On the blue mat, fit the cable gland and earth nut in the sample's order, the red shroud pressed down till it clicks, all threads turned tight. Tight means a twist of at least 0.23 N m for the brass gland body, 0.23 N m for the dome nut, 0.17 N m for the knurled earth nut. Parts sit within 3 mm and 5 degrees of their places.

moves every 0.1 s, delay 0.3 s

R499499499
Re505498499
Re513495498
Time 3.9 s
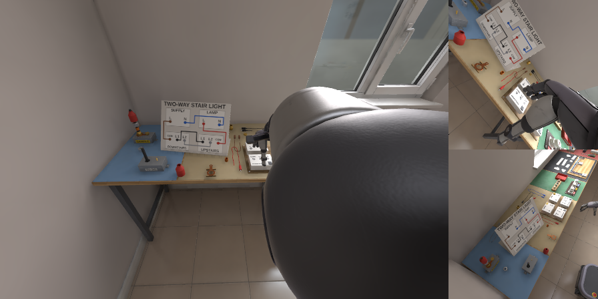C537 R527581351500600500491500600081t513490603i518589604m503590605r489590602e512517259

R500500500e521492497
R500500500e525492497
Re521494498
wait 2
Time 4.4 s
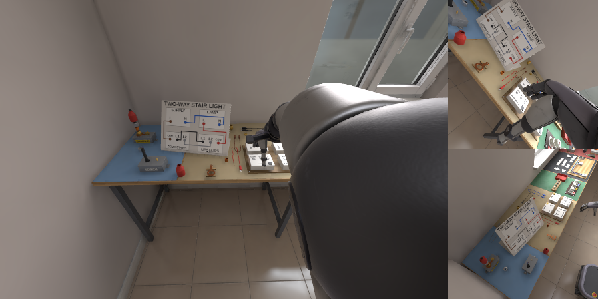C537 R528582350500600500491500600081t513490603i518589604m503590605r489590602e515516259

hold
hold
hold
B502501501
B509505504
B522512511
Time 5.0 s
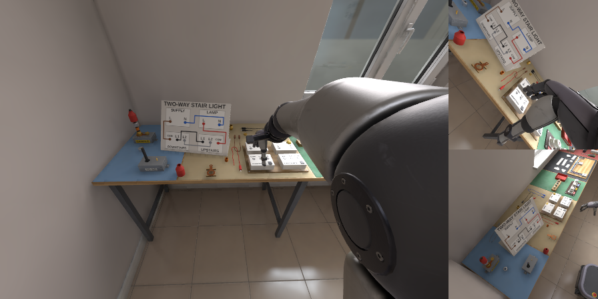C537 R527581351500600500490500600081t513490603i518589604m503590605r489590602e520514258

B535520517
B545527522
B551531525
B552531526
B548528524
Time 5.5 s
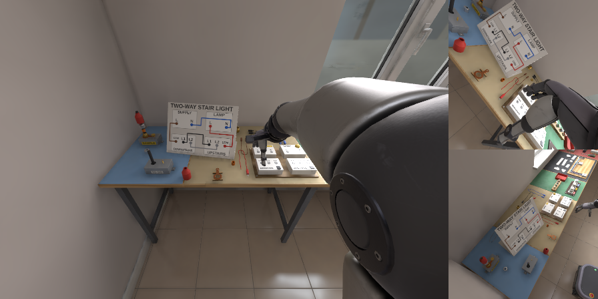C537 R527581351500600500490500600081t513490603i518589604m503590605r489590602e521514257

B540524520
B530517515
B516509508
hold
hold
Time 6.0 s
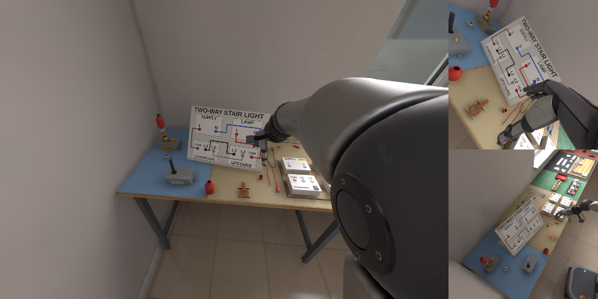C537 R528582350500600500490500600081t513490603i518589604m503590605r489590602e522514255

hold
hold
hold
hold
hold
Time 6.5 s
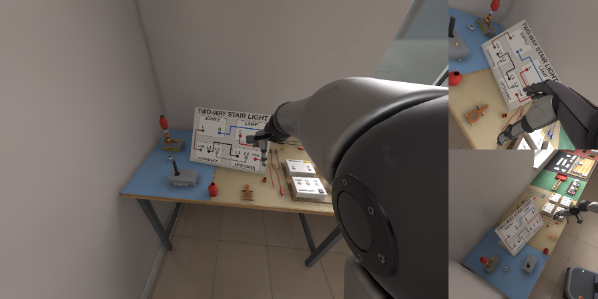C537 R527581351500600500490500600081t513490603i518589604m503590605r489590602e520514259

hold
Rm500499500
Ri498500500m500484499r500491501
Ri496500500m500463488r500464495
Ri496500500m501453468r502447473
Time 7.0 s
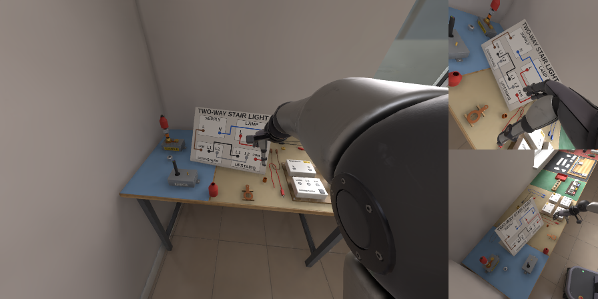C537 R527581351500600500490500600081t513490603i518589604m503590605r489590602e520514258

Ri497500500m502465463r502458456
Rm501485474r502482464
Rr501497482
Rm500499495r500499494
Rm500500496r500500495
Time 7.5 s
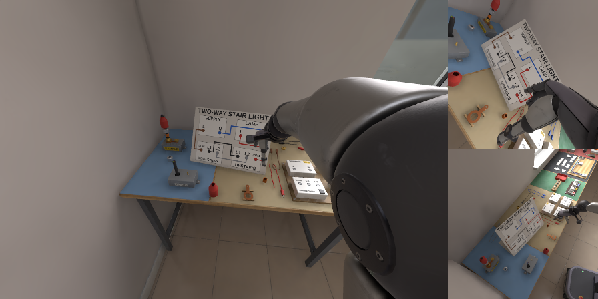C537 R527581351500600500490500600061t513490603i513589604m505538572r491534568e520514258

R498501500499499500500
R493509500497494499500
R485523500493485498500
R475539500488474496500e522507530
R467553499485463496500e533513543
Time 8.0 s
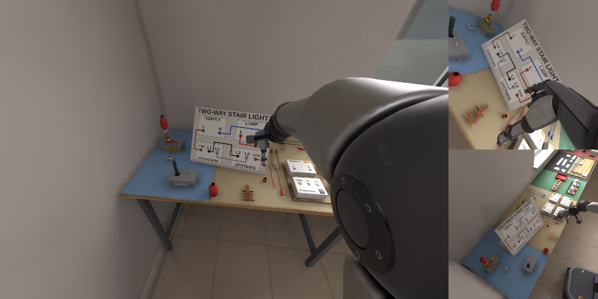C537 R527582351500600500490500599061t513489603i513589604m505537563r491534555e520514258

R461561497483453498500e542522553
R461564496485447502500e550532559
R465562496489444506500e557543561
R475557499495444509500e561553557
R489551505501449512500e563562550
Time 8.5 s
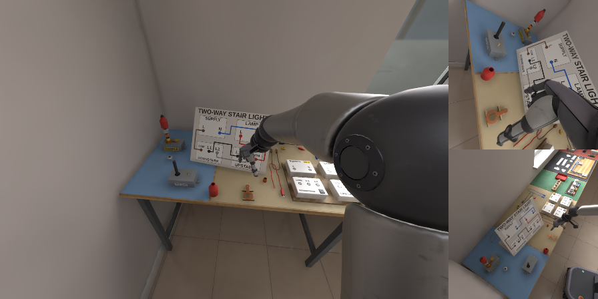C537 R517599350508598483450518585061t513489603i513589604m505537563r491534555e529518270

R505545510506456513500e562566539
R520541515509464513500e558566528
R531537516511472511500e552562517
R537533515511480508500e544554508
R536527512509487505500e534542502
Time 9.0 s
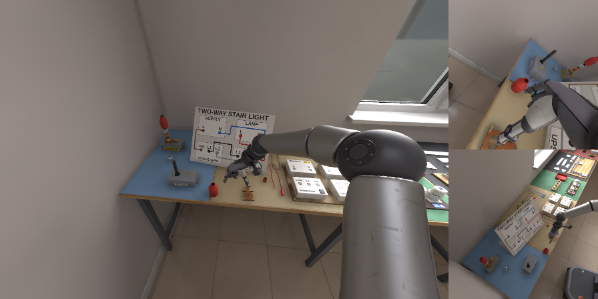C537 R510621351507599485405512530061t513489603i513589604m505537563r491534555e552538291

R528518508507492503500e523529500
R517510504e513516499
Re506507499
hold
hold
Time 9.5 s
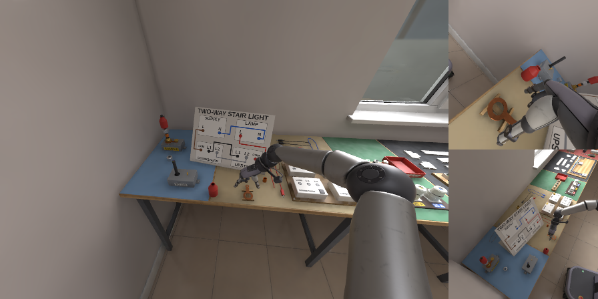C537 R522632357500600499400500507061t513489603i513589604m505537563r491534555e568558295

hold
hold
hold
R498498498
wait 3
R499506499t500502500i500499500
R499512500t500508501i500492501
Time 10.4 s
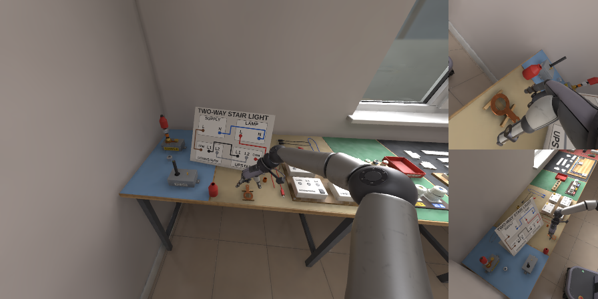C537 R523633357500600500400500506061t513489603i513589604m505537563r491534555e570559295

R499521500500500499500t500511497i500486493
R499524500t500513491i500485488
R499524499t500513487i500489487
R499520499t500511490i500491493
R499513499t501511494i501491498
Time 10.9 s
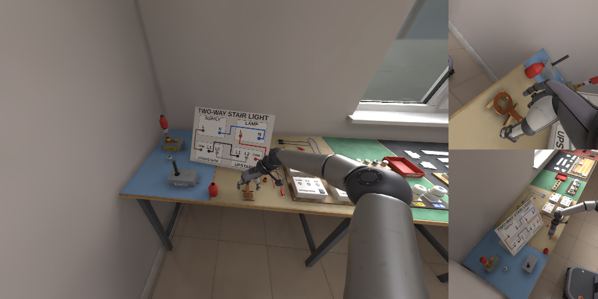C537 R523637357500600500400500506044t513499603i513575601m505537563r491534555e570561296

Rt500503498i501495500
Rt501505499i501495500
Rt500503500i500495500
Ri500495500
Rt500502500i501495500
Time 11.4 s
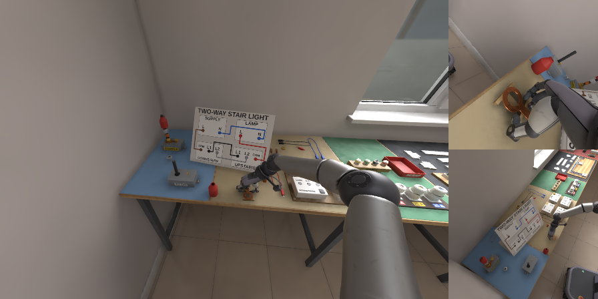C537 R523644357500600500400500506023t514514591i514562592m505537563r491534555e569565297

Rt500503500i500495500
Rt501504500i501495500
Rt501504500i501495500
Rt501504500i501495500
Rt500504500i500495500
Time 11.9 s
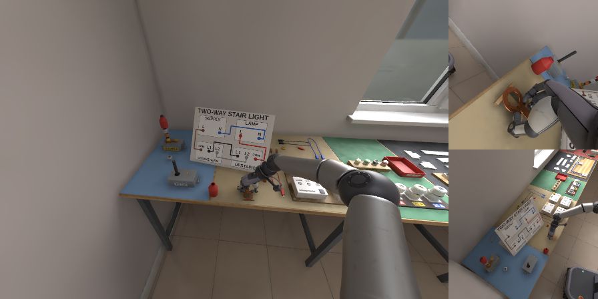C537 R523644357500600500400500506014t514519591i514555592m505536563r491534555e569565297

Rt500504500i500495500
Rt500504500i500495500
R499499500500501500500t500500499i500499499
Rt500502498i501497497m500500499
Rt500505497i501494496m500500497r500500497
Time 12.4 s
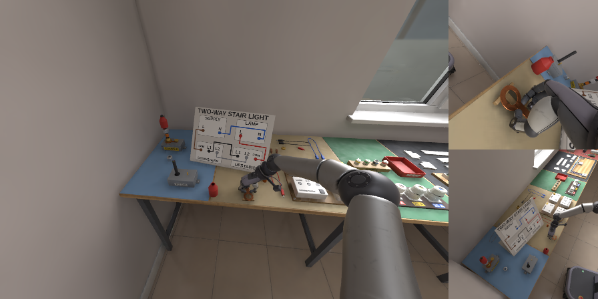C537 R523644357500600500400500506005t515525591i515548593m505536562r491534555e569565297

R499500499
Rt500505498i501494498m500500497
Rm500500497r500500498e503503499
Rr500500498e509512498
Ri501494497m500500497r500500498e513517496
Re514521496
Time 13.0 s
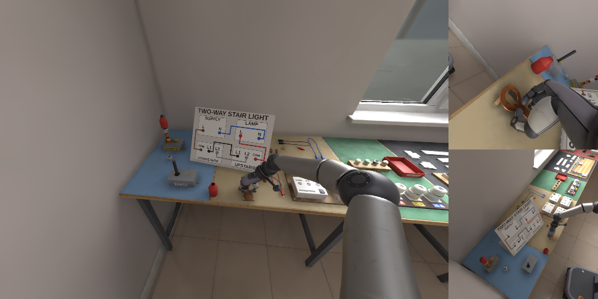C537 R523644357500600500400500507004t514526590i515547591m505536559r491534552e569565297

Rm500500498r500501498e513522496
Rm500500498e513524495
Re512525495
Rt501504499m500501498r500501498e511524494
R500494499
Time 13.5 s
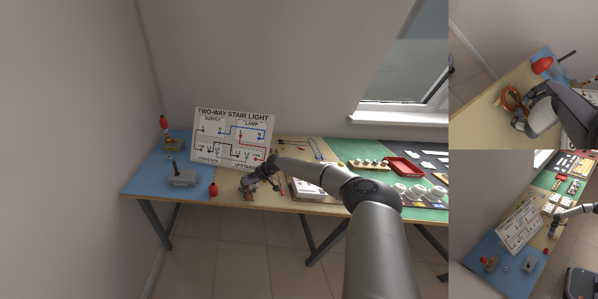C537 R523644357500600500400500507003t514526590i515547592m505536555r491534550e573571296

R500487499e506505496
R498470498500501500500e506492495
R496452497500504500500e509484492
R490434489500515500500i501496499m500500501r500500501e517471483
R482424478499530500500
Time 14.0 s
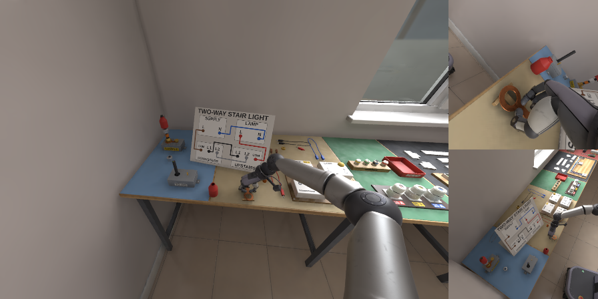C537 R523643357500600500400500507003t515526590i516546591m505537553r491536547e576578294

R473428468499542500500m500500502r500500502
R467439462498549501500
R464451461498551502500
R462463462498551503500e495453481
R460475464498551503500e483453489
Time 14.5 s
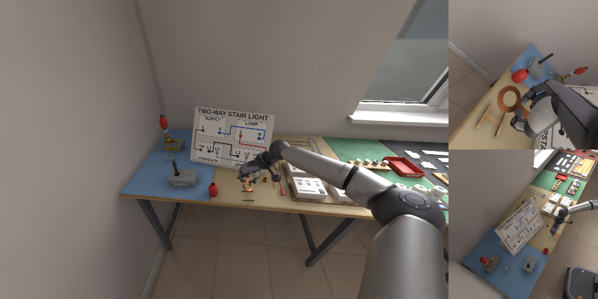C537 R519619352501600499405501531003t515525591i516545591m505537554r491536548e583566287

R459484466498551503500e471453497
R458491468499554503500e455451504
R456494470500557503500e436447507
R458497473501555503500
R465498479502547503500
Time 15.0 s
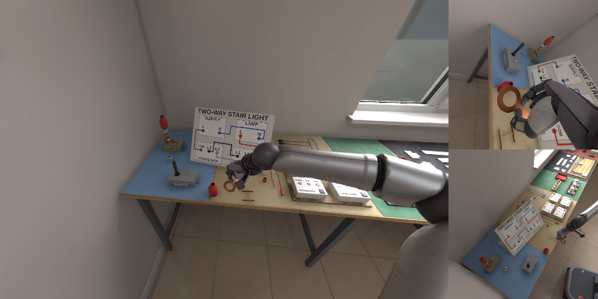C537 R504605338498600497446502584003t515525591i516545592m505537555r491536549e580547280

R475499485501534502500
hold
R494500496500509501500
hold
hold
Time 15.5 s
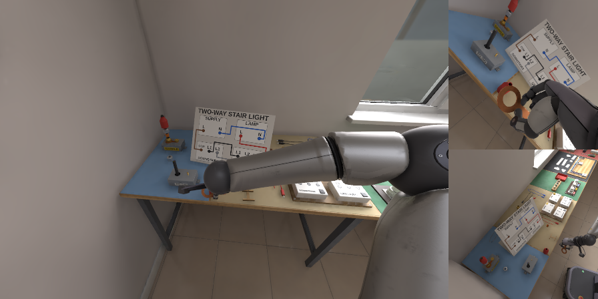C537 R490604328494600500511500599003t515525591i516545592m505537555r491536549e557531283

hold
hold
B505502501
Rt501506497i500497499m500500501r500499500 B516507503
B530513506
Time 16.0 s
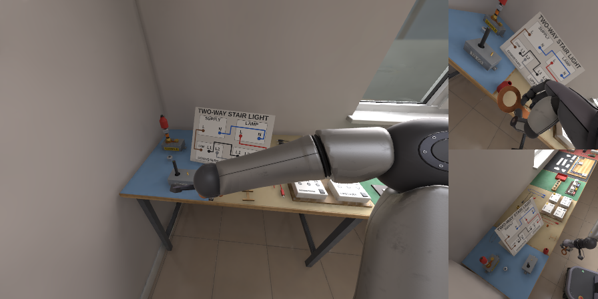C537 R488604327493600501519500598003t515525591i516545592m505537555r491536549e553529283

B541518509
B550522510
B557525511
B560526512
B560526513
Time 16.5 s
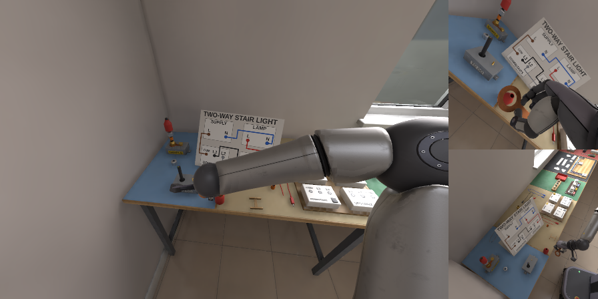C537 R488604328493600501518500598003t515525591i516545592m505537556r491535549e554529281

B556525512
B550523510
B542519508
B531513507
B518508504
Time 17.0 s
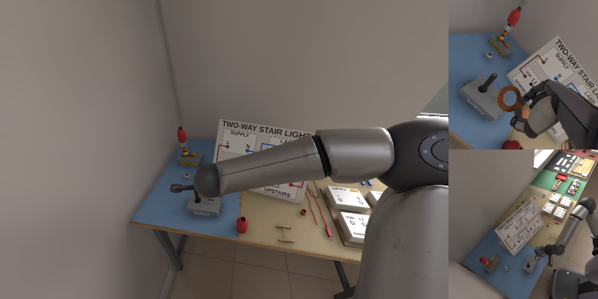C537 R488604327493600500518501598003t515525591i516545592m505537556r491535549e555529280

hold
hold
hold
hold
hold
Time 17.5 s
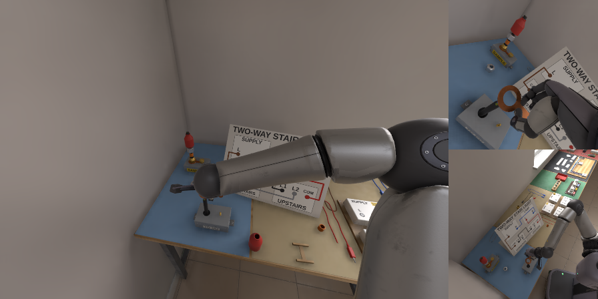C537 R488604327493600501518501598003t515526591i516545592m505537556r491535549e554529282

hold
R499499499
hold
hold
hold
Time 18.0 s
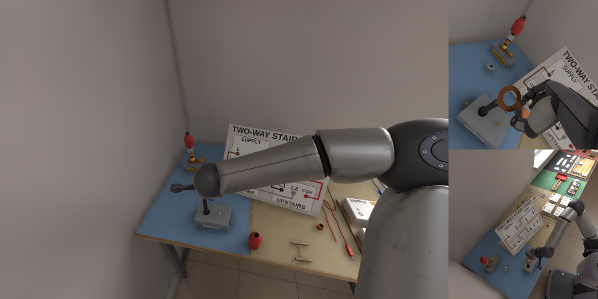C537 R488604327493600501518501598003t515526591i516545592m505537556r491535549e553529283

R499503500498500500500
R498506500495501500500
R497512501490502499500
R496517501486503499500
R496522501485503499500
R496525501487503499500
R498530501491502500500
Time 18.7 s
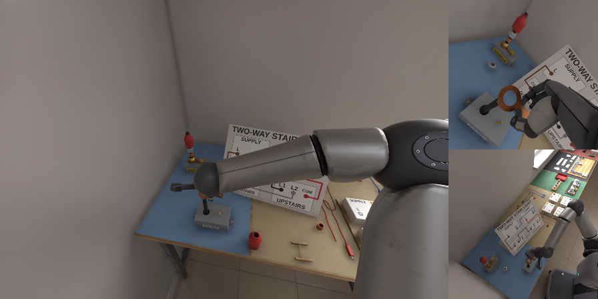C537 R488606328493600496519505598003t515526591i516545592m505537556r491535549e553530284

R498533500e492515515
R499536499e492515514
R500536499500500500500e492515514
R500531499
R499524499
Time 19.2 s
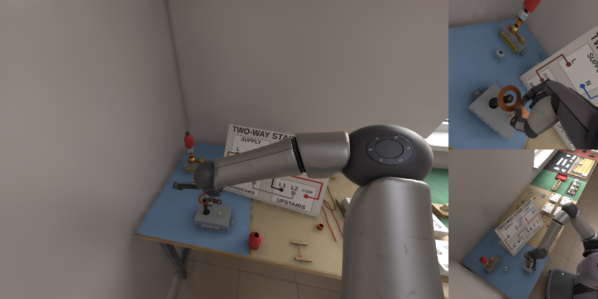C537 R487616327493598481523520595003t515526591i516545592m505537556r491535549e549535290

R499515499
hold
hold
hold
hold
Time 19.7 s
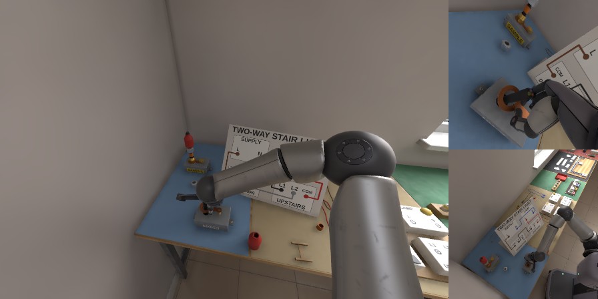C537 R487628327493598480523521595003t515526591i516546592m505537556r491535549e546540295

R500500500495499501500
R500502500491497502500
R500505501489497502500
R500508501491497502500
R499510500494498501500
R499511499
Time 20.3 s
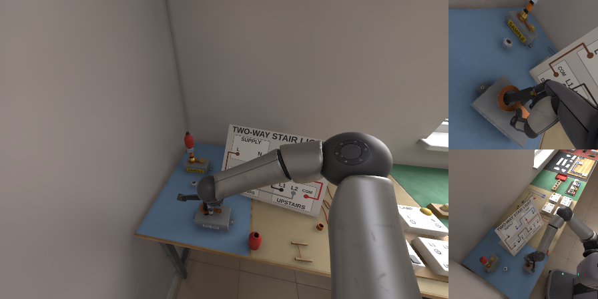C537 R487629327493597477521524595003t515526591i516546592m505537556r491535549e547541295

R499511499
R500509499
R500506500
R500504499
Rt500505497i501497498
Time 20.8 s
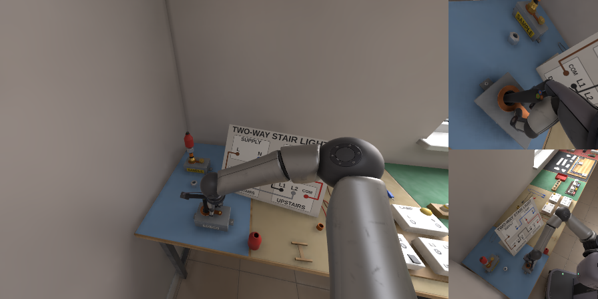C537 R487633327492594468518533593003t515526591i516546592m505537556r491535549e548545297

hold
Rt500507496i500496499m500500499r500501499
hold
Rt500504498i500499500
Rt501500500i500501500m500500501r500499501
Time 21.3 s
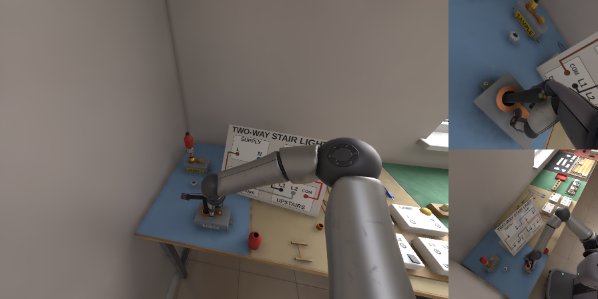C537 R487634328492595469518532593003t515525592i517544590m505537556r491535549e547545298

Rt500498500i500502500
Rt500497499i500504500
R499499498t500496499i500505501
R499492499t499494499i499512502m500500502r500500501
R501481498505500498500t499498499i498515503r500499504e504489492
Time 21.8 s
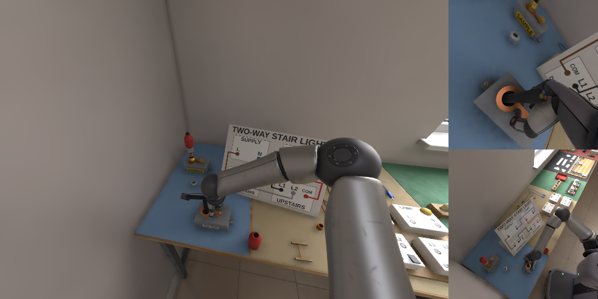C537 R487634328492595469518532593004t516524592i516544589m505537555r491535549e547545298

R505469497515499496500t499501500i497514503m500500504r500499504e503477483
R508463494523499494500i499504501m500499504r500499504e500468477
R509463493527499494500i500499500m500499504
R507472494523499495500i500497500r500500502
R504483497
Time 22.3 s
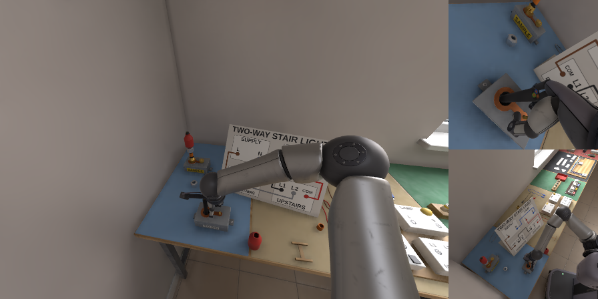C537 R487629327493596473519528594016t515520591i515559591m505537558r491534553e548542295

R502492499
R501497500502500499500
hold
R499500499
hold
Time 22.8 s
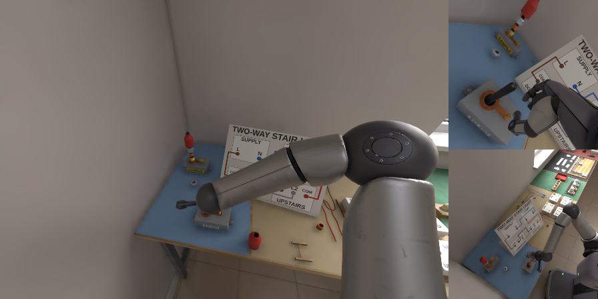C537 R490619327499600500518501598013t514521591i514557592m505536562r491534555e547532288

hold
Rt500499503i500503505m500500504
Rt500490510i500513512m499505519
Rt500478513i502524513m499522536
Rt500473509i503524507m500541536
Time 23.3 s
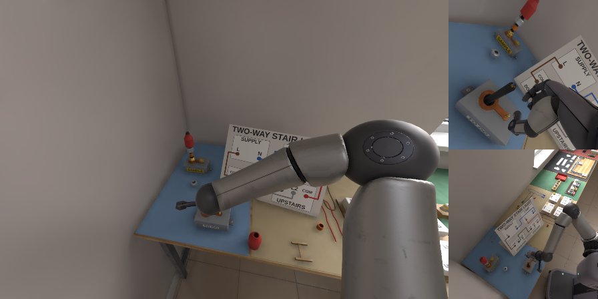C537 R490619326500600500518500598013t514521591i514557592m505536562r491534555e547532288

Rt498479502i502516500m501542523
Ri504507498m501531506
Rm501518500
hold
Rt500499500m500504500
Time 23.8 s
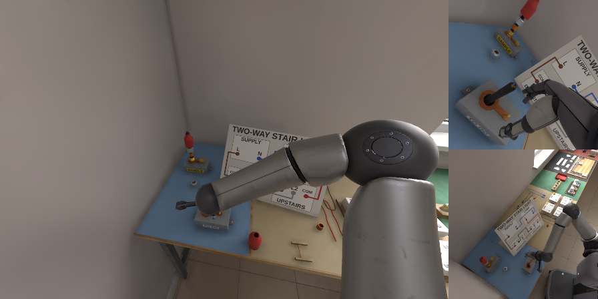C537 R490619326500600500518500598072t514494604i516586605m505572605r491534555e547532288

hold
hold
hold
R501492497500492500500t500508501i501494500m500491500
R502483495500483500500t500512501i501490500m500487500
R502468495500467500500t500512500m500488500
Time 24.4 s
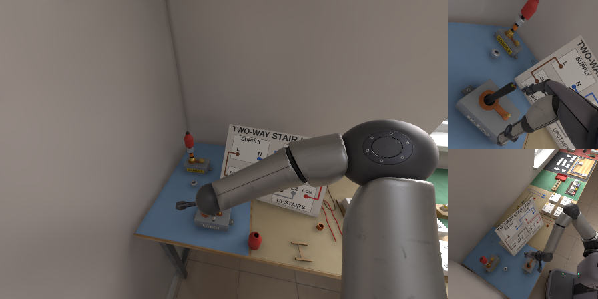C537 R490619326500600500518500598081t513489603i519586605m505590605r491534555e547532288

R501459497500455500500t500512500i500491499m500488500e556502477
R499460501500454500500t500513500i500489500m500488500e553508481
R498468504501462500500t500506500i500498500m500498500e540511488
R497481504501476500500i500498500m500498500
Rt500502500i500498500m500498500
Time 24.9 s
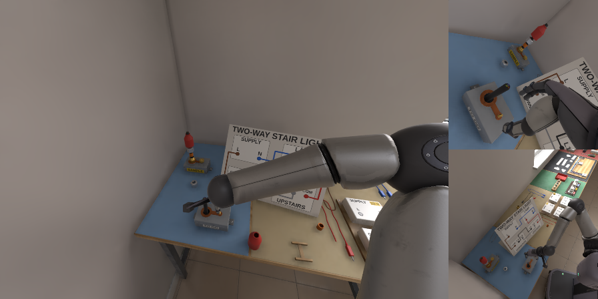C537 R491610325500600499484501599055t513505604i520572605m505573605r491534555e557531283

Rt500509499i499494499m500494499r500500498
R499499500t500501500i500499500m500499500r500501500
Rt500507500i500496500m500497500r500500499
Rt500498501i500500501m500500501r500500501
hold
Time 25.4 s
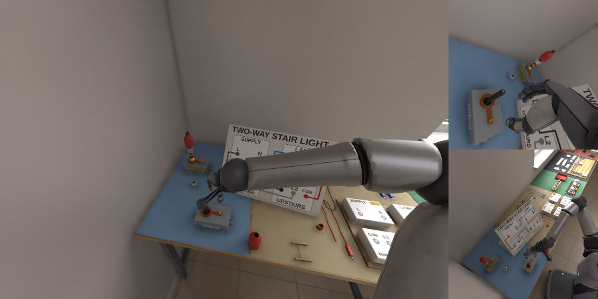C537 R490604326500600500457500590039t513514604i520566605m505566605r491534555e567534280

Ri500501500
hold
R499501499
hold
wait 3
B499498501
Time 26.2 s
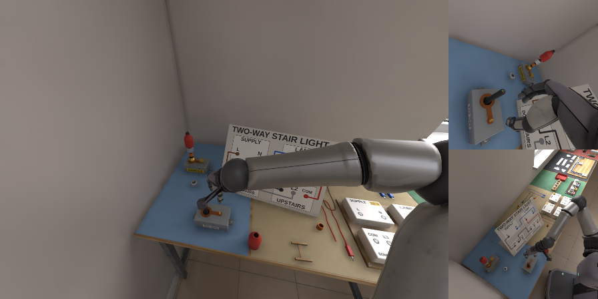C537 R490604327500600500457500590040t513513605i520566606m505566606r491534555e567534280

B498492504
B496483509
B494473515
B492464520
B490456524
B488449527
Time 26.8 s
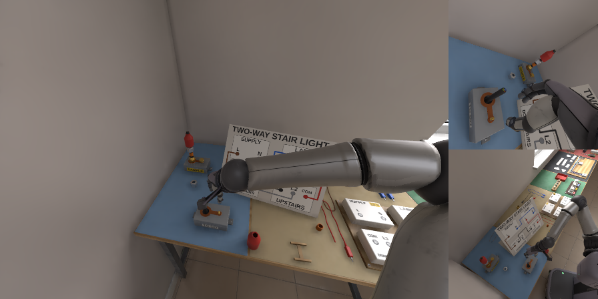C537 R491604326500600500457500590040t513513605i520566606m505566606r491534555e568534280

B487442530
B487437533
B486433536
B485430538
B485429539
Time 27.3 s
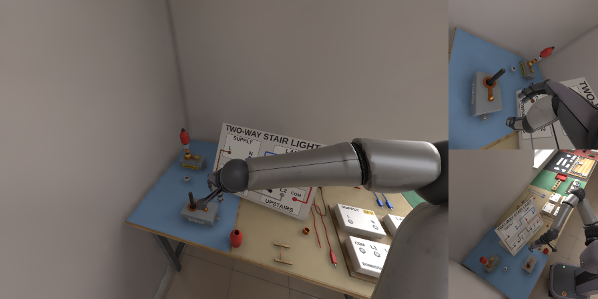C537 R491604327500600500457500590040t513513605i520566606m505566606r491534555e568534280

B485428539
B485429538
B486431537
B486435535
B487440532
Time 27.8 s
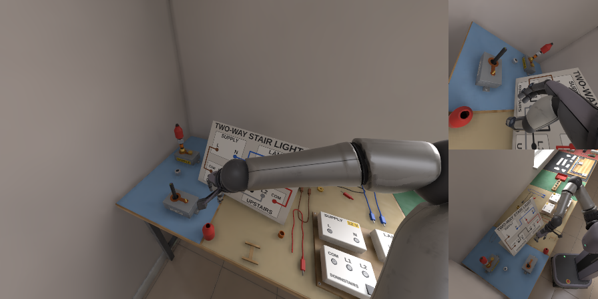C537 R490604327500600500457500590040t513513605i520566606m505566606r491534555e567534280

B488446529
B490453526
B491460522
B493469517
B495478512
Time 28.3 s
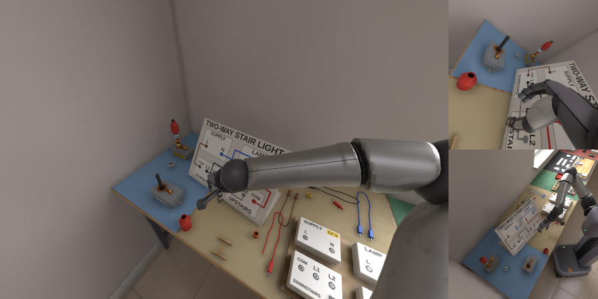C537 R490604327500600500457500590040t513513605i520566606m505566606r491534555e566534280

B497487507
hold
hold
hold
hold
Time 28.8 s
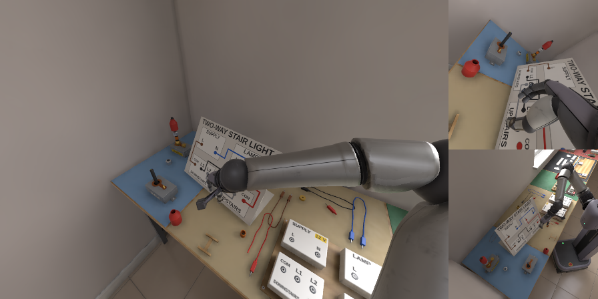C537 R490604326500600500457500590040t513513605i520566606m505566606r491534555e566534280

hold
hold
hold
R503500497500498500500
R509500495500495500500
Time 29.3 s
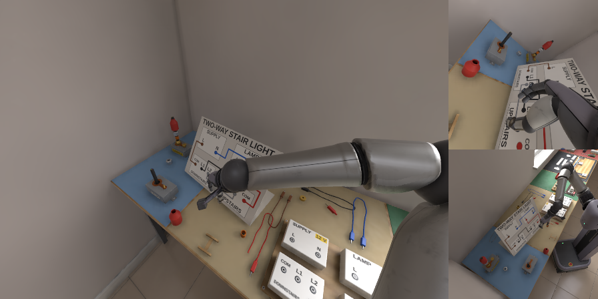C537 R490604326500600500457500590040t513513605i520566606m505566606r491534555e567534280

R521500490500487500500
R532499486500478500500
R546499481499468499500
R556500479500459499500
R564501479500455500500
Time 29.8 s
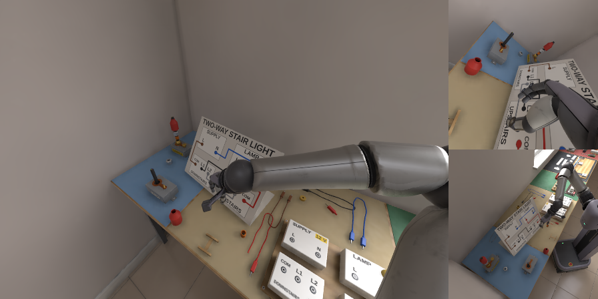C537 R493604325500600500453500588040t513513605i520566606m505566606r491534555e571535278

R568501481500454500500
R570502485500458501500
R571502490500463500500
R571504497500471500500
R572505505500479500500
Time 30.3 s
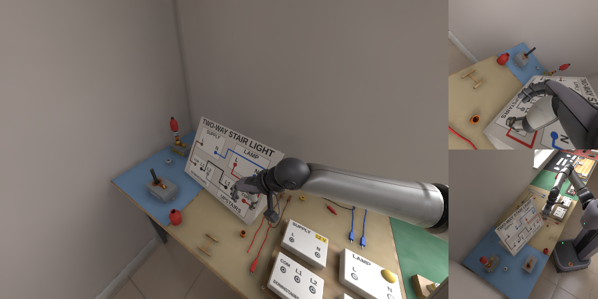C537 R515604318501600500416500555040t513513605i520566606m505566606r491534555e595557264

R571507514
R569508522499498499500
R565510532499507499500
R560512540499515498500
R553514548500521498500
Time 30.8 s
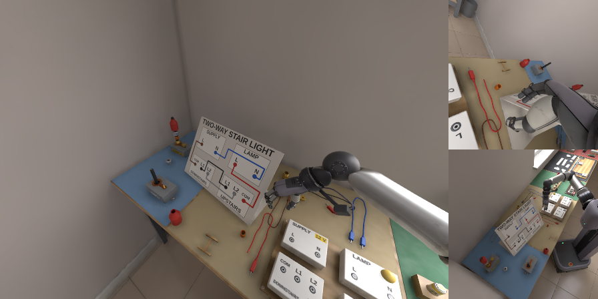C537 R543606317499600501402499520040t513513605i520566606m505566606r491534555e603577253

R546516555500527498500
R538518561500532499500
R530519565500535499500e487475532
R522520568500537499500e483478538
R515521569500537498500e477478544
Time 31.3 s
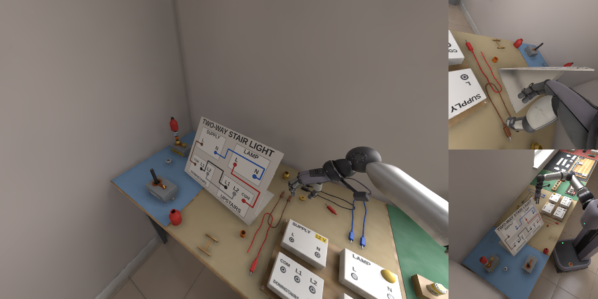C537 R566611332499600500407499537040t513513605i520566606m505566606r491534555e602575254

R507523570501536499500e472482549
R502523569501533499500e467488552
R497521562501526499500
R494518553501519499500
R493513540501512499500
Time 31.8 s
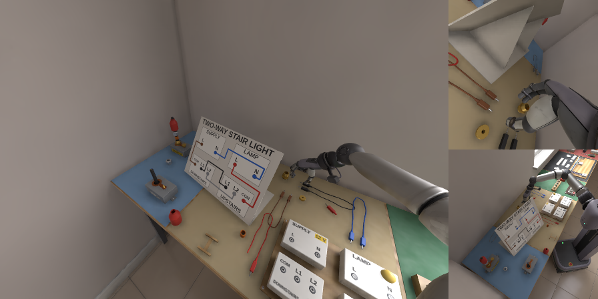C537 R576619358499600499435500576040t513513605i520566606m505566606r491534555e596566269

R494509527501507499500
R495505515501504500500
hold
hold
hold
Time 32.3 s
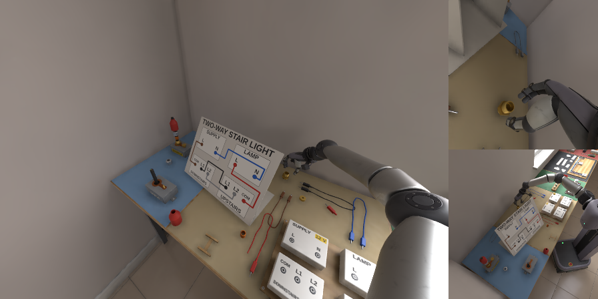C537 R575627377500600499457501590040t513513605i520566606m505566606r491534555e584566285

hold
hold
hold
R499498499
R499497499
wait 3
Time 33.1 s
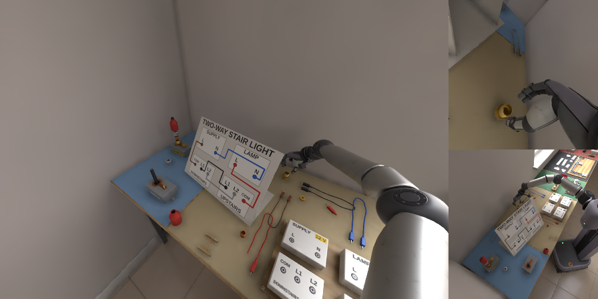C537 R575628379500600500458500591040t513513605i520566606m505566606r491534555e583567287

R498504499
R498510499
R497517498
R497521498t500505500i500495500m500495500
R498521498t500506500m500494500
R499518499i500495500m500494500
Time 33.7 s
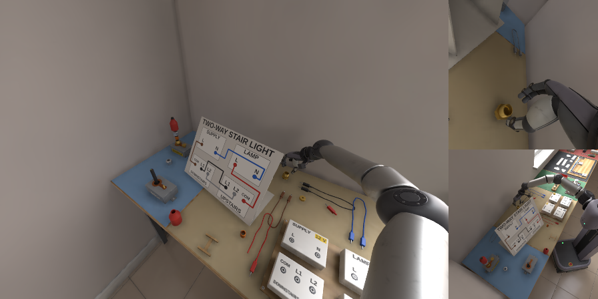C537 R574628379500600500458500591040t513513605i520566606m505566606r491534555e583567287

R499511499t500506500i500494500m500494500
R499505500500499499500t500505500i500494500m500494500
R499501499500500499500t500506500i500494500m500494500
Rt500501500i500494500m500494500
Rt500502499i500498499m500498499
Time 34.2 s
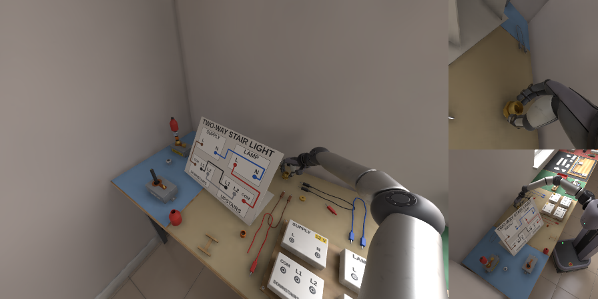C537 R574636379500600500458500591027t513519605i520559606m505559606r491534555e582570288

R499499499t500509498i499496499m500497498r500500499
Rt501516495i499495498m500495497r500500497
Rt502520494i499492498m500492497
Rt502518494i499491497
Rm499491497r500500498
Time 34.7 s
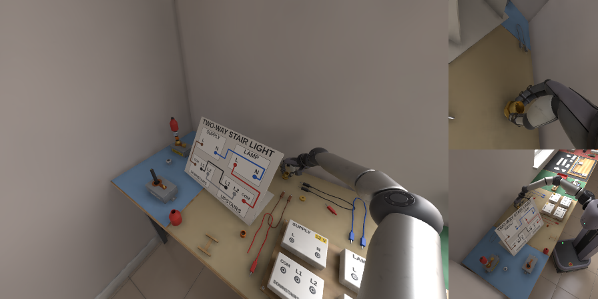C537 R574637379501600500458501591020t513522605i520554605m505554605r491534555e582570288

R499497499r500500498
R499492499r500500498
R500484496
R501474491r500501498
R503464480501497500500
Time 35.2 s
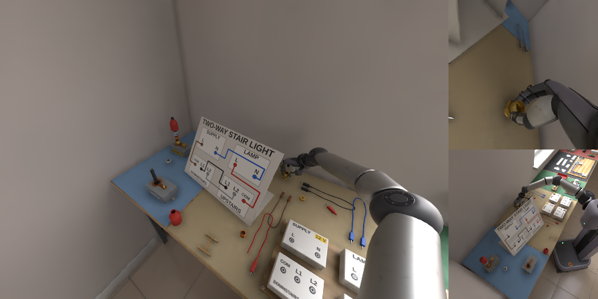C537 R574636379501600500458501591017t513524604i520554605m505554605r491534551e582570288

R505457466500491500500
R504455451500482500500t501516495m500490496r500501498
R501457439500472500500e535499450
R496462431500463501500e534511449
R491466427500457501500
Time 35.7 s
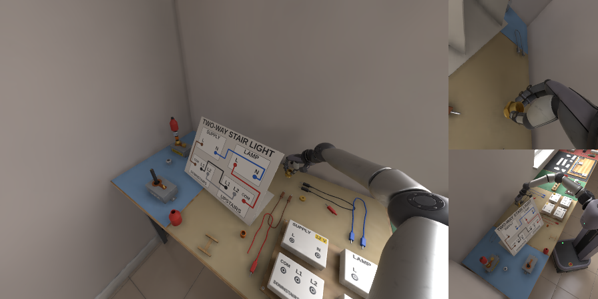C537 R575627374501600500456500590017t514524604i520553605m504555606r491535549e586565282

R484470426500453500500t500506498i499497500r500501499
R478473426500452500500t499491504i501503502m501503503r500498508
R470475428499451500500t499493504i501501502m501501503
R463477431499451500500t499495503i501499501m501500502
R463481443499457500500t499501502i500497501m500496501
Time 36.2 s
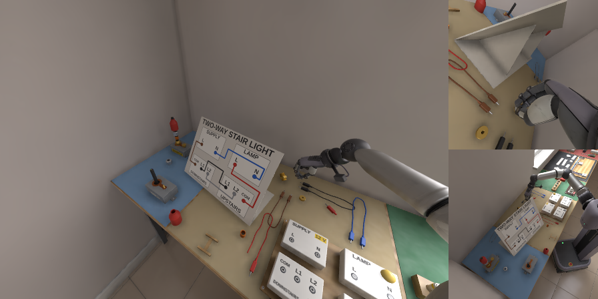C537 R573612349500600501420500560000t514538600i519547603m504545602r491536547e598567263

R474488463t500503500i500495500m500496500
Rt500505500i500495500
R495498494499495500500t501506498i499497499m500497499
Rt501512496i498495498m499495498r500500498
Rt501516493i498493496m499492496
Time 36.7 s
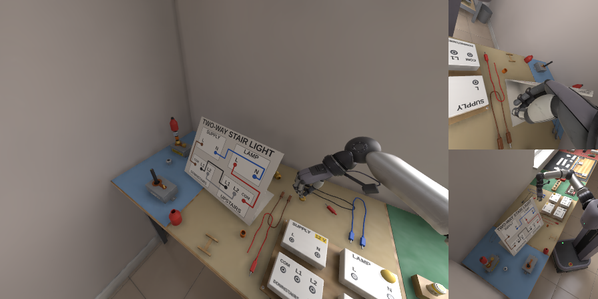C537 R561604325500600501400500505000t513533605i520545606m505544605r491534555e602572256

R499499500500500500500t501508497i499496498m500496498r500500498
R503498504502500500500t501502499i500500499m500500499
R509497511504500500500t500490501i501510501m500511501r500500501
R519497525508499500500t500480501i501519501m501520501r500500502
R529498540512498500500t499478501i500519501m500520501r500500502
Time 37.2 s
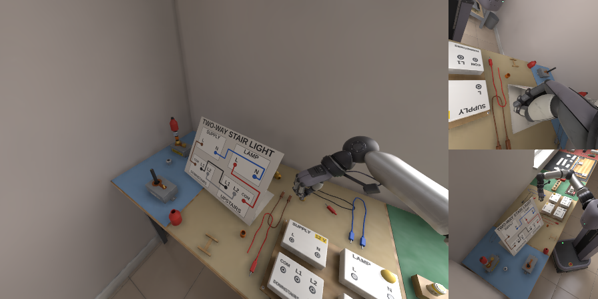C537 R560603324500600500400500501000t513538603i520543605m505541605r491534553e602572256

R533499555517498500500i500512500m500513500
R531500565521497500500r500500501
R522503571523497500500
R510508574524497500500
R496521576524497500500
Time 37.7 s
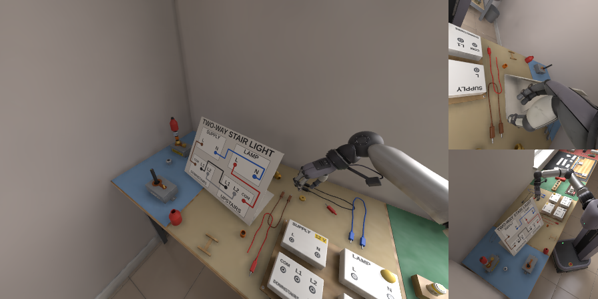C537 R568603334499599511400500499034t512516605i520563606m505563606r491534555e600568260

R483536576524497500500
R475549569522498501500
R471555559519498501500
R475550542513499501500
R482538525509499500500
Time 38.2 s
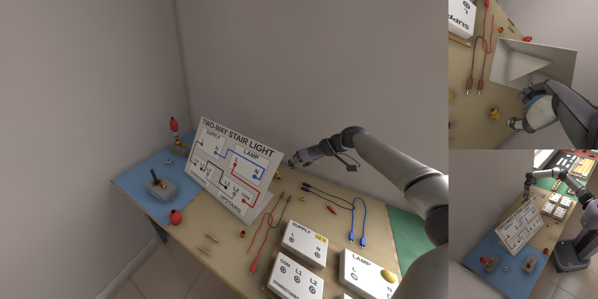C537 R572608364498591541400500495038t512514605i520564606m505564606r491534556e590564277

R489523512
R495511504
hold
hold
hold
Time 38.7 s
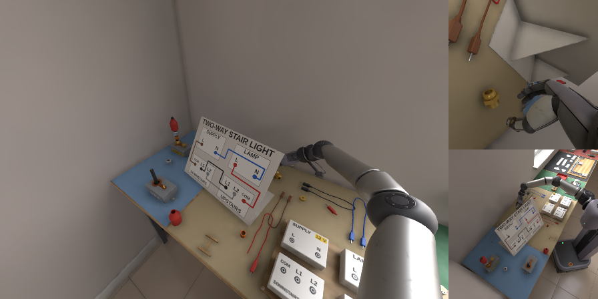C537 R564625381496583556400501492038t512514605i520564606m505564606r491534556e582572289

R499504498i500501500m500501500
R499509498500499500500t500498500i500503500m500503500
R500517497
R500522498500498501500
R500525498
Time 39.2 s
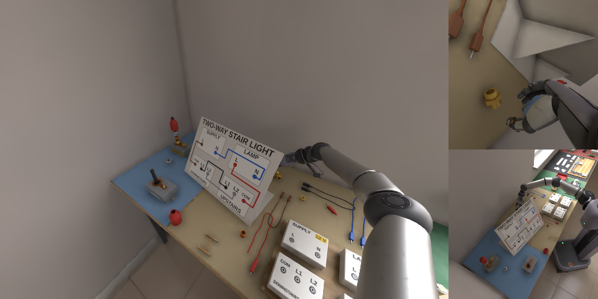C537 R563627382496582557400501492039t512513605i520565606m505565606r491534556e582573290

R499525499t501505500i500495500m500495500
R499522499500500500500t501506500
R499518499i500494500m500494500
R499511499t500505500i500493500m500494500
Rt500504500i500493500m500494500
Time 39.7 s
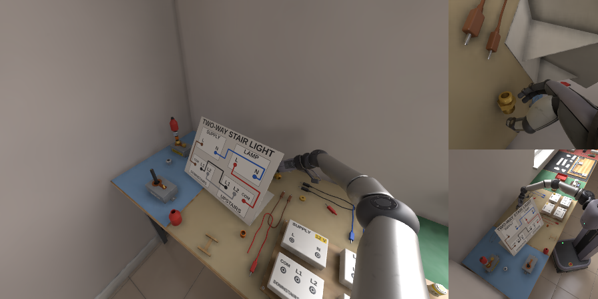C537 R564636381494582557400500491038t512514605i520564606m505565606r491534556e580578291

R499501499t500504500i500493500m500494500
Rt500505500i499498500m500494500
Rt500500499m500494500
Rt500502499i499496499m500499499
Rt500509498i500492498m500497498r500500499
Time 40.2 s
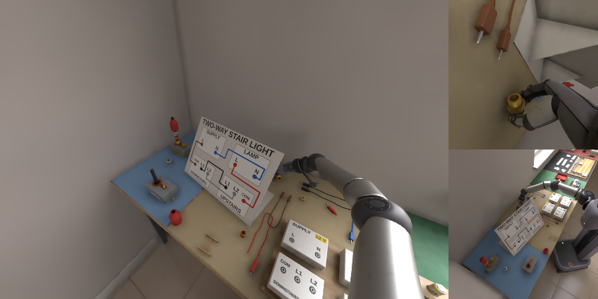C537 R564640381495582557400500491023t513520605i521556606m505556606r491534556e580580292

Rt501516496i499490497m500495497r500500497
Rt502520495i499491498m499492497
Rt502517495
Ri498490497r500500498
Rt503514496i497486495r500500498
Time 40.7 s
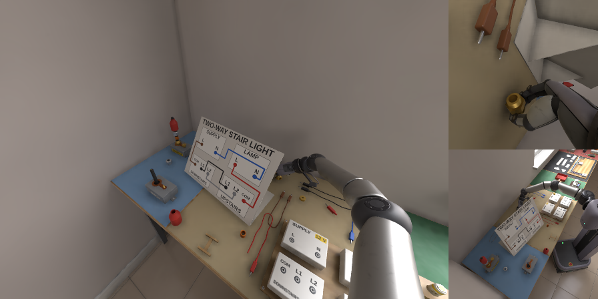C537 R564640381495582557400500491017t512523604i520553605m505553605r491534554e580580291

R499499499t504514496r500500498
R499497499
R499494500m501498500r500500498
R499491500
R499487500
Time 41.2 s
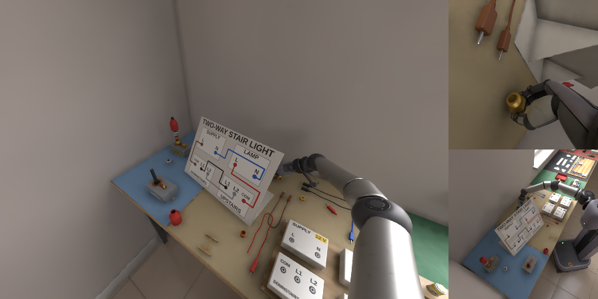C537 R564640381495582557400500491013t511525604i520554606m504548603r491534551e580580292

R499484499m500499500r500501498
R500483499500501500500t504509498i499489497
R500483499t504505500i499491498m500503501
R499485499t503507498i499490497m500502500r500501499
R499487499t502510498m500500499
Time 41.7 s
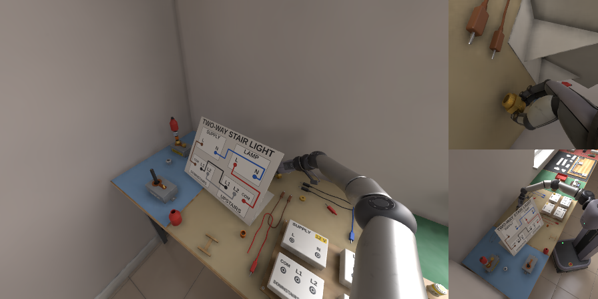C537 R563636381495582557400500491012t511525604i520554606m505546603r491534548e580579291

Rt502513497i498490497r500501500
R499494499t502514496i498489496m500498499r500501500
Rt503515495i498488496m500498499
Rt503515495i498487496m500498499
hold
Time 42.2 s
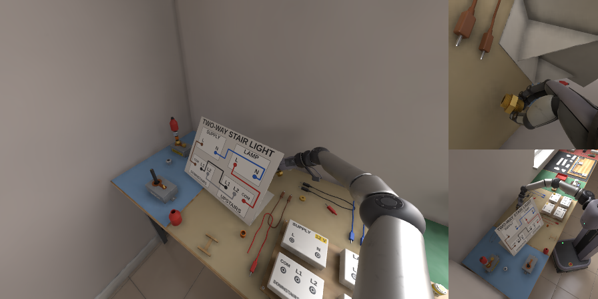C537 R564632381495582557400500492014t512524604i521554606m505547603r491536547e581576290

Ri497486495
R499498498
R500496496
R502492492
R506487485
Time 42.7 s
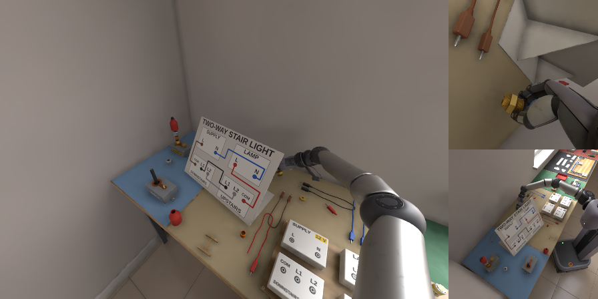C537 R564631381495582557400500492011t512526604i522555606m505545602r491536547e581576290

R511482476
R516479464497500498500e529488466
R518478453493500496500t505513496i496485495
R517479446487501492500
R514480443481503489500
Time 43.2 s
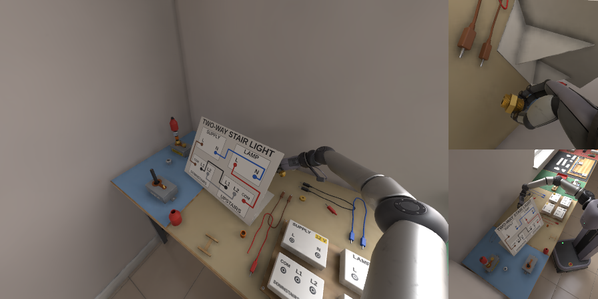C537 R566627377495582557400500492011t512526604i522555606m505545602r491536547e585573286

R509483443475504486500
R505485444471505484500
R500488445469505482500
R495489445468505482500
R488490445470505482500t502513496e499487495
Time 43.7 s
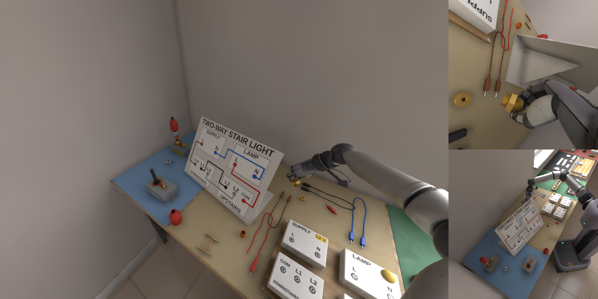C537 R572620356507592538401510493012t514525604i520555606m505545602r491536547e595567271

R481491444472505483500e499489496
R472492445478505486500e502494492
R464493446483504490500e505499489
R455495451e505500489
R448496456495502498500
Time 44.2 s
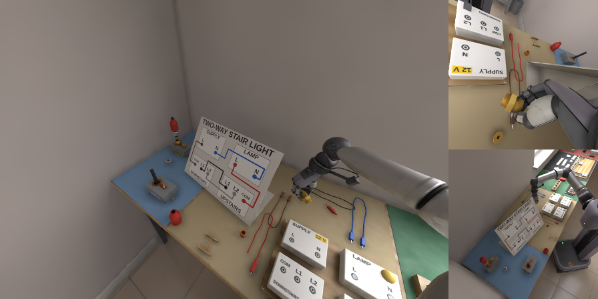C537 R569617333530595499405530492012t513525604i520555606m505545602r491536547e595562267

R442498464498502499500
R437499471
R434500479499502500500
R432502486499503501500t501513496
R431503494500506501500e469474532
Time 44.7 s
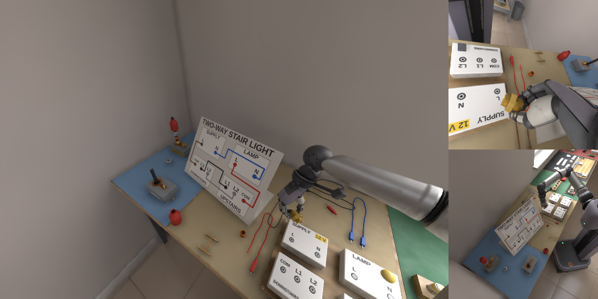C537 R550615315536592487407535492012t513525604i520555606m505545602r491536547e597560264

R431505500500510501500
R434506506500518501500
R437507510500526501500
R442507513500534501500
R447507515500539501500
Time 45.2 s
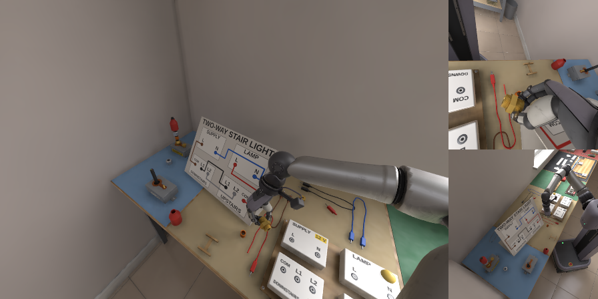C537 R525617311535592484407536499011t511526604i520555606m505545602r491536547e587550274

R453507517500543501500t505513496
R457508518501545501500e457476511
R461508518501546501500e453475507
R463509518501547500500e447474504
R465510517501547500500
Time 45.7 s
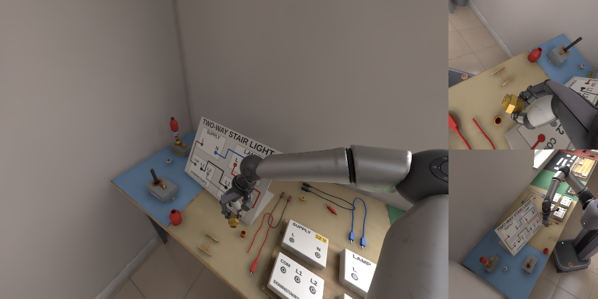C537 R503620316524592469416536541011t512526604i520555606m505545602r491536547e571541284

R467512517501547500500
R470514516501547500500
R473515515501546501500
R478516512501541501500t502512496
R482515509501535501500
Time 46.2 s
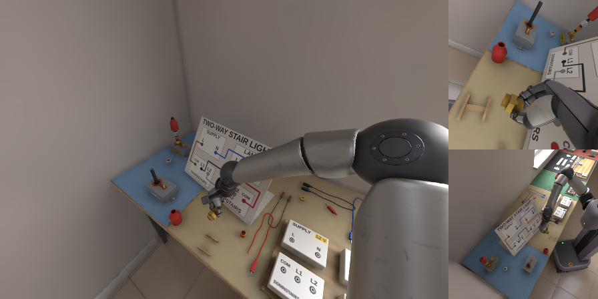C537 R489624323501592461457535583012t513526604i520555606m505545602r491536547e550531286

R488513505500526500500
R493509503500518500500
R496505501
hold
hold
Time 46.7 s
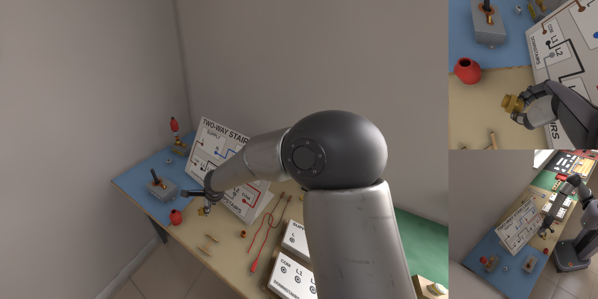C537 R481630327482592466502535594012t512525604i520554606m505545602r491536547e525527283

hold
hold
hold
R500500499
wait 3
R500502499
R500505499
R500510499t504513497m500499500
R500515500
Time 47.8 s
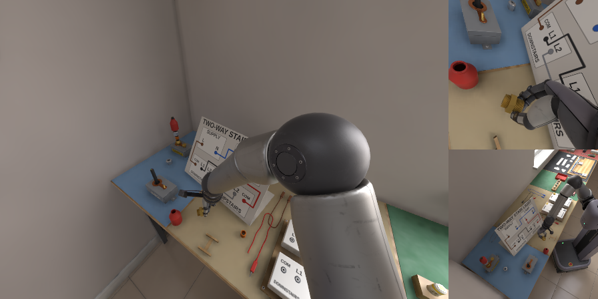C537 R480632328480592467508535593012t512525604i520554606m505545602r491536547e520527282

R500517500
R500518500
R500515499
R500511499
R499507499
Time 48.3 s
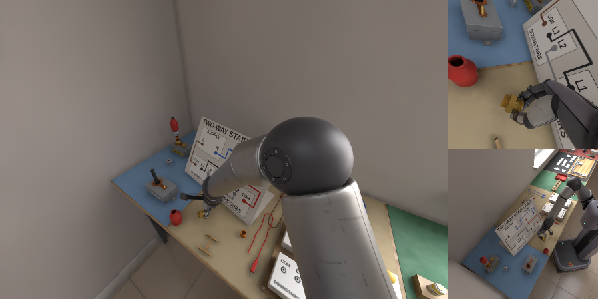C537 R480636328481592467507535593012t512525604i520554606m505544602r491536547e518529283

Rt502510497i499489496m500501500
R500502499t501503499i500496499m500501500
Rt500499500i500501500
R501500500t500498500i499503500m500502500
R502500500t500498500i499504500m500503500
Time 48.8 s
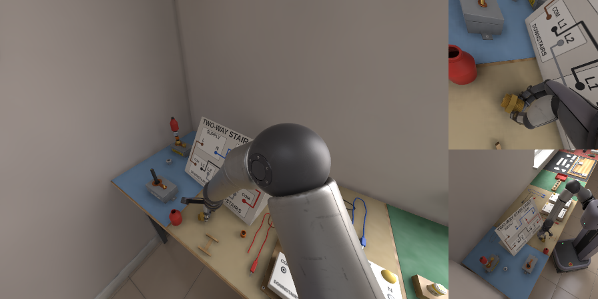C537 R480640327480592467507535593012t512525604i520554606m505544602r491536547e515532285

R504500501t501497500i499505500m500505501
R504500501t501489500i500513500m500515503r500499504
R503499500t501489500i500514500m500516503
R502497500t500495500i501514500r500499504
R501494500i501512500m500506501r500499504
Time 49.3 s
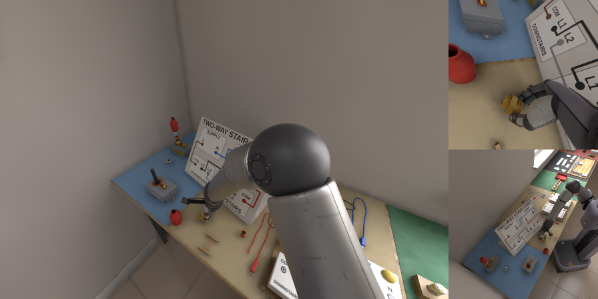C537 R481641328480592467507535593019t512521605i519556605m505548602r491536547e515532285

R500489500m500505501r500499504
R499483500t500501500r500499503
R499477500i500497500m500501500
R500476499i500494500r500500501
R500477499i500494500
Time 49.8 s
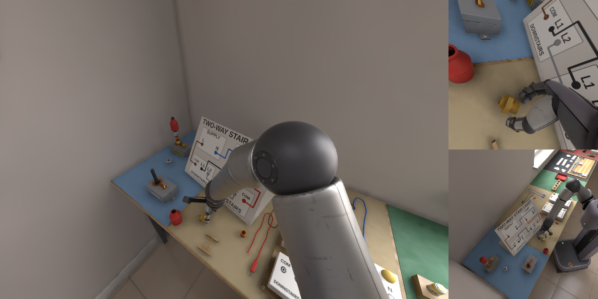C537 R482639328480592467507535593042t513513605i520571605m505564605r491534554e517531285

R500482499
R500488500e510495497
R499493500e507498499
Re504499501
hold
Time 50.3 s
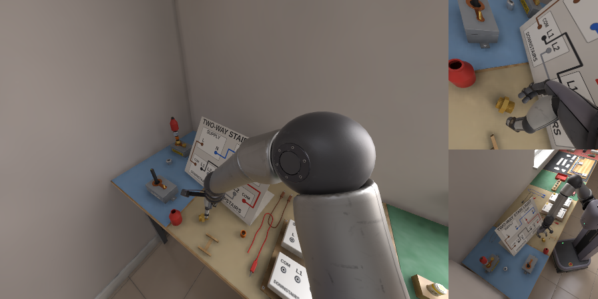C537 R482631328480592467508535593040t513513605i520566605m505565605r491534555e521527282

hold
R500500499
hold
R500500499502499504500t500499500i500501500m500501500
R500500499504498510500
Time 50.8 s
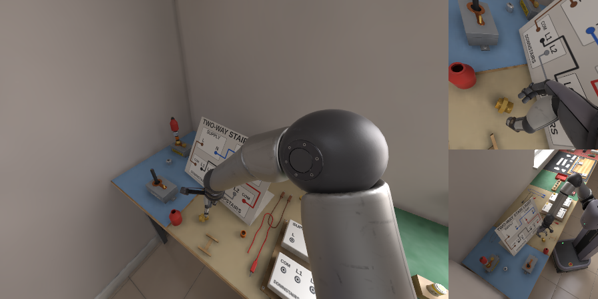C537 R481629328480592467507535593040t513513605i520565605m505565605r491534555e523526282

R501500499508495520500
R501500498512493529500
R502500498514491536500
R501500497516490540500
R501500497515490539500
R501501498513492534500e545532527
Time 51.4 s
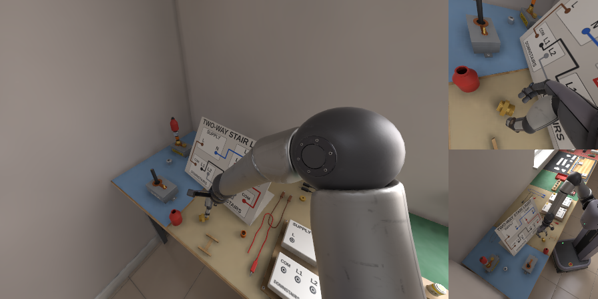C537 R481629328466590472498529596041t513512605i520566605m505566605r491534555e528526282

R500500499510494525500
hold
R499499499
hold
hold
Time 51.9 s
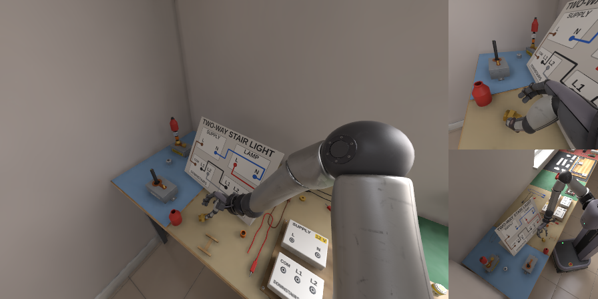C537 R480629328430569481478504597041t513512605i520566605m505566605r491534555e544535291

hold
R499506500500500499500
R499512500
R498520500500500498500
R499525499t500504500i500496500m500496500
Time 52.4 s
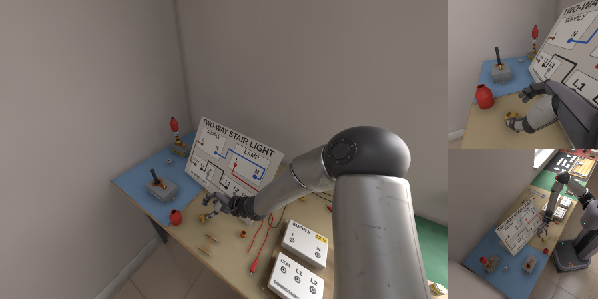C537 R480629328427566482476500597041t513512605i520566605m505566605r491534555e546537292

R499526499t500505500i500495500m500495500
R499523499t500505500i500495500m500495500
R499516500t500505500i500496500m500495500
Rt500505500i500496500m500495500
Rt500505500i500496500m500495500
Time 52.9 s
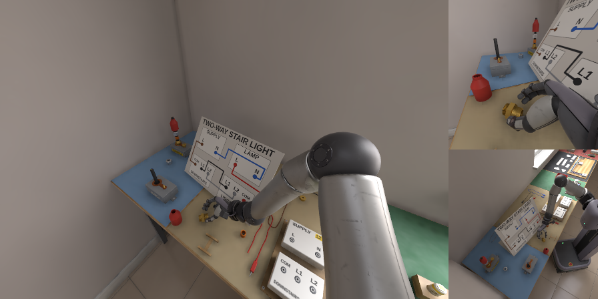C537 R480637328428567482476501597034t513516605i520562605m505562605r491534555e544541296

Rt500505500i500496500m500495500
Rt500505500i500496500m500495500
Rt500500499i500496500m500499500
R499499499500501500500t500500499i500498500
Rt500509498m500496499
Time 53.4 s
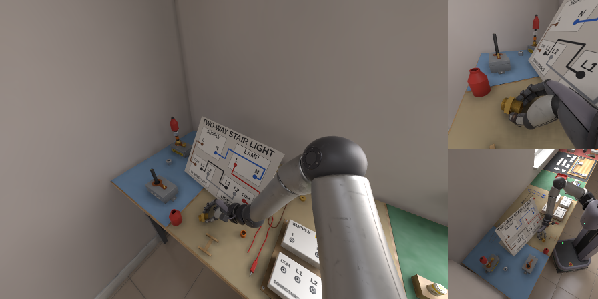C537 R480640328428567482476501597022t513522605i520557605m505556606r491534555e542545298

Rt501516496i499496498m500493497r500500497
Rt502520494i499493497m500491496
Ri499492498
Rr500500498
Rt502517495r500500498e510504501
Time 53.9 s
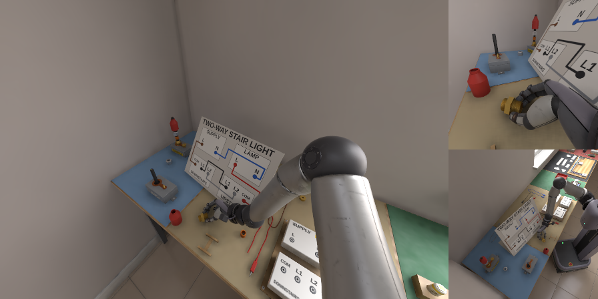C537 R480640328428567483477501597019t513523604i520555605m505555605r491534554e542545298

Rr500500498e528511502
Re543521502
Rr500500498e551526500
Re550529498
R500500499e546531496
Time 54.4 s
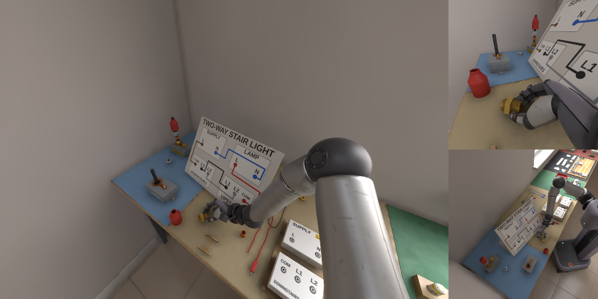C537 R480640328428567483477500597018t513524604i520555605m506555605r491534551e545546298

Rr500501498e541531495
Re535530494
Re531528493
Re526527493
Rr500501499e523526493
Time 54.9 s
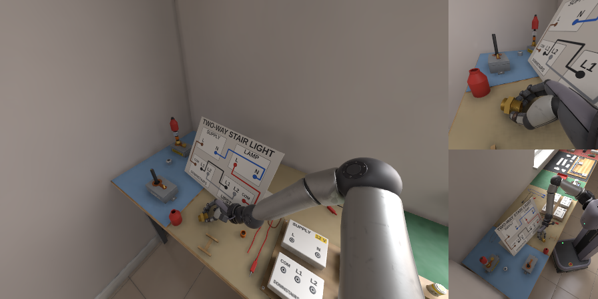C537 R480640328428567483478501597018t513524604i520555605m506555605r491535548e563556298

Re520524493
Re518524493
Re516523493
Re514523493
Re513521493
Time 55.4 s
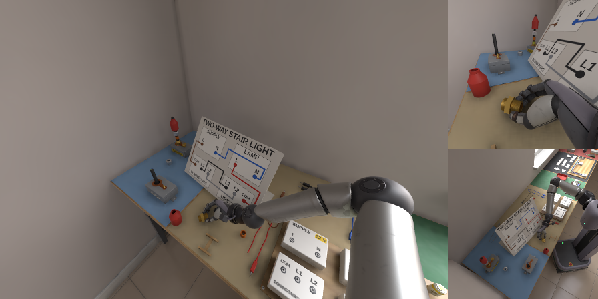C537 R480640328427567483478501597018t513524604i520555605m506555605r491536547e574567295

Re511522493
Re512523492
hold
R499497499
R499491499
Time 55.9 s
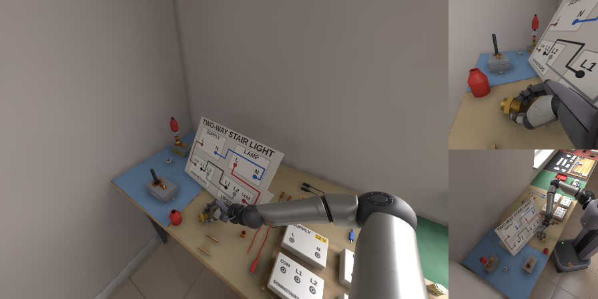C537 R480640328427567483477501597018t513524604i520555605m506555605r491536546e579576292

R498484499502499496500e502493498
R497477499505499489500e496477502
R496475499509498480500
R495479498511498472500
R495486498513498467500
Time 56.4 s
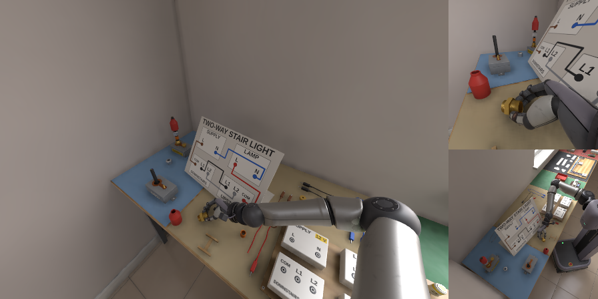C537 R480638328429568483477500597018t513524604i520555605m506554605r491536546e581578290

R495492498514498465500
R495495497515498464500e445451512
R494497497515498464500e440457510
R494498497515498464500e435462507
R493498498515498464500e431467503
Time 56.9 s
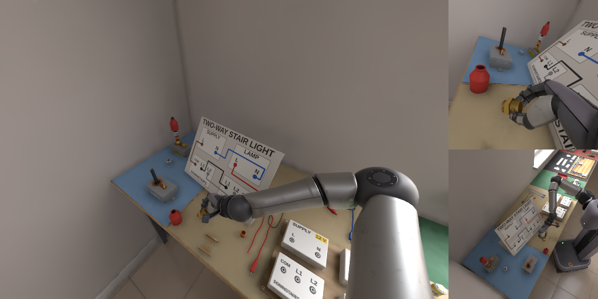C537 R479632327460592494473495596018t513524604i520555605m506554605r491536546e571560295

R493498497514498464500e429472499
R493499497514498464500e428479496
R493499497514498464500e428486493
R494500497515498464500e429493490
R494501497514498466500e435500489
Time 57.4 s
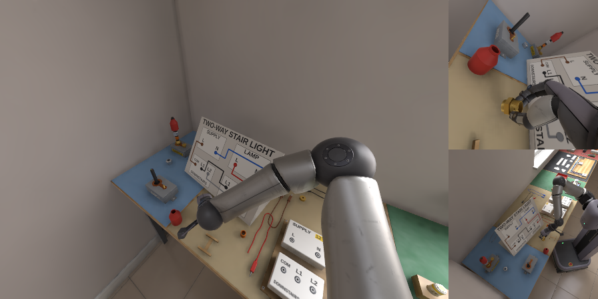C537 R479632327509599513467491594018t513524604i520555605m506554605r491536546e546545298

R495501497512498470500e446506491
R496500497509499478500e463509495
R498500498505499487500e480508499
R499500499503500494500i498491497
hold
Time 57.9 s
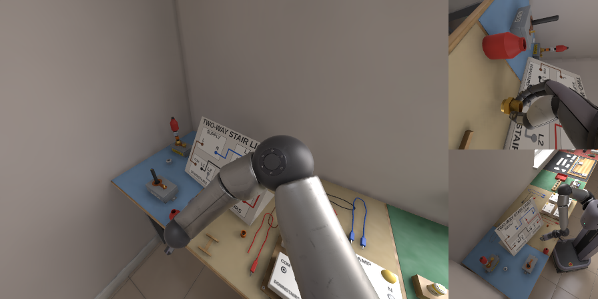C537 R478632327551581530460491591018t514524604i520555605m506554605r491536546e520542295

hold
hold
R501501500497500503500
R502503500495500506500
R503506501492500509500
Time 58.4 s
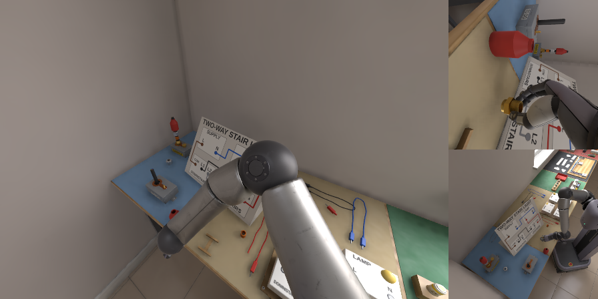C537 R478632327557575533460491591018t514524604i520555605m506554605r491536546e514544295

R503508501491500511500
R502509501492500509500
R501509500
R500507499
hold
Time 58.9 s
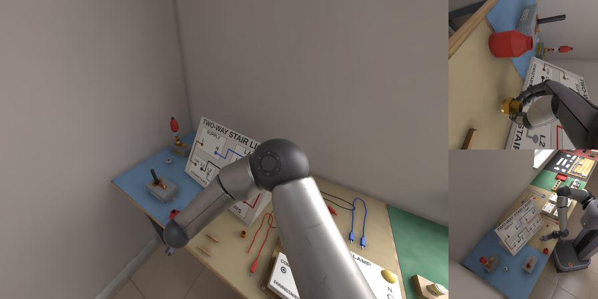C537 R479634327549583526460495592018t514524604i520555605m506554605r491536546e519544296

hold
hold
Rt500509498i500496499m499496499
R500500500t500501500i500500501m500500501
Rt500499500i500502500m500502500
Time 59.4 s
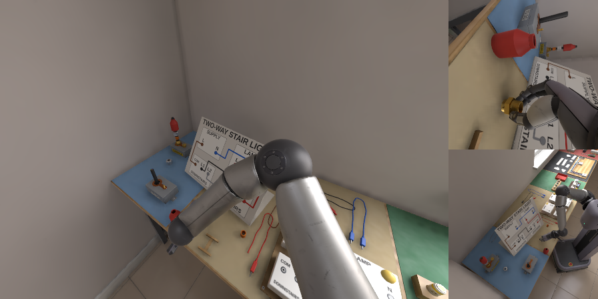C537 R479637327547585524461496592018t513524604i520555605m506554605r491536546e521546298

R500500500500499500500t500498500i500503500m501503500
Rt500497499i500504499m500504499
R500499500500500500500t500492500i500508500m500508500r500499502
R500497499t500492500i500507500m500508500r500498505
R500495499r500498506
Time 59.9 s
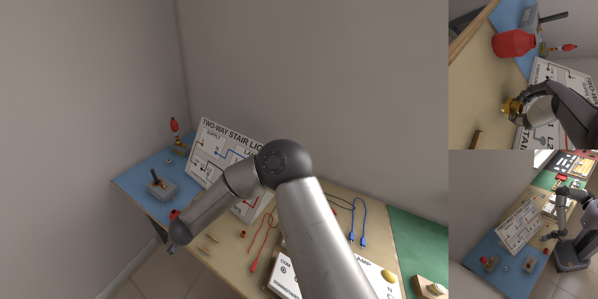C537 R479637327547585524460496592023t513521605i520557605m506557605r491536546e521546298

R500491499i500502500r500499505
R500487499i500501500r500500504
R499484499
R500482498500500501500r500500502
R504480494498498504500
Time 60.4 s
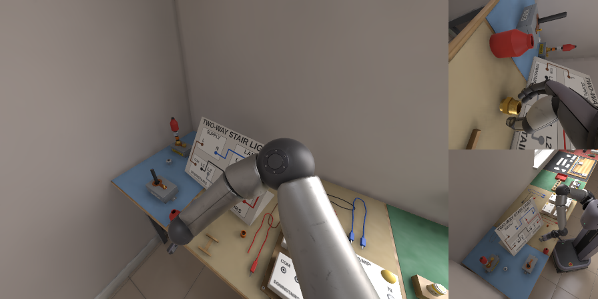C537 R479635327547585524460496592039t513513604i520565605m506565605r492534553e522545297

R509478488496496508500
R515473482491493515500
R517470480486490523500
R510481492482488528500
R501497507480487529500e575525501
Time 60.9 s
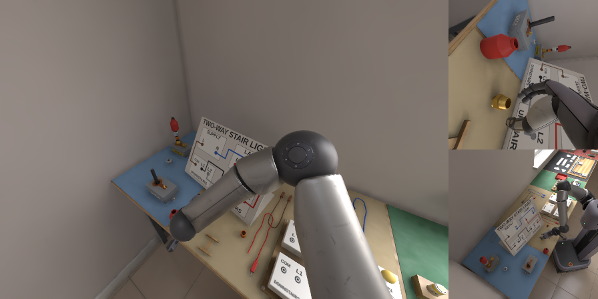C537 R480628325542588523458496591040t513513604i520565605m506565605r492534555e528540295

R493512518483489524500
R490517522487492517500
R491513516493495510500
hold
R497502503499499502500
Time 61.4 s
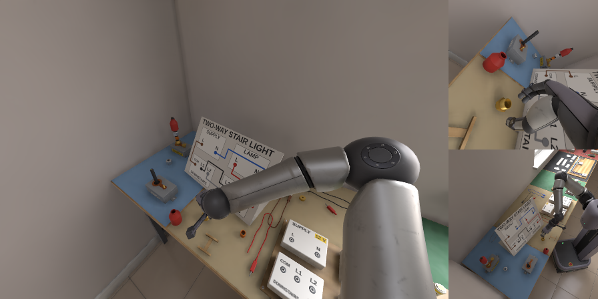C537 R481625325507600505445500584040t513513604i520565605m506565605r492534555e555542293

R499500500
hold
hold
R499505500
R498510500
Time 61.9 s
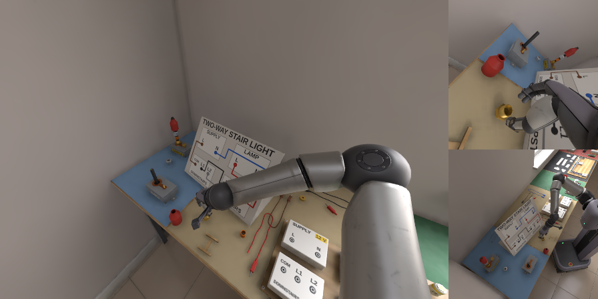C537 R479627328500600500443500582040t513513604i520565605m506565605r492534555e558547295

R498517500
R498521500t500504500i500496500m500496500
R499521500t500505500i500495500m500495500
R499518499t500505500i500495500m500495500
R499512499t500505500i500495500m500495500
Rt500504500i500495500m500495500
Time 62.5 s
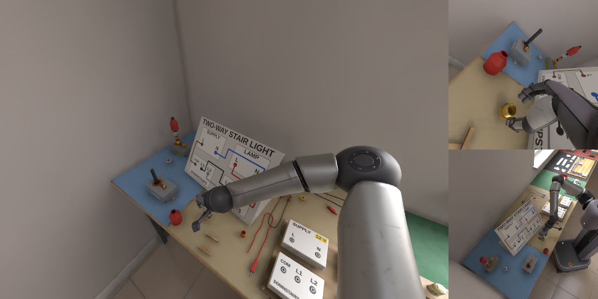C537 R479631328500600500443500582038t513513605i520564605m506565605r492534555e557549297

Rt499504500i500495500m500495500
Rt499504500i500495500m500495500
R500499500499501500500t499500500i500495500m500495500
Rt500499500i500497500m499500500
Rt501507498m499498498r500500499
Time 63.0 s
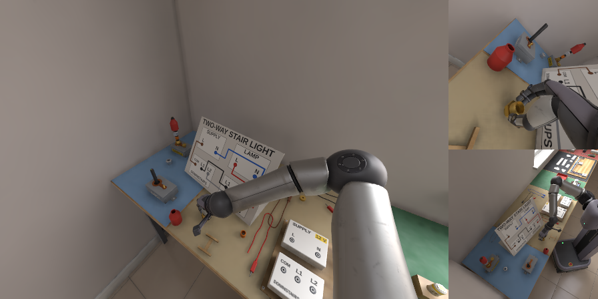C537 R479636328500600500443500582023t513520605i520556605m506556605r492534555e556552299

R499500499500500500500t502516496i499496498m500495497r500500498
Rt501514496m500495498r500500497
Rt501512497i499495498m500494498
Rr500500498
R499496499i499494498r500500498
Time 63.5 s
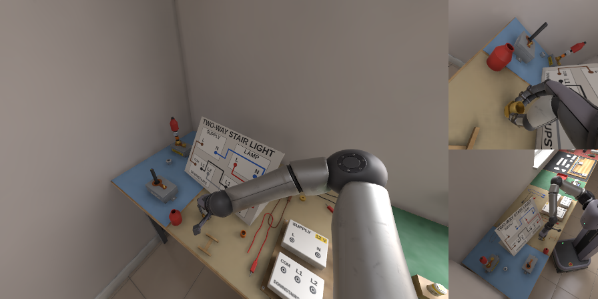C537 R479636328500600499443501582019t513522604i520553606m505554605r492534555e556552299

R500491499r500500498
R500480499
R500466499t501512497r500500498e507480487
R504451494500496500500e515473479
R510439487500490500500t501514496i499493498m500493497r500501498e527470469
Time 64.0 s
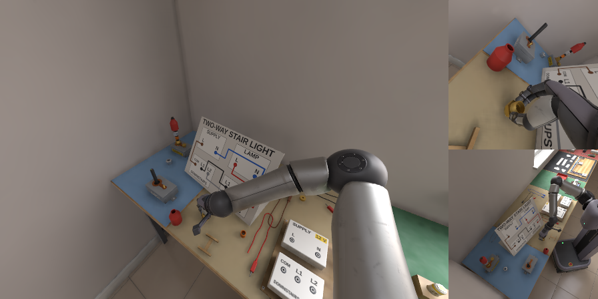C537 R479636328500600499443500582018t513523604i520553605m505554605r492534551e556552299

R515432484500482500500t501516495m500492497e537474464
R516428487500473500500i499492498r500501499e542487466
R511430496500470500500r500501499
R503435508500471500500
R498446513500478501500r500501499
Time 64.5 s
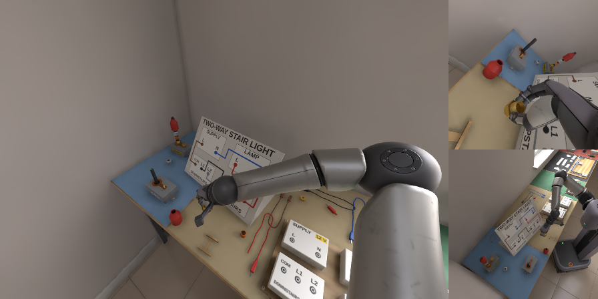C537 R482618325500600499437501578018t513523604i520553605m505554605r492535548e563542290

R496460511
R497474506500493500500
R498486501
hold
R499498499500500500500
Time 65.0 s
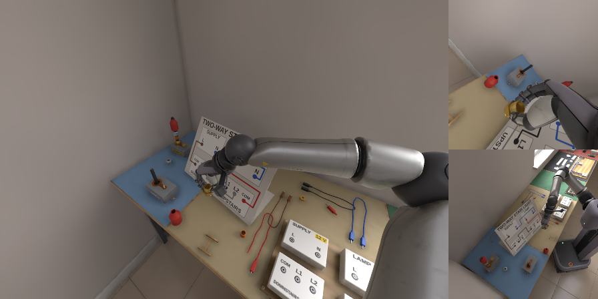C537 R484594327500600500415500553018t513523604i521553605m506554605r491536547e572543285

hold
hold
hold
B501504498
B503512494
B506522489
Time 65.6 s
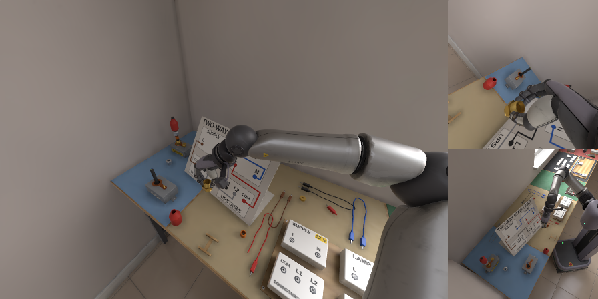C537 R484591327500600499414500551018t513523604i521553605m506554605r491536547e571543285

B508531484
B510540479
B513547475
B515554472
B516559470
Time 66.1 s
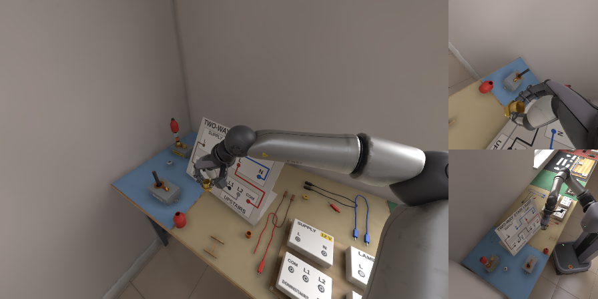C537 R483591327500600500414500551018t513523604i521553605m506554605r491536547e572543285

B517564467
B519567465
B520570463
B521571463
B520571463
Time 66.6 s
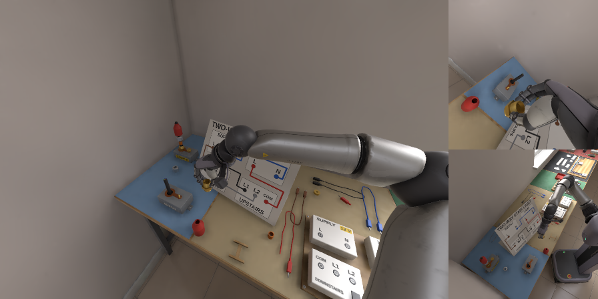C537 R483591327500600500414500551018t513523604i521553605m506554605r491536547e574543286

B520569464
B519567465
B518564467
B516559469
B514553472
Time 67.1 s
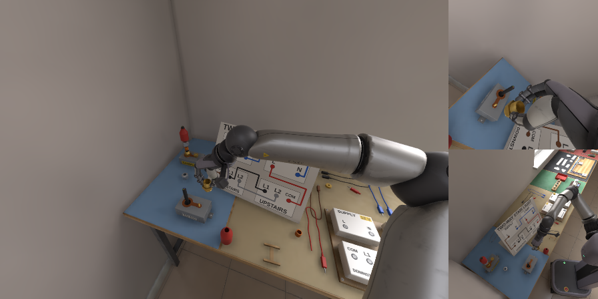C537 R484591327500600500414500551018t513523604i521553605m506554605r491536547e575543285

B513546476
B511539480
B508531484
B505522488
B503513493
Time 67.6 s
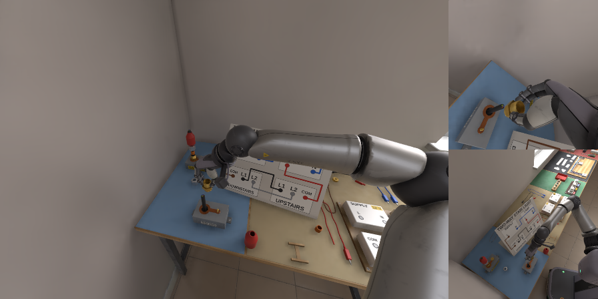C537 R484591327500600500414500551018t513523604i521553605m506554605r491536547e574543285

Rt502516496i498492497m499491497
hold
hold
hold
hold
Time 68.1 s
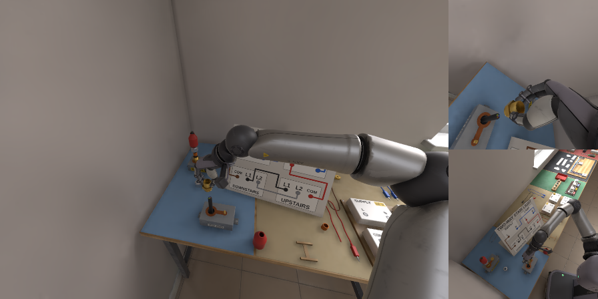C537 R484591327500600499414500551017t513523604i520553605m505553605r491536547e572543285

R498504500
R499508500
R499514500
R499517501
R499519501501500501500
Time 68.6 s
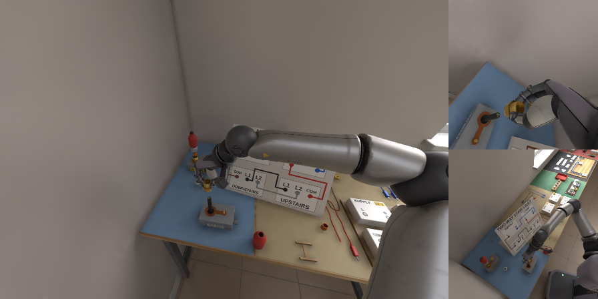C537 R484591327500600499414500551017t513523605i520553605m505553605r491536547e572543285

R499519501
R499519501
R499519501
R499517500
R499516500
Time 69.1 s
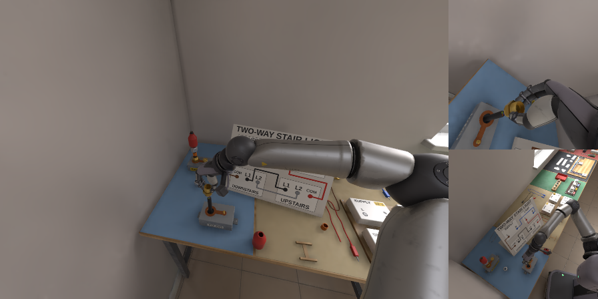C537 R484598328499600500414499551017t513523605i520553605m505553605r491536547e572545286

R499518499
R499522499t500516495
R499529499
R499537499
R499542499
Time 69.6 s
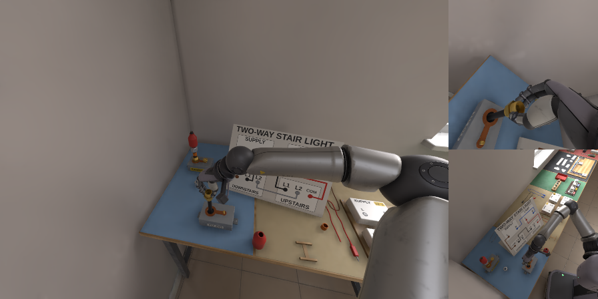C537 R484606328499600500414499551017t513523605i520553605m505553605r491536547e571547288

R500543499
R500537499
R499528498
R499516498
hold
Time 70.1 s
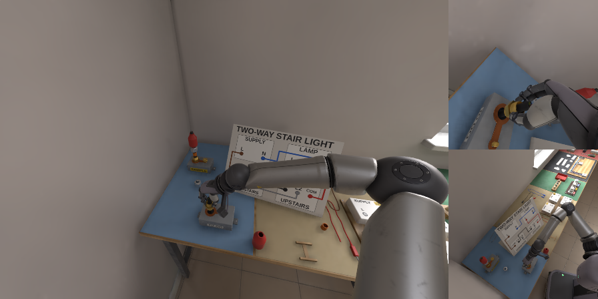C537 R484621329499600500414499551017t513523604i520553605m505553605r491536547e570550291

R499502499
hold
hold
R499501499500513499500
R499501499499528498500
R499501499499546498500e483493506
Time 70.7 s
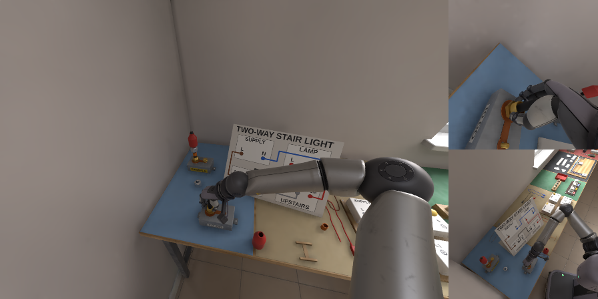C537 R484626328499600500414499551017t512523604i520553605m505553605r491536547e568552293

R499500500500558499500
R499500501501568500500
R499500501501575501500e450495516
R499500501502579501500
R499500500502581500500
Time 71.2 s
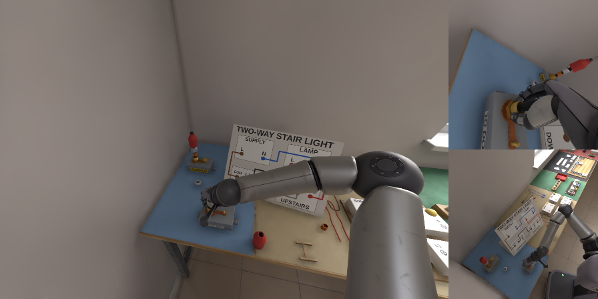C537 R484627328501600499446502584017t511524604i520553605m505554605r491536547e564550294

R500500500501582499500
R500500499501582499500t504516495e442514511
R500500499500582499500
R500500499500582499500
R500500498500581499500e457513501
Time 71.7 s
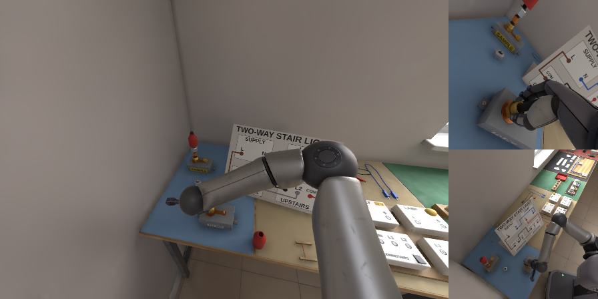C537 R484627329499600499548501588017t511523604i520552604m505553605r491536547e543548300

R499500498500581499500
R499500498500581499500e471508498
R499500499500582500500
R499500499500582500500
R498500499500582500500
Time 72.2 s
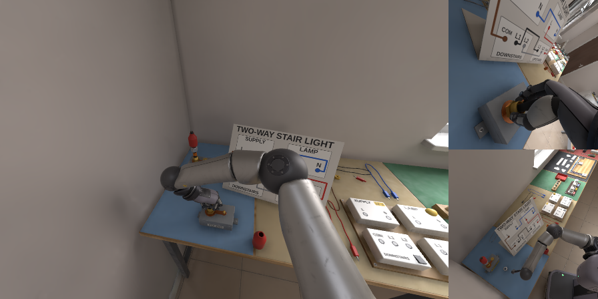C537 R484626329500600500600500497017t512523604i520553605m505553605r491536547e525554303

R498500499500582500500
R498500499500582500500e539510508
R499500499500582500500e556515508
R499500499499582500500e570519504
R499500499499582501500
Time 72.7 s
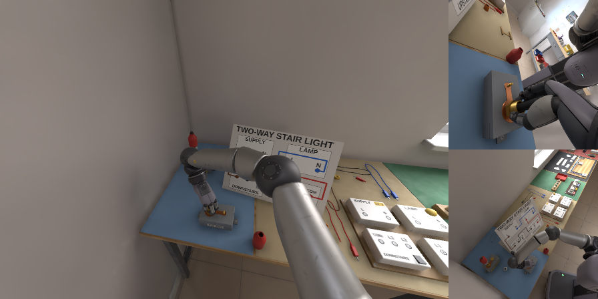C537 R484627329500600501543501410017t513523604i520553605m505553605r491536547e524560304

R499500500499582501500e573503489
R499500500499576501500e565497484
R498500500499566501500
R498499499499548501500
R499499499499528501500
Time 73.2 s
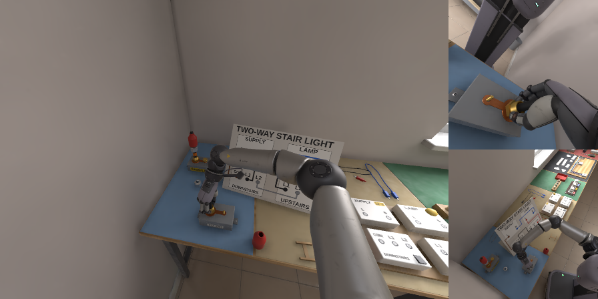C537 R484627328501600501439502421017t513523604i520553605m505553605r491536547e548564305

hold
hold
hold
hold
R499500500t501511497i499495499m500494497
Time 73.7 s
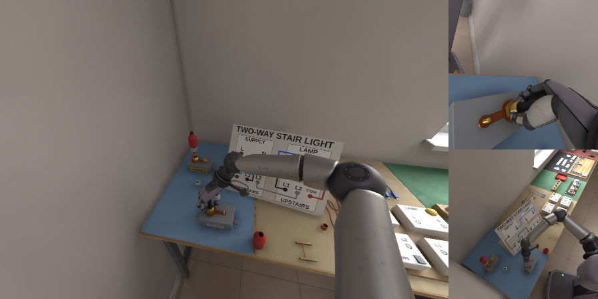C537 R484627328500600500408500462017t513523604i520553605m505553605r491536547e562561300

Rt500503499i500499499m500498499
Rt500499500i500501500m500501500
R499500499501499500500t500498500i500502500m500502500
R498499499501487500500t500497500i500503500m500503500
R498498499500471500500t500496500i500504500m500505500
R498498500500451500500t500496500i500505500m500506500r500499504
R498499500500435500500t500498500
R499499499500425500500r500499504
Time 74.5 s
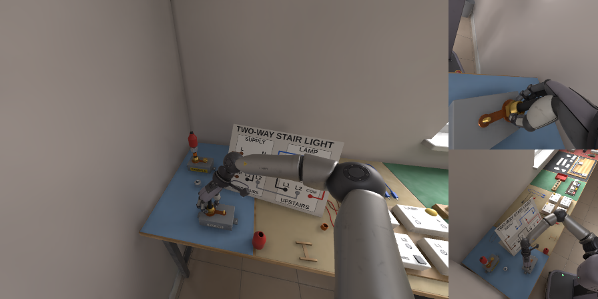C537 R484627328500600501410500457024t513520604i520556605m505556605r491536547e562561300

R499499498500421500500i500501500m501501500r500499504
R499499498499420499500r500499504
R499499498500419499500r500499503
R499499499500419499500e449492497
R499498499500419499500r500500501e455474490
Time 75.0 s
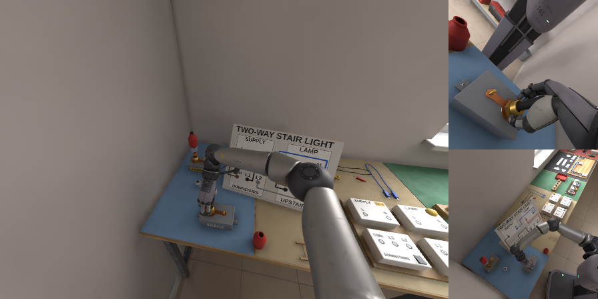C537 R484627328499600501478501402031t513517604i520560605m505562605r492534553e545567306

R500498499500419499500e463461485
R501498499500419499500e473457483
R501499500500419499500
R501499500500419499500
R501499500500419499500
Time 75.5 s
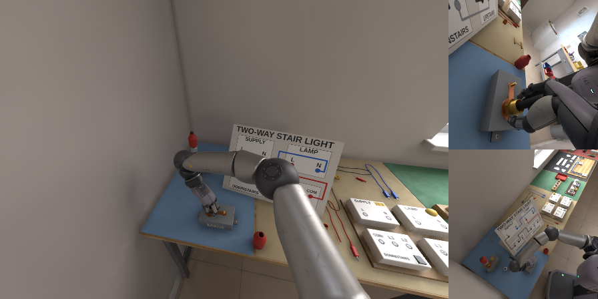C537 R484627328499600501577501436031t513517604i520561605m506562605r492534555e525563305

R500499500500419499500
R499499499500419499500
R499499499499420500500
R499499499499420500500
R499499498500420500500
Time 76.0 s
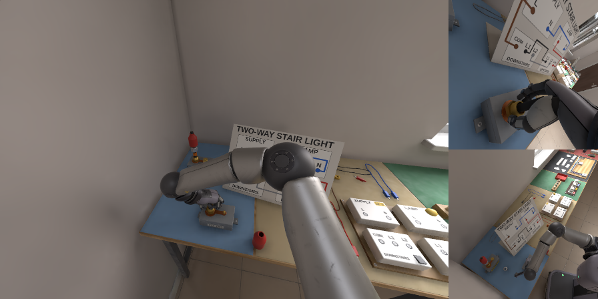C537 R484627329500600500591500541031t513517604i520561605m506562605r492534555e525549300

R499499498500419500500
R499499498501419500500
R499499498500420500500
R499500498500422500500t500503500i500498500m500497500
R499499498501433501500t500504500i500496500m500496500e525495487
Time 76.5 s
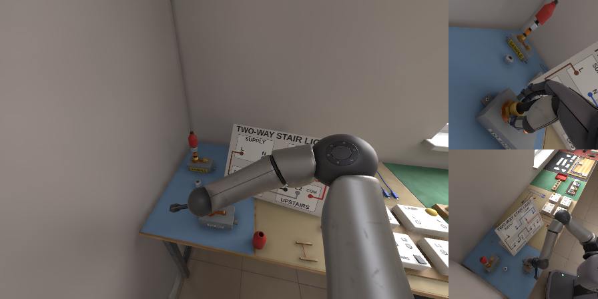C537 R484626329500600499505501600031t513517604i520561605m506562605r492534555e544543297

R498498500501446501500t500504500m500495500e512494491
R498497501502461502500t500503500i500496500m500495500
Rt500503501i500497501m499500500
R498498500501488501500t500500501i500496501m500501500e503503501
R499499500501496500500t500499500i500495500
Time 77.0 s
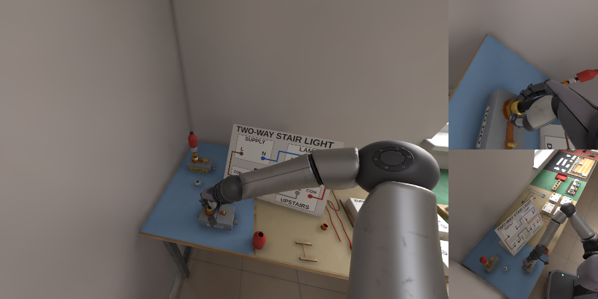C537 R484627328501600499423502563024t513521604i520557605m505559606r492534555e560543292

R499499500500504500500i500493500
R499500500500516500500t500504499i499498499m500499499e490489497
R499500500500528499500t500511498i499497499m500496499r500500499
R500500500500543499500t501513497i499496498m500495498r500500497e489497503
R499499501501555500500i499495498m500496499
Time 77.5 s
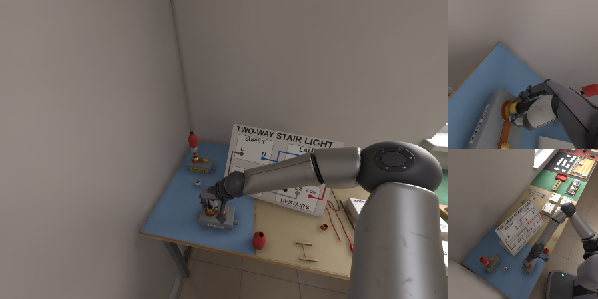C537 R483626329500600500415500553023t513520605i521552606m505559605r492534555e561543291

R499499502501566501500i499494498
R499499502502573501500t502511498i498492498m500496499r500500498
R500499502501578501500t502513497i498491498m500495499r500500498
R500499501501580500500t503516495i498491497m500495498r500500498
R501499500501581500500t503519494i498491497r500500498
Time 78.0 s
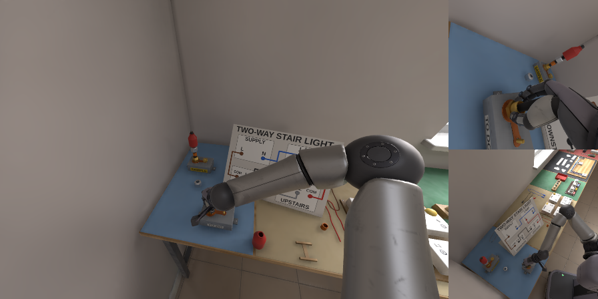C537 R484627329501600499465502594018t512524604i521552605m505556604r492534552e555541293

R501499499501581499500t504521493m499494498r500500498
R501499498500582499500i498491497r500501498
R501499498500582499500r500501498
R501499497500581500500i498490496
R501499497500581500500
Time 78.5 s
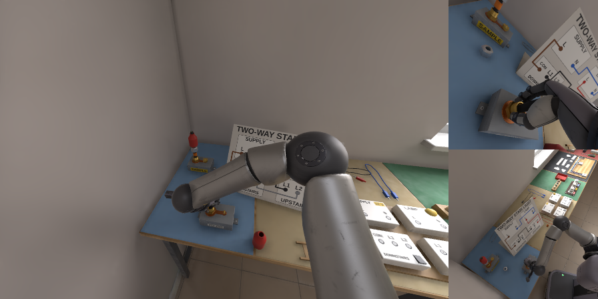C537 R484627329499600500566501575017t512523604i520551605m505555604r492534549e533541297

R500499496500580500500r500501499
R500499496499580500500
R499499496499580500500
R499499497499581500500e517523512
R498499497500581500500
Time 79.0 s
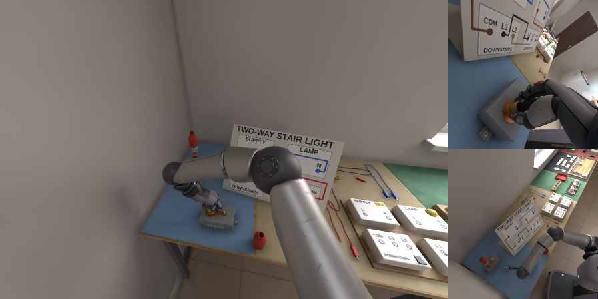C537 R484627329499600501596501474017t513524604i521552606m504555605r492535547e520551300

R498499497500581500500e544518512
R497500497500581500500e560521510
R497500497499581501500t500519494i497488496e571522506
R497499498500581501500e575513497
R496499499500581501500e572506490
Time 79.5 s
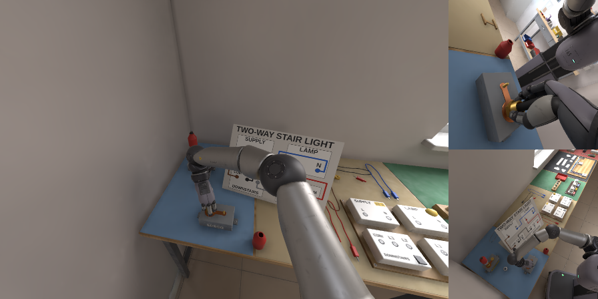C537 R484627328500600501520501402017t514524604i521552606m504554604r492536547e527560304

R496499499500575501500e563498485
R496499500500565502500e551492483
R496499500500546502500
R496498500501527502500
hold
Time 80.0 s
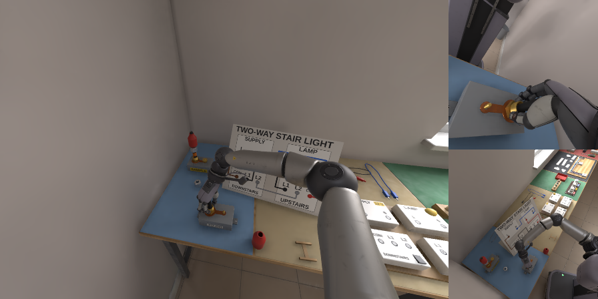C537 R484627328502600500424501435017t513523605i520552605m504554604r492536547e553564304

hold
hold
hold
R497499500501499500500t501515496i499493498m500497499
Rt500504499i500498499m500499499
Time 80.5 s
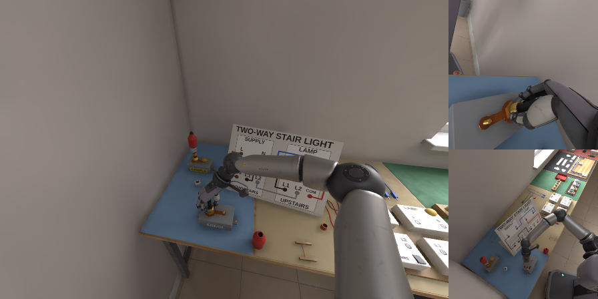C537 R483627328500600499407500463017t513523605i520551605m504554604r492536547e562562300

Rt500499500i500501500m500501500
R497499500501498501500t500498500i499502500m500502500
R498499500501486501500t500498500i499504500m500504500
R499500500501471500500t500497500i500505500m500505501
R500500500501450500500t499496500i500508500m500505501r500499504
R499500500501435500500t499498500i500506500
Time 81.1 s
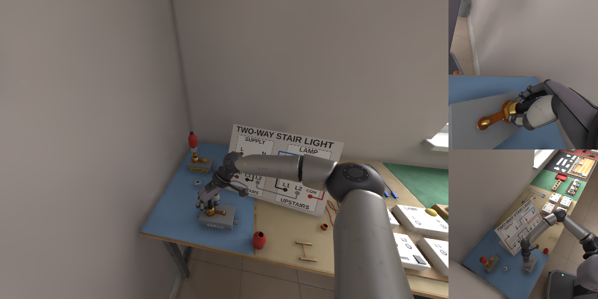C537 R483627328500600499408500462022t513519605i520553605m504555604r492536547e562562300

R499499499500425500500t500500499m501502500r500500505
R499499498500421500500r500499505
R499498498500419500500
R500499498500419500500r500499503
R500498499500419500500e450491497
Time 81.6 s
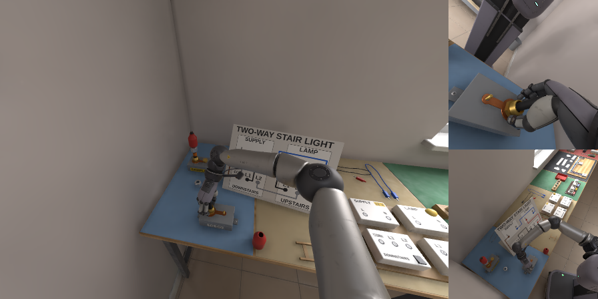C537 R484627328500600501457501410032t513517605i520561605m505561605r492535552e549567305

R500499499500419499500e456476491
R500498499500419499500e461460485
R500498499500419499500e472456483
R501498500500419499500
R502499500500419499500
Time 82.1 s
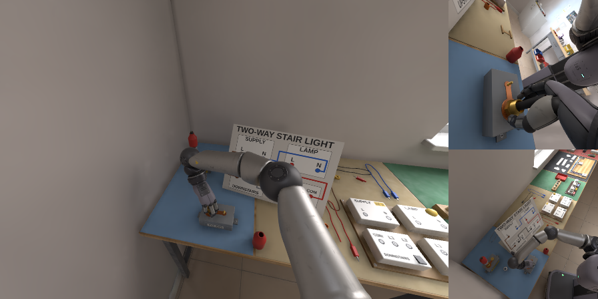C537 R484627328499600501561501421031t513517604i520561605m505561605r492534556e528566306

R501499500500419499500
R500499500500419499500
R499499499500419500500
R499499499500420500500
R499499499500420500500
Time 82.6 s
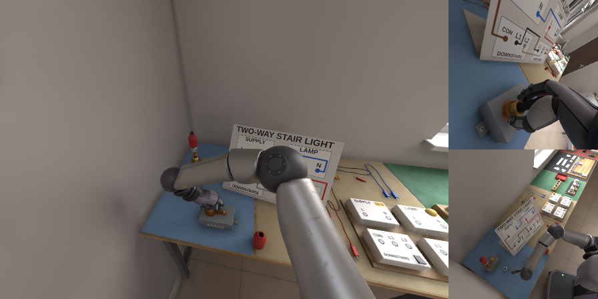C537 R484627329499600500598501520031t513517604i520561605m505561605r492534556e523552301

R499499499500420500500
R499499498500419500500
R498499498500419500500
R499499497501420500500
R499500497501422500500t500503500i500496500m500497500
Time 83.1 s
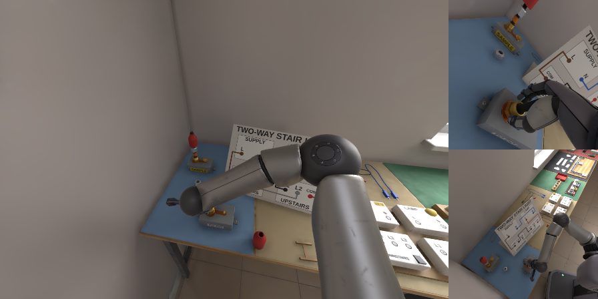C537 R484627329500600499527501596031t513517604i520561605m505561605r492534556e539544298

R499499498501434501500t500504500i500495500m500495500e524493486
R499498500501447501500t500504500i500495500
R498497501501461502500t500503500i500495500m500498500
R497497501501476501500t500503501i500495500m500500499
Ri500494500
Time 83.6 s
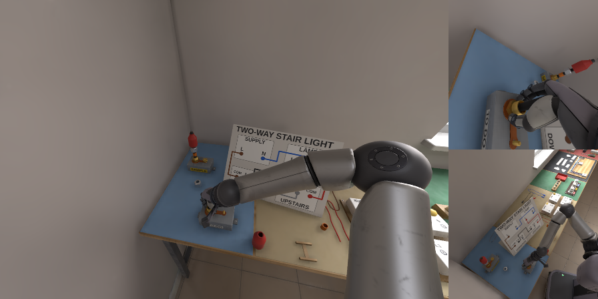C537 R484627328501600499431502573025t513520604i520558605m505559605r492534556e559543293

R499499501501496500500t500499500i500494500m500501500
R499500500501504500500t500505499i500498499m500499500
R500500500500515500500t500513496i499496498m500495499r500500498e491491497
R499500499500527499500t501521494i498493497m500492498
R499500500500541500500t501521493i498491497m500492498r500500497e492501504
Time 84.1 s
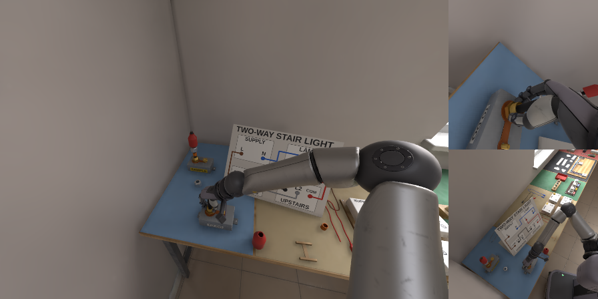C537 R483627329500600500414500552022t513520605i520552606m505559605r492534556e560542291

R499499502501553500500i498489496m499493497
R499499502501564501500m499492497r500500498
R500499503501572501500t503518494r500500498
R500499502501576500500r500500498
R501499501501579500500
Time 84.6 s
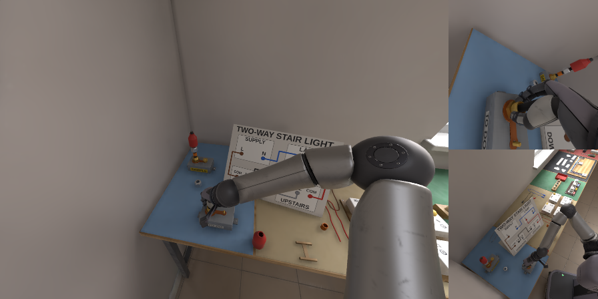C537 R484627328501600499446502584017t512524604i520552605m505556604r492534552e557541292

R501499500501579499500r500500498
R502499499501580499500
R502499498500580499500
R502499498500580500500r500501498
R501500497500579500500
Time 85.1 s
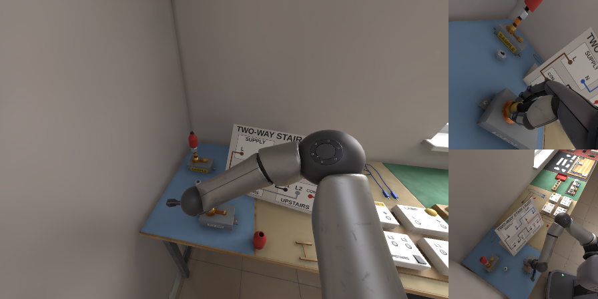C537 R484627329499600500545501589017t513524604i520551605m505554604r492534550e538540296

R501499496500579500500
R500499496499579500500
R499499496499579500500t501520494r500501499
R498499496499579500500
R498499496499579500500
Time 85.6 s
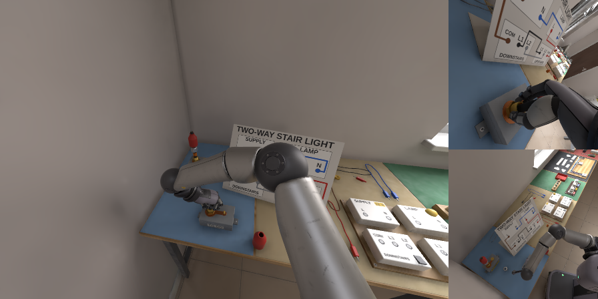C537 R484627329499600501600501502017t513524604i520552605m505555604r492535547e522548299

R498499496499579500500e522518511
R497500496500579500500e536515510
R496500496500579500500e553520511
R496500497500579501500e568523508
R496499498499580501500e573518502
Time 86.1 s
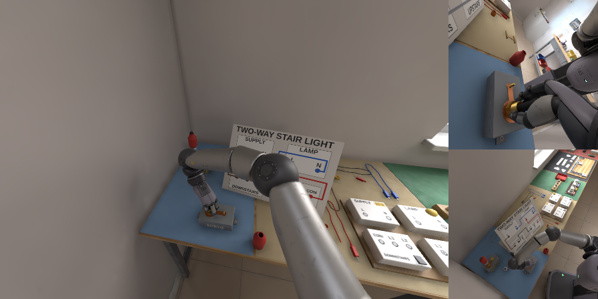C537 R484627328500600501549501413017t514524605i520552605m505555604r492536546e522558303

R496499499500580501500t499520493e572512495
R495499499500573501500e565504488
R495499499500562502500
R495499500500545502500
R496499500500526502500
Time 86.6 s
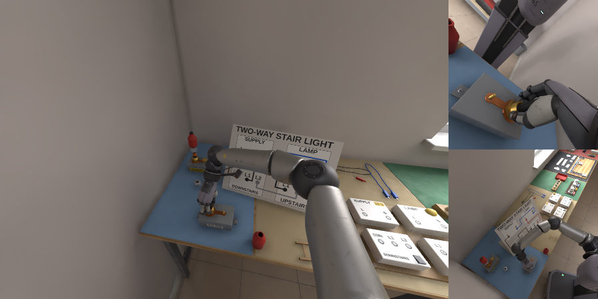C537 R484627328502600501447501415017t514524605i520552605m505554604r492536546e545565305

hold
hold
R496499501
hold
Rt500515495i499494498m500496498
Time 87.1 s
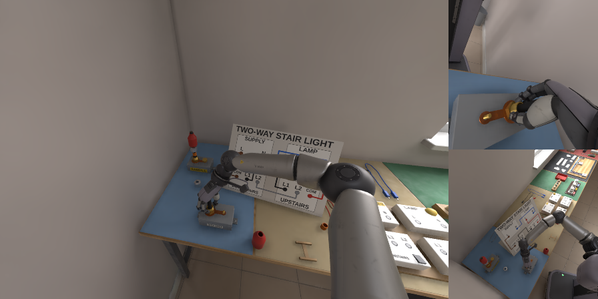C537 R484627328501600499413500450017t513523605i520551605m505554604r492536546e559563301

Rt500504499i500498500m500499500
Rt500499500i500501500m500501500
Rt500498500i500502500m500503500
R498499500501497501500t499498500i500504500m500504500
R499500500501486500500t499497500i500505500m500505501
R500500500501470500500t499489499i500514500m500512501r500499504
R500500500501451500500t499490499m500509501
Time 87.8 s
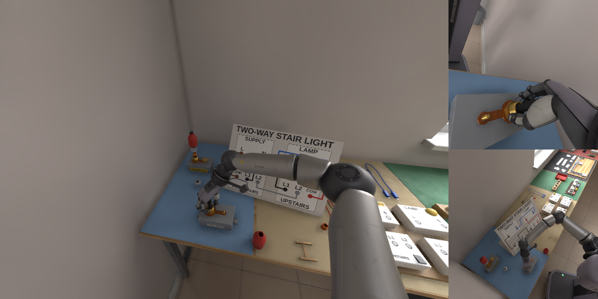C537 R483627328500600499413500451022t514520605i520553605m505555604r492536546e559563301

R499499500501436500500t500494499m500506500r500499504
R499499499500427500500t500499500r500499505
R499499499500423500500m500501500
R499499499499421500500r500500504
R499499499500421500500r500500502e448496499
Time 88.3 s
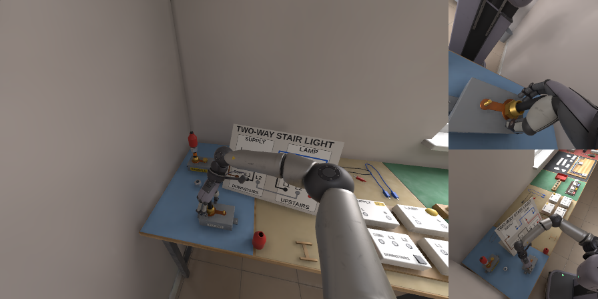C537 R484627329500600501442501419045t512510604i520567605m505567605r492535550e551566305

R499498498500421499500e453483494
R499498499500421499500e460468488
R499498499500421499500e467460484
R500499499500421499500e479458483
R501499499500421499500
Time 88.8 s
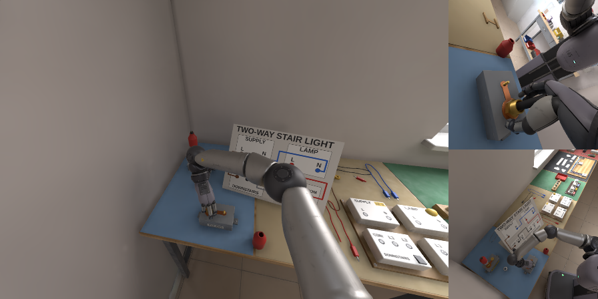C537 R484627328499600500543501410045t513510604i520568605m505568605r492534555e529567307

R501499499500421499500
R501499499500421499500
R500499499500421499500
R500499499500421500500
R499499499500421500500
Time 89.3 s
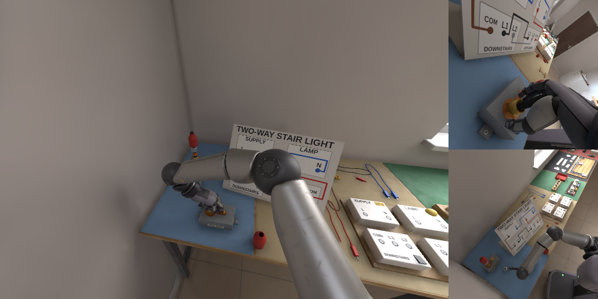C537 R484627329499600500600501495045t513510604i520568605m505568605r492534555e522553301

R499499498500421500500
R499499498500421499500
R499499498500421500500
R499499498500422500500
R499500498500425500500e558510490
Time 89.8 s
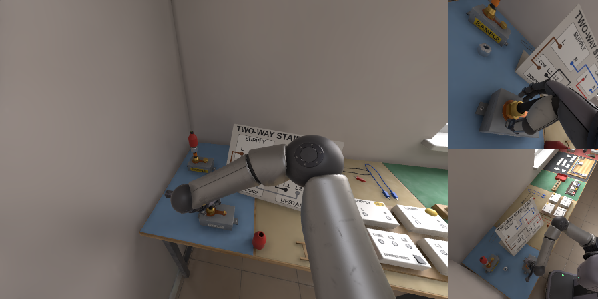C537 R484627329499600500551500586045t513510604i520568605m505568605r492534555e536544298

R499501498500429500500
R499503499501438500500
R498505501501447501500e513503496
R496505502501461502500t500505500i500495500m500495500e505504500
R495506502501477502500
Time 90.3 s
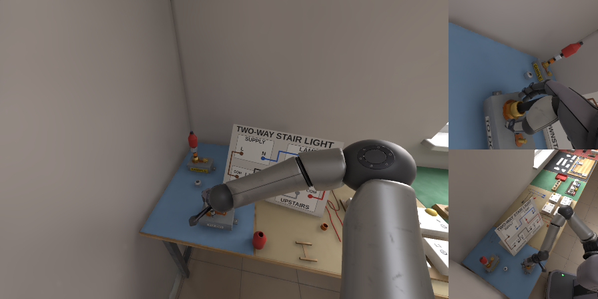C537 R483628328501600498451502587045t513510604i520568605m505568605r492534555e558544294

R496505502501489501500t500505500i500495500m500495500
Rt500504500i500495500m500495500
R498502500t500499500i500495500m500495500
Ri500495500m500495500
Ri500495500m500495500
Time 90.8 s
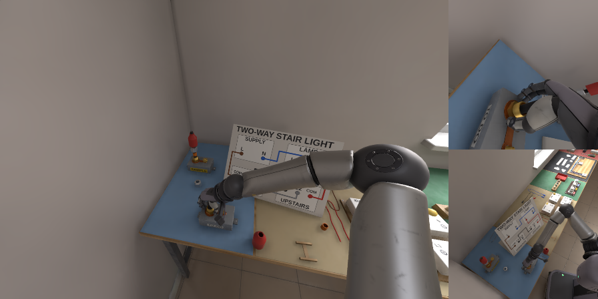C537 R483630329500600499415500553037t513513605i520563605m505563605r492534555e561546293

Rt500501500i500495500m500495500
R500501499500506500500i500495500m500495500e500501500
R500501500500517499500i500495500m500501500e500502501
R501501500500532499500i500495500
R501501501500549499500i500495500
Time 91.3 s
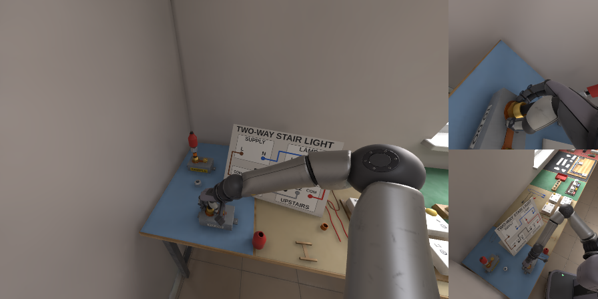C537 R482630329500600500414500552031t513512605i520555605m505555605r492534555e560546294

R501501502501563500500t500510499i499496498m500496499
R502501503502572500500t500511499i498495498m500495499r500500498e466504515
R503501503502576500500t500511499i498494498m500493499
R504500501502578500500t501511498i498492498r500500497
R505501500502578500500t502513497i498491497m500493498
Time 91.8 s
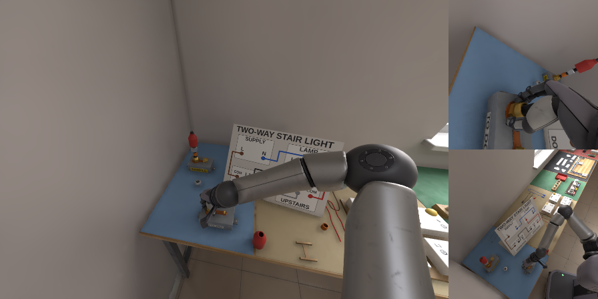C537 R483630329501600498444502583026t513515605i521551606m505555605r492534555e558546295

R505501498502579499500t502515497r500501498
R504501497501578499500t501516497m500492497
R504501495501578499500t501517496r500501499
R503501494500578499500
R502501493500578499500t501519495i498492497m499491496r500500499
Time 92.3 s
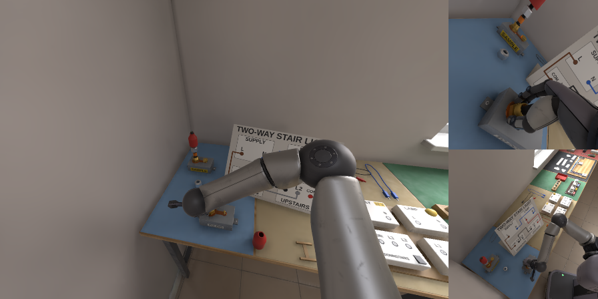C537 R484630330499600499543501590023t513516605i520549605m505553605r492534552e539548300

R500501493500578499500
R499501493500578499500t501521495i498490497m499489496r500500499
R498501492499578499500
R497501493499578499500t501522494i498489496m500488495r500500499
R496501493499578499500t501523493m500487494e509517506
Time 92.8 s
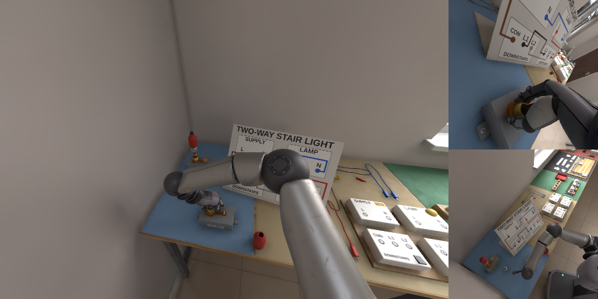C537 R485630329499600500600501507022t514517604i520550605m505554605r492535551e525556303

R495501494499578500500t500525493i497489496m499487494r500500499e518511506
R494501495500578500500
R493501496499578500500t500527491i497489495m499486493r500501499e542506504
R492501497499575500500e552511503
R492501498499566500500t502529490i497488495m499485493r500501499e551511501
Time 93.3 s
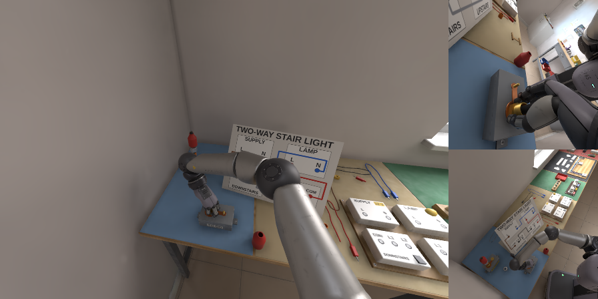C537 R485630328499600501556501417022t514517605i521549605m506553605r492535549e526563305

R492500499499555500500t505531490m498484493e545508498
R492500500499544500500t508532489r500500499e538508496
R491500501499534501500
R492501502499523501500t513533489m498483492
Rt510532489i496489495m498484493
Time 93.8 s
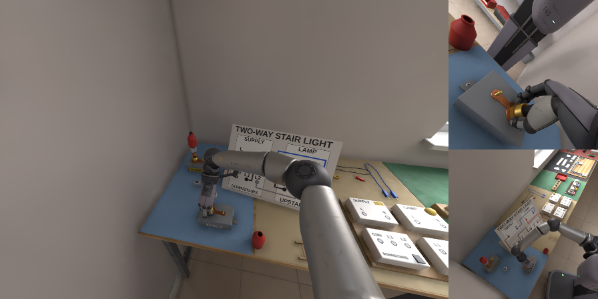C537 R484630327501600501466501406022t507516604i521547604m506554605r492536548e543566306

hold
hold
hold
Rt508522495i498493497m498490496
Rt502505499i499498499m499497499
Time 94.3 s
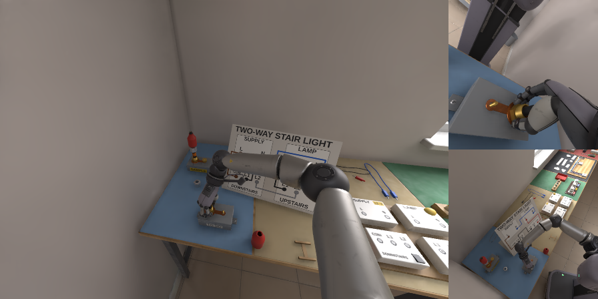C537 R484630327501600501440501420021t503516604i521546604m508554605r492536547e550567306

Rt500499500i500501500m500501500
R493499504500500501500t500498500i500503500m500503500
R496495505499488500500t500498500i499502500m500503500
R501490505500472500500t501497500i500505500m500505500r500500501
R503490503500451500500t506491500i501518499m499512500r500499504
R501494501500437500500t508496501i498519499m498511500r500499504
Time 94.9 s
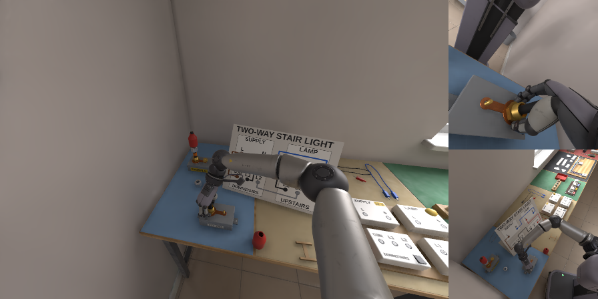C537 R483630327500600501440500420027t502514603i522550605m508556605r492536547e551567305

R500501498499436499500t507499501m498507500r500499505
R500505497499444499500t505506500i498496500m498495500r500499505
R500506497500463499500t503507500i499495501m499495500
R501506497500480500500t502507500i500495501m499495500
R501505497t501505500i500495500m500495500
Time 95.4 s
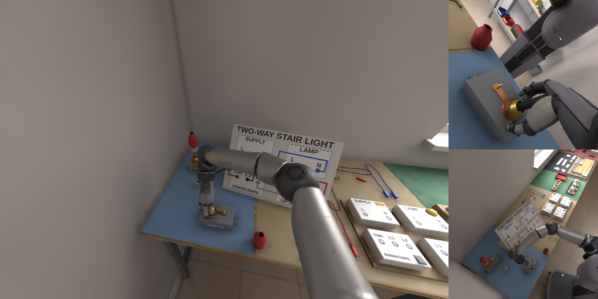C537 R484628328499600500503500400048t510508604i520571605m506568605r492535553e538568307

R501503498500497500500t500504500i500495500m500495500
Rt500499500i500494500m500495500
R500502499500501499500i500495500m500495500
R500502499500501500500i500495500m500495500
R499502499500502500500i500494500m500495500
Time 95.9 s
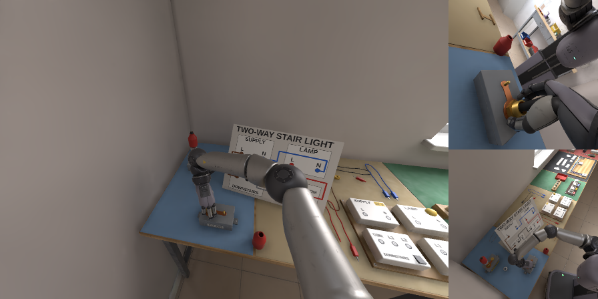C537 R484630328499600500528500404033t512514604i520561605m505558605r492534555e532569307

R499502499500508500500i500495500m500495500
R499502499500517500500i500494500m500500499
R498502499500528500500t501513498i499495498m500495497r500500499
R498502499500538500500t503525494i498491496m499490495r500500497
R497501500500544500500t504534490i497487494m499486494
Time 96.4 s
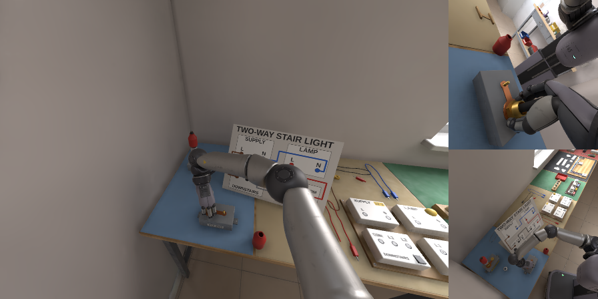C537 R484630328500600500525500403029t512512604i520554606m505553606r492534555e532569307

R496501499500546500500t504531491
R495500499499541500500t506531490i497486495m499484493r500500498
R494500500499536500500r500500498
R494500501499532500500t510531490r500500498
R494500501500529501500
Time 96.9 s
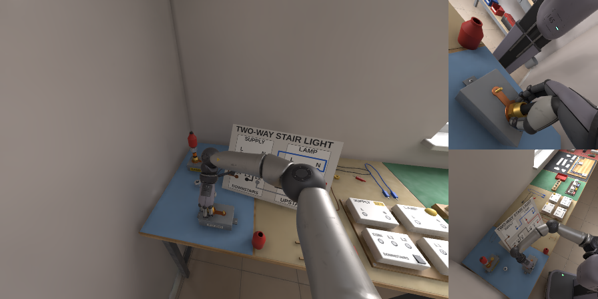C537 R484630327500600501476501403023t508516604i520551604m505553605r492534553e541569307

R494500502500522501500i498490496m501483492r500500498
Rt513532489
hold
Rt515532489i497489496r500501498
Ri497486494m503489494
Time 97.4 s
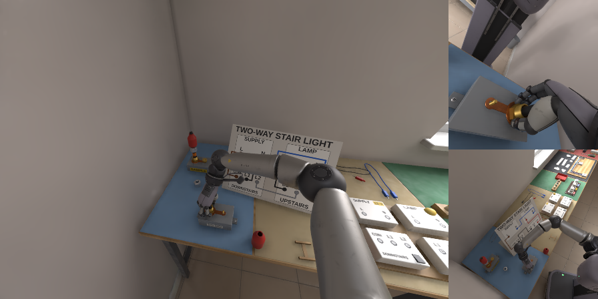C537 R484630327501600500443501418023t504516604i520549604m502553605r492534550e549567306

hold
R500501499499502500500t504516497i499492498m502494498
R501501500t499500500i500499500m499499500r500499501
R501501501t499498500i500501500m498501500
Rt500498500i500503500m498502500
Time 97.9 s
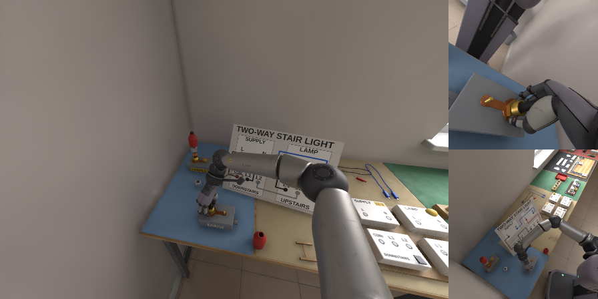C537 R483630328500600501440501420021t511517604i520552605m502549604r492535547e551567305

R501501502t501497500i500504500m499503500
Rt502495500i500510500m500510500r500500502
Rt502494500i500512500m501515501r500500504
Rt502498500i499510500m503513501r500499505
R500501501499501500500m504508501r500500504
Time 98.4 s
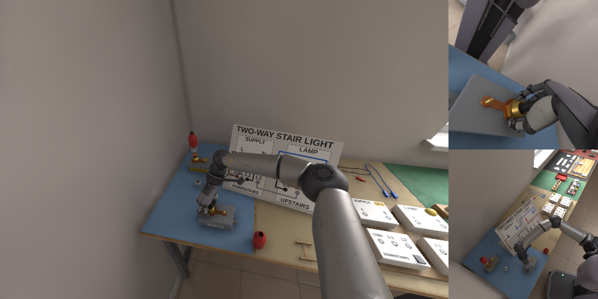C537 R483630328500600501439501421029t510513604i521556605m500552604r492534548e551567305

R500500501t501502500r500500503
R500494501499497500500m502502500
R500485501499492500500
R500467501499483500500r500500501
R501451500499474500500t500505500i500496500m501495500
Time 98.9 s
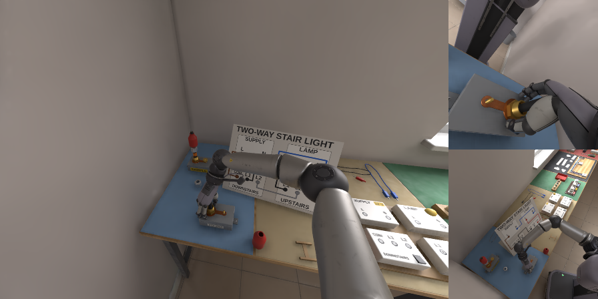C537 R483630328500600501439501421045t512510604i520568606m504567606r492534554e551567305

R507440498500467500500i500495500
R517439498500464500500t500501500i500499500m500499500
R536451497500462500500t500509499i500496499m500496499r500500499
R555466497500461500500t500502500i500498500m500499500r499500500
R573482496500461500500t501510498i500494499m500494498r500500499
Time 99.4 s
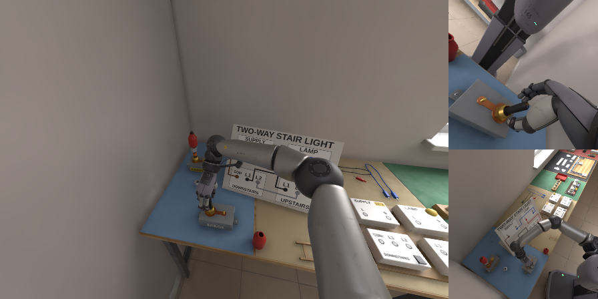C537 R485615328500600500464500407037t513514604i520564606m505564605r492534556e547563305

R584492495500461499500t500498500i500501500m500501500r500500501
R590497493500461499500i500501500e549484477
R592499492500461499500e547474469
R593500491499461499500e545467462
R593500490499461499500e543468457
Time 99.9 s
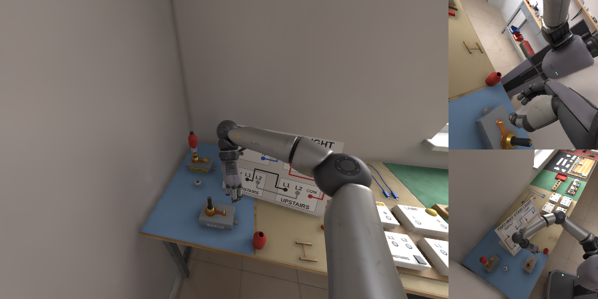C537 R509604327499600501516501401029t513520604i520561605m505561605r492534555e554557301

R593500489499461499500e541469452
R593502488500461499500e540473447
R594509487500461499500e541482444
R593519485500461499500e548502444
R589536485499462499500e554524446
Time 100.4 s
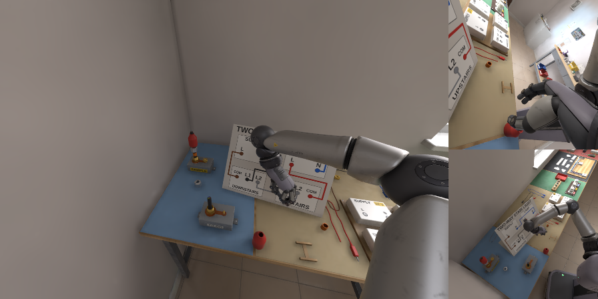C537 R545604324499600500564501423033t513517604i520562605m505563605r492534556e572546287

R580550486499464500500e554542450
R562558489500470500500
R542559492500477500500
R522548496
R509536498500493499500
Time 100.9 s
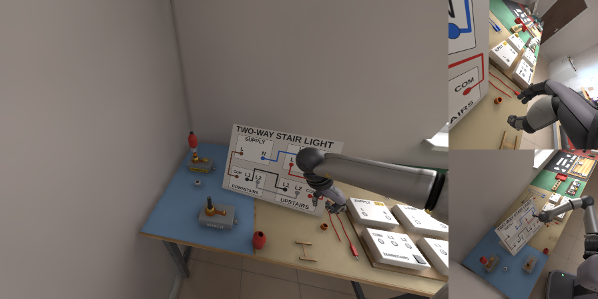C537 R581614319499600500593501464033t513517604i520562605m505563605r492534556e590547266

R502520499
hold
R499503499
hold
hold
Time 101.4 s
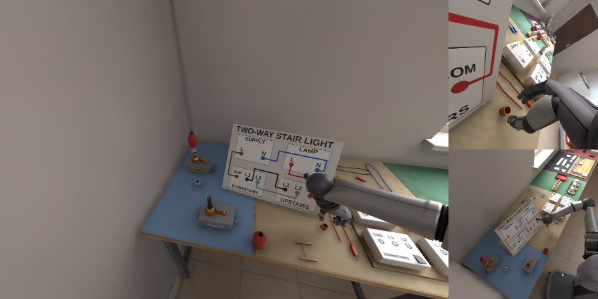C537 R589630317500600499598500479033t513517604i520562605m505563605r492534556e597558260

hold
hold
hold
R499499501
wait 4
R500504500
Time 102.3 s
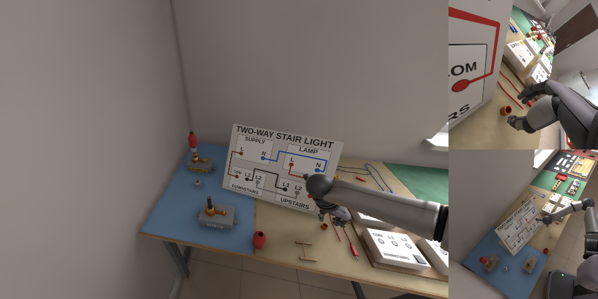C537 R589631317500600500598500479033t513517604i520562605m505563605r492534556e597558260

R501509499
R501516499501500500500
R501520499t500503500i500497500m500496500
R501520499t500504500i500496500
R500517499i500496500m500495500
R500511500t500503500i500496500m500495500
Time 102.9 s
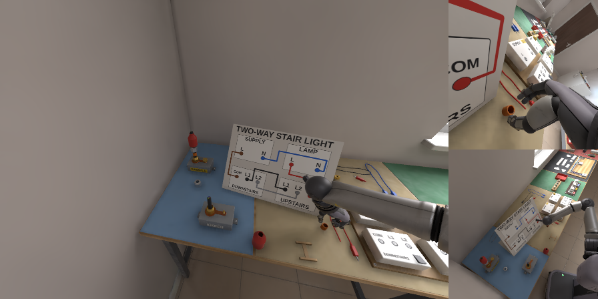C537 R589634317500600500598500479033t513517604i520562605m505563605r492534556e597559261

Rt500503500i500496500m500495500
R499501500500499500500i500496500m500495500
Rt500503500i500496500m500495500
Rt500503500i500496500m500495500
Rt500503500i500496500m500495500
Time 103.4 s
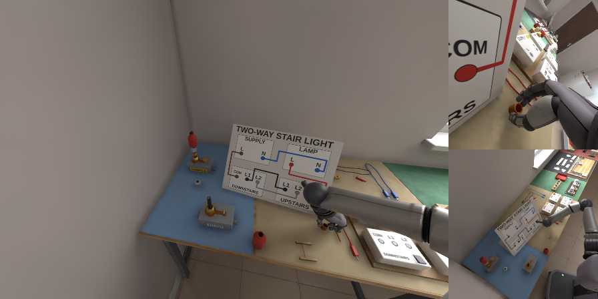C537 R590639317500600500598500479021t513522604i520555605m505555605r492534556e597560263

Rt500499500i500495500m500500499
Ri500495500m500501500
R499496500t500503500i500500499m500498500r500500499
R499490500t501509498i500499499m500495499r500500498
R499477500r500500497
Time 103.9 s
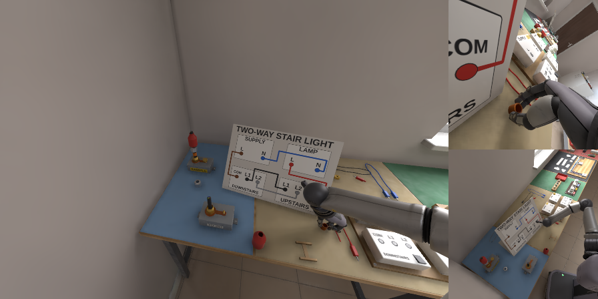C537 R590639317500600500598500480015t513522604i520550606m505551605r492534556e597560263

R497461500500499500500t500506499m500497499
R490445501500493500500t500506499i499497499m500496498r500500498e502487482
R477433504500484500500t500507498i499496499r500500498e500484483
R459429506500473500500t500508498r500500498e497483489
R440430509500462499500t500509498m499495498r500500498e491476496
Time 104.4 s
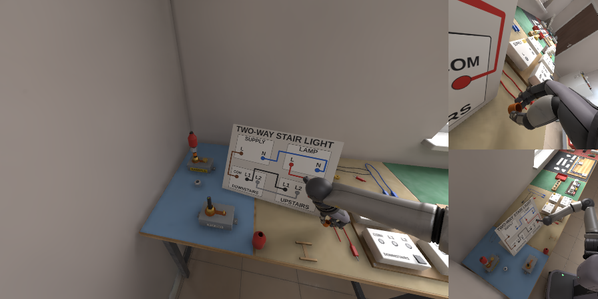C537 R589632317500600500598501480014t513524604i520550605m506550606r492534553e598559260

R425440510500453499500t501510498i499496499r500500498e486472504
R416455511500448499500t501511497i499495498m499494498r500500498e485480514
R412471511500447500500t501512497i499494498m500493498r500501498e486488521
R411485511500446500500r500501498e485493527
R410494511500446501500e480489529
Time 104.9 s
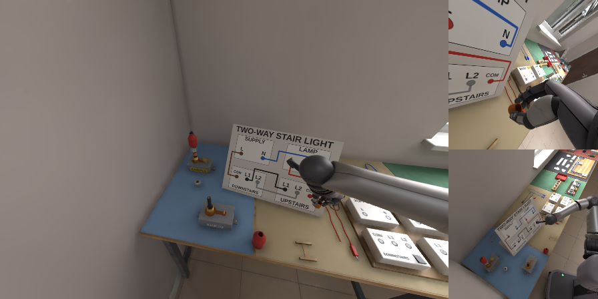C537 R570606320500600500597500524013t513525604i520550605m505550605r492534550e596551257

R409499510500446501500e476485529
R408500508499446501500r500501499
R409501507499445501500
R409501506499445501500
R409501506500445502500
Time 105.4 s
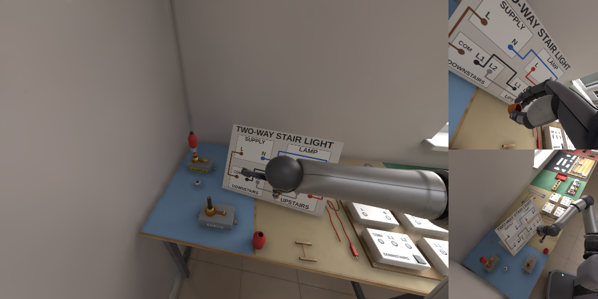C537 R536600325501600500557499582012t513525605i520550605m506549606r492535548e588545267

R411502505500446502500
R416503504500448502500
R429507503500455501500
R447511502500465501500
R466512501500477501500
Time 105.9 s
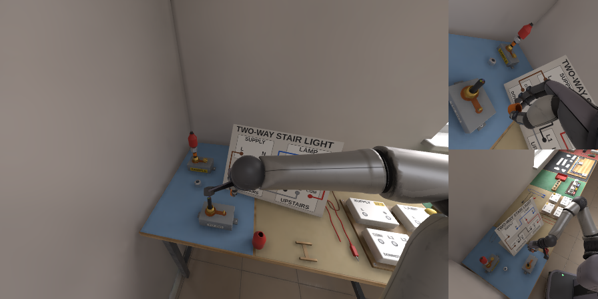C537 R501601328501600500486501599012t513525605i520550605m506549606r492536547e575539278

R482508500
R492504500
hold
R498500500500500501500
R499500500
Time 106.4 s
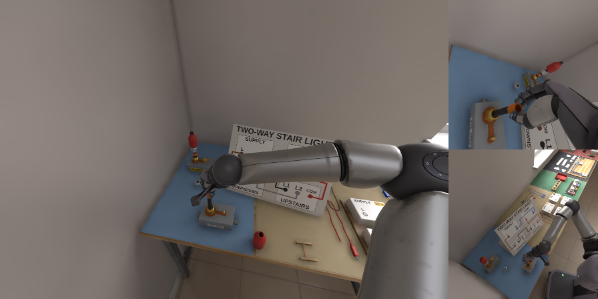C537 R484604329501600500449501586012t513525605i520550605m506549606r492536547e566540287

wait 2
R500503500501500499500
R500507500
R499511500
R499514500501500499500
R499519499
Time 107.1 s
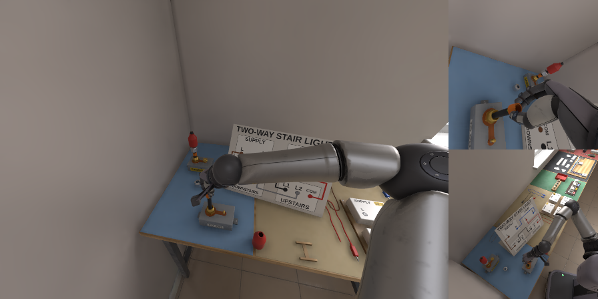C537 R484604329500600500449500586012t513525605i520550605m506549606r492536547e566541287

R499525499
R499533499
R499538499
R499536499
R499529499
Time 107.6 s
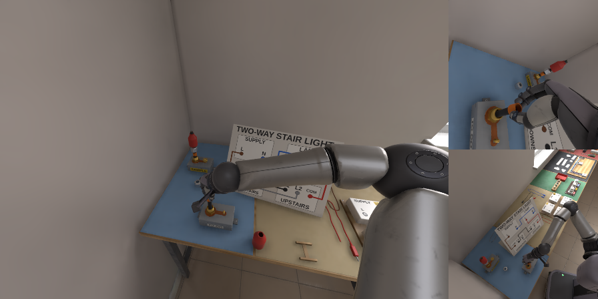C537 R484611329501600501449500586012t513525605i520550605m506549606r492536547e565542289

R499518499m499493496r500501500
hold
hold
hold
hold
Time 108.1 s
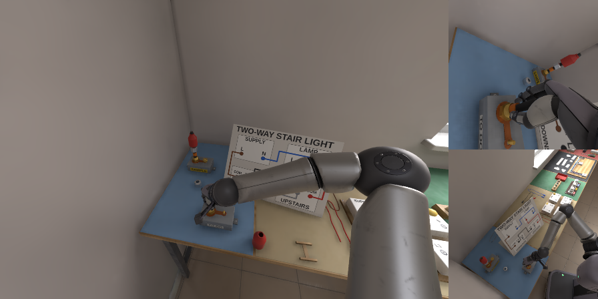C537 R484623329501600501449500586012t513525605i520550605m505549606r492536547e562547293

R500500499499500500500t500506498i499498499m500497499
R500500499499500501500t500501500i500500501m500500501
Rt500499500i500502500m500501500
Rt500498500i500503500m500503500
Rt500496500i500504499m500504500
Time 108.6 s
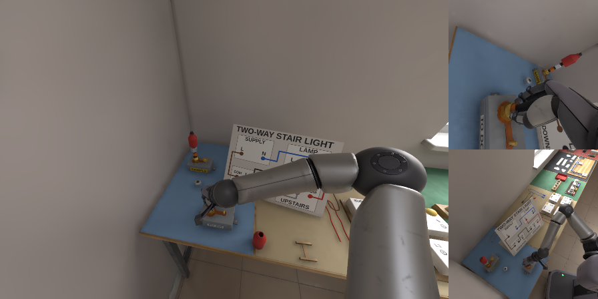C537 R484624329501600501449499586012t513524605i520550605m505549605r492537547e562547294

Rt500493500i500509500m500511501r500499502
Ri500509500m500514501r500499504
R500499500t500497499m500512500r500499504
Rt499499500m500504500r500499505
Rr500499504
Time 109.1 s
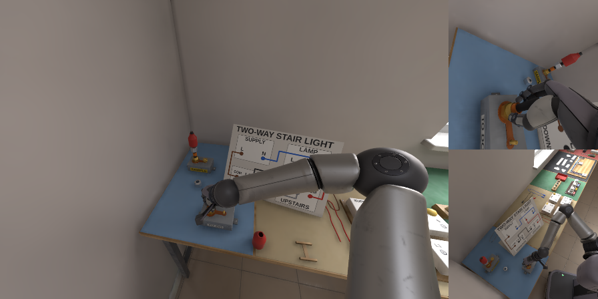C537 R484624329500600500449500586022t513519605i520555605m505553605r492536547e563548294

R499495499t500495500i500506500m500504500r500499503
R499489499t500495500r500499502
R499476500
R499460500
R498451504
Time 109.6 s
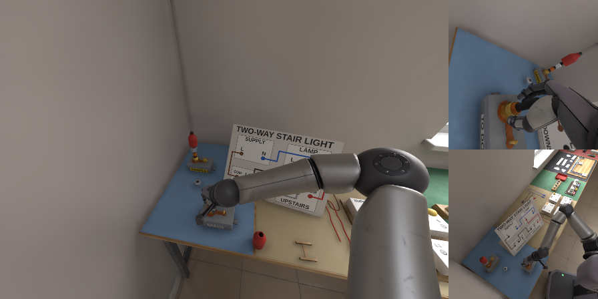C537 R484624329500600500449500586036t513515605i520563605m505564605r492534554e563547293

R495451510
R491462520
R486476533
R479493547
R473508559500501500500
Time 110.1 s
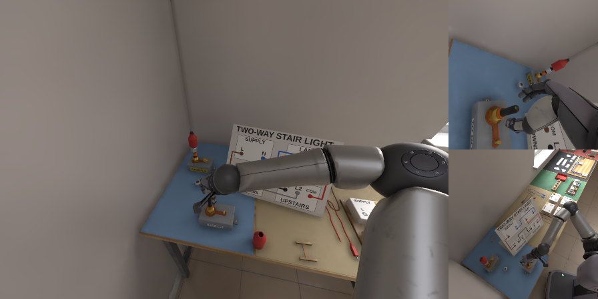C537 R484610330500600501449499586044t513511605i520567605m505568605r492534555e564541289

R469524567
R466540572
R468551566
R473557553
R482553535
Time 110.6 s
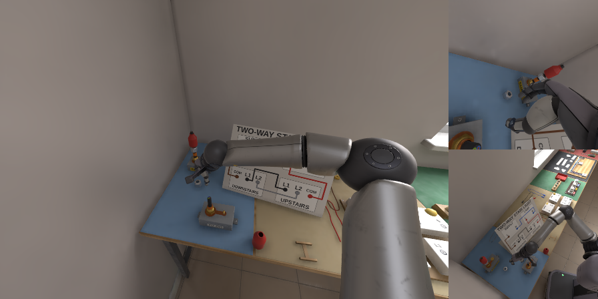C537 R476607348500600500450500586044t513511605i520567605m505568605r492534555e553544295

R490541518
R496527507
hold
hold
hold
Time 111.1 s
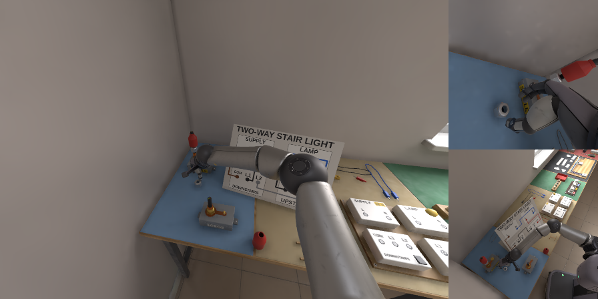C537 R467627368500600499450500586044t513511605i520567605m505568605r492534555e537561305

hold
hold
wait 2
R500499498
hold
hold
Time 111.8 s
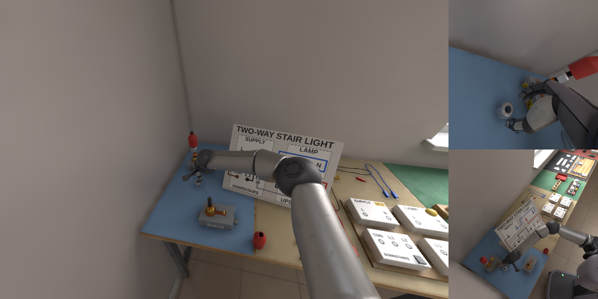C537 R467630369500600500450500586044t513511605i520567605m505568605r492534555e536563306

hold
R499500499500505500500
R499502500500511500500
R498505500500522500500
R497509500500532500500
R497515500500536500500
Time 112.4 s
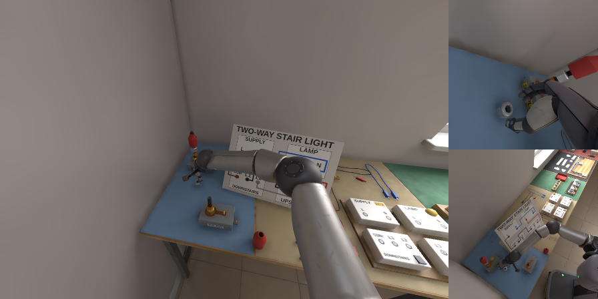C537 R467630369500600500452500588044t513511605i520567605m505568605r492534555e536562306

R498521500500534500500t500505500i500496500m500496500
R499523500500524500500t500506500i500495500
R499521500500514500500t500506500i500495500m500496500
R499514499t500505500i500495500m500496500
Rt500504500i500495500m500496500
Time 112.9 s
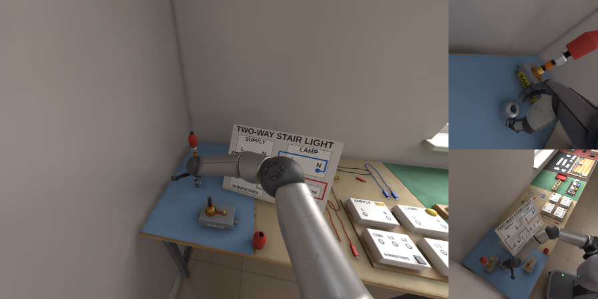C537 R466636369500600500490500600039t513514605i520565605m505566605r492534555e527561305

Rt500504500i500495500m500496500
R500500499t500502500i500499500m500496500
Rt500499500i500501500m500496500
Rt500502500i500499500m501500500
Rt501509498i499495499m500499499r500500499
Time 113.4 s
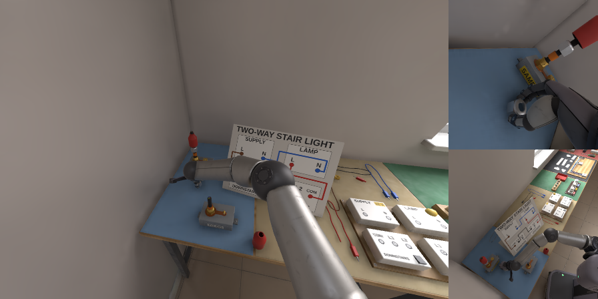C537 R466640369500600499499501600028t512519605i520559605m505560605r492534555e523565305

Rt501515497i499493499m500496499r500500497
R500496499t501516496i499492498m500494498
R500489499
R500474498i499491498m500493498r500500498
R501456496500498500500r500500498
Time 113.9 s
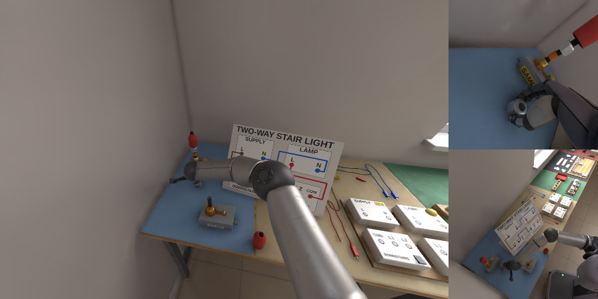C537 R466640369500600499498501600026t513521605i520559605m505559605r492534553e523565305

R506439486500493500500r500500498
R514428471500484500500
R523425452500473500500r500500498
R530428436500463500500
R534441427500457500500
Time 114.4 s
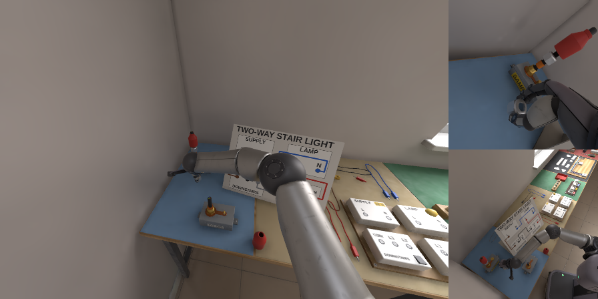C537 R467627367500600499495501600025t512521605i520558605m505559605r492534550e526558304

R533459426500453500500r500501499
R528477433500452500500
R522491444500453500500
R516502458500459500500t502515496r500501499
R511510471500468500500
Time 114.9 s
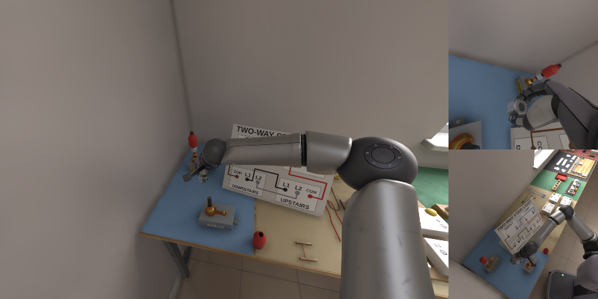C537 R478603343500600500447500585025t512521605i520558605m505559605r492534548e555542294

R506512483500479500500
R502508491
R500504496499495500500
hold
hold
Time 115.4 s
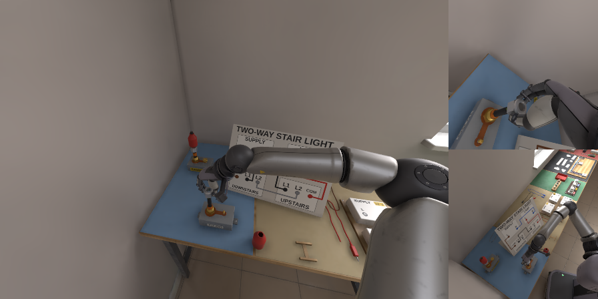C537 R484605329500600501414500551025t513521605i520558605m505559605r492535547e572549289

hold
R498503499
R498507499
R498511499
R499514499
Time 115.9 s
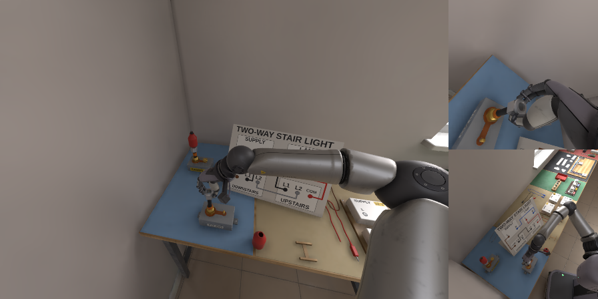C537 R484605329500600500413500549025t513521605i520558605m505559605r492535547e573551289

R499518499
R499523499
R499531500
R499536499
R499533499
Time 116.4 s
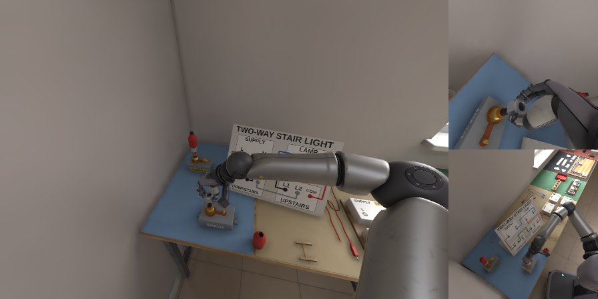C537 R484611328500600500413500549025t513521605i520558605m505559605r492535547e572552290

R499526499
R499516499
hold
hold
hold
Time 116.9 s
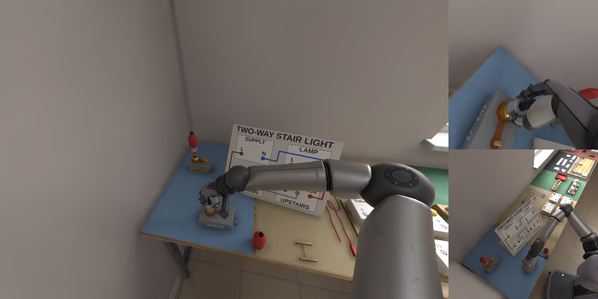C537 R484623328500600500413500549025t513521605i520558605m505559605r492535547e571556293

hold
R499500499500513499500
R499501498500528499500e493492501
R499501498500546499500e487493505
R499501499500558500500
R499501499501568500500
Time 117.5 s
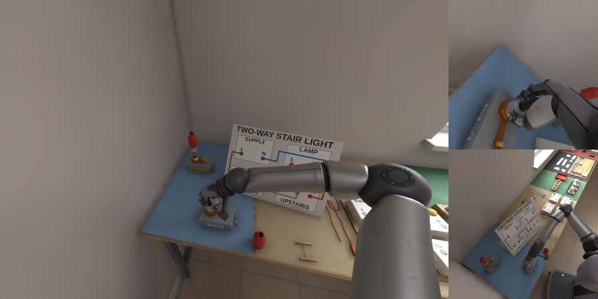C537 R484624329500600500414500551025t512521604i520558605m505559605r492535547e571556293

R499500500501575500500e449491518
R499500500501579500500t504514496i500492498m499492497r500501499
R499500500501581500500
R499500499501581499500
R499500499501581499500
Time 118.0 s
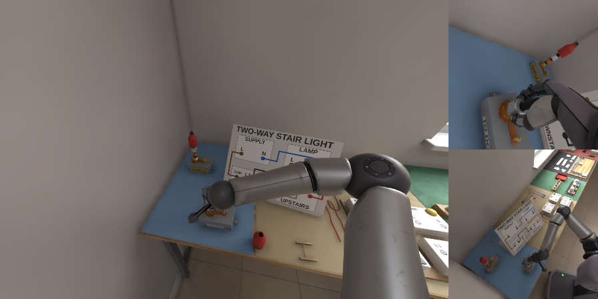C537 R484624329500600498471502596025t511521604i520558605m506559605r492535547e561552297

R499500499501581498500
R499500499500581499500e446506502
R499500499500581499500e450501497
R499500499500581499500e456499494
R499500499500581499500e467506497
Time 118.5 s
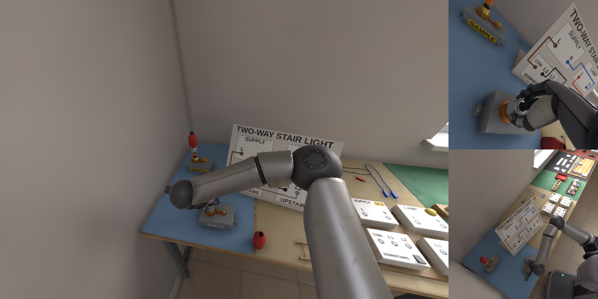C537 R484624329499600499572501570025t512520604i521558605m505558604r492536546e537552303

R499500500500581500500
R499500500500581500500
R499500500500581500500
R499500500500581500500
R500500500499581500500e535510508
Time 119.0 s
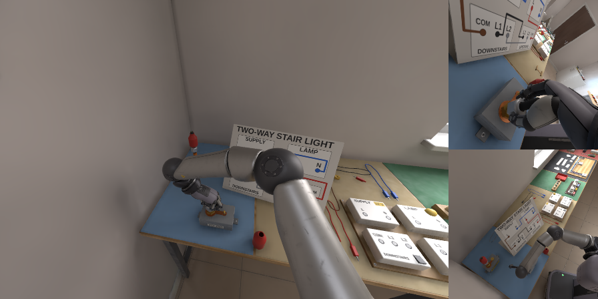C537 R484624329499600500595501468025t512520604i521558605m505559604r492536546e522554302

R500500500499581500500e553515508
R500500500499581500500e568521506
R500500500499574500500
R501500500499563501500t504515497m500494499
R500499500499544501500
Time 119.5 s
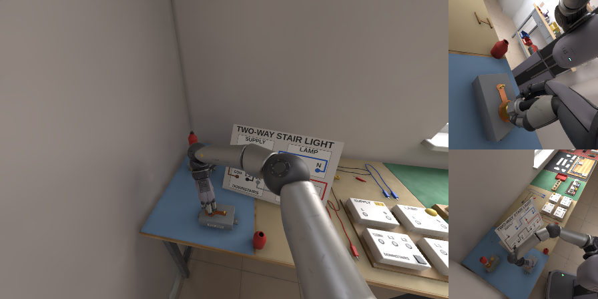C537 R484624329500600502516502401025t512521604i521558605m505559604r492536546e531559305

R500500500499525501500
hold
hold
hold
R500500499500501500500
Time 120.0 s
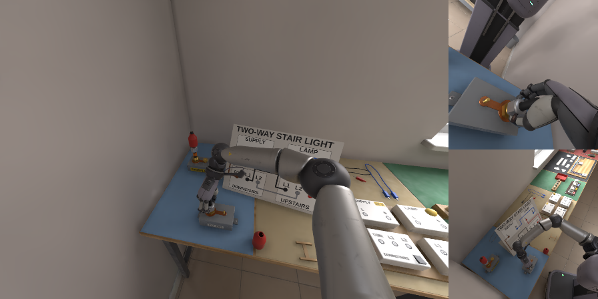C537 R484624329500600501442501419025t513521605i521558605m505559605r492536546e550562304

hold
hold
hold
Rt502510498i499495499m500495499
R501500499500499500500t501502500i500499500m500499500
R501500499500500500500t500499500i500501500m500501500
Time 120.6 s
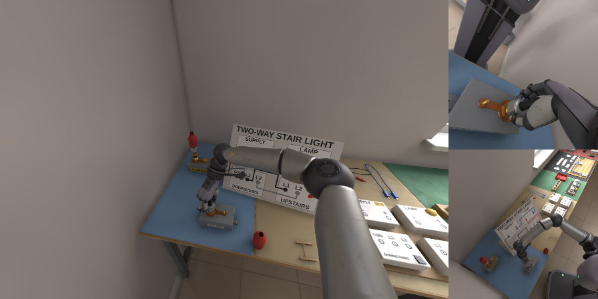C537 R484624329500600500439500421027t513520605i521559605m505559605r492536546e551562304

R500500499500498500500t500498500i500502500m500503500
R500500499500488500500t500497500i500503500m500504500
R499499499500472500500t500494500i500505500m500505500r500500501
R498499499500453500500t500493500i500506500m500504500r500499504
R498499499500438500500t500495500i499504500m500503500r500497505
R498499499500428500500r500498506
R499499499500424500500
R499499499500422500500r500500503e456495497
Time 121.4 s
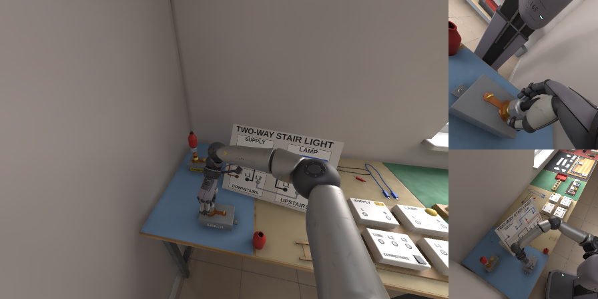C537 R484624329500600501467501406040t513513605i521566606m505566605r492536549e546564305

R499499499500422499500r500500502e462481491
R500498499500422499500e468467486
R500498499500422499500r500500501
R501498499500422499500
R501499500500422499500e505470489
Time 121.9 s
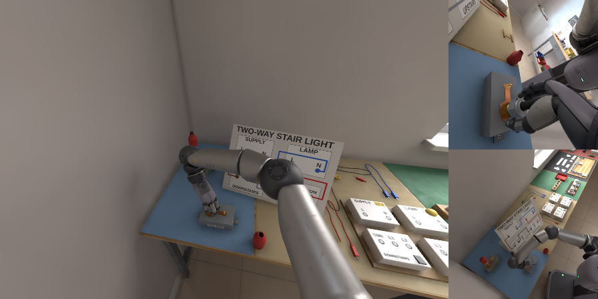C537 R484625329499600501564501423042t513512605i520566605m505567605r492534555e527564306

R500499500500422499500
R500499500500422499500
R499499499499422499500
R499499499499422500500
R499499499499422500500
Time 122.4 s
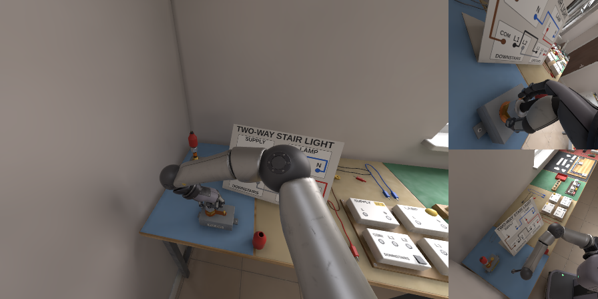C537 R484624329499600500598500519042t513512605i520566605m505567605r492534555e524551301

R499499499500422500500
R499499498500422500500
R499499498501422500500
R499499498500423500500
R499500498501425500500t500504500i500496500m500496500
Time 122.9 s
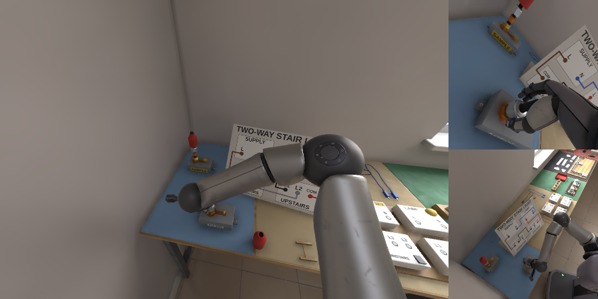C537 R484624329500600499531501595042t513512605i520566605m505567605r492534555e540543298

R499499498501433501500t500505500i500495500m500495500e538509489
R499499499501445501500t500505500i500495500m500495500
R498498500501463502500t500505500i500494500m500495500
R498498501501479501500t500505500i500494500m500495500
Rt500505500i500494500m500495500
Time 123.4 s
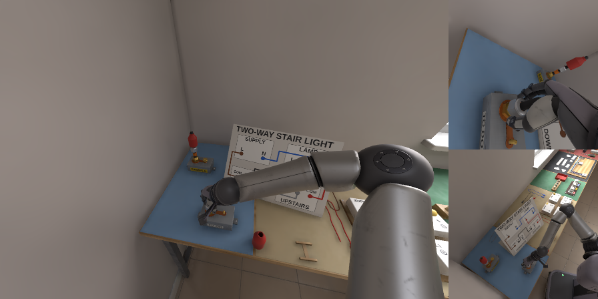C537 R484625328501600499436502577035t513515605i520562606m505563605r492534555e561545293

R499499500500499500500t500501500i500499500m500497500
R499500500500512500500t500509498i499496499m500497499e496497500
R499500500500527499500t500517495i499493497m500494497r500500498e492497502
R499500500500546499500t501523493i499490497m500491496e484498507
R499500501500562499500t500518495m500492497r500500497
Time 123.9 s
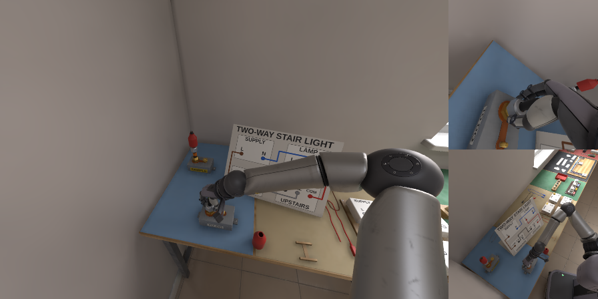C537 R484624329500600500419500559028t513517605i520558606m505558606r492534555e565546292

R500499502501573500500t500513497i499493499m499493498
R500499502502578501500i498493498r500500498
R501499501502580500500t501516496i498492498m499492497r500500498
R502499501502580500500t501519495i498492498m500492497r500500498e438503511
R502499500501580499500t501521494i498492498r500500498
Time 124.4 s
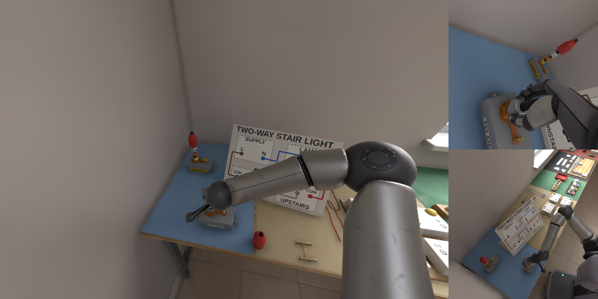C537 R484625329501600498476502597024t513520604i521556605m505557605r492534552e557545295

R502499499501580499500r500500498
R502499498500581499500r500501498
R502499498500581500500
R501499497500580500500
R501499497500580500500t502520494m500492497r500501499e477522506
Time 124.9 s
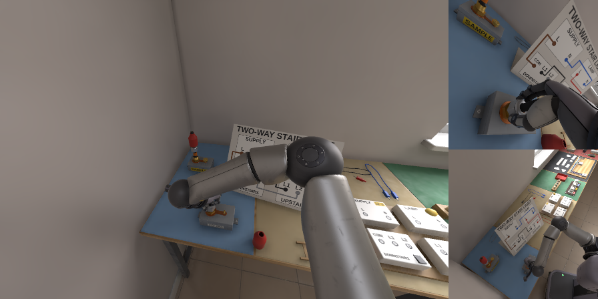C537 R484624329499600500575501566024t512519605i520555605m505557605r492534549e535545299

R500499497500580500500
R500499497499580500500
R499499497499580500500
R499499497499580500500
R499499497500580500500
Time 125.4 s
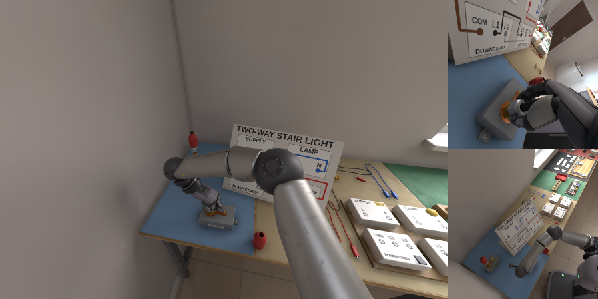C537 R485624329499600501593501464024t513520604i520556605m505557605r492536547e523554301

R498499497500580500500e545509507
R498499498500580500500e561515506
R498499498499580501500e572521503
R498499499499581501500
R497499500500580501500t500517496i499492498m500493498r500501499
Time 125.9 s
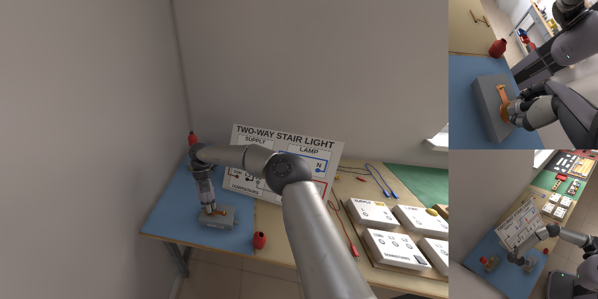C537 R484624328500600501512501401024t513520604i520556605m505557605r492536547e529559304

R497499500500571501500t500515496i499493498m500494498
R497499500500558501500t500513496i499494498
R498499500499538501500t500516496i499493498
R498499500499521501500t500515496i499494498
Rt500516496
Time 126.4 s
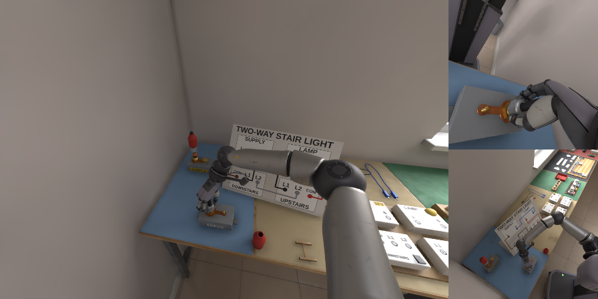C537 R484625328501600501420501441024t513520604i520556605m505557605r492537547e555562303

Rt501518495i498493498m500493497
Rt502520494i498492498m500492497
hold
Rt501511498i499495499m500495499
Rt500501500i500499500m500499500
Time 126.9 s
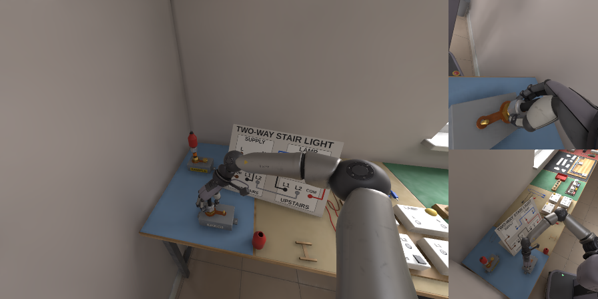C537 R484625328500600500407500463024t512520604i520556605m505557605r492537546e562559299

Rt500498500i500501500m500501500
Rt500498500i500503500m500503500
R499499501501493500500t499497500i500504500m500504500
R500499500500478500500t499494500i500508500m500508500r500499502
R500500500500460499500i500507500r500499504
R500500500500442499500t500497500r500499504
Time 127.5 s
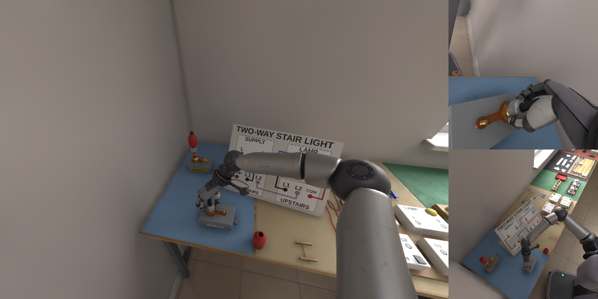C537 R484625328500600500407500463029t513517605i520558605m505558605r492537546e562559299

R499500499500429500500r500499505
R499499499500423500500i500501500r500499504
R499499498500420500500t500501500r500499504
R499499498500419500500
R499499498500419499500
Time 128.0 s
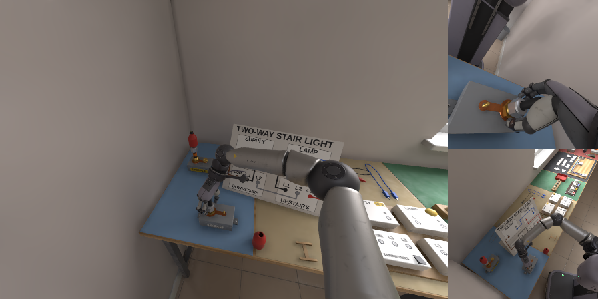C537 R484625329501600501439501421042t512511605i520566605m505566605r492535551e551564304

R499498499500419499500e453485494
R499498499500419499500e459468487
R500498500500419499500e467458483
R501499500500419499500e479457482
R502499500500420499500
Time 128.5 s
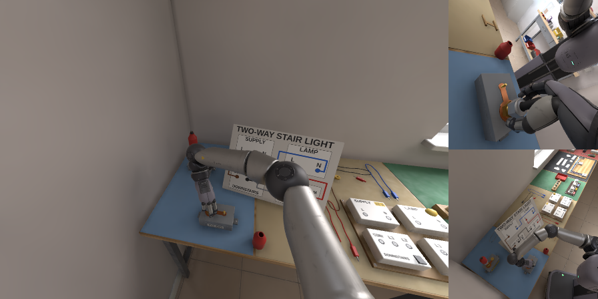C537 R484625328499600501543501410041t512512605i520566605m505566605r492534555e530566306

R501499500499419499500
R501499499500419499500
R500499499500419499500
R499499499500419499500
R499499499500420500500
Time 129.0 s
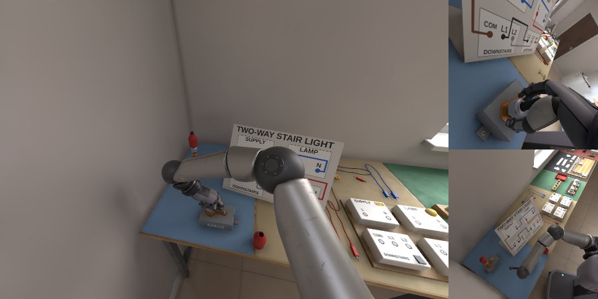C537 R484625329499600500600501497041t512512605i520566605m505566605r492534555e523551301

R499499499500420500500
R499499498500420500500
R498499498500419500500
R498499498500421500500
R499499498501424500500
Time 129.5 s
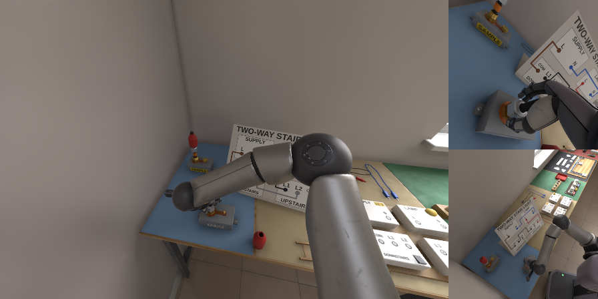C537 R484625329500600499547501588041t512512605i520566605m505566605r492534555e538542297

R499500498501430500500t500504500i500496500m500496500e533497485
R499499499501439501500t500505500i500495500m500495500
R498498500501449501500t500505500i500495500m500495500
R497497501501462502500t500505500i500495500m500495500e518516502
R498497501501476501500t500505500i500495500m500495500
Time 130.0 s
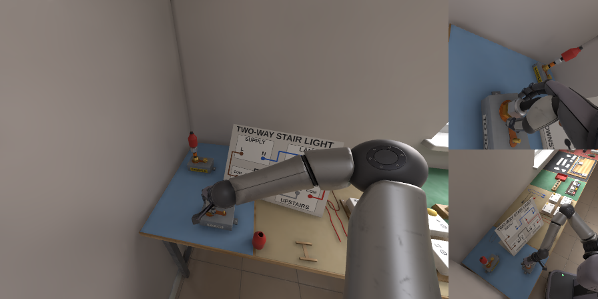C537 R484625328501600499446502584040t512513605i520565605m505565605r492534555e559543292

R499499501501488501500t500500499i500495500m500495500e514518505
Ri500495500m500499500
R499500500501505500500t499504499i499499499m500499499
R499500500500517500500t500514498i499496499m500496498r500500499
R499500499500529499500t501521495i499493498m500492497r500500497
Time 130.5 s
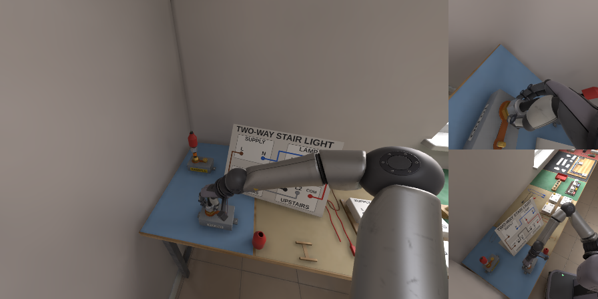C537 R484625329500600499412501548028t514517605i520558605m505558606r492534555e564546292

R499499500500541499500t501522494i499490497m500491497
R499499501500550499500m500490497
R500499502501558500500r500500498
R500499502501567501500t502519495r500500498
R501499501501574501500r500500498
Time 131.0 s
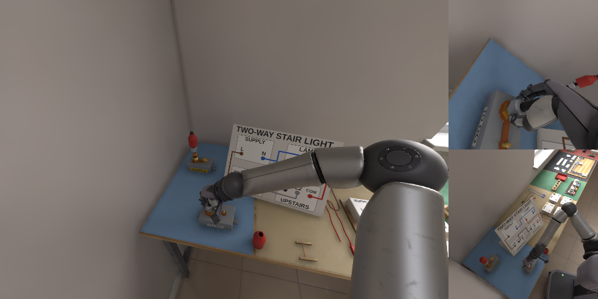C537 R484625329501600499426501567024t513520604i521556605m505557605r492534553e560541291

R501499501501579501500
R501499500501581500500i498492498r500500498
R501499500501581499500
R501499499501581499500
R501499498500581499500t502521494m499492497r500501499
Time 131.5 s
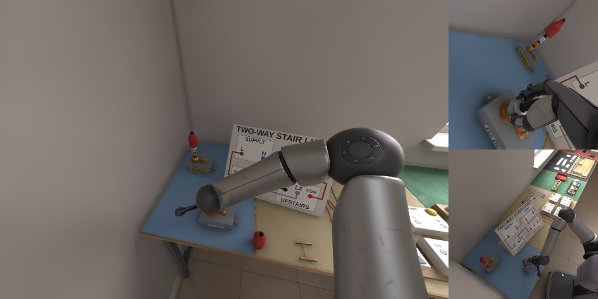C537 R484625329500600499506502600024t514519604i521555605m506556605r492534550e544538293

R501499498500582500500
R501499497500582500500
R500499497500581500500r500501499
R500499497500580500500
R499499497500580500500
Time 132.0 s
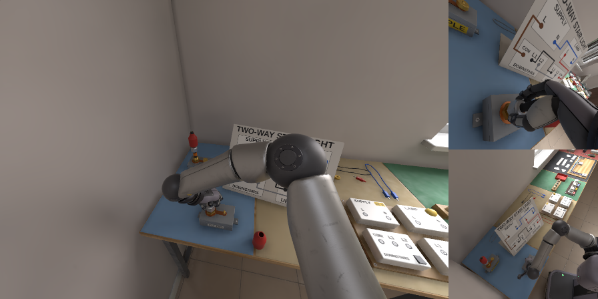C537 R485625329499600500592501539024t513519604i520555605m505556605r492535548e524543297

R499499497500580500500
R498500497499580500500
R498500497499580500500e537518513
R498500497499581500500e555523514
R497500498499581500500e571529511
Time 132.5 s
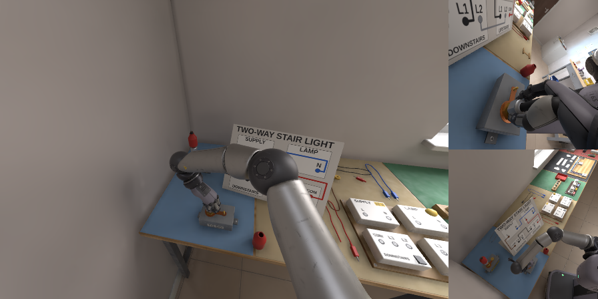C537 R484625328499600501576501435023t514520604i520555605m505557605r492536547e520554301

R497499499499581500500e575524504
R497499499500581500500t499520494e576517495
R497499499500579500500
R497499500500570501500
R497499500499557501500
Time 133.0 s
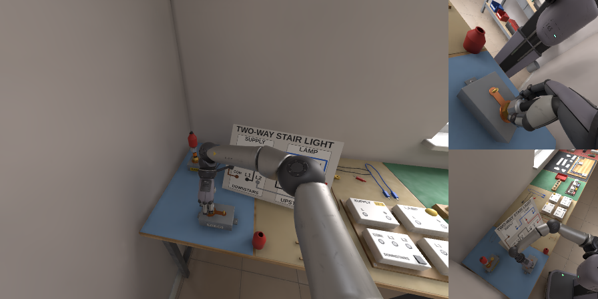C537 R484625328500600501477501403023t515520604i520556605m505556605r492536547e540562305

R497499500499536501500
hold
hold
hold
R498499500501500500500
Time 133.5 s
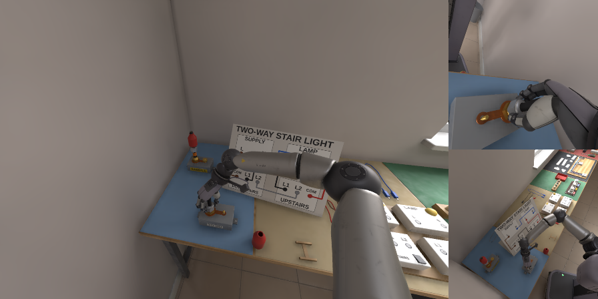C537 R484625328500600500410500457023t514520604i520555605m505557605r492536547e561561300

hold
hold
Rt500518495i498493498
Rt500508498i499497499m500496498
Rt500499500i500501500m500501500
R498499500500498500500t500498500i500502500m500502500
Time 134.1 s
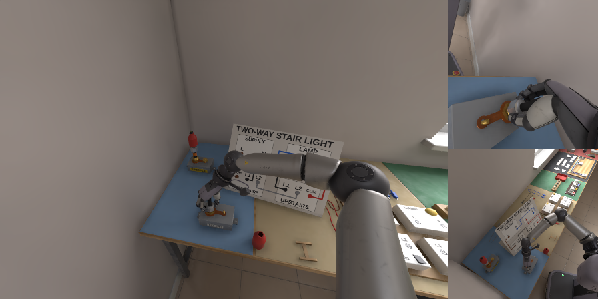C537 R484625328500600500407500463023t514520604i520555605m505557605r492536547e562560299

R499499501500485500500t500498500i500503500m500503500
R500500500500469499500t500497500i500504500m500504500
R500500500501449499500t499494500i500508500m500508500r500499503
R499500500501434500500r500499504
R499499499500424500500t499497500r500499504
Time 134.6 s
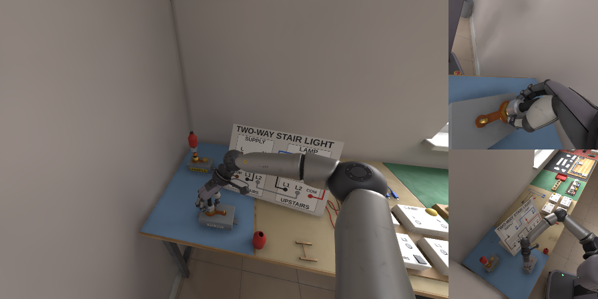C537 R484625329500600500410500457030t514516605i520559605m505559605r492536547e562561300

R499499499499420500500i500502500r500499505
R499499498499419500500r500499504
R499499499500419499500t499501500
R499499498500419499500r500500502e450491497
R498498499500419499500r500500501e455472489
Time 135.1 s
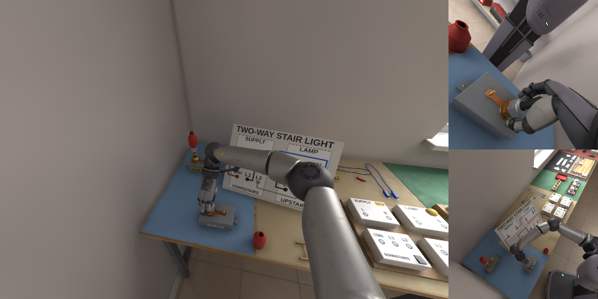C537 R484625329500600501480501402042t513511605i520566605m505567605r492534553e544567306

R499498499500419499500e461458484
R500498499500420499500e474456482
R501499499500420499500
R501499500500420499500
R501499500500419499500
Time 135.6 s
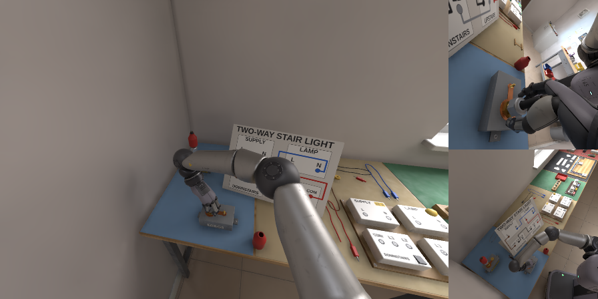C537 R484625328499600501578501438042t513512605i520566605m505567605r492534555e525562305

R500499499500419500500
R499499498500419500500
R499499498500419500500
R499499498500419499500
R499499498500419499500
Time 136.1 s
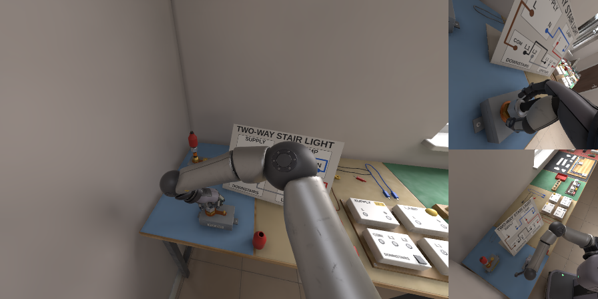C537 R484625329499600500591501541042t513512605i520566605m505567605r492534555e526548300

R499499498500419499500
R500499498500420500500
R500499498500422500500
R500500498500426500500t500502500i500498500m500499500e543500485
R499500499500434501500t500505500i500495500m500496500e521491486
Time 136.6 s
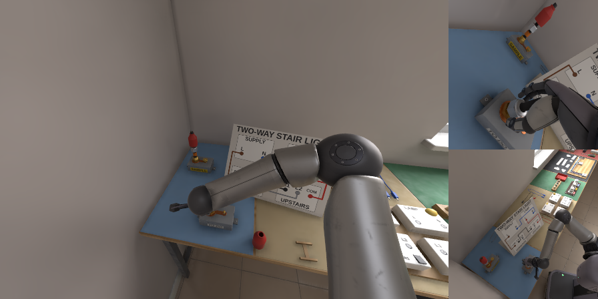C537 R484625329500600499504501600042t513512605i520566605m505567605r492534555e545542296

R498498500501445501500t500505500
R497497501502458502500t500505500i500495500m500496500
R497497502502473502500t500505500i500501500m500496500
Rt500504500m500496500
R498499501t500499500m500496500
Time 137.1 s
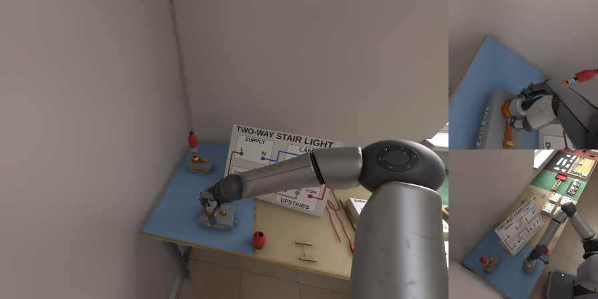C537 R484626328502600498423502563033t513516605i520562605m505563605r492534555e560542291

R498499500500502500500m500496500
R498500500500514499500t499500499m500496500e485484495
R499500499500526499500m500495500e482481495
R500500499500539499500t500512498i499495500m500497499r500500499
R499499500500549500500t501523494i499490498m500492496r500500498
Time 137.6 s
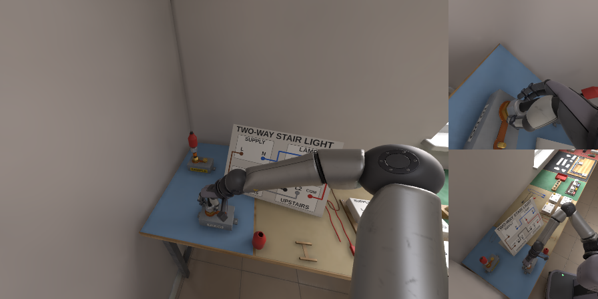C537 R484625329500600500414500551032t514516605i520564605m505558605r492534555e563544291

R499499501501557501500t503530489i498485496m499485493r500500497
R499499502501566501500t502526490
R499498502502574501500t501519495i499493499m500486495r500500498
R500498502501579500500t500521493i499493498r500500498
R501499501501580500500t501525491i499492498m500485494r500500498e440504509
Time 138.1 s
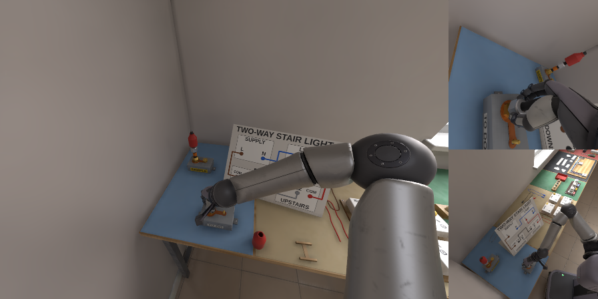C537 R484625329501600499455502589023t514522604i520558604m504558605r492534553e555539291

R501499501501581499500t501529489i499491498m499484493r500500498
R501499500501581499500r500500498
R501499499500581499500t501529488r500500498
R502499499500581500500r500501498
R502499498500581500500
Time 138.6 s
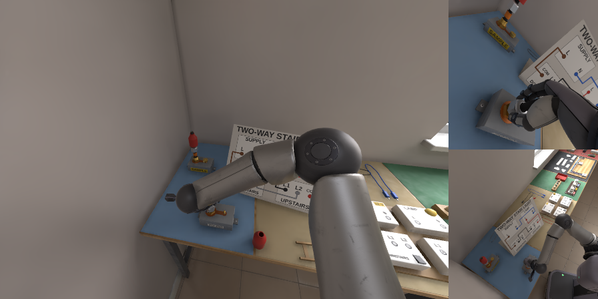C537 R484625329499600500556501583023t514521604i520556604m504556605r492534550e535539295

R502499497500581500500
R501499497499581500500
R500499497499581501500r500501499
R500499497499581501500
R500499496499581501500
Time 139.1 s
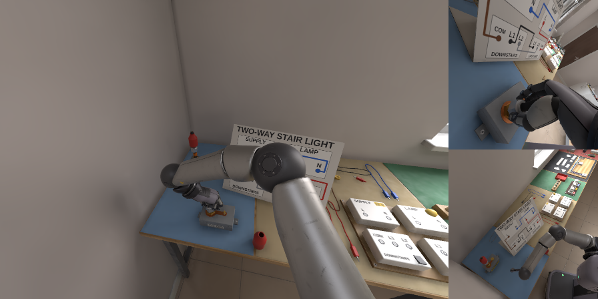C537 R485625329500600501599500488022t514521604i520556605m503557605r492535548e521548299

R499499496499581501500e534516512
R498499496499581501500e552521513
R498499497499581501500e569528511
R497499497499579501500e573526506
R497499498499569501500
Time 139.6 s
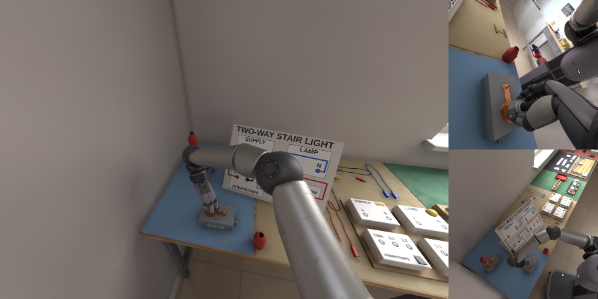C537 R485625328500600501535501406022t514522604i520556605m503557605r492536547e524557303

R496498498499557501500
R495498499500545501500m501482492
R495498499500535502500e531499492
R495498500500523502500e520501495
Rt511529489e512502497
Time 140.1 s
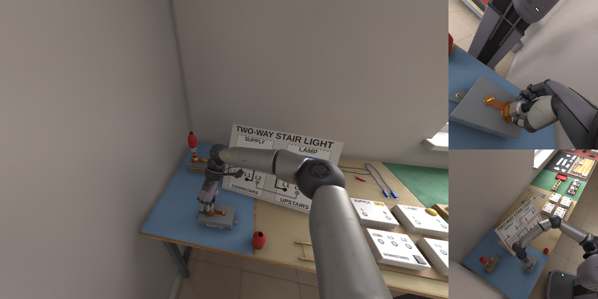C537 R484626328501600500446501416022t507521603i520555604m504558605r492536547e547564305

hold
Rt515529489i497495498
hold
Rt514527490i498495498m498483492
Rt506513497i499498499m499492497
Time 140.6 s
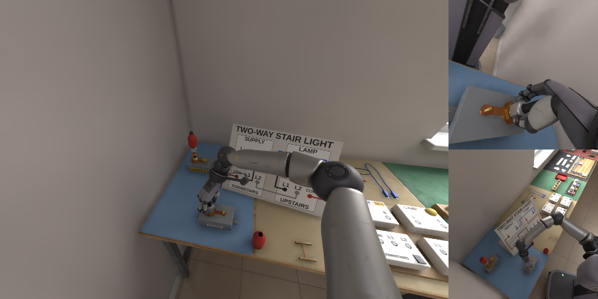C537 R484625328501600499427500432021t505521603i521553604m507558605r492536547e555563303

R495498502501502501500t498500500i501500500m500501500
Rt498499500i500501500m500502500
Rt499498499i500502500m500503500
Rt499498499i499503500m500504500
Rt502492500i500510501m500508500r500499503
Rt505492501i499511501m499507500r500499504
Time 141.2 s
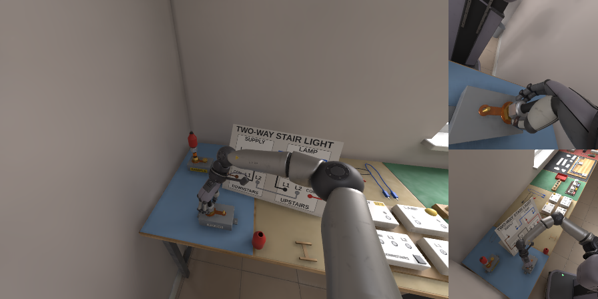C537 R484625328501600500427500432027t506518604i522556604m507559606r492536547e555563303

Rt506495501i499507501r500499504
Ri499503500m499501500r500499505
R499498499500498500500t503496501i499505500m499504500r500499504
R499493499500492500500t502495501i499506500m499506500r500499503
R499483499500483500500t501496500r500500502
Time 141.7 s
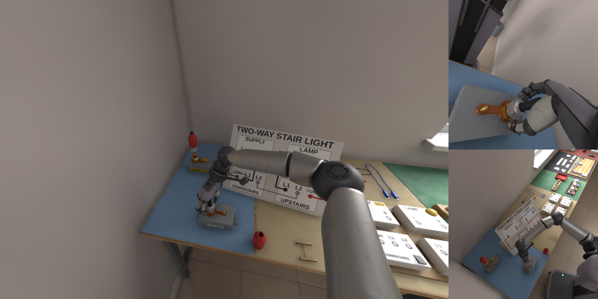C537 R484625328500600500426500433044t510510604i521567605m506568606r492535551e556563303

R499469500500468500500
R500459499501453500500i500501500
R503457497500442500500
R509463493500435500500
R522475486500433499500
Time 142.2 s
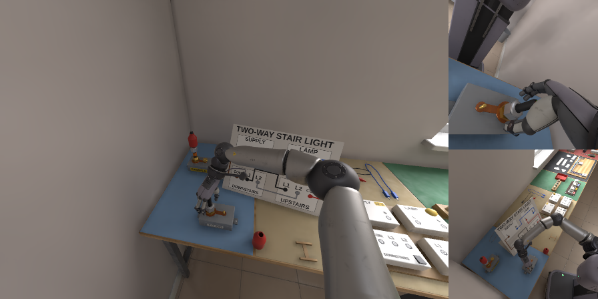C537 R484621328500600500437500422055t512506605i520573606m505574606r492534555e552563303

R536486479500431499500
R550493472500431499500e518470487
R560498467500431499500e528454476
R566505463500431499500e532442465
R568514462499432499500e534445459
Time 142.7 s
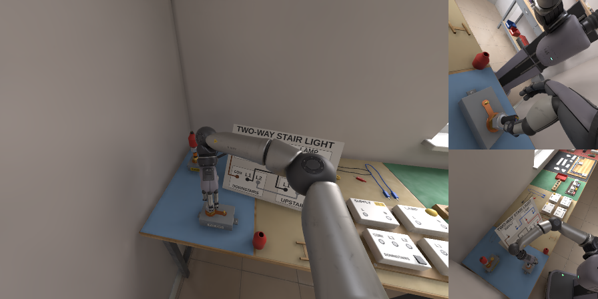C537 R490608325499600501517501401055t512506604i520573606m505574606r492534555e542558304

R565525463499434499500e539463464
R557531468498440499500
R543530475499452499500
R528523483499467500500
R514513490499482500500
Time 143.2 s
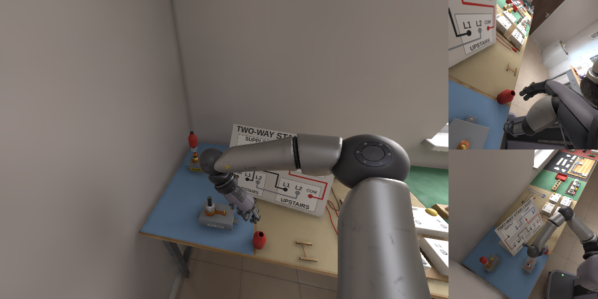C537 R514611312499600501589501455055t512506604i520573606m505574606r492534555e554540293

hold
R501502497500497500500
hold
hold
hold
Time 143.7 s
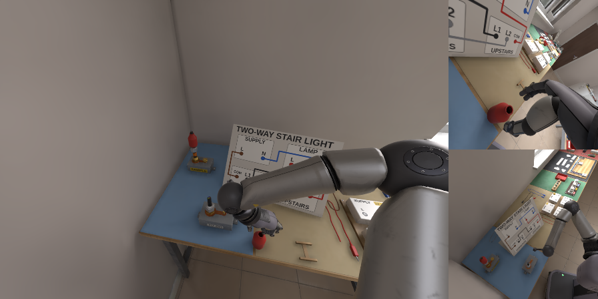C537 R525620305499600500600501499055t512506604i520573606m505574606r492534555e564540288

R499499500
hold
R499501500
R500506500500500499500
R501513500
R502520500
R501525500
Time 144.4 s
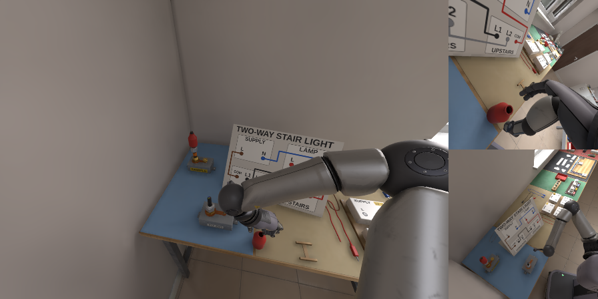C537 R526620305499600500600501500055t512506604i520573606m505574606r492534555e564540288

R500528499
R500529499t500505500i500496500m500495500
R499526499
R499521499t500505500i500496500m500495500
Rt500505500i500496500m500495500
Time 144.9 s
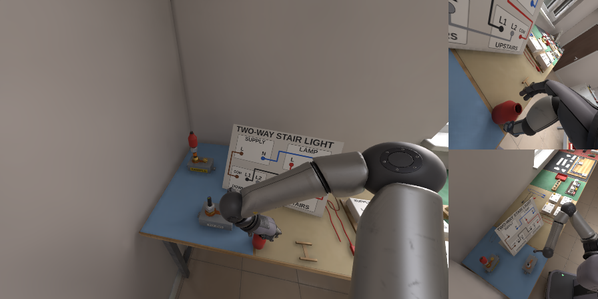C537 R526629305500600500600500500055t512506604i520573606m505574606r492534555e562543291

Rt500504500i500496500m500495500
Rt500504500i500495500m500494500
R500500500500501499500t500504500i500495500m500494500
Rt500499500i500494500m500499500
Rt500501500i500499500m500498499
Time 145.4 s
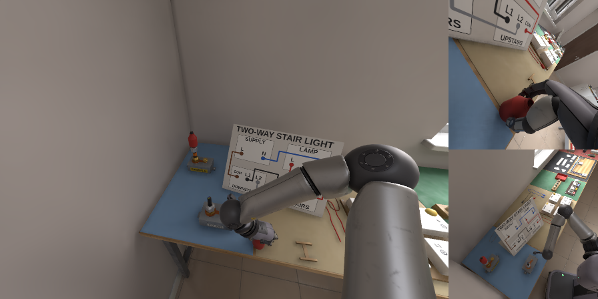C537 R526635305500600500600500500040t513513604i520566606m505565606r492534555e559546294

Rt501508499i500498499m500496498r500500499
Rt501514498i500496499m500494498r500500497
Rt501516497i500494499m500493498
hold
R499494499i499492499m500492498r500500498
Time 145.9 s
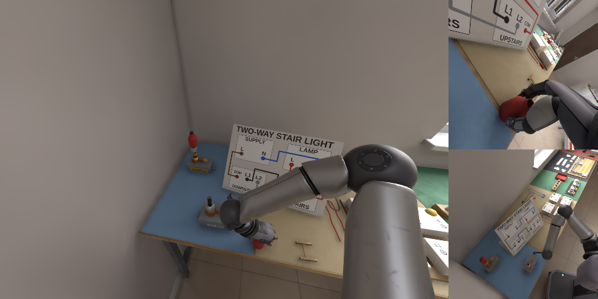C537 R527635305501600500600499499037t513513604i520563605m505562605r492534555e559546295

R499486499r500500498
R498470500500498500500r500500498
R496452501500496500500
R489436505500485500500r500500498
R480425510500470500500
R467425516500452500500
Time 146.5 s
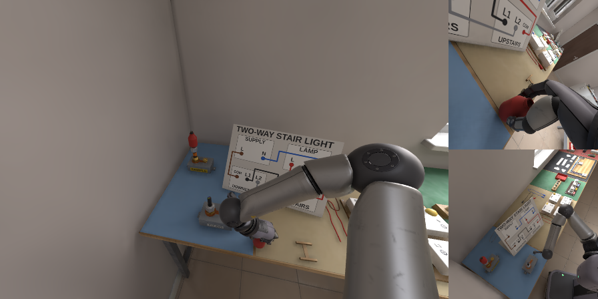C537 R526632305501600500600499499036t513514604i520563605m505562605r492534551e560545293

R456432522500438500500r500501498
R448448526500429500500
R445465529500425500500
R444481530501424500500
R444492530501424500500r499501499
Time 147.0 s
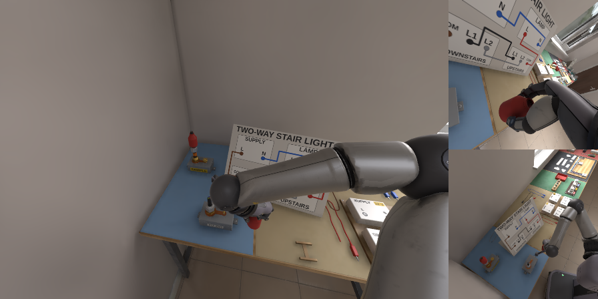C537 R518606310500600500591500542036t513514604i520563605m505562605r492534549e563534283

R445499529501424500500
R447502528501426500500e512530518
R456507523501437501500
R468512518501452501500
R480512511501470501500
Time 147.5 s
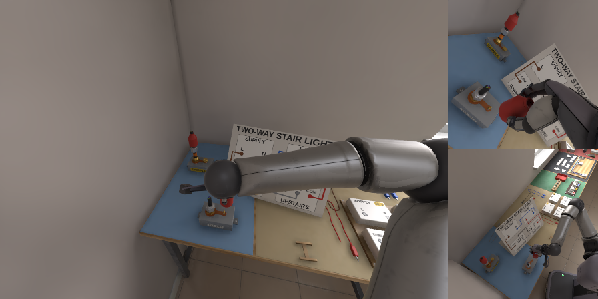C537 R497597322500600499512501599036t513514604i520563605m505562605r491536547e567537283

R489509505501484501500
hold
R498502499
hold
hold
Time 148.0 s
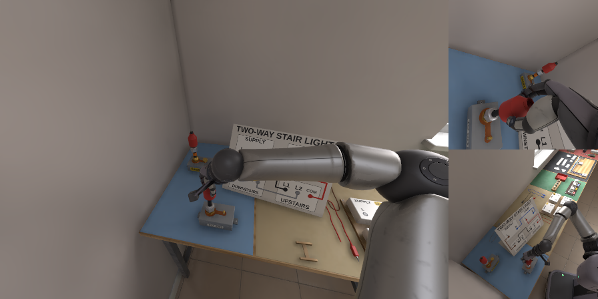C537 R484600329500600501451500587036t513514604i520563605m505562605r491536547e568545289

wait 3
R499500499
hold
hold
R498504499
R498508499
R498512499
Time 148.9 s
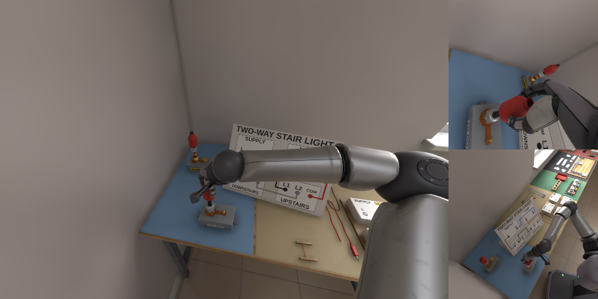C537 R484601329500600501449499586036t513514604i520563605m505562605r491536547e569546289

R499516499
R499523499
R499532499
R499540499
R499544499
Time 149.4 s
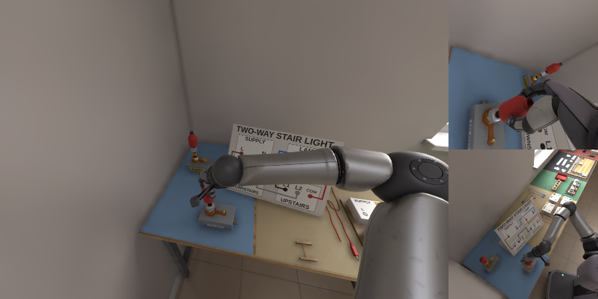C537 R484605329500600501449499586036t513514604i520563605m505562605r491536547e568547290

R499540499
R499532499e497516510
R499519499
R499510499
hold
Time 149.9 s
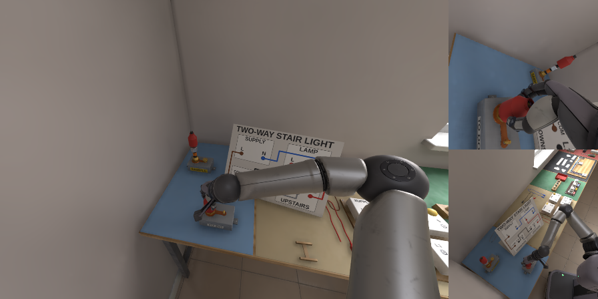C537 R484620329500600501449499586036t513514604i520563605m505562605r491536547e567552294

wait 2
R499501499t502525494i499488497m500488497r500500501
R499503499t504536487i498482495m500483494
R499507499t504537486i498481495m499482494
R499510499t505538486m499481494
R499514499
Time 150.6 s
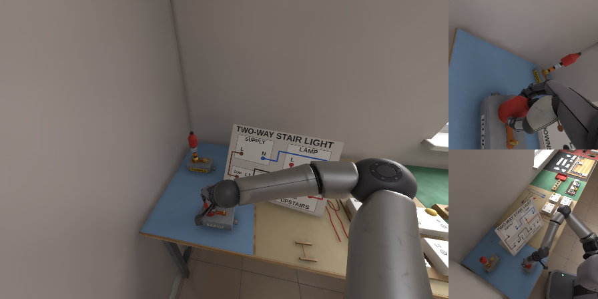C537 R484624329500600501449499586035t512515604i520562605m505562605r491536547e566555295

R499517500i498480494r500500499
R499519500i498481495m500481493
R500519499498500499500
R499517499
R500514499
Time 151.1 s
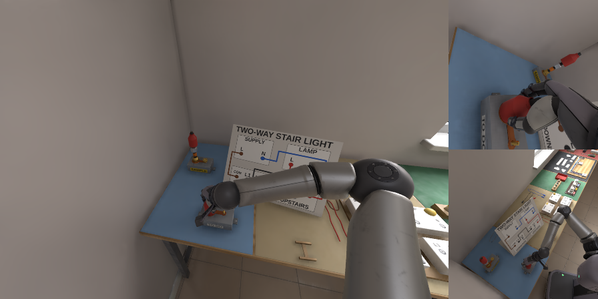C537 R483625330499600502449497586034t511515604i520561605m505561605r491536547e566556297

hold
hold
hold
hold
R500508500
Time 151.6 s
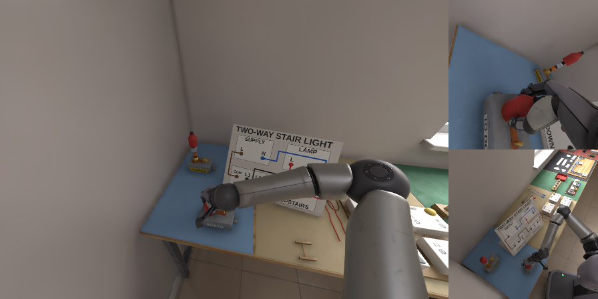C537 R483627329499600502449498586033t510515604i521561605m505562605r491536547e566557297

R500505500
hold
R500504499
R500501499
R500498499
R499497499
R499497499
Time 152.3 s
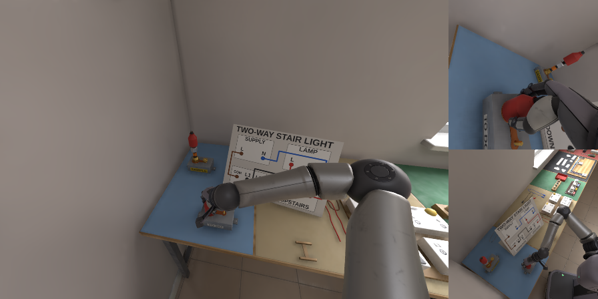C537 R484627329499600501449499586033t510515604i521561605m505562605r491536547e566556297

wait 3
R499499500t503520495i498491498m500490497
R499500500499501499500t500501500i500500501m500499500
R499500500499500499500t500499500i500502500m500501500
Rt500498500i500503500m500503500
Rt500497500i500504500m500504500
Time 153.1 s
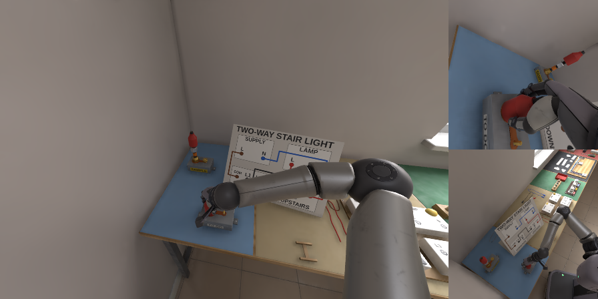C537 R484626329500600501449499586034t510514604i521561605m505562605r491536547e566555296

R500499499500501500500t501493500i500507500m500508500r500499502
R500495499500503500500t502491500i499509500m500509500r501498505
R500487499500505500500t502494500r501498506
R499473499500509500500t502498500e500489495
R500460497500512500500r500500504
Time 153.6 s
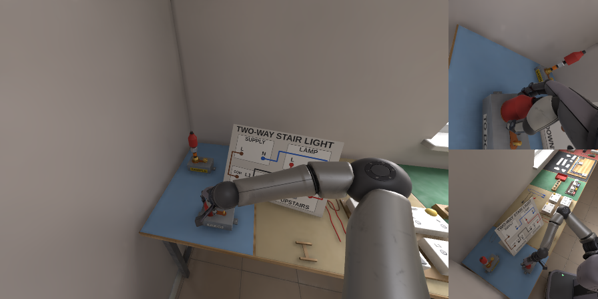C537 R484626329500600500449500586048t510508605i521568606m505569605r491535548e565555296

R504451490500516500500
R508449484500518500500
R506458486500518500500r500500501
R501469495500517500500
R495483506500514499500
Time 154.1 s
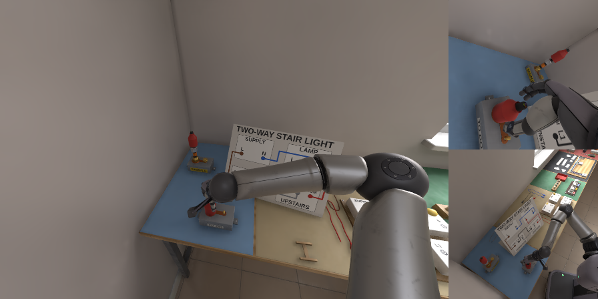C537 R485614327500600500463500593057t512504605i520573606m505574605r492534555e566550294

R491492513500510499500
R492497512500506499500
R495499507500503500500
hold
hold
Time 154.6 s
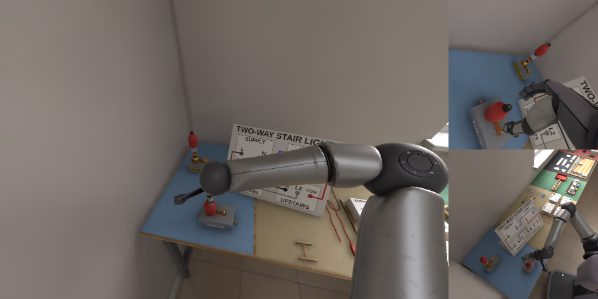C537 R485604328500600500482500598057t512504605i520573606m505574605r492534555e563543291

hold
B500497500
B500488498
B499475497
B499462495
B499451493
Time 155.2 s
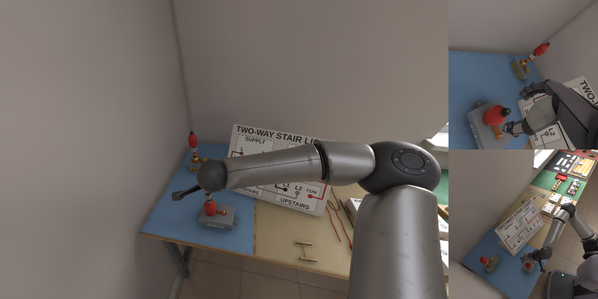C537 R484604329500600500484500599057t512504605i520573606m505574605r492534555e561543292

B499443492
B498437491
B498433491
B498432491
B498435491
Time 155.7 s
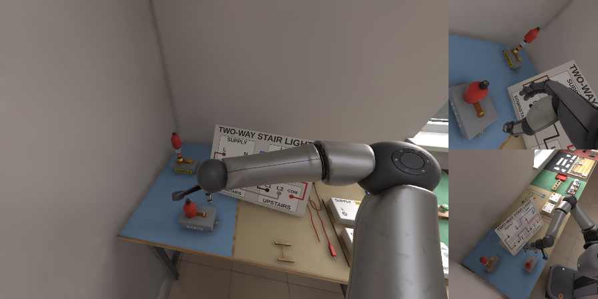C537 R484604329500600500484500599057t512504605i520573606m505574605r492534555e561543292

B498440492
B498448493
B499458494
B499470495
B500483497
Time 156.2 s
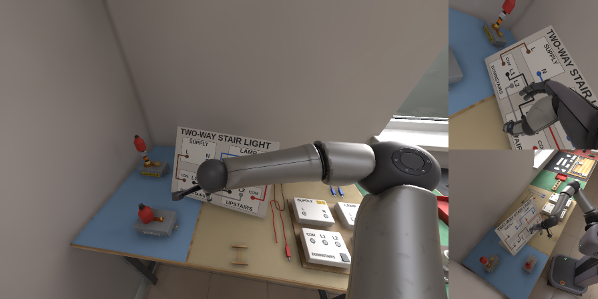C537 R484604329500600500484500599057t512504605i520573606m505574605r492534555e560543291

hold
hold
hold
hold
hold
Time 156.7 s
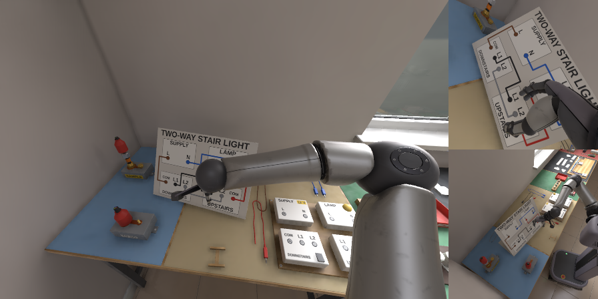C537 R483604329500600500483500599057t512504605i520573606m505574605r492534555e559543292

hold
hold
hold
R508493497t500505500i500496500m500495500
R520487494
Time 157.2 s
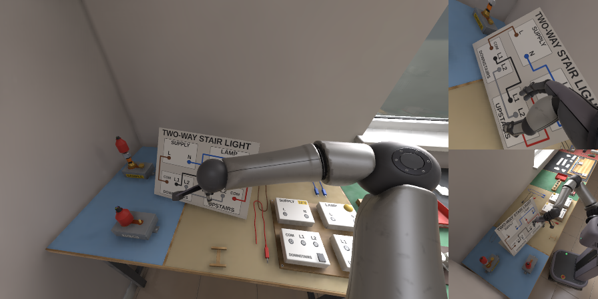C537 R484604329500600500484500599057t512504605i520573606m505574605r492534555e561543292

R541485490i500496500m500495500
R559487487t500504500i500495500m500495500
R573493488t500504500m500496500
R580497491t500504500i500496500
R579499498t500504500m500498500
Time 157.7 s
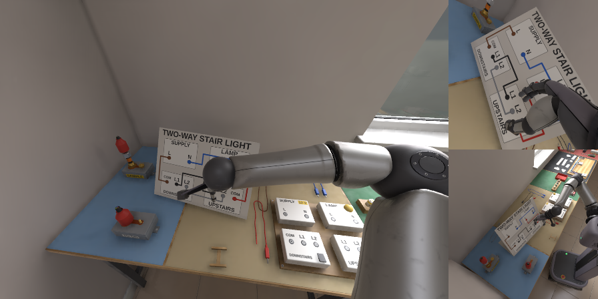C537 R489601327500600500484500599048t512509605i520570606m505569605r492534555e566543288

R576500505t501515498i499492499m500492498r500500498
R570500514t500505499i499497499m500497499r499500500
R566500523t500497500i500502500m500502500r500500501
R561500532
R556500541
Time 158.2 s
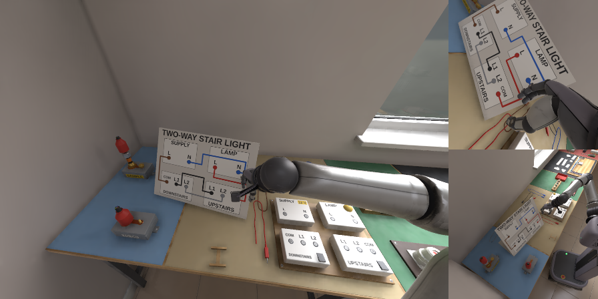C537 R519599325500600500483500599034t513517604i520563605m505563605r492534555e592555270

R550502549
R545506557
R539516566
R535529574e482493535
R528544579
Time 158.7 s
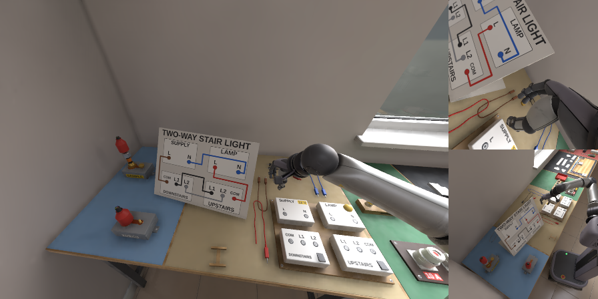C537 R543600338500600499483501599038t513514604i520565605m505565605r492534556e599566261

R522556579
R514562566
R508560549
R503548528
R500534513
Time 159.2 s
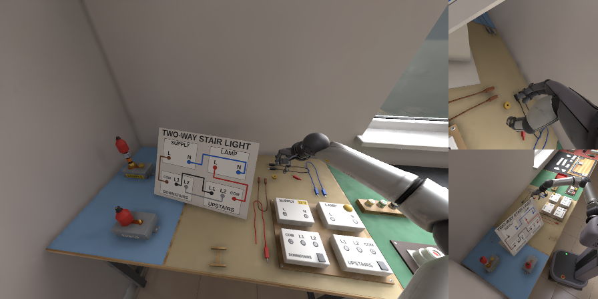C537 R558611365500600498483501599038t513514604i520565605m505565605r492534556e592564275

R498519504
R498509500
R498503499501500500500
hold
hold
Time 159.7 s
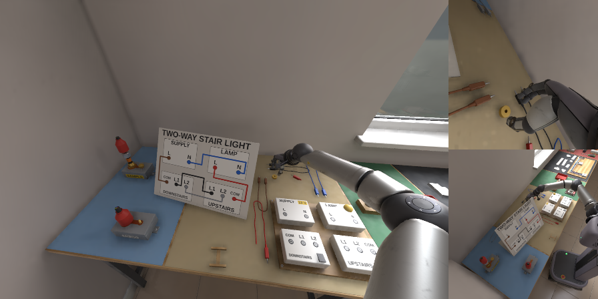C537 R560630378500600499484501599038t513514604i520565605m505565605r492534556e585569286

hold
hold
hold
R499498500
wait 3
R499504499
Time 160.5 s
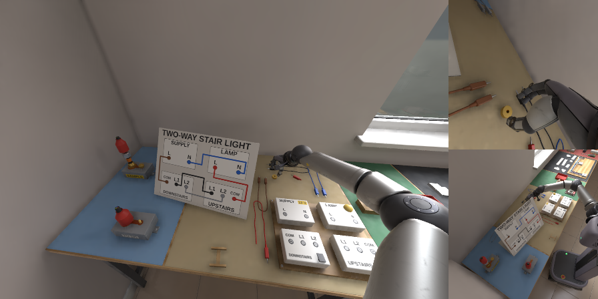C537 R560631378500600500484500599038t513514604i520565605m505565605r492534556e585569286

R499510499
R500518500
R501524501t500504500i500496500m500496500
R501525500t500505500i500495500
R500521500t500505500i500495500m500496500
R499513499t500504500i500495500m500496500
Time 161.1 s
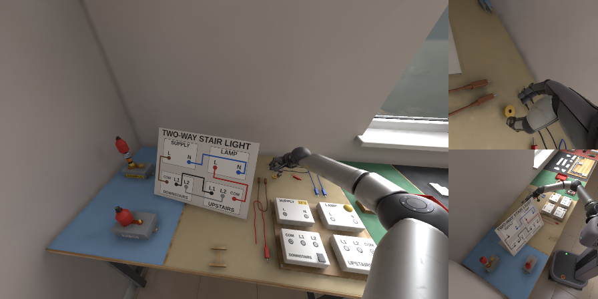C537 R560634379500600500483500599038t513514604i520565605m505565605r492534556e584570286

R499506499t500504500i500495500m500496500
R499502499500499499500t500504500i500495500m500496500
Rt500504500i500495500m500496500
Rt500504500i500494500m500496500
R499499499500500500500t500499500i500499500m500496500
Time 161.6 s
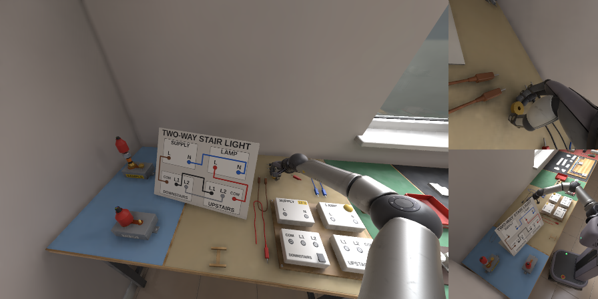C537 R560641379500600500483500599024t513521604i520556605m505558605r492534556e583573288

Rt500504499i499498499m500499499
Rt501510497i499496498m500498498r500500498
R500495500t501514496i499494498m500497498
R500489500m500496499r500500497
R500475499i499494498m500494498
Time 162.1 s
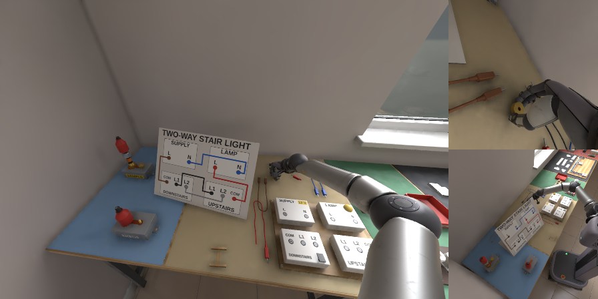C537 R560641379500600500483500599020t513522605i520553605m505555605r492534556e583573288

R499460497r500500498
R499444488500499500500r500500498
R499432474500498500500t501512497i499494498r500500498
R497426455500496500500r500500498
R495425437500495500500t501513497i499493498r500500498
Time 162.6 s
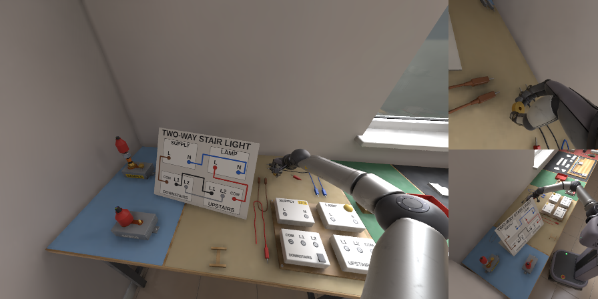C537 R560633378500600500483500599017t513524604i520553605m505555605r492534552e584571287

R489433427500494500500r500500498
R482447424500493500500
R473464429499493500500
R465480436499493500500m500493498r500501499
R457491444499493500500
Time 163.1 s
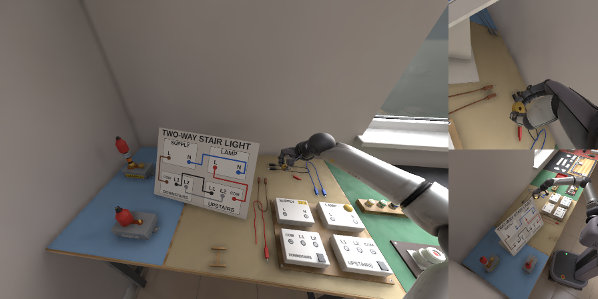C537 R558606359500600501477499597017t513524604i520552605m505555605r492534549e595565271

R449497452499493500500
R440499460499493500500
R432499468499493500500r500501499
R427501477499493500500e480471530
R425503485500493500500
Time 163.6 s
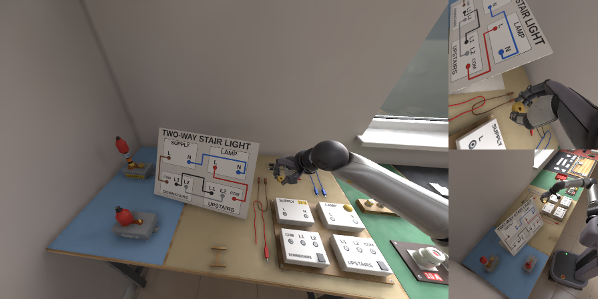C537 R543599336500600501468500595017t513524604i520552605m505555605r492535548e600569259

R432507491500494500500
R446511496500495500500
R464512498
R480508499
hold
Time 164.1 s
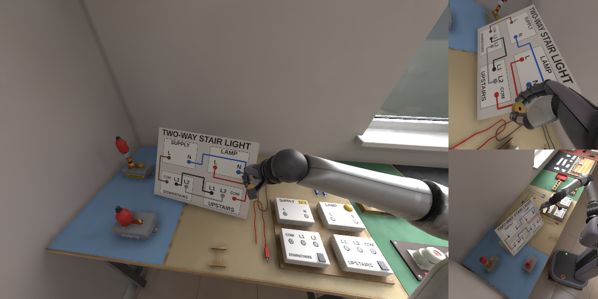C537 R516600329501600500460500592017t513524604i520552605m505555605r492536547e593558270

hold
hold
hold
hold
hold
R500500500
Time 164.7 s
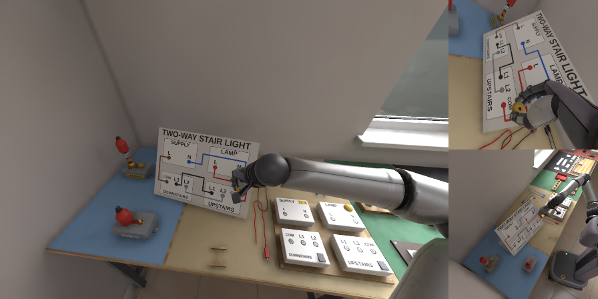C537 R509603329501600500458500591017t513524604i520552605m505555605r492536547e588554276

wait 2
B500503500
B501512502
B501525504
B501538505
B502549506
B502558508
B502564509
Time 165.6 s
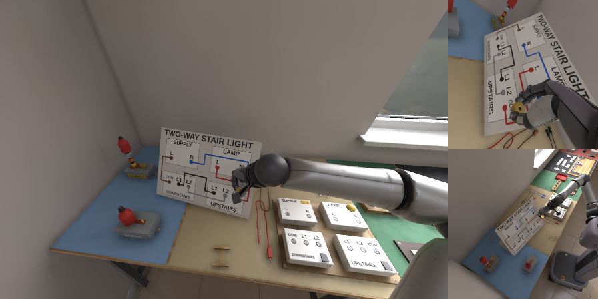C537 R509603329500600500458500591017t513524604i520552605m505555605r492536547e586554276

B502567509
B503567509
B503563509
B502557509
B501549507
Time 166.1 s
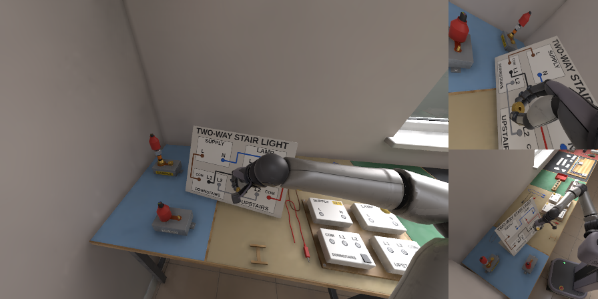C537 R509603329501600500458500591017t513524604i520552605m505555605r492536547e587554276

B501538505
B501525503
B501512502
hold
hold
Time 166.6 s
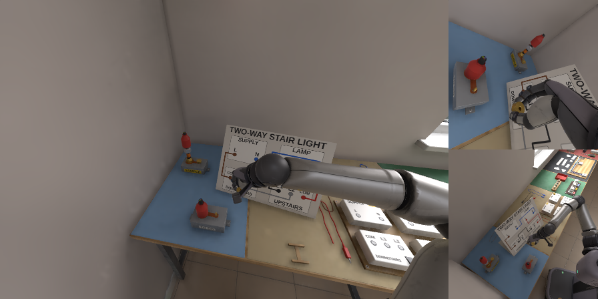C537 R510603329501600500458500591017t513524604i520552605m505555605r492536547e589554276

Rt502513496i499495499m500493497
hold
hold
R490499497
R481501494
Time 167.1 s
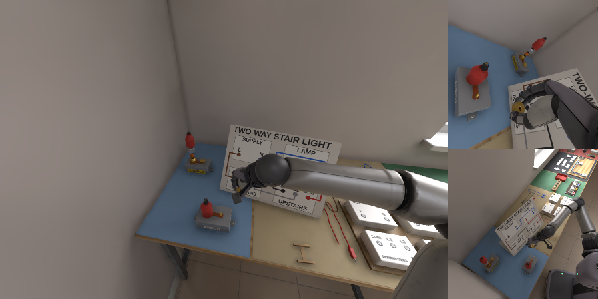C537 R509603329500600500458500591017t513524604i520553605m505555605r492536547e587554276

R466511489
R456524486
R461540487
R473549490
R487545494
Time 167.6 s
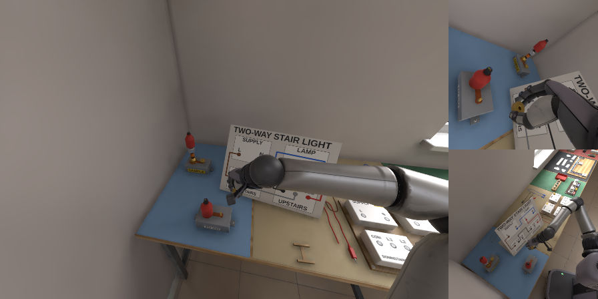C537 R505603328500600500459500591017t514524604i520553606m505555605r492536547e584552278

R495535497
R498520498
hold
R499503499
hold
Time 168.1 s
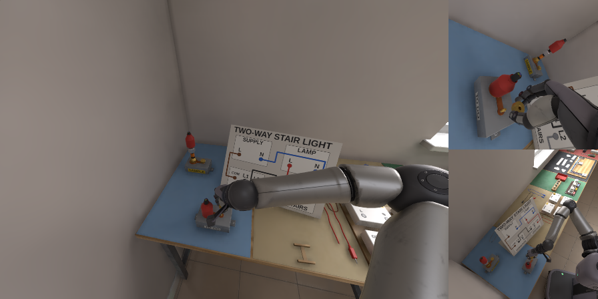C537 R495620324501600500459500591017t514524604i520553606m505555605r492536547e575552288

Rt499512496i498493498
hold
R498502499
R495506499e498506505
R494510499e497508507
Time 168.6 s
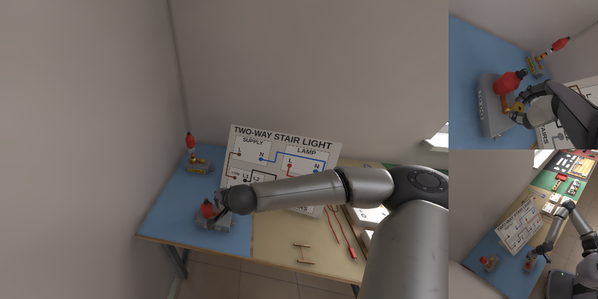C537 R495622324500600500458500591017t514524604i520553606m505555605r492536547e575553289

R495512499e497509507
R498510499e498505504
R499507499
hold
hold
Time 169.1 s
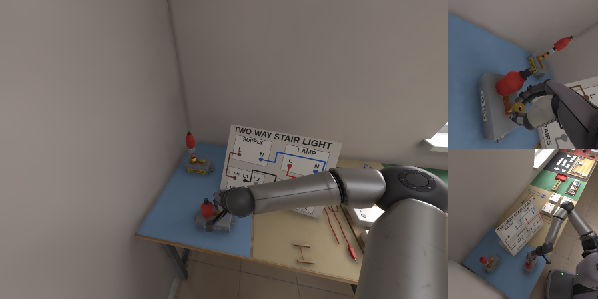C537 R494625324501600500458500591017t512524604i520552605m505555605r492536547e574555291

hold
hold
R499501499t502516496m500492497
R499503499t502518494i499492497m500491496
R499505499
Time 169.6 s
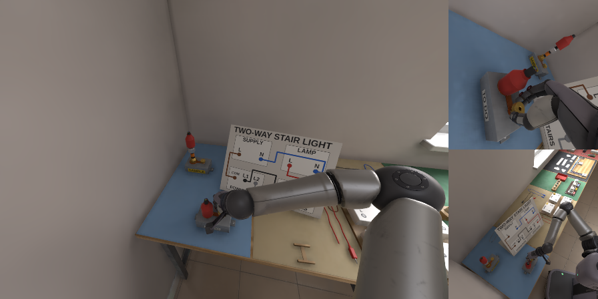C537 R494627324500600500458500591017t512524604i520552605m505555605r492536547e574556291

R499505500t502518494
hold
R499501500500502500500
R499500500500513501500
R499500500500528501500
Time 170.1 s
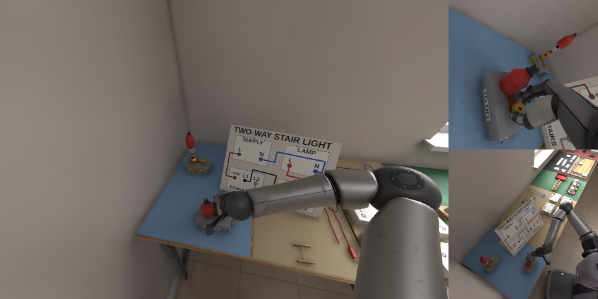C537 R494628324501600500458500591017t513524604i520552605m505555605r492536547e573556292

R499500500500548500500
R499500501500564500500e447496525
R499500501500574499500
R499500501501579499500
R500500501501580499500
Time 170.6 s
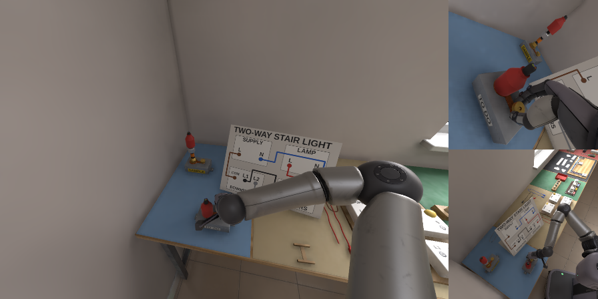C537 R493628324500600499490501599017t513524604i520552605m505555604r492536547e568556295

R500500501501578499500e446503511
R500500500501569499500e454495504
R500499500501557499500t501514496i499494499m500493498
R501499499501537500500t500505499i500498499m500497499
R502499498t500499500i500501500m500501500
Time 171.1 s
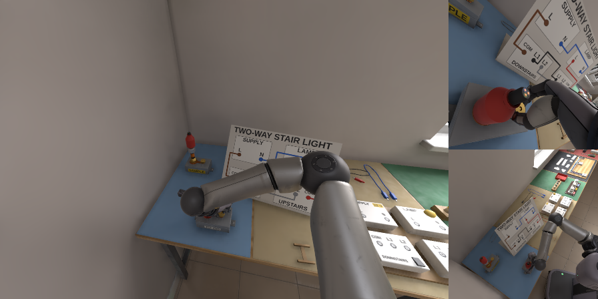C537 R494629325500600499581501558016t513524604i520552605m505555604r492536547e546557303

R502499498500507500500t501498500i500502500m500502500
R501499498500500500500t502497500i499503500m500503500
R500499499500485500500t501497500i500504500m500504500
R499499500500467500500t500496500i500506500r500499504
R499500500500446500500t500496500i500505500m500502500
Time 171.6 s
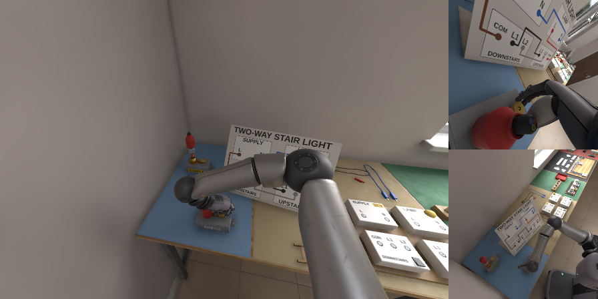C537 R494629325500600500598500521022t512521604i520554605m505557605r492536547e538555304

R499499500500432500500r500499505
R499499499500423500500t500499500m500501500r500499505
R499499499500419500500i500501500
R499499498500418500500
R499499498501419500500t500505500i500496500m500496500r500500501
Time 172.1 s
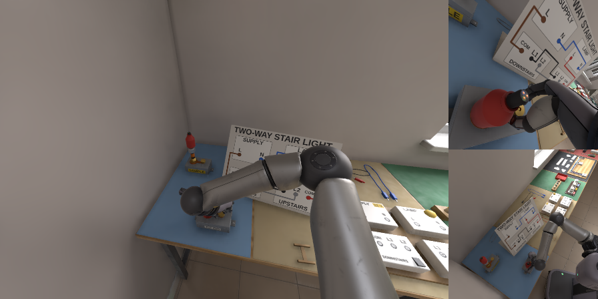C537 R495629325499600500571500570031t513517604i520561605m505560605r492534552e543552302

R499499497501426500500
R499498498502437500500t500505500i500495500m500496500e546508477
R498498499501457500500t500504500i500495500m500496500
Rt500499500i500495500m500496500
Ri499500500m500496500
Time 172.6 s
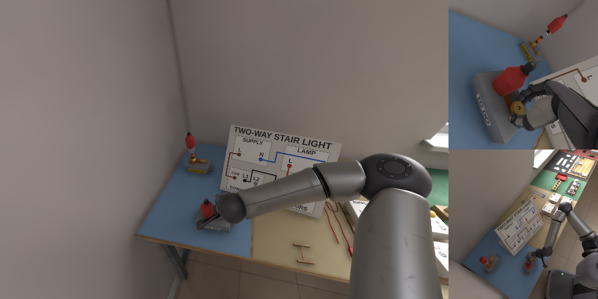C537 R494629325500600499472501596025t513520604i520558605m505558605r492534555e566550293

R499500500500501500500i500501500m500498500
R500500500500516500500t500509498i499496499m500498499
R500500499500534500500t501515496i499492498m500496498r500500498
R499500499500554500500t500510498i499495499m500497499
R499499500500568500500t501510498i499494498m500496498r500500497e447494524
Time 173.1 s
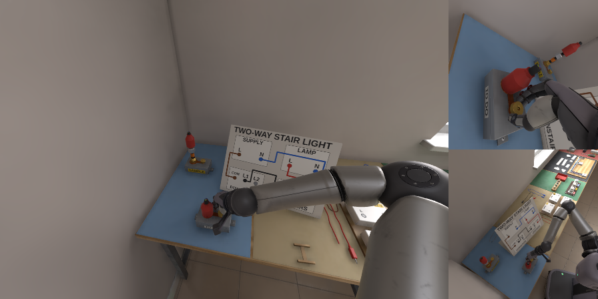C537 R494628325500600500448500585022t513520605i520555605m505554605r492534555e573551289

R499499500501577500500t502512497i499493498m499495498
R500499500501581499500t503514497i499492498m499494498r500500498
R500499499501582499500t503517495i499492498m500494498r500500498
R500499499501581499500t503519494i499492497m500494497r500500498
R499499499501574499500t503520493i499492497m500494497r500500498e459517513
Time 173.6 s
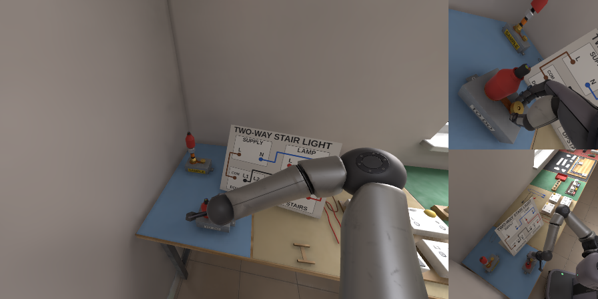C537 R494629325499600499523501597018t512522604i520553605m505553604r492534552e559550297

R499499499500563499500t503515496i499494498m500495498e468513508
R499499499500542499500t501505499i499498499m500498499r500500501
R500499500500523500500t500498500i500501500m500500501
Rt500497500i500502500m500501500
R500499500500501500500t501496500i500503500m500502500
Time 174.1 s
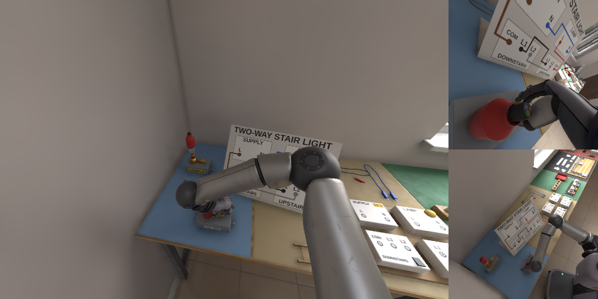C537 R495629324500600500594500533018t511523604i520553605m505553605r492534549e540553303

R499500500500485500500t501496500i500504500m500504499
R499500500500467500500t502495500i500506500m500506500r500500502
R499500500500446500500r500500503
R499499499500431500500t501498500r500500504
R499499499500423500500t500501500
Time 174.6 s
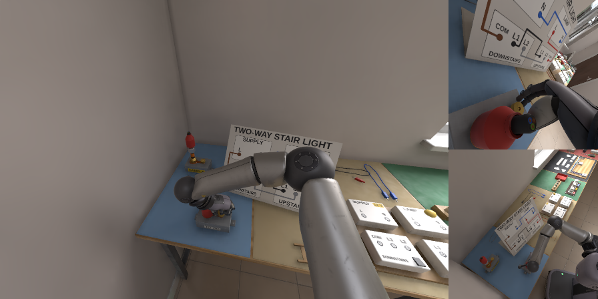C537 R495628325500600500596500527026t511518604i520558605m505557605r492534551e537554303

R499499498500419500500m500501500
R499499498500418500500
R499499498500419500500t500504500i500496500m500496500
R499499498501426500500t500505500
R499498498501437500500i500496500m500496500e546508478
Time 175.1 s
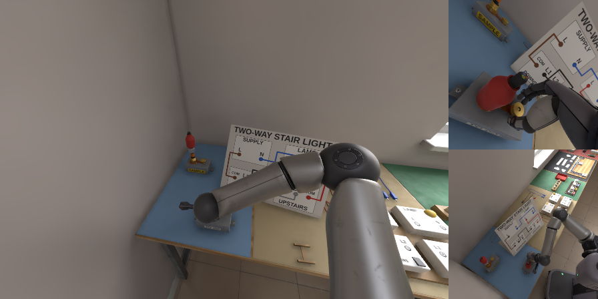C537 R494629325500600499534501594032t513516604i520561605m505561605r492534555e551549299

R498498499502458501500t500504500i500496500m500496500
R498498500501477501500t500503500i500496500m500496500
Rt500499500i500496500m500496500
Ri500495500m500501500
R499500500t500504499i500499499m500499499
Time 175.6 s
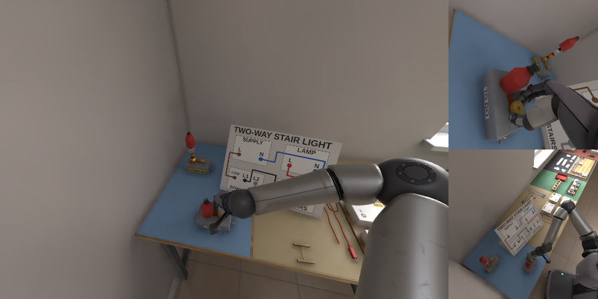C537 R494628325500600500450500587021t513521604i520556605m505555605r492534555e571550290

Rt501513497i499497499m500496498r500500499
R500500499500509499500t501516496i499496498m500493498r500500497
R500500499500524499500t500512497i499496499m500495499
R499500500500544499500t500513496i499494498m500494498
R499500500500562500500r500500498
R499500500500574500500t501514496i499493498m499493497r500500498e442495525
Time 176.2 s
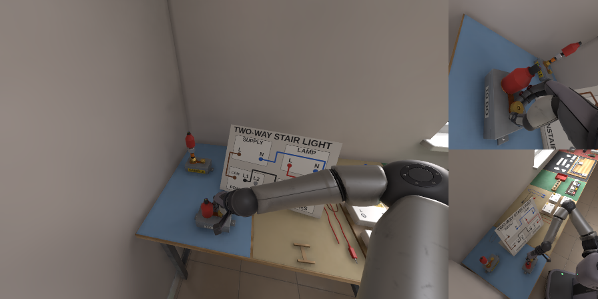C537 R494628325499600500448500585018t513523604i520554605m505554605r492534554e572551289

R500499500501579500500r500500498
R500499500501581499500t502517495i499493498m500493497r500500498
R500499500501582499500t503519494i499493498m500492497r500500498
R500499499501578499500t503520494r500501498
R500499499501570499500i498493498
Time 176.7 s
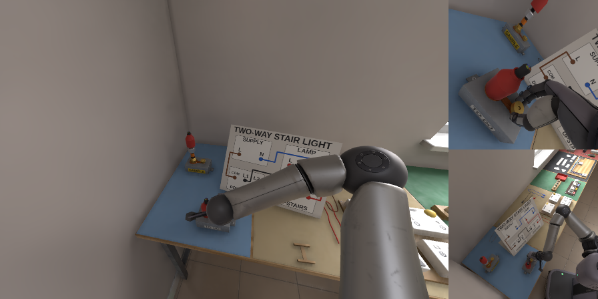C537 R494628325499600499523501597017t512523604i520553605m505553604r492534550e556548297

R500500499500553499500t502510498i499496499m500496499
R500500499500532500500t500499500i500499500m500499500r500499501
R500500499500515500500t500498500i500501500m500501500
Rt500497500i500503500m500502500
R499500499500493500500t501497500i500504500m500504500
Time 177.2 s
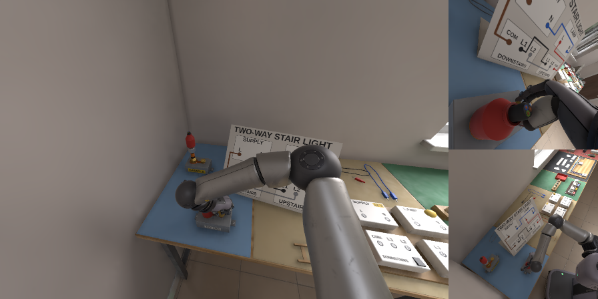C537 R495628324500600500594500533018t512523604i520553605m505553605r492535548e538552302

R499499500500476500500t501496500i500506500m500506500r500500502
R499499500500456500500t501495500r500500504e520492496
R499499500500438500500t501497500i500504500r500500504
R499499500500427500500t501500500m500502500r500500504
R499499499500421500500
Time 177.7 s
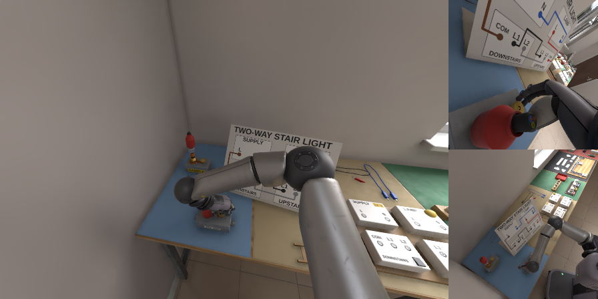C537 R495628324500600500596500527026t512519604i520557605m505558605r492534549e537553303

R499499499500419500500r500500502
R499499498500418500500
R499499498501422500500t500505500i500496500m500495500
R499499498501430500500e555509476
R499499498501446500500i500496500m500495500
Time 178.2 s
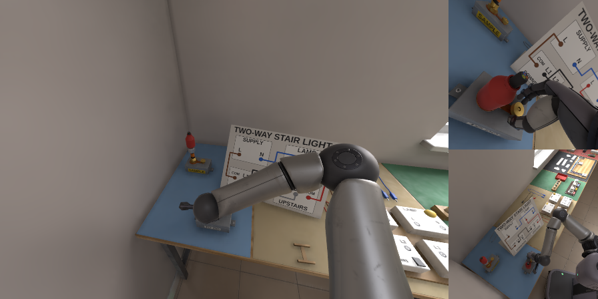C537 R494629325500600499535501594032t513517604i520561605m505561605r492534555e553549298

R498499499501467500500t500504500i499496500m500495500
Ri500496500m500495500
Rt500499500i500496500m500495500
R499499500500508500500t500501500i500499500m500499500
R500500500500525500500t500509498i499498499m500497498r500500499
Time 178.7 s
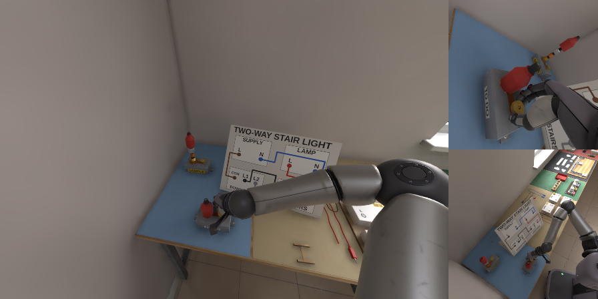C537 R494629324500600500450500587022t513521604i520556605m505556605r492534555e572551290

R500500499500544500500t501517496i499495499m500494497r500500498
R499500500500562500500t502521493i499492497m500491495r500500497
R499499500501573500500i499491497m500491496e442496525
R499499501501580500500i498491497m499490496r500500498
R499499500501582499500t503520494r500500498
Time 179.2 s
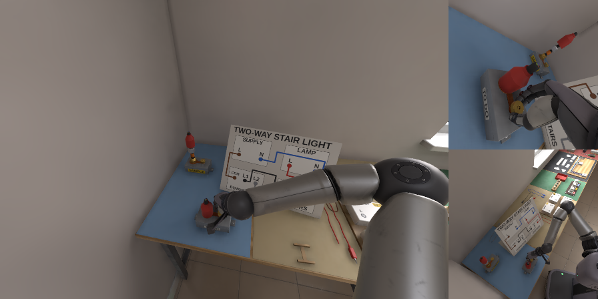C537 R494629325500600499464501593019t512523604i520554605m505553605r492534554e569550291

R500499500501583499500r500500498
R500499499501578499500
R500499499500570499500t505521493i499493498m500492497r500500498
R499499499500553499500t502511497i500496499m500496498r500500499
R499499499500532500500t500499500i500499500m500499500r500500501
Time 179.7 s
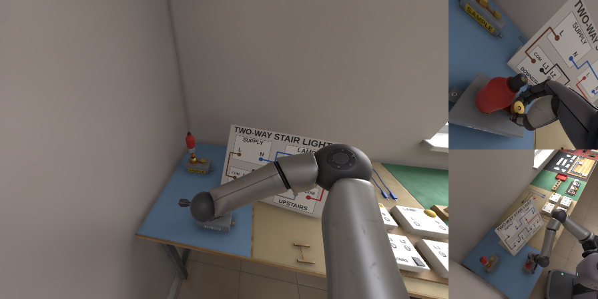C537 R495629325499600500563501578017t511522604i520552604m504552605r492534551e547550301

R500499500500515500500t500498500i500501500m500501500
Rt501497500i499503500m500502500
R499499499500493500500t501497500i500504500m500503500
R499499500500476500500t501495500i500506500m500506500r500500501
R499499500500456500500m500506500r500500503
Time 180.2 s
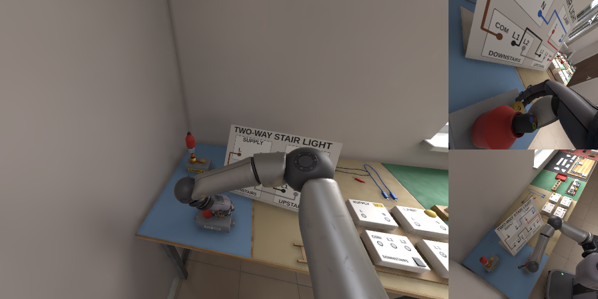C537 R495629324500600500598500521020t511521604i520554605m504554605r492534550e537554303

R499500500500438500500t501497500m501504500r500500503
R500500499500427500500t501500500i500502500r500500503e543489489
R499499499500421500500t501501500
R499499498500419500500m500501500
R498499498501418500500r500500501
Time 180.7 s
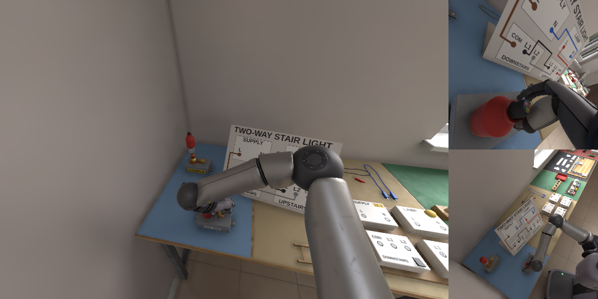C537 R495629325500600500584500554032t512516604i520560605m505560605r492534553e541552302

R499499498501422500500t500505500i500496500m500495500
R499498498501430500500m500495500e554507475
R499498499501447500500t500505500i500496500m500495500
R498499499501467501500t500504500i500496500m500495500
R498499500t500501500i500496500m500495500
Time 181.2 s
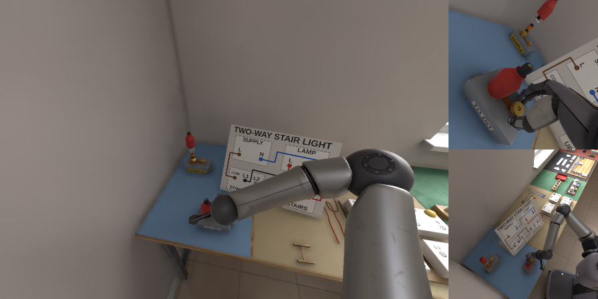C537 R494629325500600499491501600030t513518604i520560605m505560605r492534555e564550294

R498499500500495500500t500499500i500496500m500495500
R499500500500508500500i500496501m500500499
R500500499500525500500t500506499i500499500m500498499
R500500499500544500500t501515497i499497499m500495498r500500498
R500500500500562499500t502519495i499494497m500491497e455496523
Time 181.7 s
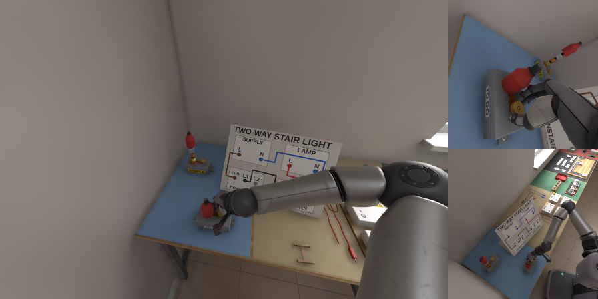C537 R494629325499600500446500584021t513520605i520554605m505553606r492534555e573551289

R499499500500573499500t502514496m500492497r500500497
R499499500501580499500
R499499500501582500500t502516495m499492497r500500498
R499499499501582499500t503518494i499494498r500500498
R499499499501578499500t504520493i499493498m499491496r500500498
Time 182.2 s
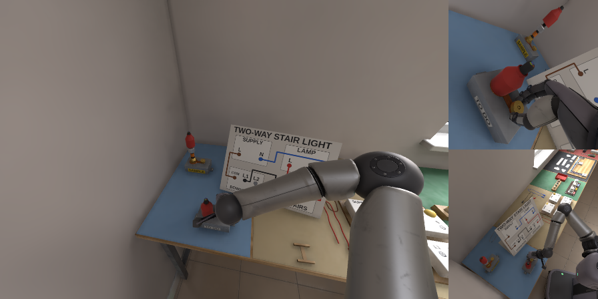C537 R494629325500600499501501600018t512523604i520553605m506553605r492534553e562550296

R499499499501570499500r500500498
R499499499500553499500t502510498i499496499m500495498r500500499
R500499500500532500500t500499500i499500500m501500500r500500501
R500499500500515500500t500498500i500501500m500501500
Rt500497500i500503500m500502500
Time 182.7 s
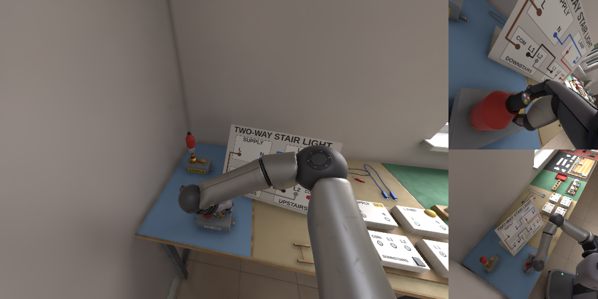C537 R495629324500600500588500547017t512523604i520553605m505553605r492534550e540553303

R499499500500493500500t500497500i500504500m500503500
R499499500500476500500t501495500i500505500m500507500r500500501
R499499500500456500500i500504500r500500503
R499499500500438500500t502496500i500503500r500500503
R500500499500427500500t501500500r500500503
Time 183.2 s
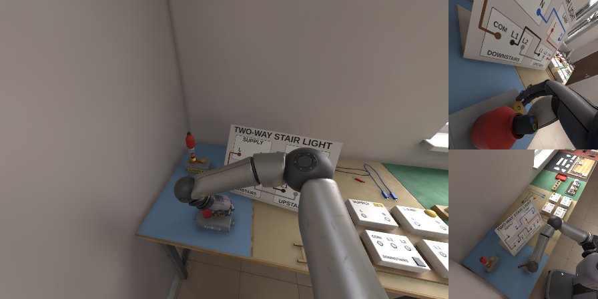C537 R495629324500600500598500521023t511520604i520556605m505555606r492534551e537554303

R499499499500421500500i500501500
R499499498500419500500
R498499498500418500500
R499499498501422500500t500505500i500496500m500494499
R499499498501430500500
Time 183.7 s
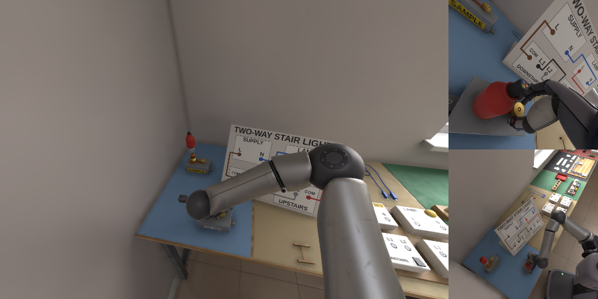C537 R495629325500600500554500584032t512516604i520561605m505561606r492533555e548549300

R499498499501447501500i500496500m500495500
R498498499501467501500t500503500i500496500m500496500
Rt500503500i500496500m500496500
Rt500499500i500496500m500495500
R499500500i500495500m500501500
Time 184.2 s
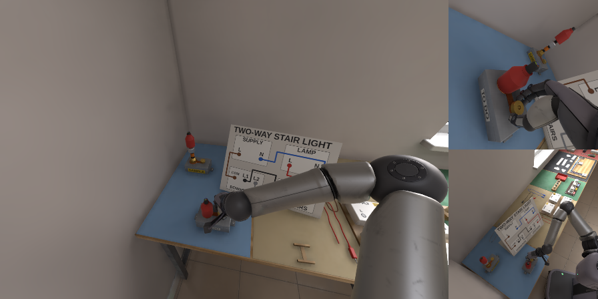C537 R494629325500600499458501591023t513521604i520557605m505556605r492534555e570550291

Rt500506499i499499500m500498499
R500500499500503500500t501514497i499497499m500495498r500501498
R500500499500517499500t501516496i499495498m500494497r500500497
R500500500500534499500i499494498e480500513
R499500500500554499500i499493497m500492497r500500498
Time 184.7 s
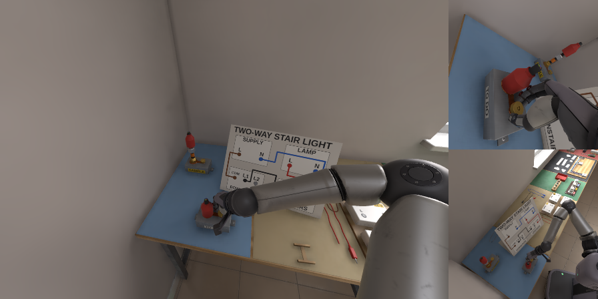C537 R494628325499600500446500584020t513521604i520554606m505553605r492534555e572550289

R499500500500568500500i499493498r500500498
R500499500501577500500m500493498r500500498
R500499500501581500500t501515496r500500498
R500499500501582499500t502517495i498493498m500492497r500500498
R500500499501581499500t502520494i498492498m499491497r500500498e448515517
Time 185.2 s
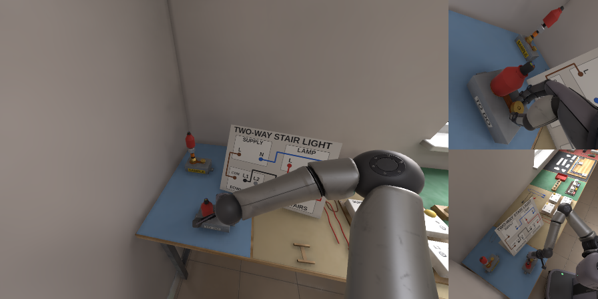C537 R494629325500600499501501600018t513523604i521553605m505553605r492534551e563549294

R499500499500574499500t503521493i498492497m499491496r500501498
R499500499500563499500t502516495i499494498m500493497
R499499499500542500500t501505499i500498499m501498499r500500501
R500499499500523500500t500499500i500501500m501501500
Rt500497500i500502500m500502500
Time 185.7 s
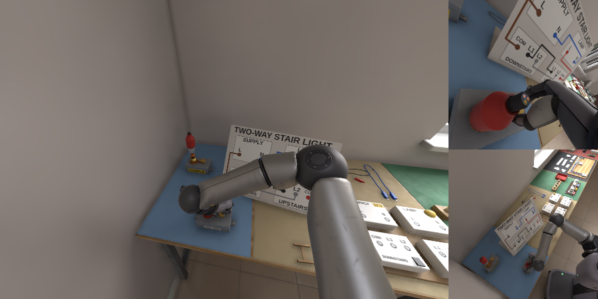C537 R495629325500600500588500547017t512523604i520553605m505552605r492534548e541552302

R500500500500501500500t501496500i500503500m500502500
R499500500500485500500t501496500i500504500m500504500
R499500500500466500500t501495500i500506500m500506500r500499503
R499500500500446500500t501495500r500499504
R499499500500431500500t501498500r500500505
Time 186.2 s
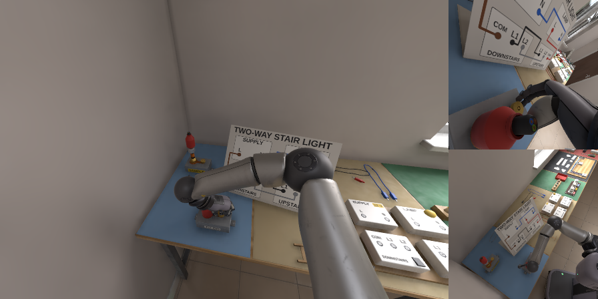C537 R495629324500600500598500521024t511519604i520556605m506556605r492534549e537555303

R499499499500423500500t500501500
R499499499500419500500t500502500
R499499498501418500500
R499499498501419500500t500504500i500496500m500495500r500500501e567505475
R499499497501426500500t500505500
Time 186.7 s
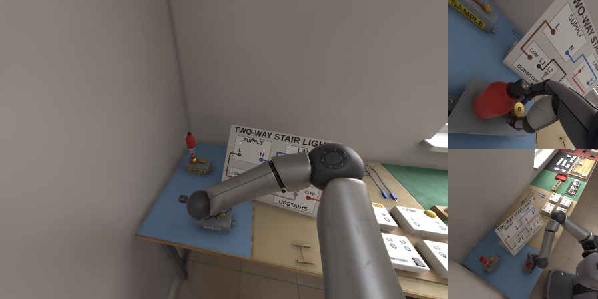C537 R494629325500600500554501584033t512516604i520561605m506561605r492534555e546550300

R499499498501437500500i500496500m500495500
R498498499501458500500t500504500i500496500m500494500
R498498500501477500500t500504500i500496500m500495500
R498499500t500499500i500496500
R499499500500500500500i500495500m500500499
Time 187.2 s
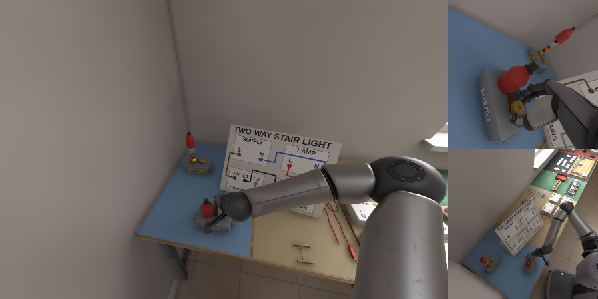C537 R494629325500600499458501591023t513521604i520557605m506556605r492534556e569550291

R499500499500516500500t500505499i499499500m500497499e494503506
R499500499500534500500t501514497i499497499m499494498r500500498
R499500499500554500500t501517496i499495498m499492497
R500499500500568500500t502514496i499494498r500500497
R500499500501577500500t502514496i499493498m500491497
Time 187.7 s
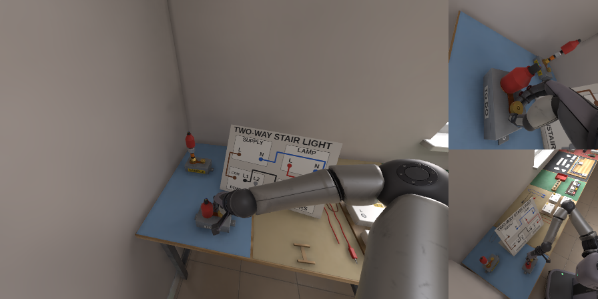C537 R494629325500600500453500588020t513521604i520554606m506553606r492534556e572550290

R500499500501581500500t502515496r500500498e436501522
R500499500501582499500t502518495i499493498m500491497r500500498
R499499499501581499500t502520494i498492498m500491496r500500498
R499499499500574499500t503522493m500490496r500500498
R499500499500563499500t502517495i499495498m500493497
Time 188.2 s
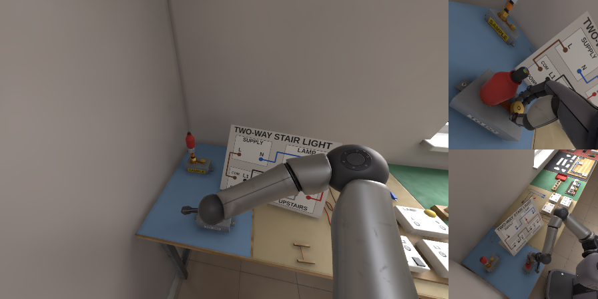C537 R495629325499600499544501590017t512522604i520552605m505552606r492534552e554549298

R499500499500542500500t501505499i500498499m500497499r500500501
R499500499500523500500t501499500i500501500m499500500
Rt501497500i500502500m499501500
R499499500500501500500t501496500i500503500m500502500
R499499500500485500500t501496500i500504500m500504499e506498499
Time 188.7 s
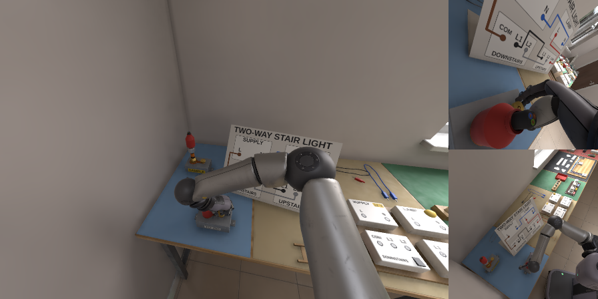C537 R495629324500600500597500525018t511522604i520553605m506553606r492534550e538554303

R499499500500467500500t501494500i500506500m500508499r500500502
R499499500500446500500t501494500i500505500r500500503
R499500500500431500500t501497500m500504500r500500503
R500500499500423500500t500501500r500500502
R499499499500419500500t500503500
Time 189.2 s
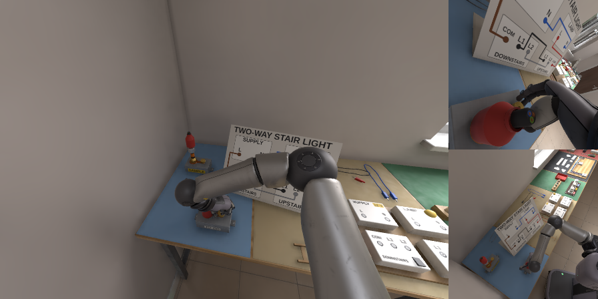C537 R494629325500600500592500539030t512516604i520559605m505560605r492534552e538554303

R499499498500418500500r500500501e566499479
R498499498501419500500t500505500i500496500m500496500
R499499498501426500500t500505500i500495500m500495500
R499498498501437501500t500505500i500495500m500495500
R499498499501457501500t500504500i500495500m500495500
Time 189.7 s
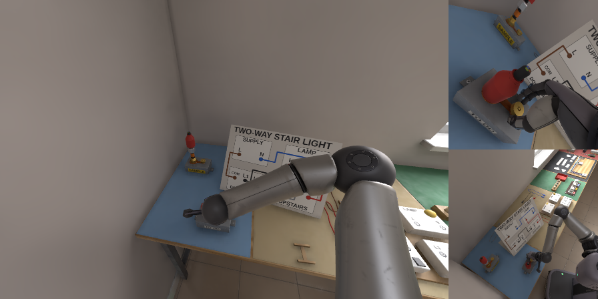C537 R494629325500600499512501599031t513517604i520561605m505562605r492534555e556549298

Rt500499500i500495500m500495500
Ri499500500m500495500
R499500500500501500500t500506499i499498499m500498499
R499500499500517500500t501515496i499495498m500497497r500500498e493502506
R499500499500534499500t501517495i499493498m500496497
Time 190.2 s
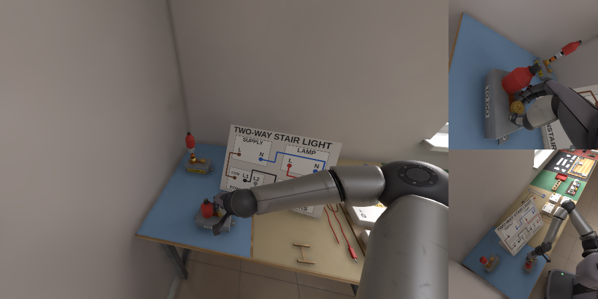C537 R494629325500600500447500585021t513520605i520554606m505554606r492534555e572551290

R499499500500554499500t501514496m500495498r500500497
R499499501500568500500i499493498m500494498e447494524
R499499501501577500500t502513496i499492498r500500498
R500499501501581500500t503516496m500493498r500500498
R500499500501582499500t503519495i499492498r500500498e440509520
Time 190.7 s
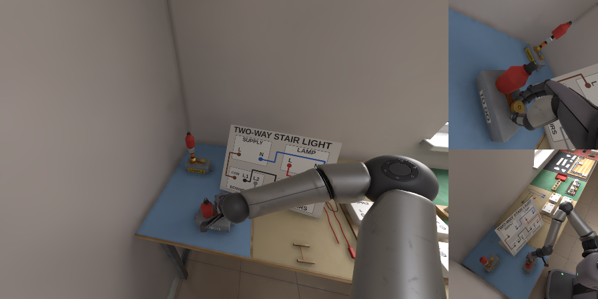C537 R494629325500600499481501598018t512523604i520554605m505554605r492534553e568551293

R500499499501581499500t504521493m500493497r500500498
R499499499500574499500r500500498
R499499499500563499500t504516495i499495498m500495498
R500499499500542499500t501505499i499498499m500498499r500500501e479504503
R500499500500523499500t500498500i499500500m499500500
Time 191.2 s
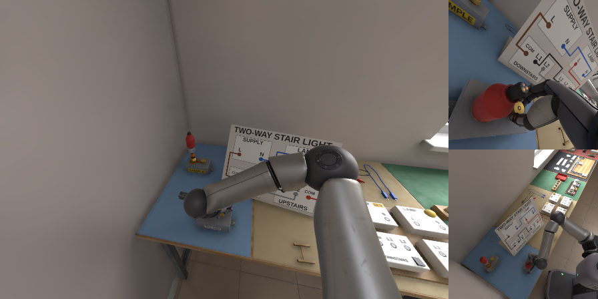C537 R495629325499600500578501563017t511523604i520552605m505553605r492534550e545552302

Rt500497500i500501500m500501500
R500499499500501500500t501497500i500503500m500503500
R499499500500485500500t501496500i500504500m500504500
R499500500500467500500t502495500i500506500m500506500r500500502
R499500500500446500500t502495500i500505500r500500504
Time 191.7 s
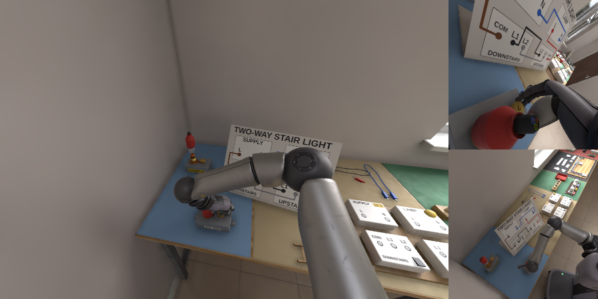C537 R495629324501600500598499521021t510520604i520554605m505555605r492534550e537554303

R499500499500432500500t501498500
R500499499500423500500t500501500r500500503
R499499499500419500500
R499499498500418500500e566499479
R498499498500419500500t500504500i500496500m500496500
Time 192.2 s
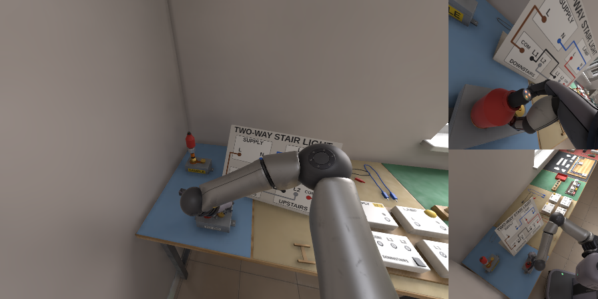C537 R495629325500600500571500570033t512516604i520561605m505561605r492534554e542551301

R499499498501426500500t500505500m500495500
R499498498501437500500i500495500m500495500
R499498499501458500500t500504500i500495500m500495500e529506485
R498498500501477501500t500499500i500495500m500495500
R498499500i500499500m500495500
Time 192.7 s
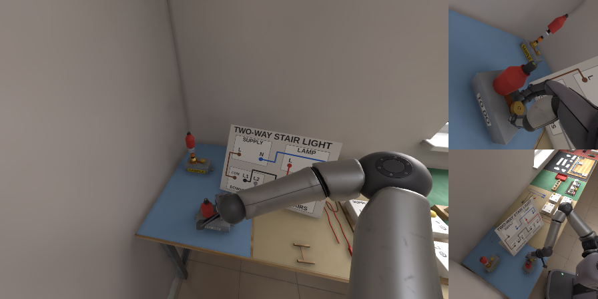C537 R494629325500600499472501596025t512520604i520557605m505557605r492534555e565549293

Rt500505499i499498499m500499499
Rt501513497i499495498m500496498r500500498
Rt502518495i499492497m500494496
R499500499500509499500m500493497r500500497
R499500500500524499500t502516496i498492498m499492497
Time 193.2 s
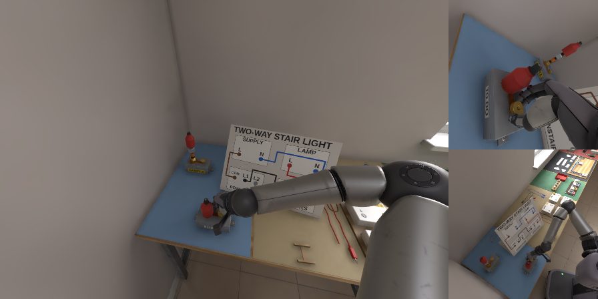C537 R494629325499600500446499584020t512521604i520554605m505553605r492534555e573551289

R499499500500544499500t502517495i498492498r500500498
R499499500500562500500r500500498
R500499500500574500500i499491497r500500498
R500500500501579500500t502518495r500500498e436500524
R500499500501582499500t502519494r500500498
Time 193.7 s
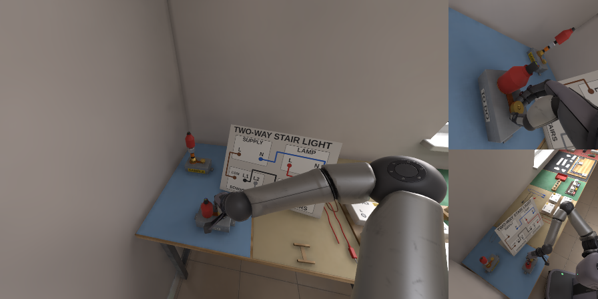C537 R494629325500600499472500596018t512523604i520553605m505553605r492534551e569550292

R500500499501582499500r500501498
R499499499500578499500
R499499499500570499500
R499499499500553499500t502510498i499496499m500496499
R499499499500532500500t501500500i500499500m500499500r500499501
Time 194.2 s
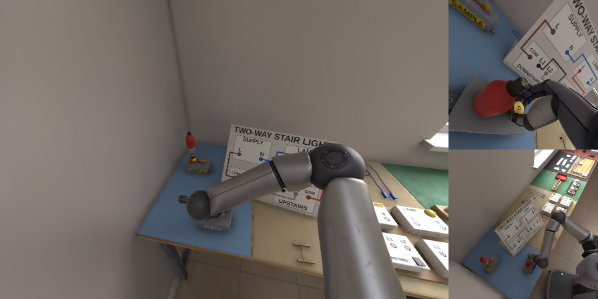C537 R495629325499600500571500570017t511522604i520552605m504552605r492534548e547550301

R500500499500515500500t500498500i500501500m500501500
Rt501497500i500503500m500502499
R499500500500493500500t501496500i500504500m500503499
R499499500500476500500t501495500i500505500m500506500r500500501
R499499500500456500500t501495500i500505500r500500504
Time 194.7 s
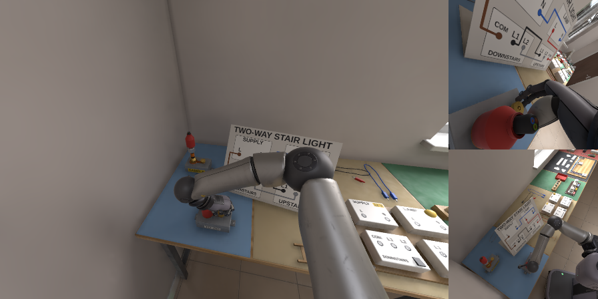C537 R494629324500600500598500521021t511520604i521554605m504554605r492534549e537554303

R499499500500438500500t502496500m501504500r500500505
R499499499500427500500t501500500m501502500r500500504e542488489
R499499499500421500500t500502500r500500503
R499499499500419500500t500502500
R499499498501418500500
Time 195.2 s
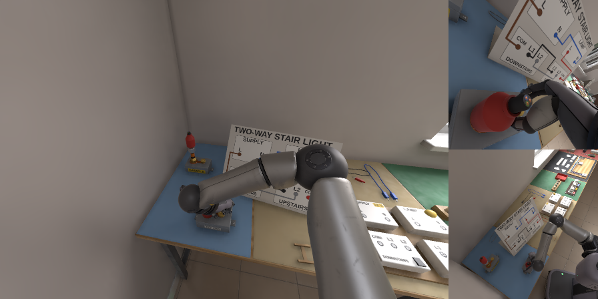C537 R495629325500600500578500563033t512515604i520560605m505560605r492534553e541551302

R499499498501422500500t500505500i499496500m500496500
R499499498501430500500e554508476
R498499498501447500500t500504500i500496500m500496500
R498499499501467501500t500504500i500496500m500496500
Rt500504500i500496500m500496500
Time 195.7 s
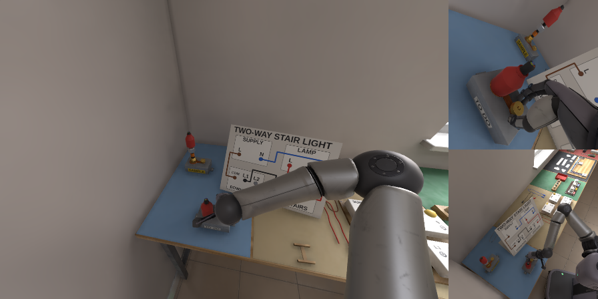C537 R494629325500600499481501598027t513519604i520559605m505559605r492534555e563549294

Rt500499500i500496500m500496500
R499499500500508500500t500501500i500499500m499500500
R500500500500525500500t500509498i500498499m500498499
R500500500500545499500t501517495i499495498m500494497r500500498
R499500500500562499500t501518495i499493498m500493497
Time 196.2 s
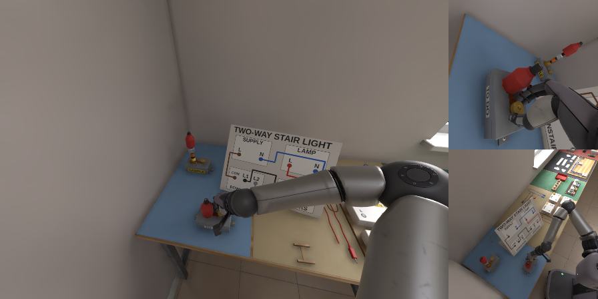C537 R494629325499600500446500584021t513521605i520554605m505554605r492534555e573551289

R499499501500573500500t502516495r500500497e441495525
R499499501501579500500t502517495i498491498m500492498
R500499500501582500500t503519493m500492497r500500498
R500499500501583499500t503520493r500500498
R500499499500578499500r500500498e453515514
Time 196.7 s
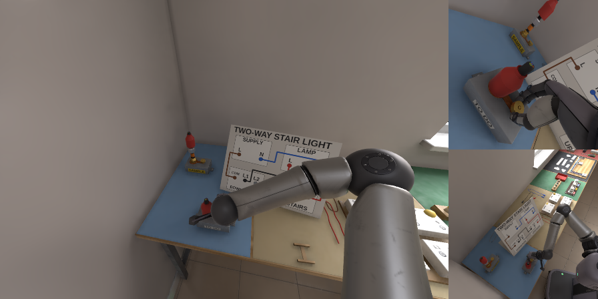C537 R494629325500600499512501599017t512523604i520553605m505553604r492534552e561549296

R499499499500570499500r500500498
R499499499500553499500t502511498i499496499m500496499r500500499e474510506
R500499499500532499500t500499500i500499500m500499500r500500501
Rt501498500i500501500m500501500
R500500499500505500500t501497500i500503500m500502500
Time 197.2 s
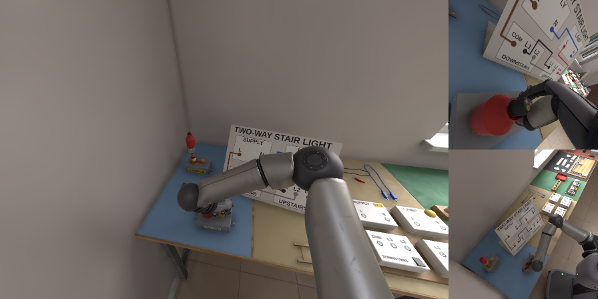C537 R495629325500600500592500539017t511523604i520553605m506553605r492534550e541553303

R499500500500493500500t501497500i500504500m500503500
R499500500500476500500t501495500i500507500m500506500r500500502
R499499500500456500500t501495500r500500503
R499499500500438500500t501495500m500504500r500500503
R499499499500427500500t501500500r500500503
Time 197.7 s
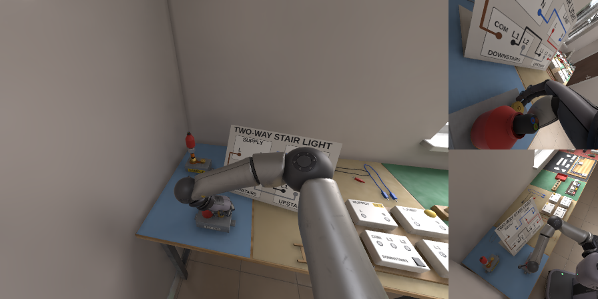C537 R495629324500600500597500524024t511519604i520557606m506556605r492534551e537554303

R499499499500421500500
R499499498500419500500t500502500
R499499498500418500500
R499499498500422500500t500505500i500494500m500495500e564507475
R499499498501430500500
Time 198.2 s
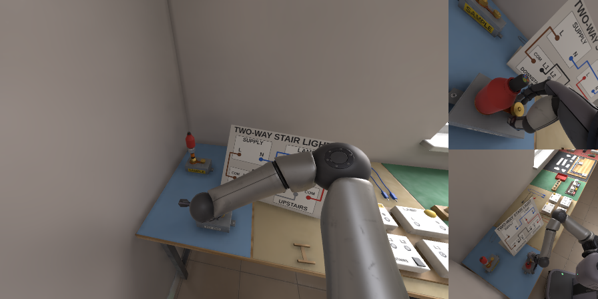C537 R494629325500600500545500589032t513516604i520561606m506561605r492534555e548549300

R499499499501447500500t500504500i500494500m500495500
R498499499501467501500t500504500i500494500m500495500
R498499500t500504500i500494500m500495500
R498499500500495500500t500499500i500499499m500497500
R499499500500508500500t500507498i499496498m500497498
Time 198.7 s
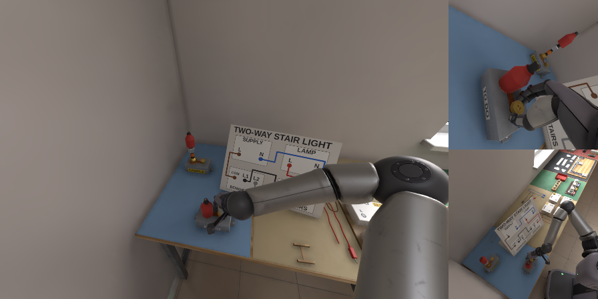C537 R494629325500600500453500588022t513521604i520555606m506556605r492534555e570550291

R499500499500525500500t501516495i499493497m499495497r500500498
R499500499500544500500t502521493i498490497m499492496e473498516
R500499500500562499500r500500497
R500499500501573499500t503519494i498490497m500492497
R500499500501579499500r500500498
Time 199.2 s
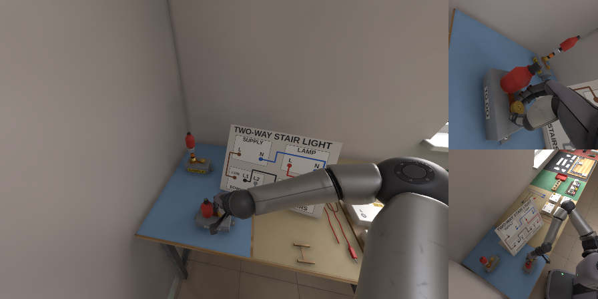C537 R494629325500600499458500591018t512523604i520553605m505553605r492534554e571550290

R500499500501582499500r500500498e438506521
R500499500501583499500
R500499499501578499500r500500498
R500499499501569499500
R500499499500552499500t502510498i499496499m500496499
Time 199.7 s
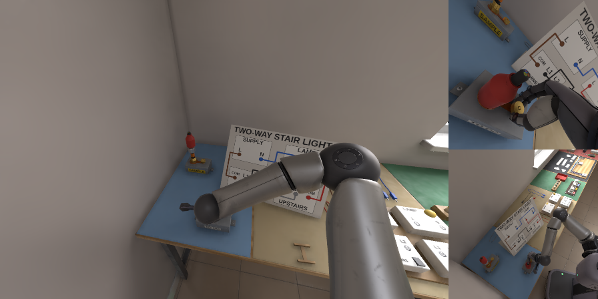C537 R495629325499600499554501584017t512522604i520552605m505553605r492534551e551549299

R499499499500532500500t501500500i500499500m500499500r500500501
Rt501498500i500501500m500501500
R499499499500506500500t501497500i500503500m500502500
R499499499500493500500t501496500i500504500m500503500
R499499500500476500500t501495500i500507500m500506500r500500501
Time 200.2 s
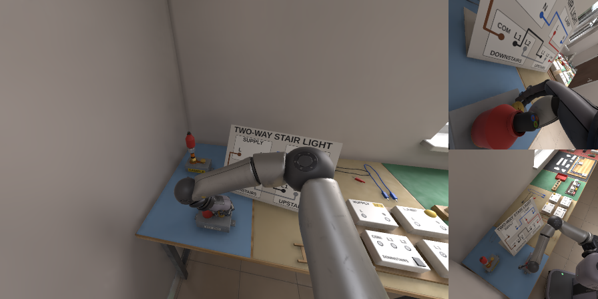C537 R495629324500600500597500523019t511521604i520553605m505554605r492534550e537554303

R499500500500456500500t502495500r500500503
R499500500500438500500t502495500m500504500r500500504
R499500500500427500500t501500500
R500499499500421500500r500500502e554491486
R499499499500418500500
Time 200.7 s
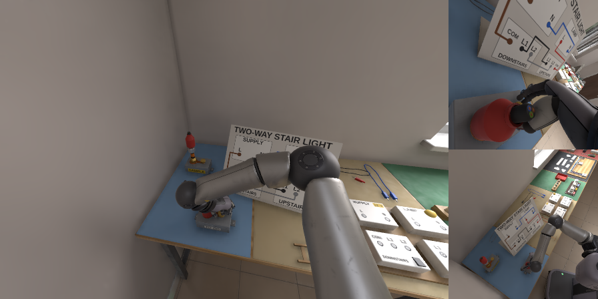C537 R495629325500600500589500546031t512516604i520560605m505560605r492534552e539553302

R499499498500418500500
R499499498501422500500t499505500i500495500m500495500
R499498498501430500500
R499498498502447501500t500504500i500495500m500495500e538506480
R498498499501467501500t500504500i500495500m500495500
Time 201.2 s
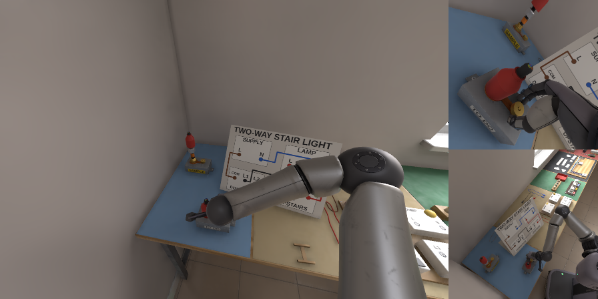C537 R494630325500600499501501600032t513517604i520561605m505561605r492534555e558549297

Ri500495500m500495500
R498499500500495500500t500499500i500499500m500495500
Rt500504499i499497499m500498499
Rt501513497i499494498m500496497r500501498
Rt502520494i499491497m500493496r500500497
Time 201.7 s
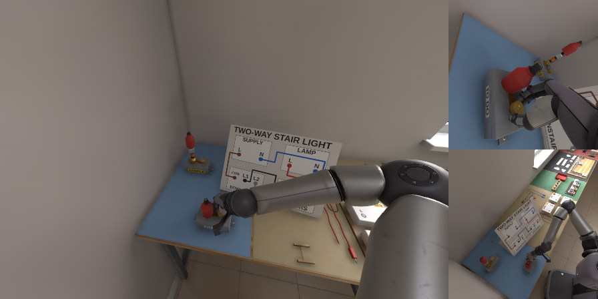C537 R494629325499600500446500584020t513521605i520554606m505554606r492534555e572551289

Rt502520494i499491497m500492496
R499500500500509500500t502520494i498490497m499491497r500500498
R499500500500524500500i498490497r500500498
R499500500500544499500r500500498
R499500500500562499500r500500498e455496523
R500500500500574500500
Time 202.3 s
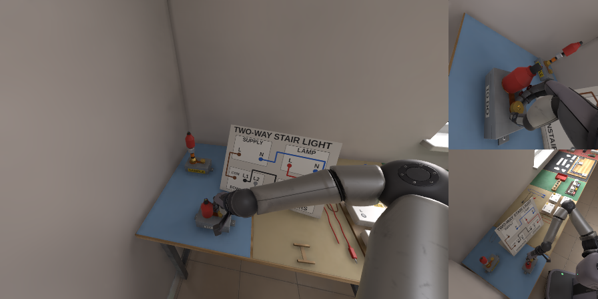C537 R494629325499600500447500585018t512523604i520553605m505553605r492534552e572551290

R500500500501580500500r500500498
R500499500501582500500
R500499499501582499500
R500500499500578499500r499501499
R499500499500569499500
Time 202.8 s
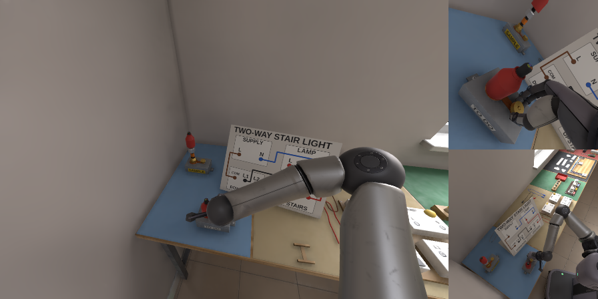C537 R494629325499600499523501597017t512522604i520553605m504552605r492534549e556549298

R499500499500553499500t502510497i499495498m500496498
R499499499500532499500t501500500i500499500m500499500r501499501
Rt500498500i500501500m500501500
R499499499500506500500t500497500i500503500m500502500
R499500500500493500500t501497500i500504500m500503500
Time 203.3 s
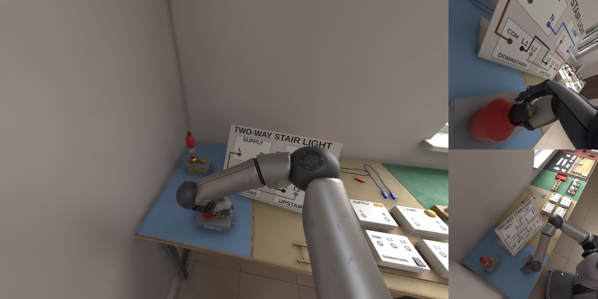C537 R495629325500600500594500533018t512522604i520553605m504552605r491535548e538553303

R499500500500476500500t501494500i500507500m500507500r500500502
R499500500500456500500r500500504e520492496
R499500500500438500500t502495500m501504500r500500504
R499499499500427500500t501500500r499500504
R499499499500420500500t500502500r499500503
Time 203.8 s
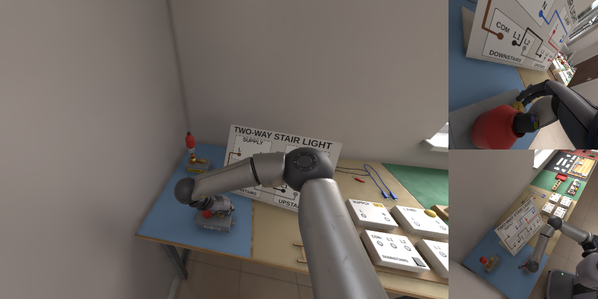C537 R494629325500600500596500527026t511519604i520558605m504557606r492534549e537554303

R499499498500418500500
R499499498500418500500
R499499498500422500500t500505500i500495500m500494500r500500501e564506475
R499498498501430500500t500505500
R499498499501447501500t500505500i500495500m500494500
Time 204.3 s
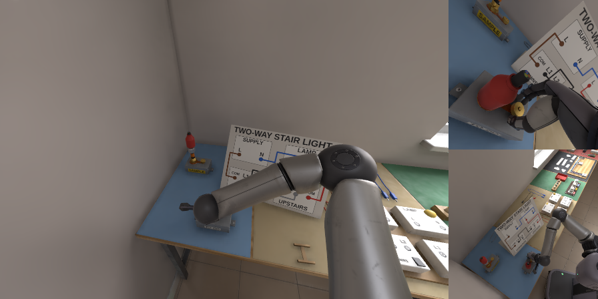C537 R494630325500600500534501594032t513516604i520561605m505561606r491533555e553550299

R498498500501467501500t500504500i500494500m500494500
R498499500t500504500i500495500m500494500
R498500500501495500500t500499500m500499499
R499500499500508500500t500508498i499497499m500496498r500500499
R499500499500525500500t501516495i499494497m500493496r500500498
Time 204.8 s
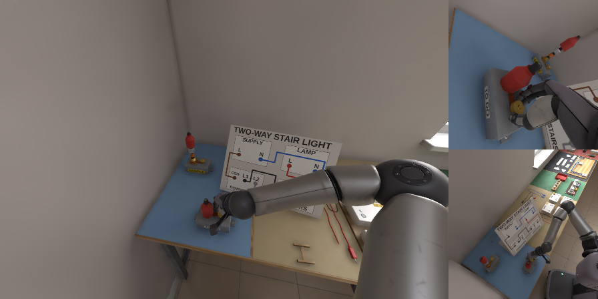C537 R494629325500600500450500587021t513522605i520555606m505554606r491533556e572551290

R499500499500545500500t502522493i498492497m500490496r500500497
R499500500500562500500t501514496i499494498m500493497e455496522
R499499500500573500500r500500498
R500499500501579499500t502515496m499492497r500500498
R500499500501582499500t503518495i499493498r500500498
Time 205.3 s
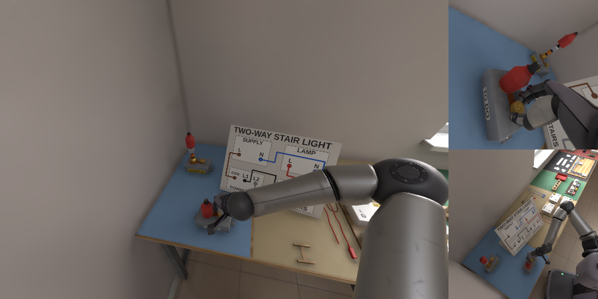C537 R494630325500600499464500593017t512523604i520553605m505553605r491534554e569551292

R500499499501583499500t504520494i498492498m500491496r500500498e442511518
R500499499500578499500r500501498
R499499499500570499500i499493498r500501498
R499499499500553499500t502511497i500496498m499496498r500500499
R499499499500532499500t499500500i500500499m499500500r500499501e484503502
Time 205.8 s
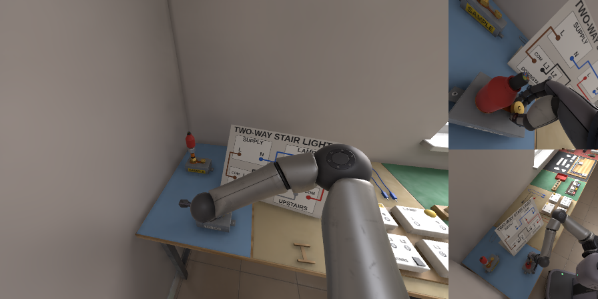C537 R495629325499600500563501578017t512522604i520552605m505552605r491534550e547550301

Rt500498500i500501500m500501500
R500499500500506500500t501497500i500502500m500502500
R499499499500494500500t501496500i500504500m500503500
R499499500500477500500t501494500i500507500m500507500r500500502
R499499500500456500500t502494500r500500503
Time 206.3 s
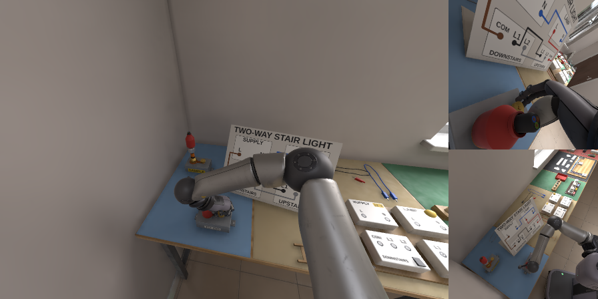C537 R495629324500600500598500522020t510521604i520553605m505554606r491533550e537554303

R499500500500438500500t502495500r500500504
R499500499500426500500t501501500
R499500499500421500500r500500502
R499499498500418500500
R499499498500418500500e567502478
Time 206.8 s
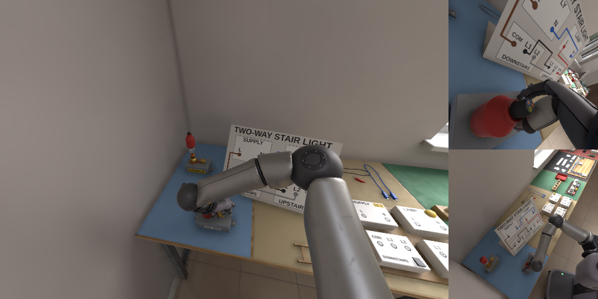C537 R495629325500600500584500554034t512515604i520561605m505561606r491533553e541551302

R499498498501422500500t500505500i499496500m500494499
R499499498501430500500
R499499499501447500500t500505500i500496500m500495500
R498499499501467500500t500504500i500496500m500496500
Rt500501500i500496500m500496500
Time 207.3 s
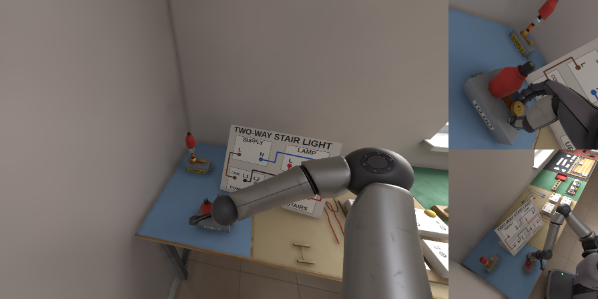C537 R494630325500600499491501600030t513518604i520560605m505560605r491533555e563549294

Rt500499500i500496500m501500500
R499499500500509500500t500501500i500501500m500499500e499505503
R500499500500525500500t500510498i500498500m500496499r500501500
R500500500500545500500t501518495i499494498m500492497r500500498
R499500500500562500500t502521493i499491497m500491496
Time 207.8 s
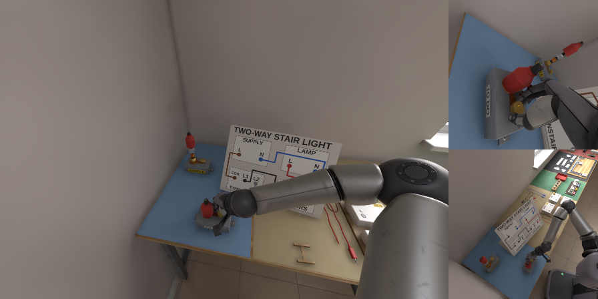C537 R494630325500600500446500584021t513520605i520554605m505554605r491533555e572550290

R499499500501573500500r500500498
R499499500501579500500t502520493i498491497m499491496r500500498
R499499500501582499500r500500498
R499499500501583499500r500500498
R500499499500578499500
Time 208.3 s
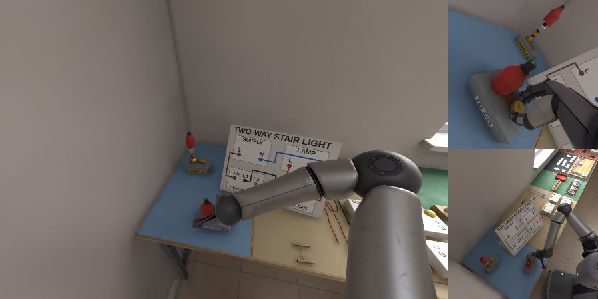C537 R494630325500600499501501600017t512523604i520553605m506553605r491533553e561549296

R500499499500569499500t505521494r500501498e466518511
R500499499500553499500
R499499499500532499500
Rt505521493r500501498
hold
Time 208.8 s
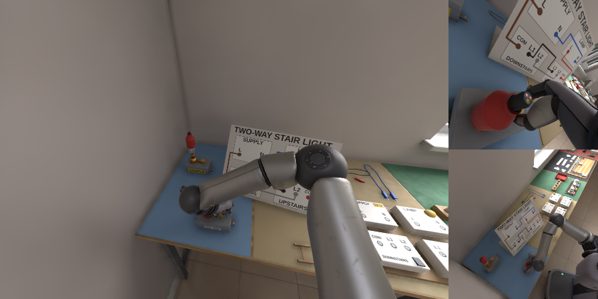C537 R495630325499600500588501547017t511523604i519553605m505553605r491534550e540552302

R500499500500502500500
hold
hold
R500499500500499500500t503515495i499493498m500493497r500501499
Rt501505499i500498499m500498499r500501500
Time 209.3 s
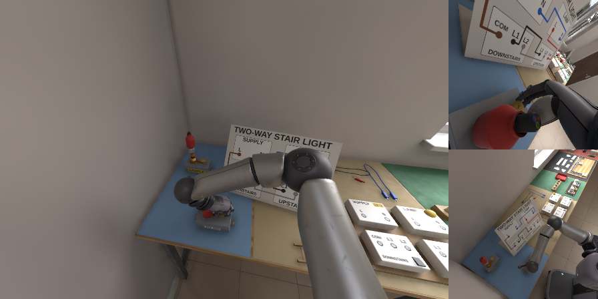C537 R494629324500600500598500521017t512524604i520553605m505553605r491535548e537555303

Rt500499500i500501500m500501500r500499500
R499500500500498500500t500498500i500502500m500502500r500499501
R499500500500485500500t500497500i500503500m500503500
R499500500500467500500t501496500i500504500m500504500
R499500500500447500500t501494500i500506500m500507500r500499503
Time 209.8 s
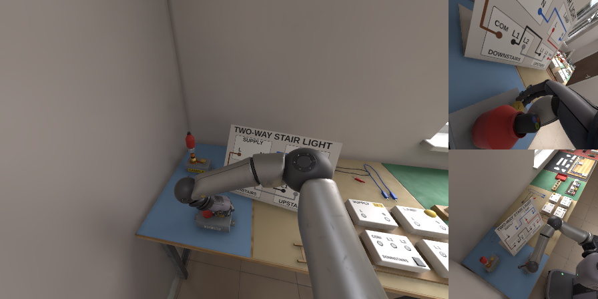C537 R494629324500600500598500521020t512521605i520555605m505554605r491535547e537555303

R500499500500432500500t501496500r500499505
R500499499500423500500t500498500
R499499499500419500500r500500504
R498499498500418500500t500501500r500500503
R498499498501419500500t500506500i500497500m501496500e566504476
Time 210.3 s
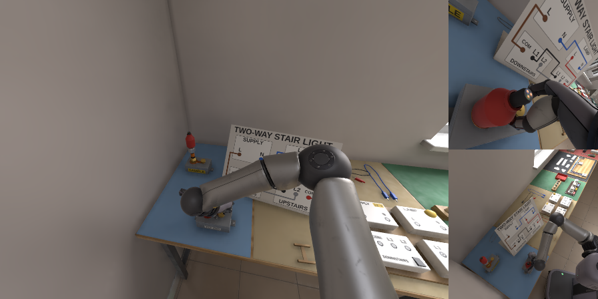C537 R495630325499600500571500570033t513516605i520561605m505562605r491534552e543551302

R499499497501426500500i500496500
R499499498501437500500t500506500m500495500
R499498499501457500500t500505500i500496500m500495500
Rt500500499m500495500
Rt500499499i500496500m500495500
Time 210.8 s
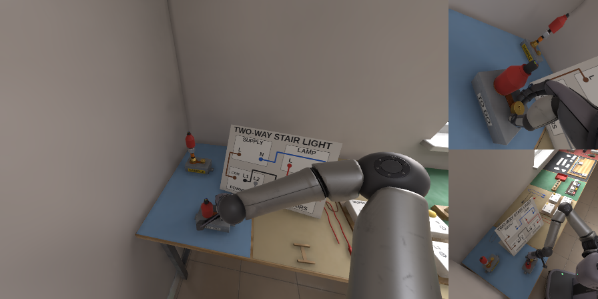C537 R494630325500600499472501596026t513520605i520559605m506559605r491534555e565550294

R499499500500501500500t500499500i500496500m499500500
R499500500500515500500i500496500m500501500e495503505
R499500499500531500500t500503500i500499500m500498499
R499500499500551500500t501510498i499497499m500494498r500500499
R500500500500566500500t501510497i499496498r500500497
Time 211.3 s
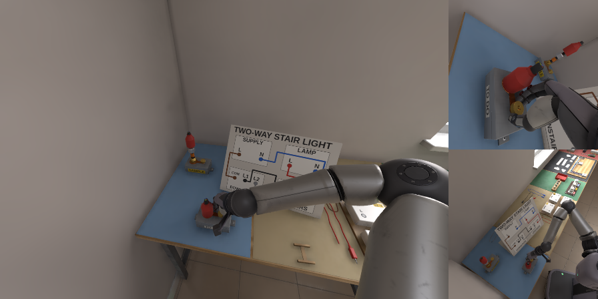C537 R494629325500600500447500585022t513520604i520554605m505554605r491534555e572550289

R499499500501576500500t502512497i499495498m500494498e439497525
R499499500501579499500t502513496i499494498m500493497
R499499499501572499500t502516495i499494498m500493497r500500498
R499499499501560499500t503518495i499493498m499492497r500500498
R499498499501540499500t504520494i499492498m499491497r500500498
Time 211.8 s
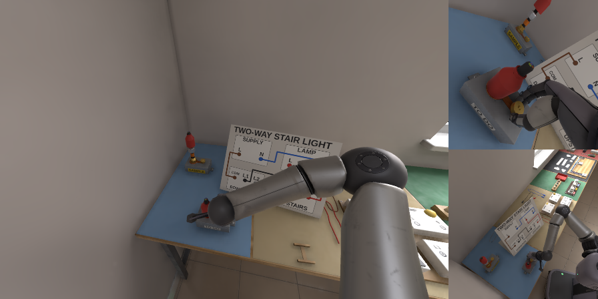C537 R494630325499600499520501598018t512522604i520553605m505552605r491534552e559549296

Rt504521493m500490496r500501498
Rt504522493i498490497m500488496r500501498
Rm500488495r500501498
Rt504519494i498491497m499489495r500501498
Rt504516496i499493498m500491496
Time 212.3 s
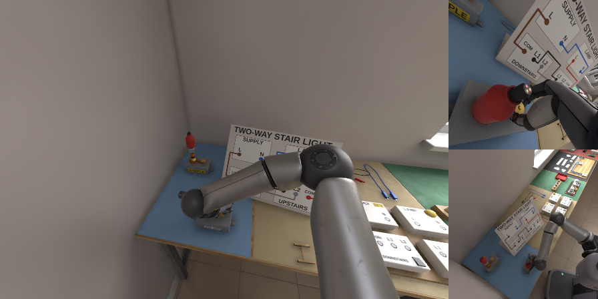C537 R494629324500600500575500566017t511523604i520553605m505553605r491535549e543551301

Rt502508498i500496499m500495498
R499499500500499500500t499500500i500499500m501500500r500499501
R499500500t500499500i500501500m500502500
R499500499500500500500t500498500i500503500m500503500
R499500499500493500500t500497500i500504500m500503500
R499499499500479500500t501494500i500507500m500509500r500500502
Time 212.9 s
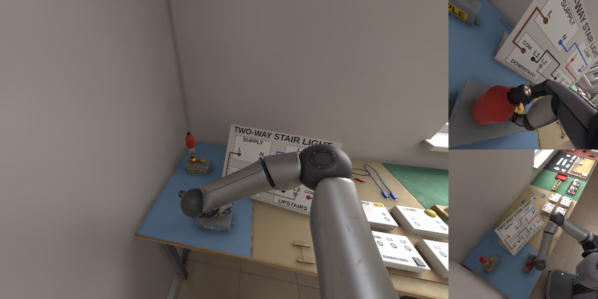C537 R494629325500600500576500565019t511521604i520553605m505553606r491536547e542551302

R500499500500459500500t501496500m500507500r500499504
R500499500500441501500t501499500i500504500r500499505e545496488
R500499499500428501500r500499504
R499499498500421500500i500501500r500500503
R499499498501424500500t501506500i500495500m500494500r500500502
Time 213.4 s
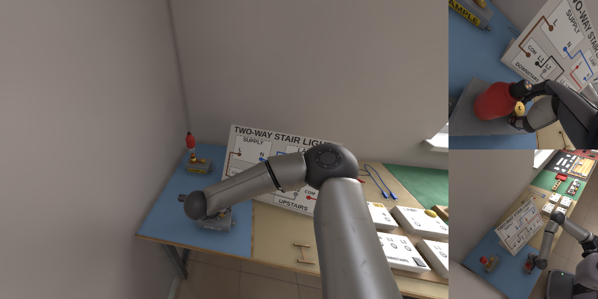C537 R494629325500600500563500578032t512516605i520560605m505561606r491534550e546550300

R498499498501433500500e551507477
R499499499501450500500t500505500i500495500m500494500
R499499499501470500500t500499500i500495500m500494500
Rt500499500i500495500m500494500
Ri500495500m500494500
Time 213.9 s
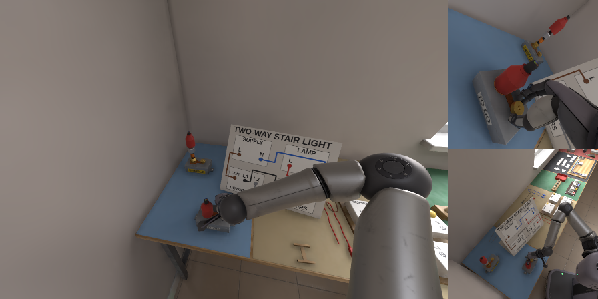C537 R494630325500600499470501595025t513520605i520558605m505558606r491534555e568550292

R499499499500507500500t500505499i499498499m500497498
R499499499500522500500t501514497i499495498m499494497r500500498
R499500499499541500500t502522493i498491496m499491494
R499499500500560500500t502522493i498489496m499489495r500500497e457496522
R499499500500572500500i498488496m500488495
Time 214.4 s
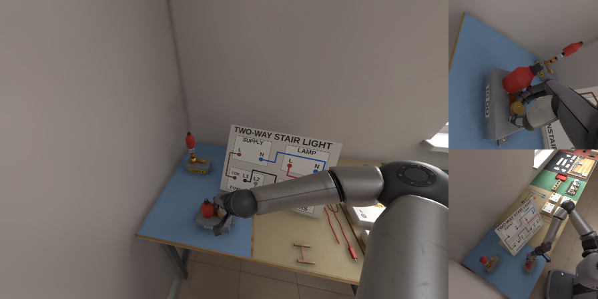C537 R494630325500600500447500585020t513520605i520553606m506552606r491534555e573551290

R499499500501579500500r500500498
R500499499501576499500t503522493r500500498
R500499499501567499500t505523492i498490497m499489495r500500498
R499499498501550499500
R499499498501530499500t509523492i498491497r500501498
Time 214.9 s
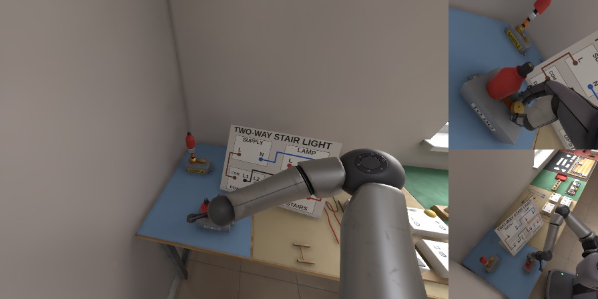C537 R494630325499600499520501598017t511522604i520552605m505552605r491534552e557550298

R499499499
R499499499500505500500
Rt512521493i498489496r500501498
hold
Rt509516495i498492497m500491496
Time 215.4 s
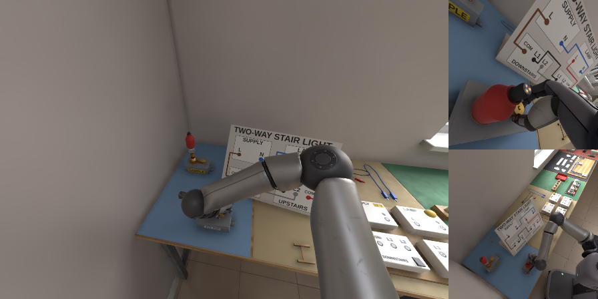C537 R494630324500600500575500566016t507524604i520552605m505552605r491535549e543552302

R499497500500499500500t503506499i499497499m500497499r500500501
R499495500t499499500i500501500m500501500r500499501
R499493500t499498500i500502500m500502500r500499501
R499491500t500497500i500503500m500503500
R499491499t501497500i500504500m500504500
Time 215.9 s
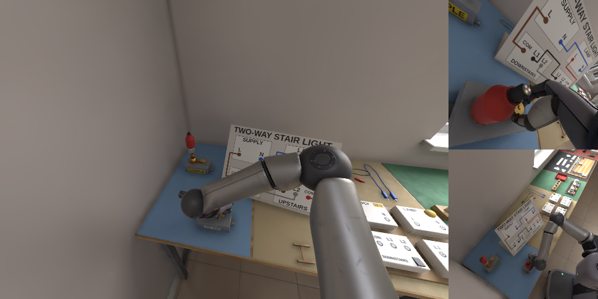C537 R494630324500600500576500565017t507523604i521552605m505552605r491535547e543552302

R499492499500498500500t503494500i499507500m500508499r500500503
R500494499500486500500t504496500r500499505
R501497499500470500500t504498500m500504500e523497494
R501499499500450500500i500502500r500500504
R501501499500434500500t502500500
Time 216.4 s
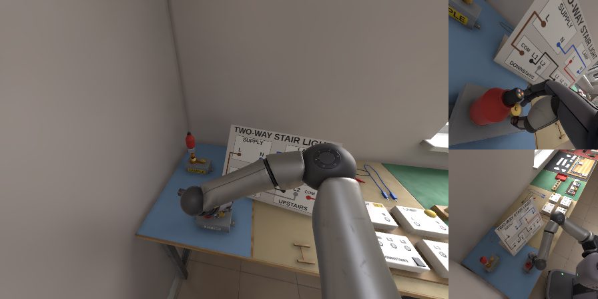C537 R494627325500600500575500566027t508518604i521558605m505558605r491534549e544550301

R500503499500424500500r500500502
R499506499500421500500t501504501i500496500m500496500
R499507499501428500500i500495500m500495500e556515478
R499508499501440501500t500504500i500495500m500495500e543515482
R499506500501460501500t500505500i500495500m500495500e527511488
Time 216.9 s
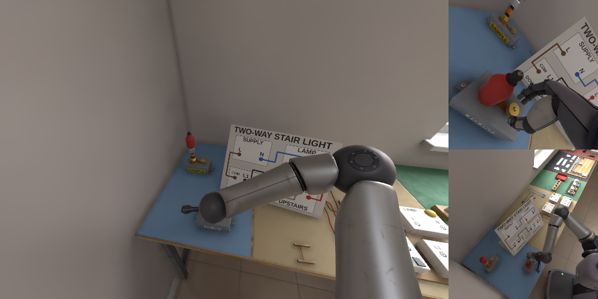C537 R495627325500600499520501598033t512516604i520562605m505562605r491534555e558549296

Rt500505500i500495500m500495500
Rt500505500i500495500m500495500
R499500500500501500500t500499500i500501500m500495500
R499500499500514500500t501507498i499496499m500497499
R499500498500528499500t502519494i498491497m500493496r500500498
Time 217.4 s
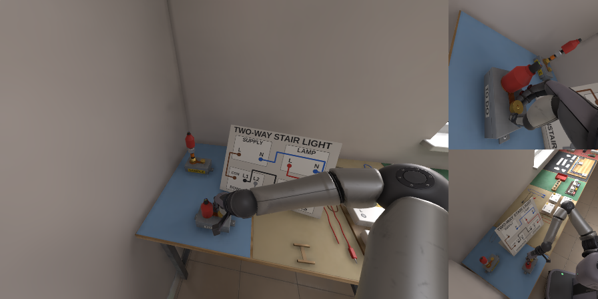C537 R494629325500600500448500585021t512522605i520555605m505555605r491534555e574554290

R499500498500544499500t503528489i498485495m500488494
R498499498500556500500t503522492i498488496m500491495r500500497e457495522
R497499498501563500500t506522492i498488496m499490496
R496499498501565500500t509525490i497487495m499488494r500500498
R495499499501561499500t512527489i497486495m499486494r500500498
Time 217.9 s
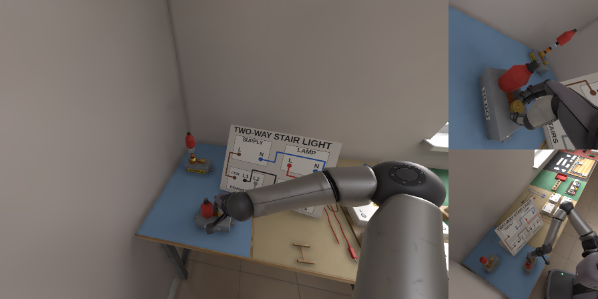C537 R494630325500600499467501594016t510524604i520554605m505552605r491534554e570553292

R495499499501552499500t515528488i497485494m499485493r500500498
R493498499501535500500i498484494m499488494r500500498
R493498499500519500500t513525489i498486494r500501498
hold
hold
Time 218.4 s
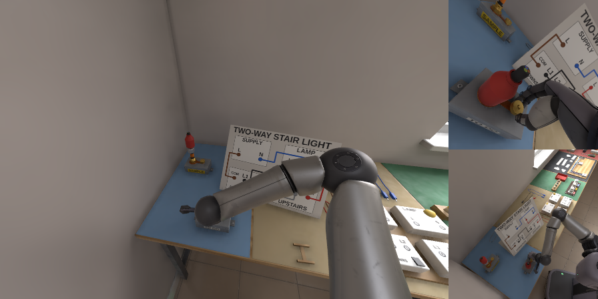C537 R494630324500600500547500588011t502528602i520553605m505550604r491534550e550552300

Rt513519492i497486495r500501498
hold
R495497500t513515494i497488496m500492496r500501500
R499496499500499500500t512502500i498496498m501500499r500499503
R501494498t511487504i499505500m501510501r500498506
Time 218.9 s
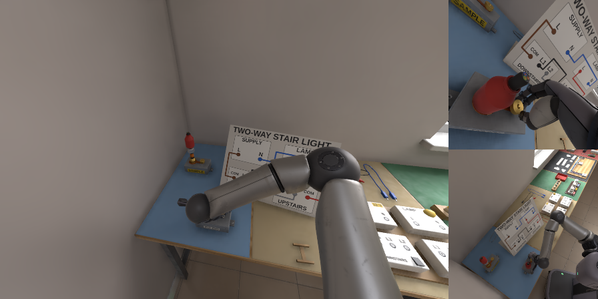C537 R494630324500600500561500579004t501535600i521553605m504549603r491535548e546553302

R501492498t510482504i500508500m501512501r500498506e508499498
R500491499500500500500t512482504i500508501m500512502r500500505
R501492500t509487501m500506501r500500503
R501494500t503496500i500501500m500502500
Rt499501500
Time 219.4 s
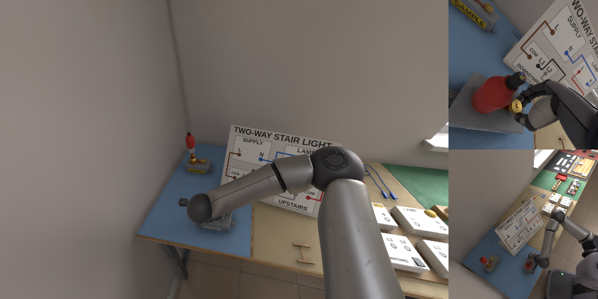C537 R495629324500600501561499579021t508524603i519558605m505557604r491533553e548552301

R498497500500494500500
R496497502500482500500t498502500
R495498502500465501500
R496499502500449501500
R498502500500437500500
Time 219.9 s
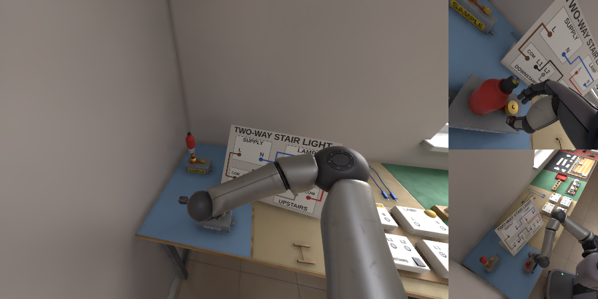C537 R496627324501600500560500580034t514515604i520562605m505563605r491533555e550552300

R499505500500431500500e558510478
R499507499500434500500t500504500i500495500m500496500e554514478
R499508499501443500500e543514481
R499507499501458500500t500504500i500495500m500496500e528511487
R499504499501475500500t500504500i500495500m500496500e515506492
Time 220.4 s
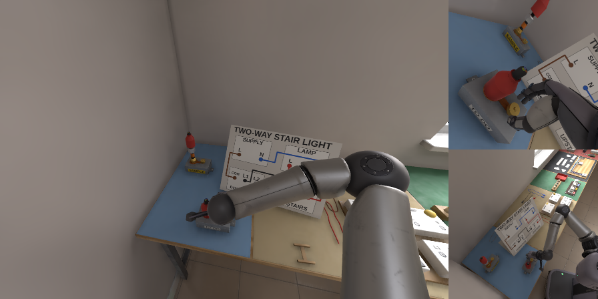C537 R494627325500600500499500600034t513516604i520562605m505563605r491533555e564551295

Rt500504500i500495500m500496500
R499500500t500504500i500497500m500496500
R499500500500507500500t500499500i500501500m500496500
R499500499500520500500m500496500
R499500499500536500500t500506499i500496499m500499500
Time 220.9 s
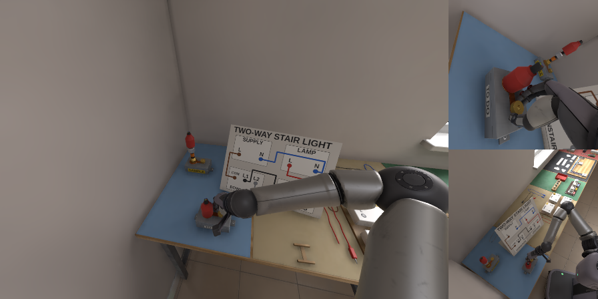C537 R494629324500600500447500585022t513521604i520555606m505556605r491533555e575555290

R498500498500550500500t501517495i499490497m500494497r500501498
R497499498500560500500t503524492i498486496m499490495r500500497e452496524
R496499499501566500500i498488496m499489495
R495499499501564500500t508525491i498487496m499488495r500500498
R496499500501557499500t508523492i498490497r500500498
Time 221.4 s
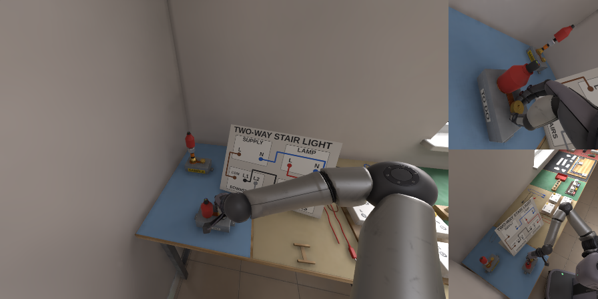C537 R494629324500600499474501597018t511523604i520554605m506554605r491534555e569554293

R497499499501543499500t511525491i498491497m500487494r500500498
R498499499500526499500t514527489i497490496m499484492r500500498
R499499498500513500500t512528488m499482492r500500498
Rt505526488i498489496m499479490r500501498
Rt497517492i499490496m500483493r500501498
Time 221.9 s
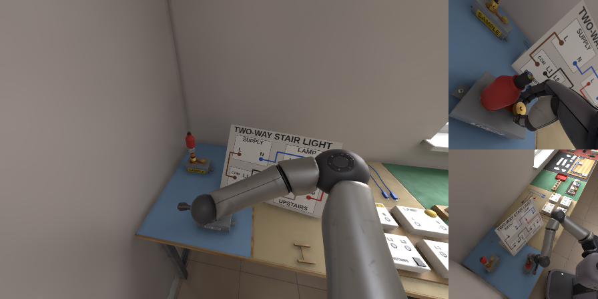C537 R493629325500600500551500586015t507525604i520550605m505556606r491534551e550554301

Ri499490496m499484493
R500498495
R499497498500499500500t494503499i499495498m500489496r500500501
R497496501t492487504i500506501m500500499r500499505
R497493501t492476506i501514501m500508500r500500506
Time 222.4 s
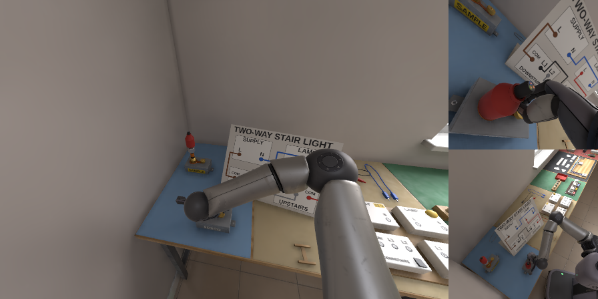C537 R493629325500600501561500579000t521542599i519546604m505554605r491535548e547554301

R497491501t492476505i501514501m500509500r500499505
R499492500t493477503m500508500r500500503
R500493501t496489501m500503500
Rt499497500
R500497499500498500500t500502500
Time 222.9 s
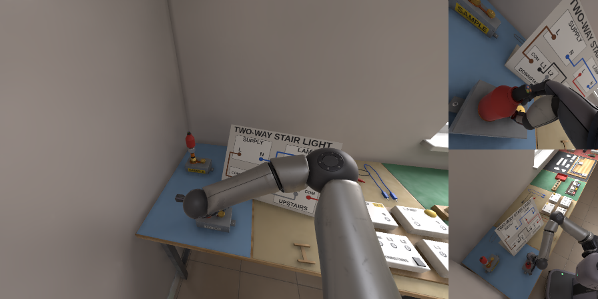C537 R492627326500600501561500579027t514521604i520560605m505561605r491534554e547554302

R503498495500488500500
R507498492500475500500e527498493
R508499493500457500500e543498487
R505501495500443500500e554503483
R502503498500434500500e558507478
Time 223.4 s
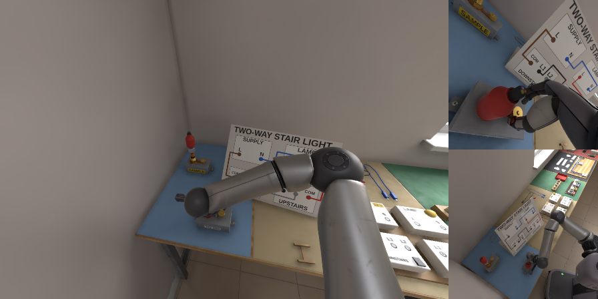C537 R493626326500600500556500583034t512516604i520562605m505563605r491534555e548553301

R500506499500431500500t500504500i500495500m500496500
R499507500501438500500t500505500i500494500m500495500
R499508500501449500500t500505500i500494500m500495500e534513483
R498505500501466500500t500504500i500494500m500495500
Rt500504500i500494500m500495500
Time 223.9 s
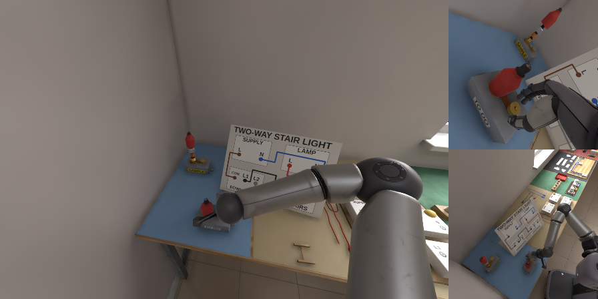C537 R494628325500600499481501598029t512518605i520560606m505561605r491534555e567554295

R499501500t500499500i499499500m500495500
R499500500500501500500m500495500
R500501499500514500500t500502500i499498500m500499500
R500500498500528500500t501514497i499491498m500496498r500500499
R499500497500544500500t502525491i498485495m499491495r500500497
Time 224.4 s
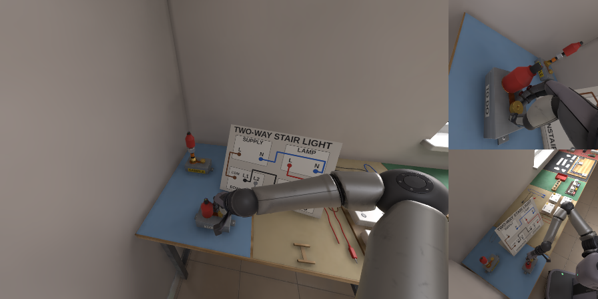C537 R494629325500600500446500584021t512521605i520555606m505553606r491534555e576557290

R498500497500556500500t504531487i497481493m499486493e457496524
R497500498501563500500
R495499499501566499500t508528488i497481492m500486493r500500498
R495499499501561499500t511527488r500500498
R495498498500552499500t515527488i497483493r500500498
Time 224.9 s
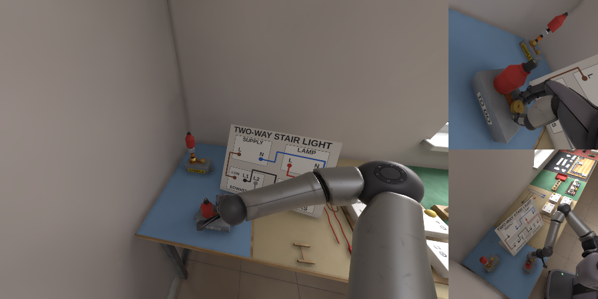C537 R494630324500600499491501600015t508525604i520553606m505552605r491534552e568556294

R495498497500535500500t519527489m498485493r500500498
hold
Rt513524491i497484494m499488495r500501498
hold
hold
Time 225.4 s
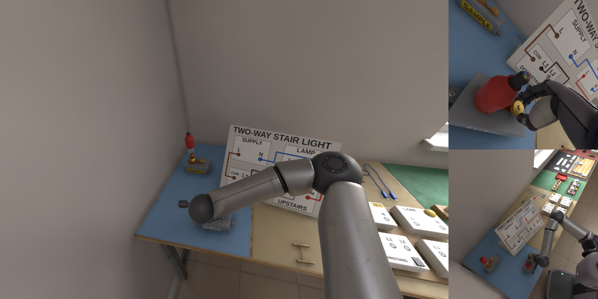C537 R494630324500600500558500582008t501530601i521551605m504550604r491534550e549556302

R494498500500500500500
Rt514519492i494484494r500501499
hold
R495498500t514515493i495486494m501491495
R499497498t513503499i498495497m501499498r500499503
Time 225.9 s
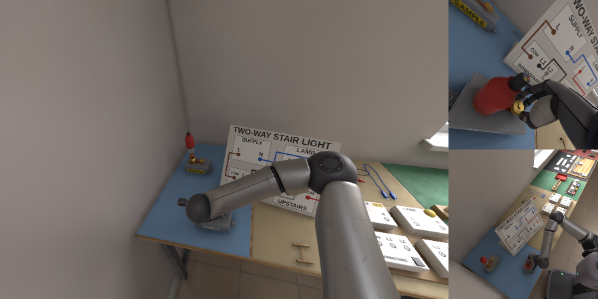C537 R494630324500600500561499579003t500534600i523552606m503549604r491535548e547556303

R501494498t512488503i499505499m501509500r500499504
R501491498t511484504i500509500m501512501r500498506
R499490499t512483504i499509500m502512502r500499506
R500492500t509488502i499506500m501506501
R500494500t503496500i499501500
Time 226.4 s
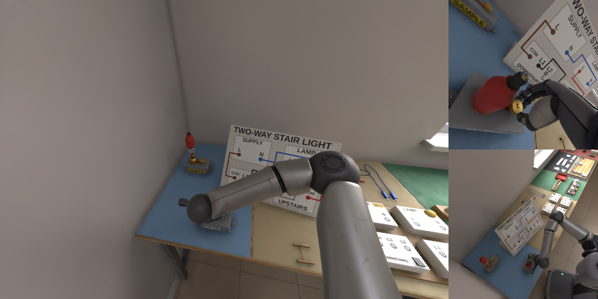C537 R495629324500600501561499579016t505527602i521556605m504554604r491535550e549556302

Rt499501500
R498497500500494500500
R497498501500482500500t498502500e513501497
R496498502500465500500
R498499501500449500500
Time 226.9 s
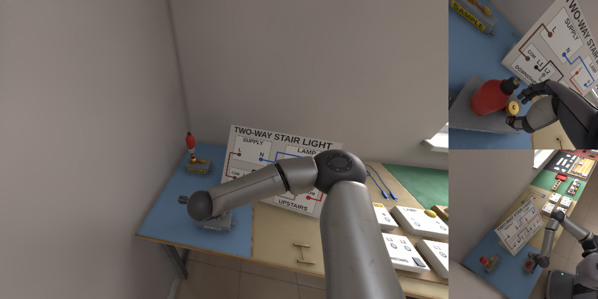C537 R495627324500600500561500579035t514515605i520562605m505562605r491534556e550554301

R499502500500437500500
R499505499500431500500e559509476
R499507499500434500500t500505500i500495500m500495500e552515477
R499508499501443500500
R499507500501458501500t500505500i500495500m500495500
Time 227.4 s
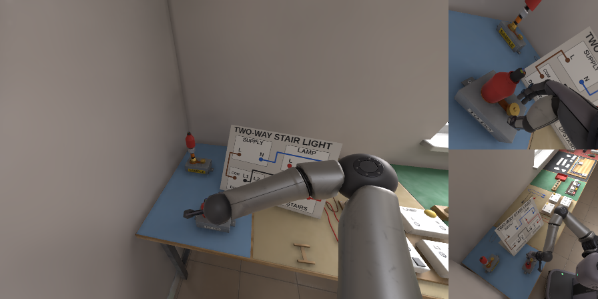C537 R494627325500600500509500600033t512516605i520562605m505562605r491534556e561554298

R499504500501475501500t500505500i500495500m500495500
Rt500505500i500495500m500495500
R499500500t500499500i500495500m500495500
R499500500500507500500t500499500i500499500m500497500
R499500499500520499500t501513496i499494498m500495498r500500499
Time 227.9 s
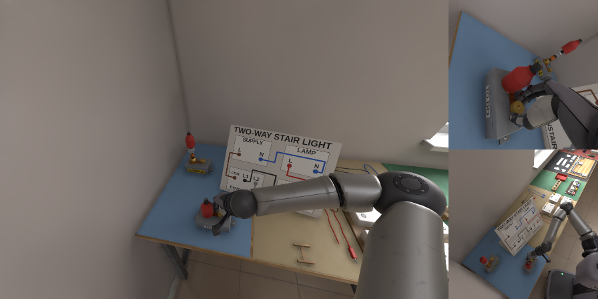C537 R494630325500600500447500585021t513522605i520555606m505555605r491534556e576559291

R499500498500536499500t502526491i498489496m500491495r500500497
R498500498500551500500t504533486i498485494m499487493e463496522
R498500498500561500500t505530487m499486493
R497499499500566500500t508529487m499485493r500500498
R496499499501563500500t511528488r500500498
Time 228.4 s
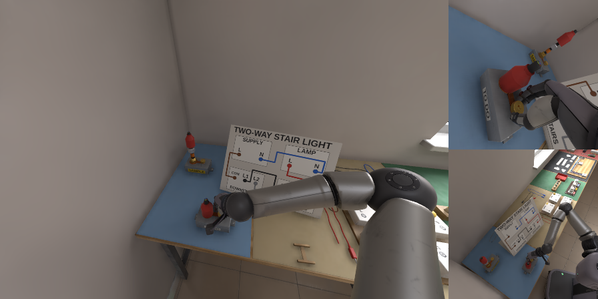C537 R494630324500600500467500594017t510524604i520553605m506554605r491534554e573558292

R494498500501557499500t513527488i496485494r500500498
R494498499501543499500t517527488r500500498e463505512
R494498499501527500500
Rt513524490i496487495m500488494r500501498
hold
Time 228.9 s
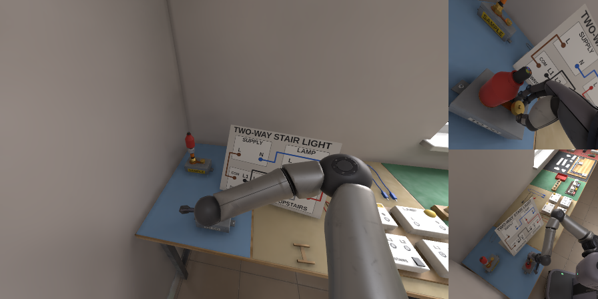C537 R494630324500600500547500588010t502528602i522552605m505552604r491534551e554557301

hold
Rr500501498
Rt515521492m498488494
R497497499t514513496i498492497m499493496r500500501
R500496498500499500500t514497502i499502500m499502500r500498505
R501493498t512486504i500509501m500509501r500498506
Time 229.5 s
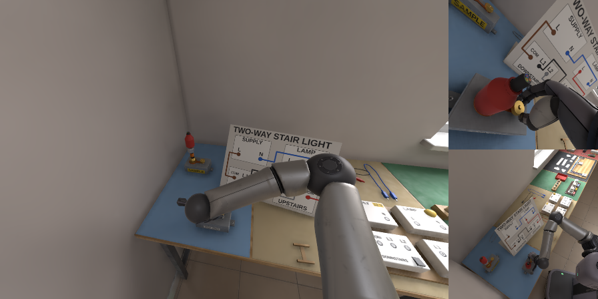C537 R494630324501600501561499579008t499532600i521552605m506552604r491536548e548558303

R501491499500500500500t513485504i500509500m500509501r500499506
R500491500500500500500t511488502i499507500r500500504
R500493500t504494501i499503500
Rt500499500i499500500
R499497499500497500500i500499500
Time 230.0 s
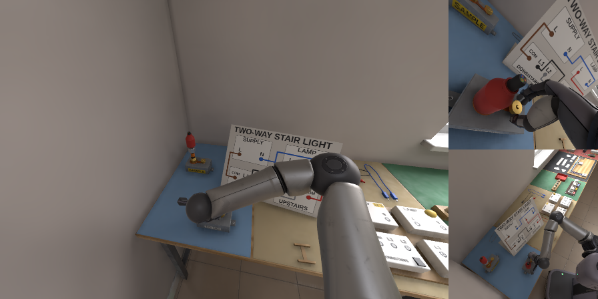C537 R495628324501600501561499579030t512519605i521561605m505561605r491534554e550557303

R498498500499484500500
R498499501499467500500
R498502501499447500500
R499505500499434500500t499505500i500495500m500495500e555507481
R499507499500433500500t499506500
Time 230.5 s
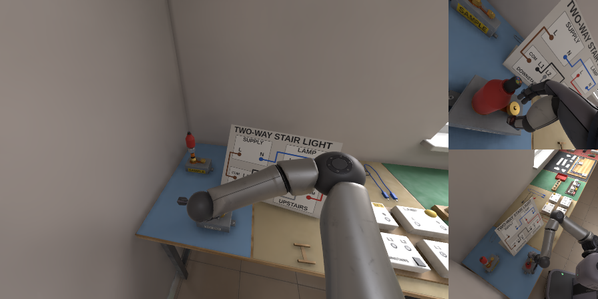C537 R495626324500600501555499584034t513516605i520562605m505563605r491534555e551556302

R499508499500441500500t500506500i500494500m500494500
R499506499501459500500t500505500i500494500m500494500
Rt500500499i500494500m500494500
Ri500498500m500494500
R499500499500499500500t500507499i500496499m500497499
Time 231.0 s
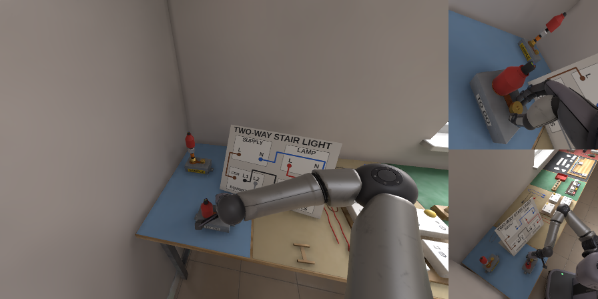C537 R494629325500600500477501597023t513521605i520556606m505557606r491534555e569558295

R499500499500509500500t502520495i499491497m499493497r500500498
R499500498500518500500t503530489i498486495m499489494
R499500499500527500500t504531487i497484494m499486493r500500497
R499500499500532500500t505531487i497483494m500485493
R499499499500534500500i497483493r500500498e473500514
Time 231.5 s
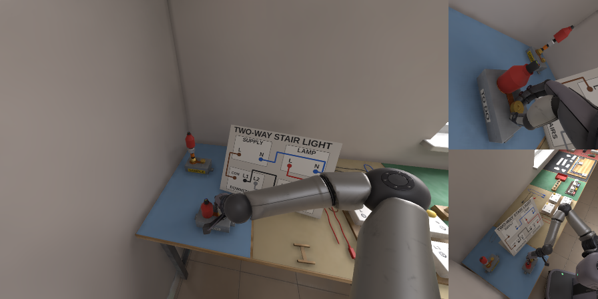C537 R494630325500600500469500595018t512523604i521554606m505553606r491534554e573559293

R499499499500531500500t508530487r500500498
R499499499500522500500t510530487r500500498
hold
R499499498t514530487i496485494m498485492r500501498
hold
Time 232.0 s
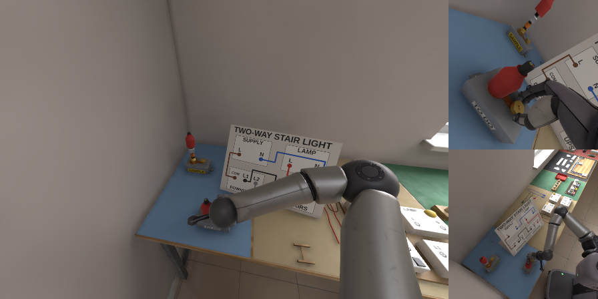C537 R494630324500600500509500600015t506525604i521552605m507553605r491534551e564558298

hold
Rt516530487i496484494r500501498
R499499498500503500500
R498499499500506500500t517530486m498484492
R497499499500509500500
R497499499500511500500t518530486i496483493
R498500499500509500500
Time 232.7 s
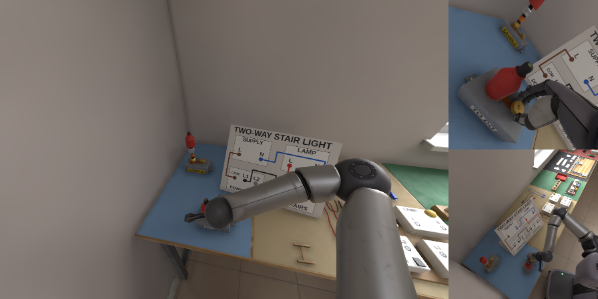C537 R494630324500600500516500599014t506526604i521552605m506553605r491536547e561558299

hold
hold
hold
hold
R498497499500500500500t507516495i497491497m499491497
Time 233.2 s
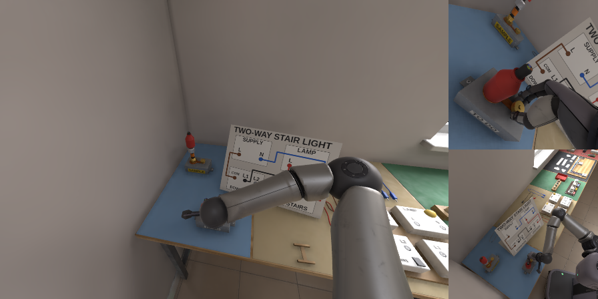C537 R494630324499600500527500596016t512524604i522552605m505554605r491536547e558558300

R499495500500499500500t500499500i500499500m500499500
R499492500t500498500i500501500m500501500
R499490499t501498500i500503500m500502500
R499489499t501498499i500504499m500503499
R499491499t501494499i500508499m500507499r500499502
R500491500500501500500t501494500i499507500r500499504
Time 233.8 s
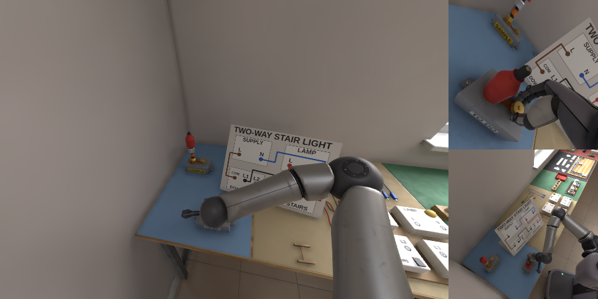C537 R494629324499600500527500596020t511522605i522553606m505555606r491536547e559558300

R500490501500502499500t501497500m500503500r500499504
R500485501t500491500i499510500m500509500r500499505
R500478500i499509500r500499504
R502461499t500493500r500500503
R507445499r500500502e517480483
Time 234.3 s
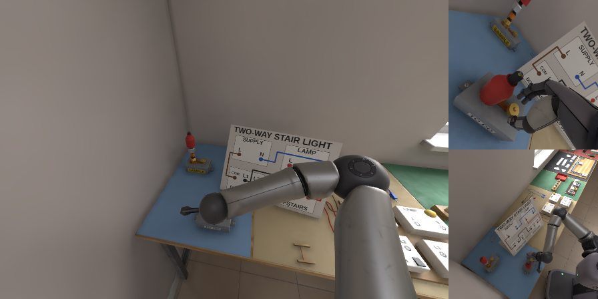C537 R494625324499600500527500596033t513516604i521562605m505562605r491535551e559556299

R522434497e532480474
R536433496e543485467
R541445495
R536461496
R523479497
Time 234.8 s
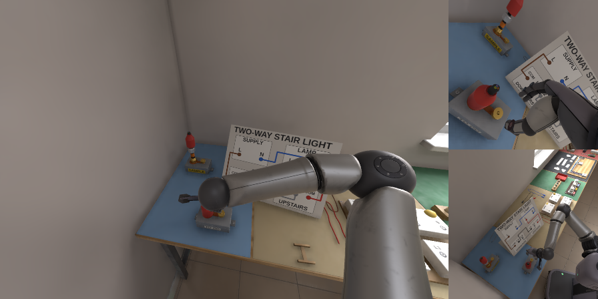C537 R496610325500600500528500596050t512508604i520570605m505570605r491534555e564550294

hold
hold
hold
hold
hold
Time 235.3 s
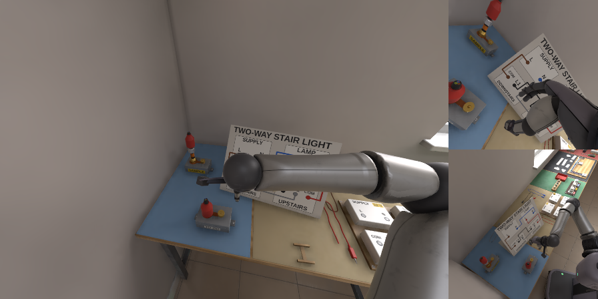C537 R509595323500600500528500596050t512508604i520570605m505570605r491534555e576548284

hold
hold
hold
R499499499
hold
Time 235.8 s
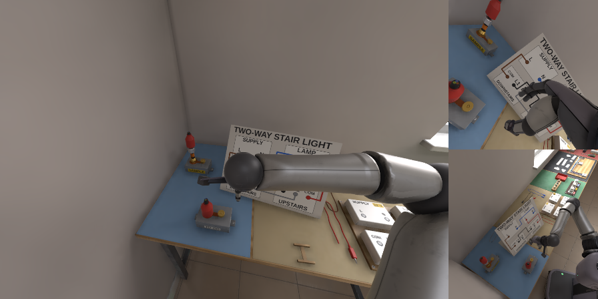C537 R509594323500600500528500596050t512508604i520570605m505570605r491534555e577548284

hold
hold
hold
hold
hold
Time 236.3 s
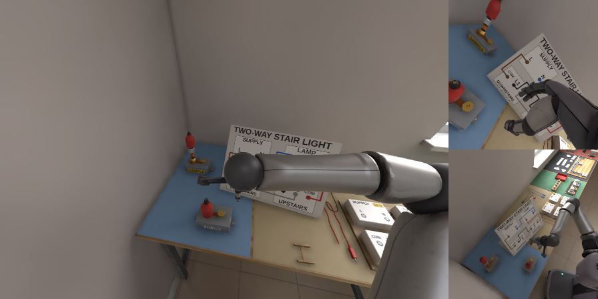C537 R509595323500600500528500596050t512508604i520570605m505570605r491534555e577548284

done
